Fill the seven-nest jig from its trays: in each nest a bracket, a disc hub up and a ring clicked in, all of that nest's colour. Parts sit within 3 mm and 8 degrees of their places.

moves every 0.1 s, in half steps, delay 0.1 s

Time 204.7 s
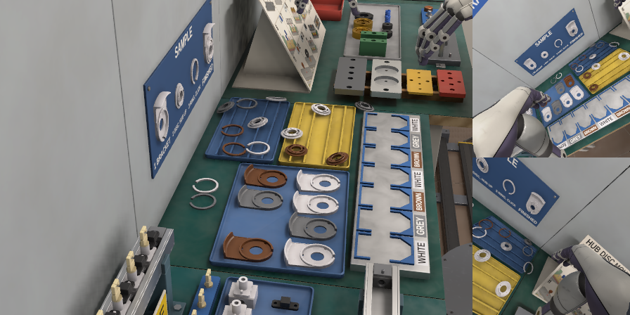C531 R549619602500600500402500519096t515488623i521606624m504606625r487607622l472604602e599591675 L587602496500600500598500481096t515512623i521394624m504394625r487393622l472396602e672594454

hold
Lm500502500
Li498500500m500519499r500511501l500502501
Li496500500m500544485r500542494l502524507
Li495500500m502555462r502563467l506554496
Lm502541456r503550448l507561468
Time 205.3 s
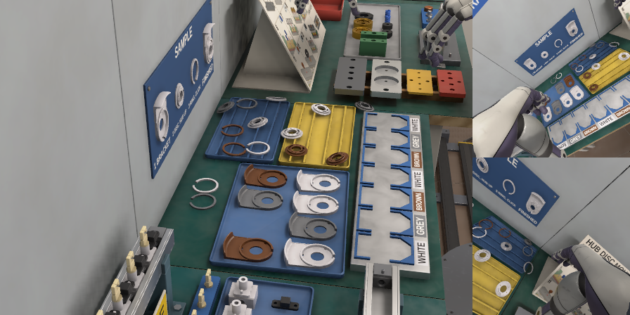C531 R549619602500600500402500519096t515488623i521606624m504606625r487607622l472604602e599591675 L587602496500600500598500481080t515512623i517394624m504439609r488438613l474424609e672594454

Li498500500m502517469r502523457l505538455
Ll501511465
Lm500501494l500500486
Lt500499500i500501500m500500496r500499495l500499494
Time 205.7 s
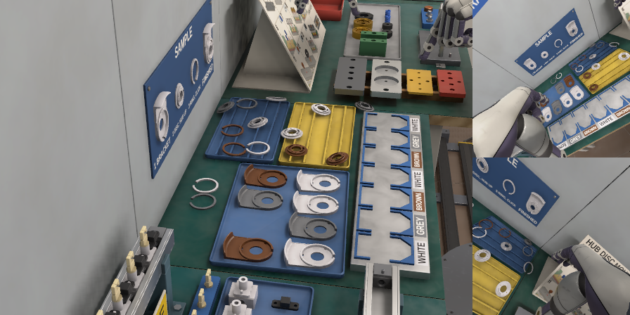C531 R549619602500600500402500519096t515488623i521606624m504606625r487607622l472604602e599591675 L587602496500600500598500481072t515512623i515395624m506456577r490461570l478462563e672594454

L488510505t500488501i500511501
L471528512t500486501i500512501
L450550522t500487499i500515495
L431566529500498500500t500489493i500514488
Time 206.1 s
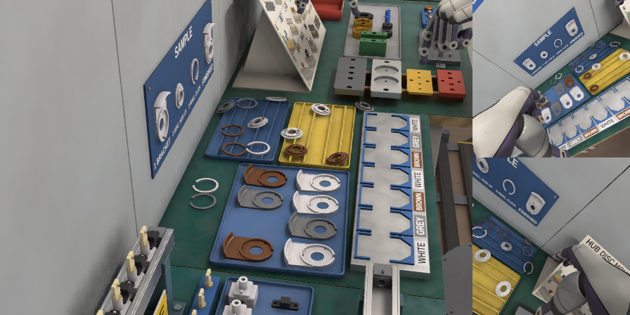C531 R549619602500600500402500519096t515488623i521606624m504606625r487607622l472604602e599591675 L582606498500600500598500481051t515498624i516409624m506456575r490460566l478461560e669593453

L422574534t500487485i500513484
L419576534501498503500t501489485i500503493
L422576534501496503500t500496491i500502494
L421576535t500496496i501504496l501500499
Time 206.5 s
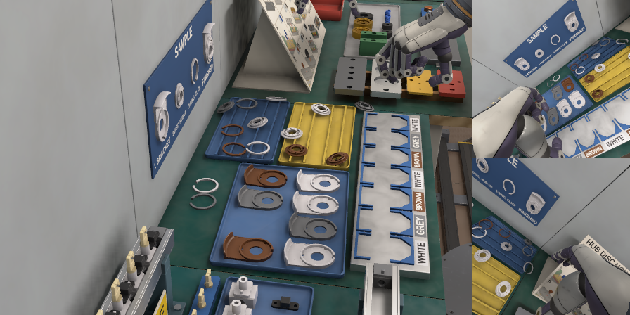C531 R549619602500600500402500519096t515488623i521606624m504606625r487607622l472604602e599591675 L567621504500600500598500483031t516485609i516420611m506456575r490460566l478461560e657592453

L419576534499496502500t499499498i500502497
L419576534t500499499
L420578533501498503500
L422580534501498503500
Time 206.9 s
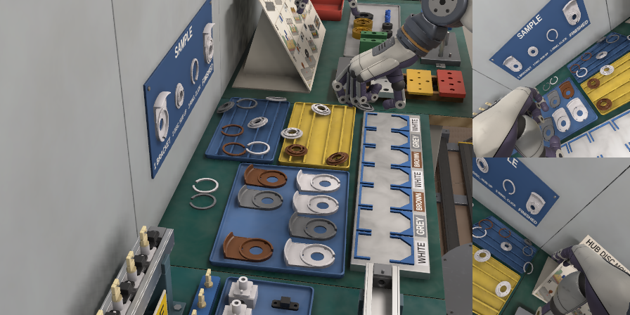C531 R549619602500600500402500519096t515488623i521606624m504606625r487607622l472604602e599591675 L552636511500600500599500484029t516483607i516422608m506456575r490460566l479461559e641596455

L425584531501496503500
L433590528
L442596524499496502500
L451600520
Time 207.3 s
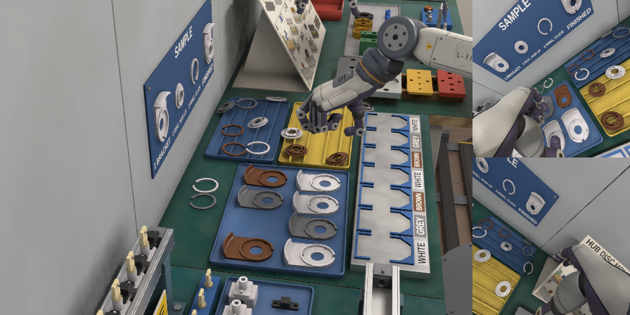C531 R549619602500600500402500519096t515488623i521606624m504606625r487607622l472604602e599591675 L538653516499600501599501486029t516483607i516422608m506456575r490460566l479461559e627602459

L465590515500498504500e464524517
L475574509501498503500
L487546504
L495522502
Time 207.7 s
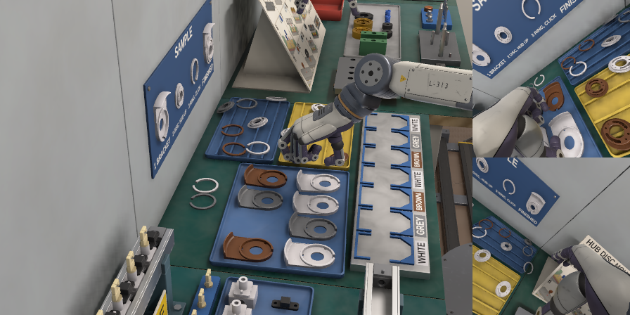C531 R549619602500600500402500519096t515488623i521606624m504606625r487607622l472604602e599591675 L533667519498600501599502487029t516483607i516422608m506456575r490460566l479461559e621606462

hold
hold
hold
L500504500
L498524499
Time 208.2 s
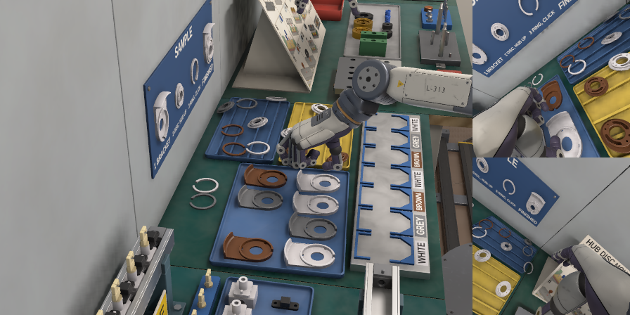C531 R549619602500600500402500519096t515488623i521606624m504606625r487607622l472604602e599591675 L533668519498600501599502487029t516483607i516422608m506456575r490460566l479461559e621607462

L498544499
L498550499
L500538500
L499518502499500502500
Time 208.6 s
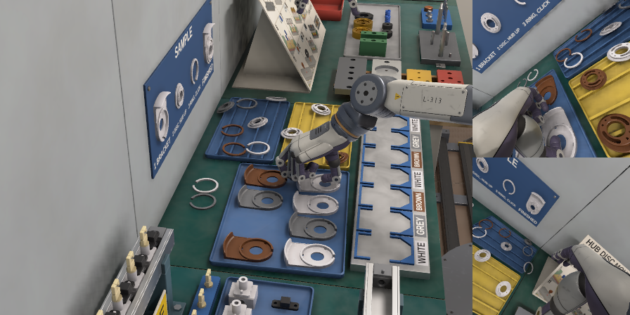C531 R549619602500600500402500519096t515488623i521606624m504606625r487607622l472604602e599591675 L532676519498600501599502487029t516483607i516422608m506456575r490460566l479461559e620609463

hold
L500504500t500501500
hold
Lt501501500
Lt502495500i501505500
Lt501495500
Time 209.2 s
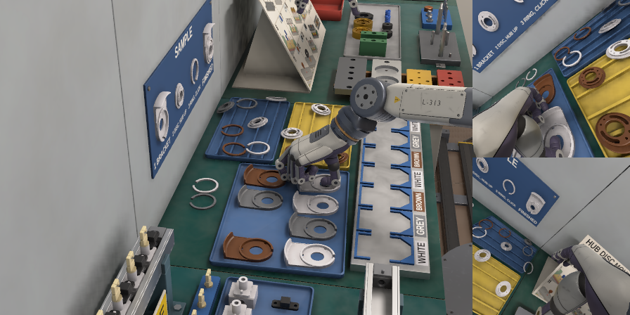C531 R549619602500600500402500519096t515488623i521606624m504606625r487607622l472604602e599591675 L532677519497600500599503487029t515484607i516422608m506456575r490460566l479461559e620609463

Li501505500
Lt500501500i500501500
Lt500498500i500503499m500500498r500500498l500500499
Lm500500497r500500497l500500497
Lt500496500i500503499m500500497r500500497
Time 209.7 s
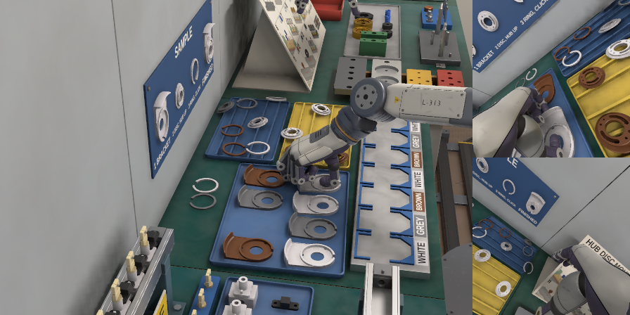C531 R549619603500600500402500519096t515488623i521606624m504606625r487607622l472604602e599591675 L532677519497600500599503487025t516481606i516426608m506456574r490460565l479461559e620609463

L500498500m500500497r500500497l501500497
L500482500m500500497r500500497l501499498
L502458501t501497499m500500497
L516438517500502500500m500500497r500499498l500499499
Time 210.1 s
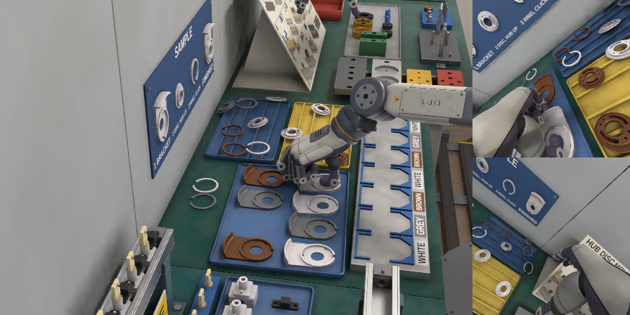C531 R549619602500600500402500519096t515488623i521606624m504606625r487607622l472604602e599591675 L532675519497600500599503488025t516481607i516426608m506456570r490460561l479460555e620608462

L537436546
L555450572500504500500
L566472586500504500500
L568490590500504500500
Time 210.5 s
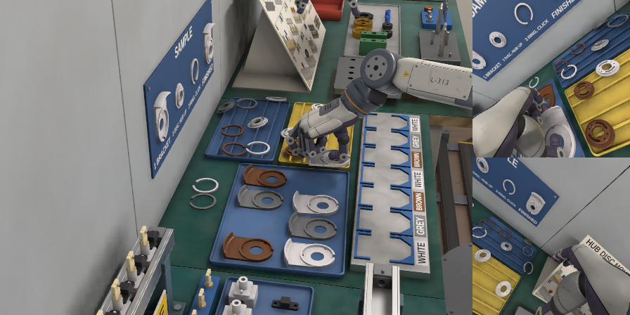C531 R549619602500600500402500519096t515488623i521606624m504606625r487607622l472604602e599591675 L540664528497600500599503486025t517481607i516426608m506456567r490459560l479460554e620607462

L571498593501504498500e470512518
L571500593501504498500e463516524
L571500593501504498500e455518531
L572502592498504499500
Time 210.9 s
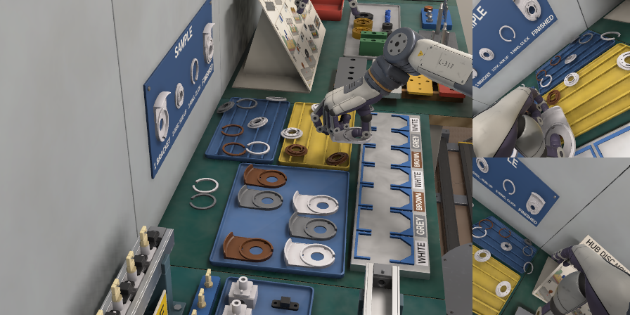C531 R549619602500600500402500519096t515488623i521606624m504606625r487607622l472604602e599591675 L554663546497600501599503483025t517481607i516426608m506456567r490459560l479460554e614610466

L570502591498504499500
L569506592500504500500
L569510592501504498500
L562516580
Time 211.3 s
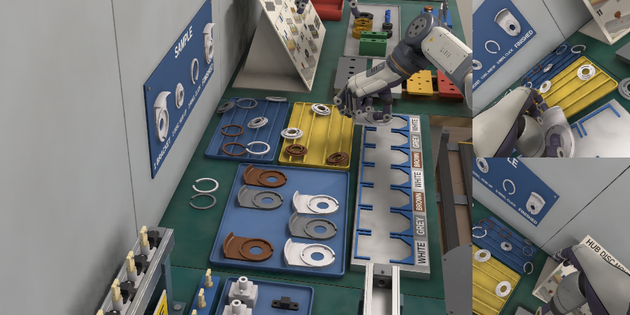C531 R549619602500600500402500519096t515488623i521606624m504606625r487607622l472604602e599591675 L567664563497600500598503481025t517481607i516426608m506456567r490459560l479460554e602618477

L547522561
L529524535500502500500
L512514515e491508518
L503504504
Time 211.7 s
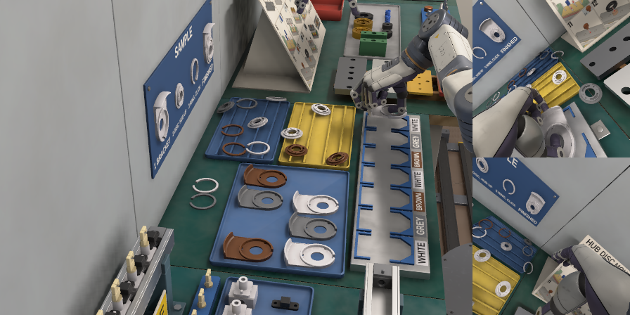C531 R549619603500600500402500519096t515488623i521606624m504606625r487607622l472604602e599591675 L575668574498600500598502480025t517481607i516426608m506456567r490459560l479460554e597624485

hold
L500500500
L500502500
L500514500501500503500
L501526498500500504500t499497499m500500499r500499499l500500499
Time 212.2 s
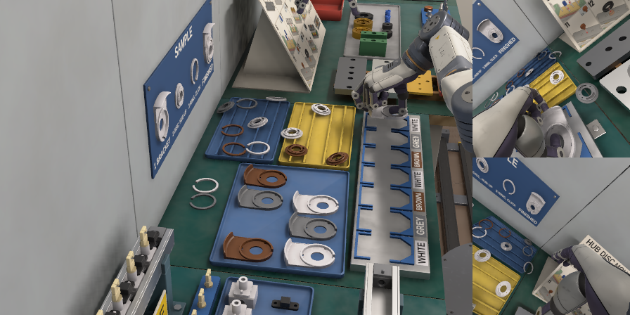C531 R549619602500600500402500519096t515488623i521606624m504606625r487607622l472604602e599591675 L576668574498600501598502479025t517481607i516426608m506456567r490459560l479460554e597623485

L501530498500502504500
L500522500
hold
L500504500
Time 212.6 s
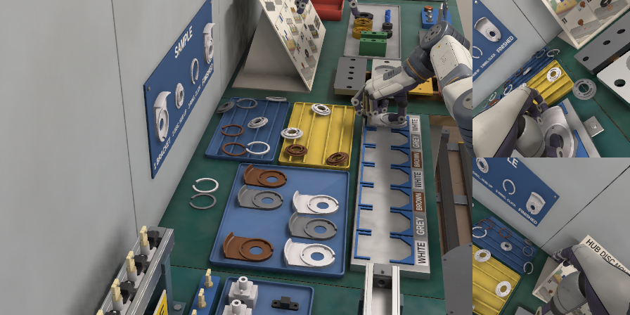C531 R549619602500600500402500519096t515488623i521606624m504606625r487607622l472604602e599591675 L575673574495600501598505478025t516481607i516426608m506456566r490458559l478460554e598626485

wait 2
Lt500498500i500502500
Lt501500500i500501500
Lt500502500i500498500
Lt499503501i499497500
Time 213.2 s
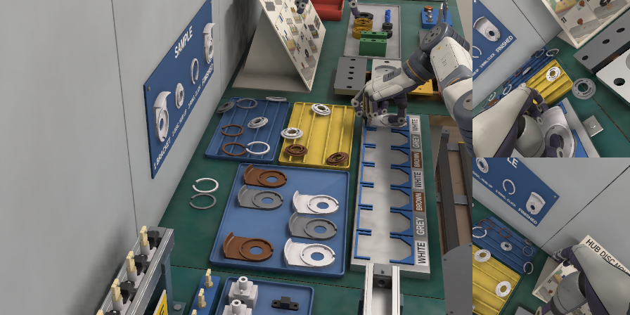C531 R549619602500600500402500519096t515488623i521606624m504606625r487607622l472604602e599591675 L576673574495600501598505478025t516482607i516426607m506456566r490458559l478460554e598626484

Li500497500
Lt500501500
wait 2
L500498500i500499500
L500490500i499499500
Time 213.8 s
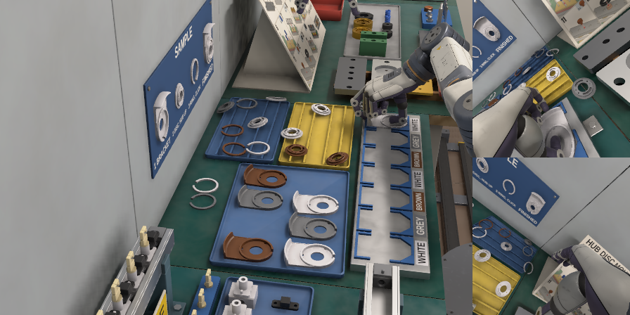C531 R549619602500600500402500519096t515488623i521606624m504606625r487607622l472604602e599591675 L575673574495600501598505478029t516484607i516423607m506456566r490458559l478460554e598626484

L496476495i499499500m500500501r500500501l500500501
L488458489m500500504r500501503l500500502
L470452471m500500506r500502503l500500503
L445462449m500500505r500502503l500500503
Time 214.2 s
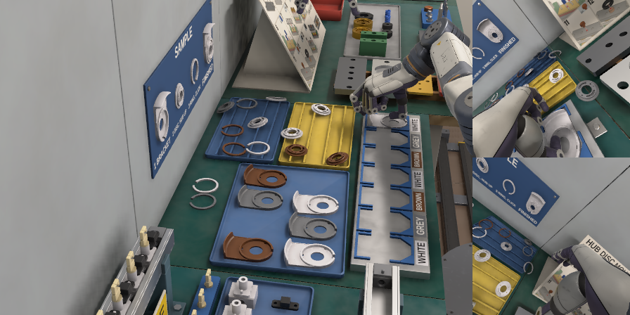C531 R549619602500600500402500519096t515488623i521606624m504606625r487607622l472604602e599591675 L574668573495600501598505478029t516484607i516422607m506456569r490459561l478460555e599622482

L425478427m500500504r500501503e546448438
L415490417501500498500l500500502
L415496417r500500502
L415498417
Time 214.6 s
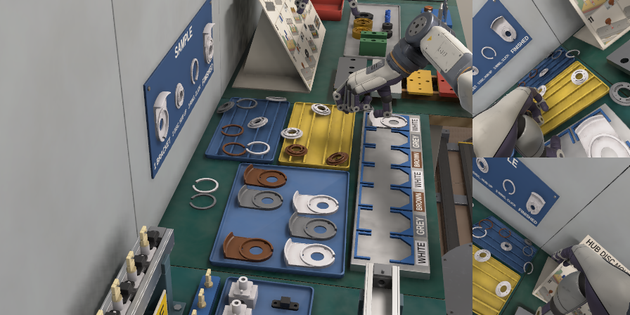C531 R549619602500600500402500519096t515488623i521606624m504606625r487607622l472604602e599591675 L560664559496600501598504478029t516484607i516422607m506456574r490460564l478460558e608613471

L415498417r500499502l501501501
L415500417l501501501
L416500418500502500500
L416500418
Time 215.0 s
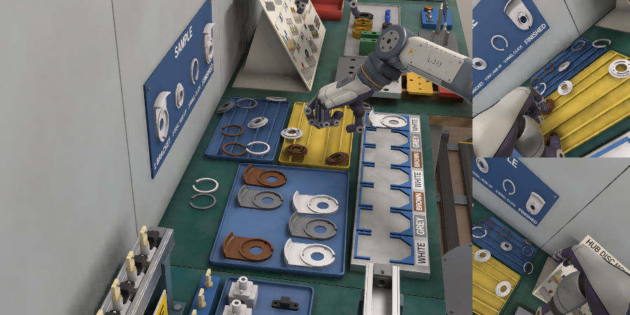C531 R549619602500600500402500519096t515488623i521606624m504606625r487607622l472604602e599591675 L544664544497600501598503478029t516484607i516422607m506456574r490460566l479461559e614610466

L415500417
L416500420e494492503
L414500419e487492507
L415500417498500499500
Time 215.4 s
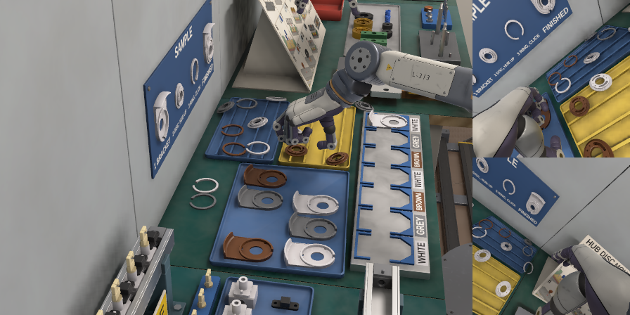C531 R549619602500600500402500519096t515488623i521606624m504606625r487607622l472604602e599591675 L527664528497600501597503477029t516484607i516422607m506456574r490459566l479461559e614608466

L416504418
L417508421
L426516430
L443524445
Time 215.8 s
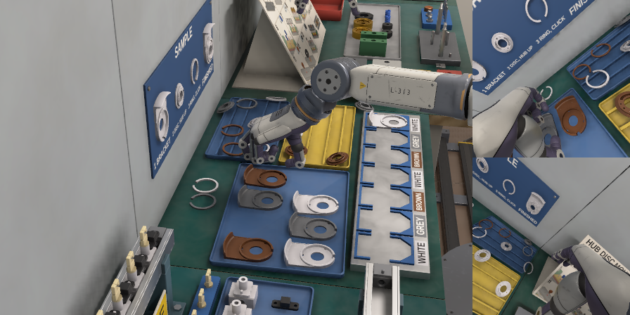C531 R549619602500600500402500519096t515488623i521606624m504606625r487607622l472604602e599591675 L511665512498600501597502477029t516484607i516422607m506456574r490459566l479461559e609609470

L466524466
L484514483
hold
hold
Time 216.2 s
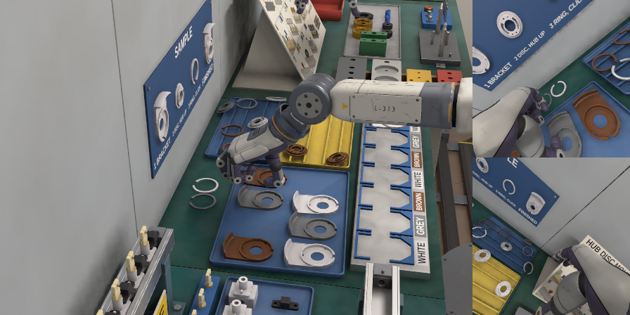C531 R549619602500600500402500519096t515488623i521606624m504606625r487607622l472604602e599591675 L505668506498600500597502477029t516484607i516422607m506456574r490459566l479461559e606611472

L502500501
L502504501
L499520502
L497538501
L497542501
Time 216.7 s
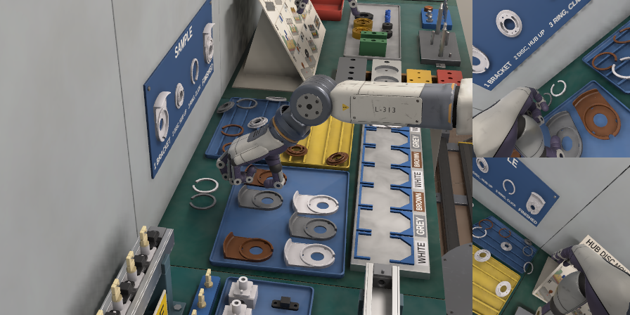C531 R549619602500600500402500519096t515488623i521606624m504606625r487607622l472604602e599591675 L505670506497600500597503477029t516484607i516422607m506456574r490459566l479461559e606612472

L498532499
L503522499
L506516501
L507512499
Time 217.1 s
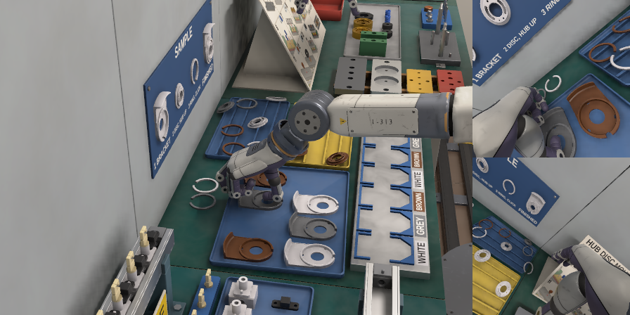C531 R549619602500600500402500519096t515488623i521606624m504606625r487607622l472604602e599591675 L505676506497600500597503477029t516484607i516422607m506456574r490459566l479461559e606614473

hold
Li500500501
L500506500
Lt500501500
Lt501494499i501505500
hold
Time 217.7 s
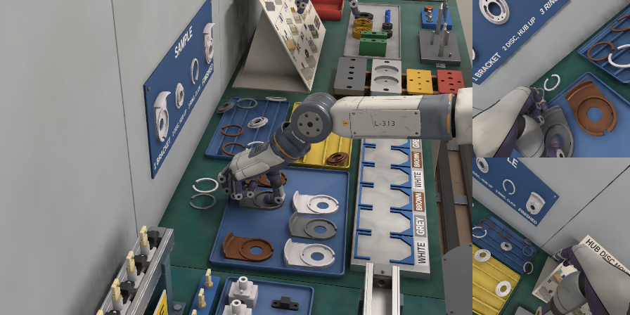C531 R549619603500600500402500519096t515488623i521606624m504606625r487607622l472604602e599591675 L505676506497600500597503477029t516484607i516423607m506456574r490459566l479461559e606614472

Li500505500
Lt500500499i500501500
Lt499498499i500503500m500500498r500500498l500500498
Lm500500497r500500497
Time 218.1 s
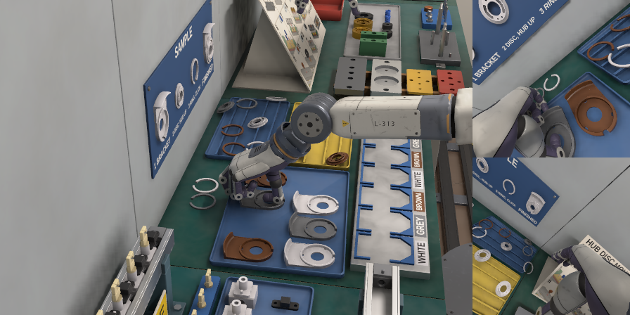C531 R549619603500600500402500519096t515488623i521606624m504606625r487607622l472604602e599591675 L505677506497600500597503477025t517481606i516426607m506456573r490459566l479461559e606614472

L500502500m500500497l500500497
L500500500m500500497r500500497
L502484501t501497499m500500497r500500497l501499498
L504458502m500500497r500500497l501499498
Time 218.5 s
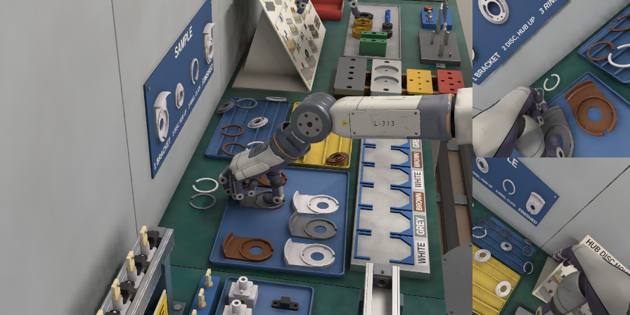C531 R549619602500600500402500519096t515488623i521606624m504606625r487607622l472604602e599591675 L505676506497600500597503477025t516481607i516426607m506456569r490460562l479460556e606614472

L520438513e514468482
L548434534m500500498r499499498l500499498e531466471
L575452555
L587474566501500498500
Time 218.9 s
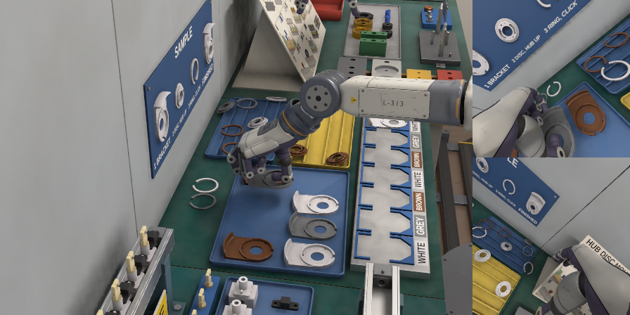C531 R549619602500600500402500519096t515488623i521606624m504606625r487607622l472604602e599591675 L513665512497600500597503477025t517481606i516426608m506456567r490459560l479459554e611608468

L592492570
L594500571
L595500572501498498500
L595500572
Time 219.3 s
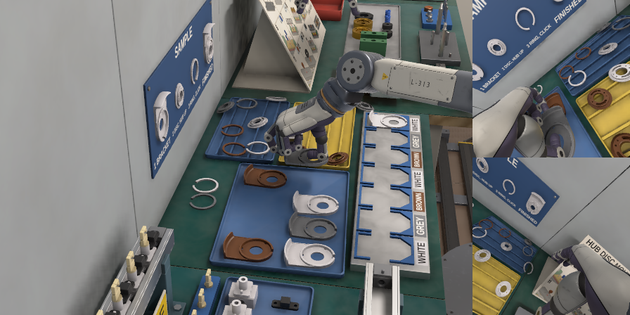C531 R549619602500600500402500519096t515488623i521606624m504606625r487607622l472604602e599591675 L531664525498600500598502478025t517481606i516426608m506456566r490459559l479459553e617607464

L593500573
L592500570
L594500571
L594500571
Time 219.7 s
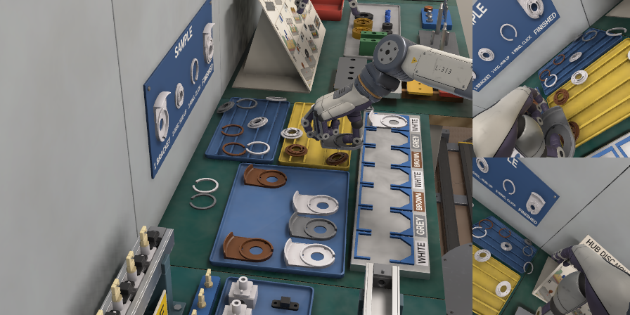C531 R549619602500600500402500519096t515488623i521606624m504606625r487607622l472604602e599591675 L549664539498600501598502479025t517481606i516426608m506456566r490459559l479459553e619608463

L593504573500498500500e480514512
L592510570e471520521
L580518562e466522525
L563526548499500497500
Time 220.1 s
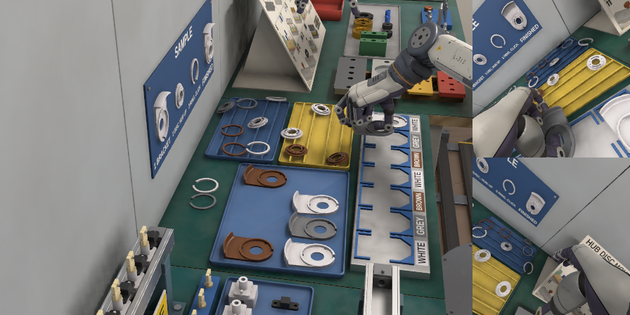C531 R549619602500600500402500519096t515488623i521606624m504606625r487607622l472604602e599591675 L567665553497600501598503480025t517481606i516426608m506456566r490459559l479459553e614611466

L537522528
L518514514
hold
hold
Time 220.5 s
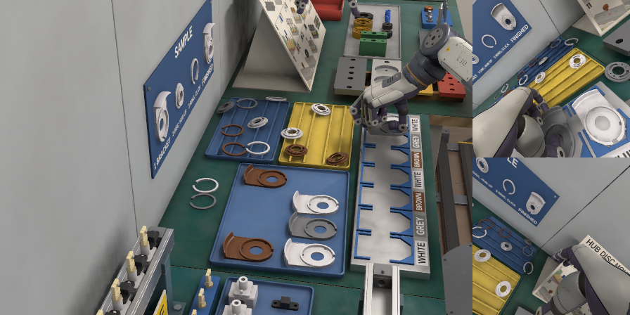C531 R549619602500600500402500519096t515488623i521606624m504606625r487607622l472604602e599591675 L572668556498600500598502480025t517481606i516426608m506456566r490459559l479459553e612614469

hold
L500510500501504503500
L500522500502506505500t499498500i500504499
L501528498502506505500
L501524498t500498500
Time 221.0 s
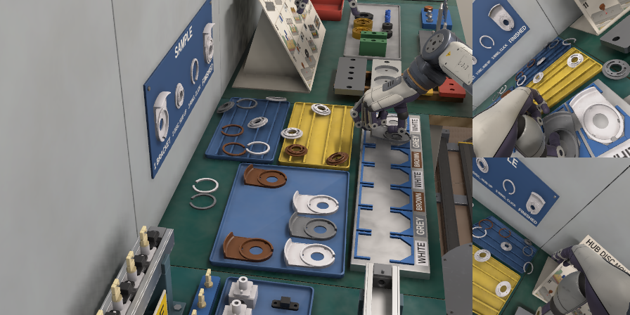C531 R549619602500600500402500519096t515488623i521606624m504606625r487607622l472604602e599591675 L572671556496600501597505477021t516479606i517429607m506456566r490459559l479459553e613615468

L500516500i500501500
Lt501496500i500504501m500500508r500501507l500502506
L498500499
Lt501497501i500504500
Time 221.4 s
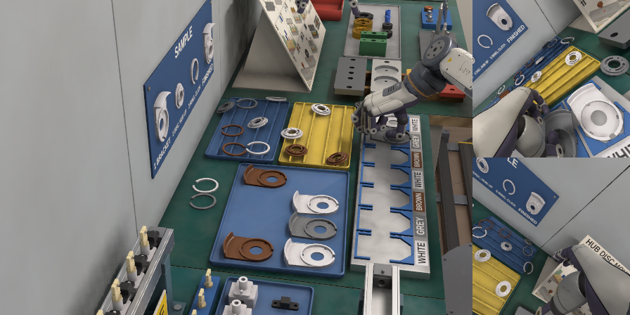C531 R549619602500600500402500519096t515488623i521606624m504606625r487607622l472604602e599591675 L572673556495600501597505476016t516475605i517432608m506457573r490460565l478461558e613615468

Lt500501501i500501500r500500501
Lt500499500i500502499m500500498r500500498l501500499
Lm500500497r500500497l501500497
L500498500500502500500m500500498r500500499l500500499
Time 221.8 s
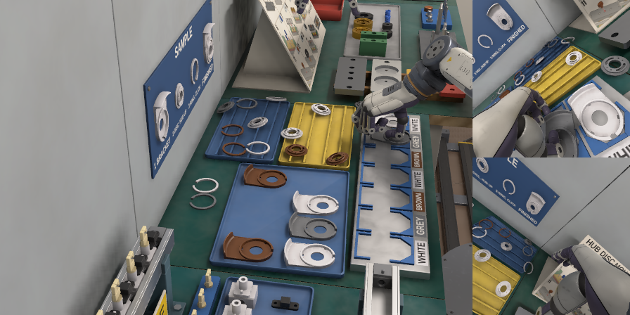C531 R549619602500600500402500519096t515488623i521606624m504606625r487607622l472604602e599591675 L572672556495600501597505476015t516475606i517433608m506456572r490460564l479461558e614615468

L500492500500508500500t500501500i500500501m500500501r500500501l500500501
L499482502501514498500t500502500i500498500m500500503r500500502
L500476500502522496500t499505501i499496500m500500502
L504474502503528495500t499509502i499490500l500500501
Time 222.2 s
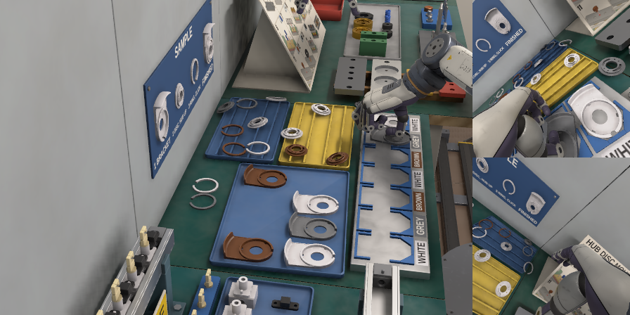C531 R549619602500600500402500519096t515488623i521606624m504606625r487607622l472604602e599591675 L572670556497600502595504469019t516477606i517431608m506457574r490460566l478461559e615613466

L506478505503532495500t499506501i499491500
L511484510502530496500t500504500
L511496510502524496500
L510504507501514498500
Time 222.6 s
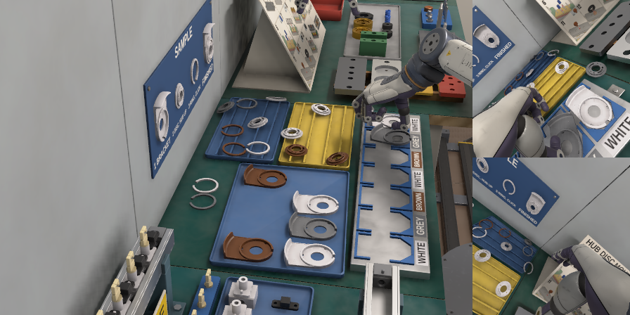C531 R549619602500600500402500519096t515488623i521606624m504606625r487607622l472604602e599591675 L574667558500600503587502451030t516484607i516422608m506457574r490460566l478461559e618609464

L506506505501506498500l501500500
hold
hold
hold
L502514496495508493500
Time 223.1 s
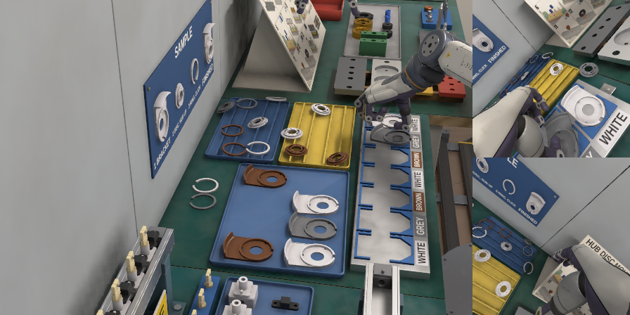C531 R549619602500600500402500519096t515488623i521606624m504606625r487607622l472604602e599591675 L574667559501600504586501449030t516484607i516422608m506457574r490460566l479461559e618610464

L505528496492516489500
L504536497492514489500
L503530499
L501520498498502499500
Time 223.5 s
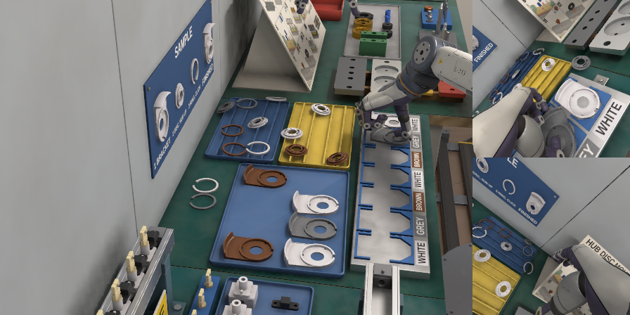C531 R549619602500600500402500519096t515488623i521606624m504606625r487607622l472604602e599591675 L575673558507600499581494442030t516484607i516422608m506456574r490460566l479461559e616611465

hold
hold
L500504500
hold
Lt500496499i500505500
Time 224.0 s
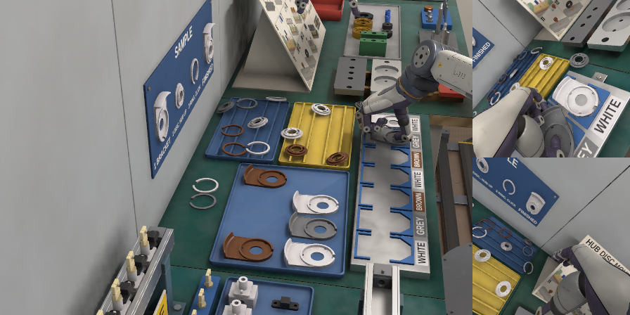C531 R549619602500600500402500519096t515488623i521606624m504606625r487607622l472604602e599591675 L575673558506600499581495442030t516484607i516423607m506457574r490460566l479461559e617611465

hold
Lt501494499
Lt500499500i500502501
Lt500499500i500502500
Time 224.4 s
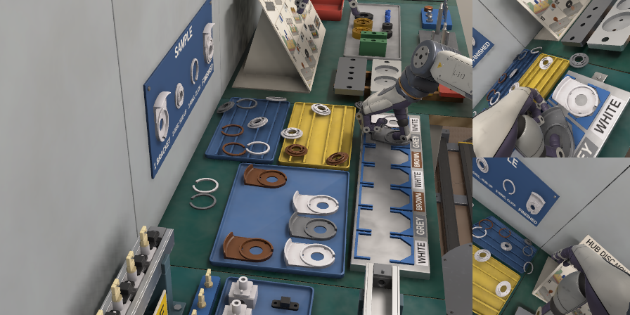C531 R549619602500600500402500519096t515488623i521606624m504606625r487607622l472604602e599591675 L575674558506600499581495442024t516481607i516426607m506457574r490460566l479461559e617611465

Lt500498499i500503499m500500497r500500497l500500498
L500500500
L500496500t500497499m500500497r500500497l501500497
L498490499500494500500m500500497r500500497
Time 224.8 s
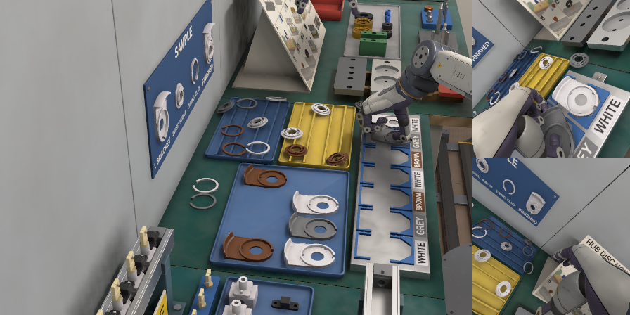C531 R549619602500600500402500519096t515488623i521606624m504606625r487607622l472604602e599591675 L575674558506600499581494442024t516480606i517427607m506456571r490460563l479461557e617611465

L498484499501486503500i500503500m500500497l501499498
L498478499500476504500m500500497r500499498l500499498
L500476500501468507500
L494476499500462509500t500499500r500499499
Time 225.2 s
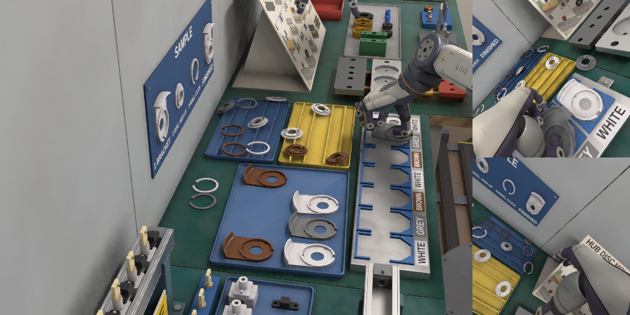C531 R549619602500600500402500519096t515488623i521606624m504606625r487607622l472604602e599591675 L575670558504600500589497454024t516480606i516426607m506456568r490459560l479460555e616611465

L489482494500460509500
L486490493501464507500e480506517
L488500494500472504500i500502499
L490504497500482504500
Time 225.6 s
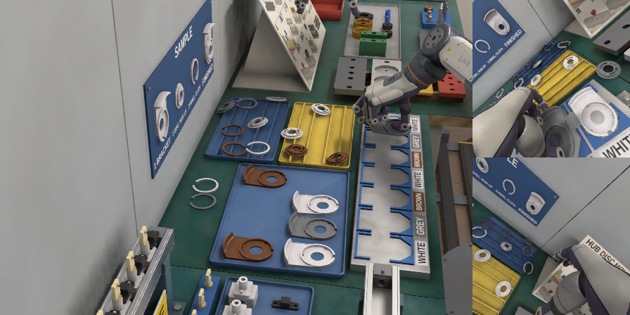C531 R549619602500600500402500519096t515488623i521606624m504606625r487607622l472604602e599591675 L573668557499600501597501476024t516480607i516427607m506456567r490459560l479460554e613613468

hold
L498502499
hold
hold
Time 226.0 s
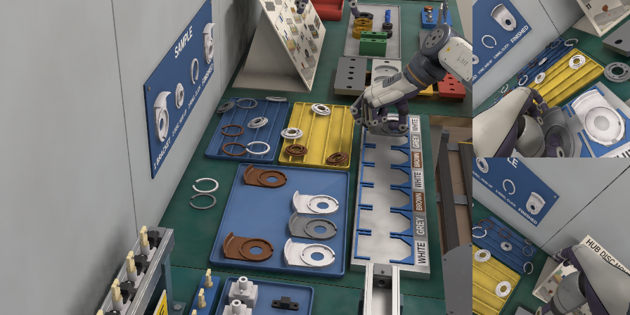C531 R549619602500600500402500519096t515488623i521606624m504606625r487607622l472604602e599591675 L572668556497600501598503479024t516480607i517427607m506456567r490459560l479460554e612614468

hold
L499512502492500503500
L498522504487500504500
L498528504488500505500
L500526500
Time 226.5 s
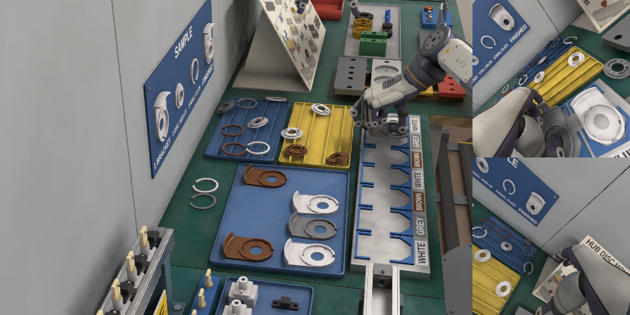C531 R549619602500600500402500519096t515488623i521606624m504606625r487607622l472604602e599591675 L572671557496600495598503479024t516480607i517427607m506456567r490459560l479460554e609616471

L501516498
hold
hold
hold
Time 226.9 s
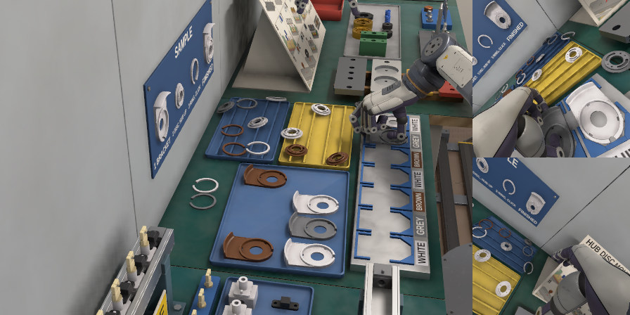C531 R549619602500600500402500519096t515488623i521606624m504606625r487607622l472604602e599591675 L572673556495600494598504479024t516480607i517427607m506456567r490459560l479460554e609617471

Li500501500
Lt500499500i500500501
Lt499502500i500498500
Lt499504500i499496500
hold
Lt500502500
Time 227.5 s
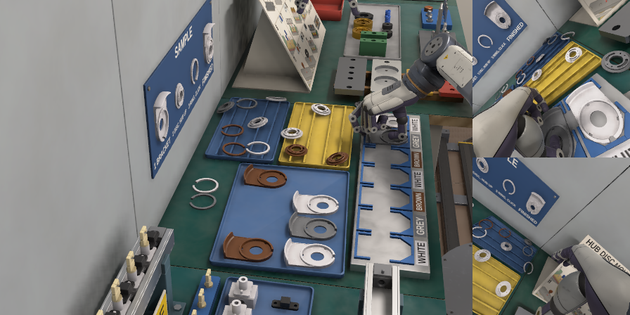C531 R549619602500600500402500519096t515488623i521606624m504606625r487607622l472604602e599591675 L572673556495600494598504479029t515484607i516424607m506456567r490459560l479460554e610617471

hold
Li500499500
L500498500m500500501r500500501l500500501
L500490500m500500504r500500502l500500502
L496476500m500500505l500501503
L488458496m500500505r500500502
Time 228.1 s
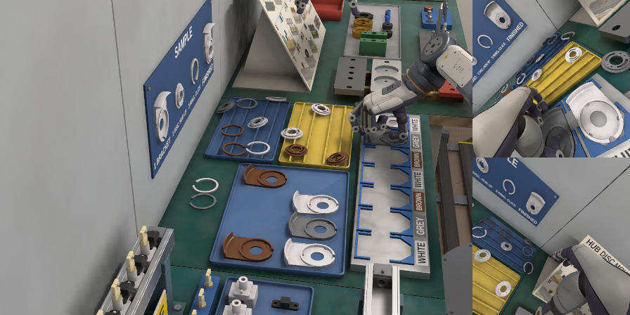C531 R549619602500600500402500519096t515488623i521606624m504606625r487607622l472604602e599591675 L572672556495600494598504479030t515484607i516422607m506457570r490459562l478460556e609617471

L466454482501500498500i500500501r500500502l501501503
L436462467r500500502l500500502
L410476453503502499500m500500501r500500502
L399488447503504499500r500500502l500500501
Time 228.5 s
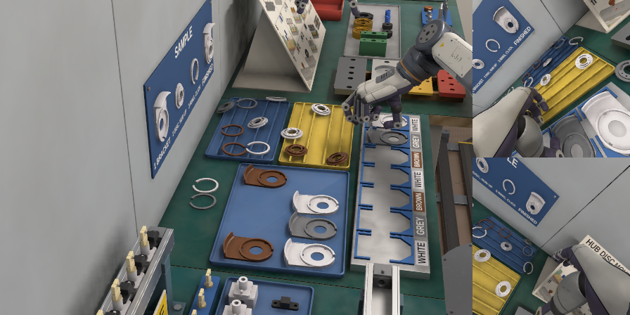C531 R549619603500600500402500519096t515488623i521606624m504606625r487607622l472604602e599591675 L564665552496600494598503479030t515484607i516422608m506457574r490459564l479461559e612612468

L397496446503504499500
L399500447503504499500r500501501
L400500450504502500500e495488502
L399500447504502500500
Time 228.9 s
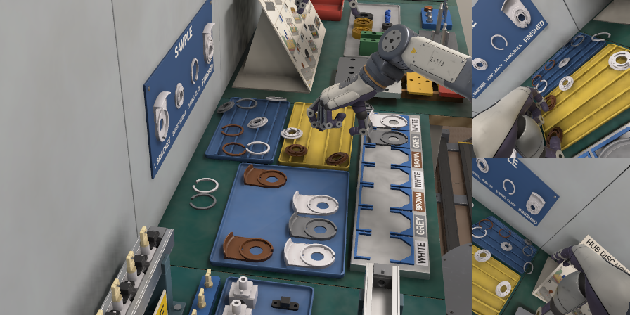C531 R549619602500600500402500519096t515488623i521606624m504606625r487607622l472604602e599591675 L544664542497600496597502476030t515484607i516422608m506457574r490460566l479461560e613609467

L398500449504502500500
L401502448503504499500
L400504450503504499500
L401510448503504499500
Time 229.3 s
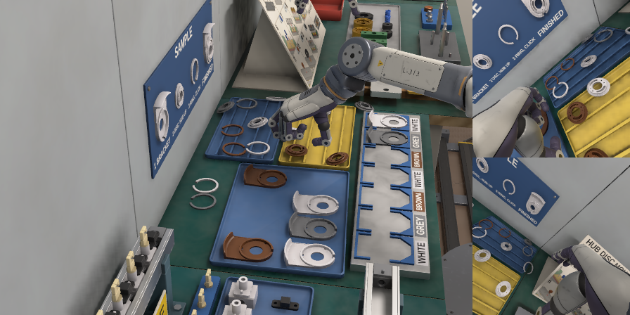C531 R549619602500600500402500519096t515488623i521606624m504606625r487607622l472604602e599591675 L524664533498600499597502474030t515484607i516422608m506457574r490460566l479461560e608609470

L415516456
L434522466
L463522481
L484514492
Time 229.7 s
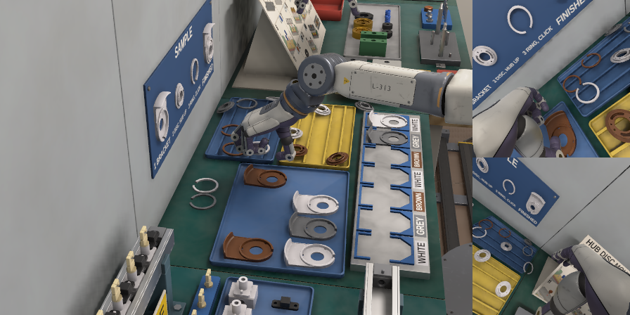C531 R549619602500600500402500519096t515488623i521606624m504606625r487607622l472604602e599591675 L509667525498600501596502473030t515484607i516422608m506457574r490460566l479461560e603612475

hold
hold
L500500500
L498504499
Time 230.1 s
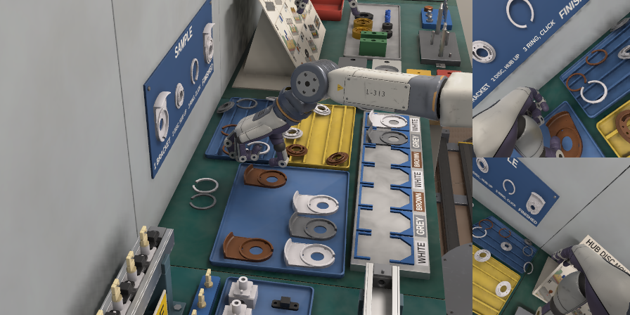C531 R549619602500600500402500519096t515488623i521606624m504606625r487607622l472604602e599591675 L508668524498600500596502473030t515484607i516422608m506457574r490460566l479461560e603612475

L497520501502500501500
L498534504502502501500
L499538502
L500532500
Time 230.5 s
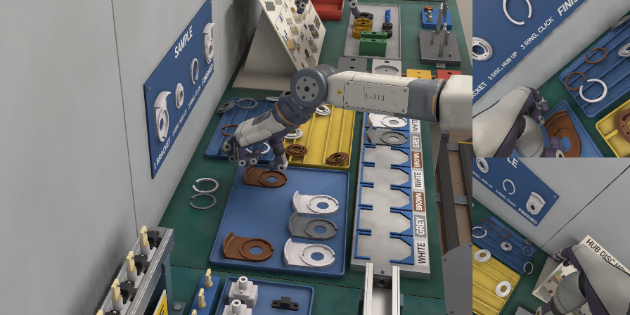C531 R549619602500600500402500519096t515488623i521606624m504606625r487607622l472604602e599591675 L508672525497600501596503473030t515484607i516422608m506457574r490460566l479461560e603614476

L504522497
L508518497
hold
hold
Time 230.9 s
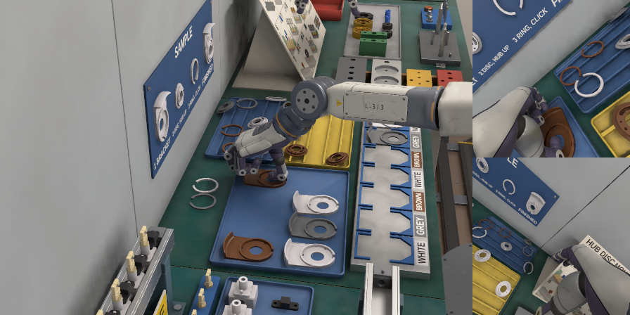C531 R549619602500600500402500519096t515488623i521606624m504606625r487607622l472604602e599591675 L509676524497600501596503472030t515484607i516423607m506457574r490460566l479461560e603615475

hold
Lt501496499i500505500
Lt501495499
Li501505500
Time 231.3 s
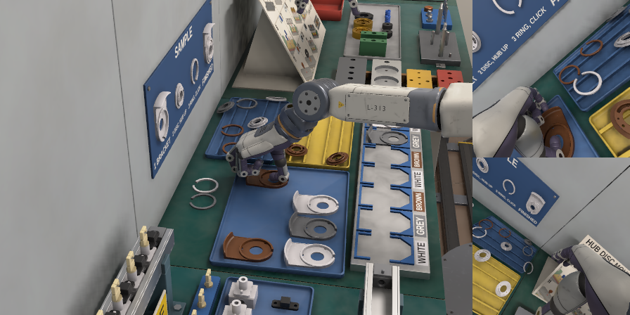C531 R549619603500600500402500519096t515488623i521606624m504606625r487607622l472604602e599591675 L509677524497600501596503472025t516482606i516426607m506457574r490460566l479461560e603615475

L500504500t500501500i500501500
Lt500498500i500502500m500500499r500500499l500500499
Li500503499m500500497r500500497l501500497
Lt500496499
L500500500m500500497r500500497l501500497
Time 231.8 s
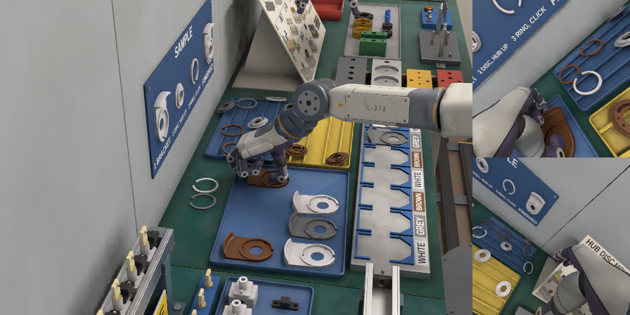C531 R549619602500600500402500519096t515488623i521606624m504606625r487607622l472604602e599591675 L509677524497600501596503472025t516481607i516426607m506457572r490460564l479461557e603615475

L500492500m500500497r500500497l500500498
L503470499m500500497l500499498e501480494
L511446501500498500500m500500497r500499498
L542436511
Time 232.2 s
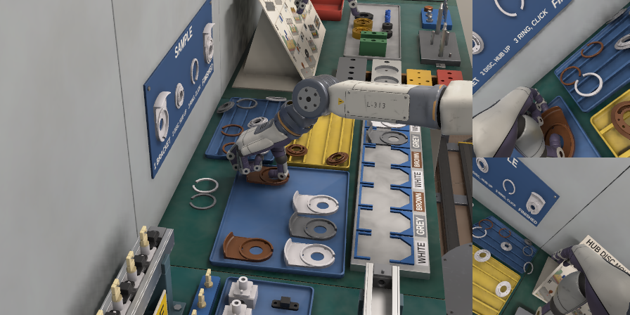C531 R549619602500600500402500519096t515488623i521606624m504606625r487607622l472604602e599591675 L509672524497600501596503473024t516481607i516426607m506456568r491460561l479460555e604612474

L576442519500496500500m500499498l500499499
L602462524r499499499
L610482526499496497500
L616498529499496497500
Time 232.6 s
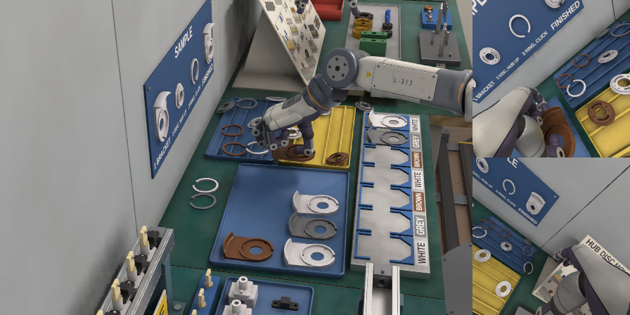C531 R549619602500600500402500519096t515488623i521606624m504606625r487607622l472604602e599591675 L527664528497600501597503475025t516481607i516426607m506456566r490459560l478459554e613608466

L616500529501496498500
L618502530501496498500
L614502528
L616508529501496498500
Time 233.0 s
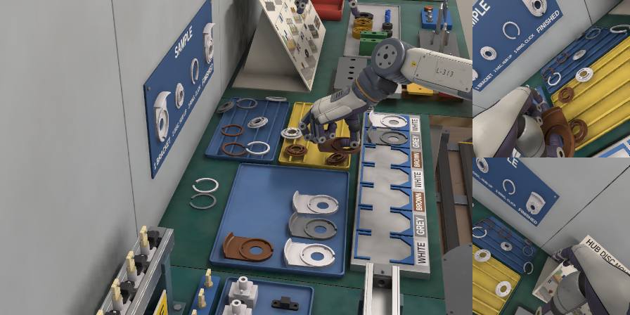C531 R549619602500600500402500519096t515488623i521606624m504606625r487607622l472604602e599591675 L549664534497600501597503478025t516481607i516426607m506455566r490459559l478459554e623606461

L610514526
L588520521
L561524516
L532520508
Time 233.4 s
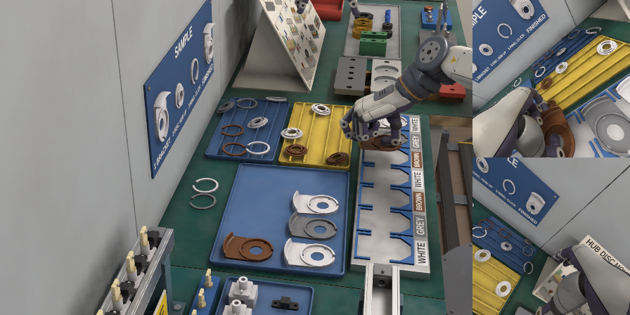C531 R549619602500600500402500519096t515488623i521606624m504606625r487607622l472604602e599591675 L566667538497600501598503479025t516481607i516426607m506455566r490459559l478459554e628605458

L512510504
hold
hold
hold
L500514500501502503500
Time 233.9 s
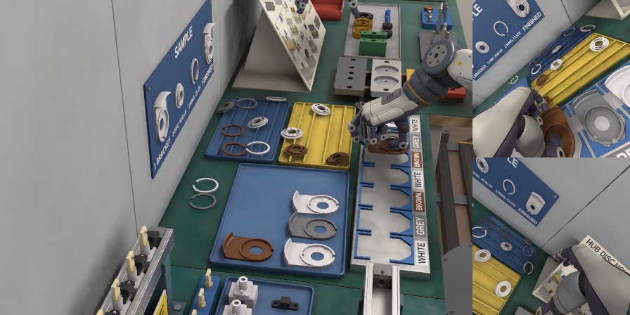C531 R549619602500600500402500519096t515488623i521606624m504606625r487607622l472604602e599591675 L568668539498600501598502479025t516481607i516426607m506455566r490459559l478459554e629605458

L500528500502504505500
L501530498
L500522500
L500512500
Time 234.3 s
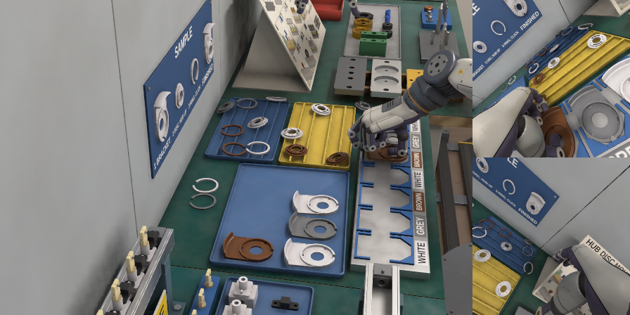C531 R549619602500600500402500519096t515488623i521606624m504606625r487607622l472604602e599591675 L568673539496600502597505477025t516481607i516426607m506455566r490459559l478459554e629606458

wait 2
L500500500t500498499
Lt500499500i500501500
Lt499501500i500499500
Lt498503501i499497500
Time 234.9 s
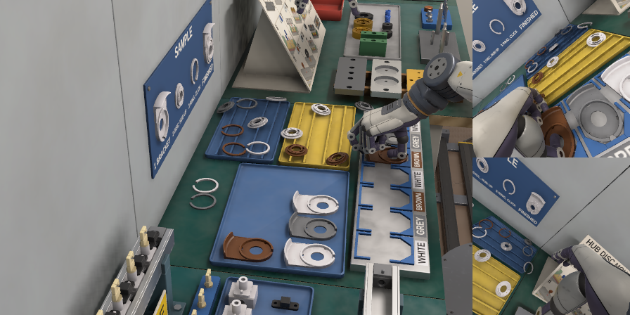C531 R549619602500600500402500519096t515488623i521606624m504606625r487607622l472604602e599591675 L568673539496600502597505477025t516481607i516426607m506455566r490459559l478459554e629606458

Li500497500
Lt501501500
Lt501500500i500499500
hold
hold
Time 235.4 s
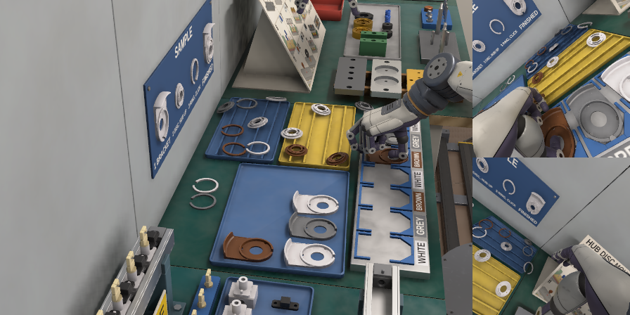C531 R549619602500600500402500519096t515488623i521606624m504606625r487607622l472604602e599591675 L568673539496600502597505477029t516483607i516423607m506455566r490459559l478459554e629606458

L500494500
L498484499
L493464492m500500502r500500502l500500501
L481452481500498500500m500501505l500500502
L457454457500496500500t500501500i500499501m500500505
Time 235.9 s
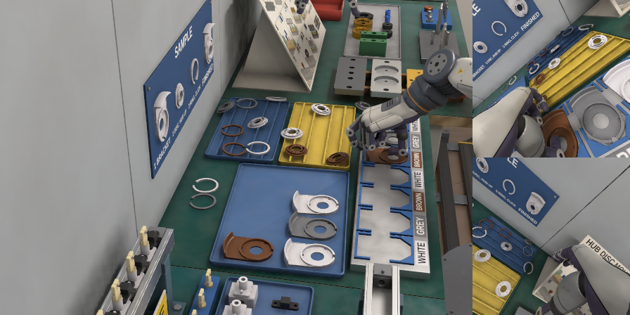C531 R549619602500600500402500519096t515488623i521606624m504606625r487607622l472604602e599591675 L567669538496600502597505478029t516483607i516423607m506456567r490459560l478459554e630604458

L430470434498494499500m500501505r500500502l500500502
L415486417498492499500r500500502
L412496413499492497500m500500502r500500502l500500502
L412498413500492500500m500500501r500500502
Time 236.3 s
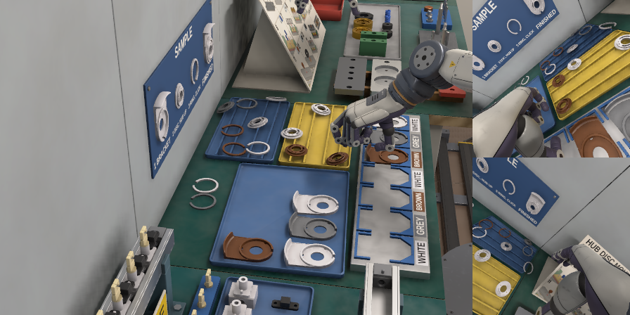C531 R549619602500600500402500519096t515488623i521606624m504606625r487607622l472604602e599591675 L554664525496600501598504482030t516484607i516422608m506457573r490459563l478459557e632602457

L413500416500492500500r500500502
L415506417500494500500l501501501
L416512418498494499500r500501501e470504509
L433520434r500501501
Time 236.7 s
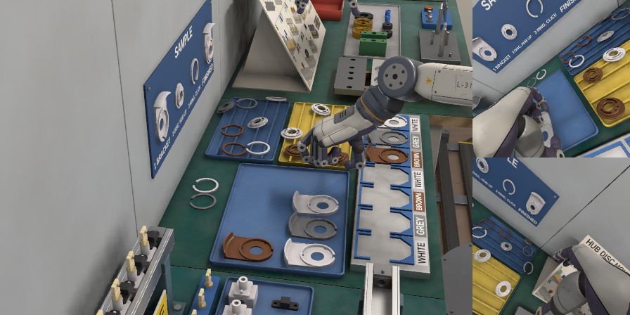C531 R549619602500600500402500519096t515488623i521606624m504606625r487607622l472604602e599591675 L537664509497600501599503486030t516484607i516422608m506457574r490459565l478460558e629603458

L453524453497496501500l500501501
L476520476
hold
hold
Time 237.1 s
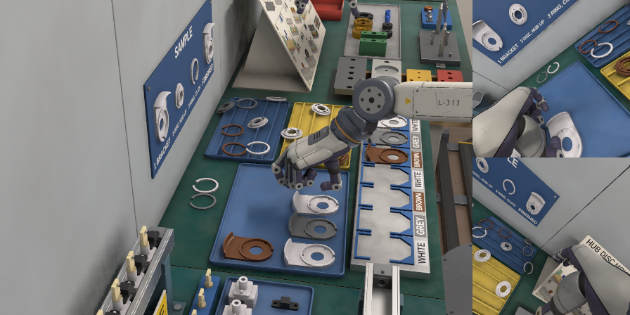C531 R549619602500600500402500519096t515488623i521606624m504606625r487607622l472604602e599591675 L529668501498600500599502488030t516484607i516422608m506457574r490460566l478461559e626604459

L502500501500500500500l501500500
hold
hold
L497524501
L497546501
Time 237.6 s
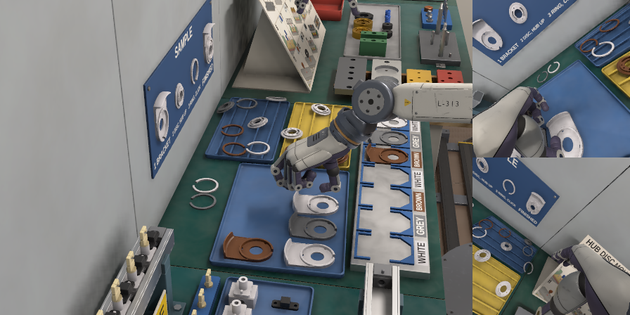C531 R549619602500600500402500519096t515488623i521606624m504606625r487607622l472604602e599591675 L529668501497600500599503488030t516484607i516422608m506457574r490460566l479461559e626604459

L499554502
L500538500
L500518500
hold
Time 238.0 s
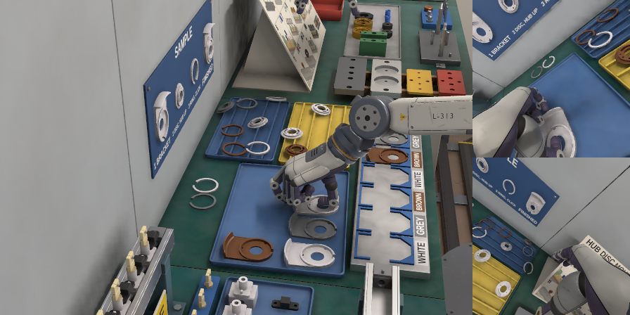C531 R549619602500600500402500519096t515488623i521606624m504606625r487607622l472604602e599591675 L529677501497600500599503488030t516484607i516422608m506457574r490460566l479461559e625606460

L500506500
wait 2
Lt501494500i500505500
hold
Li500505500
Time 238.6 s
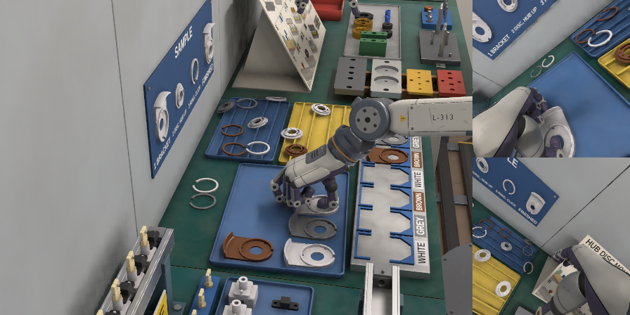C531 R549619603500600500402500519096t515488623i521606624m504606625r487607622l472604602e599591675 L529677501498600500599502488026t516482607i516425608m506457574r490460566l479461559e624606460

Lt500501500i500501500
Lt500498499i500503498m500500499r500500499l500500499
L500504500m500500497r500500497l500500497
L500502500t500497500i500503499
L500496500m500500497r500500497l501500497
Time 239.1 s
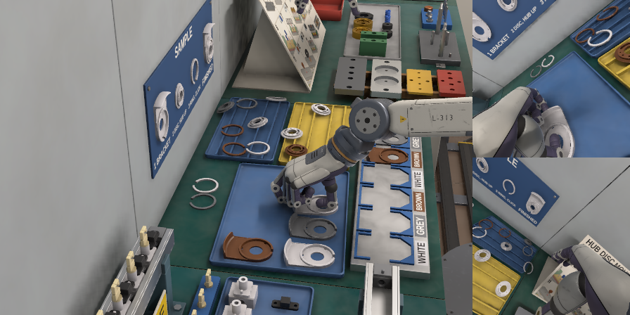C531 R549619603500600500402500519096t515488623i521606624m504606625r487607622l472604602e599591675 L529677501498600500599502488024t516481606i516426607m506457571r490460563l479461557e624606460

L502480501m500500497r500500497l501499498
L505454503502502501500m500500497l500499498
L527438514502504501500m500500497r500499498
L559438531500506500500
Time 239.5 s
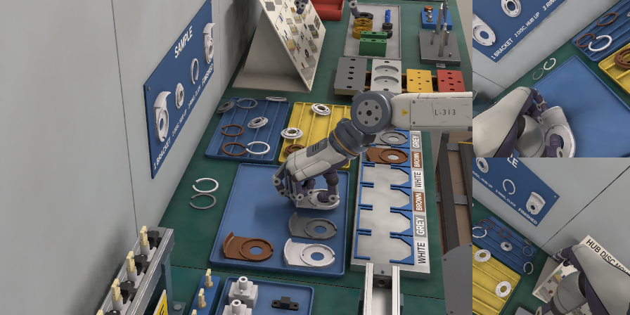C531 R549619602500600500402500519096t515488623i521606624m504606625r487607622l472604602e599591675 L530670502497600501599503487024t516481607i516426607m506457568r490460561l479460555e627604459

L588456548500506500500
L603476558500506500500m500499499r500499499l500499499
L606496560501506498500
L606508560499508497500
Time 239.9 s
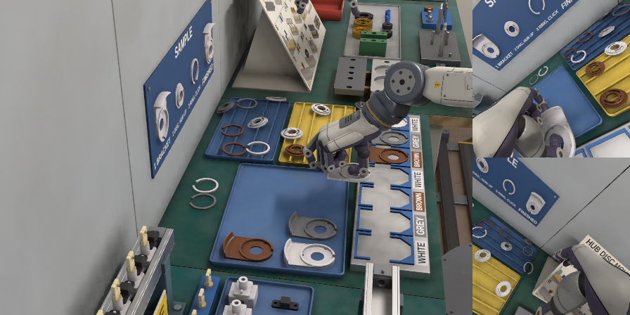C531 R549619602500600500402500519096t515488623i521606624m504606625r487607622l472604602e599591675 L549664512497600500599503483025t516481607i516426607m506456566r490459559l478459554e637599455

L592516553501506498500
L574522541501504498500
L547520527
L521514511
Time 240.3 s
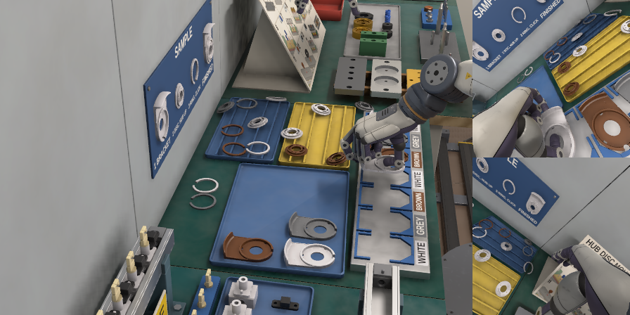C531 R549619602500600500402500519096t515488623i521606624m504606625r487607622l472604602e599591675 L564667520498600501598502480025t516481607i516426607m506456566r490459559l478459554e641597454

hold
hold
hold
L500514500499500502500
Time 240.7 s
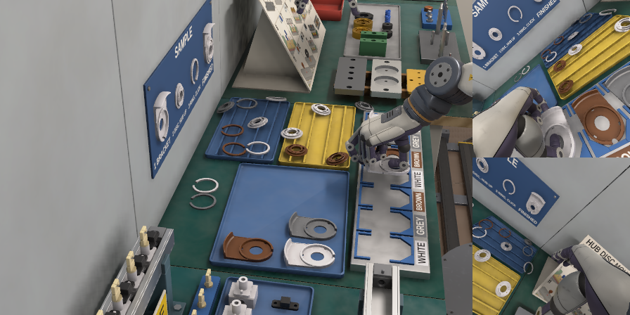C531 R549619602500600500402500519096t515488623i521606624m504606625r487607622l472604602e599591675 L564668521498600501598502480025t516481607i516426607m506456566r490459559l478459554e641597454

L498526499
L498530499501498503500
L497522501
L500512500
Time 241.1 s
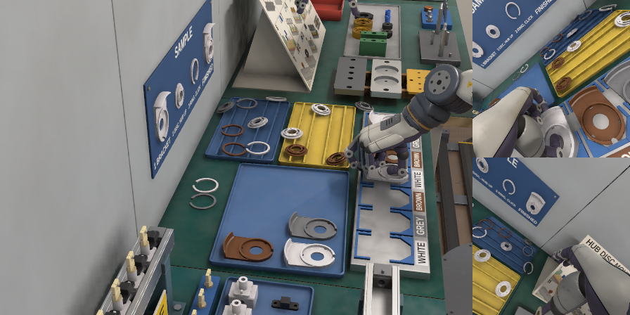C531 R549619602500600500402500519096t515488623i521606624m504606625r487607622l472604602e599591675 L564673521496600501598504481025t516481607i516426607m506456566r490459559l478459554e640598455

hold
hold
Lt501497498
hold
Lt500498499i500501500
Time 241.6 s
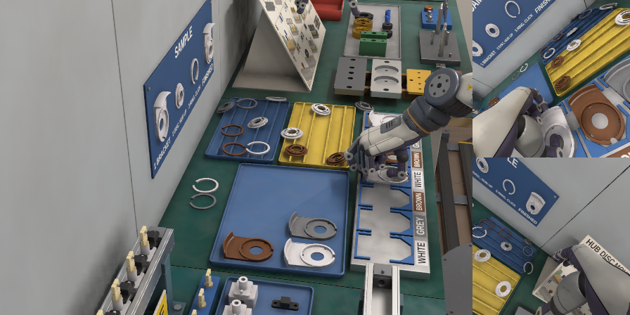C531 R549619602500600500402500519096t515488623i521606624m504606625r487607622l472604602e599591675 L564673521496600501598504481025t517481607i516426607m506456566r490459559l478459554e640598455

Lt499500500i500501500
Lt499503501i500498500
Lt499504501i500497500
hold
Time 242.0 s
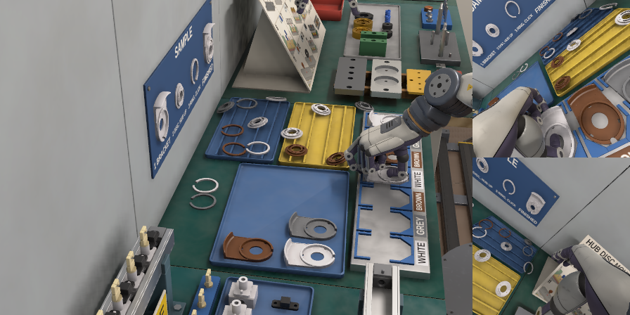C531 R549619602500600500402500519096t515488623i521606624m504606625r487607622l472604602e599591675 L564673520496600501598504481027t516482607i516425607m506456566r490459559l478459554e640598455

Lt500501500
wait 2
L500498500m500500502r500500501l500501501
L500490500m500501505r500501503l500500502
L496476498i500499500m500501505r500502503l500500502
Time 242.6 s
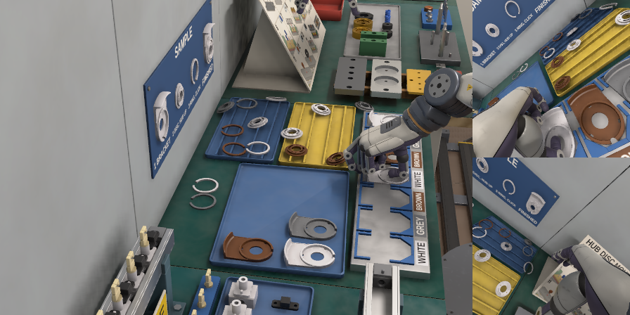C531 R549619602500600500402500519096t515488623i521606624m504606625r487607622l472604602e599591675 L564673520496600501598504481030t516484607i516423607m506456567r490459560l478459554e640598455

L490458493m500500505r500502503l500500502
L471454478r500500502
L443462457500502500500m500500502r500500502l500500502
L419476440r500499503l501501503
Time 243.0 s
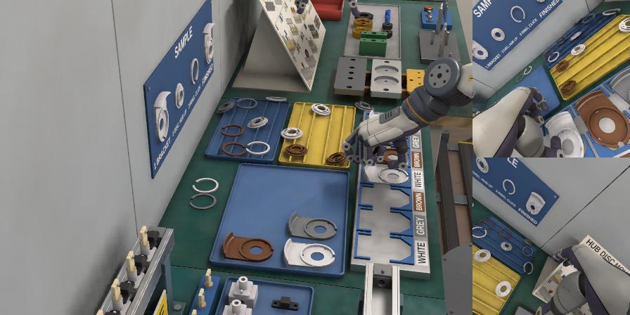C531 R549619603500600500402500519096t515488623i521606624m504606625r487607622l472604602e599591675 L561666518496600501598504481030t516484607i516422607m506456573r490460563l478459556e642596454

L411488433m500500501
L410496430
L412500431500502500500l500501501
L410500430
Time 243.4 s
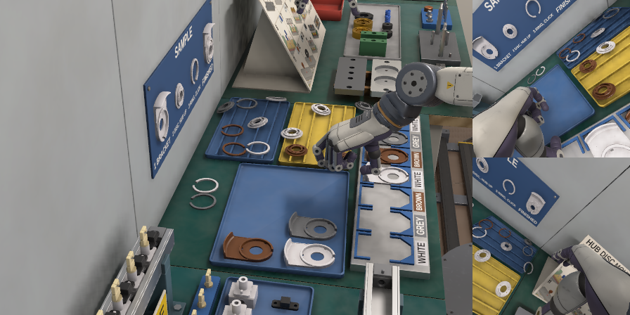C531 R549619602500600500402500519096t515488623i521606624m504606625r487607622l472604602e599591675 L544664505497600501598503480030t516484607i516422607m506456574r490460566l479460559e636599456

L410500430
L410502430
L410500430498502499500e441520523
L411500433e433516528
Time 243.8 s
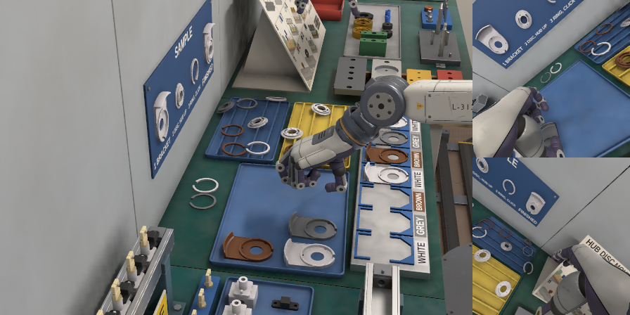C531 R549619602500600500402500519096t515488623i521606624m504606625r487607622l472604602e599591675 L526664492497600501598503479030t516484607i516422607m506456574r490460566l478461560e626604459

L409500432
L412504431
L411510429
L423518440499502502500
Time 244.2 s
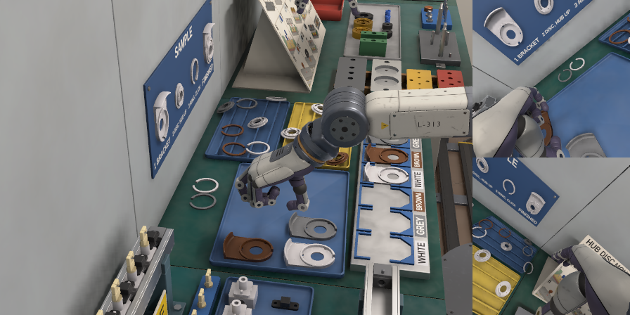C531 R549619602500600500402500519096t515488623i521606624m504606625r487607622l472604602e599591675 L509664479498600501598502478030t516484607i516422607m506456574r490460566l478461560e612608467

L443526454
L467524472
L485514485
hold
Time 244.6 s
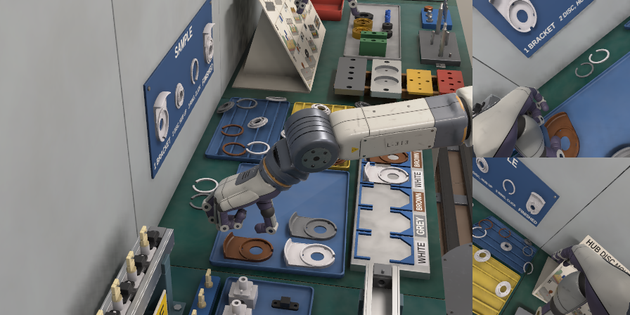C531 R549619602500600500402500519096t515488623i521606624m504606625r487607622l472604602e599591675 L499668471498600501597503477030t516484607i516422607m506456574r490460566l478461560e603611475

hold
hold
L497520501498498499500
L496538500
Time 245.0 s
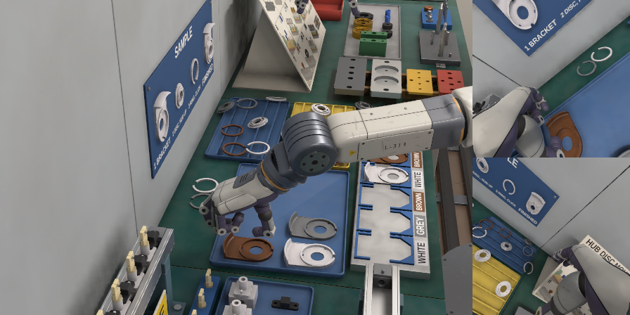C531 R549619602500600500402500519096t515488623i521606624m504606625r487607622l472604602e599591675 L499668471497600501597503477030t516484607i516422607m506456574r490460566l478461560e603612475

L497544501
L498532499
L503520499
L505514498
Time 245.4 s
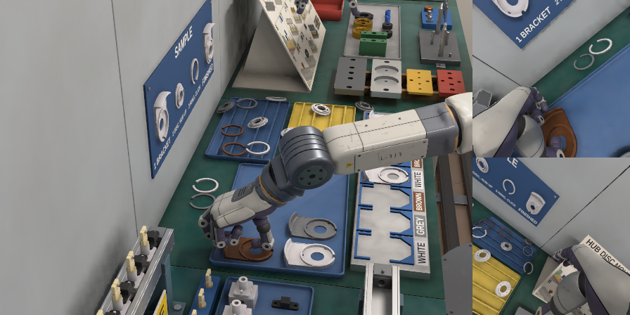C531 R549619602500600500402500519096t515488623i521606624m504606625r487607622l472604602e599591675 L498676471498600500598502478030t516484607i516422607m506456574r490460566l478461560e602614477

L507510499
hold
L500506500i499500501
hold
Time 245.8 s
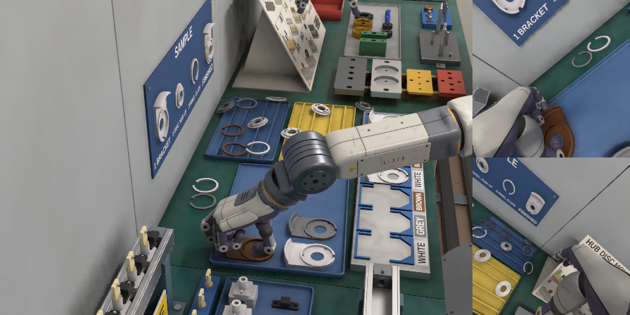C531 R549619603500600500402500519096t515488623i521606624m504606625r487607622l472604602e599591675 L499676471497600500597503478030t516484607i516423607m506456574r490460566l478461560e602615476

Lt500500499
Lt500496499i500504501
hold
Lt501495500i501505501
Lt500499500i500501500
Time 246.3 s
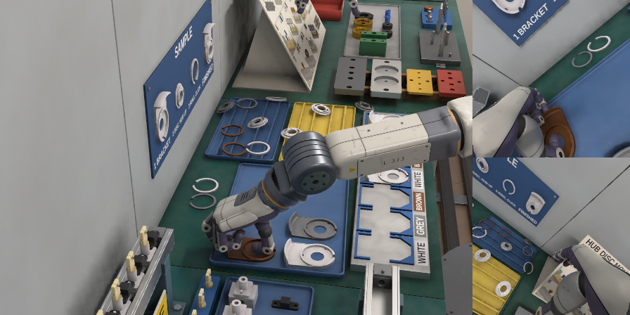C531 R549619603500600500402500519096t515488623i521606624m504606625r487607622l472604602e599591675 L499676471497600500597503478025t516481607i516426608m506456574r490460566l478461560e602615476

Lt500498499i500502499m500500499r500500499l500500499
Li501503499m500500497r500500497l501500497
L500502500t500497499
L500498500m500500497r500500497l501499497
L500482500m500500497r500500497l500500497
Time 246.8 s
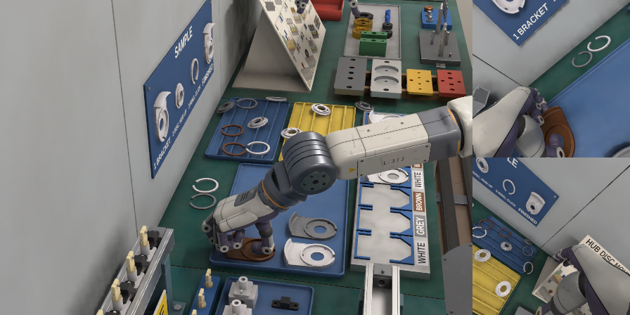C531 R549619603500600500402500519096t515488623i521606624m504606625r487607622l472604602e599591675 L499677471497600500598503478025t516481606i517426607m506456571r490460563l479461557e602615476

L504458502m500500497r500500497l500500498
L520440508
L551438524m500500497r500499498l500499499
L579452539500498500500
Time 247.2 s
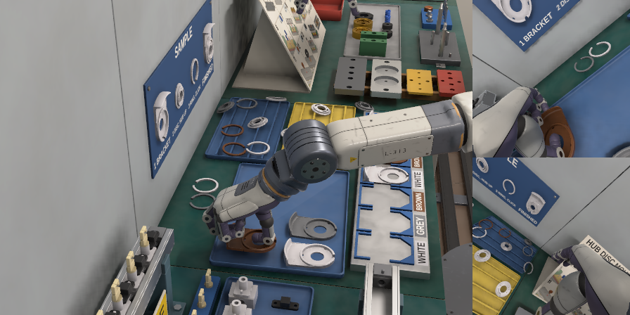C531 R549619603500600500402500519096t515488623i521606624m504606625r487607622l472604602e599591675 L501669472498600500597502478025t516481606i517426607m506456568r490460560l479461555e608610470

L596472550
L603490554
L602498555
L602502555
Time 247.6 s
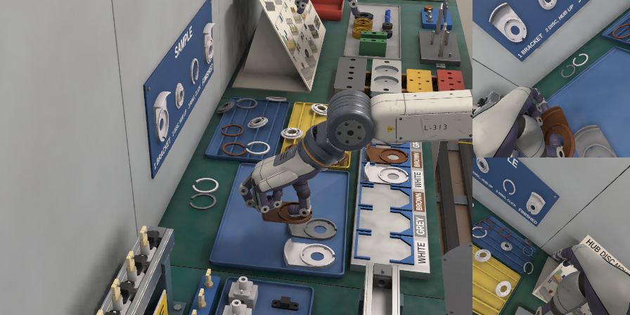C531 R549619602500600500402500519096t515488623i521606624m504606625r487607622l472604602e599591675 L519663481497600500598503479025t516481606i517426607m506456566r490459559l479460554e626604459

L602502555
L603502554
L603502554
L603504554501498498500
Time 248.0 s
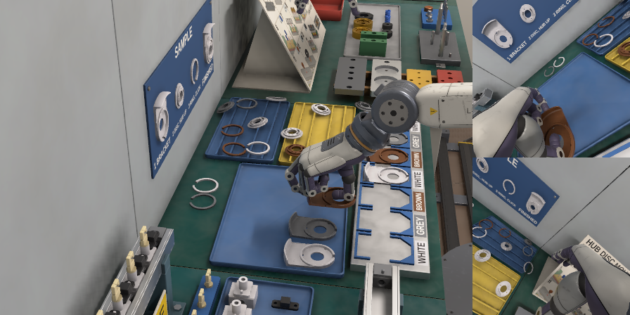C531 R549619602500600500402500519096t515488623i521606624m504606625r487607622l472604602e599591675 L539664491497600500598503479025t516481606i517426607m506456566r490459559l479460554e640598455

L600510555
L586516547
L566524537
L541522521
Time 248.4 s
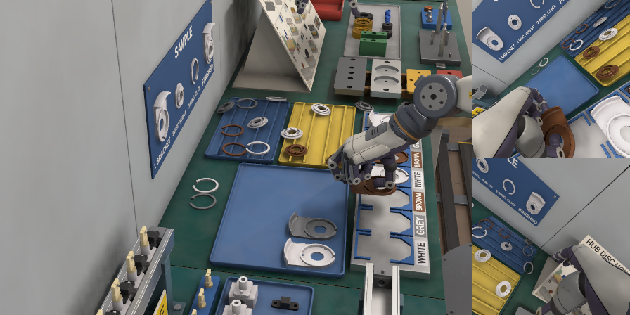C531 R549619603500600500402500519096t515488623i521606624m504606625r487607622l472604602e599591675 L557666501497600500598503480025t516481606i517426607m506456566r490459559l479460554e649592453

L518514509
hold
L500502500
hold
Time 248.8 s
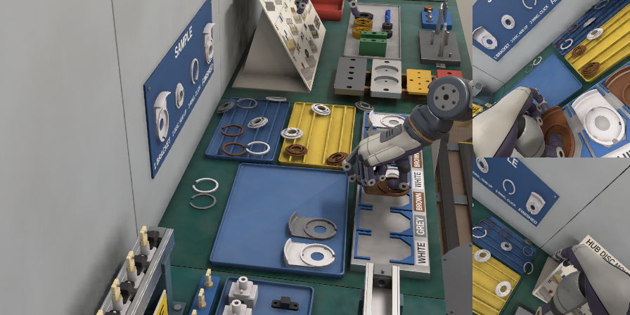C531 R549619602500600500402500519096t515488623i521606624m504606625r487607622l472604602e599591675 L560668503498600500598502480025t516481606i517426607m506456566r490459559l479460554e650592453

L500502500
L500514500501502503500
L500528500502502505500
L500530500
L500522500
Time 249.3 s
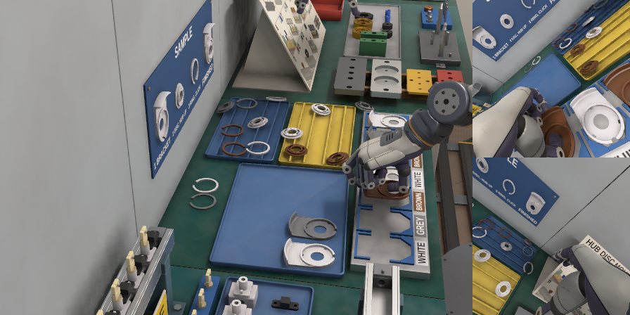C531 R549619602500600500402500519096t515488623i521606624m504606625r487607622l472604602e599591675 L560671503496600501598504479025t516481606i517426607m506456566r490459559l479460554e649593453

hold
L500504500
hold
hold
Lt501499500i500502500
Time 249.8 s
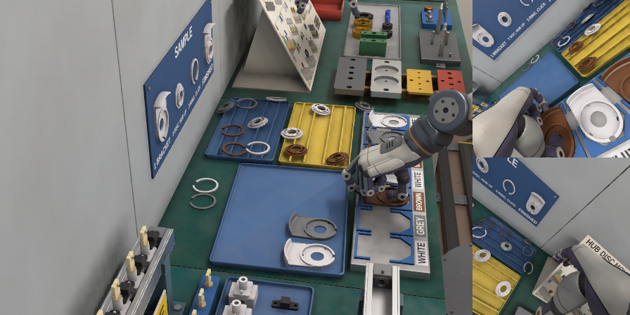C531 R549619602500600500402500519096t515488623i521606624m504606625r487607622l472604602e599591675 L560673503495600501598505479025t516481607i517426607m506456566r490459559l479460554e648593453

Lt500499500i500500501
Lt499502500i500498500
Lt499503500i500497500
hold
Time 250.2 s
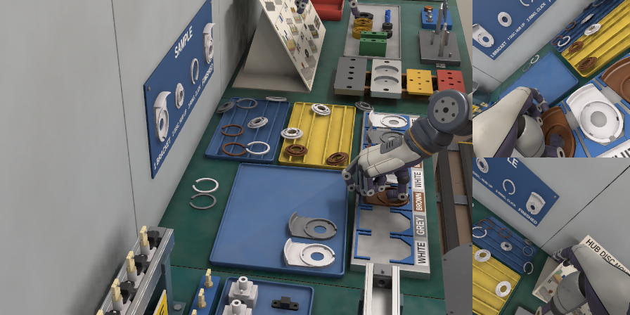C531 R549619602500600500402500519096t515488623i521606624m504606625r487607622l472604602e599591675 L560673503495600501598505479026t516482607i517425607m506456566r490459559l479460554e648593453

Lt500501500
hold
Li500499500
L500498500
L500490500
L495476497i499499500m500500501r500500501l500500501
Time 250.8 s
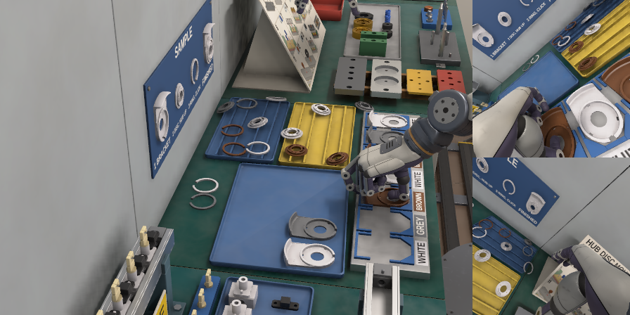C531 R549619602500600500402500519096t515488623i521606624m504606625r487607622l472604602e599591675 L560673503495600501598505479029t516483607i517423607m506456566r490459559l479460554e649593453

L488460494m500500504r500500502l500500502
L466456482m500500506r500500503l500500503
L436464467499502497500m500500506r499500503
L410480451499504497500m500500504r499500503
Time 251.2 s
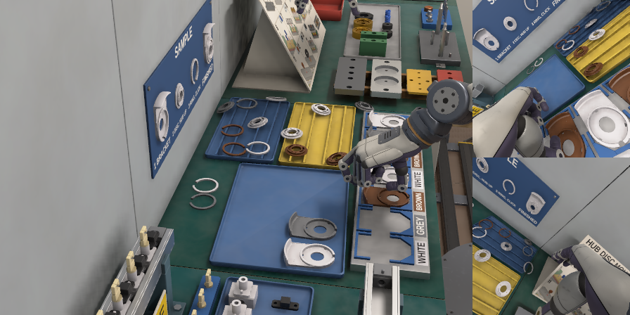C531 R549619603500600500402500519096t515488623i521606624m504606625r487607622l472604602e599591675 L556666501495600501598505479029t516483607i516422607m506456571r490459562l478460556e648593453

L400494445t500501500r500500502l500500502
L400502445500502500500m500500501r500500502
L402508446500502500500
L416514454r500501501l501501501e437530517
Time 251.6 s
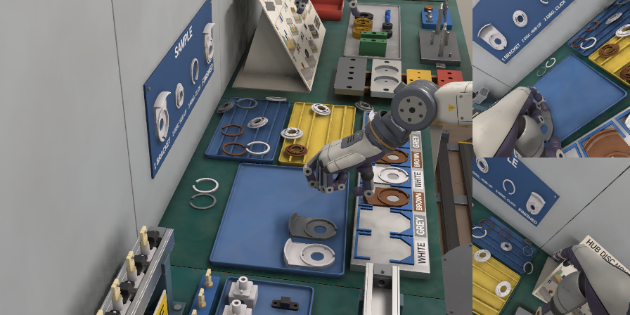C531 R549619602500600500402500519096t515488623i521606624m504606625r487607622l472604602e599591675 L538665491497600501597503477030t516484607i516422607m506456574r490459565l478460558e636600456

L436520467500502500500r500501501e449520516
L459518479
hold
hold
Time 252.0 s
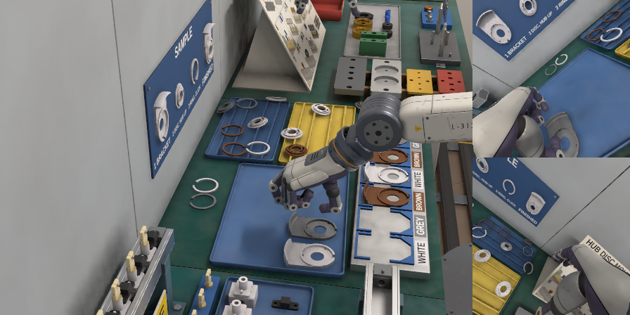C531 R549619602500600500402500519096t515488623i521606624m504606625r487607622l472604602e599591675 L526668485498600501597503476030t516484607i516422607m506456574r490460566l479461559e628603458

hold
hold
hold
L498526499
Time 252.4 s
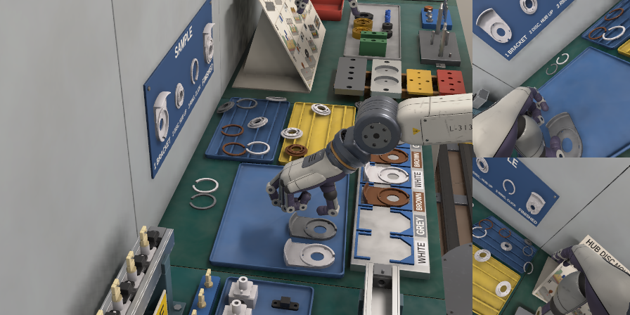C531 R549619602500600500402500519096t515488623i521606624m504606625r487607622l472604602e599591675 L526668485497600501597503476030t516484607i516422607m506456574r490460566l479461559e629603458

L496546498498500499500
L498552499
L498536499
L500520500
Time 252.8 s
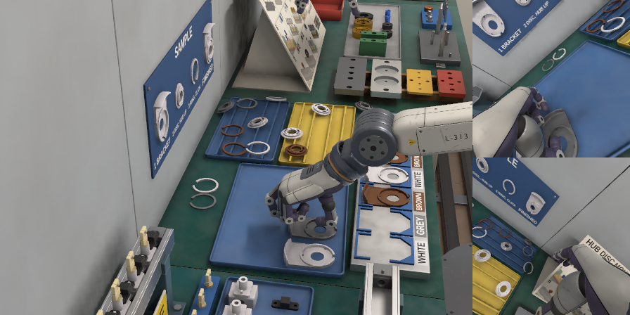C531 R549619602500600500402500519096t515488623i521606624m504606625r487607622l472604602e599591675 L526676484498600500597502476030t516484607i516422607m506456574r490460566l479461559e627605459

hold
hold
hold
Lt501496500i500505501
Lt501495500
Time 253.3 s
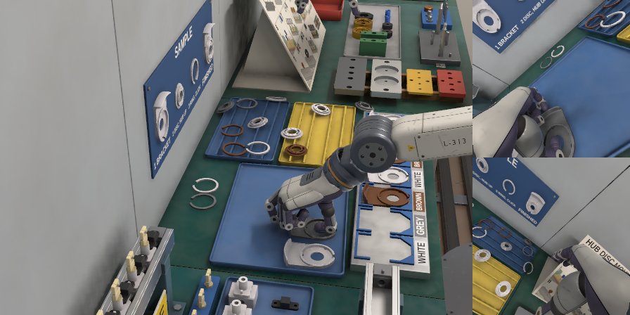C531 R549619603500600500402500519096t515488623i521606624m504606625r487607622l472604602e599591675 L526677484498600500597502476029t515484607i516422607m506456574r490460566l479461559e626605459

Li501505500
hold
Lt500499500r500500499
Lt500498500i500504499m500500497r500500497l500500498
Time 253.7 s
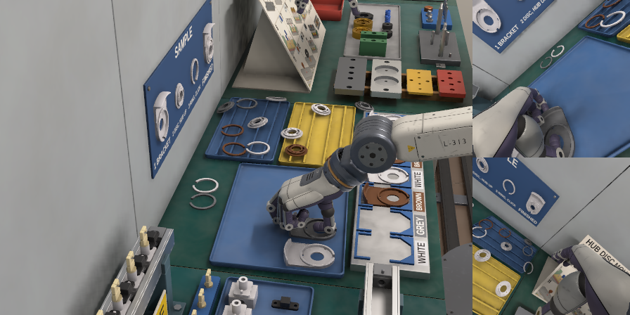C531 R549619603500600500402500519096t515488623i521606624m504606625r487607622l472604602e599591675 L526677484498600500597502476025t516481607i517426608m506456574r490460566l479461559e626605459

hold
L500500500t500497499m500500497r500500497l501500497
L500494500m500500497r500500497
L500474500t501497499m500500497l501499498
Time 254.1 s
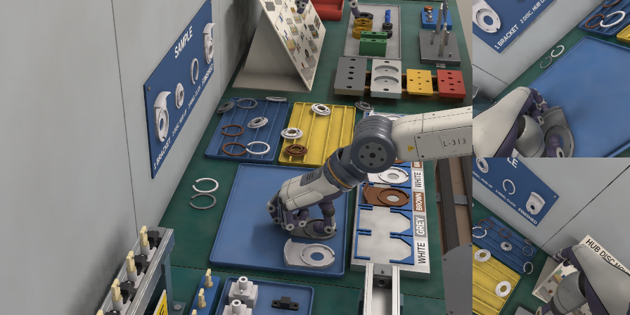C531 R549619602500600500402500519096t515488623i521606624m504606625r487607622l472604602e599591675 L526677484498600500597502476025t516481607i516427608m506456570r490460562l479461556e626605459

L507454499
L531442501500498500500t500497499m500500497r500499498l500499498
L561446500
L585464501500496500500
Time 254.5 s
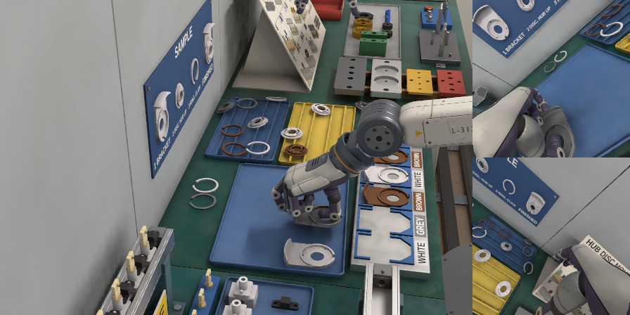C531 R549619602500600500402500519096t515488623i521606624m504606625r487607622l472604602e599591675 L531667484498600500597502477024t516481607i516427608m506456566r490459560l479460554e633601457

L597484501
L600502503501496498500
L595508504
L577516504
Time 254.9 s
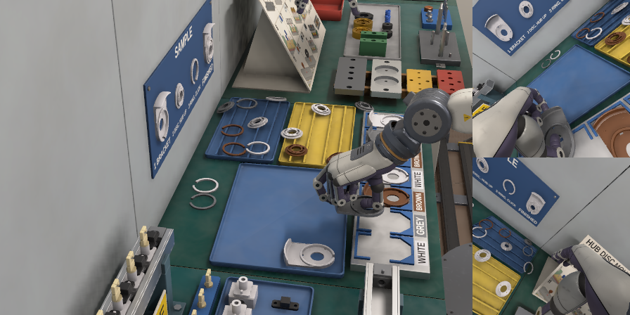C531 R549619602500600500402500519096t515488623i521606624m504606625r487607622l472604602e599591675 L550666485498600500598502479024t516481607i516427608m506456566r490459559l479460554e648593453

L553516503
L527514500
hold
hold
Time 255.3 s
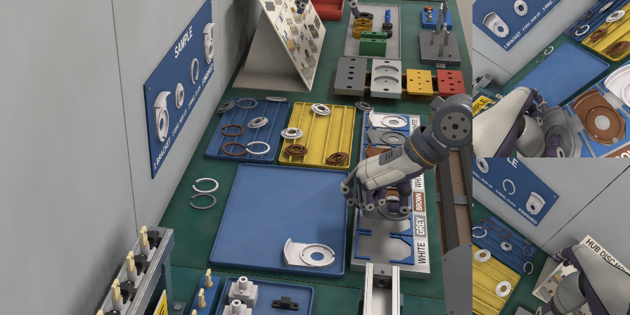C531 R549619602500600500402500519096t515488623i521606624m504606625r487607622l472604602e599591675 L557668485498600500598502479024t516481607i516427608m506456566r490459559l479460554e653590453

hold
L498512499501498503500
L498526499502496505500
L499532497
L501522498
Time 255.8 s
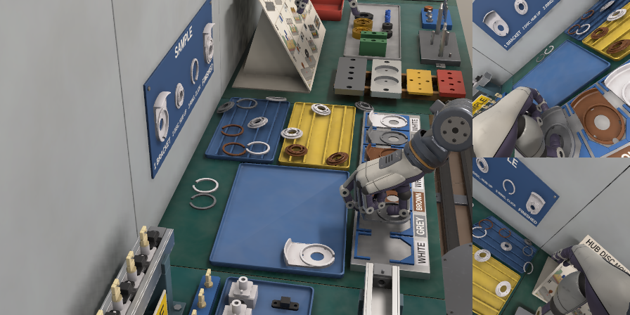C531 R549619602500600500402500519096t515488623i521606624m504606625r487607622l472604602e599591675 L557671485496600501598504480024t516481607i516427608m506456566r490459559l479460554e652590453

L500510500
L500504500
hold
hold
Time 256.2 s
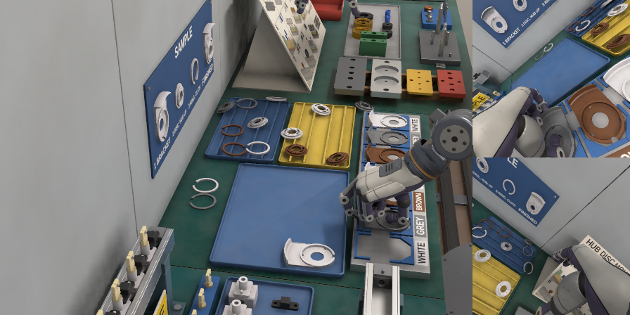C531 R549619602500600500402500519096t515488623i521606624m504606625r487607622l472604602e599591675 L556673485496600501598504481024t516481607i516427607m506456566r490459559l479460554e652591453

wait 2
Lt499499500i500502500
Lt500500499i500501500
Lt500502500i500498500
Lt499503501i499496500
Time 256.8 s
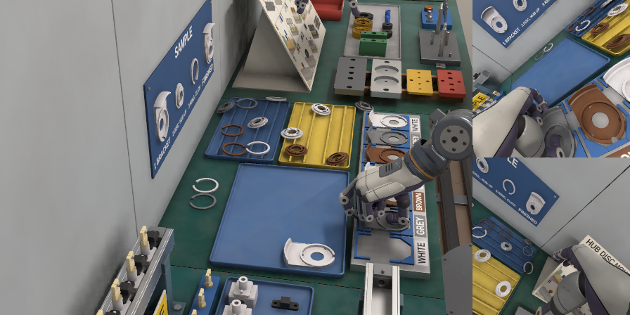C531 R549619602500600500402500519096t515488623i521606624m504606625r487607622l472604602e599591675 L557673485496600501598504481025t516482607i516426607m506456566r490459559l479460554e652591453

Lt500503501
Lt500501500i500498500
Li500499500
hold
L500498500
L500490500i500499501e507504499
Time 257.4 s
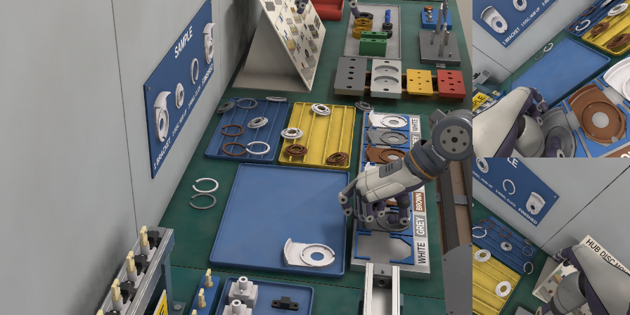C531 R549619602500600500402500519096t515488623i521606624m504606625r487607622l472604602e599591675 L557673485496600501598504481029t516484607i516423607m506456566r490459559l479460554e652590453

L496476498i500498501m500500501r500500501l500500501
L488460494i500499500m500500504r500500502l500501502
L465456481m500500506r500500504l500502503
L437464465500498500500m500500506l501502503
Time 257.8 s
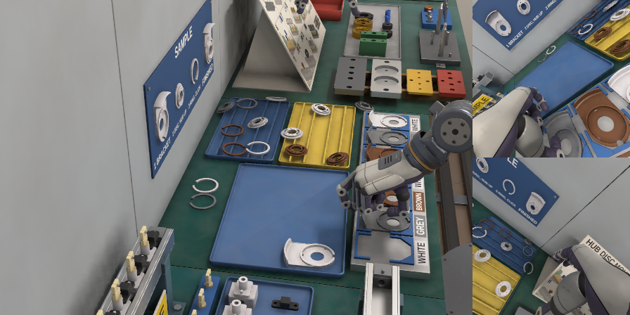C531 R549619602500600500402500519096t515488623i521606624m504606625r487607622l472604602e599591675 L554667483496600501598504481030t516484607i516422608m506456570r490460562l479461556e653591453

L414480453r500499503
L402492446499498497500m500500502r500500502l500500502
L402502446499498497500m500500501r500500502
L403508447m500500501
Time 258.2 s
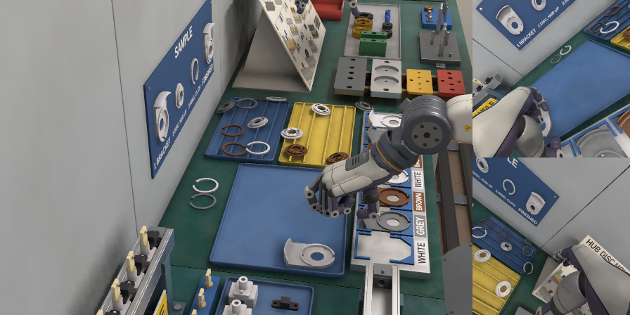C531 R549619602500600500402500519096t515488623i521606624m504606625r487607622l472604602e599591675 L536665474497600501598503482030t516484607i516422607m506457574r490459565l479462559e640598455

L417514452498496499500l500499501
L435520464
L460520477e461510514
L483512489499500502500e485504508
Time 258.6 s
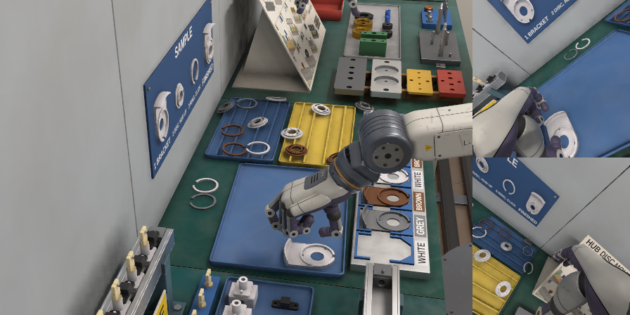C531 R549619602500600500402500519096t515488623i521606624m504606625r487607622l472604602e599591675 L523668466498600501599502483030t516484607i516422607m506456574r490459566l478461559e628604459

Le497498501
hold
hold
L496524498
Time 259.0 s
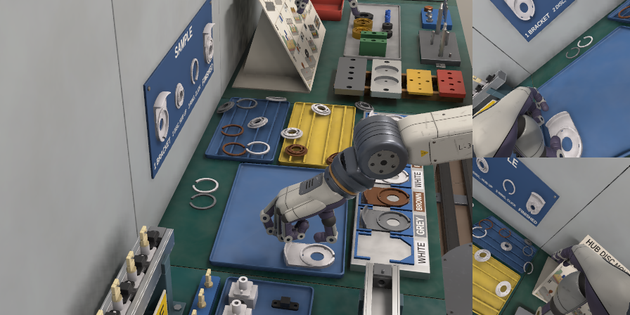C531 R549619602500600500402500519096t515488623i521606624m504606625r487607622l472604602e599591675 L523668466498600500599503483030t516484607i516422607m506456574r490459566l478461560e628603459

L496546500
L497552501
L497538501
L500518500
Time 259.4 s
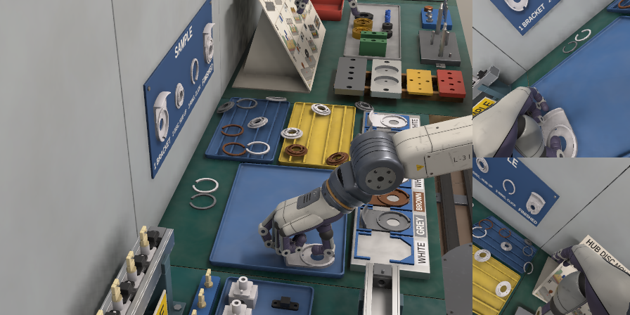C531 R549619602500600500402500519096t515488623i521606624m504606625r487607622l472604602e599591675 L522676466498600501599503483030t516484607i516422607m506456574r490459566l478461560e626606460

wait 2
Lt500501500
hold
Lt501494499i500505500
Lt501495500
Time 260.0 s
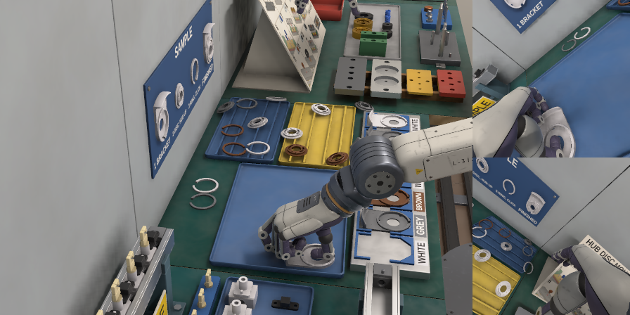C531 R549619603500600500402500519096t515488623i521606624m504606625r487607622l472604602e599591675 L522677466498600500599503483028t516483607i516423607m506456574r490459566l478461560e625606460

Li501505500
Lt500501500i500501500
Lt500498499i500503499m500500498r500500498l501500498
Lm500500497r500500497
Lt500497500m500500497l501500497
L500496500m500500497r500500497
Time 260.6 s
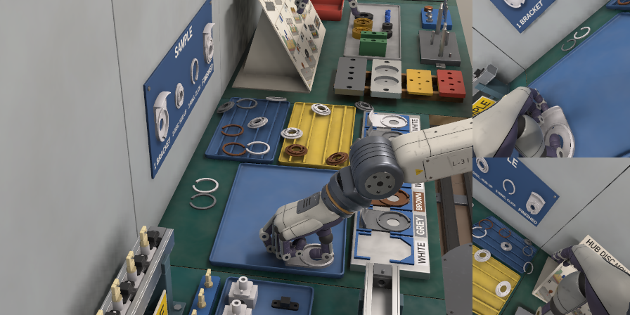C531 R549619602500600500402500519096t515488623i521606624m504606625r487607622l472604602e599591675 L522677466498600500599502483025t516481606i516426607m506456572r490459563l479461558e625606460

L500484500m500500497r500500497l500500498
L501464498m500500497l500500498
L518448500
L546442502500502500500m500500498r499499498l500499499
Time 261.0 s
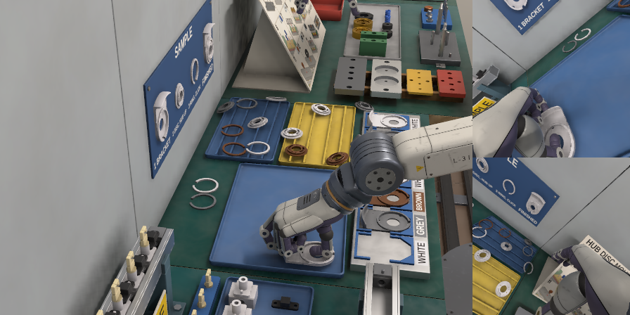C531 R549619602500600500402500519096t515488623i521606624m504606625r487607622l472604602e599591675 L523673466497600500599503483025t516481607i516426607m506456568r491460560l479461555e628604459

L573454502500504500500
L591472502
L597494505501504498500
L597506505501504498500
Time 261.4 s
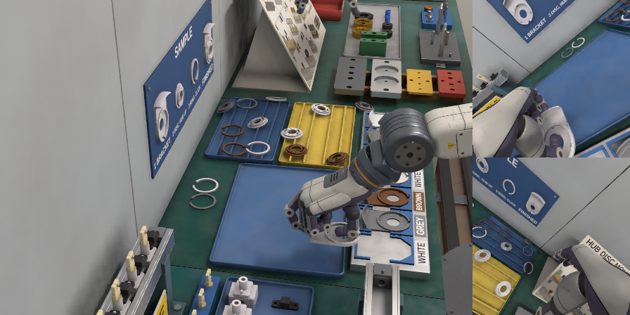C531 R549619602500600500402500519096t515488623i521606624m504606625r487607622l472604602e599591675 L537665466497600500598503482025t516481607i516426607m506456567r490459559l479460554e642596454

L586512504e570468491
L564516502
L539514502
L516510499
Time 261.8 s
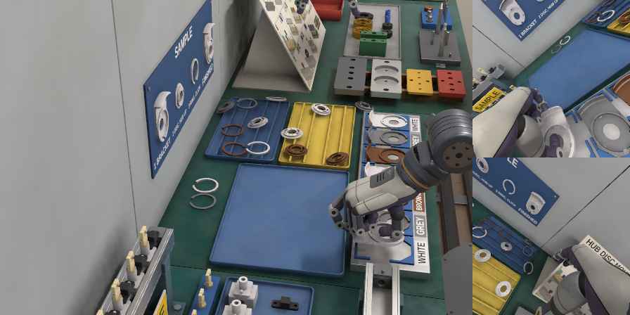C531 R549619603500600500402500519096t515488623i521606624m504606625r487607622l472604602e599591675 L552667467497600500598502480025t516481607i516426607m506456567r490459559l479460554e653591453

L503504499
hold
hold
L500512500501500503500
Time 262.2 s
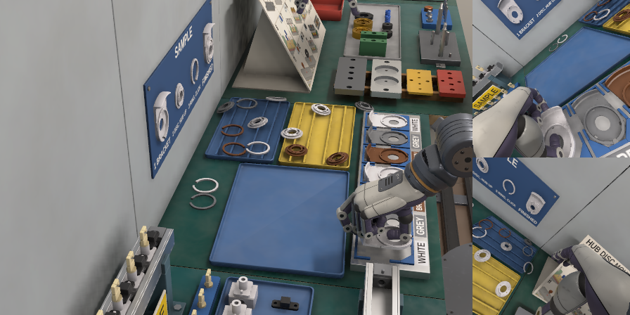C531 R549619602500600500402500519096t515488623i521606624m504606625r487607622l472604602e599591675 L553668467498600500598502480025t516481607i516426607m506456567r490459559l479460554e653591453

L498526499500500504500
L500530500
L498522499
L500512500500498500500
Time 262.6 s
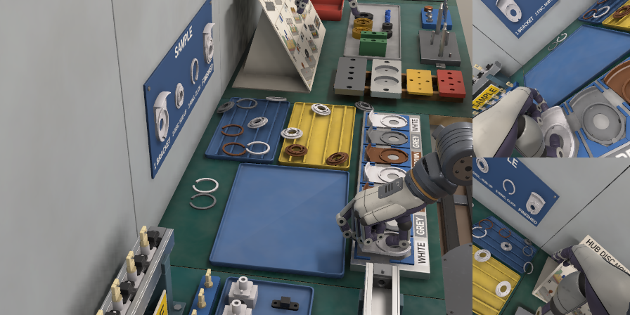C531 R549619602500600500402500519096t515488623i521606624m504606625r487607622l472604602e599591675 L553672467496600500598504480025t516481607i516426607m506456567r490459559l479460554e652591453

hold
hold
hold
Li500502500l500500499
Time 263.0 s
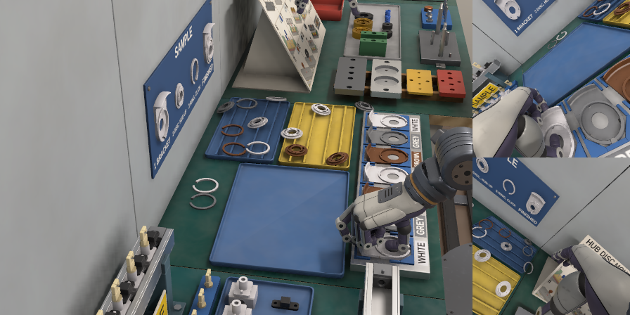C531 R549619602500600500402500519096t515488623i521606624m504606625r487607622l472604602e599591675 L553673467496600500598504481025t516481607i516426607m506456567r490459559l478460553e652591453

Lt500499500i500501500l500500499
Lt499501500i500499500l500500501
Lt498503501i499497500l500500501
Li500497500
Lt501502500
Lt501500500i500499500
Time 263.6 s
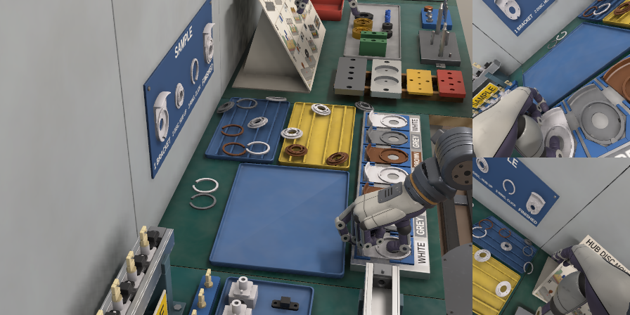C531 R549619602500600500402500519096t515488623i521606624m504606625r487607622l472604602e599591675 L553673467496600500598504481029t515483608i516423607m506456567r490459559l478460554e652591453

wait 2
L500494500r500500501
L499484502m500500504r500501503l501500502
L495466509t501501499i500499500m500500505r500501505
L491454522500502500500m500500506r500501505
L478456554499512497500r500501503l500500502
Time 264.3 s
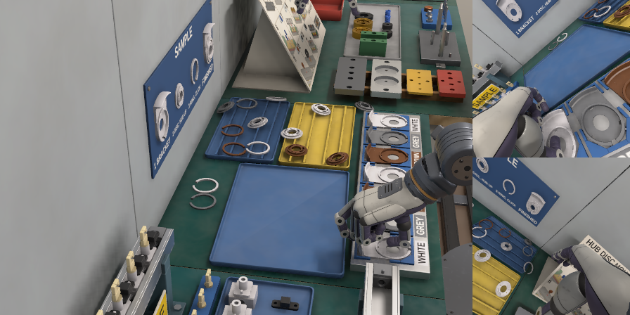C531 R549619602500600500402500519096t515488623i521606624m504606625r487607622l472604602e599591675 L552669468496600500598504481029t516484607i516422607m506457571r490460563l478460556e653591453

L467470584500522496500r500500502
L457486604500528491500m500500501l500500502
L455494607500530491500
L455498607500532491500r500500501
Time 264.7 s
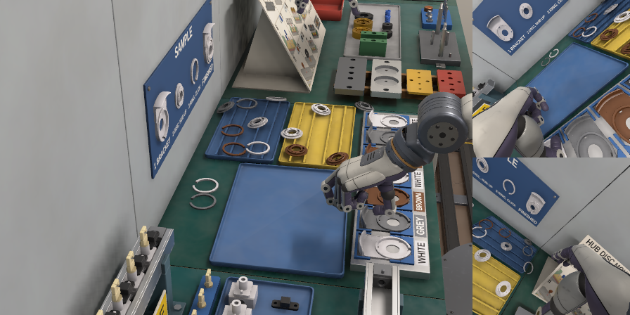C531 R549619602500600500402500519096t515488623i521606624m504606625r487607622l472604602e599591675 L546664484500600500594500467030t516484607i516422607m506457574r490460565l478460558e643596454

L457500608500532491500l501501501
L457500608500532491500
L455500607499532493500e410536534
L454500609499532493500e409528540
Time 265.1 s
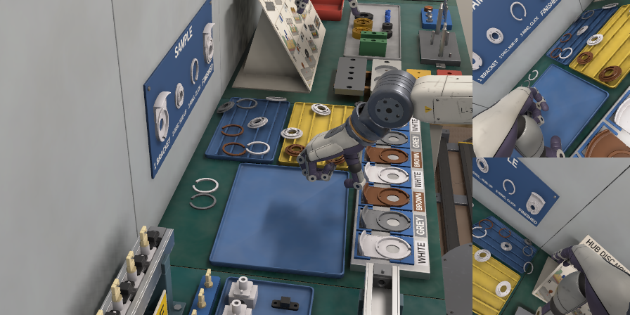C531 R549619602500600500402500519096t515488623i521606624m504606625r487607622l472604602e599591675 L538664505506600500585495448030t516484607i516422607m506457574r490460566l479461559e627604459

L456500610499532493500e407526548
L456500610500530491500e407530557
L458500607500530491500e410528564
L457500608500530491500
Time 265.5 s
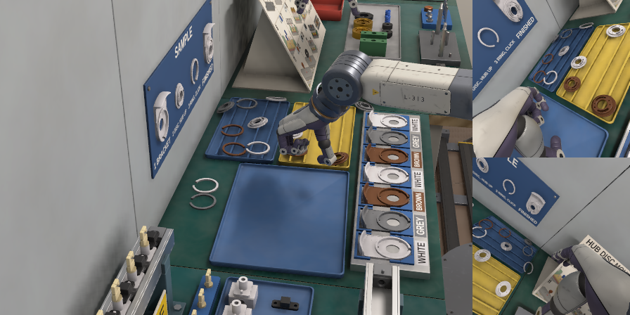C531 R549619602500600500402500519096t515488623i521606624m504606625r487607622l472604602e599591675 L530664525511599498572490431030t516484607i516422607m506457574r490460566l479461559e609609470

L456500610499532493500
L456500610499532493500
L457500608499532493500
L457500608499530493500
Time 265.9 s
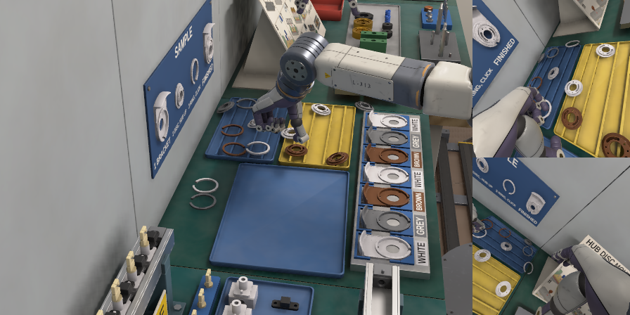C531 R549619602500600500402500519096t515488623i521606624m504606625r487607622l472604602e599591675 L521664546516599494555487418030t516484607i516422607m506457574r490460566l479461559e592613487

L457502608499530493500
L455506607499528493500e432496629
L460514603499526493500
L467520584500516496500
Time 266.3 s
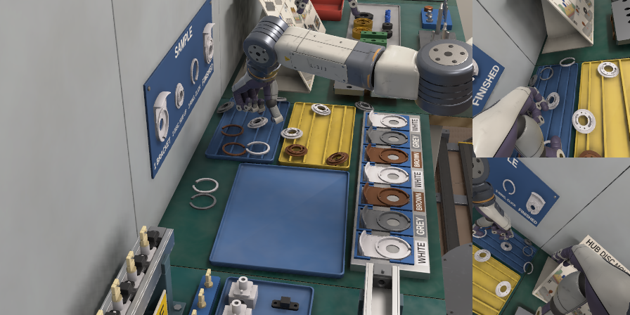C531 R549619602500600500402500519096t515488623i521606624m504606625r487607622l472604602e599591675 L513665567520598491537484409030t516484607i516422607m506457574r490460566l479461559e579613511

L478524559
L486516527
L495508509
hold
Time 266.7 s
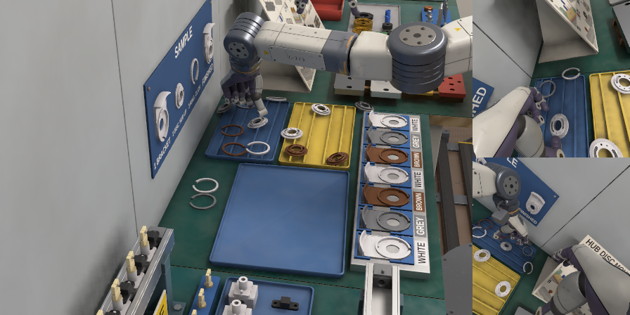C531 R549619603500600500402500519096t515488623i521606624m504606625r487607622l472604602e599591675 L509668577521597490532483407030t516484607i516422607m506457574r490460566l479461559e576614522

L500500500
hold
Lt500495499i500505500
hold
hold
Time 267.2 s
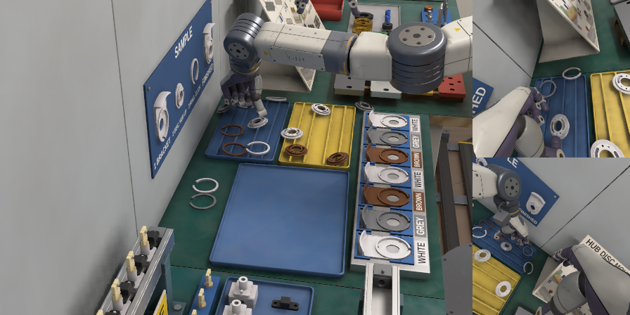C531 R549619602500600500402500519096t515488623i521606624m504606625r487607622l472604602e599591675 L509668577521597490532483407026t516482606i516425607m506457574r490460566l479461559e576614522

Lm500500499r500500499
Lm500500501
Li500502500m500500499
Li500501500m500500501
hold
L501508498
L505524494
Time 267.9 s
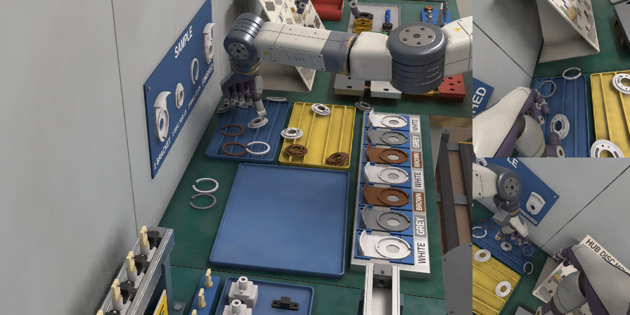C531 R549619602500600500402500519096t515488623i521606624m504606625r487607622l472604602e599591675 L509668577521597490532483407022t516479606i517428607m506457574r490460566l479461559e577614522

L508534493
L506532497
L502520501
hold
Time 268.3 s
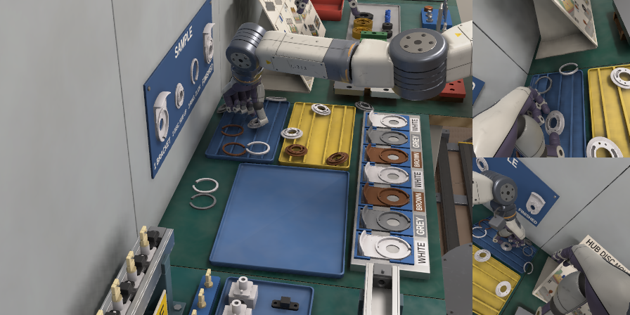C531 R549619602500600500402500519096t515488623i521606624m504606625r487607622l472604602e599591675 L510674576521597490533483407022t516479606i517428607m506457575r490460566l479461559e577617521

L500502500
hold
hold
hold
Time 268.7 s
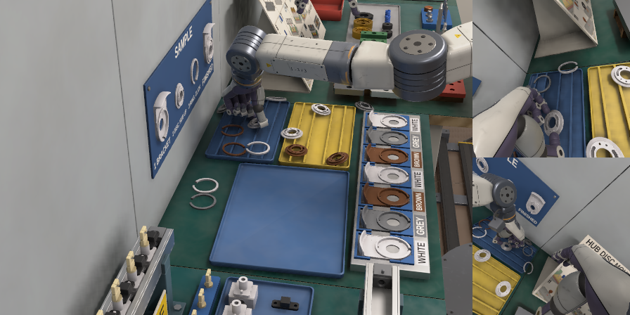C531 R549619602500600500402500519096t515488623i521606624m504606625r487607622l472604602e599591675 L510674576521597490532483407022t516479606i517428607m506457575r490460566l479461559e577617521

Lt501495501i501504501
hold
Li500505500
Lt500500499i500501499
Lt500498498i501504498m500500497r500499498l500500498
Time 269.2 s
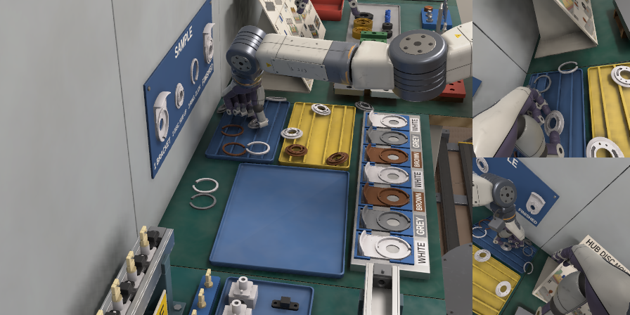C531 R549619602500600500402500519096t515488623i521606624m504606625r487607622l472604602e599591675 L510674576521597490532483407018t517477607i517430608m506457575r490460566l479461559e577617521

Lt500497498i501504498r500500497
Lt500496499m500500497r500500497l501500497
L500498500m500500497r500500497
L500492500m500500497r500500497l501500498
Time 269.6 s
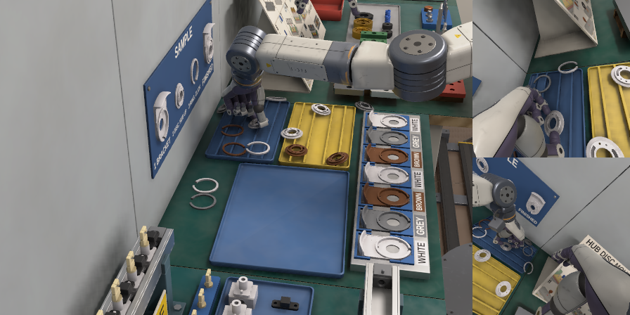C531 R549619602500600500402500519096t515488623i521606624m504606625r487607622l472604602e599591675 L510674576521597490532483407018t517477607i517431608m506457571r490460563l479461557e577617521

L502468501m500500497r500500497l500500498
L508446502501500503500m500500497r500500497l500500498
L536442501501498507500e512476434
L567454497502494510500m500500497r500499498l500499498
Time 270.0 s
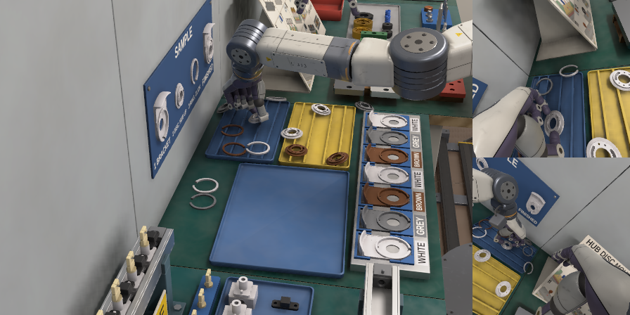C531 R549619603500600500402500519096t515488623i521606624m504606625r487607622l472604602e599591675 L511667577519598490533484407018t517477607i517431608m506456567r490460559l479460554e578614515

L596472494501494512500
L609484494502492513500
L623494494502494513500m500499499r500498499l500499499
L624498495504494513500
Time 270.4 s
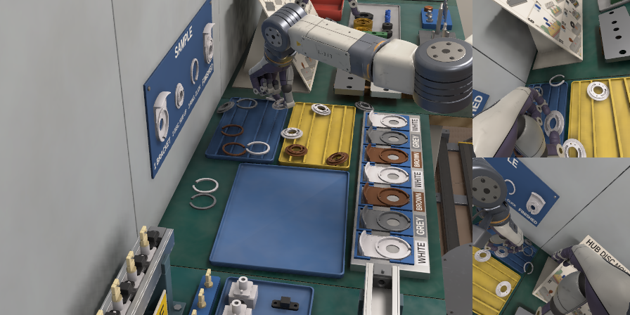C531 R549619602500600500402500519096t515488623i521606624m504606625r487607622l472604602e599591675 L529662575511599491538487409018t517477607i517431608m506456565r490459558l479459552e587613494

L624498495504494513500e555490420
L624500495502494513500
L623500494502494513500
L623502494502494513500
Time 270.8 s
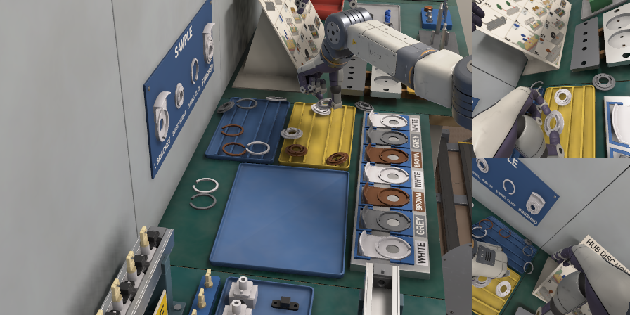C531 R549619602500600500402500519096t515488623i521606624m504606625r487607622l472604602e599591675 L552662574502600493543493410019t517477607i517431608m506455564r490458557l478459552e598612480

L623506494502492513500
L620512495502492513500
L604520496502494510500
L577528495502498505500
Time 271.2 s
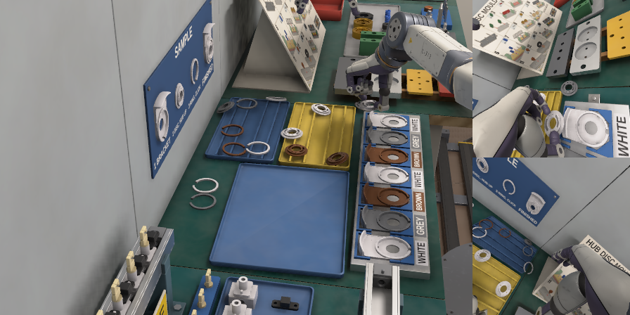C531 R549619602500600500402500519096t515488623i521606624m504606625r487607622l472604602e599591675 L575664573493600495548499412019t517477607i517431608m506455564r490458557l478459552e607613472

L544524498
L518514500
hold
hold
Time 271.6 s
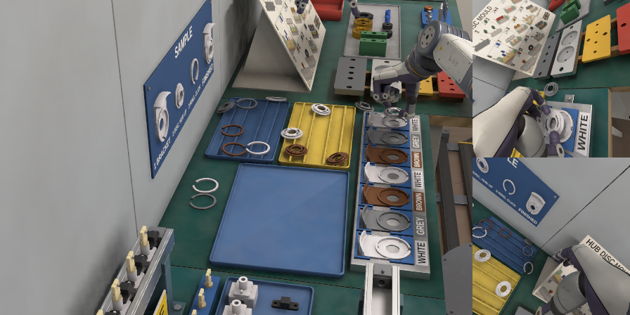C531 R549619602500600500402500519096t515488623i521606624m504606625r487607622l472604602e599591675 L583667573491600495549500413019t517477607i517431608m506455564r490458557l478459552e609615471

hold
L500514500
L500526500
L501530498
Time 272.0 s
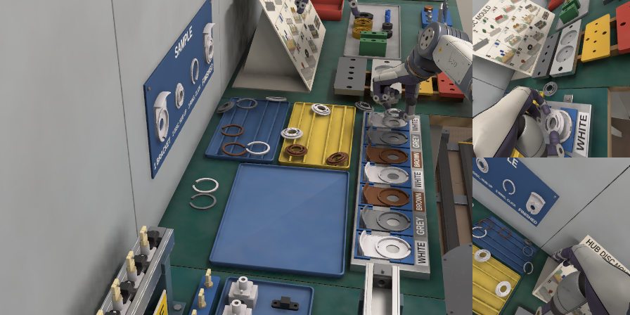C531 R549619602500600500402500519096t515488623i521606624m504606625r487607622l472604602e599591675 L583670573492600495549500413019t517477607i517431608m506455564r490458557l478459552e609616471

L500520500
L500510500
hold
hold
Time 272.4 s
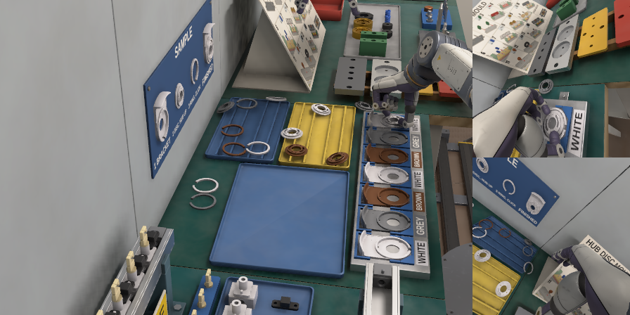C531 R549619602500600500402500519096t515488623i521606624m504606625r487607622l472604602e599591675 L583672573492600495548500413019t517477607i517431608m506455564r490458557l478459552e609617471

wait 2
Lt500498499i500502500
Lt501500500i500501500
Lt500502500i500498500
Lt500503500
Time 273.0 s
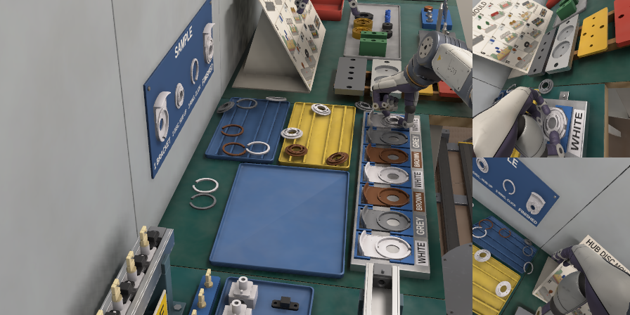C531 R549619602500600500402500519096t515488623i521606624m504606625r487607622l472604602e599591675 L583672573492600495549500413019t517477607i517430608m506455564r490458557l478459552e609617471

Lt499502500i500497500
Lm500501504r500501502l501502502
L500496500
L500490500l500501502
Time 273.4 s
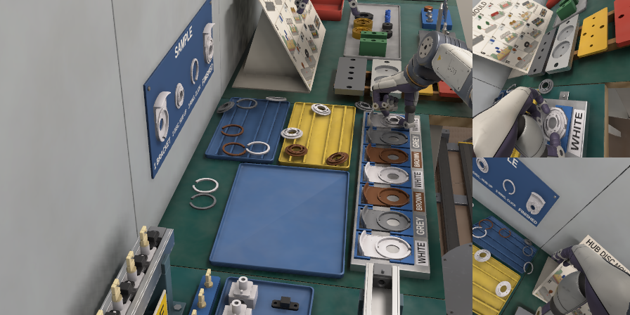C531 R549619602500600500402500519096t515488623i521606624m504606625r487607622l472604602e599591675 L583672573492600495549500413022t517479607i517428608m506456566r490458558l479460553e609617471

L499482502502496501500m500500503r500501504l500500502
L498474504501490503500m500500504r500501504l500500502
L496474512502482505500m500500504r500501504
L492478523503472506500m500500503r499500503l500500502e472512524
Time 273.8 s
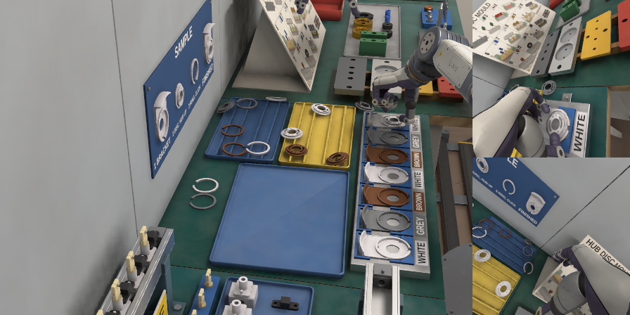C531 R549619602500600500402500519096t515488623i521606624m504606625r487607622l472604602e599591675 L583669573491599496552501415022t517479607i517427608m506457571r491460562l479460555e608617472

L488486532505464507500m500500502
L488492536507462508500m500500502r500500502l500500502
L488496536506462510500l500500502
L488498536506462510500i499500500
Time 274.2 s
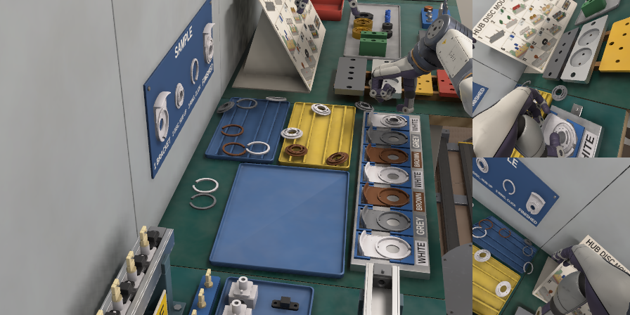C531 R549619603500600500402500519096t515488623i521606624m504606625r487607622l472604602e599591675 L581666579487599497570507429022t517479607i517427608m506457574r490460565l478461557e601623480

L488500536506460510500
L487502538506460510500l501500501
L488502536506462510500
L488504536506462510500e469538581
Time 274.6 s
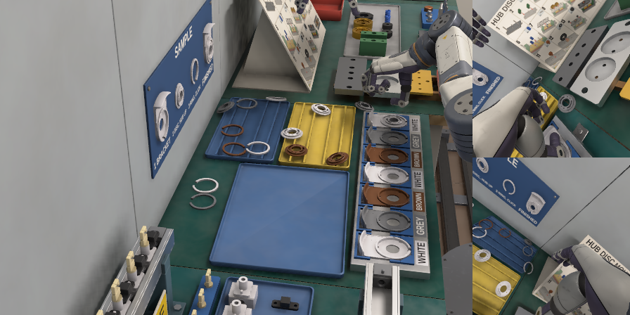C531 R549619602500600500402500519096t515488623i521606624m504606625r487607622l472604602e599591675 L578666586481598497585515450022t517479607i517427608m506457574r490460566l479461559e594632494

L486506536507462508500
L488506536505462507500
L489508535503468506500
L491510531503476506500
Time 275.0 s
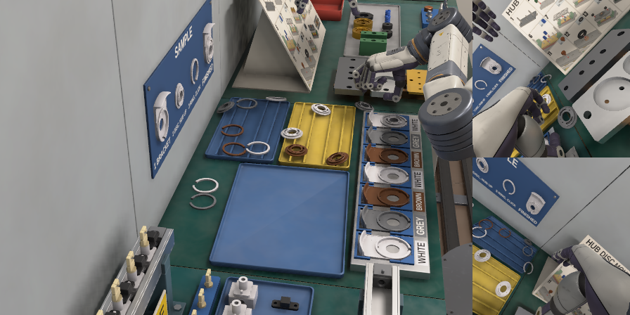C531 R549619602500600500402500519096t515488623i521606624m504606625r487607622l472604602e599591675 L575667593477597496594521473022t517479607i517427608m506457574r490460566l479461559e590639510

L491510522502486505500
hold
hold
hold
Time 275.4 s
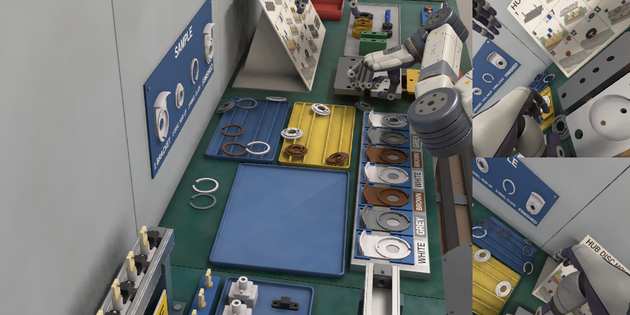C531 R549619602500600500402500519096t515488623i521606624m504606625r487607622l472604602e599591675 L574668596475597495595524482022t517479607i517427608m506457574r490460566l479461559e590642515

L494520499
L489538499501502498500
L489544499
L496530500
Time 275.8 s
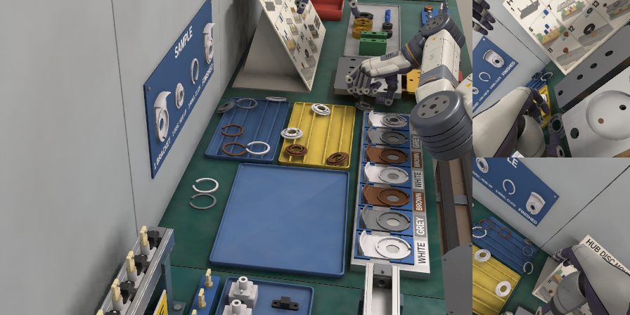C531 R549619602500600500402500519096t515488623i521606624m504606625r487607622l472604602e599591675 L572674596476597495595523481022t517479607i517427608m506457574r490460566l479461559e591643512

L498516499
L500506500
hold
Lt500499500
hold
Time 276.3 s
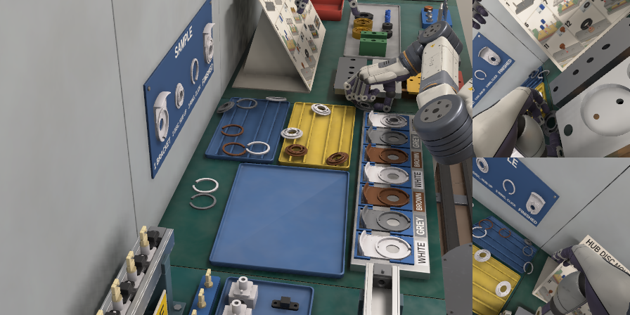C531 R549619602500600500402500519096t515488623i521606624m504606625r487607622l472604602e599591675 L572676596476597495595523481021t517479607i517428608m506457574r490460566l479461559e592644512

hold
hold
Lt500500499
hold
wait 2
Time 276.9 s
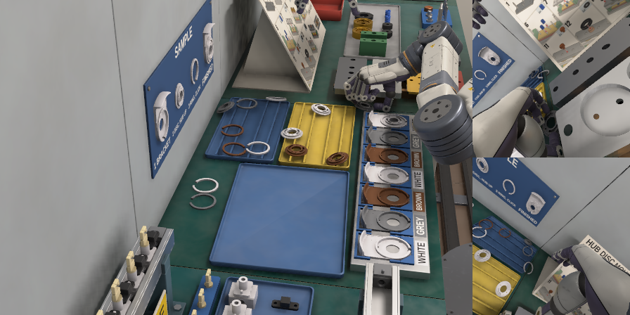C531 R549619602500600500402500519096t515488623i521606624m504606625r487607622l472604602e599591675 L572676596476597495595523481021t517478606i517427608m506457574r490460566l479461559e592644512

Lt500500501
Lt501496501i501505500
hold
Lt501496500i501505500
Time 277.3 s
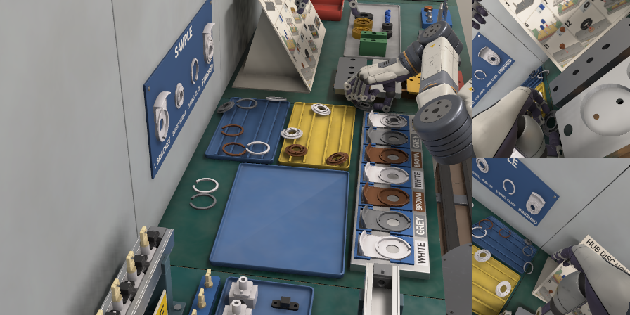C531 R549619602500600500402500519096t515488623i521606624m504606625r487607622l472604602e599591675 L572676596476597495595523481019t517477607i517430608m506457574r490460566l479461559e592644512

Lt500500499i500501499
Lt499498498i500504498m500500498r500499498l500500498
Lt500497499m500500497r500500497
L500500500t500496499m500500497l500500497
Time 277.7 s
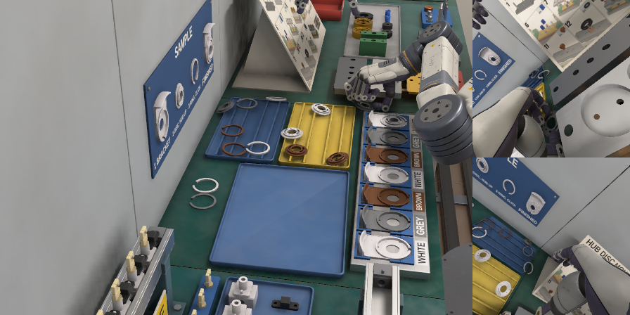C531 R549619602500600500402500519096t515488623i521606624m504606625r487607622l472604602e599591675 L572676596476597495595523481018t517477606i517430607m506457573r490460565l479460558e592644512

L500496500i501504499m500500497r500500497
L501486498m500500497r500500497l500500498e493490501
L504466497501504498500m500500497r500500497l500499498e488480498
L507448486500512496500m500500497r500500497l500499498
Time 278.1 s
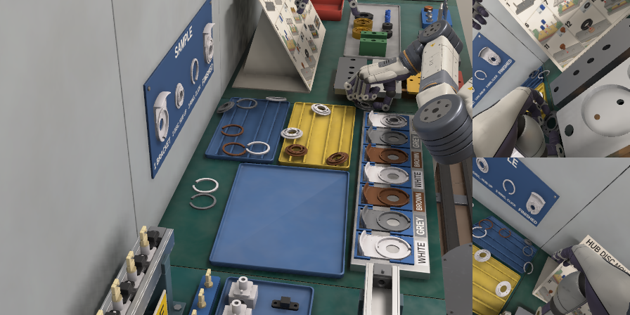C531 R549619602500600500402500519096t515488623i521606624m504606625r487607622l472604602e599591675 L572674596476597495595523481018t517476606i517430608m506457569r490460561l479460555e591642512

L513444457499522488500
L515454429498530486500m500500497r499499498l500499498
L512470407498536483500
L512486400498536483500
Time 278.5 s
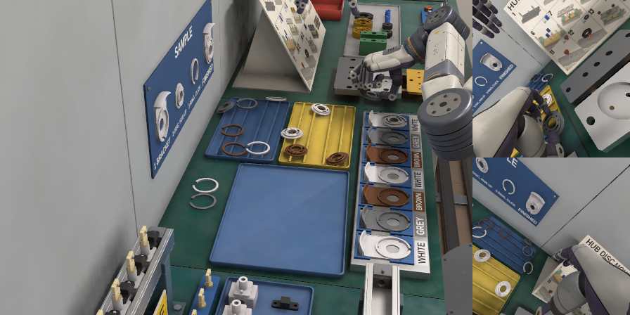C531 R549619603500600500402500519096t515488623i521606624m504606625r487607622l472604602e599591675 L575665587482598498593516466018t517476606i517430608m506456566r490459558l478459553e594633494

L509496396499536481500m500499499r500498499
L510502399500536482500
L510508399500536482500
L512512407499530484500
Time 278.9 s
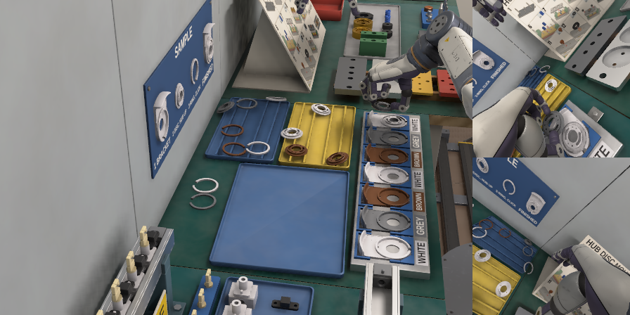C531 R549619602500600500402500519096t515488623i521606624m504606625r487607622l472604602e599591675 L577664568494600500583505444019t517476606i517430608m506456564r490458557l478459552e613617468

L511518427501520489500
L506520454500510496500
L502516479
L501506494
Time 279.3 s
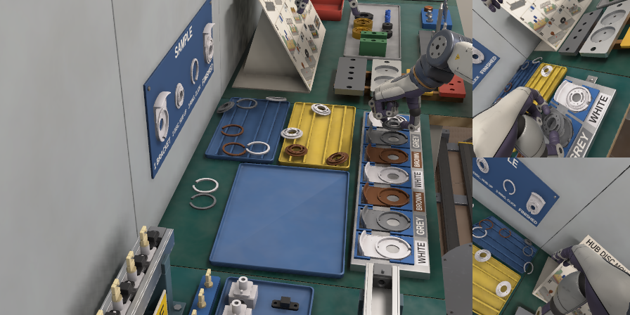C531 R549619602500600500402500519096t515488623i521606624m504606625r487607622l472604602e599591675 L579667555500600500576500435019t517476606i517430608m506456564r490457557l478459552e625609460

hold
hold
L500510500505500496500
L499522497509500496500
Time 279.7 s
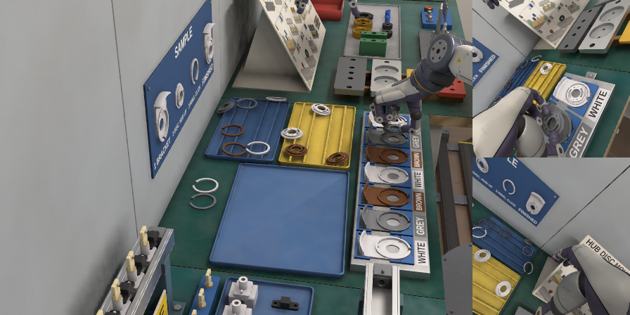C531 R549619602500600500402500519096t515488623i521606624m504606625r487607622l472604602e599591675 L580668555500600501576500435019t517476606i517430608m506456564r490457557l478459552e625609460

L499528497507500495500
L501524498
L502514501
hold
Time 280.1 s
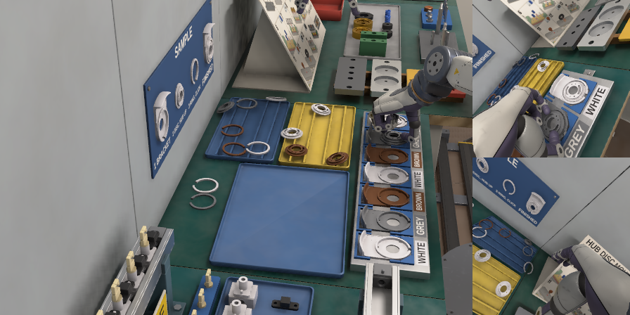C531 R549619602500600500402500519096t515488623i521606624m504606625r487607622l472604602e599591675 L580672554503600504576501435019t517476606i517430608m506456564r490457557l478459552e626609460

hold
L500500500
hold
Lt500498499i500502499
Lt500500501i500501500
Lt500502500i500498500
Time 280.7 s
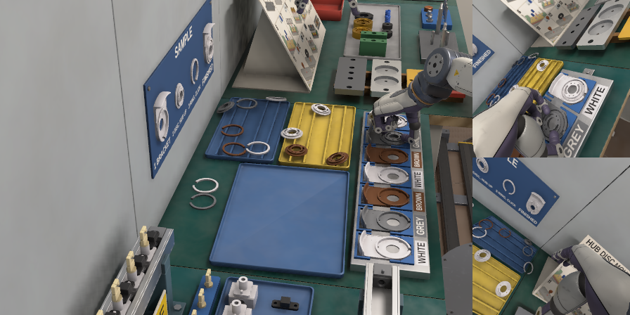C531 R549619602500600500402500519096t515488623i521606624m504606625r487607622l472604602e599591675 L580673555503600504576501435019t517476606i517430608m506456564r490457557l478459552e626609460

Lt500503500
hold
Lt500501500i500499500m500501504r500500502l500500502
L500496500m500501505l500500503
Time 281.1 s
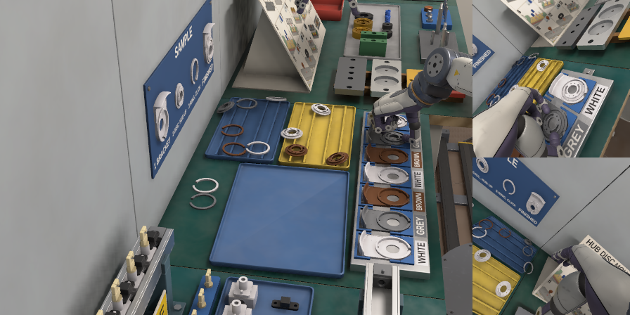C531 R549619602500600500402500519096t515488623i521606624m504606625r487607622l472604602e599591675 L580673555502600504576501435022t517479606i517428608m506456565r490457558l478459553e626610460

L500490500l500500502
L498480499500498500500m500500503r500500502l500500502
L496472500498492499500m500500504
L490470497496480498500m500500504r500503504l501502503
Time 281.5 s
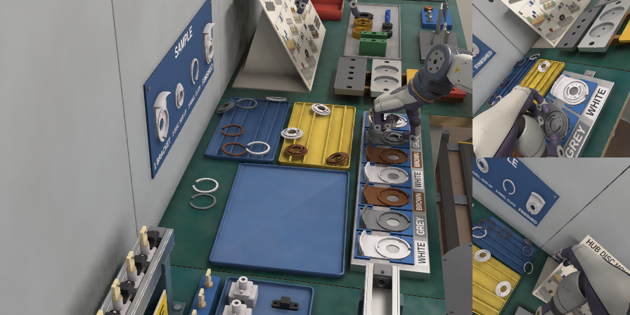C531 R549619602500600500402500519096t515488623i521606624m504606625r487607622l472604602e599591675 L579669554503600504577500436022t517479606i517428608m506457571r490458560l478459556e626609460

L485476494495468497500r500502504l501502503
L480486492492462498500e472510515
L476490490490460497500m500500501r500500502e465514520
L476494490489460494500r500500502l500500501e459514522
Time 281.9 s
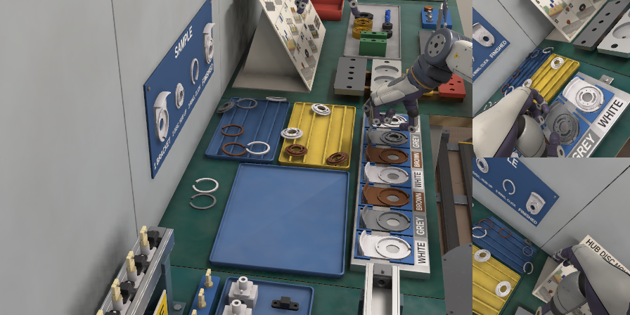C531 R549619602500600500402500519096t515488623i521606624m504606625r487607622l472604602e599591675 L576666553504600500589496455022t517479606i517428608m506457574r490460564l479461559e622610462

L474494489489458494500
L476496490489458494500
L476496490490460497500
L474498489490460497500
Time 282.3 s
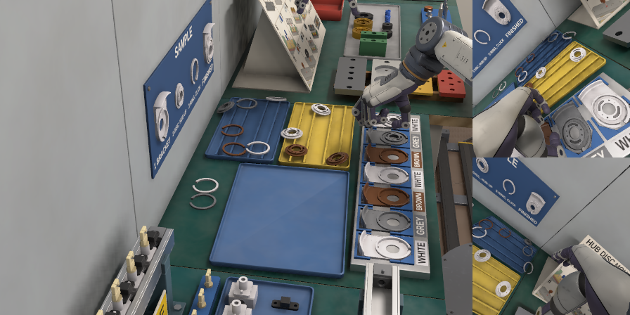C531 R549619602500600500402500519096t515488623i521606624m504606625r487607622l472604602e599591675 L572665551508600495598491482022t517479606i517428608m506457574r490460566l478461559e614614467

L475500487490460497500
L474500489491458495500
L474500489491458495500
L474500489489460494500
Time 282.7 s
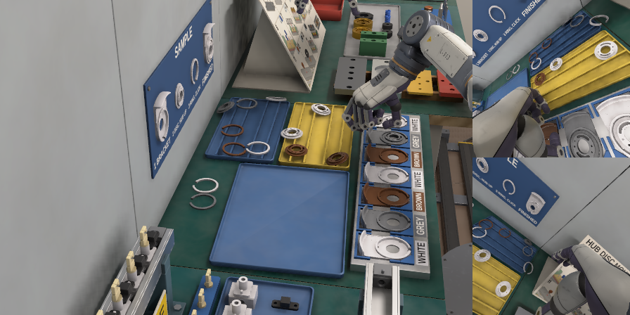C531 R549619602500600500402500519096t515488623i521606624m504606625r487607622l472604602e599591675 L567665548513599492599488510022t517479606i517428608m506457574r490460566l478461559e607617473

L474500489488460496500
L474500489488460496500
L474500489490460497500
L475502487491460495500e470498532
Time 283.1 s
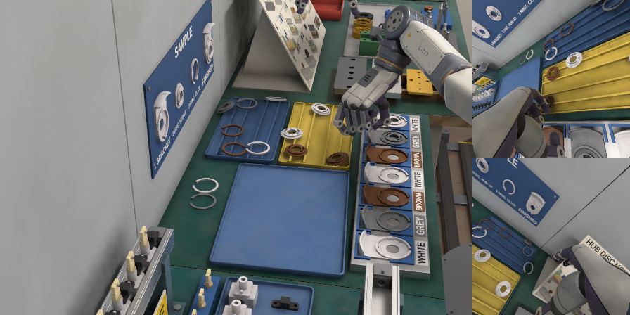C531 R549619602500600500402500519096t515488623i521606624m504606625r487607622l472604602e599591675 L562665546518598490592487537022t517479606i517428608m506457574r490460566l478461559e600620480

L475502487491458495500e466480530
L475502487491458495500e465466529
L474502489490460497500e465464529
L474502489490460497500e467464528
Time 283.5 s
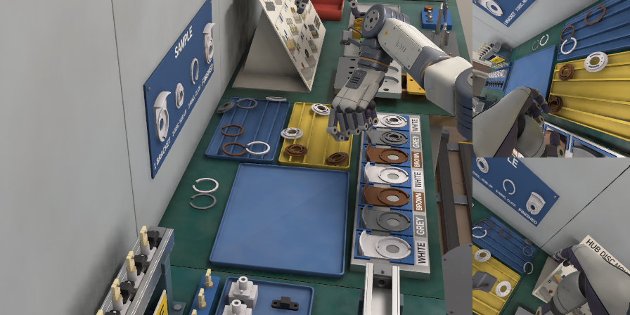C531 R549619602500600500402500519096t515488623i521606624m504606625r487607622l472604602e599591675 L557665543524597490578487561022t517479606i517428608m506457574r490460566l478461559e594615485

L475502487489460494500e469464529
L473504486491458495500e471462530
L473504486491460495500e474466529
L475506487490460497500e474470532
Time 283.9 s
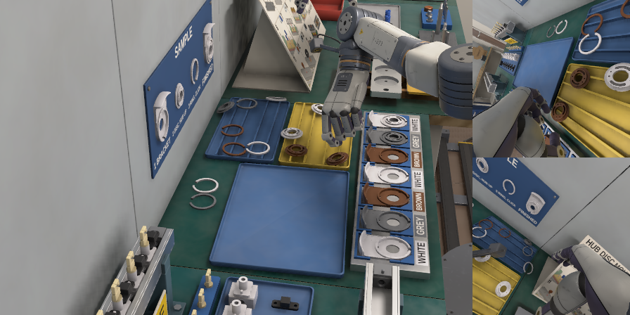C531 R549619602500600500402500519096t515488623i521606624m504606625r487607622l472604602e599591675 L553666541529595491558490581022t517479606i517428608m506457574r490460566l478461559e588608491

L477506488491460495500e476474533
L476510490493466496500e481478528
L475512487495476497500e486480522
L479514489496486498500e489482517
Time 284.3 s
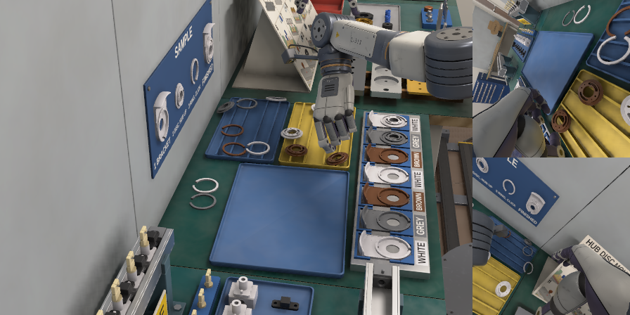C531 R549619602500600500402500519096t515488623i521606624m504606625r487607622l472604602e599591675 L548668539533594493538493592022t517479606i517428608m506457574r490460566l478461559e584604496

hold
hold
hold
hold
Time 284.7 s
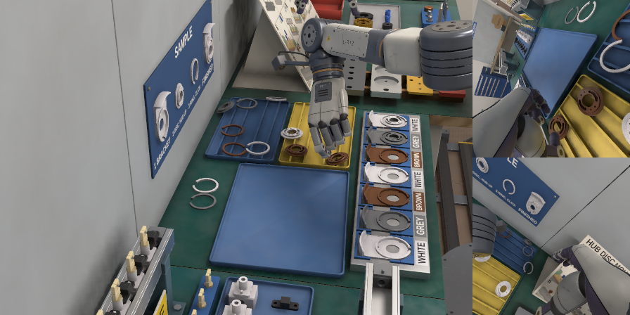C531 R549619603500600500402500519096t515488623i521606624m504606625r487607622l472604602e599591675 L547669538534594494536494593022t517479606i517428608m506457574r490460566l478461559e584602497

L510514498e502498496
L516528499e501494498
L514532498e499492502
L506524501e495490504
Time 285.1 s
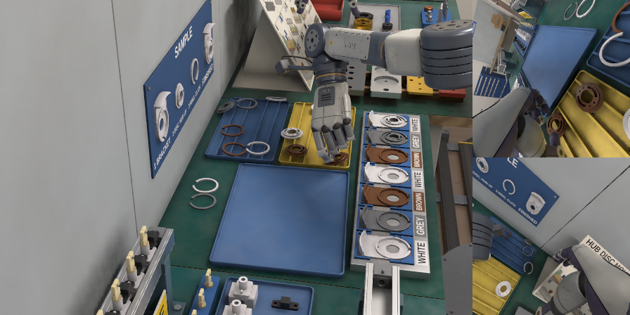C531 R549619602500600500402500519096t515488623i521606624m504606625r487607622l472604602e599591675 L549672538534594493536494593022t517479606i517428608m506457574r490460566l478461559e584601497

hold
hold
Li499499500
hold
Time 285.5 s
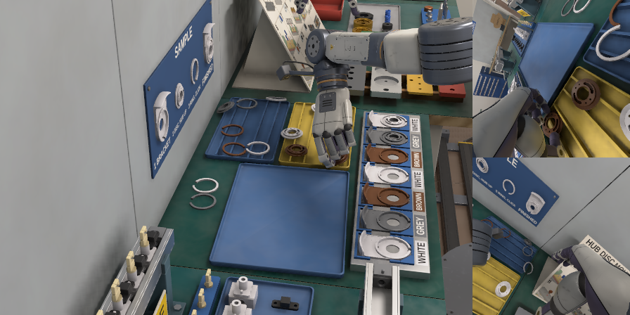C531 R549619602500600500402500519096t515488623i521606624m504606625r487607622l472604602e599592675 L549674538534594493536494593022t517479606i517428608m506457574r490460566l478461559e583601498

hold
Lt500495500i500505500
hold
hold
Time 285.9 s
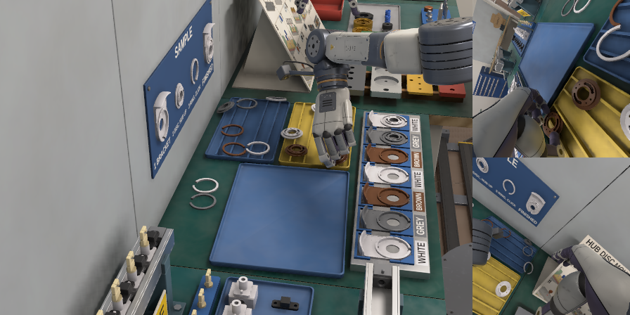C531 R549619602500600500402500519096t515488623i521606624m504606625r487607622l472604602e599592675 L549674538534594493536494593018t517477607i517430608m506457574r490460566l478461559e583601498

Lt500500499i500501499
L500502500t500498498i500503498m500500498r500500498l501500498
Lm500500497r500500497
L500500500t500496499i500504499m500500497l501500497
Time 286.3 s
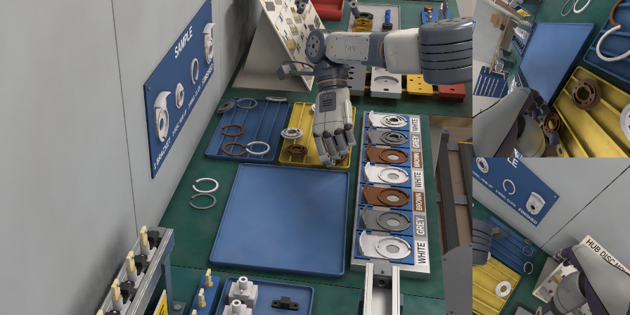C531 R549619602500600500402500519096t515488623i521606624m504606625r487607622l472604602e599592675 L549674538534594493536494593018t517477606i517430607m506457572r490460564l479461558e583601498

Re500500500 L500496500m500500497r500500497e499490502
L498484499501502503500m500500497r500500497l500500498e499476497
Re500500500 L497466501502506505500m500500497l500500498e503456495
L513456500504512513500m500500497r500500497l500499498e514446478
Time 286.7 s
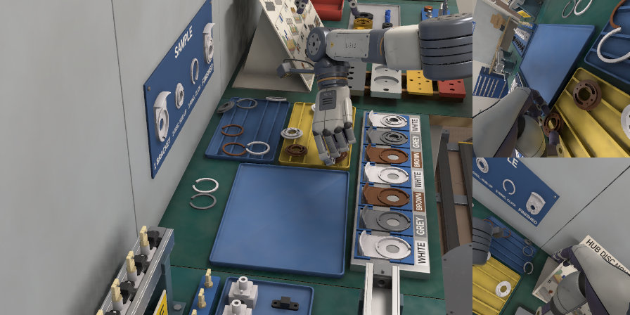C531 R549619602500600500402500519096t515488623i521606624m504606625r487607622l472604602e599591675 L549671538532594493537494593018t517477606i517430608m506457569r490460561l479461555e583597498

L543456500508520520500e528448458
L572470497509526525500m500500497r500499498l500499498
L586486495509528525500
L589498494509526525500
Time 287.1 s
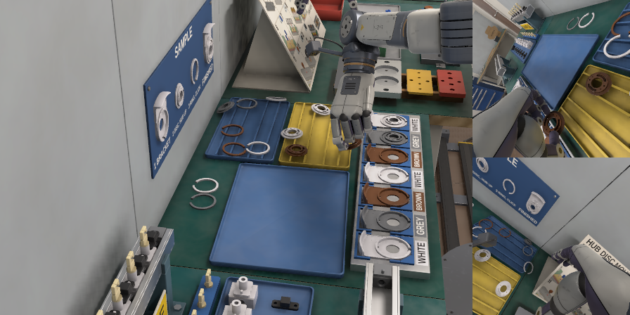C531 R549619602500600500402500519096t515488623i521606624m504606625r487607622l472604602e599592675 L559665537516599495552496585018t517477606i517430608m506456565r490459558l478459553e590590488

L588504496509526525500m500499499r500499499l500499499
L578510498509522521500
L562514498506516514500e523512474
L539514498503510506500e513506484
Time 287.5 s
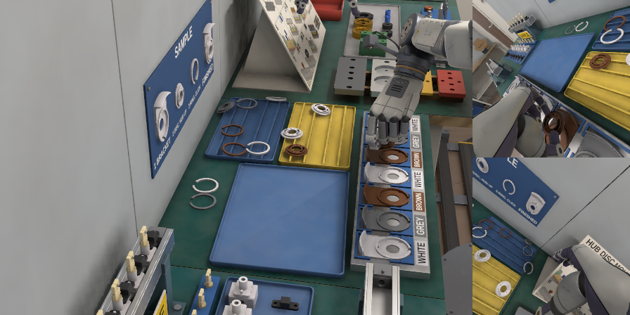C531 R549619602500600500402500519096t515488623i521606624m504606625r487607622l472604602e599592675 L574667537501600499564500577019t517477606i517430608m506456564r490458558l478458552e597593479

L519508499
hold
hold
hold
L503510499507500508500
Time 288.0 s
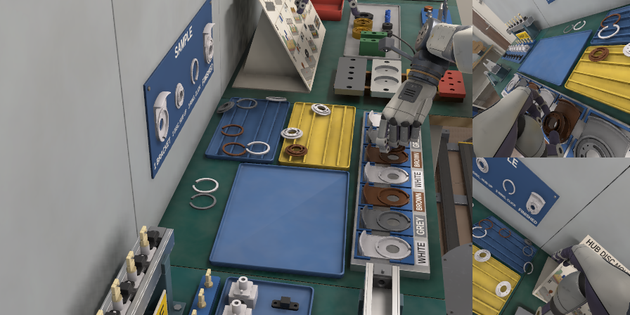C531 R549619602500600500402500519096t515488623i521606624m504606625r487607622l472604602e599592675 L576668537501600500566500575019t517477606i517430608m506456564r490458558l478458552e598593478

L505520498512500515500
L506526497510500514500
L504522497
L500514500
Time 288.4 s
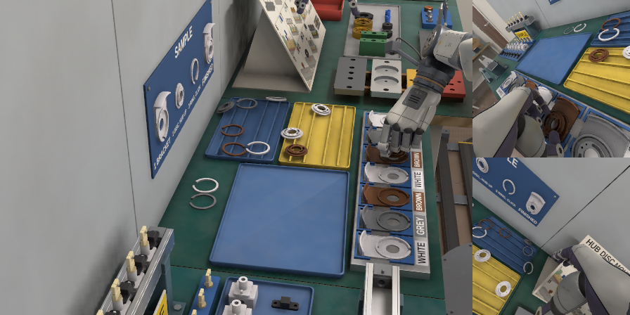C531 R549619602500600500402500519096t515488623i521606624m504606625r487607622l472604602e599592675 L576671536493600505566501575019t517477606i517430608m506456564r490458558l478458552e600596476

hold
L500502500
hold
hold
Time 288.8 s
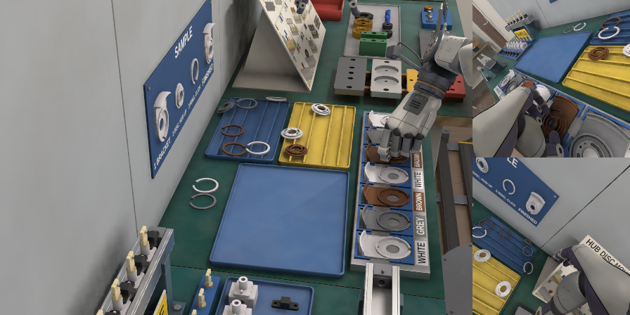C531 R549619602500600500402500519096t515488623i521606624m504606625r487607622l472604602e599592675 L576672537493600505566501575019t517477606i517430608m506456564r490458558l478458552e600597476

R506496523e511480526 Lt500498499i500502499
R513490549e522474552 Lt501500500i500501500
R518484582e534478577 Lt500502500i500498500
R524482596
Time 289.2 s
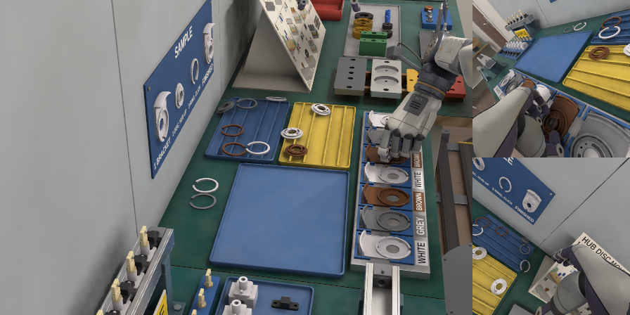C531 R551618610500600500402500519096t515488623i521606624m504606625r487607622l472604602e602588683 L576672536493600506566501575019t517477606i517430608m506456564r490458558l478458552e600597476

R525480608 Lt499502500m500500502r500500501l500501501
R525480608 Li500499500m500501505r500502503l500502504
R528480607 L500494500m500500506r500501506l500500503
R526480602 L499484502m500500506l500500503
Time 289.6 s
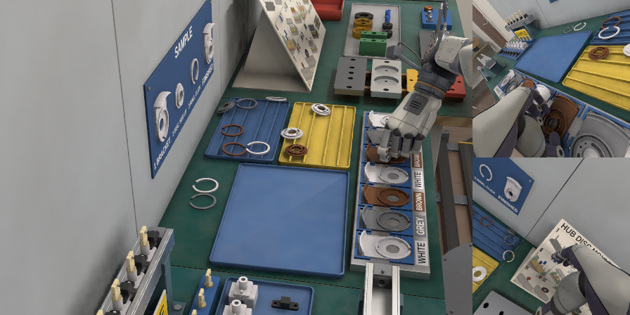C531 R556614631500600500402500519096t515488623i521606624m504606625r487607622l472604602e613588700 L576672537493600506566501575022t516479606i517428608m506456569r490460561l478460555e600597476

R522484584 L494468511m500500505r500500504l500500503e494480508
R515490562 L488458523501500503500l500500502
R508494531 L473462551501500507500m500500502r500500502l500500502
R502498513 L459474578500500509500l501501502
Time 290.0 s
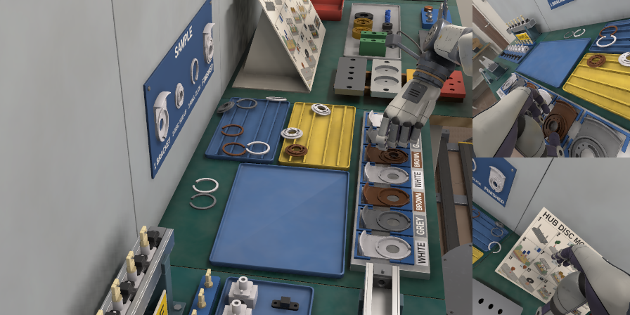C531 R559611644500600500402500519096t515488623i521606624m504606625r487607622l472604602e621589710 L574665541491599506566502575022t516479606i517428608m506456574r490460565l478460558e597593479

L451488598500500509500e420492602
R497502501 L448496604502500510500e427496609
L450500605501502512500e437500603
L452500601501502512500e449506602
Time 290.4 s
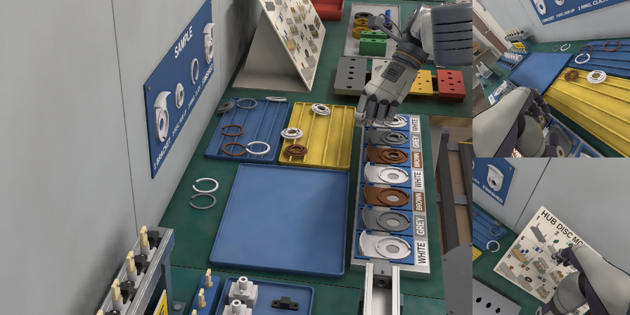C531 R559611644500600500402500519096t515488623i521606624m504606625r487607622l472604602e621589710 L564664560484599506566506575022t516479606i517428608m506456574r490460566l479461559e583592499

L450500600502500513500e458508602
L450502600503500511500e465508597
L451508598503500511500e472514596
L454514593502502510500e479514593
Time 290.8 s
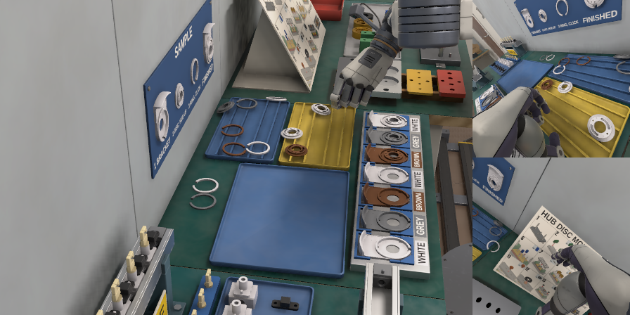C531 R559611644500600500402500519096t515488623i521606624m504606625r487607622l472604602e621588710 L554664580477597507565510575022t516479606i517428608m506456574r490460566l479461559e576594518

L463522575501500507500
L474522554500500504500
L486518527501500503500
hold
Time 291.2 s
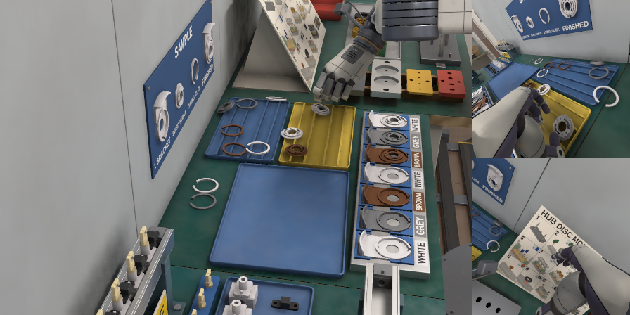C531 R559611644500600500402500519096t515488623i521606624m504606625r487607622l472604602e621589710 L549668591474596507565512575022t516479606i517428608m506456574r490460566l479461559e574597530

hold
hold
hold
L494516503497500496500
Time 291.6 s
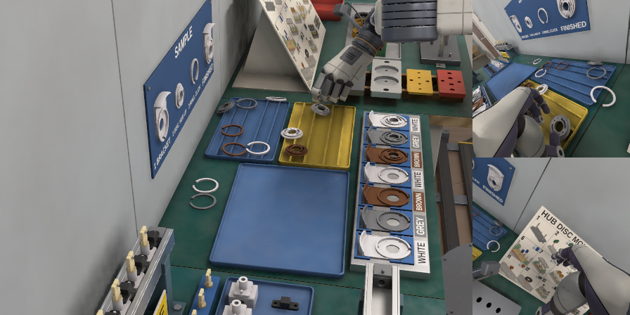C531 R559611644500600500402500519096t515488623i521606624m504606625r487607622l472604602e621589710 L549668591474596508565512575022t516479606i517428608m506456574r490460566l479461559e574597530

L488532505497500494500
L490536506
L495526502
L499514502
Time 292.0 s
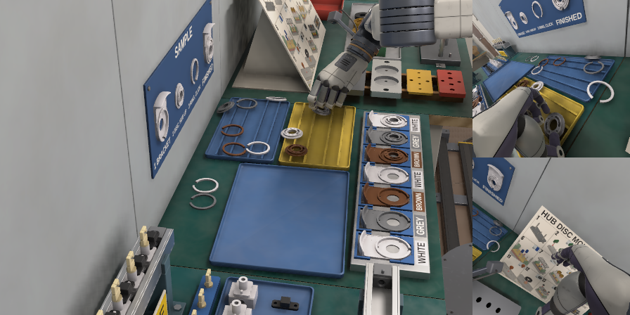C531 R559611644500600500402500519096t515488623i521606624m504606625r487607622l472604602e621589710 L547674592476597506565511575022t516479606i517428608m506456574r490460566l479461559e574601532

hold
hold
hold
Lt501495500i500505500
hold
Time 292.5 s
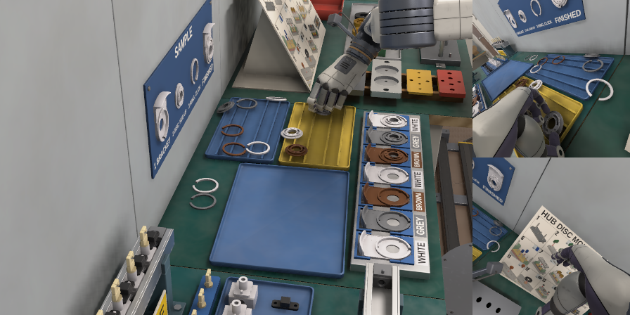C531 R559611644500600500402500519096t515488623i521606624m504606625r487607622l472604602e621589710 L547675592476597506565511575020t516478606i517429608m506456574r490460566l479461559e574601532

Li501505500
Lt500500499i500502499
Lt500497498i501504498m500500498r500500498l500500498
Lm500500497r500500497
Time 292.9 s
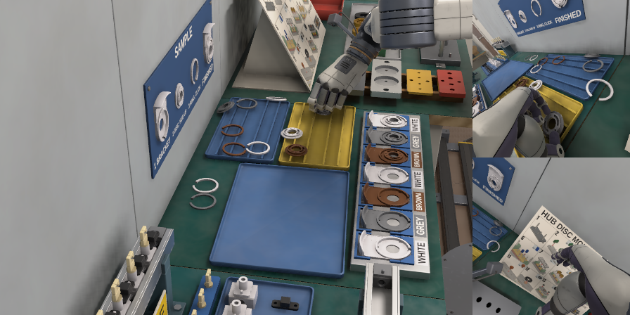C531 R559611644500600500402500519096t515488623i521606624m504606625r487607622l472604602e621589710 L547675592476597506565511575019t517477606i517431608m506456574r490460565l479461559e574601532

L500500500t500495499m500500497l501500497
L500498500t500496499m500500497r500500497
L501490498i500505499m500500497r500500497l501499498
L505468494498500499500m500500497l500500498
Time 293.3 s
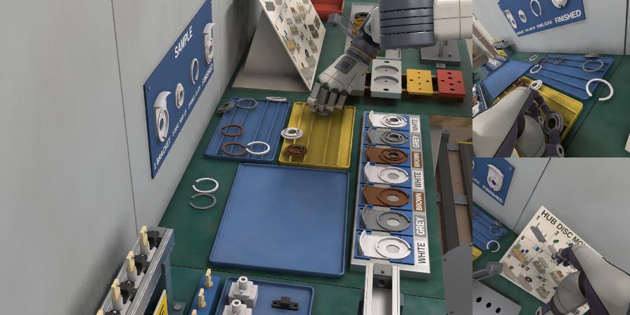C531 R559611644500600500402500519096t515488623i521606624m504606625r487607622l472604602e621589710 L547674592476597506565511575018t517477607i517430608m506456569r491460561l479460556e574601532

Re500500500 L511446483499500497500m500500497r499500497l500500498e502464479
L523442451498498495500e506454449
L533454416497498492500m500500497r500499498l500499498
L537474391497500489500
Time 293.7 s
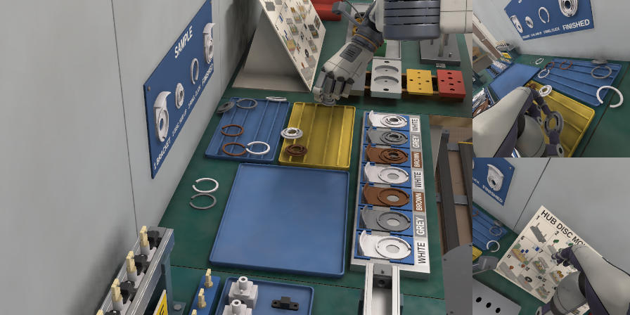C531 R559611644500600500402500519096t515488623i521606624m504606625r487607622l472604602e621589710 L551664584479598505565510575018t517477607i517431608m506456566r490460559l479460553e575594523

L536488383498500487500
L536496383498500487500r499499499l500499499e540490388
L536500383498498487500e549490388
L536500383498498487500e559486387
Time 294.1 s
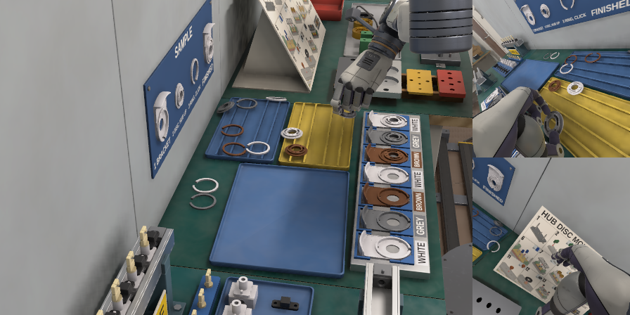C531 R559611644500600500402500519096t515488623i521606624m504606625r487607622l472604602e621589710 L558663561487599503566506575018t517477607i517431608m506456565r490458558l478459552e582592501

L536500383497498489500
L536500383497500489500
L538504384495500488500
L536506383496500487500
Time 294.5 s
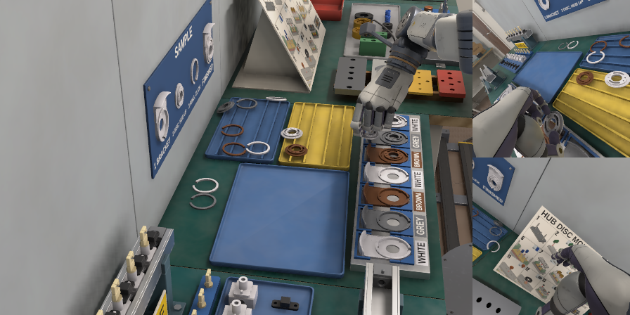C531 R559611644500600500402500519096t515488623i521606624m504606625r487607622l472604602e621589710 L566663539494600502566503575018t517477607i517431608m506456565r490458557l478458552e597591479

L535512390497498489500
L529520409497498492500e591514430
L523526435
L510518467
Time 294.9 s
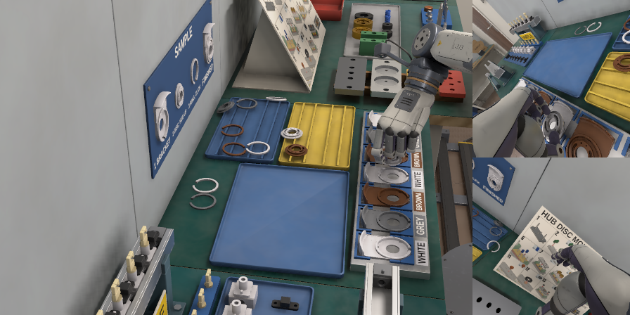C531 R559611644500600500402500519096t515488623i521606624m504606625r487607622l472604602e621589710 L572666521500600500565500576018t517477607i517431608m506456565r490458557l478458552e615594465

hold
hold
L500500500
hold
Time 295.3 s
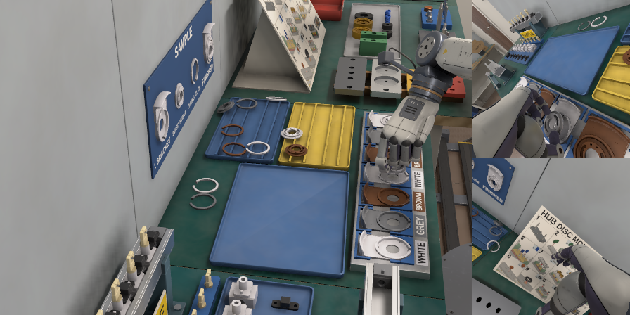C531 R559611644500600500402500519096t515488623i521606624m504606625r487607622l472604602e621589710 L572667519500600500565500576018t517477607i517431608m506456565r490458557l478458552e616595464

L500506500496500495500
L499516502488500489500
L499522502486500488500
L499524502490500493500
L500518500
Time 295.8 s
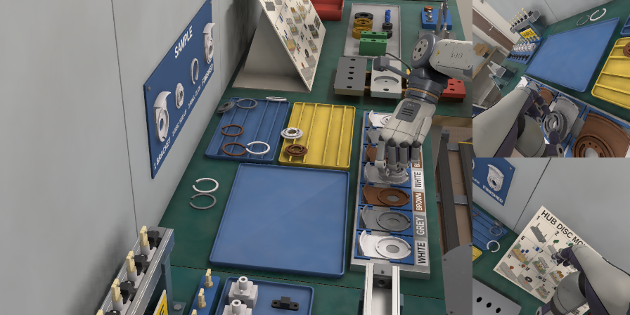C531 R559611644500600500402500519096t515488623i521606624m504606625r487607622l472604602e621589710 L572670519506600493565501576018t517477607i517431608m506456565r490458557l478458552e611595467

L501510498
hold
hold
hold
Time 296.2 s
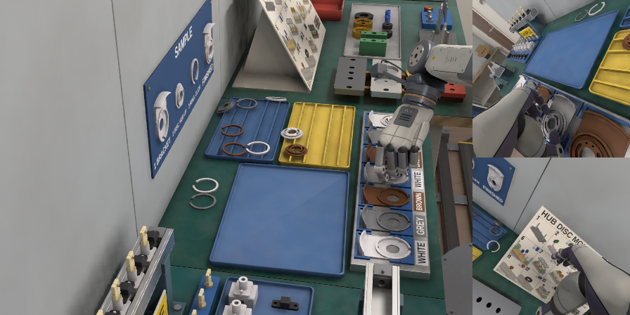C531 R559611644500600500402500519096t515488623i521606624m504606625r487607622l472604602e621589710 L573672519506600492565502576018t517477607i517431608m506456565r490458557l478458552e610595468

Lt500498499i501502499
Lt499500500i500501500
Lt500502500i500498500
Lt500503500i500497500
Lt500502500i499497500m500500501r500500501l500500501
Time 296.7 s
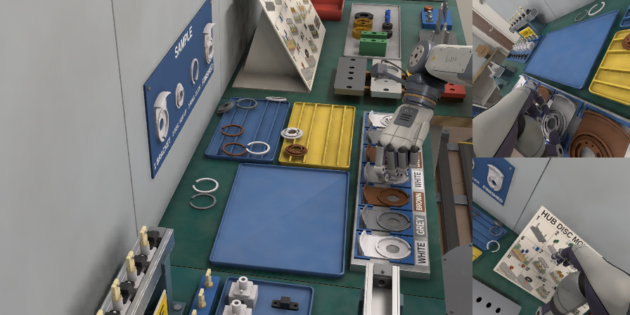C531 R559611644500600500402500519096t515488623i521606624m504606625r487607622l472604602e621589710 L573672519506600493565502576020t516478607i517430608m506456565r490458557l478458552e610595468

Lm500501505r500500503
L500496500m500500506r500500504l500501502
L500490500m500500506l501502503
L494478503500502500500m500500504r500499503
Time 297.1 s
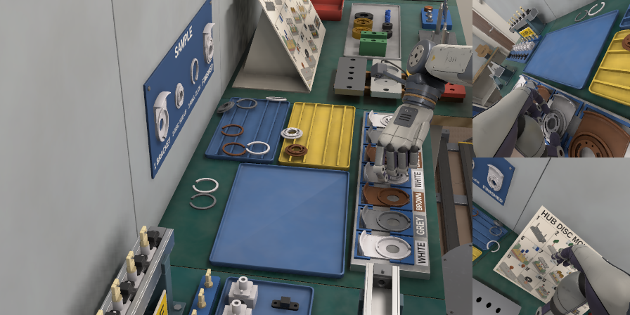C531 R559611644500600500402500519096t515488623i521606624m504606625r487607622l472604602e621589710 L573672519506600493565502576022t517479607i516427608m506457570r490459561l478459554e610595468

L486462510500504500500m500500503r500500502l500500502
L463458524502510501500m500500502r500500502l500500502
L434468540504516502500r500500502e466474525
L411482553505522503500r500500502l500500502
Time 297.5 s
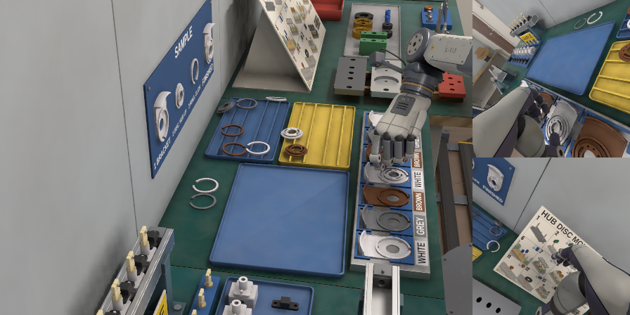C531 R559611644500600500402500519096t515488623i521606624m504606625r487607622l472604602e621589710 L568665522505600493569501573022t516479607i516427608m506457574r490458563l478460557e608592469

L403492560507522504500
L402498562507524504500r500501501
L403500560507524504500l501500501e453488547
L404504558506524505500r500501501
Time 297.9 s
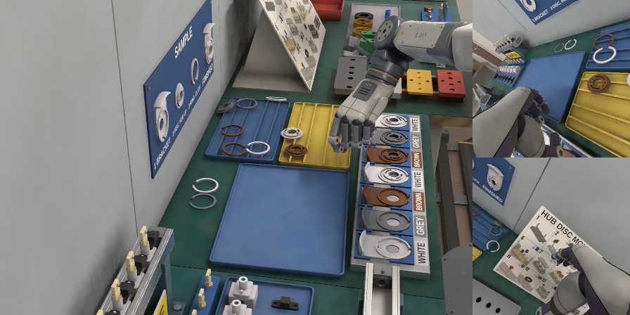C531 R559611644500600500402500519096t515488623i521606624m504606625r487607622l472604602e621589710 L550664533503600496579500562022t516479607i516427608m506457574r490459565l478460558e598590478

L404508558506524505500
L418516550504520505500l500501501
L437522539504512502500
L463522524502506501500
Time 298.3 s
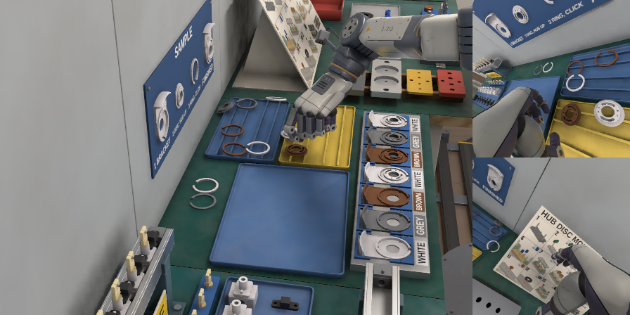C531 R559611644500600500402500519096t515488623i521606624m504606625r487607622l472604602e621589710 L532666544500600499587500550022t516479607i516427608m506457574r490460566l478461559e590591487

L483514511
hold
hold
hold
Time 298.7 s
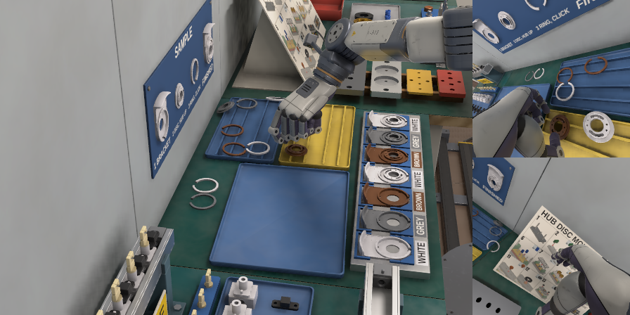C531 R559611644500600500402500519096t515488623i521606624m504606625r487607622l472604602e621589710 L529668546500600500588500548022t516479607i516427608m506457574r490460566l478461560e589592489

L502516501
L502530501e495508506
L502534501e494510508
L499524502e495508506
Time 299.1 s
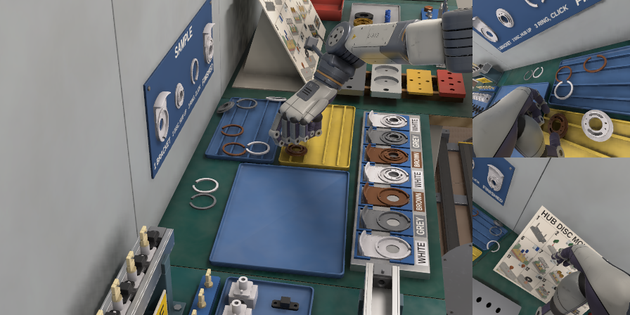C531 R559611644500600500402500519096t515488623i521606624m504606625r487607622l472604602e621589710 L529672546500600500588500548022t516479607i516427608m506457574r490460566l478461560e588593490

L500514500e499504502
L500504500
hold
hold
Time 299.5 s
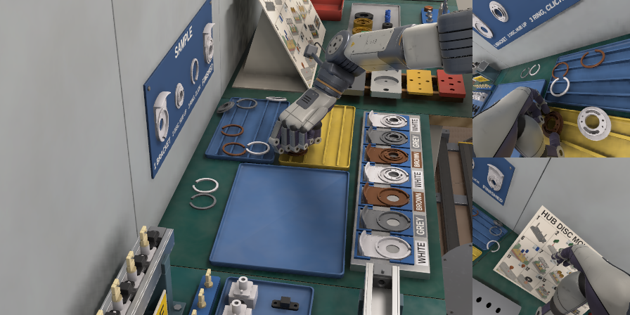C531 R559611644500600500402500519096t515488623i521606624m504606625r487607622l472604602e621589709 L529674546500600500588500548022t516479607i516427608m506457574r490460566l478461560e588593490

hold
Lt501495500i501506500
hold
Li501506500
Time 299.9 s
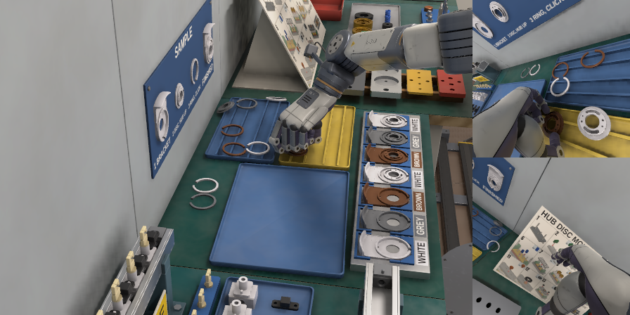C531 R559611644500600500402500519096t515488623i521606624m504606625r487607622l472604602e621589709 L529674546500600500588500548019t517477607i517430608m506457574r490460566l478461560e588593490

Lt500500499i500502499
Lt500497498i501504497m500500498r500500498l501499498
Lm500500497r500500497
L500500500t500495498i501504498m500500497l501500497
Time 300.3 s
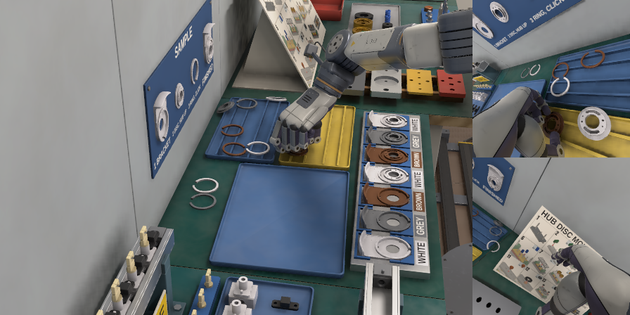C531 R559611644500600500402500519096t515488623i521606624m504606625r487607622l472604602e621589709 L529674546500600500588500548019t517478607i517431608m506457573r490460565l479461559e588593490

L500496500t500496499m500500497r500500497l501500498
L501482498m500500497r500500497l500500498
L505460496m500500497l500500498
L520446479m500500497r500500497l500500498
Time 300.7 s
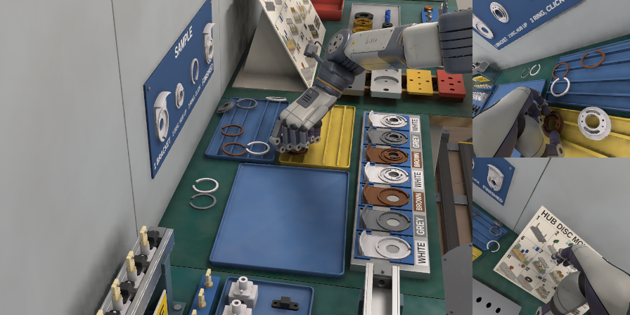C531 R559611644500600500402500519096t515488623i521606624m504606625r487607622l472604602e621589709 L529672546500600500588500548019t517477607i517430608m506456569r490460562l479460556e589592489

L543448452
L563464427m500500497r500499498l500499498
L574482415e582500416
L575494413500500500500e589508420
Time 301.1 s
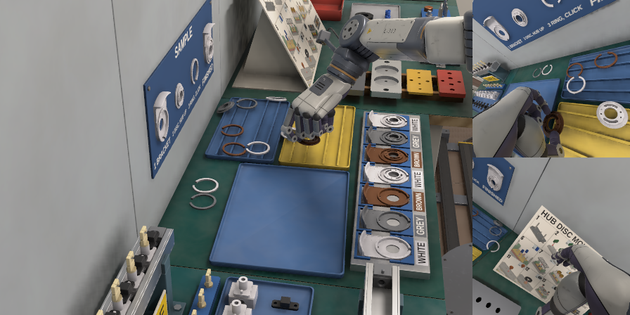C531 R559611644500600500402500519096t515488623i521606624m504606625r487607622l472604602e621589709 L538663536500600500588500548019t517477607i517430608m506456565r490459559l478460553e601590476

L574498415m500499499r500499499l500499499
L576502415
L577504414
L575506413
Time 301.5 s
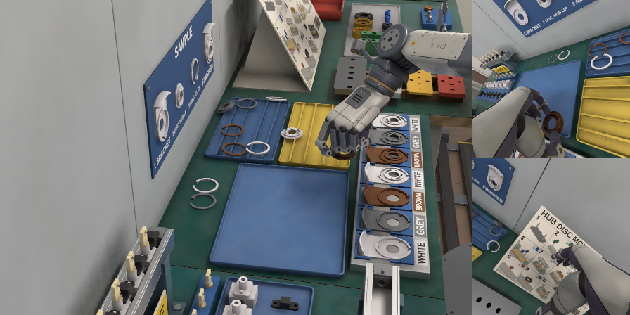C531 R559611644500600500402500519096t515488623i521606624m504606625r487607622l472604602e621589709 L552663520500600500588500548019t517477607i517430608m506456564r490458558l478459552e621595461

L574510415
L565516428
L549522444
L528522467
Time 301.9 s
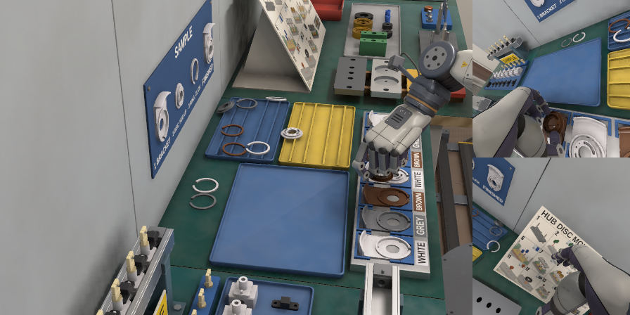C531 R559611644500600500402500519096t515488623i521606624m504606625r487607622l472604602e621589709 L566665504500600500588500548019t517477607i517430608m506456564r490458558l478459552e644603454

L513514484
hold
hold
hold
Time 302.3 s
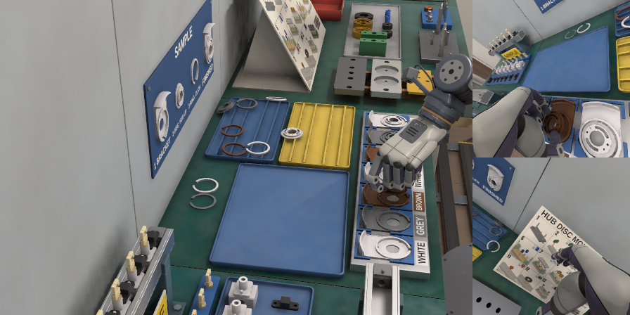C531 R559611644500600500402500519096t515488623i521606624m504606625r487607622l472604602e621589709 L569668501500600500588500548019t517477607i517430608m506456564r490458558l478459552e648604453

L500514500
L500526500
L500528500
L500520500
L500510500
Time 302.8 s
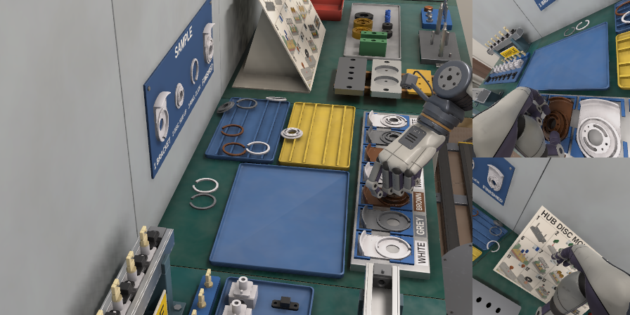C531 R559611644500600500402500519096t515488623i521606624m504606625r487607622l472604602e621589709 L569672501500600500588500548019t517477607i517430608m506456564r490458558l478459552e646603454

hold
hold
Li500504499
Lt500499500i500501500
Lt500501500i500499500
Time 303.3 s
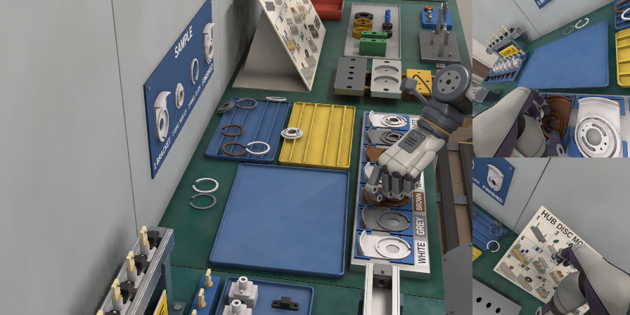C531 R559611644500600500402500519096t515488623i521606624m504606625r487607622l472604602e621589709 L569672501500600500588500548019t517477607i517430608m506456564r490458558l478459552e646603454

Lt500503500i500497500
hold
Lt500501500m500501504r500501503l501502502
Lm500501505r500501504l501502503
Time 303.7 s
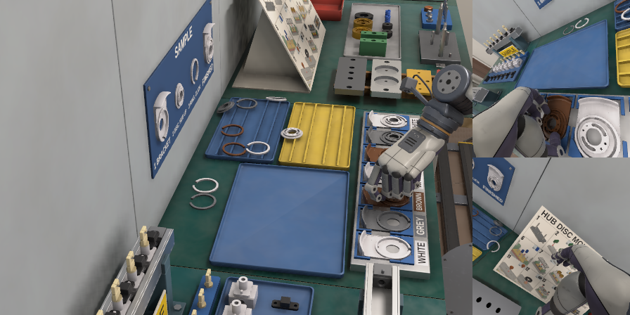C531 R559611644500600500402500519096t515488623i521606624m504606625r487607622l472604602e621589709 L569672501500600500588500548023t517480607i517428608m506456564r490458558l478459552e646603454

L500494500r500501503
L499486502
L493468510m500500502r500500502l500500502
L485458524m500500504
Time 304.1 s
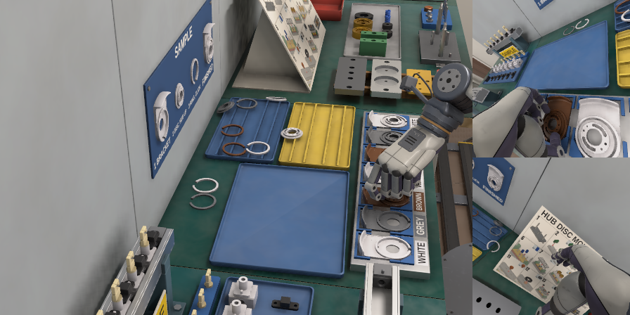C531 R559611644500600500402500519096t515488623i521606624m504606625r487607622l472604602e621589709 L568671501500600500588500548022t517479607i517428608m506457569r490460562l479461555e646603454

L466460552m500500504r500500502
L450474578m500500503r500500502l500500502
L438488594m500500502r500500502
L436496597r500500502l500500502
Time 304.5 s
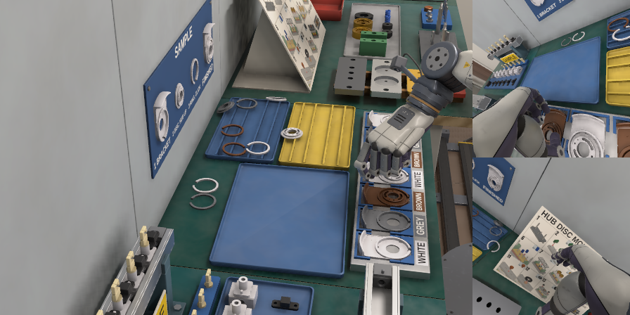C531 R559611644500600500402500519096t515488623i521606624m504606625r487607622l472604602e621589709 L562664512500600500588500548022t517479607i517428608m506457573r490460564l478461558e628598458

L437498598
L437498598e382470576
L437500598e392474581
L436500597e403480587
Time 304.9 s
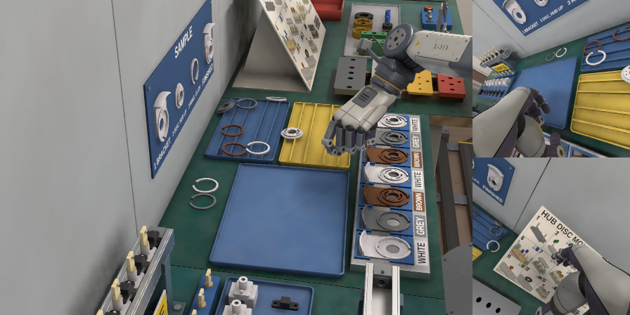C531 R559611644500600500402500519096t515488623i521606624m504606625r487607622l472604602e621590709 L549664531500600500588500548022t517479607i517428608m506457574r490460566l478461559e604593473

L437500598e411490589
L438502596e421494592
L438504596e430500592
L440512593e438506592
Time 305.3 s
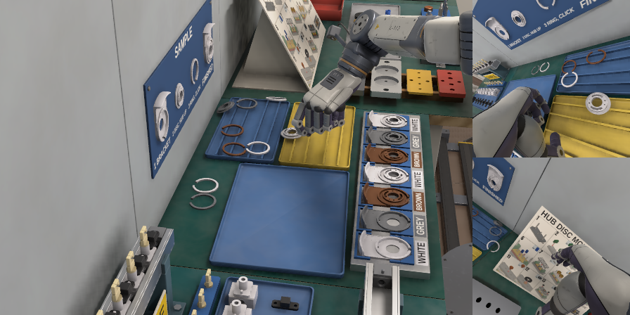C531 R559611644500600500402500519096t515488623i521606624m504606625r487607622l472604602e621589709 L537664550500600500587500548022t517479607i517428608m506457574r490460566l478461559e588591490

L451518576e454506580
L466524552e469510559
L483516525
hold
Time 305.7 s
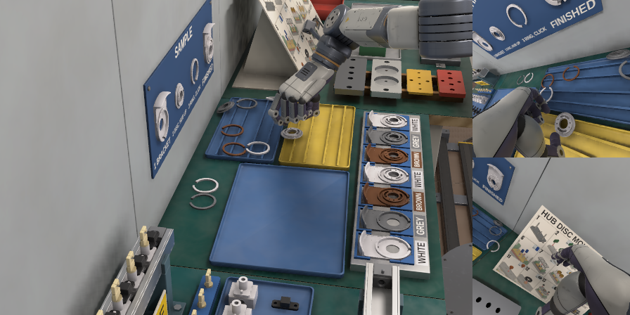C531 R559612644500600500402500519096t515488623i521606624m504606625r487607622l472604602e621590709 L529668563500600500587500548022t517479607i517428608m506457574r490460566l478461559e581593503

hold
hold
hold
L502518501
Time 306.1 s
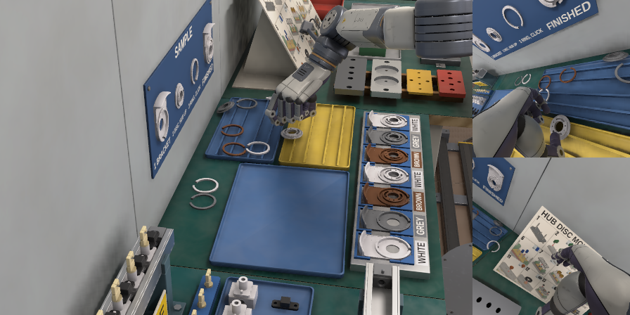C531 R559611644500600500402500519096t515488623i521606624m504606625r487607622l472604602e621590709 L528668564500600500587500548022t517479607i517428608m506457574r490460566l478461559e581593503

L503532504
L501536503
L499526502
hold
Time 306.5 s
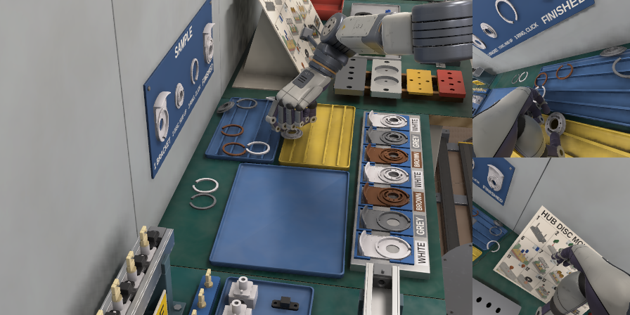C531 R559611644500600500402500519096t515488623i521606624m504606625r487607622l472604602e621590709 L528673564500600500588500548022t517479607i517428608m506457574r490460566l478461559e580596504

hold
L500500500
hold
hold
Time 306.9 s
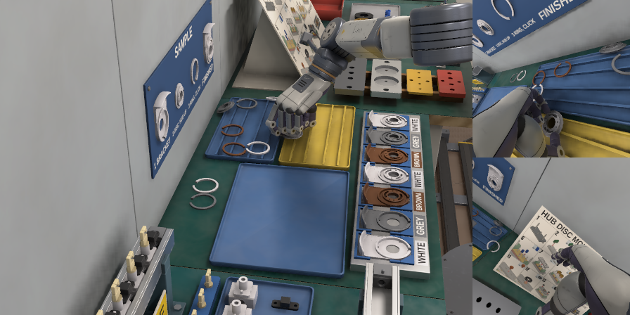C531 R559611644500600500402500519096t515488623i521606624m504606625r487607622l472604602e621590709 L529674564500600500588500548022t517479607i517428608m506457574r490460566l478461559e580596504

hold
Lt500495500i500505500
hold
Li500505500
Lt499500499i500501499
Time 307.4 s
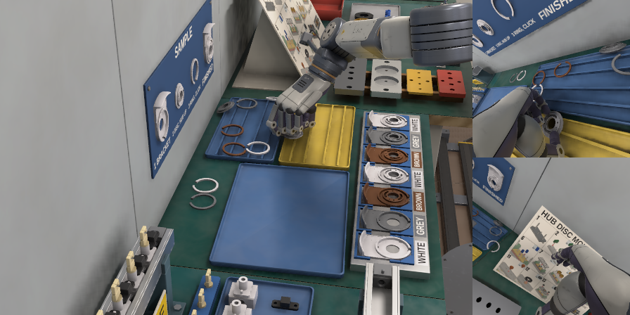C531 R559611644500600500402500519096t515488623i521606624m504606625r487607622l472604602e621590709 L529674564500600500588500548018t517477607i517430608m506457574r490460566l478461559e580596504

Lt500498498i501504498m500500498r500500498l501500498
Lt500497498m500500497r500500497
L500498500t501496499i501504499m500500497l501500497
L500496500t500496499m500500497r500500497
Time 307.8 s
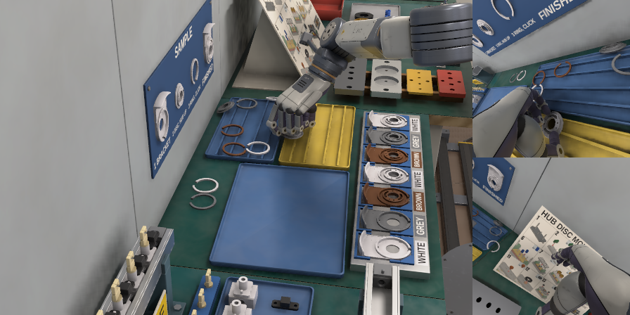C531 R559611644500600500402500519096t515488623i521606624m504606625r487607622l472604602e621590709 L529674564500600500588500548018t517477606i517430608m506457572r490460564l479461557e580596504

L499482497m500500497r500500497l500500498
L501460494m500500497r500500497l500500498
L510446472i500505498m500500497r500500497l500499498
L523448440e534470439
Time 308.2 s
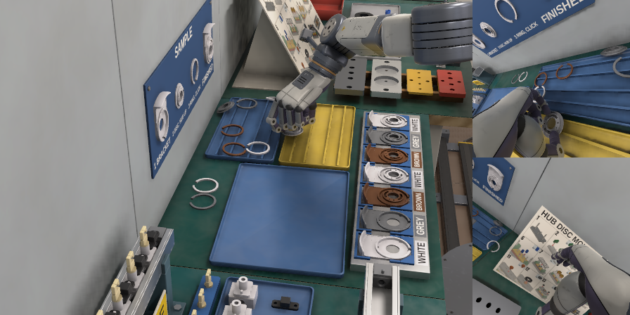C531 R559611644500600500402500519096t515488623i521606624m504606625r487607622l472604602e621590709 L529669563500600500588500548018t517477607i517430608m506457568r490460560l479461555e582594501

L529462409m500500497r500499498l500499498e551474416
L533480393
L537496391
L536500392m500499499r499499499l500499499
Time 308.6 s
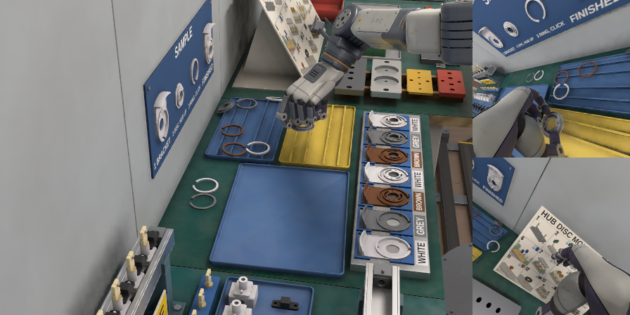C531 R559611644500600500402500519096t515488623i521606624m504606625r487607622l472604602e621589709 L534663546500600500587500548018t517477607i517430608m506457565r491459558l479459553e593591484

L536500392
L537500391e588510422
L537500391
L536500392
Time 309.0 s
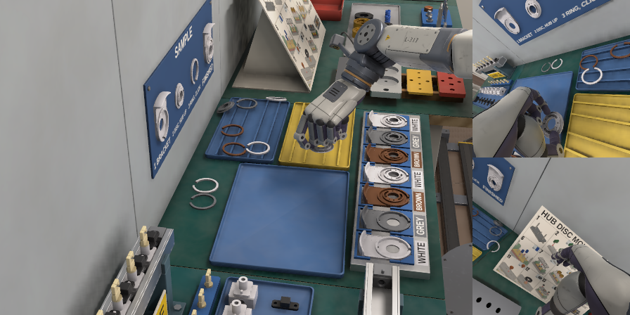C531 R559611644500600500402500519096t515488623i521606624m504606625r487607622l472604602e621589709 L541663525500600500587500548019t517477607i517431608m506456564r490458557l478458552e610593468

L537502391
L535502390
L535500390500498500500
L536500392
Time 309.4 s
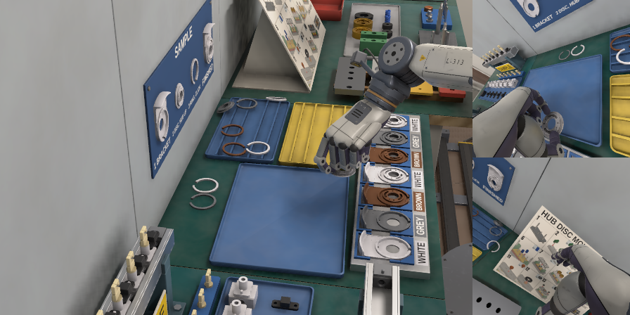C531 R559611644500600500402500519096t515488623i521606624m504606625r487607622l472604602e621589710 L548663504500600500588500548019t517477607i517431608m506456564r490458557l478458552e631599457

L537500391e610532474
L536502392e604536482
L536506392
L536510392
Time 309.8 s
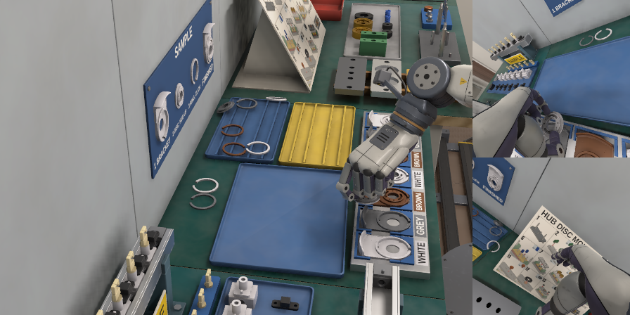C531 R559611644500600500402500519096t515488623i521606624m504606625r487607622l472604602e621589709 L555663483500600500587500549019t517477607i517431608m506456564r490458557l478458552e651605453

L532516404
L524524429
L513522457
L506514480
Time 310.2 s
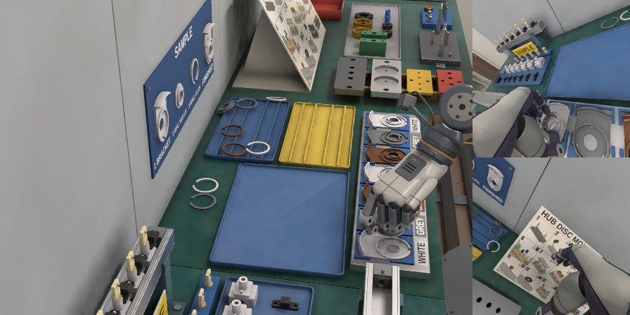C531 R559611644500600500402500519096t515488623i521606624m504606625r487607622l472604602e621589709 L561667467500600501587500549019t517477607i517431608m506456564r490458557l478458552e662607453

hold
hold
hold
L500510500503500506500
L502520501509500514500
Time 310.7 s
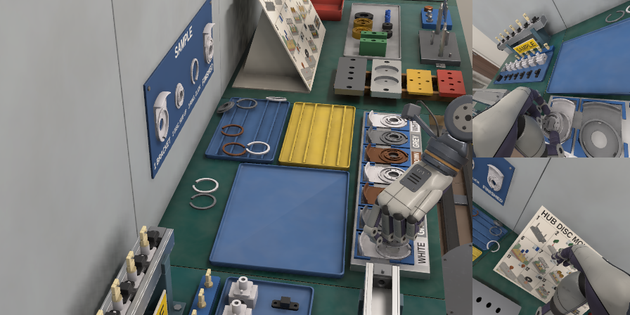C531 R559611644500600500402500519096t515488623i521606624m504606625r487607622l472604602e621589709 L561668465500600500587500549019t517477607i517431608m506456564r490458557l478458552e662608453

L503526499507500513500
L502522501
L500514500
hold
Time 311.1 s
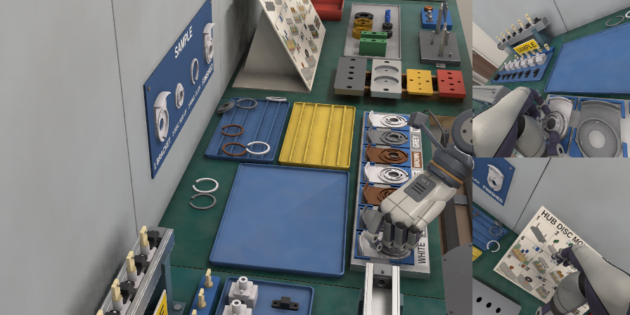C531 R559611644500600500402500519096t515488623i521606624m504606625r487607622l472604602e621589709 L561672465493600504587504549019t517477607i517431608m506456564r490458557l478458552e665608453

hold
hold
Lt500497499i501504498
Lt500499500i500501500
Lt500501500i500499500
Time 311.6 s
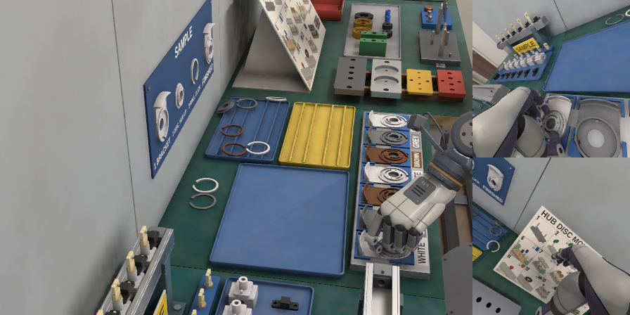C531 R559611644500600500402500519096t515488623i521606624m504606625r487607622l472604602e621589709 L561672466493600504587504549019t517477607i517430608m506456564r490458557l478458552e665608453

Lt500503500i500497500
hold
hold
hold
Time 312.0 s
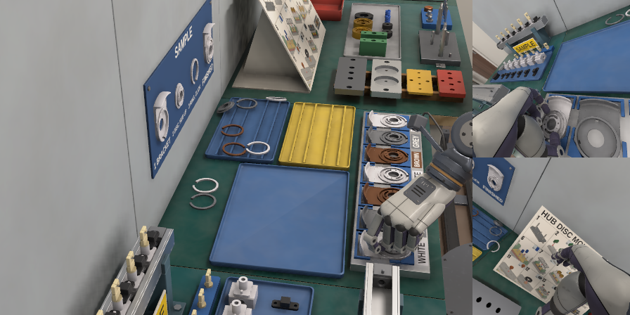C531 R559611644500600500402500519096t515488623i521606624m504606625r487607622l472604602e621589709 L561672465493600504587504549023t517479606i517428608m506456564r490458557l478458552e665608453

L500494500t499501500
L499484502e504510502
L495468513t499500500m500500502r500500502l500501501
L491458531500502500500t500499500m500501505r500501504l500500503
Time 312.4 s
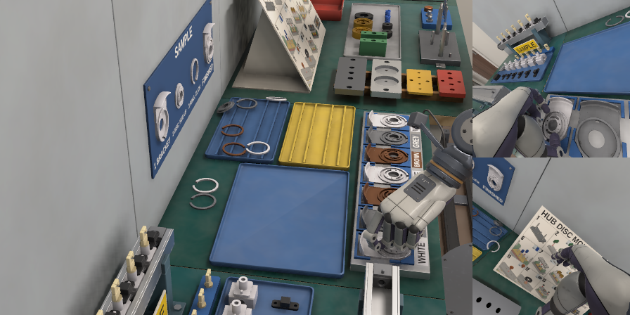C531 R559611644500600500402500519096t515488623i521606624m504606625r487607622l472604602e621589709 L561670466493600504587504549023t516480606i517427608m506456565r490458558l478459552e665609454

L483462563498514499500m500501507l501502505
L475474591497526496500m500500506l500501503
L470488609496536495500m500500505r500500502
L469496612496540495500r500500502l500500502
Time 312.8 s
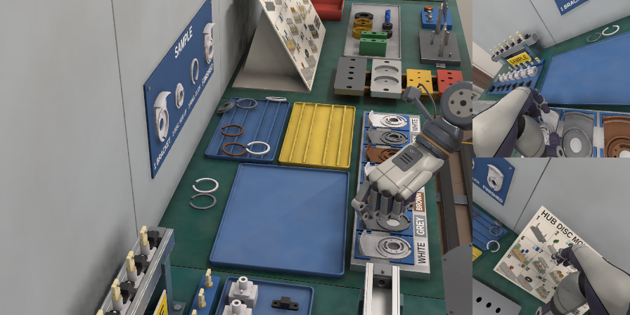C531 R559611644500600500402500519096t515488623i521606624m504606625r487607622l472604602e621589709 L557664481495600503593503536022t516479606i517427608m506456572r490459562l478460556e657606453

L470500613496542495500r500500502
L471500611496540495500r500500502
L471500611496540495500r500500502l501500501
L469500612495542497500r500500502l501500501
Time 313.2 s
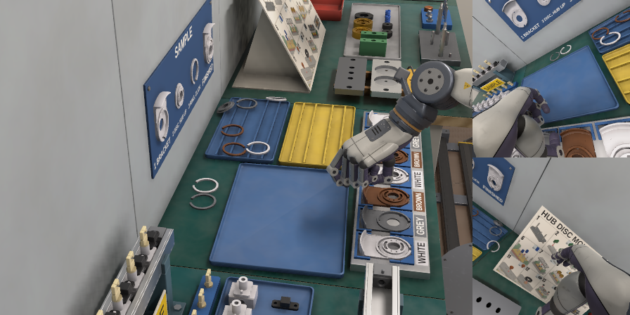C531 R559611644500600500402500519096t515488623i521606624m504606625r487607622l472604602e621589709 L551664503499600500600501510022t516479606i517427608m506457574r490459564l478460558e641601454

L469500612495542497500
L469500612496542495500r500501501l500501501
L471500611496540495500e404472540
L470498613496542495500e403468548
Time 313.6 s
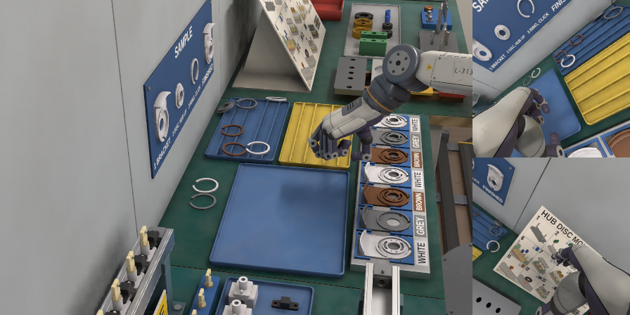C531 R559611644500600500402500519096t515488623i521606624m504606625r487607622l472604602e621589709 L545664525501600497598498482022t516479606i517427608m506457574r490460566l478461559e623597460

L471498611495540497500e406468555
L471500611495540497500e409474561
L471500611496540495500e414476566
L469500610496542495500e417480572
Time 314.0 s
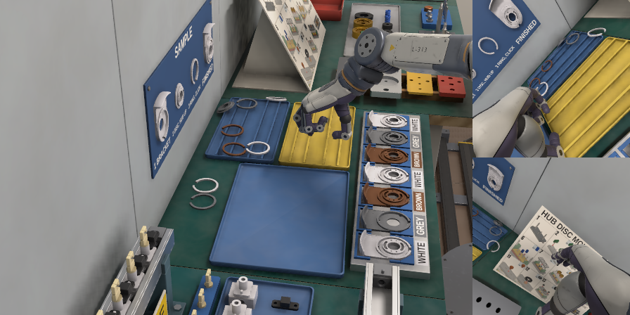C531 R559611644500600500402500519096t515488623i521606624m504606625r487607622l472604602e621589709 L540664546502600492590494456022t516479606i517427608m506457574r490460566l478461560e605591472

L469500612496542495500e421482578
L470500613495542497500e424488585
L471498611497540496500e432490586
L471498611497540496500
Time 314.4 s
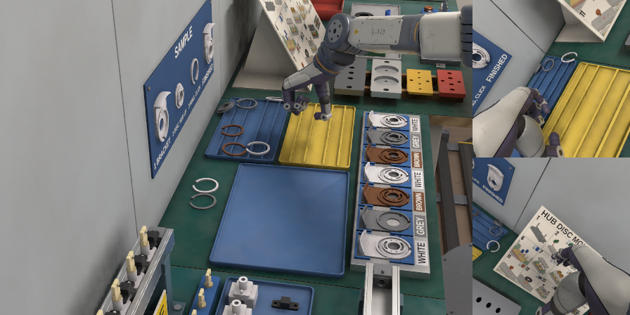C531 R559611644500600500402500519096t515488623i521606624m504606625r487607622l472604602e621589709 L534664567503599488574490433022t516479606i517427608m506457574r490460566l478461560e590588488

L471500611496540495500
L471502611495540497500
L471506611495538497500
L472512605496532498500e460520603
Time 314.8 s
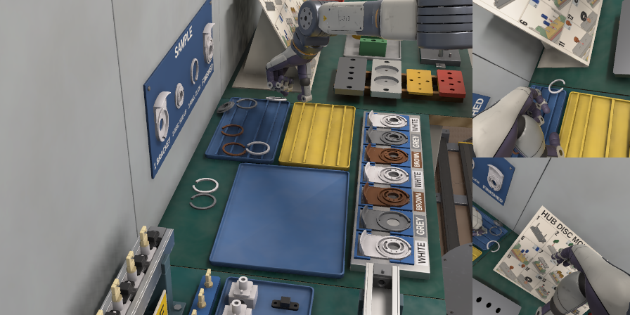C531 R559611644500600500402500519096t515488623i521606624m504606625r487607622l472604602e621589709 L529664589502599484554486417022t516479606i517427608m506457574r490460566l478461560e580590507

L478518590498520499500
L484522566
L491518534
hold
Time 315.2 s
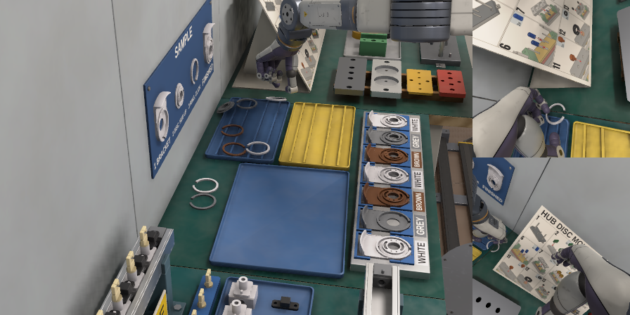C531 R559611644500600500402500519096t515488623i521606624m504606625r487607622l472604602e621589709 L525668603501599483546484412022t516479606i517427608m506457574r490460566l478461560e575594521

hold
hold
hold
Lt501488500i501511500
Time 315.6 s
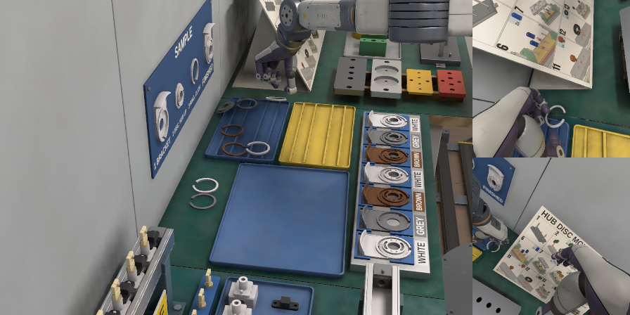C531 R559611644500600500402500519096t515488623i521606624m504606625r487607622l472604602e621589709 L525668603501599483546485413022t516479606i517427608m506457574r490460566l478461560e575594521

Lt500498500i500503499
Lt500497500i500504500
Lt500498500i500501500
Lt500501499i500505499m500500499r500499499l501500499
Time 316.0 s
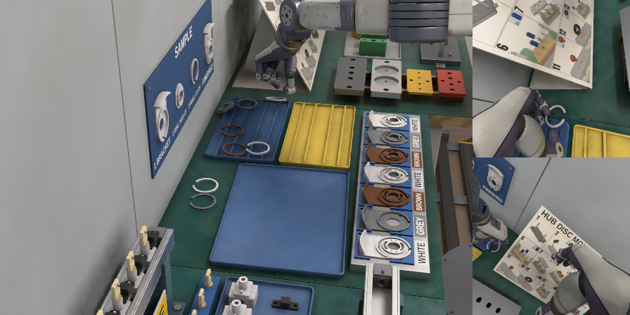C531 R559611644500600500402500519096t515488623i521606624m504606625r487607622l472604602e621589709 L525668602501599483546485413013t517473607i517433608m506457574r490460566l478461560e575594521

Lt501499500i501505500m500500501r500499500l501500500
Lt501497500m500500501
Lr500500501
Lt500496500i500501500
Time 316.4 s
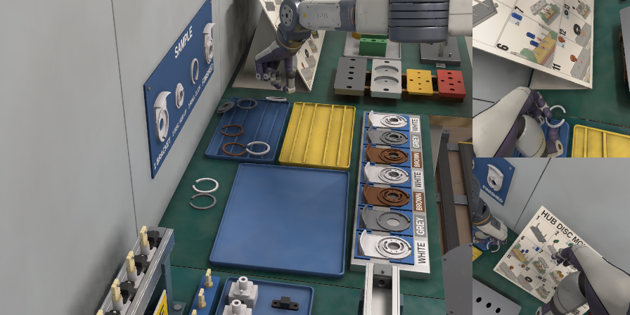C531 R559611644500600500402500519096t515488623i521606624m504606625r487607622l472604602e621589709 L525668603501599483546485413008t518470607i518438608m506457574r490459566l479461559e575594521

Lt500500499
Lt500499499i500504499m500500498r500500499l500500499
Lt500498500i500501500m500499500r500501500l500499500
L499510497t500499500i500502499r500500499
L499526493501500498500t500499500i500499500m500500501r500500501l500500501
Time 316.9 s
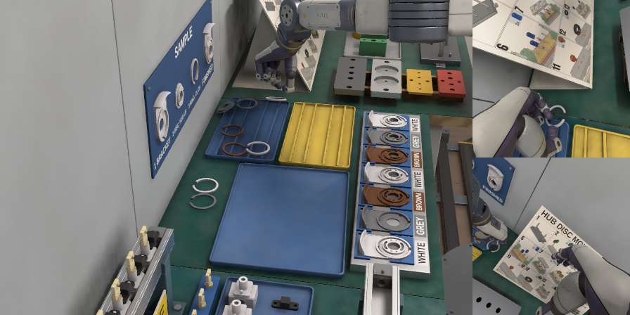C531 R559611644500600500402500519096t515488623i521606624m504606625r487607622l472604602e621589709 L525668602501599483546485413005t517468606i518440608m506456574r490460566l479461559e575594521

L500534491t500499500
L498530495
L498518499
L500508500
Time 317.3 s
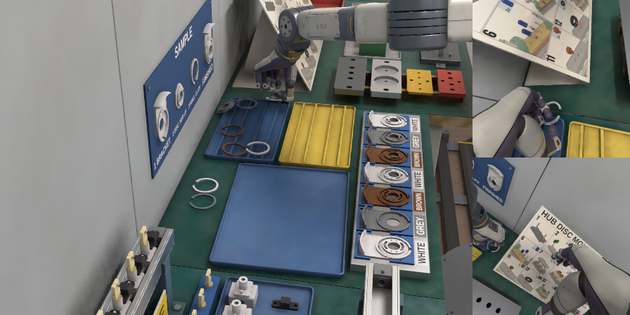C531 R559611644500600500402500519096t515488623i521606624m504606625r487607622l472604602e621589709 L525674601502599484546485413004t517467606i518439607m506457574r490460567l479461560e575598521

L502502501
hold
hold
Lt500495500i500504500
hold
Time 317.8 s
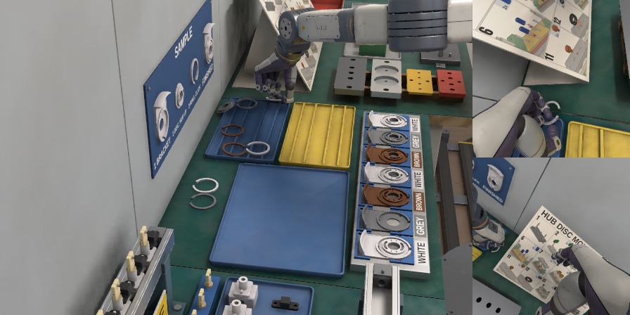C531 R559611644500600500402500519096t515488623i521606624m504606625r487607622l472604602e621589709 L525674601502599484546485413003t517466606i518440608m506457574r490460567l479461560e575598521

Li500505500
Li500505500
Li501505500
Lt500499500i501505500
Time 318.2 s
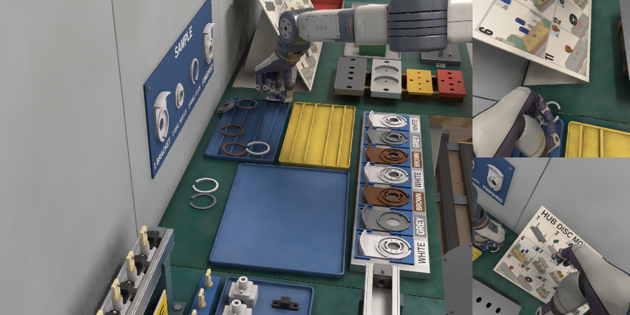C531 R559611644500600500402500519096t515488623i521606624m504606625r487607622l472604602e621589709 L525674601502599484546485413000t517462606i519446608m506457574r490460567l479461560e575598521

Lt500497500
Lt500499499i500501499r500500499l500500499
Lt501496497i501503497m500500497r500500497l501500497
Lt501497497
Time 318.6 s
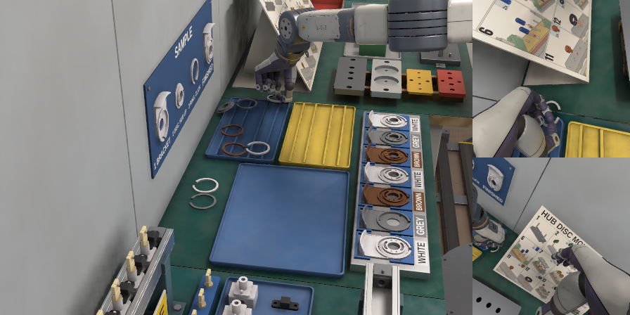C531 R559611644500600500402500519096t515488623i521606624m504606625r487607622l472604602e621589709 L525674601502599484546485413000t517462606i519447608m506457573r490460565l479461559e575598521

Lt501495498i501505498m500500497r500500497l501500497
L500498500i500505498m500500497r500500497l500500497
L500492500m500500497r500500497
L499478502m500500497r500500497l500500498
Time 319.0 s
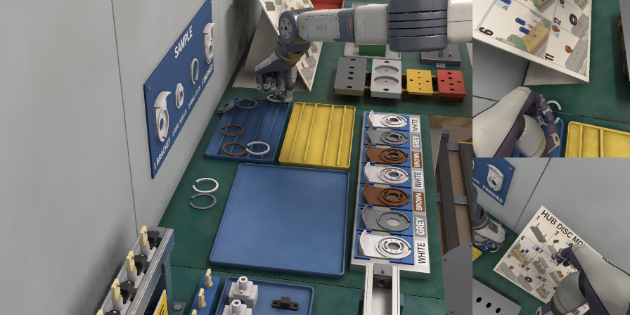C531 R559611644500600500402500519096t515488623i521606624m504606625r487607622l472604602e621589709 L525674601502599484546485413000t517462607i519447609m506457569r490460561l479461555e575598521

L500466504
L500458504m500500497r500499498l500499498e502472501
L500458504
L500472504
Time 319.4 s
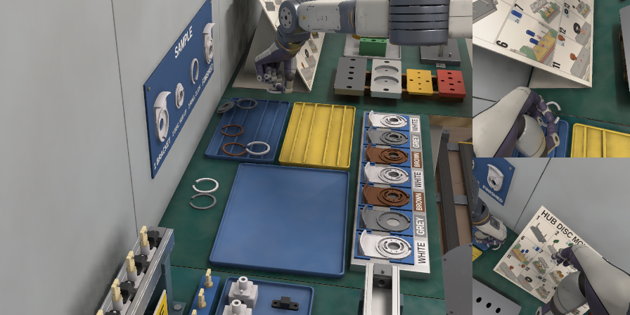C531 R559611644500600500402500519096t515488623i521606624m504606625r487607622l472604602e621590709 L525667602501599484546485413000t517462607i519447609m507456566r490459559l479460553e575593521

Lm500499499r500499499l500499499
L500500500
hold
Lr499499499
L507492495
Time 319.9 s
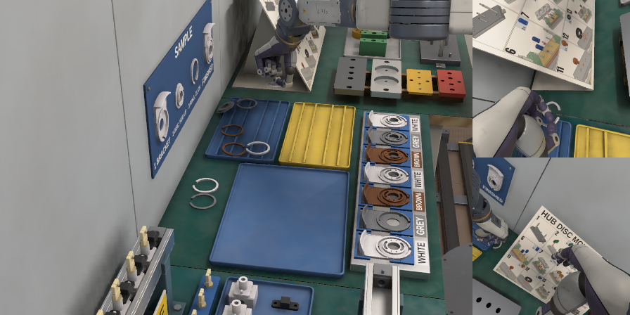C531 R559611644500600500402500519096t515488623i521606624m504606625r487607622l472604602e621590709 L525665602502599484546485413000t517462607i519447609m507456565r490458558l478459552e575593521

L520480488502500501500
L542474475504500500500
L569480459507500499500
L588490449510500498500e532478413
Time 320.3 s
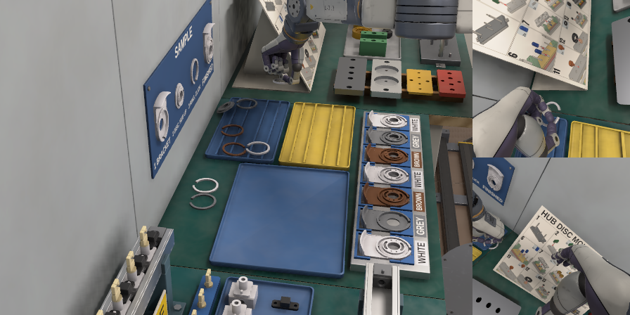C531 R559611644500600500402500519096t515488623i521606624m504606625r487607622l472604602e621590709 L532661598501599486546487412000t517462607i519447609m507456565r490458557l478459552e578590512

L597496444510498498500e539482408
L597498444512498499500e545494406
L597500444510498498500e549504406
L595500443510498498500e553508411
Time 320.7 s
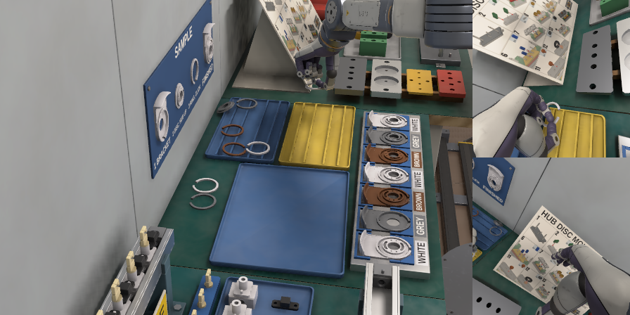C531 R559611644500600500402500519096t515488623i521606624m504606625r487607622l472604602e621589709 L551661588501600493547493412000t517462607i519447609m507456565r490458557l478459552e586588494

L597502444510498498500e558508415
L597502444511500497500e564514421
L596504446511500497500e570518417
L594510445510498498500e576528424
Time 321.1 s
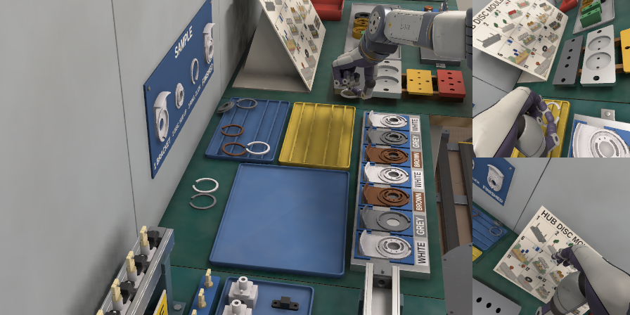C531 R559612644500600500402500519096t515488623i521606624m504606625r487607622l472604602e621590709 L569661577502600500548499412000t517462607i519447609m507456565r490458557l478459552e598591478

L591518446510498498500e580532429
L579530456508500497500e570534444
L556534471505500498500e546522463
L531530484e523512483
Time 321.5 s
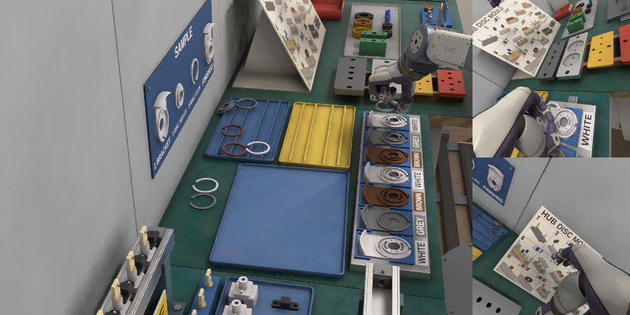C531 R559611644500600500402500519096t515488623i521606624m504606625r487607622l472604602e621589709 L584666569503600506548504413000t517462607i519447609m507456565r490458557l478459552e612596467

L513518493e509504491
Le502508501
hold
hold
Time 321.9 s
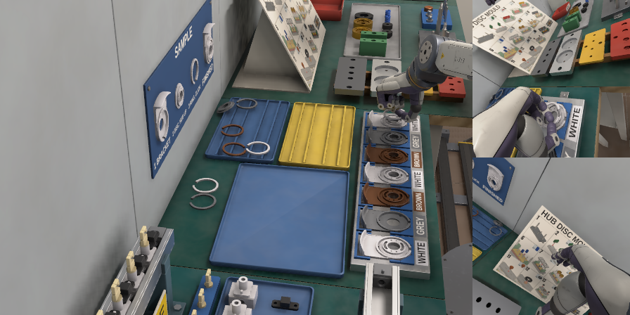C531 R559611644500600500402500519096t515488623i521606624m504606625r487607622l472604602e621589709 L586668568503600506549504413000t517462607i519447609m507456565r490458557l478459552e613598466

L500506500502500505500
L500516500503500511500
L502520501502500510500
L502518501
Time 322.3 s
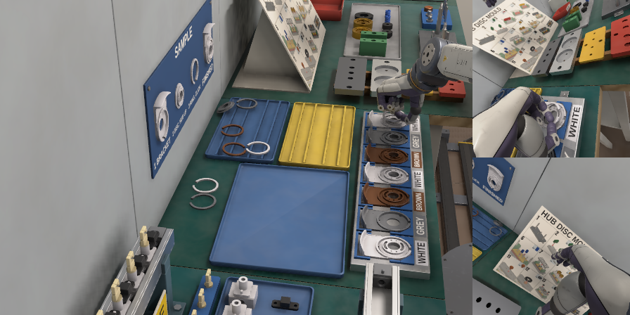C531 R559611644500600500402500519096t515488623i521606624m504606625r487607622l472604602e621589709 L586670568498600508548508413000t517462607i519447609m507456565r490458557l478459552e613599466

hold
hold
hold
Lt501497498i501504497
Lt500499499i500501499
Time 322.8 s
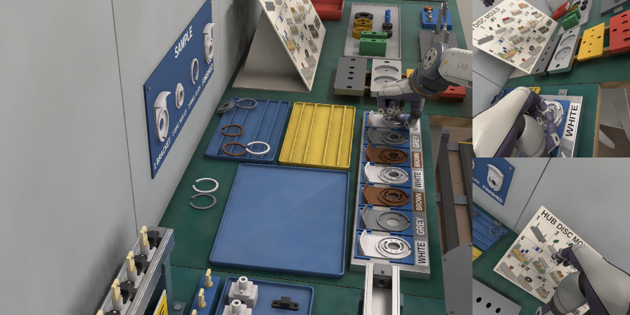C531 R559611644500600500402500519096t515488623i521606624m504606625r487607622l472604602e621589709 L586671568498600507548508413000t517462607i519447609m507456565r490458557l478459552e613600466

Lt500501500i500499500
Lt500503500i500496500
Lt500506501i499494500
Lt500504500i499492500m500501504r500501504l500501503
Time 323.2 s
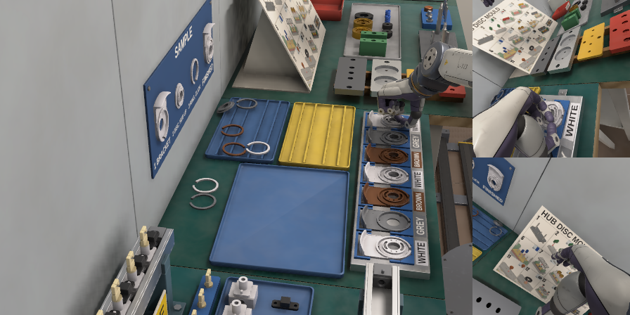C531 R559611644500600500402500519096t515488623i521606624m504606625r487607622l472604602e621589709 L586671568498600507548508413000t517464607i519445609m507456565r490458557l478459552e613600466

Li499495500m500500506
Lm500501507
Lm500500505r500500502l500500502
L500494500i500500499m500500502r500500502
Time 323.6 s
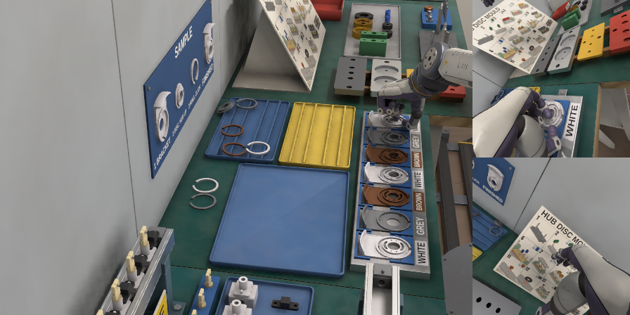C531 R559611644500600500402500519096t515488623i521606624m504606625r487607622l472604602e621589709 L586671568498600507548508413005t517467607i518438609m507457571r490459561l478460555e613600466

L497486501m500500502l501500502
L487470504r500500502
L471460512500498500500r500500502l501500502
L441464523500494500500r500500502
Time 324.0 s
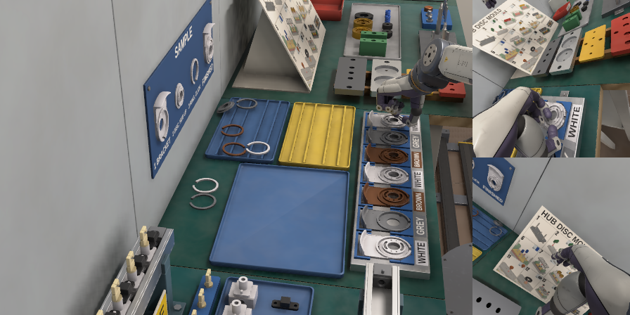C531 R559611644500600500402500519096t515488623i521606624m504606625r487607622l472604602e621589709 L584668569497600507548508413005t517467607i518438608m507457574r490459564l478460557e612598466

L413476533498490499500e440474545
L393490541496486498500r500501501l500501501e426476560
L387496543496484498500e426480568
L389500544498484499500e433486569
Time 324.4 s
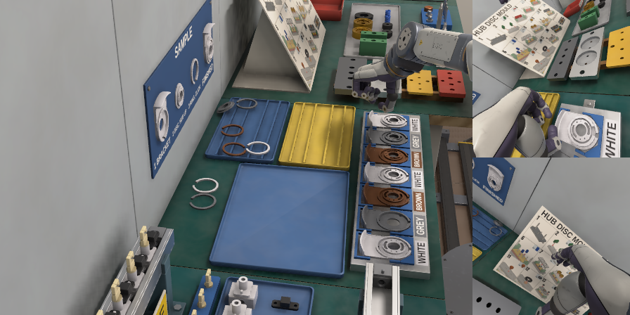C531 R559611644500600500402500519096t515488623i521606624m504606625r487607622l472604602e621589709 L568664575498600506554506416005t517467607i518438608m507457574r490460565l478461559e600594476

L393498541498484499500e439488570
L393498541498486499500e443490570
L393500541496486498500e447494572
L390500542497486501500e451500572
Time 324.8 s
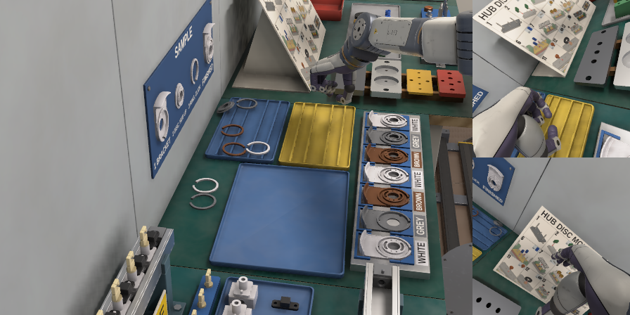C531 R559611644500600500402500519096t515488623i521606624m504606625r487607622l472604602e621589709 L547663583499600504563503422005t517467607i518438608m507457574r490460566l478461559e589591490

L390500542497484501500e455498578
L391502540497484501500
L393502541496484500500
L393506541496486498500
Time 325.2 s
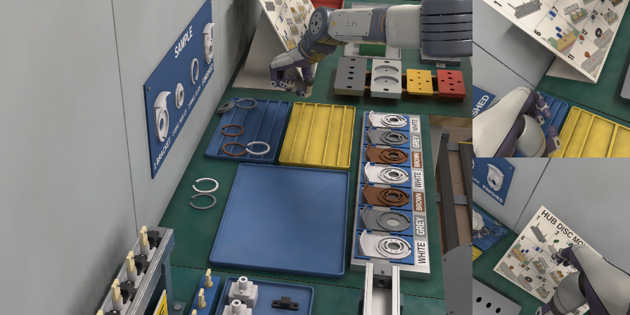C531 R559612644500600500402500519096t515488623i521606624m504606625r487607622l472604602e621590709 L526664591500600502570502429005t517467607i518438608m507457574r490460566l478461559e580592506

L398512539498486499500
L416522531e476528576
L441526521
L469518508
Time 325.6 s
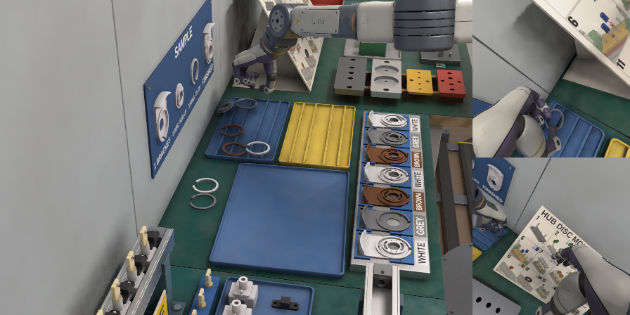C531 R559611644500600500402500519096t515488623i521606624m504606625r487607622l472604602e621589709 L508666598501600501575500434005t517467607i518438608m507457574r490460566l478461559e575597521

hold
L498500499
hold
hold
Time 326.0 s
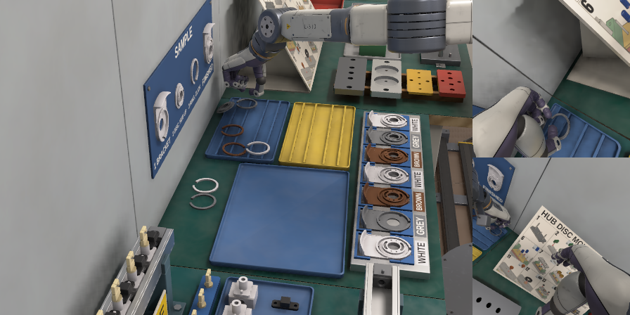C531 R559611644500600500402500519096t515488623i521606624m504606625r487607622l472604602e621589709 L505668599500600501575500434005t517467607i518438608m507457574r490460566l478461559e575599522

Lt499512500i498488500
Lt498517501i498483500
hold
Lt499508500i499493500
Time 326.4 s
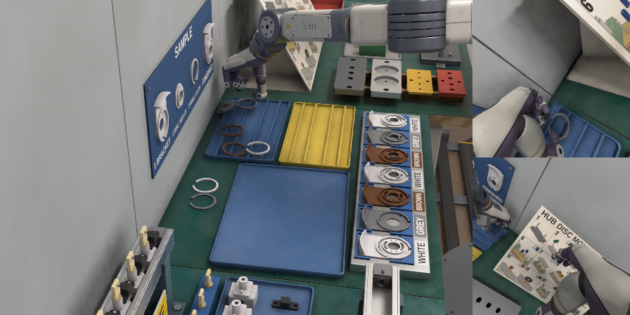C531 R559611644500600500402500519096t515488623i521606624m504606625r487607622l472604602e621589709 L505668599500600500575500434027t516482607i516423608m507457574r490460566l478461559e575599522

Lt500503500
hold
L500510500
L498526499
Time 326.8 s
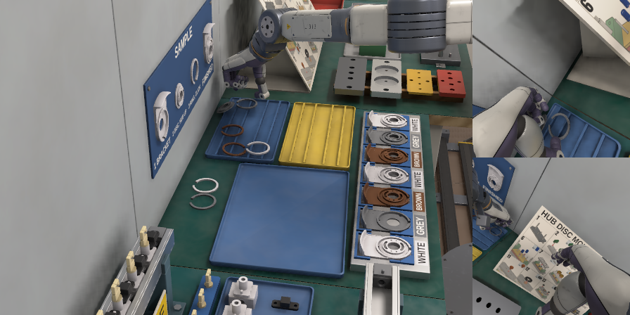C531 R559611644500600500402500519096t515488623i521606624m504606625r487607622l472604602e621589709 L505668599500600501575500434031t516485607i516421608m507457574r490460566l478461559e575599522

L497538501
L497532501499498502500
L500520500
hold
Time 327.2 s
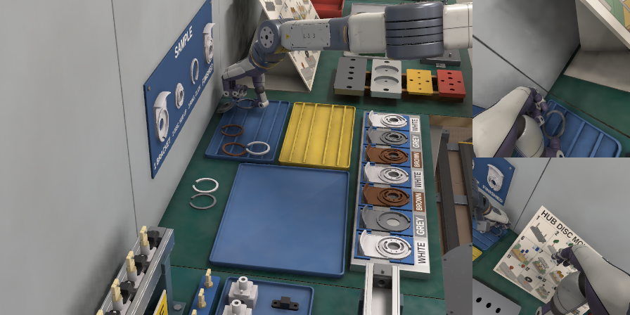C531 R559611644500600500402500519096t515488623i521606624m504606625r487607622l472604602e621589709 L505674599500600500576500435031t516485607i516421608m507457574r490460566l478461559e575602523

L500502500
hold
hold
Lt501496499i501505500
Lt501495499
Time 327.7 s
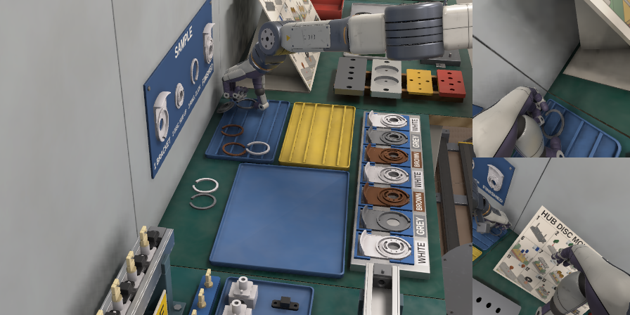C531 R559611644500600500402500519096t515488623i521606624m504606625r487607622l472604602e621589709 L505675599500600500576500435030t516484607i516422608m507457574r490460566l478461559e575602523

hold
Lt500499500i500501499
Lt500497499i500504498m500500498r500500498l501499498
Lm500500497r500500497
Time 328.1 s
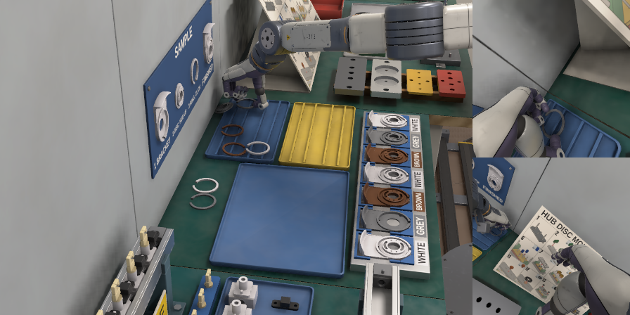C531 R559611644500600500402500519096t515488623i521606624m504606625r487607622l472604602e621589709 L505674599499600500576501435027t516482607i516424608m507457574r490460565l478461559e575602523

Lt500496499i501505499m500500497l501499497
L500498500m500500497r500500497
L501492498m500500497r500500497l500500498
L506470497m500500497l500500498
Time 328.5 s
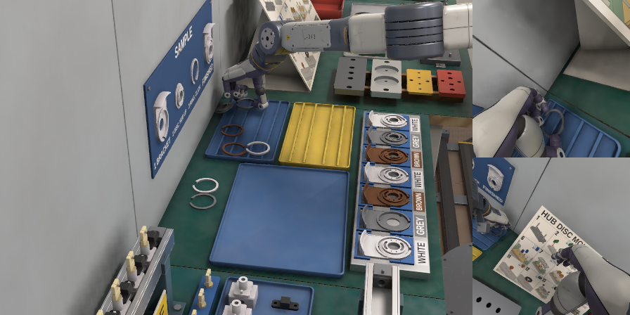C531 R559611644500600500402500519096t515488623i521606624m504606625r487607622l472604602e621589709 L505674599500600500576500435027t517482607i516424608m507457569r490460561l479460556e575602523

L516448490500502500500m500500497r500499497l500500498
L545442474500504500500e513454446
L575456456500506500500m500500497r500499498l500499498e524450420
L598476443501506498500e536456401
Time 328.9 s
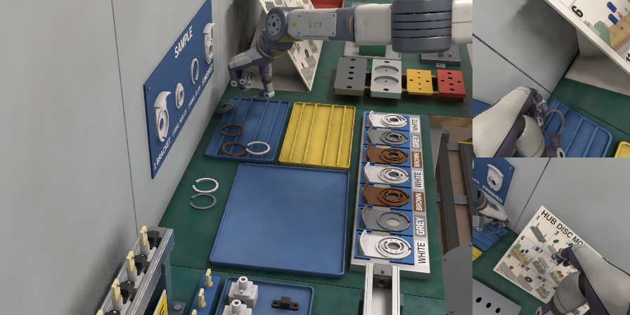C531 R559611644500600500402500519096t515488623i521606624m504606625r487607622l472604602e621589709 L512665595499600500574501433027t517482607i516424608m507457566r490459559l478460553e577594513

L605490437499508497500
L605498437499508497500m500499499r500499499
L605500437498508499500
L605502437501508498500e555494411
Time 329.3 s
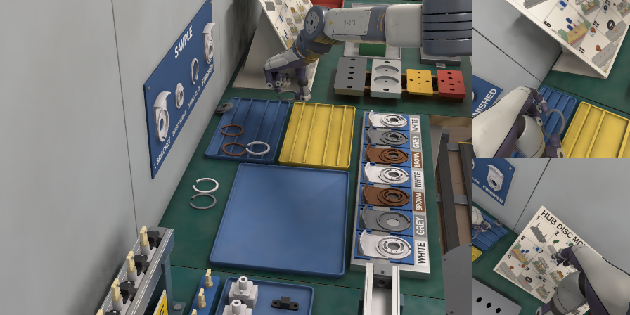C531 R559611644500600500402500519096t515488623i521606624m504606625r487607622l472604602e621589709 L532663583499600500571500430027t517482607i516424608m507456564r490458558l478459552e586591495

L605502437501508498500
L605502437499508497500
L605502437498508499500
L604502439498508499500
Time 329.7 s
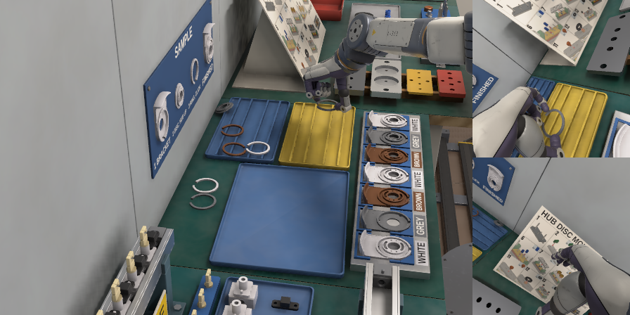C531 R559611644500600500402500519096t515488623i521606624m504606625r487607622l472604602e621589709 L552663571499600500567500426027t517482607i516424608m507456564r490458557l478459552e598591478

L604504439501506498500e584514426
L602508438499506497500e588514431
L599512441500508500500
L580520454
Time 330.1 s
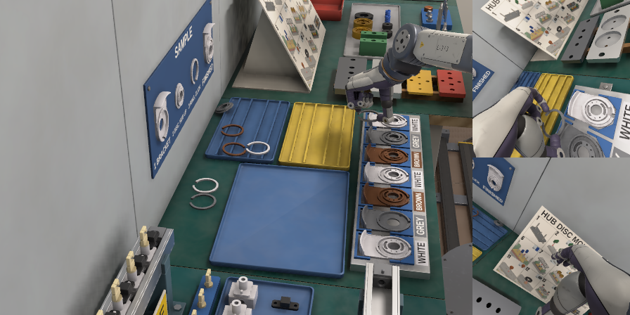C531 R559611644500600500402500519096t515488623i521606624m504606625r487607622l472604602e621589710 L572664559499600500564501423027t517482607i516424608m507456564r490458557l478459552e615595465

L558526467
L529520484499500497500
hold
hold
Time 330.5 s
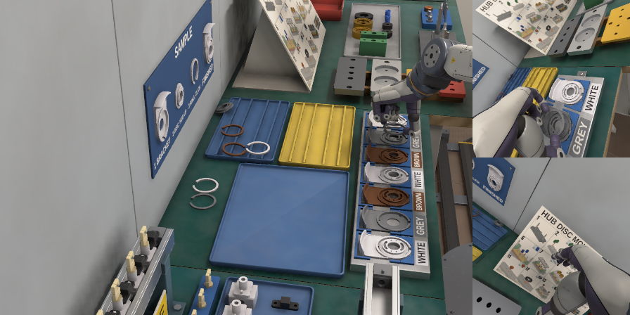C531 R559611644500600500402500519096t515488623i521606624m504606625r487607622l472604602e621589710 L580668554500600500563500423027t517482607i516424608m507456564r490458557l478459552e623598460

hold
hold
L498512499
L498522499
L499524497
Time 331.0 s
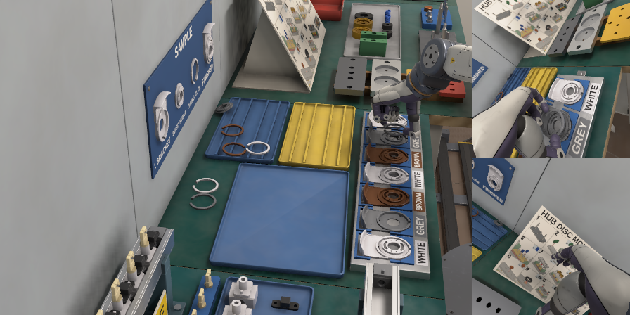C531 R559611644500600500402500519096t515488623i521606624m504606625r487607622l472604602e621589709 L580669554500600500563500423027t517482607i516424608m507456564r490458557l478459552e622598461

L499518497
hold
hold
hold
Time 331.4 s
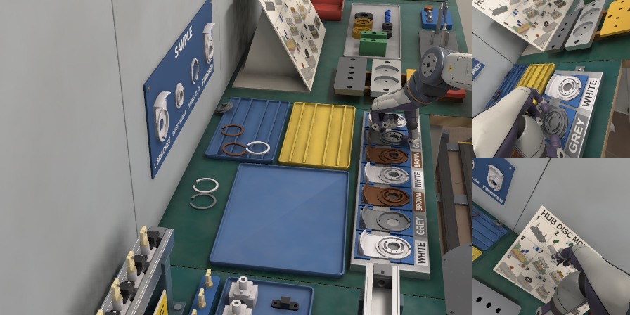C531 R559611644500600500402500519096t515488623i521606624m504606625r487607622l472604602e621589709 L579672554500600500563500423027t516482607i516424608m507456564r490458557l478459552e622599461

Lt499497499i500504499
Lt500499500i500501500
Lt500501500i500499500
Lt500503501i500497501
Lt499506505i499494505
Lt499509511i499488515m500501504r500501504l501502502
Lt499518516i499481517m500501507l501502503
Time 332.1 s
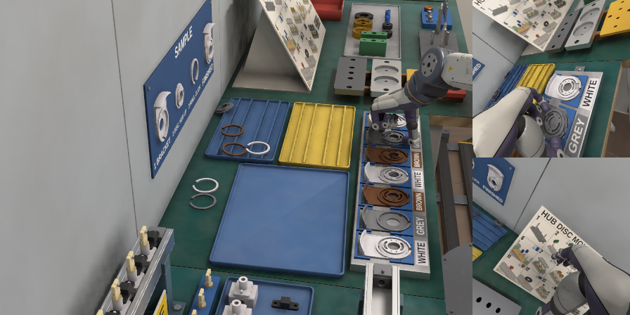C531 R559611644500600500402500519096t515488623i521606624m504606625r487607622l472604602e621589709 L579672554500600500563500423033t516486610i516420611m507456564r490458557l478459552e622599461

Lt499520512i500483512m500501507l501502503
Lt499518505i501483504m500500506r500500502l501501503
L500530496t503518500i503485498r500500502l500500502
Lt502517498i503483497r500500502l500500502
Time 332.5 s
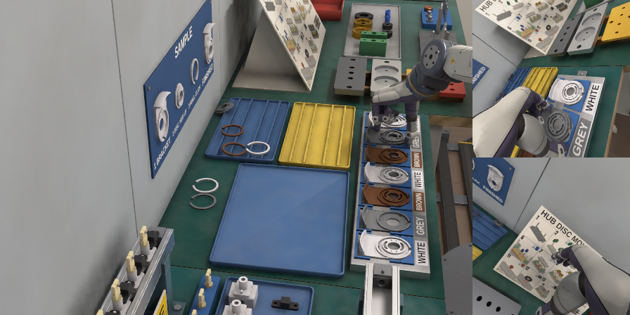C531 R560611644500600500402500519096t515488623i521606624m504606625r487607622l472604602e621589710 L579668555499600499563500423049t515499625i514413627m507457573r490459562l479462556e622598461

Lt500504500i504482497r500500502l500500502
L497524501t498499501i504483497r500500502
L495518504i504484496r500500502
L495508504t499497500i505483495l500499501
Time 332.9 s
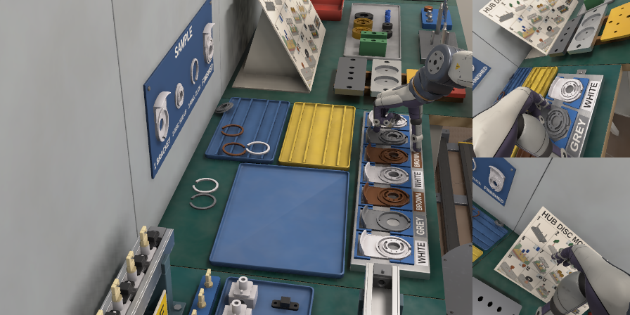C531 R560611643500600500402500519096t515488623i521606624m504606625r487607622l472604602e621589709 L580669554497600503564504423060t516508624i514409627m507457574r490459565l479462558e625599460

L495492504i505481495r500501501
L494474508i505480494
L488456514i504480494
L475450518498496499500i499495498
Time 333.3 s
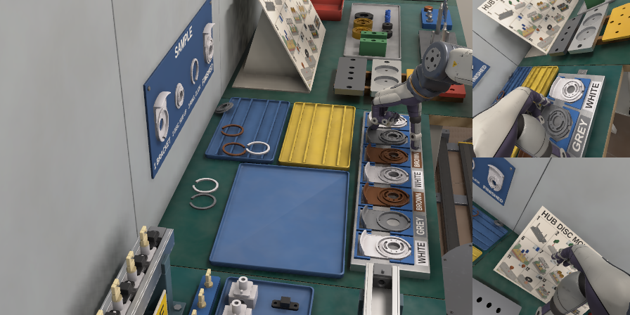C531 R559611644500600500402500519096t515488623i521606624m504606625r487607622l472604602e621589710 L579666554499600501564501423065t515506624i519394624m507457574r490460566l479461559e623598460

L448462530501484498500i496507502
L420476542505472496500i496509502e419468548
L403490551505466494500i498505501
L397496555506464497500
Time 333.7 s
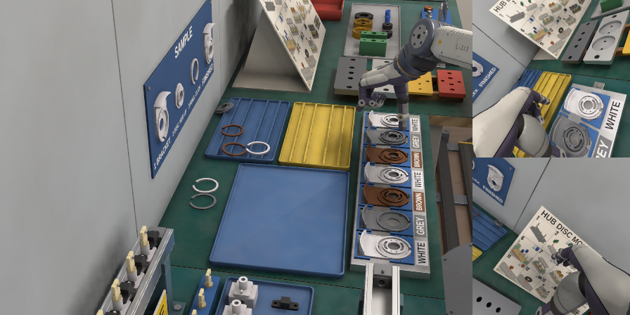C531 R559611644500600500402500519096t515488623i521606624m504606625r487607622l472604602e621589709 L568660560502600502572500431061t515506624i515401626m507457574r490460566l479461559e610592468

L399500556506464497500i500498499
L402500553506462497500e424488573
L401500552506462497500
L400500554506462497500
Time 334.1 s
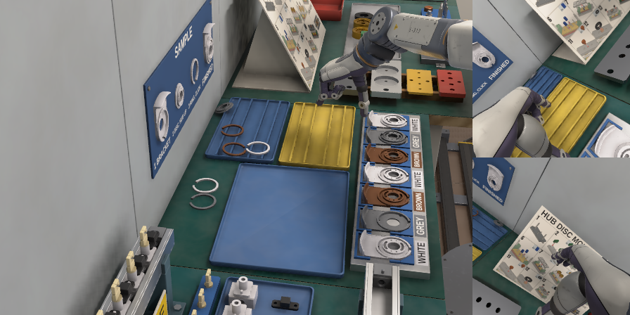C531 R559611644500600500402500519096t515488623i521606624m504606625r487607622l472604602e621589709 L549660571504600507587500451060t515506624i515405627m507457574r490460566l479461559e595590482

L399500556506464497500
L402500553506464497500
L401502552506464497500e447502589
L400502554506464497500
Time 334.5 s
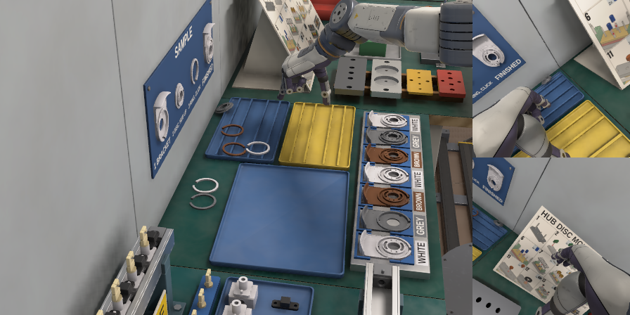C531 R559611644500600500402500519096t515488623i521606624m504606625r487607622l472604602e621589709 L530659582505599512596499473060t515506624i515405627m507457574r490460566l479461559e584591497

L402508553506464497500
L409514549506466497500
L425520540503478499500
L448524527500490500500
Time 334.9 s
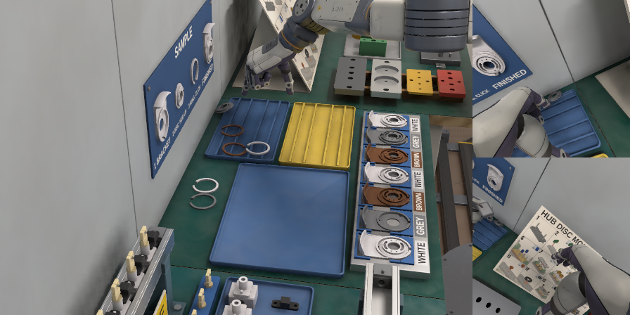C531 R559611644500600500402500519096t515488623i521606624m504606625r487607622l472604602e621589709 L511661592505598517600496496060t515506624i515405627m507457574r490460566l479461559e577595515

L473518513
hold
hold
hold
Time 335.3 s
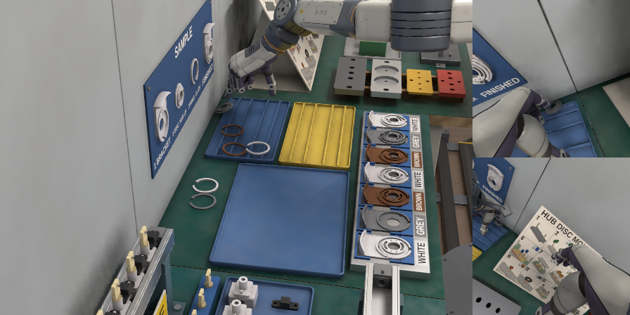C531 R559611644500600500402500519096t515488623i521606624m504606625r487607622l472604602e621589709 L506664595504598517600496498060t515506624i515405627m507457574r490460566l479461559e576597519

hold
L492512503e497502510
L484522505e495510518
L484530505e495516518
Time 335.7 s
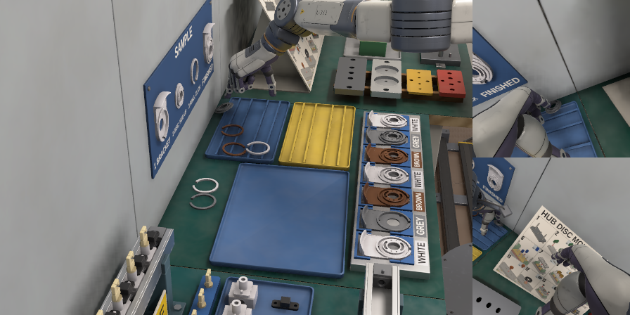C531 R559611644500600500402500519096t515488623i521606624m504606625r487607622l472604602e621589709 L506665595504598517600496498060t515506624i515405627m507457574r490460566l479461559e575597520

L487528502e496516512
L493520501e496512507
L497512501e498504504
L504506500
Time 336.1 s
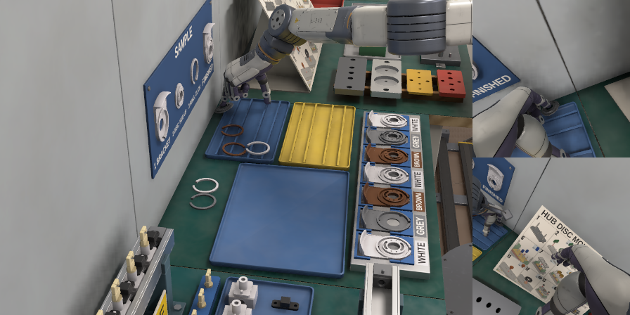C531 R559611644500600500402500519096t515488623i521606624m504606625r487607622l472604602e621589709 L503670595504598517600496498060t515506624i515405627m507457574r490460566l479461559e575600522

L510502498
L513500496
L515498492
L517498489
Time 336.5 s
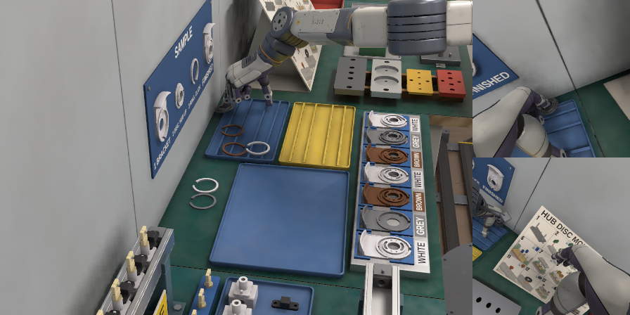C531 R559611644500600500402500519096t515488623i521606624m504606625r487607622l472604602e621589709 L505670595504598517600497498060t515506624i515405627m507457574r490460566l479461559e575599520

L516498481
L516498479
L516500481i500496498
L512504486i499496498
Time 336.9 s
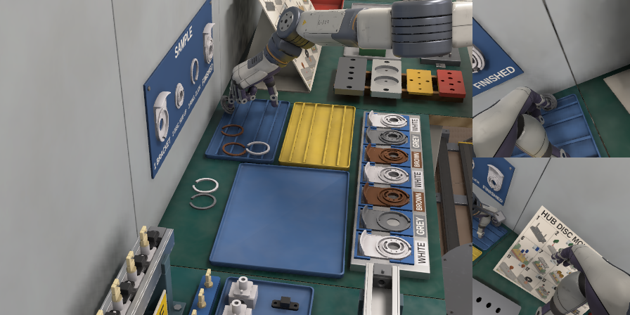C531 R559611644500600500402500519096t515488623i521606624m504606625r487607622l472604602e621589709 L508669592503598517600497498061t515506624i516403626m507457574r490460566l479461559e576598515

L507504490i499496497
hold
hold
hold
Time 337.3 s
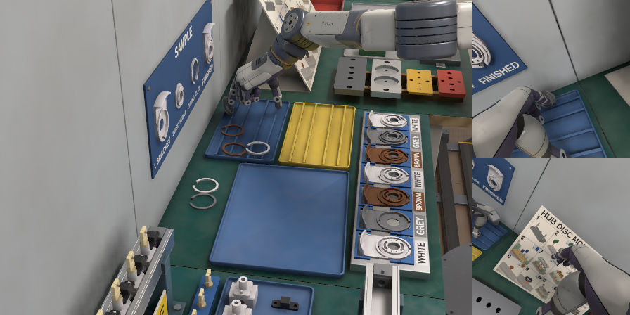C531 R559611644500600500402500519096t515488623i521606624m504606625r487607622l472604602e621589709 L510669590503598517600497498064t515506624i515398623m507457574r490460566l479461559e577598514

Li499502500
Li499503501
Lt500506499i499497501
Li500496501
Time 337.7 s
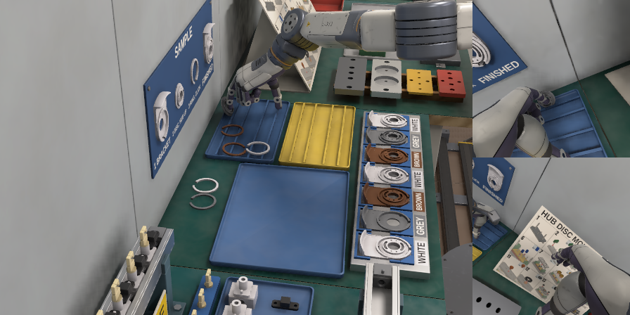C531 R559611644500600500402500519096t515488623i521606624m504606625r487607622l472604602e621589709 L510669590504598517600497498064t515506624i515397623m507457574r490460566l479461559e577598514

Lt500505499i500497500
hold
Li500501500
Li501501500
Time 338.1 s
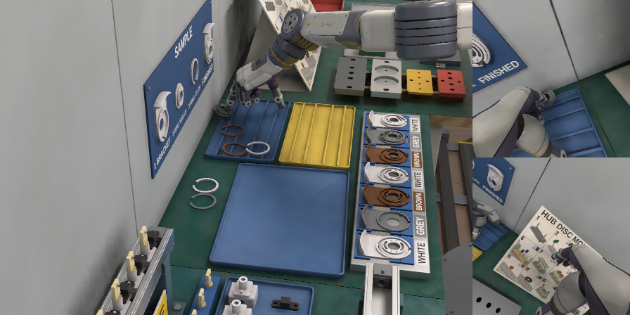C531 R559611644500600500402500519096t515488623i521606624m504606625r487607622l472604602e621589709 L510670590504598517600496498072t515512623i515394623m507457574r490460566l479461559e577598514

hold
L497500501
L493502501
L490504502
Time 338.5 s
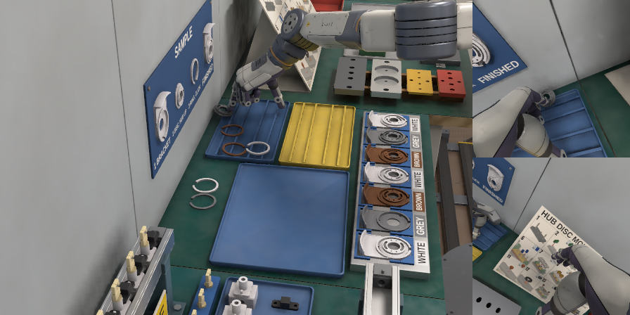C531 R559611644500600500402500519096t515488623i521606624m504606625r487607622l472604602e621589709 L509670590504598517600496498070t515512623i515398625m507457574r490460566l479461559e577598514

L490504502
L490502502
L489504503i500493498
L487504502i500491497
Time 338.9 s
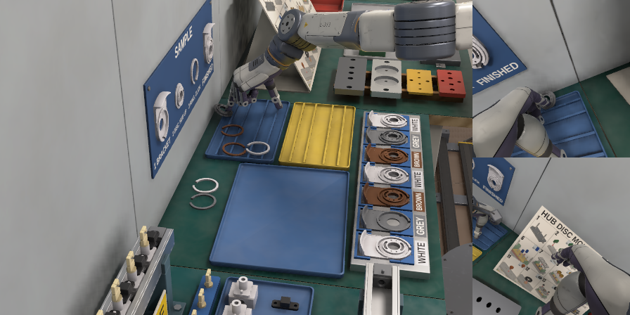C531 R560611644500600500402500519096t515488623i521606624m504606625r487607622l472604602e621589709 L508670591503598517600497498069t515512623i515400625m507457574r490460566l479461559e576599516

L489502503i500492497
L490494502i500498499
L494488499i500501501
L492484494
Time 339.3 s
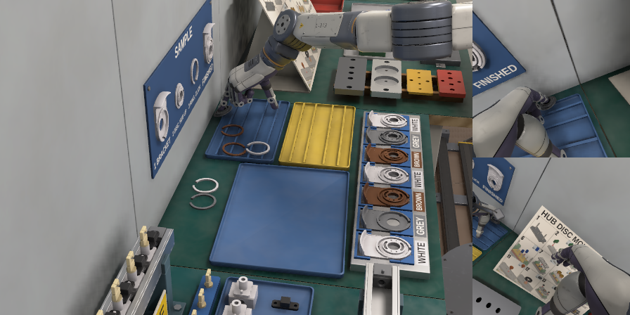C531 R559611644500600500402500519096t515488623i521606624m504606625r487607622l472604602e621589709 L506670591504598517600496498072t515512623i515394624m507457574r490460566l479461559e576599517

L491484491
L492490489
L496494491
hold
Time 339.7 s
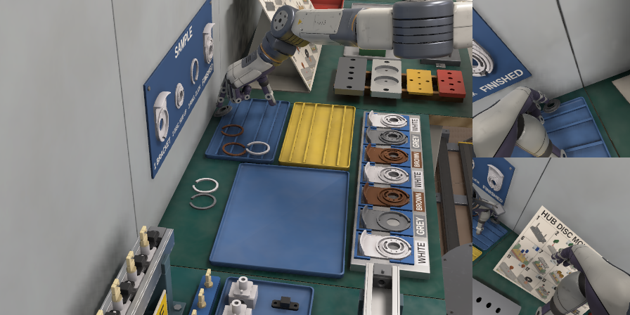C531 R559611644500600500402500519096t515488623i521606624m504606625r487607622l472604602e621589709 L504667589504598517600496498072t515512623i515394623m507457574r490460566l479461559e576598516

hold
L500500500
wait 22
L500502500
L495508497
L491516495e499504506
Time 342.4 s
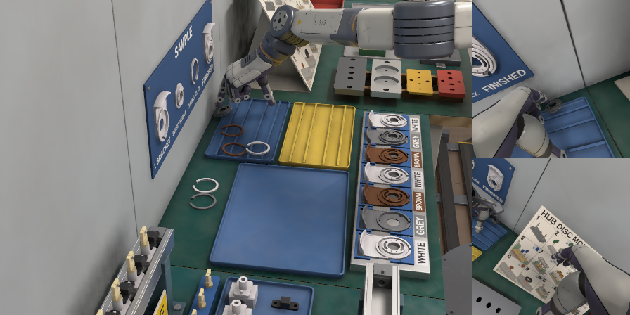C531 R559611644500600500402500519096t515488623i521606624m504606625r487607622l472604602e621589709 L504667589504598517600496498072t515512623i515394623m507457574r490460566l479461559e576599516

L493520496e497506505
L498516499e499504502
L503510499
L508506497
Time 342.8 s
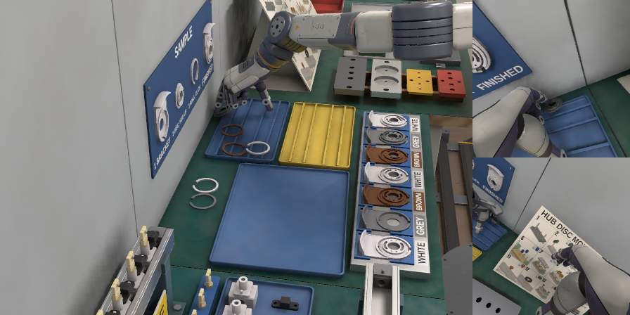C531 R559611644500600500402500519096t515488623i521606624m504606625r487607622l472604602e621589709 L503671588504598517600496498072t515512623i515394623m507457574r490460566l479461559e576600516

L511502497
L513502498i500501501
L513498498
L513496498i499504502
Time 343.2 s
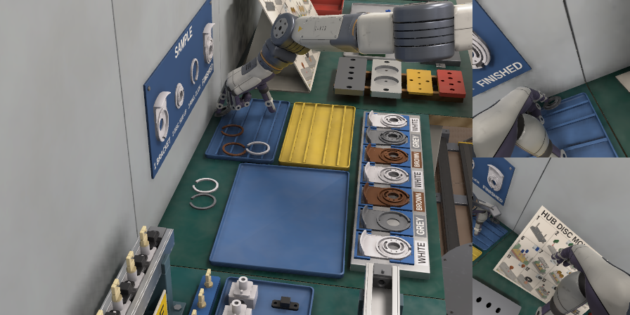C531 R559611644500600500402500519096t515488623i521606624m504606625r487607622l472604602e621589709 L505671588504598517600497498074t515512623i516391622m507457574r490460566l479461559e576599515

L513496496i499505502
L515498497i499505502
L519500494i499505502
L522500496
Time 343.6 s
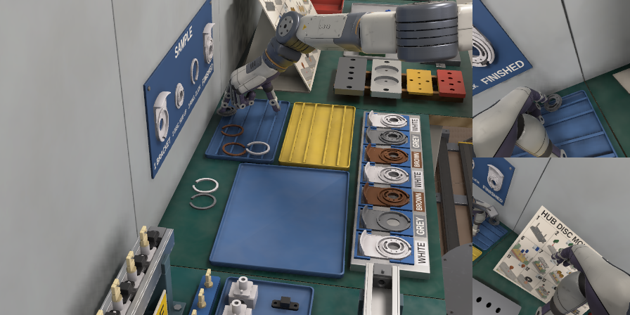C531 R559611644500600500402500519096t515488623i521606624m504606625r487607622l472604602e621589709 L507670587503598517600497498072t515512623i515394623m507457574r490460566l479461559e577598512

L523502494i500504501
L521502495
L515500497
L507498499i500499500
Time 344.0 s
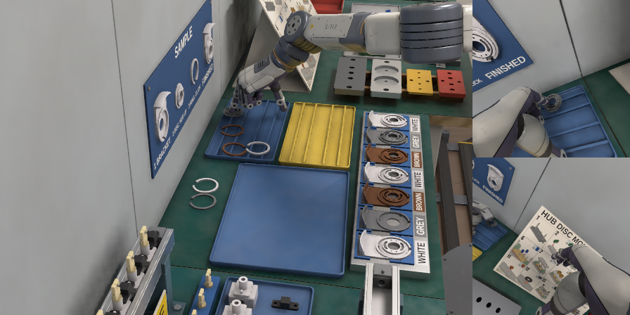C531 R559611644500600500402500519096t515488623i521606624m504606625r487607622l472604602e621589709 L511669586503599517600497498069t515512623i515399625m507457574r490460566l479461559e578598510

L502494501i500497499
L500488500i500495499
Li500496499
hold
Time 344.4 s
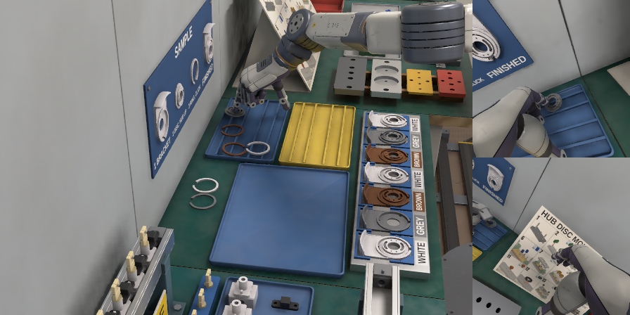C531 R559611644500600500402500519096t515488623i521606624m504606625r487607622l472604602e621589709 L512668586504598517600497498070t515512623i515397625m507457574r490460566l479461559e578597509

hold
Li500499500
hold
hold
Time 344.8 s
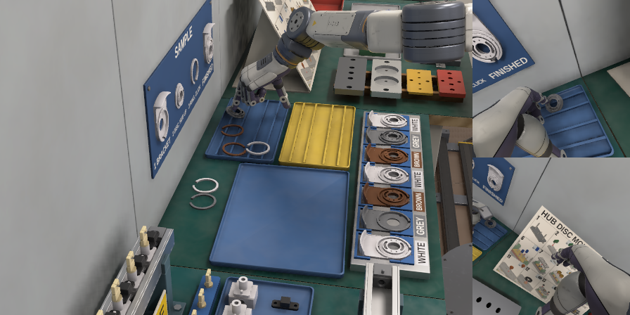C531 R559611644500600500402500519096t515488623i521606624m504606625r487607622l472604602e621589709 L512668586504598517600496498071t515512623i515395624m507457574r490460566l479461559e578597509

L495498502501492503500t500489501i500511501e498492508
L490498502504482505500i500516500
L489498503505472507500t500487500i500515496
L490500502504466509500t500490496i500514486
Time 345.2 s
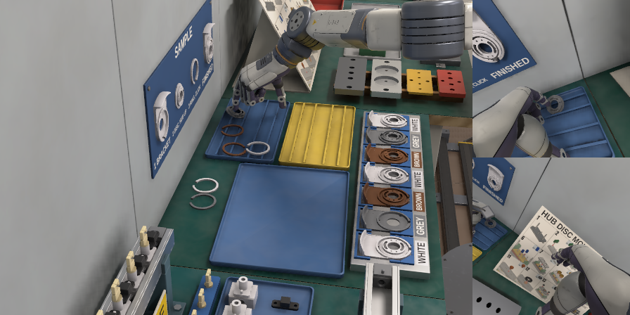C531 R559611644500600500402500519096t515488623i521606624m504606625r487607622l472604602e621590709 L511667587501598519600498505054t515502624i515409624m507457574r490460566l479461559e578597511

L491502504506462510500t500488490i501512484
L492502503506462510500t501488483i501510488
L490502502506460510500t501490486i501503495
L489500503504462509500t501491492i501503499
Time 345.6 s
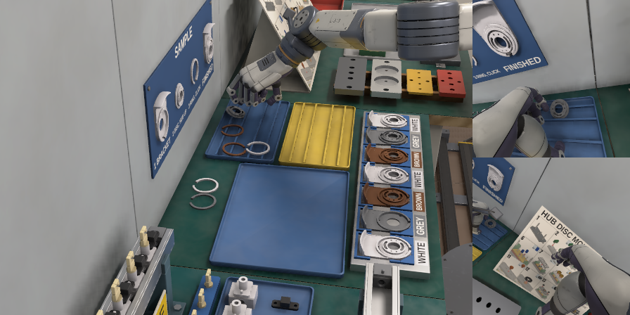C531 R559611644500600500402500519096t515488623i521606624m504606625r487607622l472604602e621590709 L509667587489597521595504529031t516486611i516424608m507457574r490460566l479461559e577599514

L489502503506462510500t500497498i500503500e491506531
L491502504506462510500t500499499i500501500e490504536
L490502502506460510500t500497499i500502499m500500499r500500499l500500499
L491502504504460509500t500497500i500501500m500500501r500499500l500501500
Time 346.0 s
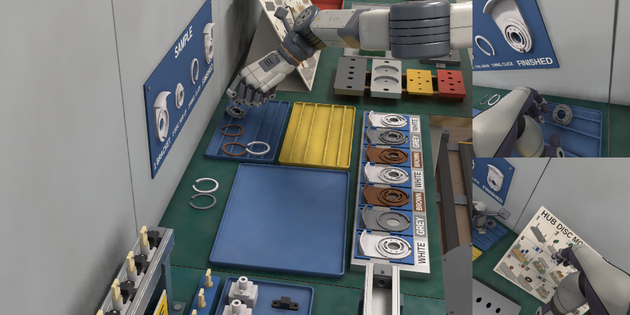C531 R559611644500600500402500519096t515488623i521606624m504606625r487607622l472604602e621589709 L506667588478595521584508553025t516481606i516426607m507457574r490460566l479461559e575600521

L489500503504460509500t500499500i500502500m499500500
L491502504504462509500t500498500i500504500m500500497r500500497l501500498
L491502504506462510500t500501500i500501500m500499500r500501500l501500500
L491504504506464510500t501500500i500499500m500500501r500500501
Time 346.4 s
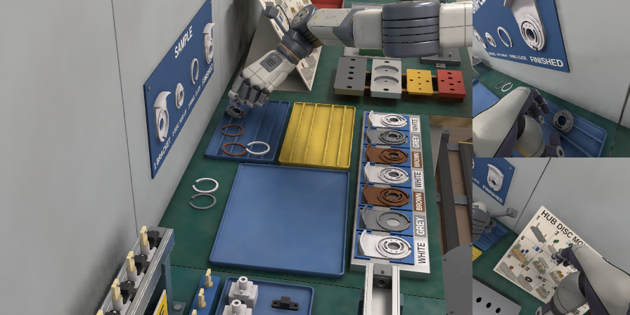C531 R559611644500600500402500519096t515488623i521606624m504606625r487607622l472604602e621589709 L504668588467593517567510573020t516478606i517430607m506457572r490460564l479461558e574603529

L491506504504470509500
L489506503502478505500e499506536
hold
Lt499500500
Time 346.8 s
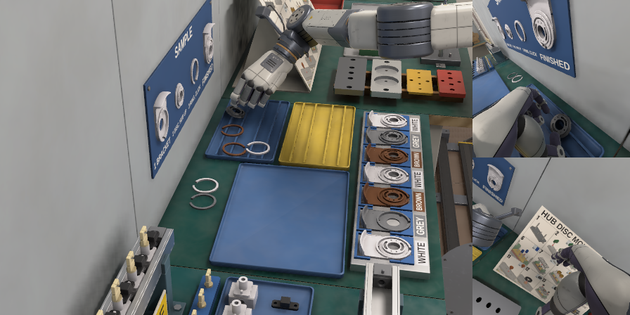C531 R559611644500600500402500519096t515488623i521606624m504606625r487607622l472604602e621588710 L502668589460591512552511585021t517479606i517428607m506457574r490460566l479461559e574605536

L501502498500500500500
hold
hold
hold
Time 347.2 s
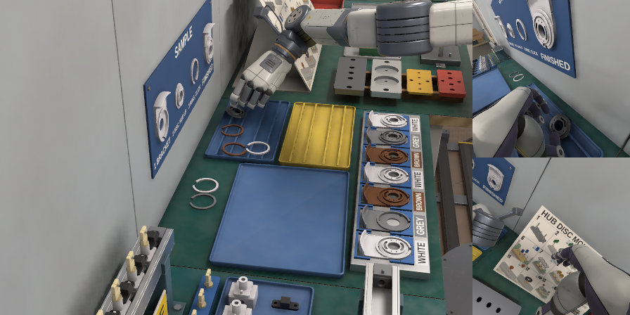C531 R559611644500600500402500519096t515488623i521606624m504606625r487607622l472604602e621589710 L502669589460591512551511585021t516479606i517428607m506457574r490460566l479461559e574605535

L488514505
L480530508502500501500
L482534509
L491526504
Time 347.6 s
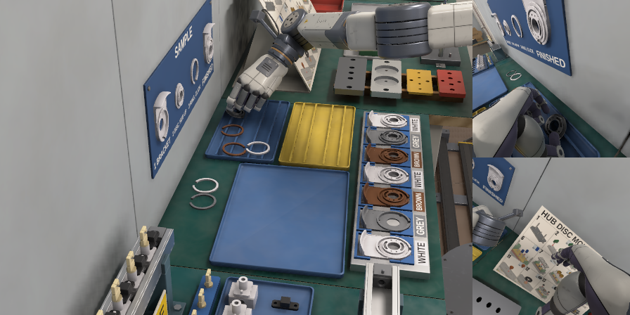C531 R559611644500600500402500519096t515488623i521606624m504606625r487607622l472604602e621589710 L499673590459590513551511585021t516479606i517428607m506457574r490460566l479461559e574608538

hold
hold
hold
hold
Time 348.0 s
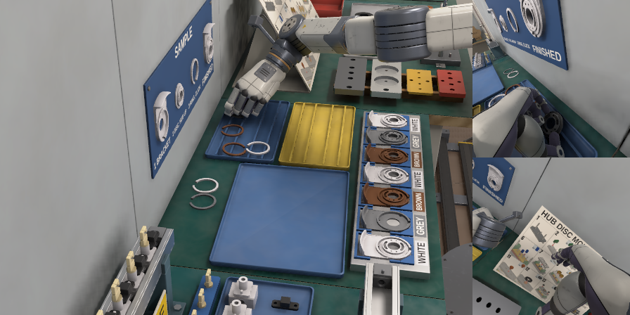C531 R559611644500600500402500519096t515488623i521606624m504606625r487607622l472604602e621589710 L499674590459590513551511585021t516479606i517428607m506457574r490460566l479461559e574609539

Lt501495500i501505500
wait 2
L500502500t500500499i500501499
Lt500497498i500503498m500500498r500500498l500499498
L500502500m500500497r500500497l500500497
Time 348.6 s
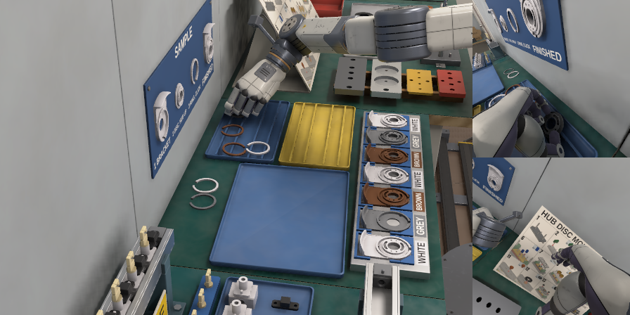C531 R559611644500600500402500519096t515488623i521606624m504606625r487607622l472604602e621589710 L499674590459590513551511585019t517477607i517430607m506457574r490460566l479461559e574609539

Lt500496499i500504499m500500497
L500498500m500500497r500500497l500500497
L501492498m500500497r500500497
L510470494m500500497l501499498
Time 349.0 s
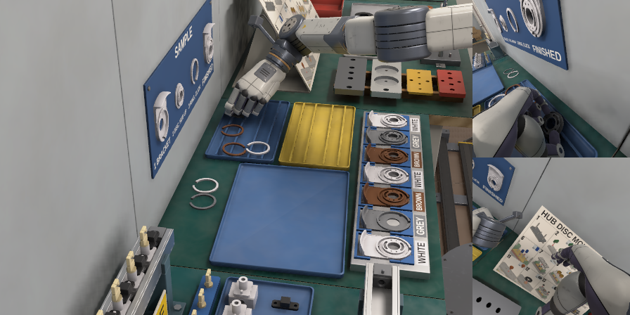C531 R559611644500600500402500519096t515488623i521606624m504606625r487607622l472604602e621589710 L499674590459590513551511585018t517477606i517430607m506457570r490460562l479461556e574609539

L520446483501500498500m500500497r500500497l501499498
L537440456500500496500e499454432
L552450426497500492500m500500497r499499498l500499499e507454409
Re502492501 L562472404497500489500e513464392
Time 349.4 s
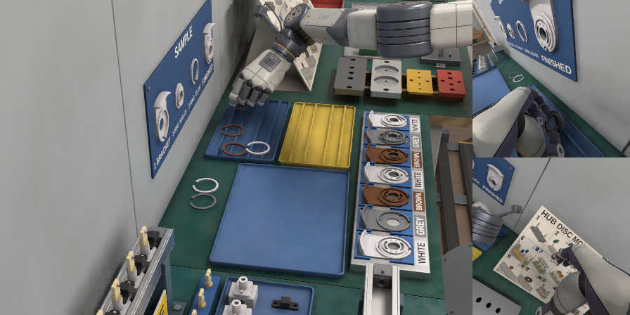C531 R559612644500600500402500519096t515488623i521606624m504606625r487607622l472604602e621589709 L504665585461591513551510585018t517477606i517430607m506457567r491460559l479460553e574602527

L563486397498498490500e522474389
L563500393498498487500m500499499r500499499l500499499
L563498393497498489500
L562500395498500487500
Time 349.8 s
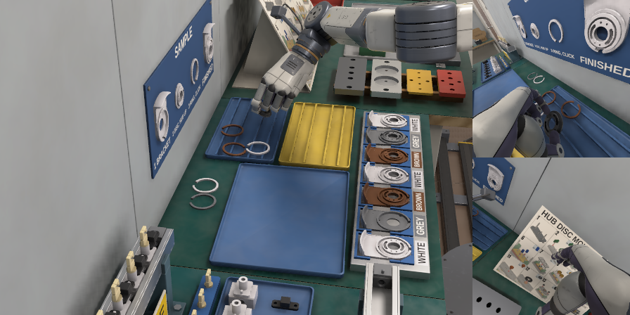C531 R559611644500600500402500519096t515488623i521606624m504606625r487607622l472604602e622588710 L516662565467594511551508585018t517477606i517430607m506456564r490458558l479459552e579598506

L563500393497500489500e551490398
L563500393497500489500e556488401
Re498504499 L563500393497500489500e562488406
L562502395499500488500e570494410
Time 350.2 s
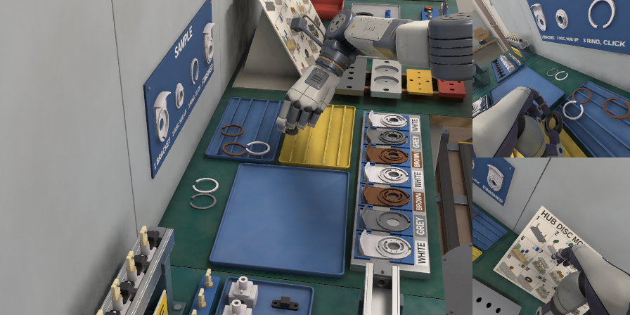C531 R559611644500600500402500519096t515488623i521606624m504606625r487607622l472604602e622587710 L528662544473596509552506585019t517477606i517430607m506456564r490458558l478458552e590596487

Re497510496 L561502396499498488500e575498413
L560498394497498489500e585494416
L562502395497500489500
L562498395497500489500
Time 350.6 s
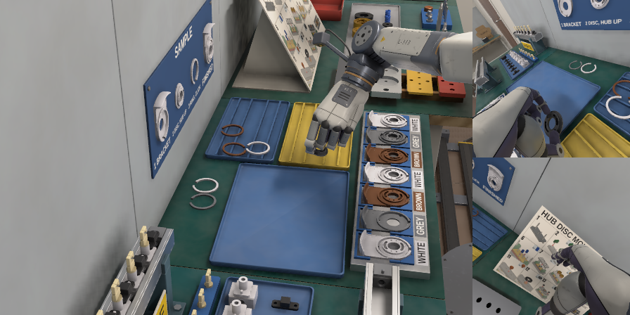C531 R559612644500600500402500519096t515488623i521606624m504606625r487607622l472604602e621589710 L540663524480598508552504586019t517477606i517430607m506456564r490458558l478458552e606596471

L562500395497500489500
L562500395497498489500
L562502395497498489500
L562506395498498490500
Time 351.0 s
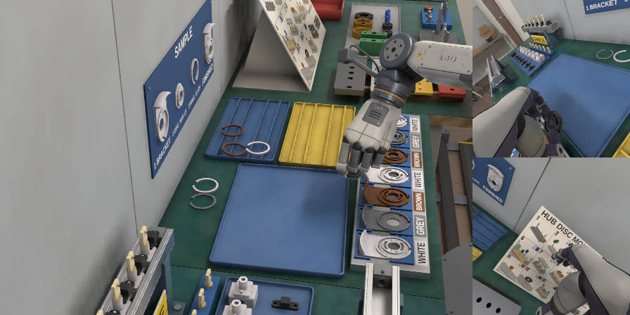C531 R559611644500600500402500519096t515488623i521606624m504606625r487607622l472604602e621589710 L553663504487599506552501586019t517477606i517430607m506456564r490458558l478458552e627598459

L559514400497500492500
L550524418498500495500
L534528443
L518522471
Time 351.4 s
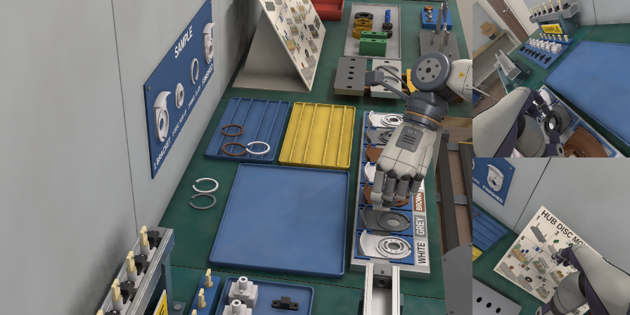C531 R559611644500600500402500519096t515488623i521606624m504606625r487607622l472604602e621589710 L563666486491599505551500586019t517477606i517430607m506456564r490458558l478458552e645601454

hold
hold
hold
L499506502493500487500
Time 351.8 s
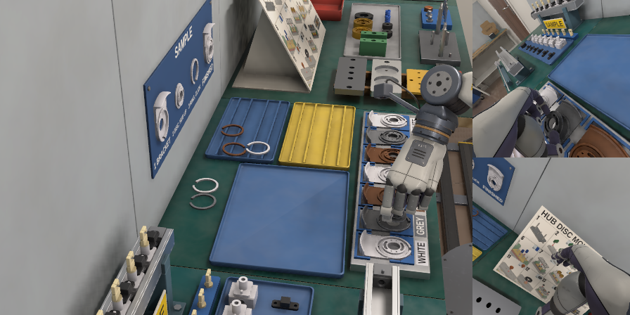C531 R559611644500600500402500519096t515488623i521606624m504606625r487607622l472604602e621589710 L565668483492600505551500586019t517477606i517430607m506456564r490458558l478458552e647601454

L497512501487500477500
L495518502482500470500
L496518503482500470500
L499516502488500480500
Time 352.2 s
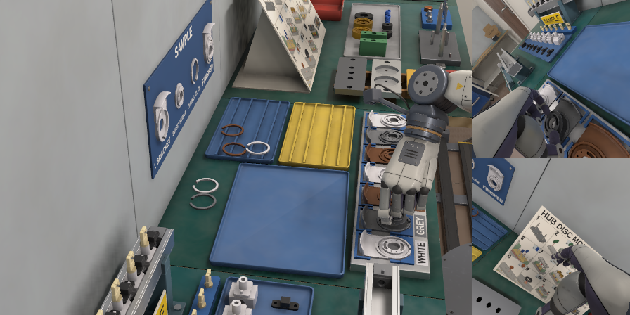C531 R559611644500600500402500519096t515488623i521606624m504606625r487607622l472604602e621589710 L565670483506600496551500586019t517477606i517430607m506456564r490458558l478458552e636600456

L500512500t499497499i501504499
L503508499
L500504500500500500500
hold
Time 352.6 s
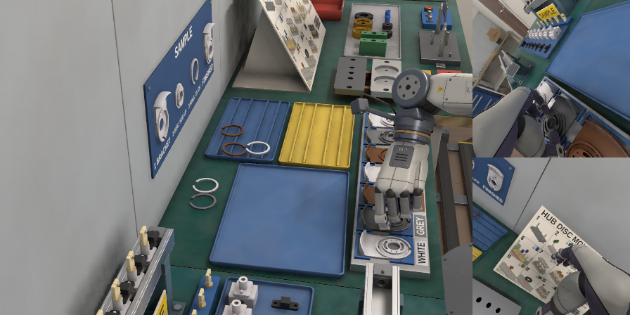C531 R559611644500600500402500519096t515488623i521606624m504606625r487607622l472604602e621589710 L565672483512599493551500586019t516477607i517430608m506456564r490458558l478458552e633600457

hold
hold
Lt500498499i500502499
Lt501500500i500501500
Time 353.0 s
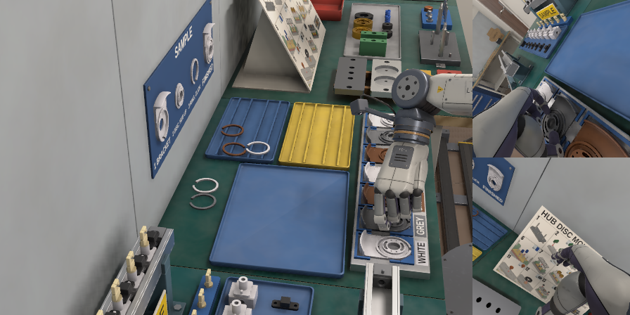C531 R559611644500600500402500519096t515488623i521606624m504606625r487607622l472604602e621589710 L565672483512599493551500586019t516476607i517430608m506456564r490458558l478458552e633600457

Lt500502500i500498500
hold
Lt499502500
hold
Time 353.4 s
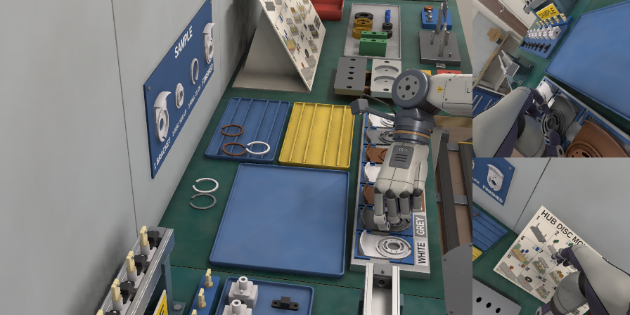C531 R559611644500600500402500519096t515488623i521606624m504606625r487607622l472604602e621589710 L565672483512599493551500586021t516478607i517429608m506456564r490458558l478458552e633600457

L500496500i500499500
L500490500
L497478505m500500502r500501502l500501501
L489462512m500501505
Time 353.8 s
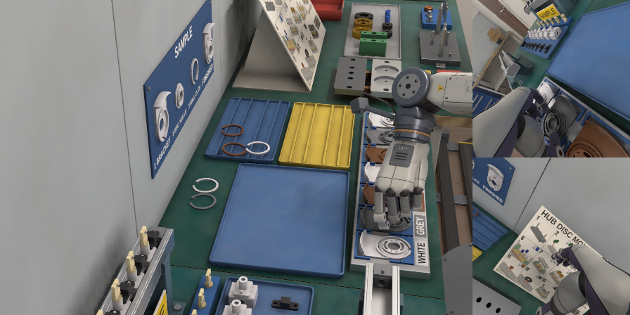C531 R559611644500600500402500519096t515488623i521606624m504606625r487607622l472604602e621589710 L565671483512599493551500586022t516479607i517428608m506456564r490458558l478459552e633600456

L471458530501502503500i499500500m500501507r500503504l501503503
Re500502500 L446466551503504504500t501500500m500500506l501503504e441484521
L428480569503506506500m500500505r500501503l500501505
L419490577503506508500r500500502
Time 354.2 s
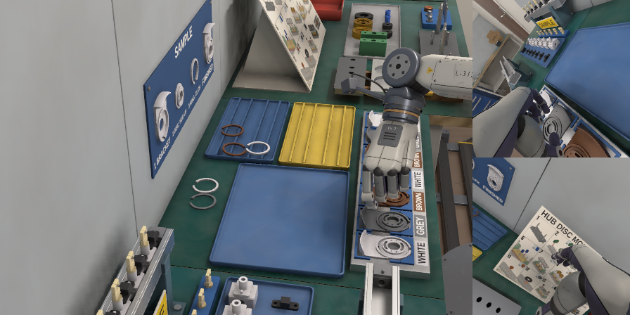C531 R559611644500600500402500519096t515488623i521606624m504606625r487607622l472604602e621589710 L556664492510599494553500585022t516479607i517428608m506456572r490461562l479462557e624597460

L421498578503506508500m500500502r500500502l500499503
L421500578503506508500r500500502
L419500577503508508500e419490557
L419500577504508509500r500499501e423488561
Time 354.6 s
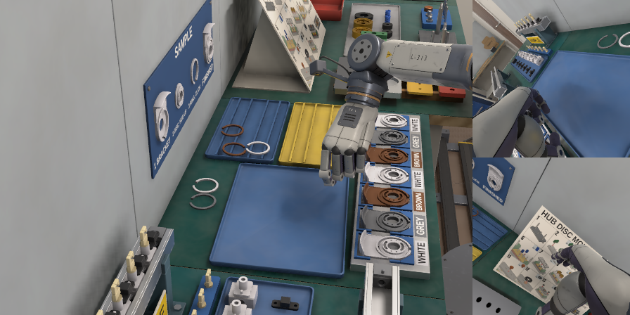C531 R559611644500600500402500519096t515488623i521606624m504606625r487607622l472604602e621589710 L541664507504600495557502582022t517479607i517428608m506456574r490461565l479461559e607596470

L419498577504508509500r500499501e429492562
L421498578504506509500
L422500576503506508500
L422502576503506508500
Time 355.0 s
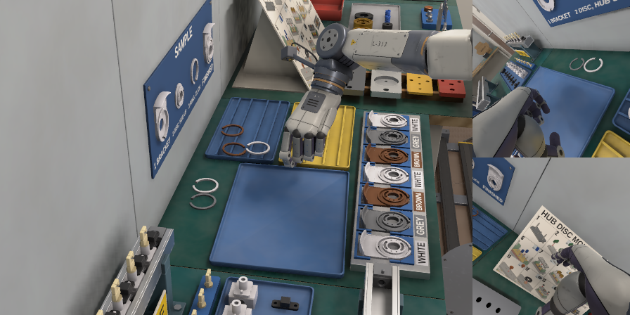C531 R559611644500600500402500519096t515488623i521606624m504606625r487607622l472604602e621589709 L525664522499600497560503580022t517479607i517428608m506456574r490460566l479461560e594595482

L421500578504508509500
L421500578504508509500e449504575
L422504576504506509500e451506581
L423510575503506508500e457508582
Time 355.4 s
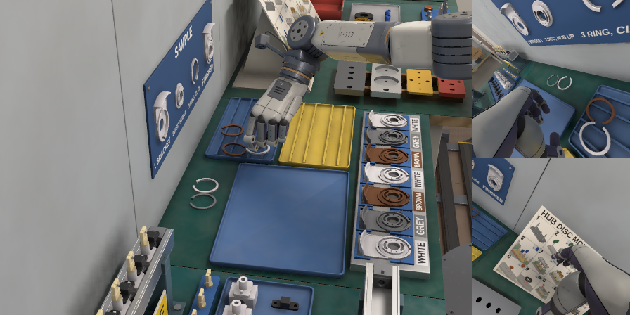C531 R559611644500600500402500519096t515488623i521606624m504606625r487607622l472604602e621589709 L509664537494600500564504577022t517479607i517428608m506456574r490460566l479461560e584597497

L432516566503506506500
L449522550
L469522529
L486512513
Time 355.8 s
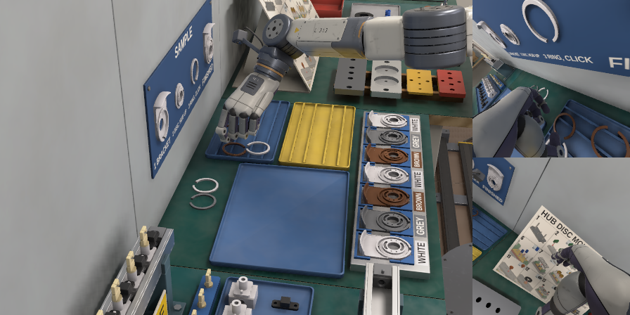C531 R559611644500600500402500519096t515488623i521606624m504606625r487607622l472604602e621589709 L499668548492600501566504575022t517479607i517428608m506456574r490460566l479461560e578600510

L497504501
hold
hold
Lt499504500i499494500
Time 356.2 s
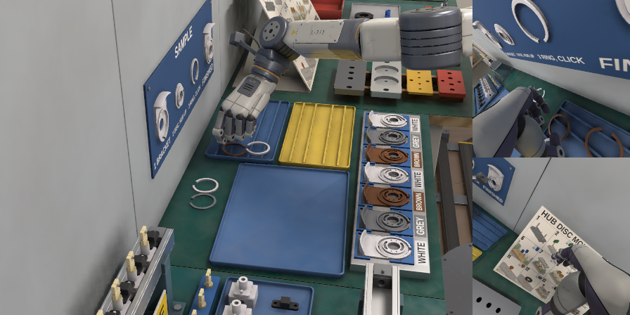C531 R559611644500600500402500519096t515488623i521606624m504606625r487607622l472604602e621589709 L498668548491600501566505575022t517479607i517428608m506456574r490460566l479461560e578600510

Lt499506501i499493501
hold
hold
L500502500
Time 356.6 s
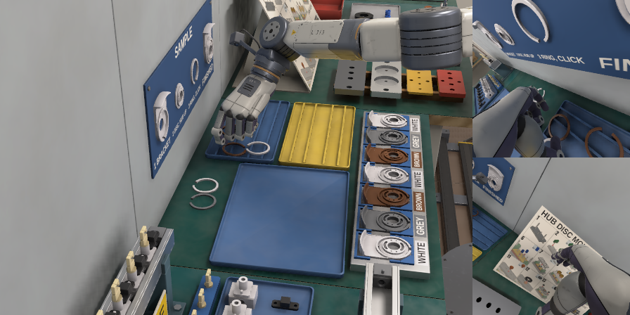C531 R559611644500600500402500519096t515488623i521606624m504606625r487607622l472604602e621589710 L498668548491600501566505575031t516485608i516421609m506456574r490460566l479461560e578600510

L497518501
L496534503
L496538503
L499530502
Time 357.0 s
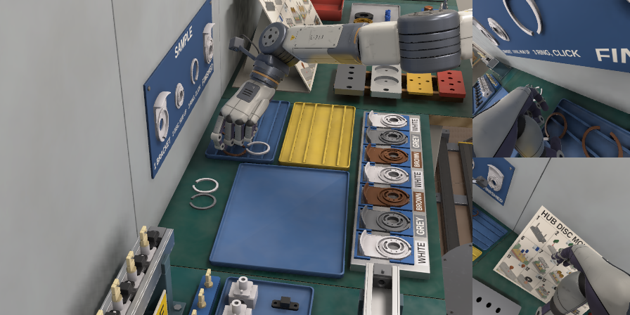C531 R559611644500600500402500519096t515488623i521606624m504606625r487607622l472604602e621589710 L498673548491600502566504575031t516485608i516421609m506456574r490460566l479461560e578603512

hold
hold
L501500498
hold
hold
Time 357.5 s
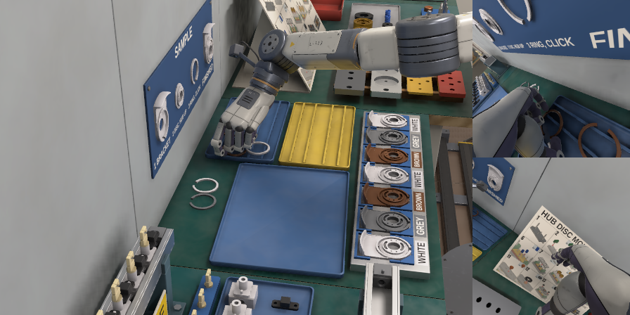C531 R559611644500600500402500519096t515488623i521606624m504606625r487607622l472604602e621589710 L498675548491600501566505575031t516485608i516421609m506456574r490460566l479461560e577604512

Lt501495499i501505499
hold
hold
Lt499500500i499500500
Lt499498500i500502499m500500497r500499498l500500498
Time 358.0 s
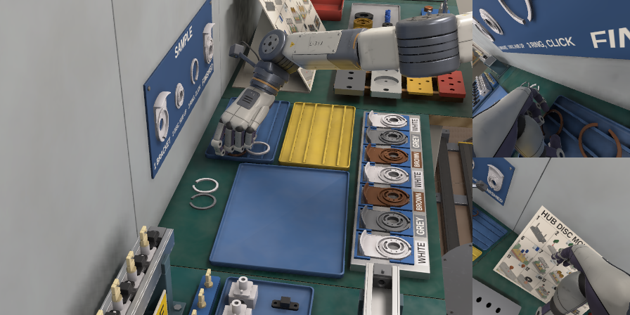C531 R559611644500600500402500519096t515488623i521606624m504606625r487607622l472604602e621589710 L498675548491600501566505575027t516482607i516424608m506456574r490460566l479461560e578604512

Lr500500497l501500497
L500500500t501495499i501504499m500500497r500500497
L500498500m500500497r500500497l501499497
L502484501m500500497r500500497
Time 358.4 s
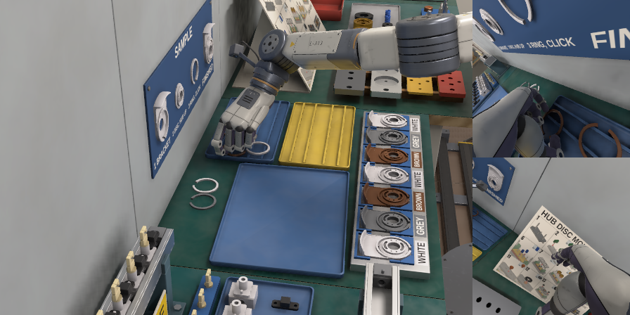C531 R559611644500600500402500519096t515488623i521606624m504606625r487607622l472604602e621589710 L498675548491600501566505575027t516482607i516424607m506456571r490460563l479461557e578604512

L505462498t500496499m500500497r500500497l500500498
L527446496m500500497r500499497l500500498e509464471
Re500500500 L559446490501500498500e517460450
L591460486500500496500m500500497l500499498e528468433
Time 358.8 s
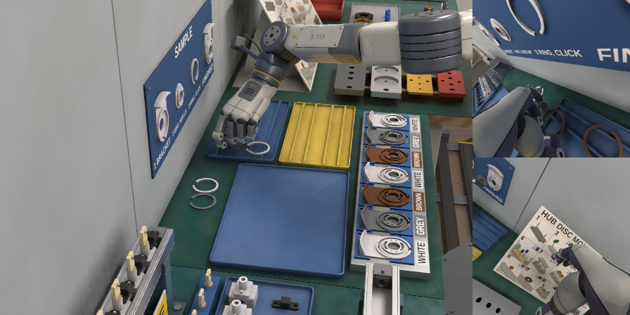C531 R559611644500600500402500519096t515488623i521606624m504606625r487607622l472604602e621589710 L501668548491600502566505575027t516482607i517424608m506456567r490459559l479460554e579599507

L606478483e530482434
L609492485500500496500m500499499r499499499l500499499e533486436
L612500484498500495500
L612500484
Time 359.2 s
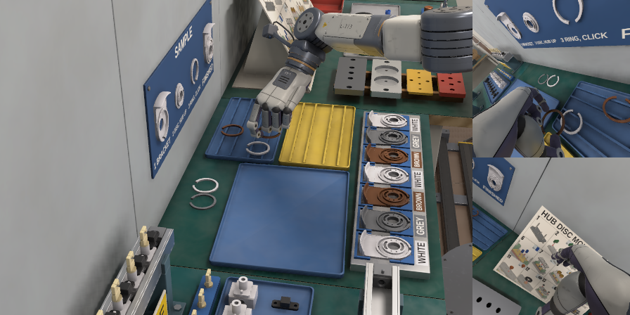C531 R559611644500600500402500519096t515488623i521606624m504606625r487607622l472604602e621589710 L521663545493600502566503575027t516482607i517424608m506456565r490458558l478459552e585595494

L612502484498498495500
L612502484e531500458
L612502484499500493500e531494458
L609502485
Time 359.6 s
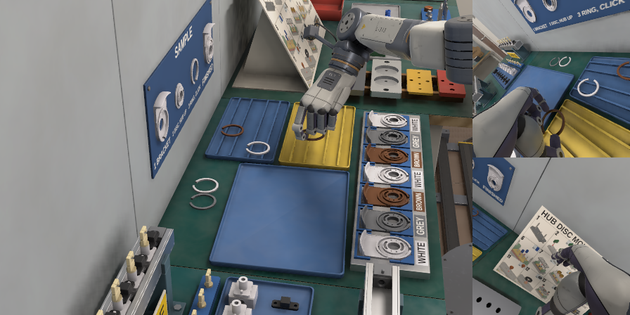C531 R559611644500600500402500519096t515488623i521606624m504606625r487607622l472604602e621589710 L542663542495600501565503576027t516482607i517424608m506455565r490458558l478459552e592595485

L611502486499500493500
L612508484
L608510484498500495500
L595518486e517510480
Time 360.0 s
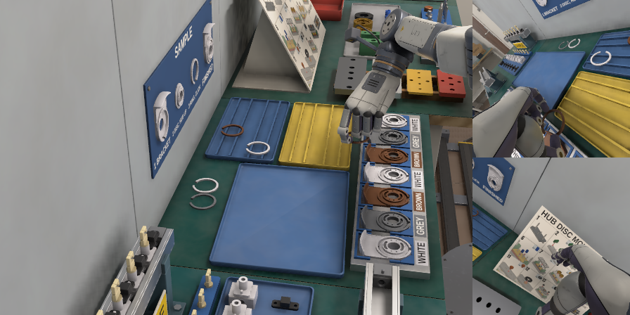C531 R559611644500600500402500519096t515488623i521606624m504606625r487607622l472604602e621588710 L563664539498600500566501576027t516482607i517424608m506455565r490458558l478459552e598597478

L571524490
L543522495
L519512499
hold
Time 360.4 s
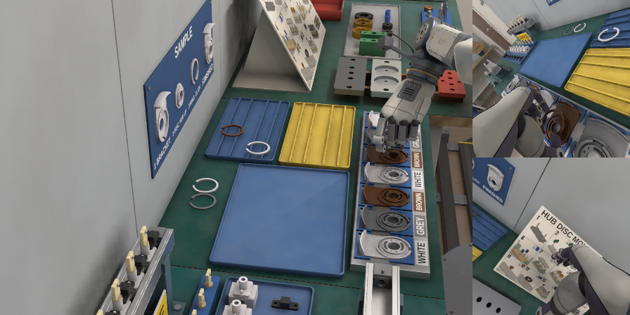C531 R559611644500600500402500519096t515488623i521606624m504606625r487607622l472604602e621589710 L576668537499600500566501575027t516482607i517424608m506455565r490458558l478459552e599599477

hold
L501510498505500507500
L504518497510500514500
L505522496509500514500
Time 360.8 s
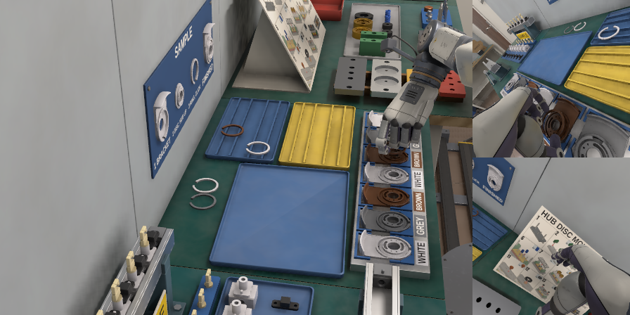C531 R559611644500600500402500519096t515488623i521606624m504606625r487607622l472604602e621589710 L576670537495600503566501575027t516482607i517424608m506455565r490458558l478459552e600600475

L502518496
L500512500502500501500
hold
hold
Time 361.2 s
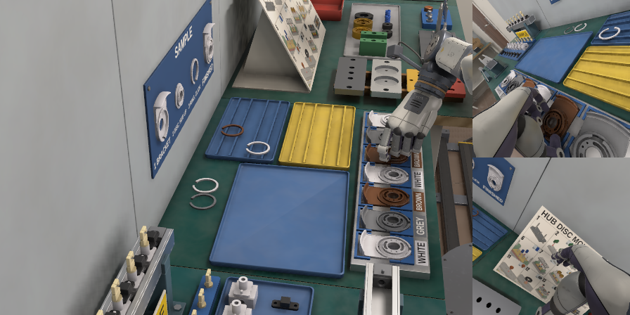C531 R559611644500600500402500519096t515488623i521606624m504606625r487607622l472604602e621589710 L577672537492600505566501576027t516482607i517424608m506455565r490458558l478459552e601602475

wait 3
Lt501497499i500503499
Lt500499500i500501500
Lt500501500i500499500
Lt499503501i500497501
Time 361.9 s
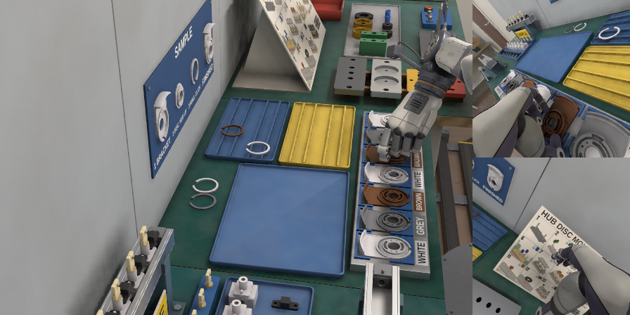C531 R559611644500600500402500519096t515488623i521606624m504606625r487607622l472604602e621589710 L577672537493600505566501576027t517482607i516424608m506455565r490458558l478459552e601602475

hold
Lm500501504r500501503l500501502
Lm500501505r500502503l500500503
L500494500t500501500m500501505
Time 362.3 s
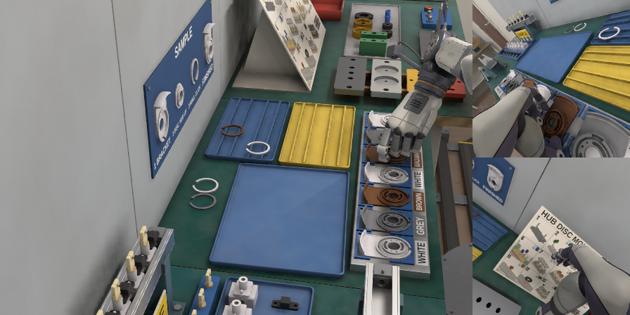C531 R559611644500600500402500519096t515488623i521606624m504606625r487607622l472604602e621589710 L577672537493600505566501575031t516484608i516421608m506456568r490459560l478459554e601602475

L497486501m500500502r500500502l500500502
L486468502m500500502r500500502
L468456506m500500503l500500502
Re502500501 L431460511498500499500r500500502e483472516
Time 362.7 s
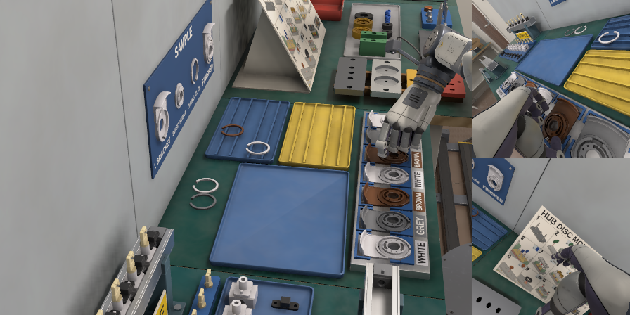C531 R559611644500600500402500519096t515488623i521606624m504606625r487607622l472604602e621589710 L574667537493600505566501575031t516485608i516421608m506457572r490460562l478459556e602600474

L400476518497500496500m500500502r500500502e468474531
L381490521496500495500r500500502l500500501e459480540
L375494523498500495500m500500501r500500502
L378498522497500496500r500500502
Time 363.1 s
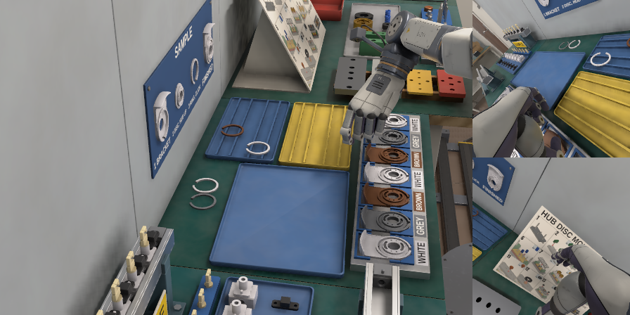C531 R559611644500600500402500519096t515488623i521606624m504606625r487607622l472604602e621588710 L553664541496600503566501576031t516485608i516421609m506457574r490460564l478459558e595596481

L378500522497500496500l501501501
L378502522497500496500e455498560
Re498502499 L378504522497500496500e459496566
L378508522496500498500e455502573
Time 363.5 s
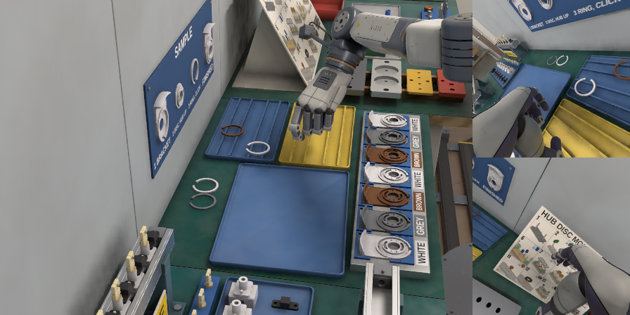C531 R559611644500600500402500519096t515488623i521606624m504606625r487607622l472604602e621588710 L530664545499600502565499576031t516485608i516421609m506457574r490460566l478460559e586595492

L383514520496500498500l500501501e458514577
L404520515i499500500e469512563
L432528510
L466520505
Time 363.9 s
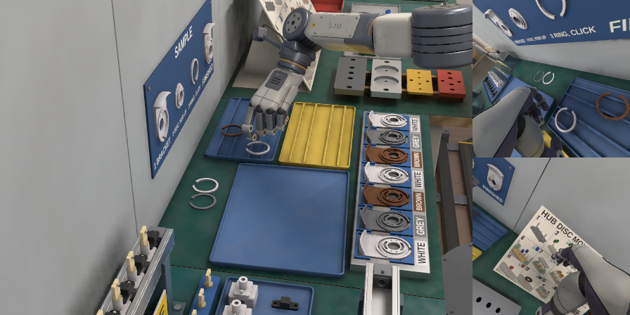C531 R559612644500600500402500519096t515488623i521606624m504606625r487607622l472604602e621589709 L511667548501600500565499576031t516485608i516421608m506457574r490460566l478461559e580597505

L487508502l501500500
hold
hold
L500502500
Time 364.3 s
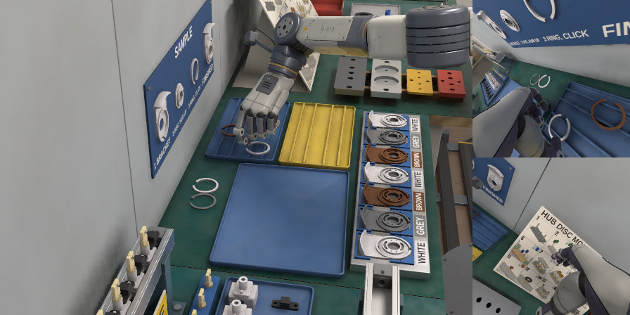C531 R559611644500600500402500519096t515488623i521606624m504606625r487607622l472604602e621589709 L510668548500600500565500576031t516485608i516421608m506457574r490460566l479461559e579598506

hold
hold
L500502500
hold
hold
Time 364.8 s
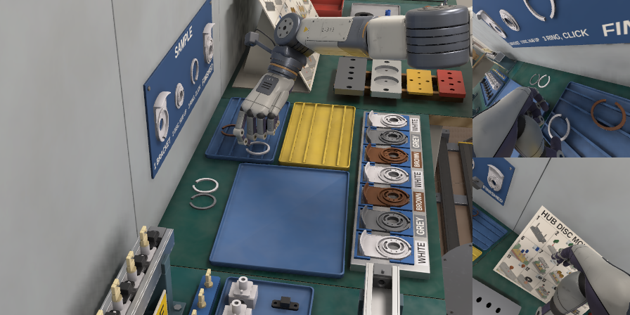C531 R559611644500600500402500519096t515488623i521606624m504606625r487607622l472604602e621589709 L510668548500600500565500576031t516485608i516421608m506457574r490460566l479461559e579598506

hold
L502516501
L501532503
L501538503
L500528500
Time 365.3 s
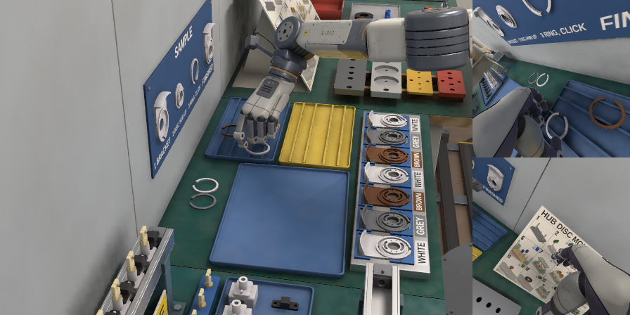C531 R559611644500600500402500519096t515488623i521606624m504606625r487607622l472604602e621589709 L510672549500600500565500576031t516485608i516421608m506457574r490460566l479461559e579601507

L501514498
hold
hold
hold
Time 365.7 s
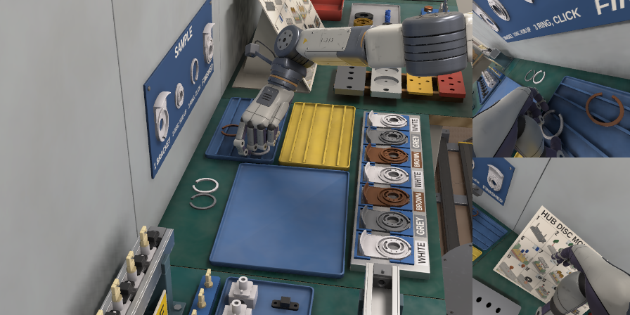C531 R559611644500600500402500519096t515488623i521606624m504606625r487607622l472604602e621589709 L510675549500600500565500576031t516485607i516421608m506457574r490460566l479461559e579602507

Lt500496499i501505499
Lt501495499
hold
L500502500t500499500i500501500
Lt500497500i501504499m500500498r500499498l500500498
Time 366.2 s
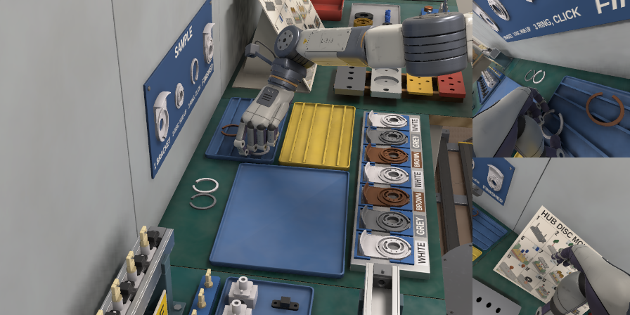C531 R559611644500600500402500519096t515488623i521606624m504606625r487607622l472604602e621589709 L510675549500600500565500576027t517483607i516424608m506457574r490460566l479461559e579602507

Lm500500497r500500497
Lt500496499i501505499m500500497r500500497l501500497
L500500500m500500497r500500497
L500494500m500500497r500500497l501499498
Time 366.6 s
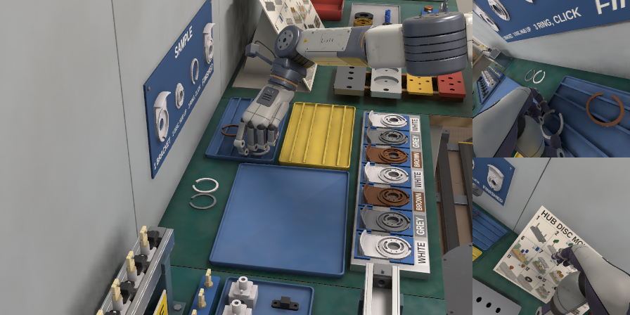C531 R559611644500600500402500519096t515488623i521606624m504606625r487607622l472604602e621589709 L510675549500600500565500576027t516482607i517424607m506457571r490460563l479461557e579602507

L503474499i500505499m500500497r500500497l500500498
L510452494
L539442482m500500497r500499497l500500498
L571452467e532464433
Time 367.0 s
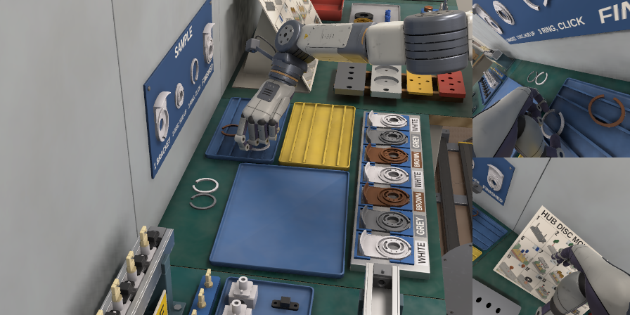C531 R559611644500600500402500519096t515488623i521606624m504606625r487607622l472604602e621589709 L511669548500600500565500576027t516482607i516424608m506456568r490460560l479461554e580598504

L593472456
L600488451m500499498r500499499l500499499
L603498450499500497500
L605500451
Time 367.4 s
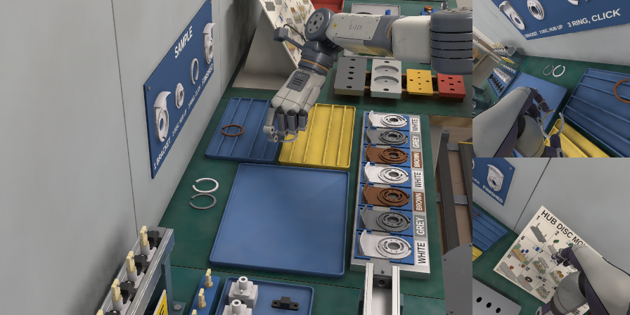C531 R559611644500600500402500519096t515488623i521606624m504606625r487607622l472604602e621589709 L528663540499600500565500576027t516482607i516424608m506456565r490459558l478460553e589595488

L604502453e556496432
L605502451
L602502452
L605504451
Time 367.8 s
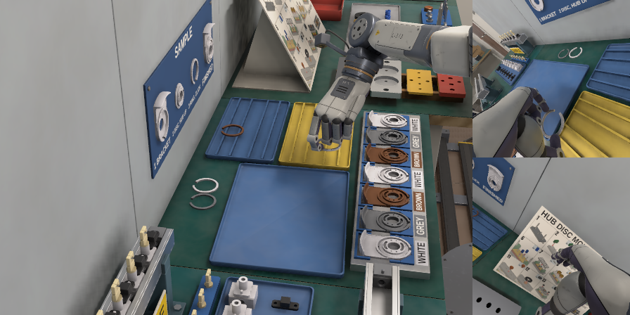C531 R559611644500600500402500519096t515488623i521606624m504606625r487607622l472604602e621589710 L548663531500600500566500576027t516482607i516424608m506455564r490458558l478459552e601595475

L602508452
L597514453
L578520464
L554522474
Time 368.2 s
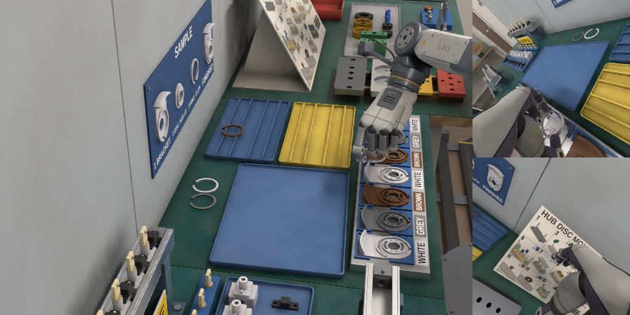C531 R559611644500600500402500519096t515488623i521606624m504606625r487607622l472604602e621589710 L567665521500600500565500576027t516482607i516424608m506455564r490458558l478459552e615598465

L527518487
hold
hold
hold
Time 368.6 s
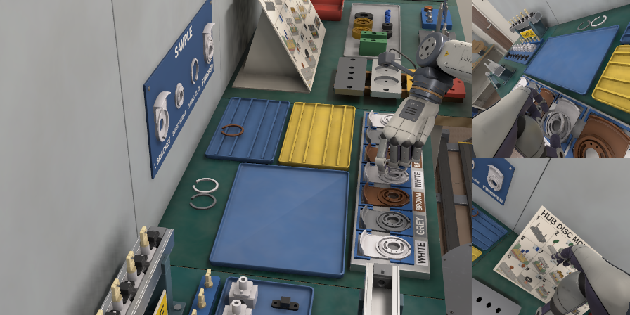C531 R559611644500600500402500519096t515488623i521606624m504606625r487607622l472604602e621589710 L572668519500600500565500576027t516482607i516424608m506455564r490458558l478459552e618599463

hold
hold
L502512501
L503522499
L503524499e492498503
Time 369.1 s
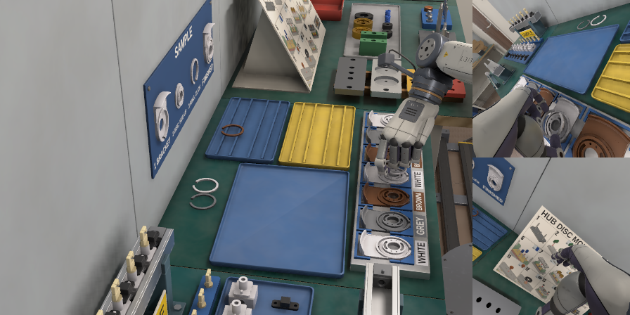C531 R559611644500600500402500519096t515488623i521606624m504606625r487607622l472604602e621589710 L573670519500600500565500576027t516482607i516424608m506455564r490458558l478459552e617600463

L500516500e494496503
hold
L500504500
hold
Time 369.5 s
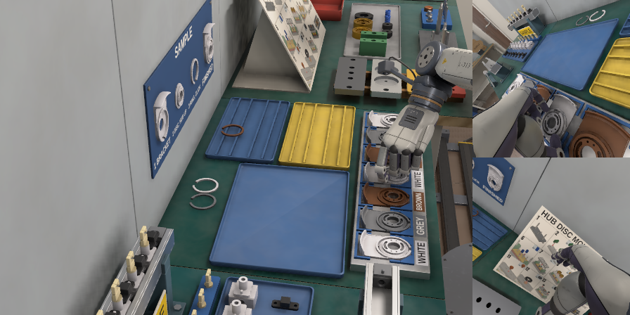C531 R559611644500600500402500519096t515488623i521606624m504606625r487607622l472604602e621589710 L573672519500600500565500576027t516482607i516424608m506455564r490458558l478459552e616599464

hold
Lt499498500i500503500
Lt499500500i500501500
Lt500502500i500498500
Lt500503501i499497501
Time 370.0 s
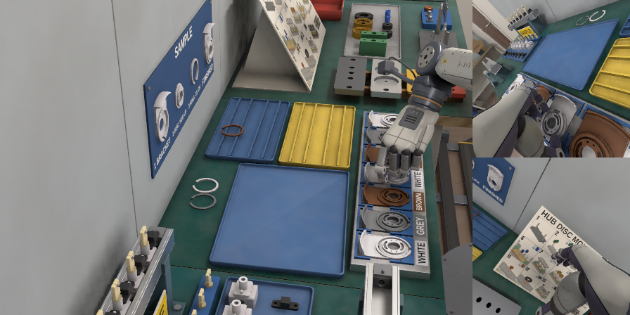C531 R559611644500600500402500519096t515488623i521606624m504606625r487607622l472604602e621589710 L573672519500600500565500576027t516482607i516424608m506455564r490458558l478459552e616599464

hold
Lm500501503r500500502l500500502
Li500499500
Li500499500m500500502
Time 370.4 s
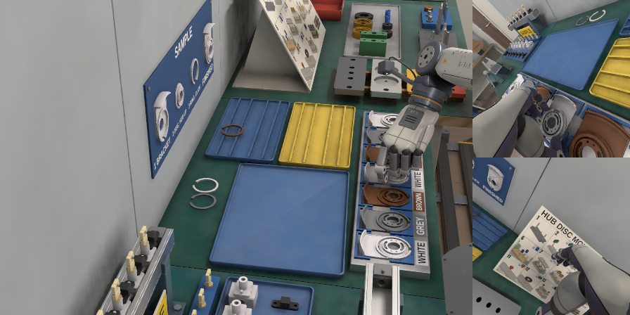C531 R559611644500600500402500519096t515488623i521606624m504606625r487607622l472604602e621589710 L573672519500600500565500576031t516485608i516422608m506456566r490459559l478459554e616599464

L500496500l500501500
L500490500i500499500
L494476503m500500501r500501501l501501501
L483462511m500501504r500500502l501501502
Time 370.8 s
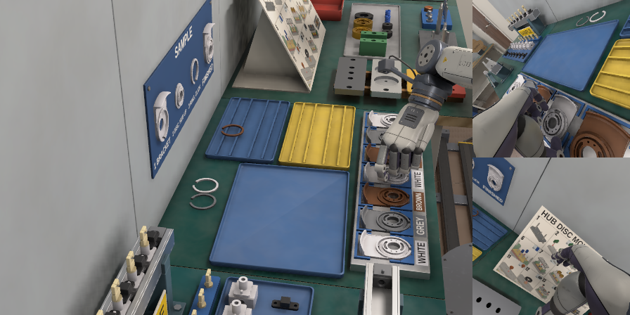C531 R559611644500600500402500519096t515488623i521606624m504606625r487607622l472604602e621589710 L573670519500600500565500576032t516485608i516421608m506456567r490459560l478460554e617599464

L459458526500502500500m500501505r500500503l501500504
L429468544500504500500m500500505r500499503
L409482558500506500500r500500502l500500503
L400494565500508500500m500500502r500500502e418488566
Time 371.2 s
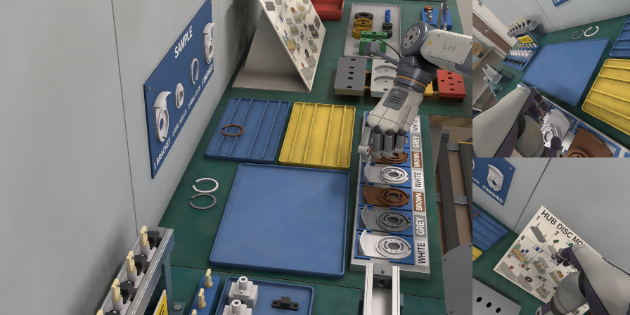C531 R559611644500600500402500519096t515488623i521606624m504606625r487607622l472604602e621589710 L561664526500600500567500574031t516485608i516421608m506456573r490458563l479461558e607597470

L400498567500508500500e421486569
L399500564500508500500m500500501r500501501e429492571
L399498564502508501500r500501501e436494570
L401504564500508500500e441500573
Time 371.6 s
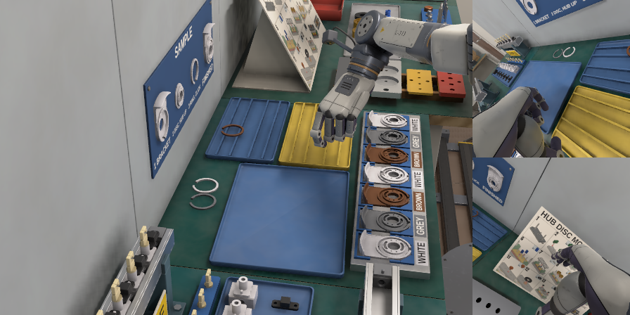C531 R559612644500600500402500519096t515488623i521606624m504606625r487607622l472604602e621589710 L542664539501600500571499571031t516485608i516421608m506457574r490459565l479461559e593595484

L399500564499508502500e444500577
Re500500500 L399502564499506502500e448504581
L399500564501506503500e455502582
L400502565501508503500
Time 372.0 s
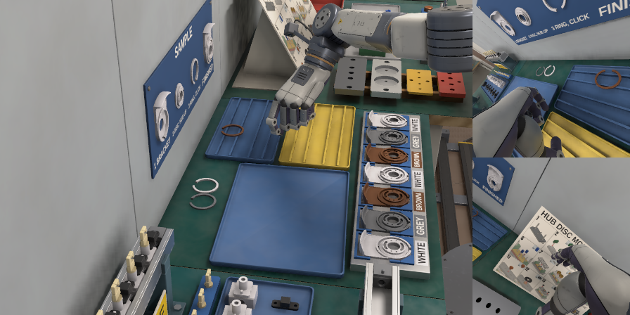C531 R559612644500600500402500519096t515488623i521606624m504606625r487607622l472604602e621589710 L522664552501600500574500567031t516485608i516421608m506457574r490460565l479461559e582595500

L399502564501508503500
L401508564500508500500
L413518554
L433524542e481522580
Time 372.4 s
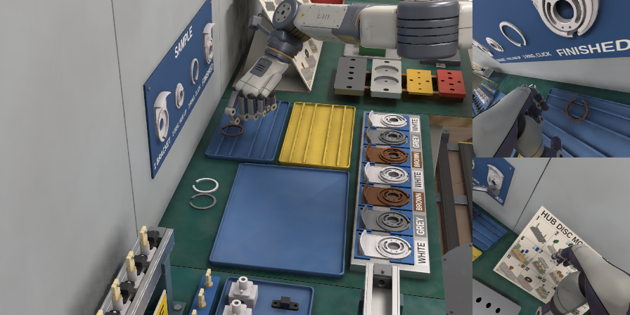C531 R559611644500600500402500519096t515488623i521606624m504606625r487607622l472604602e621589709 L503665564501600500577499563031t516485608i516421608m506457574r490460565l479461559e576599518

L459524526501500503500e492514550
L481514510
hold
L502504496
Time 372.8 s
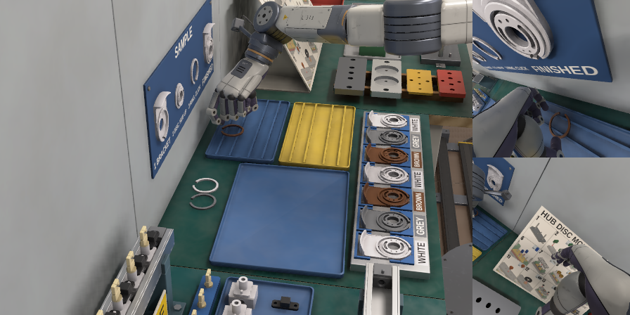C531 R559611644500600500402500519096t515488623i521606624m504606625r487607622l472604602e621588710 L498668567501600500577499563031t516485608i516421608m506457574r490460565l479461559e574600525

hold
hold
hold
hold
L500498500
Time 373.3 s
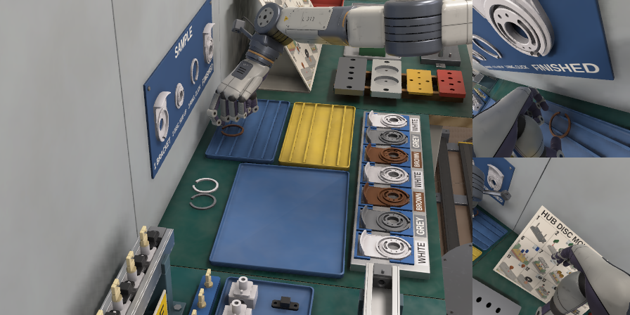C531 R559611644500600500402500519096t515488623i521606624m504606625r487607622l472604602e621588710 L498668567500600500577500563031t516485608i516421608m506457574r490460565l479461559e574601525

hold
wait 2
L497516501
L492534503
L494540503
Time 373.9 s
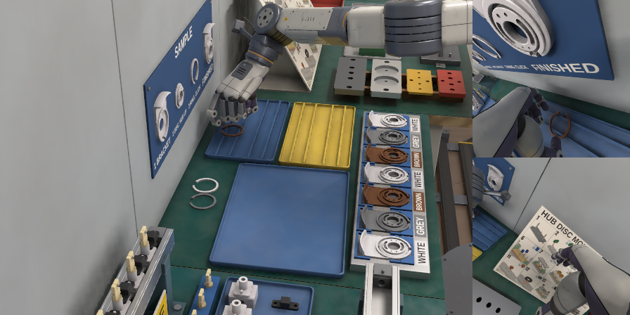C531 R559611644500600500402500519096t515488623i521606624m504606625r487607622l472604602e621588710 L498671567500600500577500564031t516485608i516421608m506457574r490460565l479461559e574602526

L496528503
L500514500
hold
L500500500
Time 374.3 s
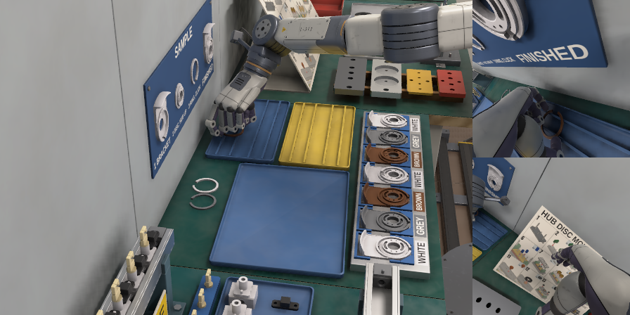C531 R559611644500600500402500519096t515488623i521606624m504606625r487607622l472604602e621588710 L497675568500600500577500563031t516485608i516421608m506457574r490460565l479461559e574604527

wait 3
Lt501497499i501505500
Lt501496498i501505499
Lt500496499
Lt500499499
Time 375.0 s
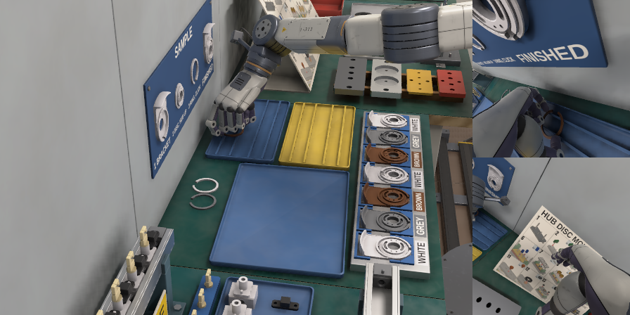C531 R559611644500600500402500519096t515488623i521606624m504606625r487607622l472604602e621588710 L497675568500600500577500563027t517483607i516424608m506457574r490460565l479461559e574604527

Lt499497499i500504499m500500499r500500499l500500499
Lt500496499i500505499m500500497r500500497l501500497
hold
L500498500m500500497r500500497
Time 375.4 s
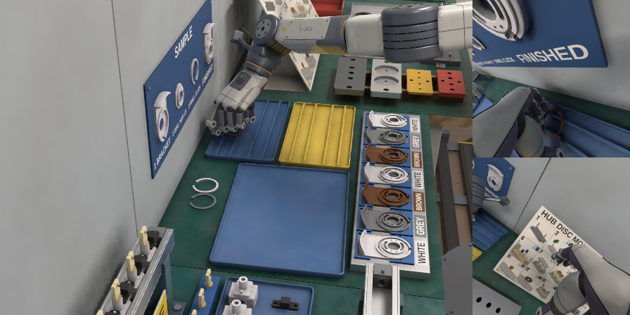C531 R559611644500600500402500519096t515488623i521606624m504606625r487607622l472604602e621588710 L497674568500600500577500563027t516482607i516424608m506456572r491460563l479461557e574604527

L501492498m500500497r500500497l500500498
L505470496m500500497l500500498
L515448488m500500497r499500497l500500498
Re500500500 L540442467500502500500e512458434
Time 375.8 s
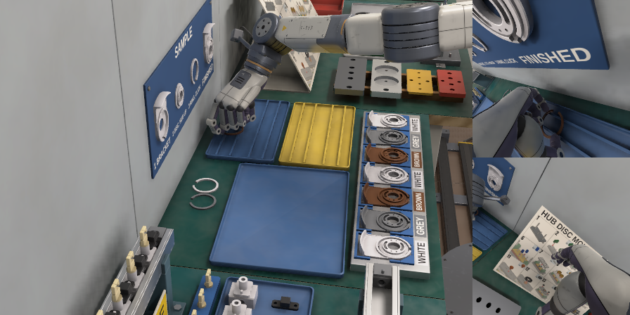C531 R559611644500600500402500519096t515488623i521606624m504606625r487607622l472604602e621588710 L498671567500600500577500563027t517482607i516424608m506456568r491460560l479461555e574602524

L566454442m500500497r500499498l500499498e522460401
Re500500500 L583474424e534470387
L588490417e540484388
L588500417m500499499r499499499l500499499e548490394
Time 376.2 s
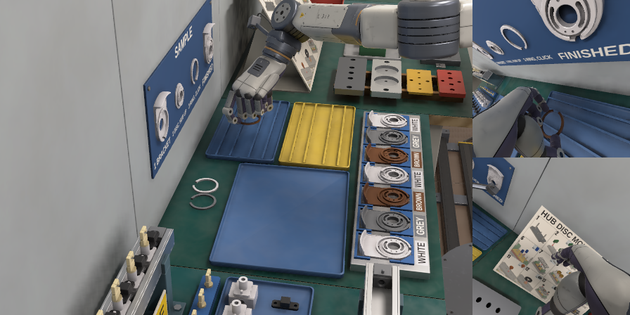C531 R559611644500600500402500519096t515488623i521606624m504606625r487607622l472604602e622588710 L510663556500600500578500563027t517482607i516424608m506456565r490459558l479460553e580596504

L588500417e555488398
L588502417
L589500416
L586498417
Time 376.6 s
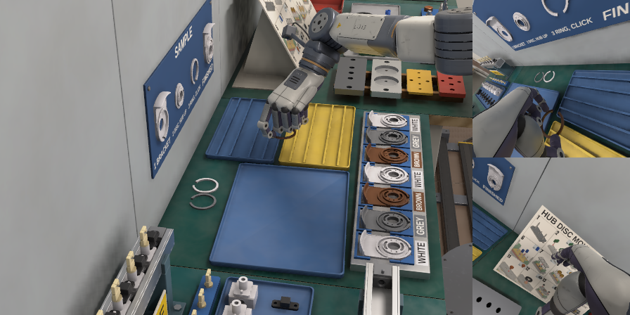C531 R559611644500600500402500519096t515488623i521606624m504606625r487607622l472604602e621589710 L527663541500600500578500563027t517482607i516424608m506455564r490458557l478459552e591595485

L589502416e578500415
L587500419
L587500419
L588504417
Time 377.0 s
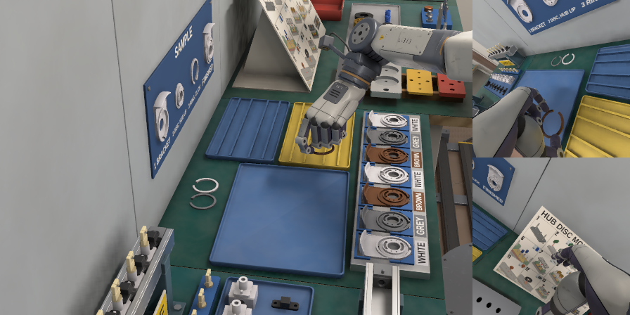C531 R559611644500600500402500519096t515488623i521606624m504606625r487607622l472604602e622587710 L544663525500600500578500563027t517482607i516424608m506455564r490458557l478459552e608595469

L586502418
L586508418
L584512422
L569520437
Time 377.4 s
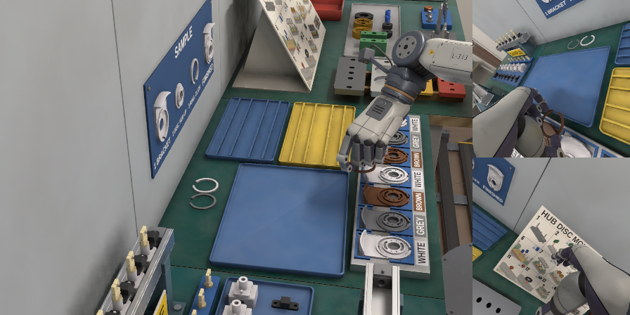C531 R559611644500600500402500519096t515488623i521606624m504606625r487607622l472604602e622587710 L560664509500600500578500563027t517482607i516424608m506455564r490458557l478459552e631597457

L548524455e574512480
L525518479
L509510491
hold
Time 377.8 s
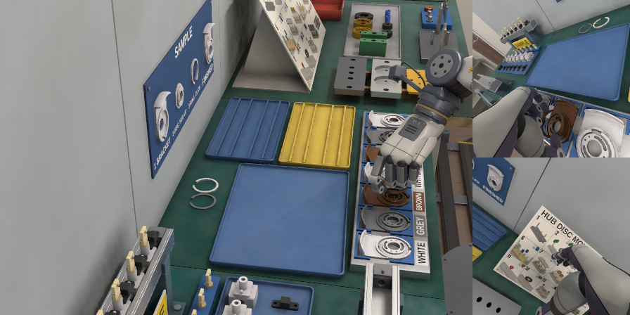C531 R559611644500600500402500519096t515488623i521606624m504606625r487607622l472604602e622588710 L569668501500600500578500563027t517482607i516424608m506455564r490458557l478459552e641599455

hold
hold
L500510500503500506500
L500518500506500510500
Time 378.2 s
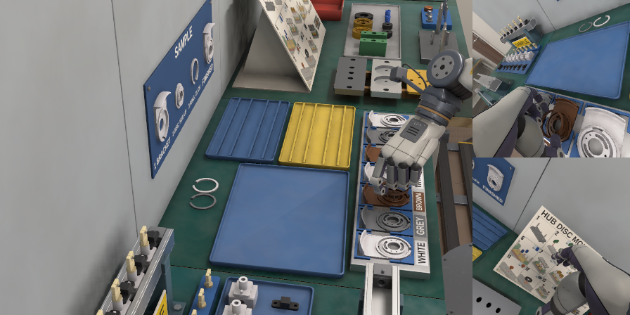C531 R559611644500600500402500519096t515488623i521606624m504606625r487607622l472604602e621588710 L569668501499600501578500563027t517482607i516424608m506455564r490458557l478459552e641599454

L503524499507500508500
L502520501
hold
hold
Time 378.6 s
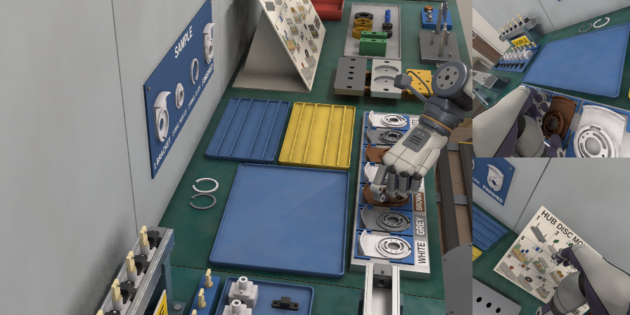C531 R559611644500600500402500519096t515488623i521606624m504606625r487607622l472604602e621588710 L569672501496600504578501563027t517482607i516424608m506455564r490458557l478459552e642599454

hold
hold
Lt499497499i501504499
Lt499499500i500501500
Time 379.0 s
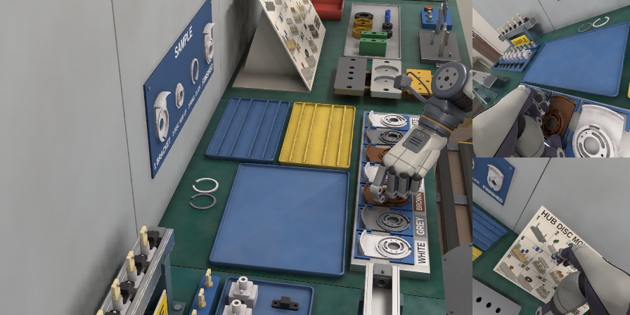C531 R559611644500600500402500519096t515488623i521606624m504606625r487607622l472604602e622588710 L569672501496600504578501563027t517482607i516424608m506455564r490458557l478459552e642599454

Lt500501500i500499500
Lt500503501i499497501
hold
Li500498500m500501504r500501503l500500502
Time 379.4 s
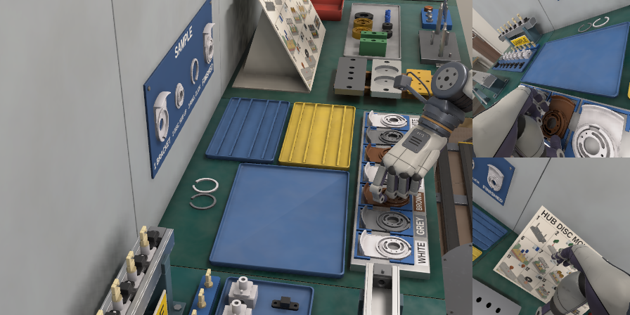C531 R559611644500600500402500519096t515488623i521606624m504606625r487607622l472604602e622588710 L569672501496600504578501563031t516484607i516421609m506455564r490458557l478459552e642599454

Lm500500506r501503503l501503503
L500494500m500500506r500501506l501502505
L498486499m500500505r500500504
L488468501m500501504r500500503l500500503
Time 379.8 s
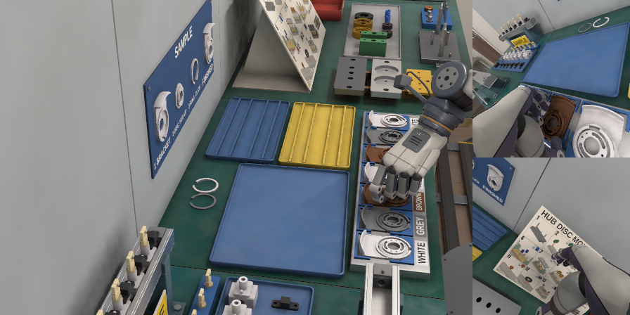C531 R559611644500600500402500519096t515488623i521606624m504606625r487607622l472604602e622588710 L569671501495600504578501563031t516485608i516421608m506456571r490460563l479461557e643599454

L472458501r500500502
L439460504498500499500r500500502l500500502
L410474505
L389488505e407490526
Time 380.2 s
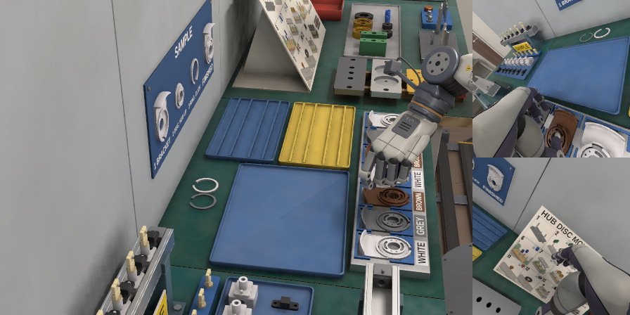C531 R560611644500600500402500519096t515488623i521606624m504606625r487607622l472604602e621588710 L559664502496600503578501563031t516485608i516421608m506457574r490460565l478461559e636598456

Re502496501 L383496504498500499500r500500501e405484534
L386498506498500499500
L386498506498500499500
L385500508498500499500
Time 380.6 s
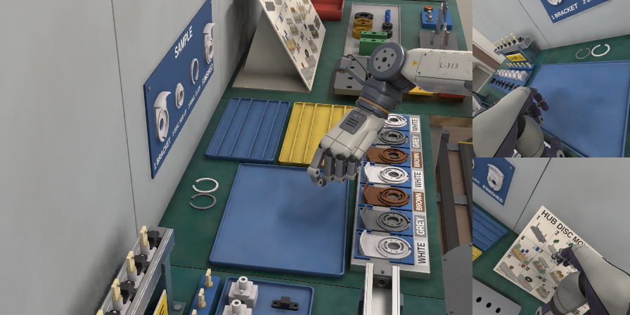C531 R559611644500600500402500519096t515488623i521606624m504606625r487607622l472604602e622587710 L537663503497600502578501563031t516485608i516421608m506457574r490460566l478461559e618596463

L385502505498500499500
L386502506498500499500e420494558
L386500506498500499500e418492566
L386498506
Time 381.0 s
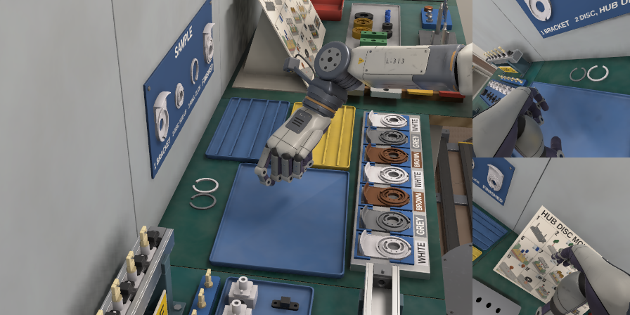C531 R559611644500600500402500519096t515488623i521606624m504606625r487607622l472604602e622588710 L515664504499600502578500563031t516485608i516421608m506457574r490460566l478461559e602595474

L386500506498498499500
L389508505496498498500
L392514504
L415522503
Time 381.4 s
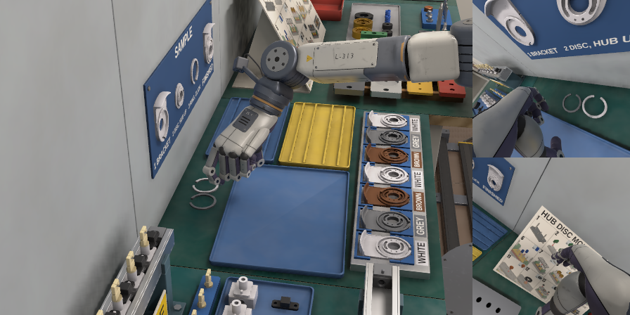C531 R559611644500600500402500519096t515488623i521606624m504606625r487607622l472604602e622588710 L493664505501600500577499563031t516485608i516421608m506457574r490460566l478461559e588597490

L440526503
L470520500
hold
hold
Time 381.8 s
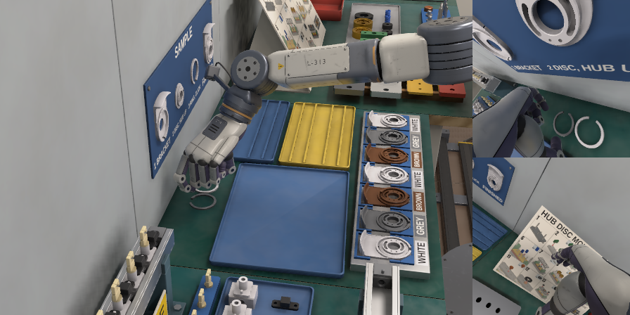C531 R559611644500600500402500519096t515488623i521606624m504606625r487607622l472604602e622588710 L485668506500600500577500563031t516485608i516421608m506457574r490460566l478461559e583601499

L500500500
hold
hold
L492526503
L487550504e485522533
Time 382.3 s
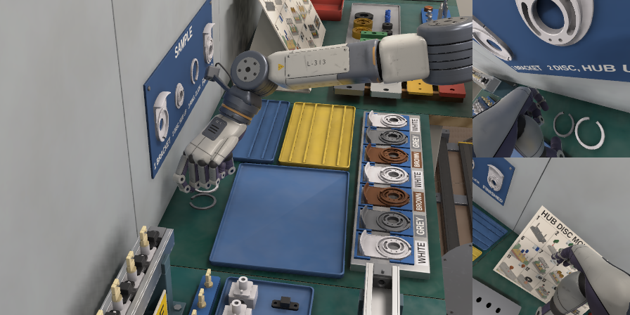C531 R559611644500600500402500519096t515488623i521606624m504606625r487607622l472604602e622588710 L485668506500600500577500563031t516485608i516421608m506457574r490460566l478461559e583602499

L487556504
L493540501
L500522500
hold
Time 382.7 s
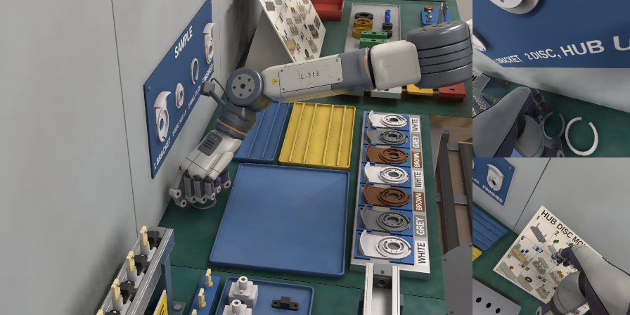C531 R559611644500600500402500519096t515488623i521606624m504606625r487607622l472604602e622587710 L483677506500600500577500563031t516485608i516421608m506457574r490460566l478461559e581606504

hold
hold
Lt500497499i501505499
Lt500496499
hold
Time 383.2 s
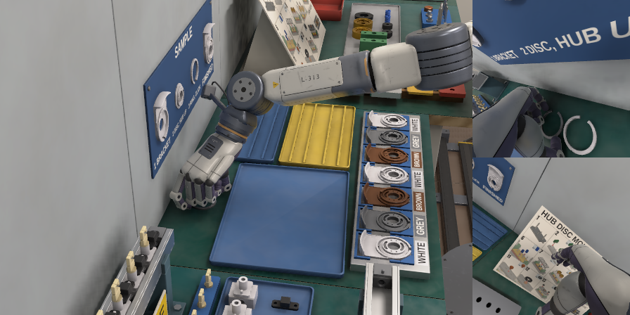C531 R559611644500600500402500519096t515488623i521606624m504606625r487607622l472604602e622587710 L483678506500600500577500563028t516483607i516423608m506457574r490460566l478461559e581606504

Li500501500
Lt500496499i500503499m500500499r500499498l501500499
Lt500495499i500504499m500500497r500500497l501500497
Lr500500497
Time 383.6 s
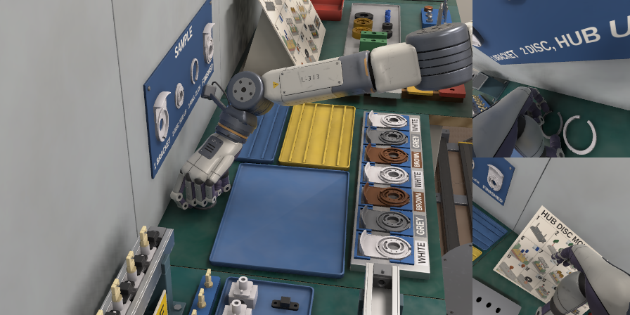C531 R559611644500600500402500519096t515488623i521606624m504606625r487607622l472604602e622587710 L483678506500600500577500563027t516482607i516424607m506457573r490460564l479461558e581606504

L499498497m500500497r500500497l501500497
L499490497m500500497r500500497
L505468498m500500497r500500497l500500498
L515446497
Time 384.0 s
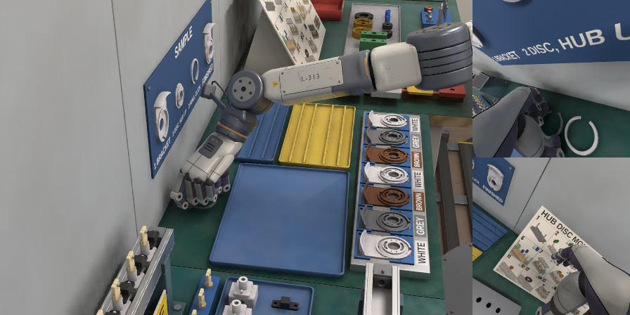C531 R559611644500600500402500519096t515488623i521606624m504606625r487607622l472604602e622587710 L483676506500600500577500563027t516482607i516424607m506457569r490460561l479461555e581605503

L544434489m500500497r500499498l500499498
L575438478
Re500500500 L601458471e572460393
L611478468m500499498r499499498l500499499e580474398
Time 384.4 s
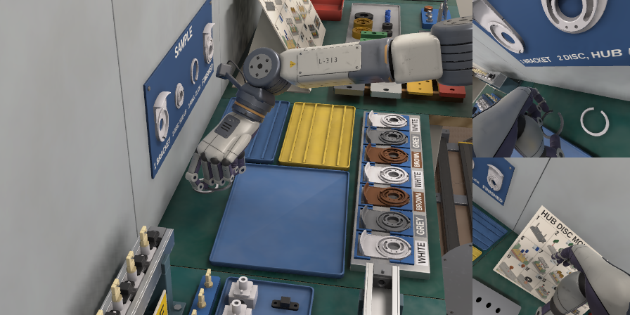C531 R559611644500600500402500519096t515488623i521606624m504606625r487607622l472604602e622587710 L495664503499600499577501563027t516482607i516424607m506457566r490459559l479460553e590597487

L616494468e588484406
L616500468e586496417
L619502467e592496424
L617502466
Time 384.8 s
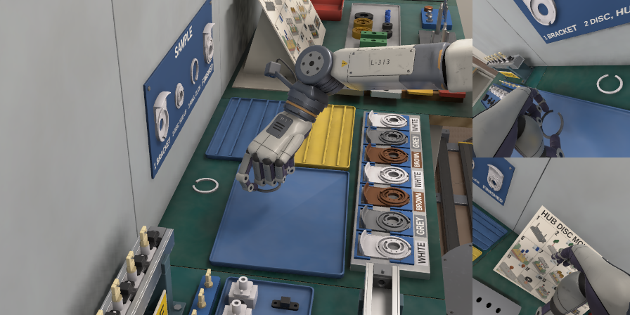C531 R559611644500600500402500519096t515488623i521606624m504606625r487607622l472604602e622588710 L517663497499600500577501563027t516482607i516424607m506456564r490459558l478459552e607595470

L619502467
L617502466
L617502466
L617502466
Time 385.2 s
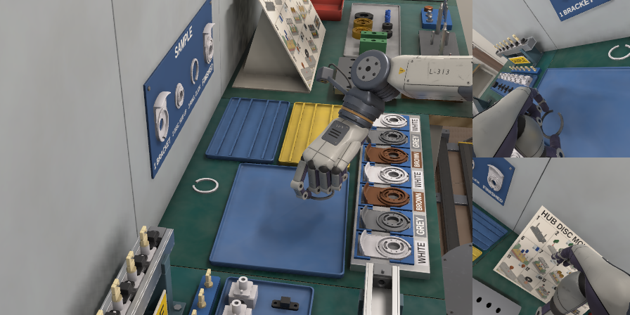C531 R559611644500600500402500519096t515488623i521606624m504606625r487607622l472604602e622588710 L540663490499600500577501563027t516482607i516424607m506456564r490459558l478459552e627597459

L616506468
L611514470
L590522475
L561526482
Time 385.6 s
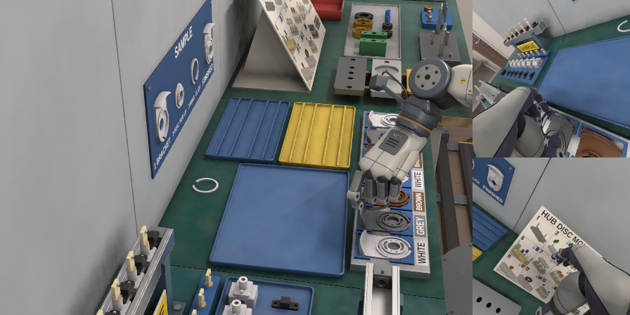C531 R559611644500600500402500519096t515488623i521606624m504606625r487607622l472604602e622588710 L561665484499600500577501563027t516482607i516424607m506456564r490459558l478459552e648599453

L531518492
L513510498
hold
hold
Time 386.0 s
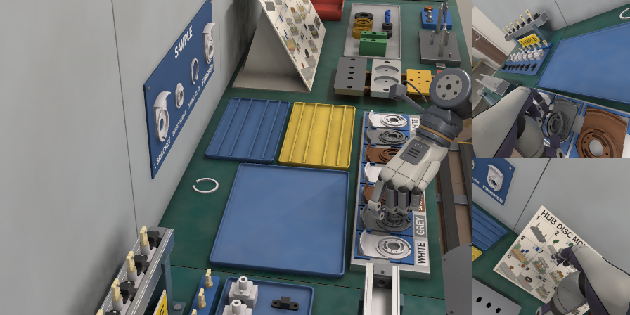C531 R559611644500600500402500519096t515488623i521606624m504606625r487607622l472604602e622588710 L565668483500600500577500563027t516482607i516424607m506456564r490459558l478459552e652600453

hold
L498508499506500505500
L499518497512500511500
L502522496511500510500
L501520498e511508501
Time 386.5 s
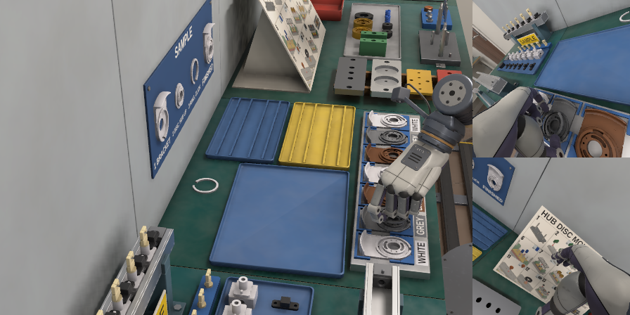C531 R559611644500600500402500519096t515488623i521606624m504606625r487607622l472604602e622588710 L565670483495600505577501563027t516482607i516424607m506456564r490459558l478459552e655600453

L499512502
L497506501
hold
hold
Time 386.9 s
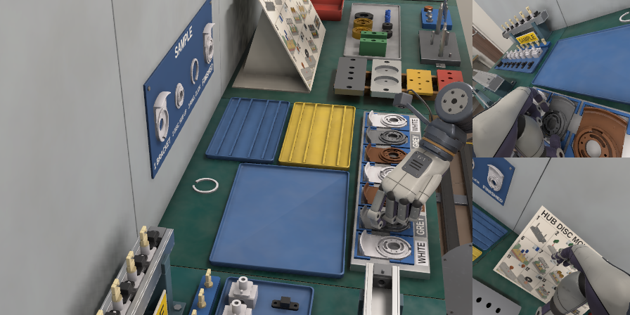C531 R559611644500600500402500519096t515488623i521606624m504606625r487607622l472604602e622587710 L565672483495600506577501563027t516482607i516424607m506456564r490459558l478459552e654601453

hold
Lt500498500i500502500
Lt500499500i500501500
Lt500502500i500498500
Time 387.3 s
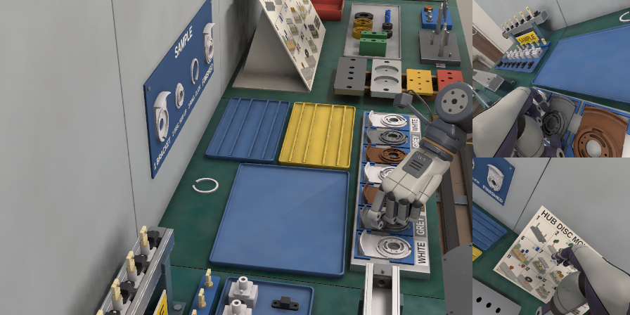C531 R559611644500600500402500519096t515488623i521606624m504606625r487607622l472604602e622587710 L565672483495600506577501563027t516482607i516424608m506456564r490459558l478459552e654601453

Lt500503501i500497501
Lm500500501r500500501l500500501
Lm500501505r500500503l501502502
L500496500m500501506r500500504l501502503
L500490500
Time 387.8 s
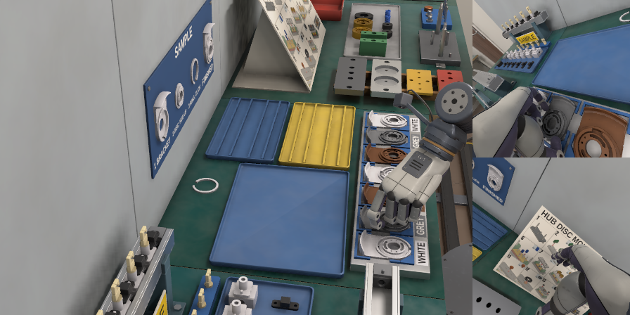C531 R559611644500600500402500519096t515488623i521606624m504606625r487607622l472604602e622587710 L565672483495600506577501563031t516485608i516421609m506457567r490459560l479460554e655601453

L494476503m500500503r500500502l500500502
L485462508m500500503r500500502l500500502
L459458519m500500503r500500502
L426468534502500501500r500500502l501500502
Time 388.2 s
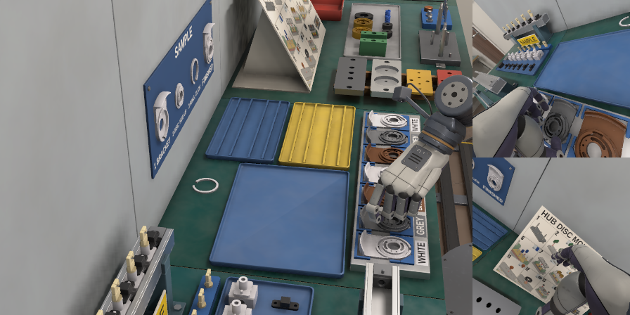C531 R559611644500600500402500519096t515488623i521606624m504606625r487607622l472604602e622587710 L563667484494600506577501563031t516485608i516421609m506457572r490459563l478461557e652600453

L401482543r500500502
L390492546m500500501l500500502
L390498546r500500501
L394500548r500501501l500500501
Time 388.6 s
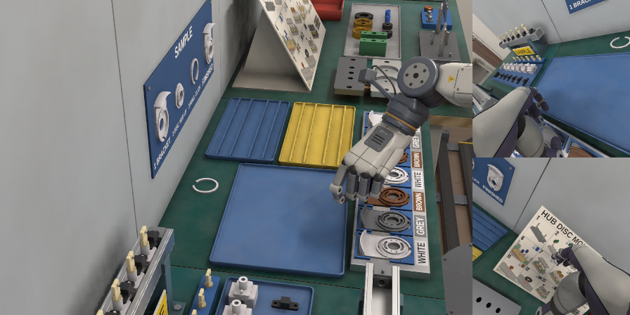C531 R559611644500600500402500519096t515488623i521606624m504606625r487607622l472604602e622587710 L544664492494600506577500563031t516485608i516421609m506457574r490459565l479461559e630597458

L392500547e393486550
L392500547502500501500e396484556
L389498548e402486562
L392498547e408490567
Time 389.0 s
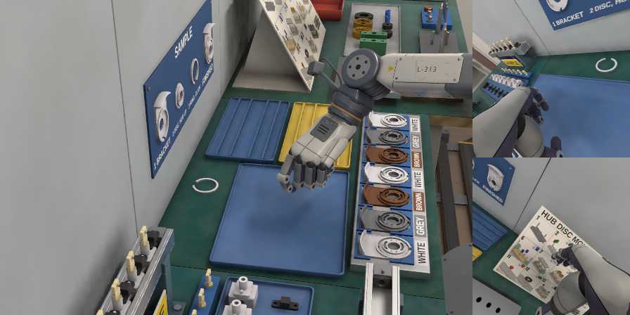C531 R559611644500600500402500519096t515488623i521606624m504606625r487607622l472604602e622587710 L523664501495600507577500563031t516485608i516421609m506457574r490460566l478461559e609595468

L394500548
L395500546501500503500
L392504547
L393510546
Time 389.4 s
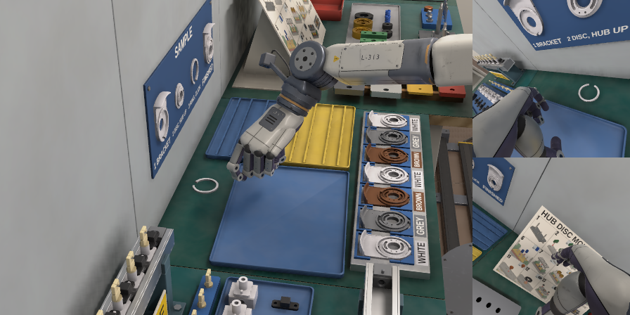C531 R559611644500600500402500519096t515488623i521606624m504606625r487607622l472604602e622588710 L503664511494600508577500563031t516485608i516421609m506457574r490460566l478461559e593595483

L406516541e434516592
L430524531
L457522518
L481514506
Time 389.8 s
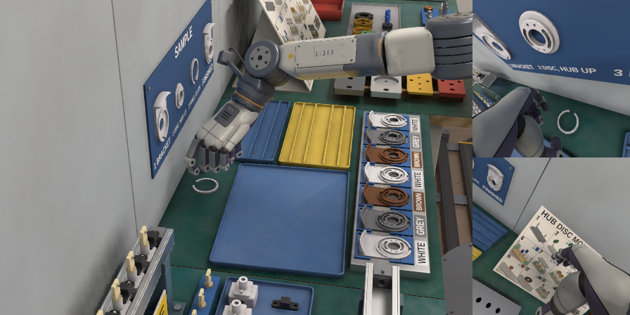C531 R559611644500600500402500519096t515488623i521606624m504606625r487607622l472604602e622587710 L486667518494599508578500563031t516485608i516421609m506457574r490460566l478461559e583599499

hold
L501500498
hold
L500504500
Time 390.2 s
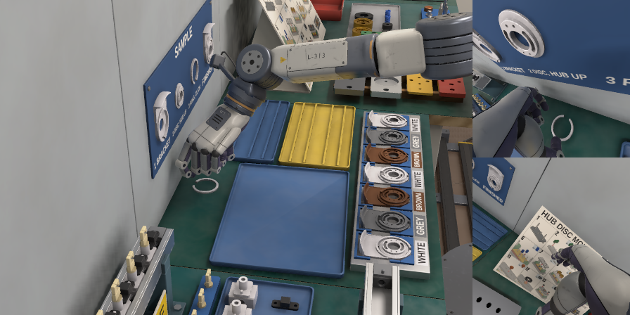C531 R559611644500600500402500519096t515488623i521606624m504606625r487607622l472604602e622588710 L485668518493599508577500563031t516485608i516421609m506457574r490460566l478461559e582599499

L496526503
L495548506
L496554507
L498540504
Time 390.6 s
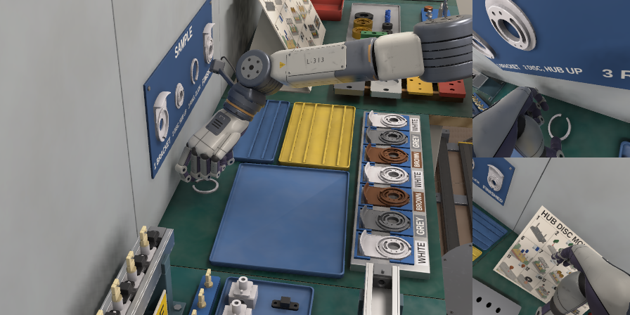C531 R559611644500600500402500519096t515488623i521606624m504606625r487607622l472604602e622588710 L484674519494599508577500563031t516485608i516421609m506457574r490460566l478461559e581603502

L500520500
L500506500
hold
hold
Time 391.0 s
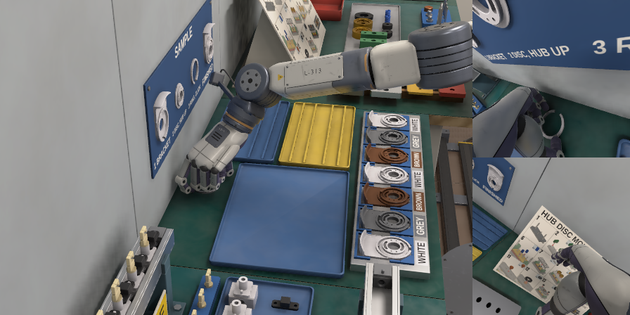C531 R559611644500600500402500519096t515488623i521606624m504606625r487607622l472604602e622588710 L484677519493599508577500563031t516485608i516421609m506457574r490460566l478461559e581605503

hold
hold
Lt500496499i500505499
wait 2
Lt500500499i500503499
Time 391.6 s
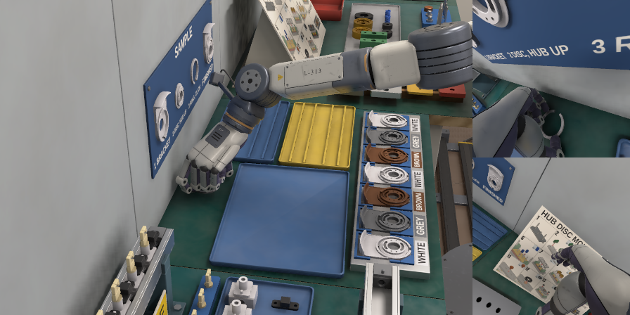C531 R559611644500600500402500519096t515488623i521606624m504606625r487607622l472604602e622588710 L484677519493599508577500563027t516483607i516424608m506457574r490460566l478461559e581605503

Lt501497500i501505499m500500498r500500498l501499499
Lm500500497r500500497l501500497
L500500500t500495499m500500497l501500497
L500498500m500500497r500500497
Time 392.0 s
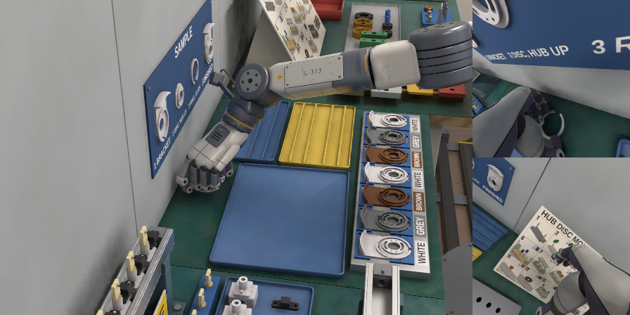C531 R559611644500600500402500519096t515488623i521606624m504606625r487607622l472604602e622588710 L484677519493599508577500563027t516483607i516425608m506457572r490460564l479461558e581605503

L501482498t500496499m500500497r500500497l500500498
L502456496i501505498m500500497l500500498
L519436485m500500497r500500497l500499498e515458463
L544428467
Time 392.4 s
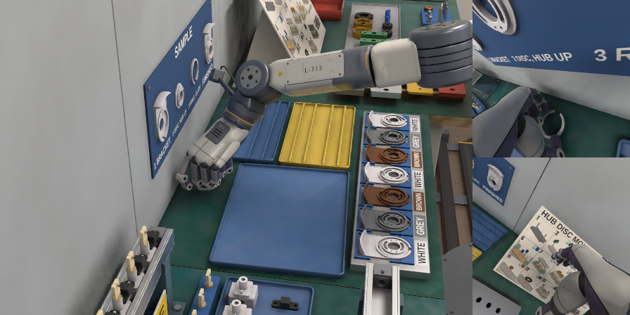C531 R559611644500600500402500519096t515488623i521606624m504606625r487607622l472604602e622588710 L484672519493599508577500563027t516482607i517425608m506457568r490460560l479461555e582601499

L572444448m500500497r500499498l500499498
L588466435
L594486432
L597496431m500499499r500499499l500499499e583492410
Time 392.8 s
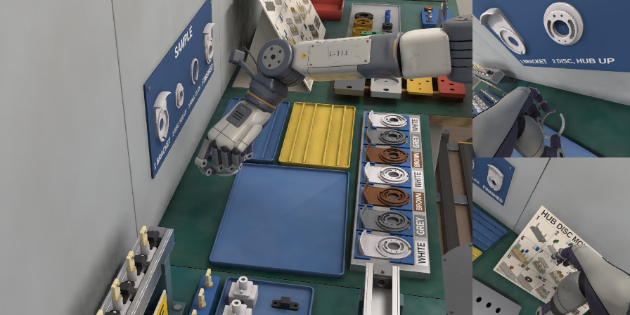C531 R559611644500600500402500519096t515488623i521606624m504606625r487607622l472604602e622588710 L498663509493599508577501563027t516482607i517425608m506457565r490459558l478460553e595595481

L599500432e588496417
L598500434e590498427
L596502433e596502433
L597502431
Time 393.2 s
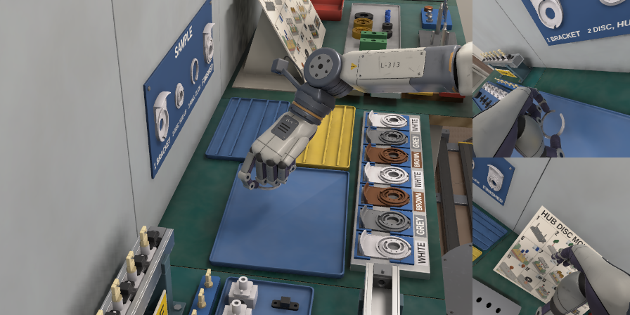C531 R559611644500600500402500519096t515488623i521606624m504606625r487607622l472604602e622588710 L517663496493599508577501563027t516482607i517425608m506456564r490459557l478459552e613595466

L597502431499502497500
L599500432
L599500432
L599500432
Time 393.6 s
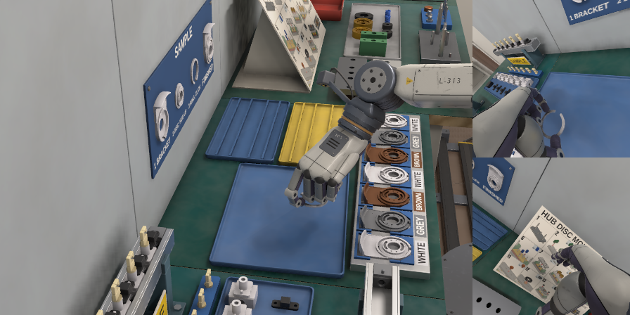C531 R559611644500600500402500519096t515488623i521606624m504606625r487607622l472604602e622588710 L536663483494600507578500563027t516482607i517425608m506456564r490459557l478459552e634598456

L596506433
L594510432
L582520441
L564528455e575512499
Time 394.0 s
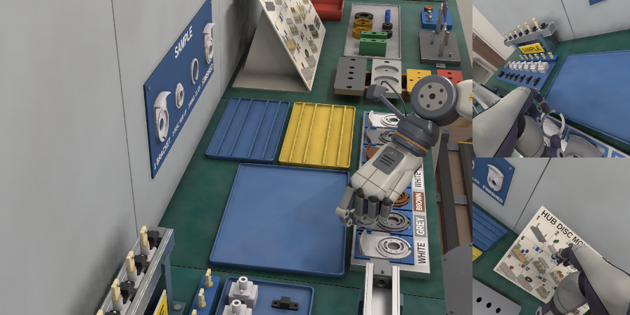C531 R559611644500600500402500519096t515488623i521606624m504606625r487607622l472604602e622588710 L554664470494600507578500563027t516482607i517425608m506456564r490459557l478459552e656600453

L538526475e545512501
L514514490e518506500
L504504497
L500502500
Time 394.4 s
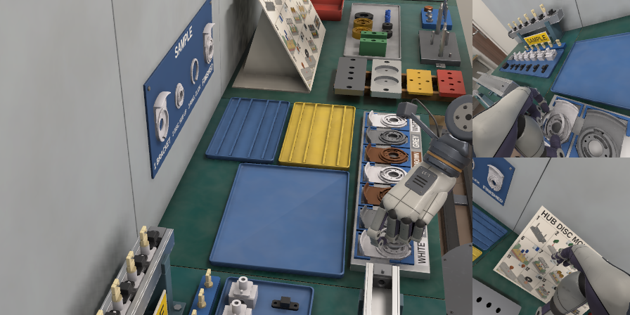C531 R559611644500600500402500519096t515488623i521606624m504606625r487607622l472604602e622588710 L561668465494600508578500563027t516482607i517425608m506456564r490459557l478459552e662602453

hold
L500502500
L500512500
L502520501
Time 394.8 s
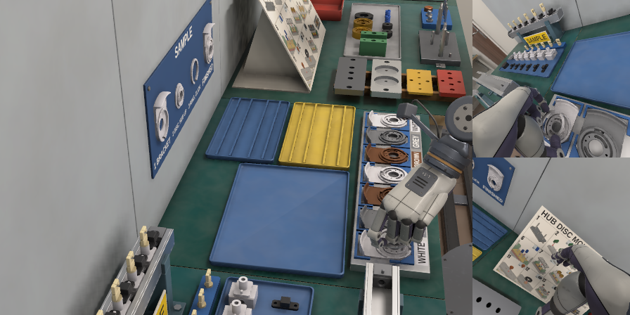C531 R559611644500600500402500519096t515488623i521606624m504606625r487607622l472604602e622587710 L561669465494600507578500563027t516482607i517425608m506456564r490459557l478459552e661602453

L502522501
L502516501
L500510500
hold
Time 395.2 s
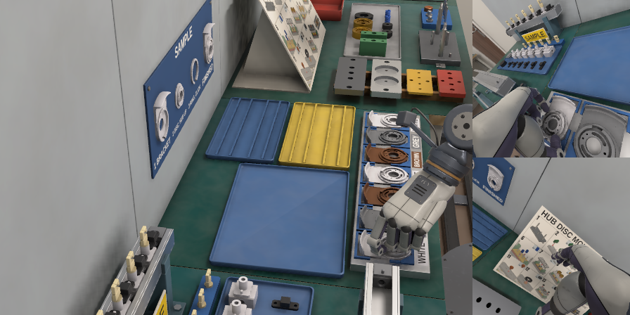C531 R559611644500600500402500519096t515488623i521606624m504606625r487607622l472604602e622587710 L561672465494600507578500563027t516482607i517425608m506456564r490459557l478459552e661601453

hold
hold
Lt500498499i500503499
Lt500500499i500501500
Lt500502500i500498500
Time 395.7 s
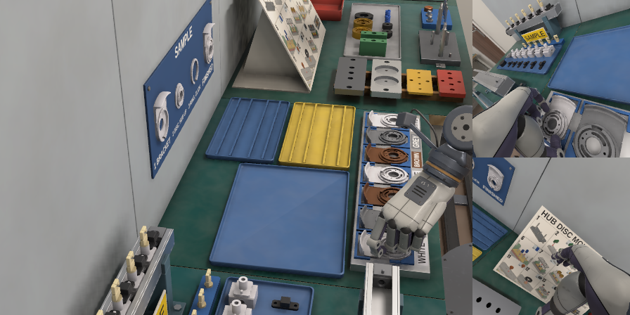C531 R559611644500600500402500519096t515488623i521606624m504606625r487607622l472604602e622588710 L561672465494600507578500563027t516482607i517425608m506456564r490459557l478459552e660601453

Lt499503501i500497500
hold
Li499498501m500501505r500502503l500501503
L500496500m500500506l500501504
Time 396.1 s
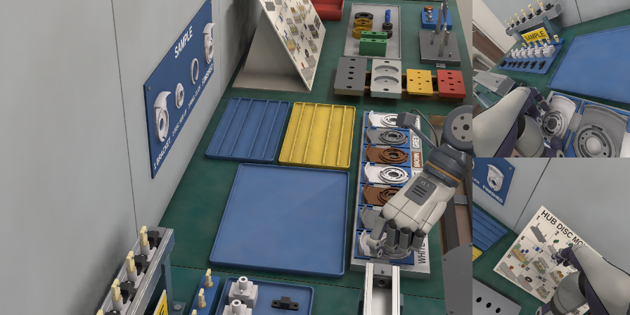C531 R559611644500600500402500519096t515488623i521606624m504606625r487607622l472604602e622588710 L561672465494600507578500563031t516485608i516422608m506456564r490459558l478459552e660601453

L500490500m500500505r500502503
L500476500m500500503r500500502l501501503
L500462500m500500503r500500502l501501503
L500454500m500500503r500500502
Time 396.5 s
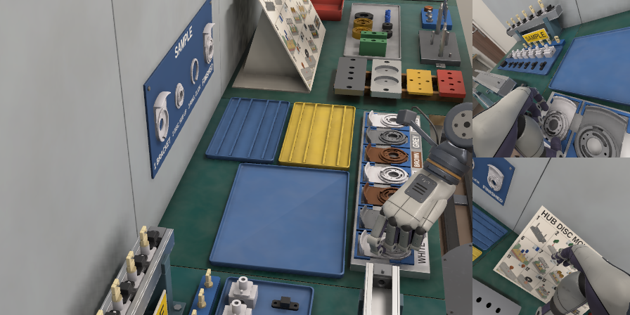C531 R559611644500600500402500519096t515488623i521606624m504606625r487607622l472604602e622588710 L561669465494600508578500563032t516485608i516421609m506456571r490461561l478460557e662601453

L499454502r500500502
L500466500m500500502r500500502l500500501
Ll500500501
Lr500500502
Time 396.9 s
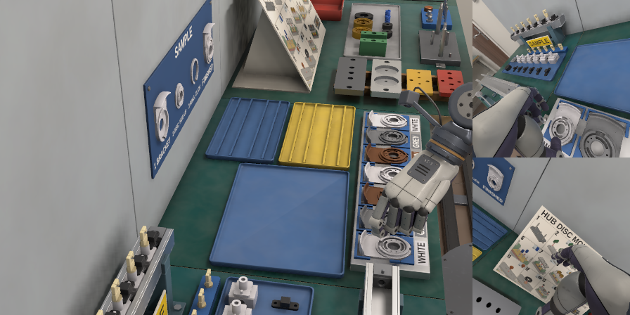C531 R559611644500600500402500519096t515488623i521606624m504606625r487607622l472604602e622588710 L561661465494600507578500563032t516485608i516421609m506456574r490461564l479461559e663601453

Lr500499501
Lr500499501
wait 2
Lt500500501i500499502m500500501
Lt501504507i501493509m499499511
Lt502513514i502484515m499488533
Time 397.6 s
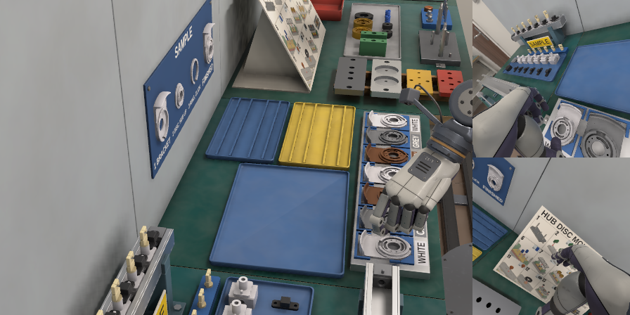C531 R559611644500600500402500519096t515488623i521606624m504606625r487607622l472604602e622588710 L561661465494600507578500563034t516486610i516418612m506457577r490460566l479461559e663601453

Lt500521514i505478512m499459546
Lt500521507i507483505m501445536
Lt499513501i504494501m501456516
Lt499506499i503497500m501473502
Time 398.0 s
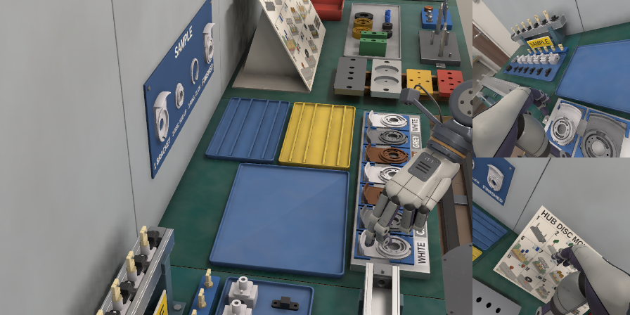C531 R559611644500600500402500519096t515488623i521606624m504606625r487607622l472604602e622588710 L561661465494600507578500563094t516510623i522396624m506405625r490460566l479461559e663601453

Lm501488500
hold
hold
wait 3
L499502502498494499500t500487501i500507501m500507500
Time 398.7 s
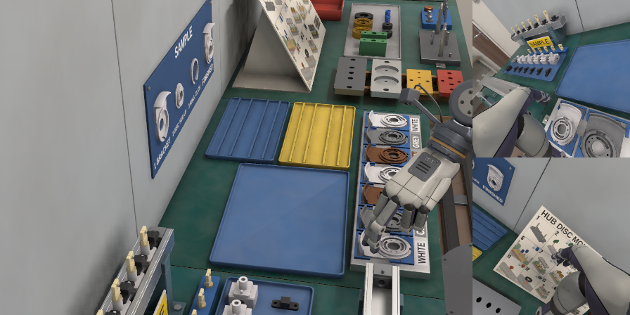C531 R559611644500600500402500519096t515488623i521606624m504606625r487607622l472604602e622588710 L561661465494600507578500563096t515512623i523394624m507394625r490460566l479461559e663601453

L499506502496488495500t500482501i500512501m500512500
L498510504492482494500t500484501i500513501m500512500
L498512504491478491500t499486500i500512500m500512500
L498510504491480491500t499486500i500512500m500512500
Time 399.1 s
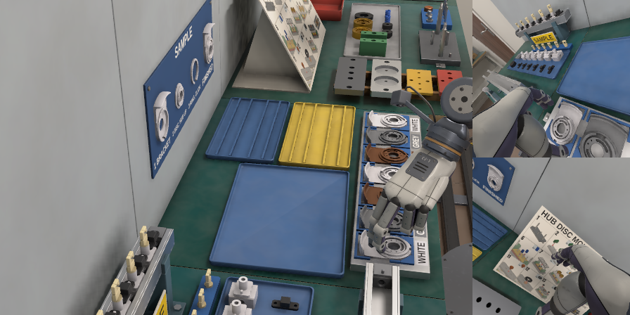C531 R559611644500600500402500519096t515488623i521606624m504606625r487607622l472604602e622588710 L561663466497600503571500571069t515493624i523409626m507408625r490460566l479461559e658601453

L499508502494484495500t500487500i500511500m500512500
Lt500489500i501511500m500512500
L501502498498496499500t500492500i500512500m500512500
L500500500t500499500i500511500m500512500
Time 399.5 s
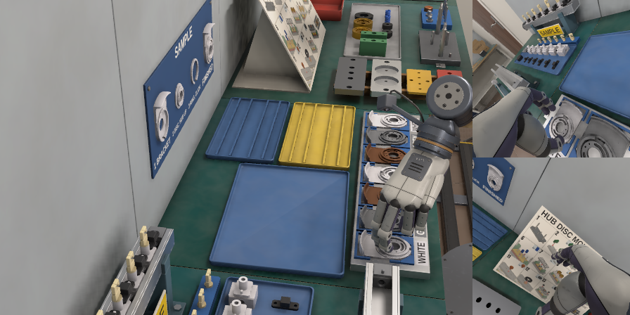C531 R559611644500600500402500519096t515488623i521606624m504606625r487607622l472604602e622587710 L561664466499600500565500576039t515478624i524424626m507423625r490460566l479461559e654600453

Lt500499500i500506500m500505500
Lt500501500i500501500m499500500
Lt501495499i500502499m500501499r500500499l500500499
Lt500498500i500501500m500502500r500500501l501500500
L502502501t500498500i500503500m500502500r499500500
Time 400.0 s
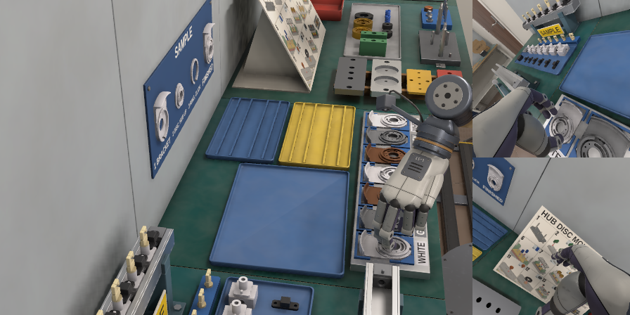C531 R559611644500600500402500519096t515488623i521606624m504606625r487607622l472604602e622588710 L561664466500600500565500576031t515476624i524431625m506429625r490460565l478461559e654600453

Lt500496499i500504499m500503499r500499498l500500498
Lt500499500i500501500m500501500r499500500l500500501
Lt500501500i500498500r500500501l500500501
Lt500502501
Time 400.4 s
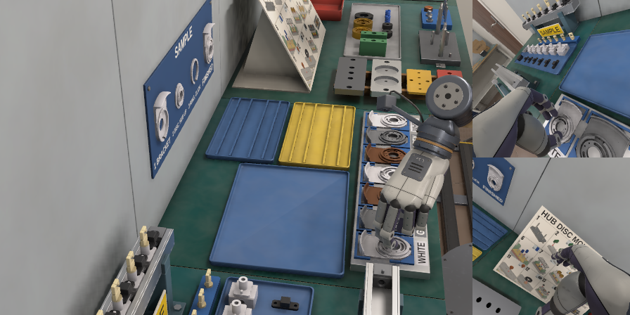C531 R559611644500600500402500519096t515488623i521606624m504606625r487607622l472604602e622588710 L561664466500600500565500576028t515474624i524432625m506431625r490460566l479461560e654600453

hold
L500506500
L499516502
L500522500
L500520500
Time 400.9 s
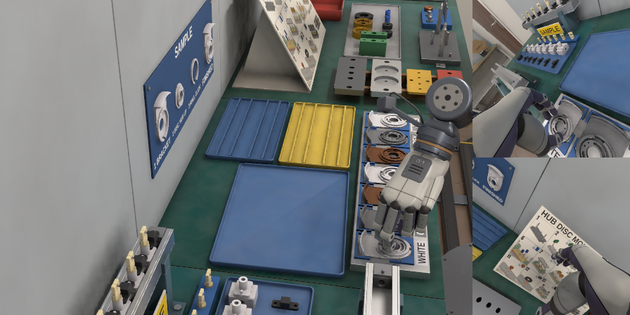C531 R559611644500600500402500519096t515488623i521606624m504606625r487607622l472604602e622588710 L561666466500600500565500576029t515475624i524431625m506431625r490460566l479461560e653600453

L498514499501500498500
L497510501
L497512501
L498516499m500499501
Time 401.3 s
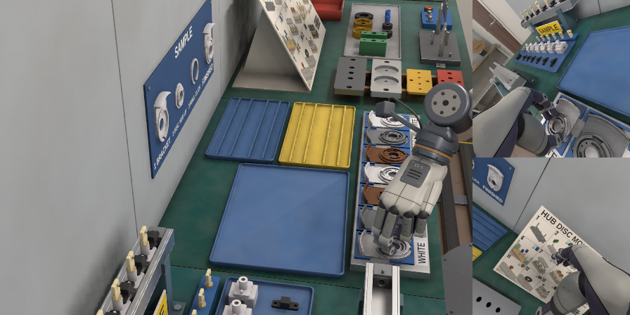C531 R560611644500600500402500519096t515488623i521606624m504606625r487607622l472604602e622587710 L561667466500600500565500576028t515475624i523432625m506432625r490460566l479461560e652600453

L503520499
L505528498i501498501m500498501
L508534497502500496500t500501500
L508540497503500495500t500501500m500497501
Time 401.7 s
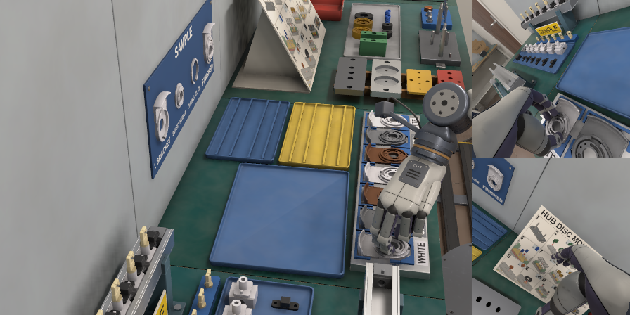C531 R560611644500600500402500519096t515488623i521606624m504606625r487607622l472604602e622587710 L561667466499600499565501576028t515475624i523432625m506432625r490460566l479461560e652599453

L508542497
Lm500498502
Lt500499500i500500501m500500501
Lt500496499i500501500m500501500r500500497l500500497
hold
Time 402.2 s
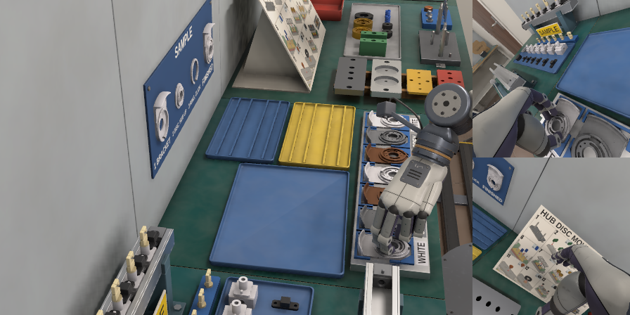C531 R560611645500600500402500519096t515488623i521606624m504606625r487607622l472604602e622588710 L561668466498600499565502576028t515474624i523431625m506431624r490460565l479461559e652599453

L506540497m500501500
L505530496t500498500m500500501l501500500
L502520496t500502501i500499501m500498501r500500502l501500502
L499506497503500495500t500504501i500497501m500497501l500500502e499506502
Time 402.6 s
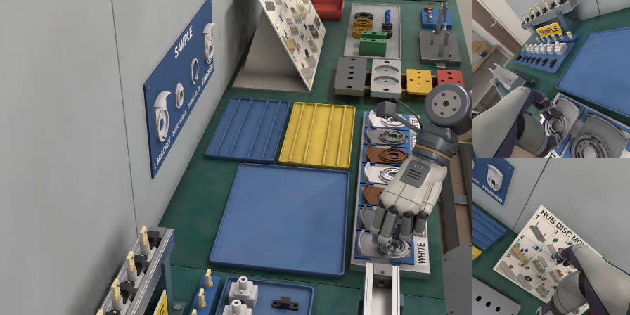C531 R560611644500600500402500519096t515488623i521606624m504606625r487607622l472604602e622588710 L561668466499600500566501576028t515475624i523431624m506431624r490460564l479461558e652600453

L500490500t500504501m500496501r500500502l500500502e502508501
L502476513501494498500t500505501i500496501m500496501
L506464528500488500500t500502500r500500501
L513472561500482500500m500500501
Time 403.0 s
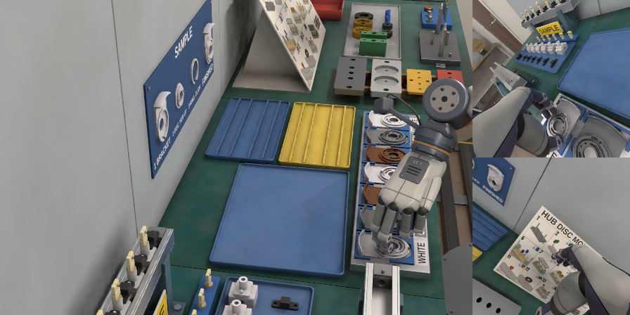C531 R559611644500600500402500519096t515488623i521606624m504606625r487607622l472604602e622588710 L561664468500600500563500578036t515479625i523428625m506427625r490460566l479461559e652600453

L519490580500478500500m500501500
L517506579498480499500m500501500
L513514557499484497500
L508512529501492498500
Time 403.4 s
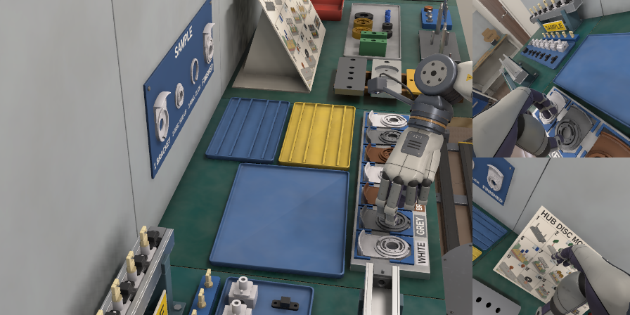C531 R559611644500600500402500519096t515488623i521606624m504606625r487607622l472604602e622588710 L564663482500600499552501585036t515479624i523428625m506428625r490460566l479461560e643599454

L503506511
hold
hold
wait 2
L498512499i500501500
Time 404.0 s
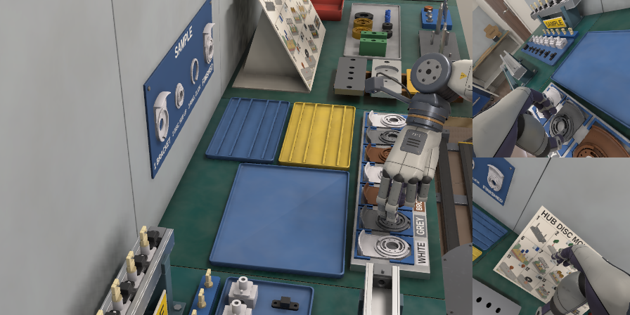C531 R559611644500600500402500519096t515488623i521606624m504606625r487607622l472604602e622588710 L565664484500600500551500586036t515479624i523428625m506428625r490460566l479461560e642599454

L498524499t501495499i500503499m500503499r500500499l500500499
L500530500t500497500i500503500m500503500r499500500l500501500
L503526499t500497500m500502500r500500499l500500499
L504524500501500498500t500496500i500501500m500501500r500500497l500500498
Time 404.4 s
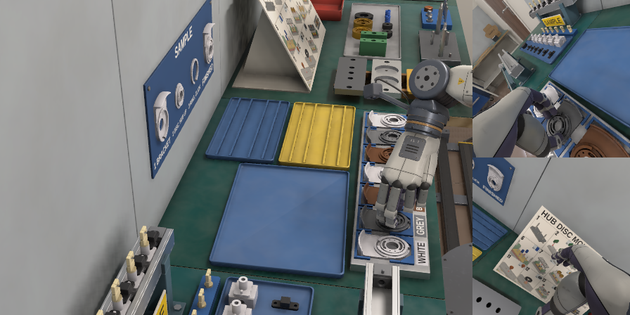C531 R559611644500600500402500519096t515488623i521606624m504606625r487607622l472604602e622587710 L564667483500600500551500586030t515476624i523431625m506431625r490460566l478461559e641599454

L505532498i500502500m500502500l501500497
L505538498r500500497l501499497
L506542497r500500497
Ll500499498
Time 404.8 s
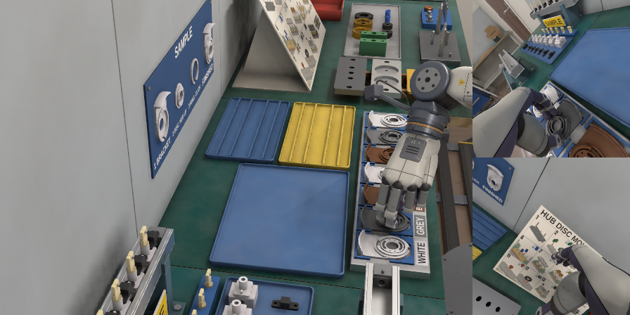C531 R560611645500600500402500519096t515488623i521606624m504606625r487607622l472604602e622588710 L565668484498600499551502586029t515475624i523430625m506432624r490460562l479460556e641599455

hold
Lr500499498l500499498
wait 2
L504532497i500502500m500501500r500499500l501500500
L503522499t500499500i500501500m500499500r500500502l501501502
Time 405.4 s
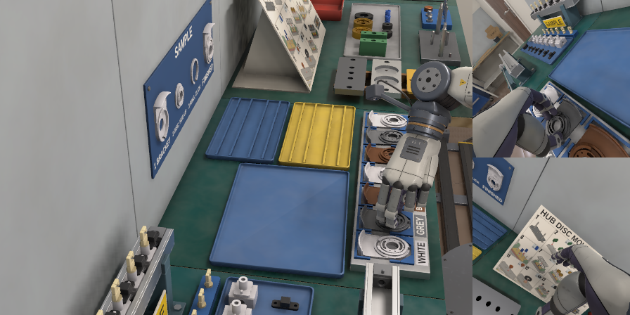C531 R560611645500600500402500519096t515488623i521606624m504606625r487607622l472604602e622588710 L565668484498600499551502586029t515475624i523430625m506432624r490459559l479459553e641599454

L500506500t500503501i500499501m500497501r500501504l500501503
L499492502502500496500t500504501i500498501m500496501l500500504
L502476514
L506464532r500500502l500500502
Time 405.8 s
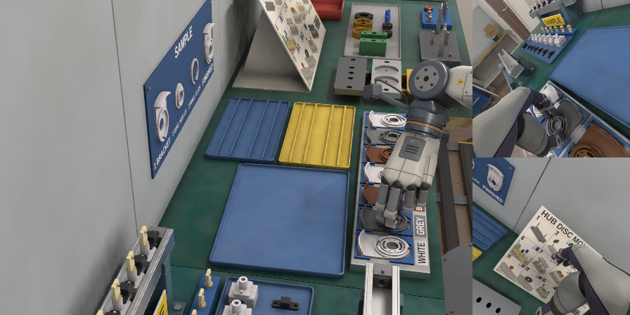C531 R559611644500600500402500519096t515488623i521606624m504606625r487607622l472604602e622588710 L565666484500600500551500586034t515478625i523428626m506428625r490460563l479459557e641599454

L515470562r500500502
L520490583r500500502
L519508580r500500502l500501501
L513516561
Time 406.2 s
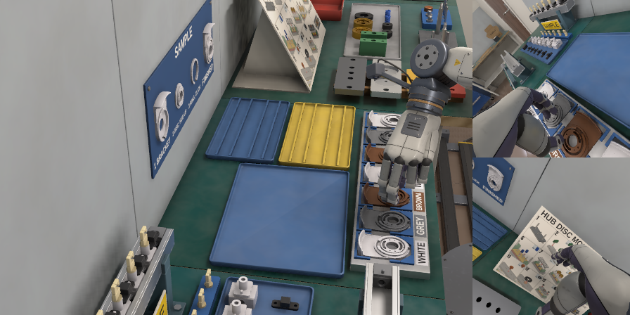C531 R559611644500600500402500519096t515488623i521606624m504606625r487607622l472604602e622587710 L568663498500600500551500586036t515479625i523428626m506428625r490460565l478460559e633598457

L507512531e470494509
L503506511
hold
hold
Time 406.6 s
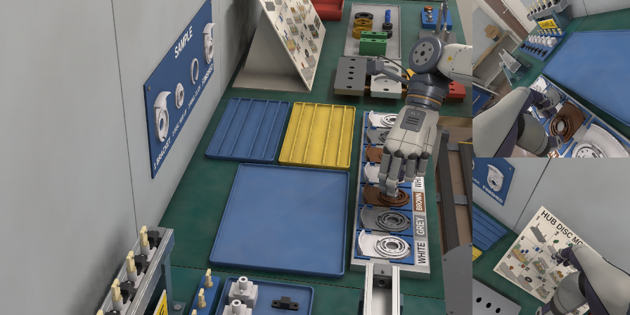C531 R559611644500600500402500519096t515488623i521606624m504606625r487607622l472604602e622587710 L569664502500600500551500586036t515479625i523428626m506428625r490460566l478461559e629597458

hold
L500510500t500496499i500503499m500501499
L500522500t501492498i500504499m500503499r500500498l501500498
L501528498t500497500i500502500m500501500r499500500l501500500
L501526498t500496499i500502500m500502500r500499498l501500499
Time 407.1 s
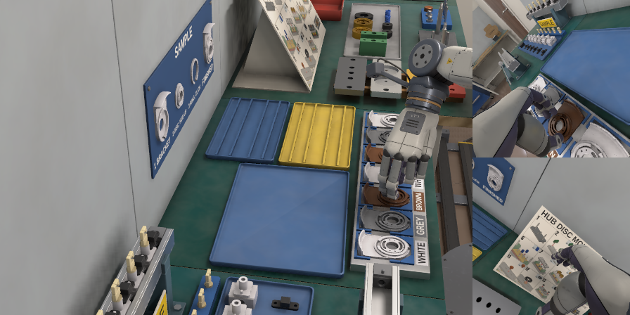C531 R559611644500600500402500519096t515488623i521606624m504606625r487607622l472604602e622587710 L569667502500600500551500586028t515474624i523431625m506430624r490460565l479461558e629598458

L504526497t500497500i500501500r500500497l500500498
L505534496m500502500
L505538496i500502500r500500497l500500498
L505542496501500494500r500499497l500499498
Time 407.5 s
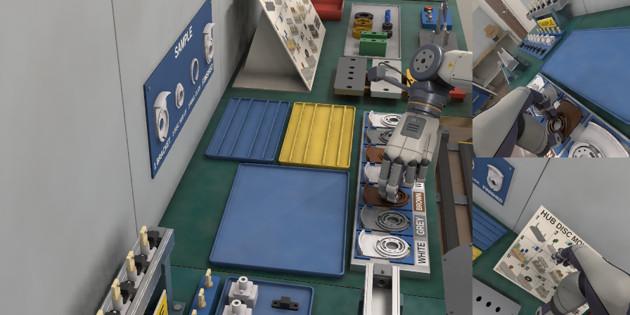C531 R560611644500600500402500519096t515488623i521606624m504606625r487607622l472604602e622587710 L569667502498600500551501586026t515472623i523431625m506431624r490460563l479461556e629598458

L504544493
hold
Lr500499499l500500499
hold
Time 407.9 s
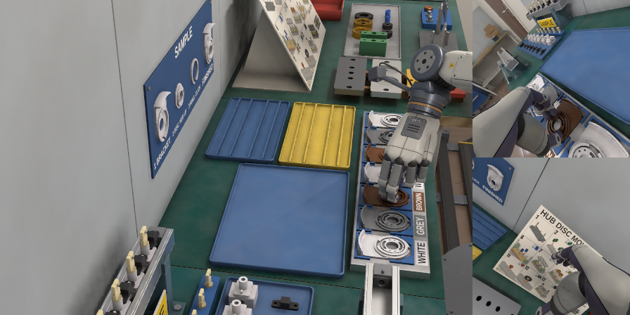C531 R560611645500600500402500519096t515488623i521606624m504606625r487607622l472604602e622587710 L569667502498600501551501586026t515473623i523431625m506432624r490459560l478460554e630598458

hold
L504534497t500498500
L501522498t500501500i500499500m500498500r500500502l501500502
L500508500498500495500t500505501i500497501m500497501l501502503
L499492502499500497500t500506501m500496501r500503504l501502503
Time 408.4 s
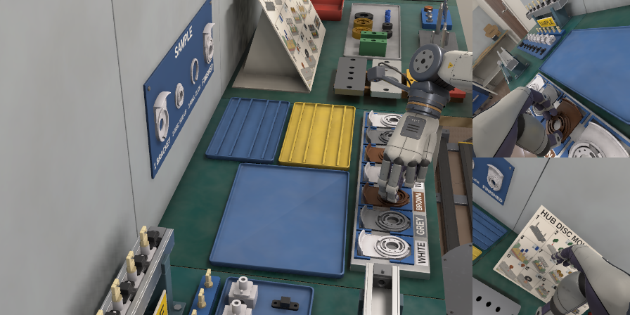C531 R560611644500600500402500519096t515488623i521606624m504606625r487607622l472604602e622587710 L569667502499600500551500586027t515473623i523431625m506431624r490458561l479460556e629598458

L502476514t500506501i501496501r500502504l500501503
L507466531
Re502500501 L513472561t500501500i500499500e450486522
L518490582r500499501l500500501e426484534
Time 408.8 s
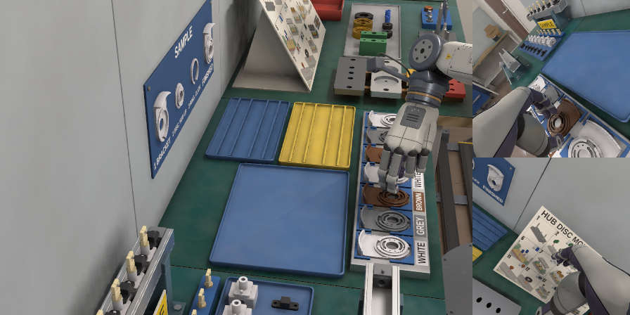C531 R559611644500600500402500519096t515488623i521606624m504606625r487607622l472604602e622587710 L570663507500600500551500586036t515479624i524428626m506428625r490461565l479461558e625597459

L515506580
L511514557
L507512531
hold
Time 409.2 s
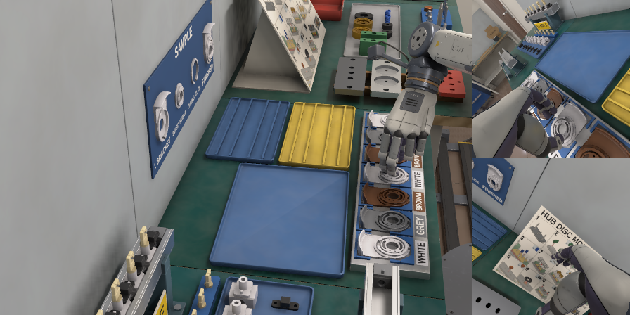C531 R559611644500600500402500519096t515488623i521606624m504606625r487607622l472604602e622587710 L572664519500600500551500586036t515478624i524428626m506428625r491460566l479461559e613596466

hold
L500502500
hold
L500508500t500498500i500502500m500501500
L498516499t500494499i500504499m500503499r500500498l500499498
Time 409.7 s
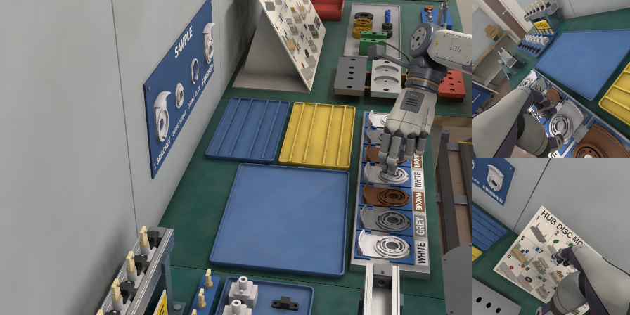C531 R559611644500600500402500519096t515488623i521606624m504606625r487607622l472604602e622587710 L573664519500600500551500586036t515478624i524428626m506428625r491460566l479461559e613596466

L499524497t500498500i500502500m500501500r499500500l500499500
L499526497t500495499i500503499m500502499r500500499l500499499
L502526496t500500501i500501500m500500501r500500501l501500501
L504530497t501496499i500502500m500502500r500500499l501500499
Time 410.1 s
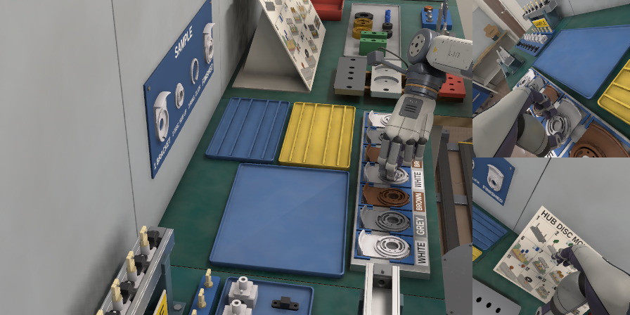C531 R559611644500600500402500519096t515488623i521606624m504606625r487607622l472604602e622587710 L572667519499600500551500586030t515476624i523431625m506430624r490460565l478460558e612597466

L505534496r500500497l500500498
L503540495
L503542495r500500497l500500498
L505542496502500492500r500499498l501499498
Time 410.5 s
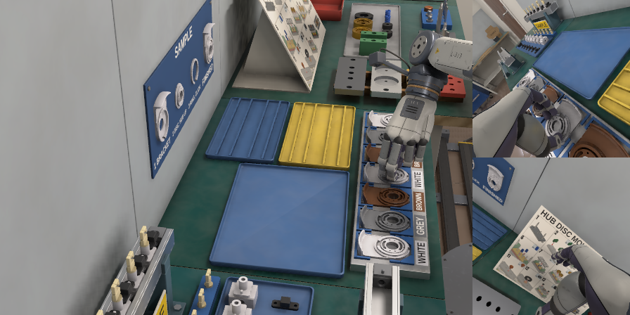C531 R560611644500600500402500519096t515488623i521606624m504606625r487607622l472604602e622587710 L572668519497600499551502586030t515476623i523431624m506431624r490460562l478460556e613598466

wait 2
Lr499499498l500500499
L505540496t501495500l500500499
L504530497t501497501i500500501m500500501r500500501l501500500
L503520499t500500501i500497501m500498501r500501504l501502503
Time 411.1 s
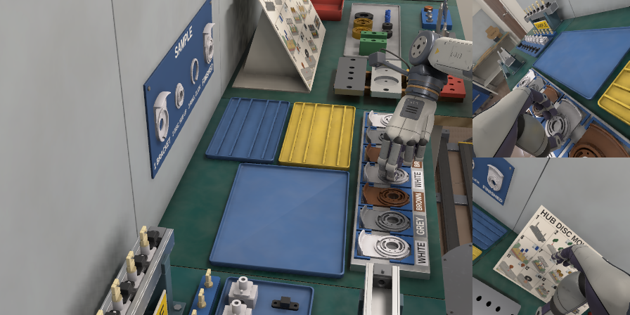C531 R560611644500600500402500519096t515488623i521606624m504606625r487607622l472604602e622587710 L572668519498600499551502586030t515476623i523431624m506431624r490458559l479459554e612598466

L502506501503500495500t500503501i500496501m500497501r500500504
L501492503t500504500i500496501m500496501r500499503l500500502
L503476515501500498500t500505500i500496501r500500502l500500502
L507464531r500500502
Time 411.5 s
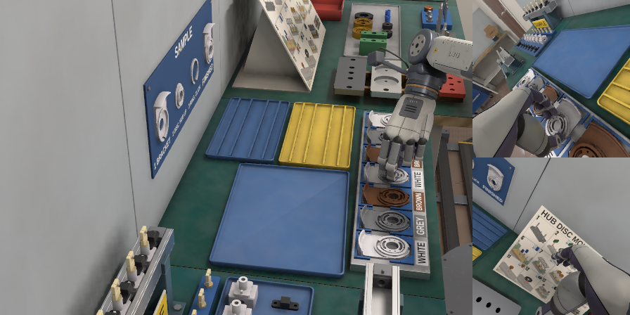C531 R559611644500600500402500519096t515488623i521606624m504606625r487607622l472604602e622587710 L572667519500600500551500586036t515478624i523428625m506427625r490459564l479461557e612597466

L513472561t500501500l500500502e444484543
L517490583r500501501e421488560
L515508580t500499500r500501501l500500501
L511514560i500501500
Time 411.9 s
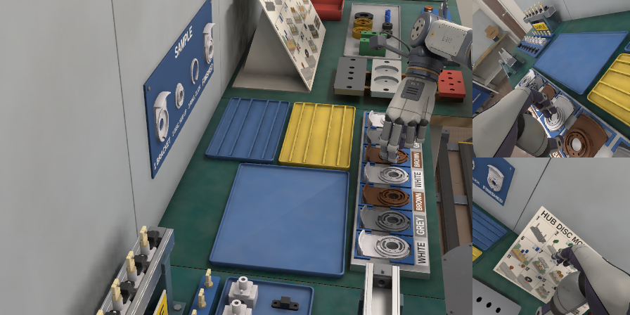C531 R559611644500600500402500519096t515488623i521606624m504606625r487607622l472604602e622587710 L575662531500600500551500586039t515480624i523427626m506427625r490459565l479461559e600596476

L507512531
L504506509
hold
hold
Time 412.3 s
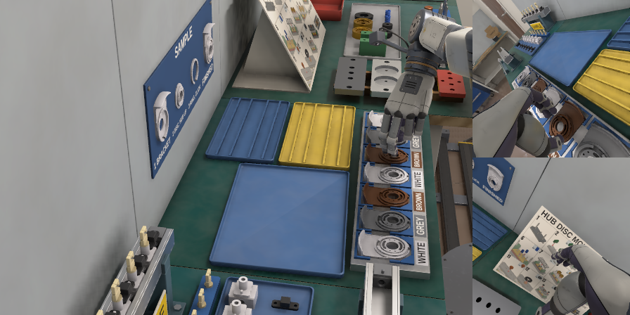C531 R559611644500600500402500519096t515488623i521606624m504606625r487607622l472604602e622587710 L576664537500600500551500586037t515479624i523427626m506427625r490460566l479461560e596597480

hold
L499512502t500499500i500502500m500501500
L500522500t501495499i500504499m500503499r500500498l500500498
L498528499t500499500i500502500m500501500r499500500l501500500
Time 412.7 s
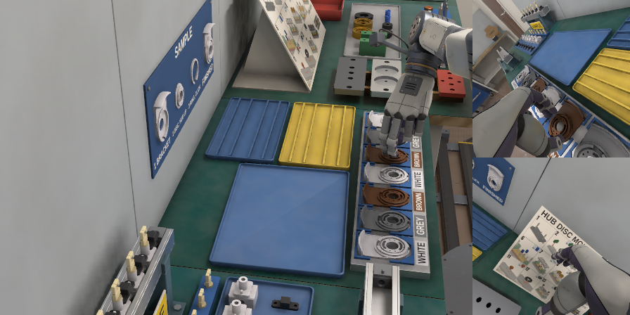C531 R559611644500600500402500519096t515488623i521606624m504606625r487607622l472604602e622587710 L576666537500600500551500586034t515478624i523429625m506428625r490460566l479461559e596598480

L499526497t500495499i500503499m500503499r500500499l500500499
L502526496t500501500i500499500m500500501r500500501l500500501
L502532496t501496500i500501500m500502500r500500499l500500499
L503536495r500500497l501500498
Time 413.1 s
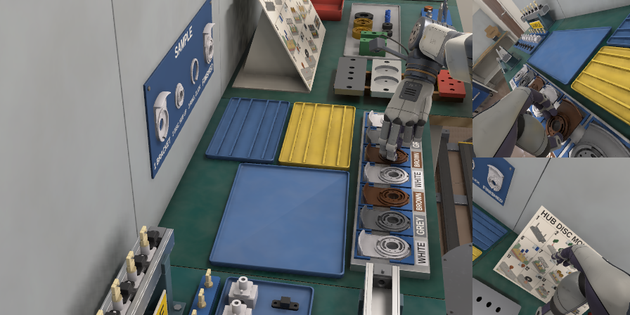C531 R560611644500600500402500519096t515488623i521606624m504606625r487607622l472604602e622587710 L576668537498600500551501586031t515476623i523432624m506429624r490460565l478461559e596599480

L503540495503500495500
L503542495r500500497l501499497
hold
Lr500499498l500499498
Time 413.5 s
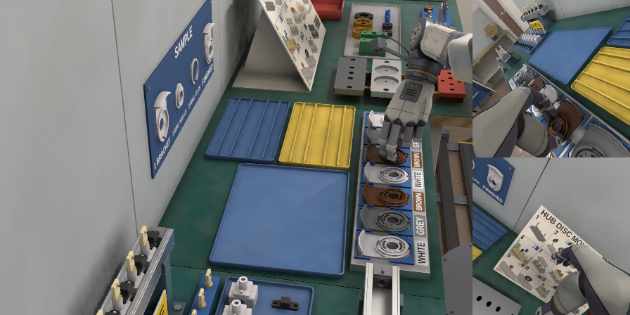C531 R560611644500600500402500519096t515488623i521606624m504606625r487607622l472604602e622587710 L576668537498600501551501586031t515477623i523432624m506429624r490459561l479460555e597599479

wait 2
L503532499t501497500m500501501
L503520499t500499501i500498501m500499501r500500502l500500501
Re500500500 L502506501498502495500t500502501i500496501m500498501l500500503e494494508
L502490505t500504501i500495501m500497501
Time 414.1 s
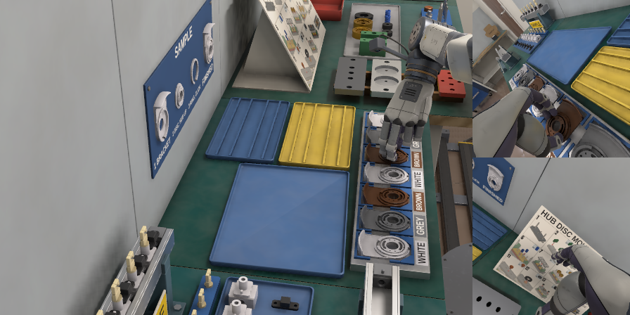C531 R560611644500600500402500519096t515488623i521606624m504606625r487607622l472604602e622587710 L576668537499600500551500586031t515476624i523431625m506429624r490459562l478460556e596599480

L503476515i501494501r500500502
L508464531t500504500r500500502l500500502
L514474559t500501500i500499500r500500502e452468563
L518490582r500500502e433456594
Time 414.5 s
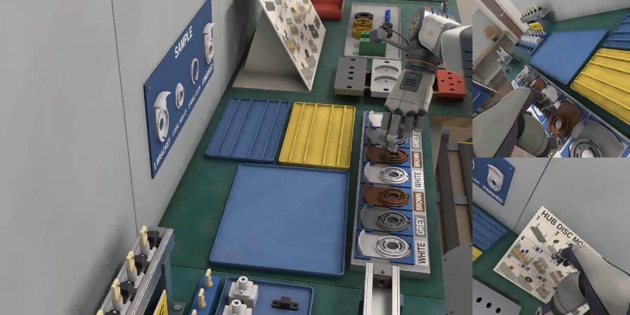C531 R559611644500600500402500519096t515488623i521606624m504606625r487607622l472604602e622587710 L578663542500600500552500586039t515481624i524426626m506426625r490459564l478460559e592595485

L515506580l501501501e437460600
L511512560e458480577
L508512529e480494539
L504506509e493496514
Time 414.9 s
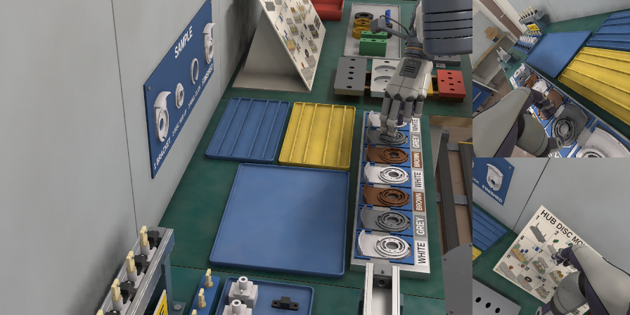C531 R559611644500600500402500519096t515488623i521606624m504606625r487607622l472604602e622587710 L580664555500600499552500586039t515480624i523426625m506426625r490459565l479461560e582590500

L502502501502500501500
L500500500
hold
Lt501494499i500503499m500502499
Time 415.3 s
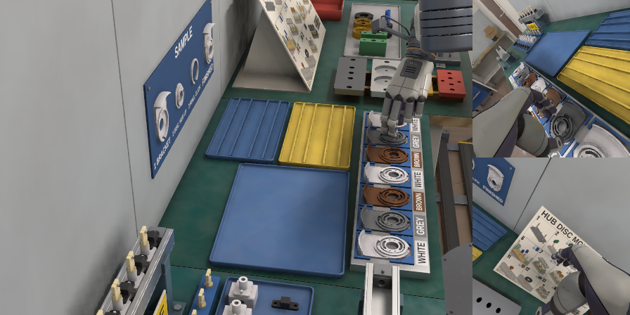C531 R559611644500600500402500519096t515488623i521606624m504606625r487607622l472604602e622587710 L580664555500600500552500586039t515480624i523426625m506426625r490459566l479461560e582590501

Lt502475494i499512498m500511497r500500498l500500498
Lt501491498i500504499m500504499r500501500l500500499
Lt502475491i499513497m499513496r500500498l500500498
Lt499511503i501497501m500497502r500500502l500500501
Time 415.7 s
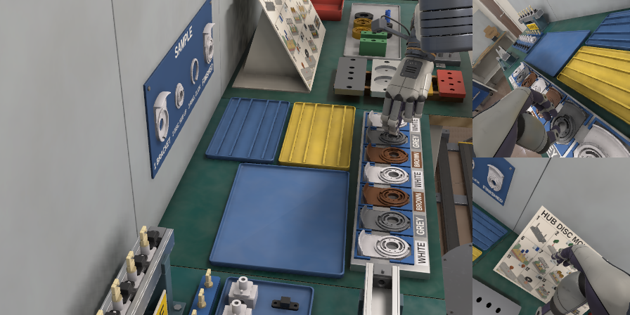C531 R559611644500600500402500519096t515488623i521606624m504606625r487607622l472604602e622587710 L580664555500600500552500586013t516463621i523435624m506434623r490460565l479461558e582590501

hold
hold
Lm500498501
hold
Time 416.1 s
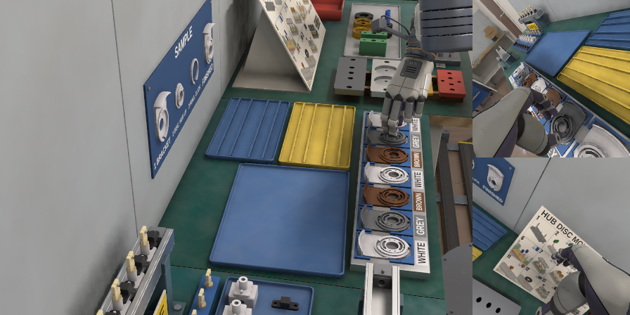C531 R559611644500600500402500519096t515488623i521606624m504606625r487607622l472604602e622587710 L580664555500600500552500586029t515475624i524431625m506431625r490460566l479461559e582590501

hold
L498512504
L496522507
L495528504
L497526501
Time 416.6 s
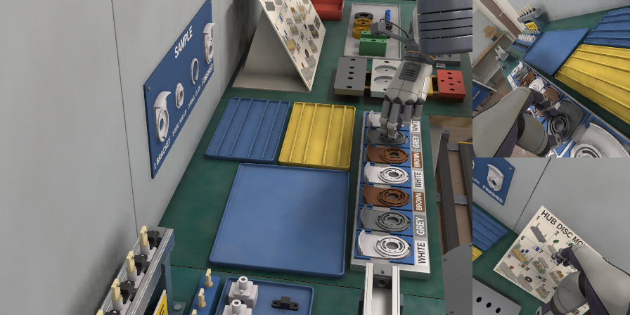C531 R559611644500600500402500519096t515488623i521606624m504606625r487607622l472604602e622587710 L580667556500600500552500586029t515475624i524431625m506431625r490460566l479461559e581592502

L500526496
L501532494501498498500i500499501
L501536494
L501540494m500497502
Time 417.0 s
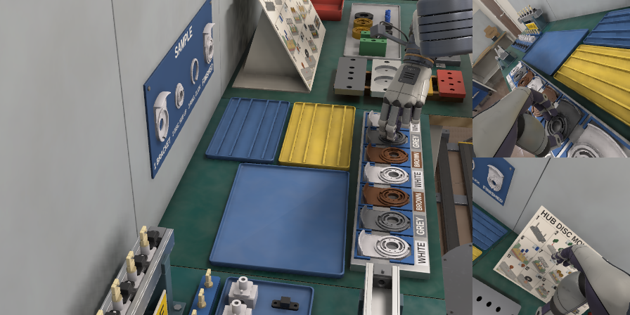C531 R560611644500600500402500519096t515488623i521606624m504606625r487607622l472604602e622587710 L579668555498600500551501586028t514476624i524433624m506433624r490460566l479461559e582592502

L501542494501500494500i500497502
Lt501497500i500498501m500499501r500500499
Lt501494500i500500501m500500501r500500497l500500498
hold
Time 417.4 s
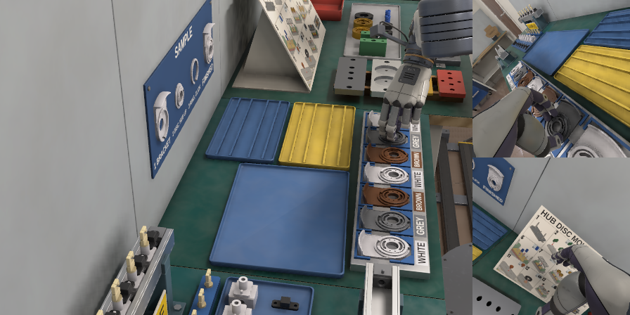C531 R560611644500600500402500519096t515488623i521606624m504606625r487607622l472604602e622587710 L579668555498600500551501586028t514476624i524433624m506433624r490460565l479461559e582593501

Lr500500497l501500497
L502536496t501495500i500499501l501500499
L503526499t501498500i500497501m500497501r500500501l501500501
L503514499t501501500i500495501m500495501l500500502
L504498502t501502500i500495501r500500502
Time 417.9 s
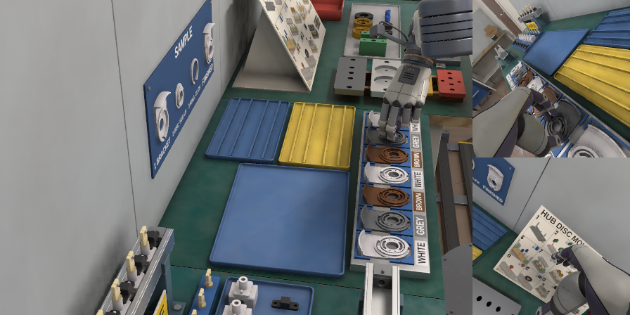C531 R560611644500600500402500519096t515488623i521606624m504606625r487607622l472604602e622587710 L579668555499600500551500586028t514476624i524433624m506433624r490460563l479461557e582593501

L504484509499504497500t501503500i500495501m501495501r500500502l500500502e496484512
L506468519500508500500i500495501m501496501e494470520
L511466544500514500500i500499500m500499500e485452551
L519480571500522500500e475462582
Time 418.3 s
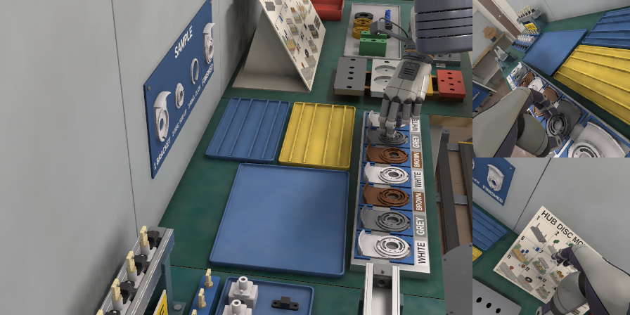C531 R559611644500600500402500519096t515488623i521606624m504606625r487607622l472604602e622587710 L580664558500600500554500584036t515478624i524427625m507427625r490460566l479461560e580588505

L519500580500524500500
L517512567500518500500
L509514543501510498500
hold
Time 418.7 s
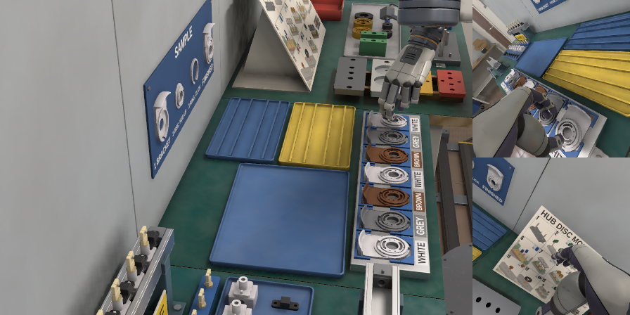C531 R559611644500600500402500519096t515488623i521606624m504606625r487607622l472604602e622587710 L584664571500600500565500576036t515478624i524428625m506428625r490460566l479461560e576587520

hold
L500500500
hold
L500502500t500497500i500503500m500503500
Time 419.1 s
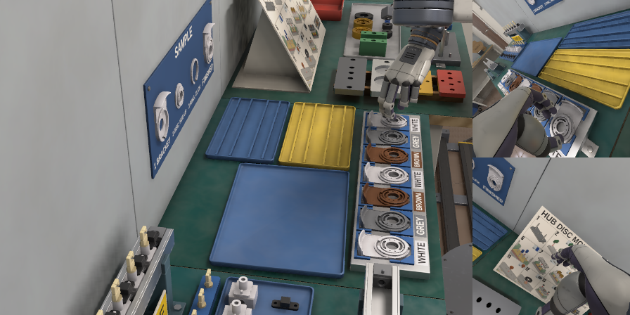C531 R559611644500600500402500519096t515488623i521606624m504606625r487607622l472604602e622587710 L584664573500600500565500576036t515478624i524428625m506428625r490460566l479461560e576587520

L500512500t500496500i500502500m500501500r500500499l500500499
L501522503t500497500i500503500m500503500r499500500l500501500
L499528502t500497500l500500499
L498526499t500501500i500499500m500499500r500500501l500500501
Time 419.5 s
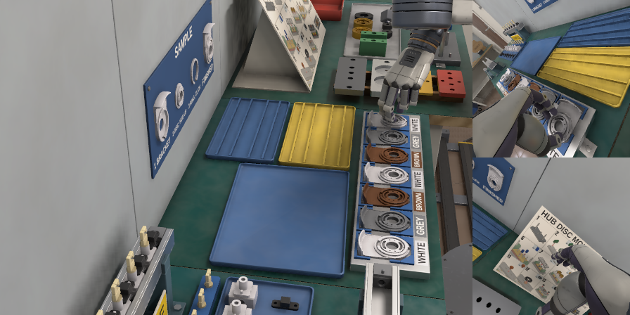C531 R559611644500600500402500519096t515488623i521606624m504606625r487607622l472604602e622587710 L584667573500600500565500576029t515475624i524431625m506431625r490460566l479461559e575589521

L500524496t500496500i500501500m500501500r500500499l500500499
L500532496t500500501i500499501m500500501r500500501l500500501
L500536496t500497500m500500501r500500499l501500500
L500540496t501495499i500501500m500501500r500499498l501499498
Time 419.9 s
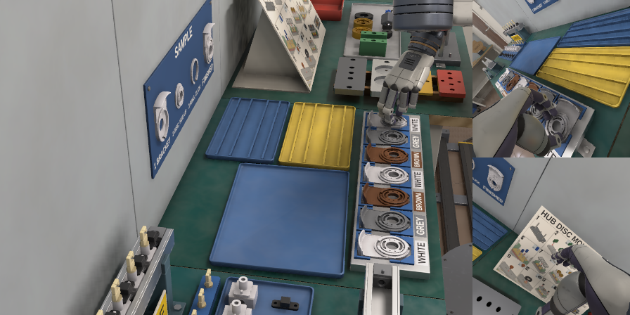C531 R560611644500600500402500519096t515488623i521606624m504606625r487607622l472604602e622587710 L584668573498600500565501576029t515476625i523432625m506432624r490460566l479461560e575590521

L500542496r500500497
Lr500500497l500500497
Lr500500497l500500498
hold
Lr500499498l500499498
L502534496t501496500i500498501m500498501l500500499
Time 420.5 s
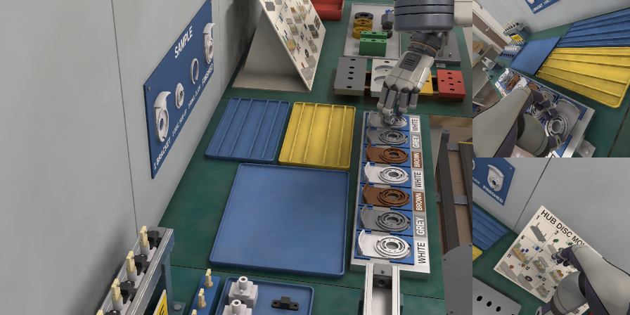C531 R560611644500600500402500519096t515488623i521606624m504606625r487607622l472604602e622587710 L583668573498600501565501576029t515477624i523432624m506432624r490459561l479460555e575590521

L503526499t500507501i501488502m500488502r500500502l501500501e498508508
L503512499t500520501i501478502m500478502r500499503l500500503e499498506
L502498501t500525500i501474501m500475501r500500504
L500480500t501525499i500478499m500481500r500500502l500500502
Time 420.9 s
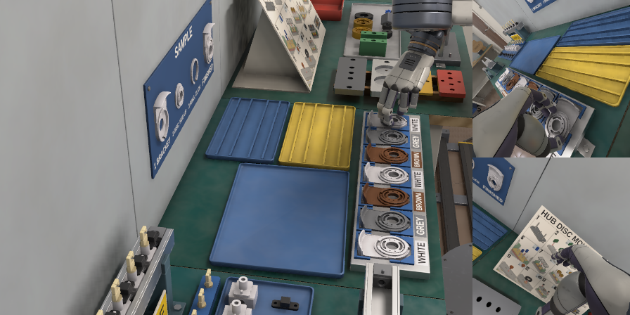C531 R559611644500600500402500519096t515488623i521606624m504606625r487607622l472604602e622587710 L584668573500600500565500576064t515492625i524413626m506413626r490459563l478460557e575589522

L502458501500500500500t500510499i500490499m500493500r500500502e505464496
L500450500500502500500t500502500i500498500r500500502e509442500
L494450503499506502500r500501501l500501501e510436498
L484446505500516500500i500502500r500501501e515440488
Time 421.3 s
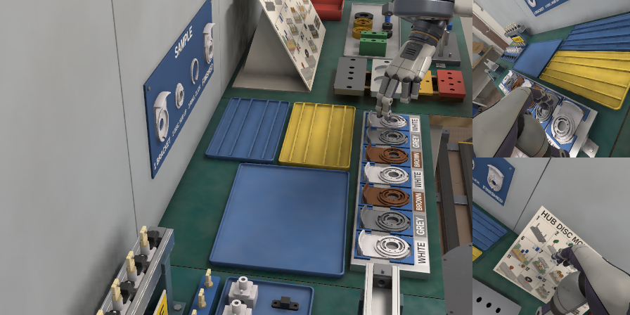C531 R559611644500600500402500519096t515488623i521606624m504606625r487607622l472604602e622587710 L583660573500600500566500575081t515501624i524405625m506405625r490459566l479460559e577580521

L480438503500526500500
L478426504500534500500
L478424502500536500500
L478422504500536500500
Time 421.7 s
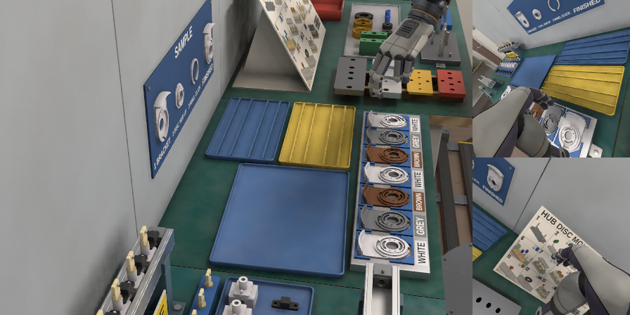C531 R559611644500600500402500519096t515488623i521606624m504606625r487607622l472604602e622587710 L579646574500600500580500560080t515501624i524406625m506405626r490460566l478461559e581571514

L478424504500536500500
L478426504500536500500
L478426504500536500500e534468452
L480432503500530500500
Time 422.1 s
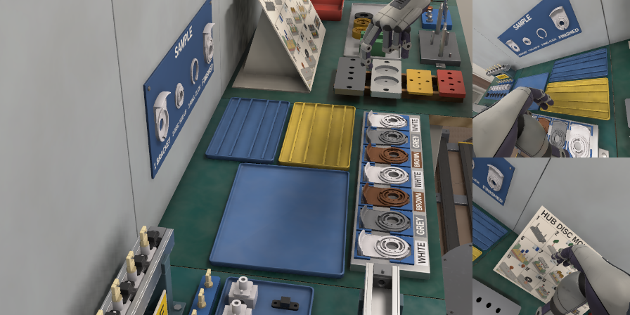C531 R559611644500600500402500519096t515488623i521606624m504606625r487607622l472604602e622587710 L575632575500600500592500539080t515501624i524406625m506405626r490460566l478461559e587564505

L485446503500520500500
L489466503500510500500
L493484501
hold
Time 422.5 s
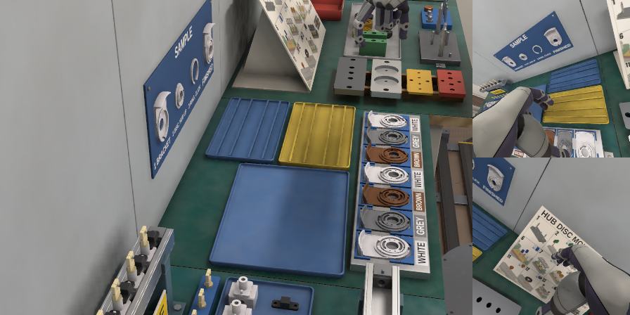C531 R559611644500600500402500519096t515488623i521606624m504606625r487607622l472604602e622587710 L573624575500600500595500530080t515501624i524406625m506405626r490460566l478461559e590561501

hold
hold
hold
hold
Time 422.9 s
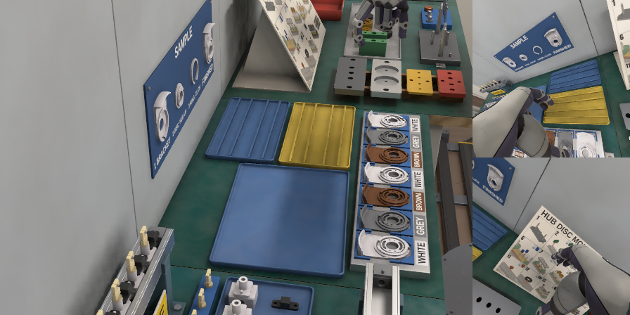C531 R559611644500600500402500519096t515488623i521606624m504606625r487607622l472604602e622587710 L573624575500600500595500531080t515501624i524406625m506405626r490460566l478461559e590561501

hold
hold
hold
hold
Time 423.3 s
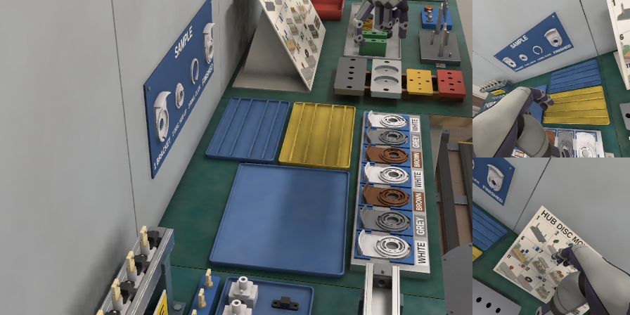C531 R559611644500600500402500519096t515488623i521606624m504606625r487607622l472604602e622587710 L573624575500600500595500531080t515501624i524406625m506405626r490460566l478461559e590561501

done
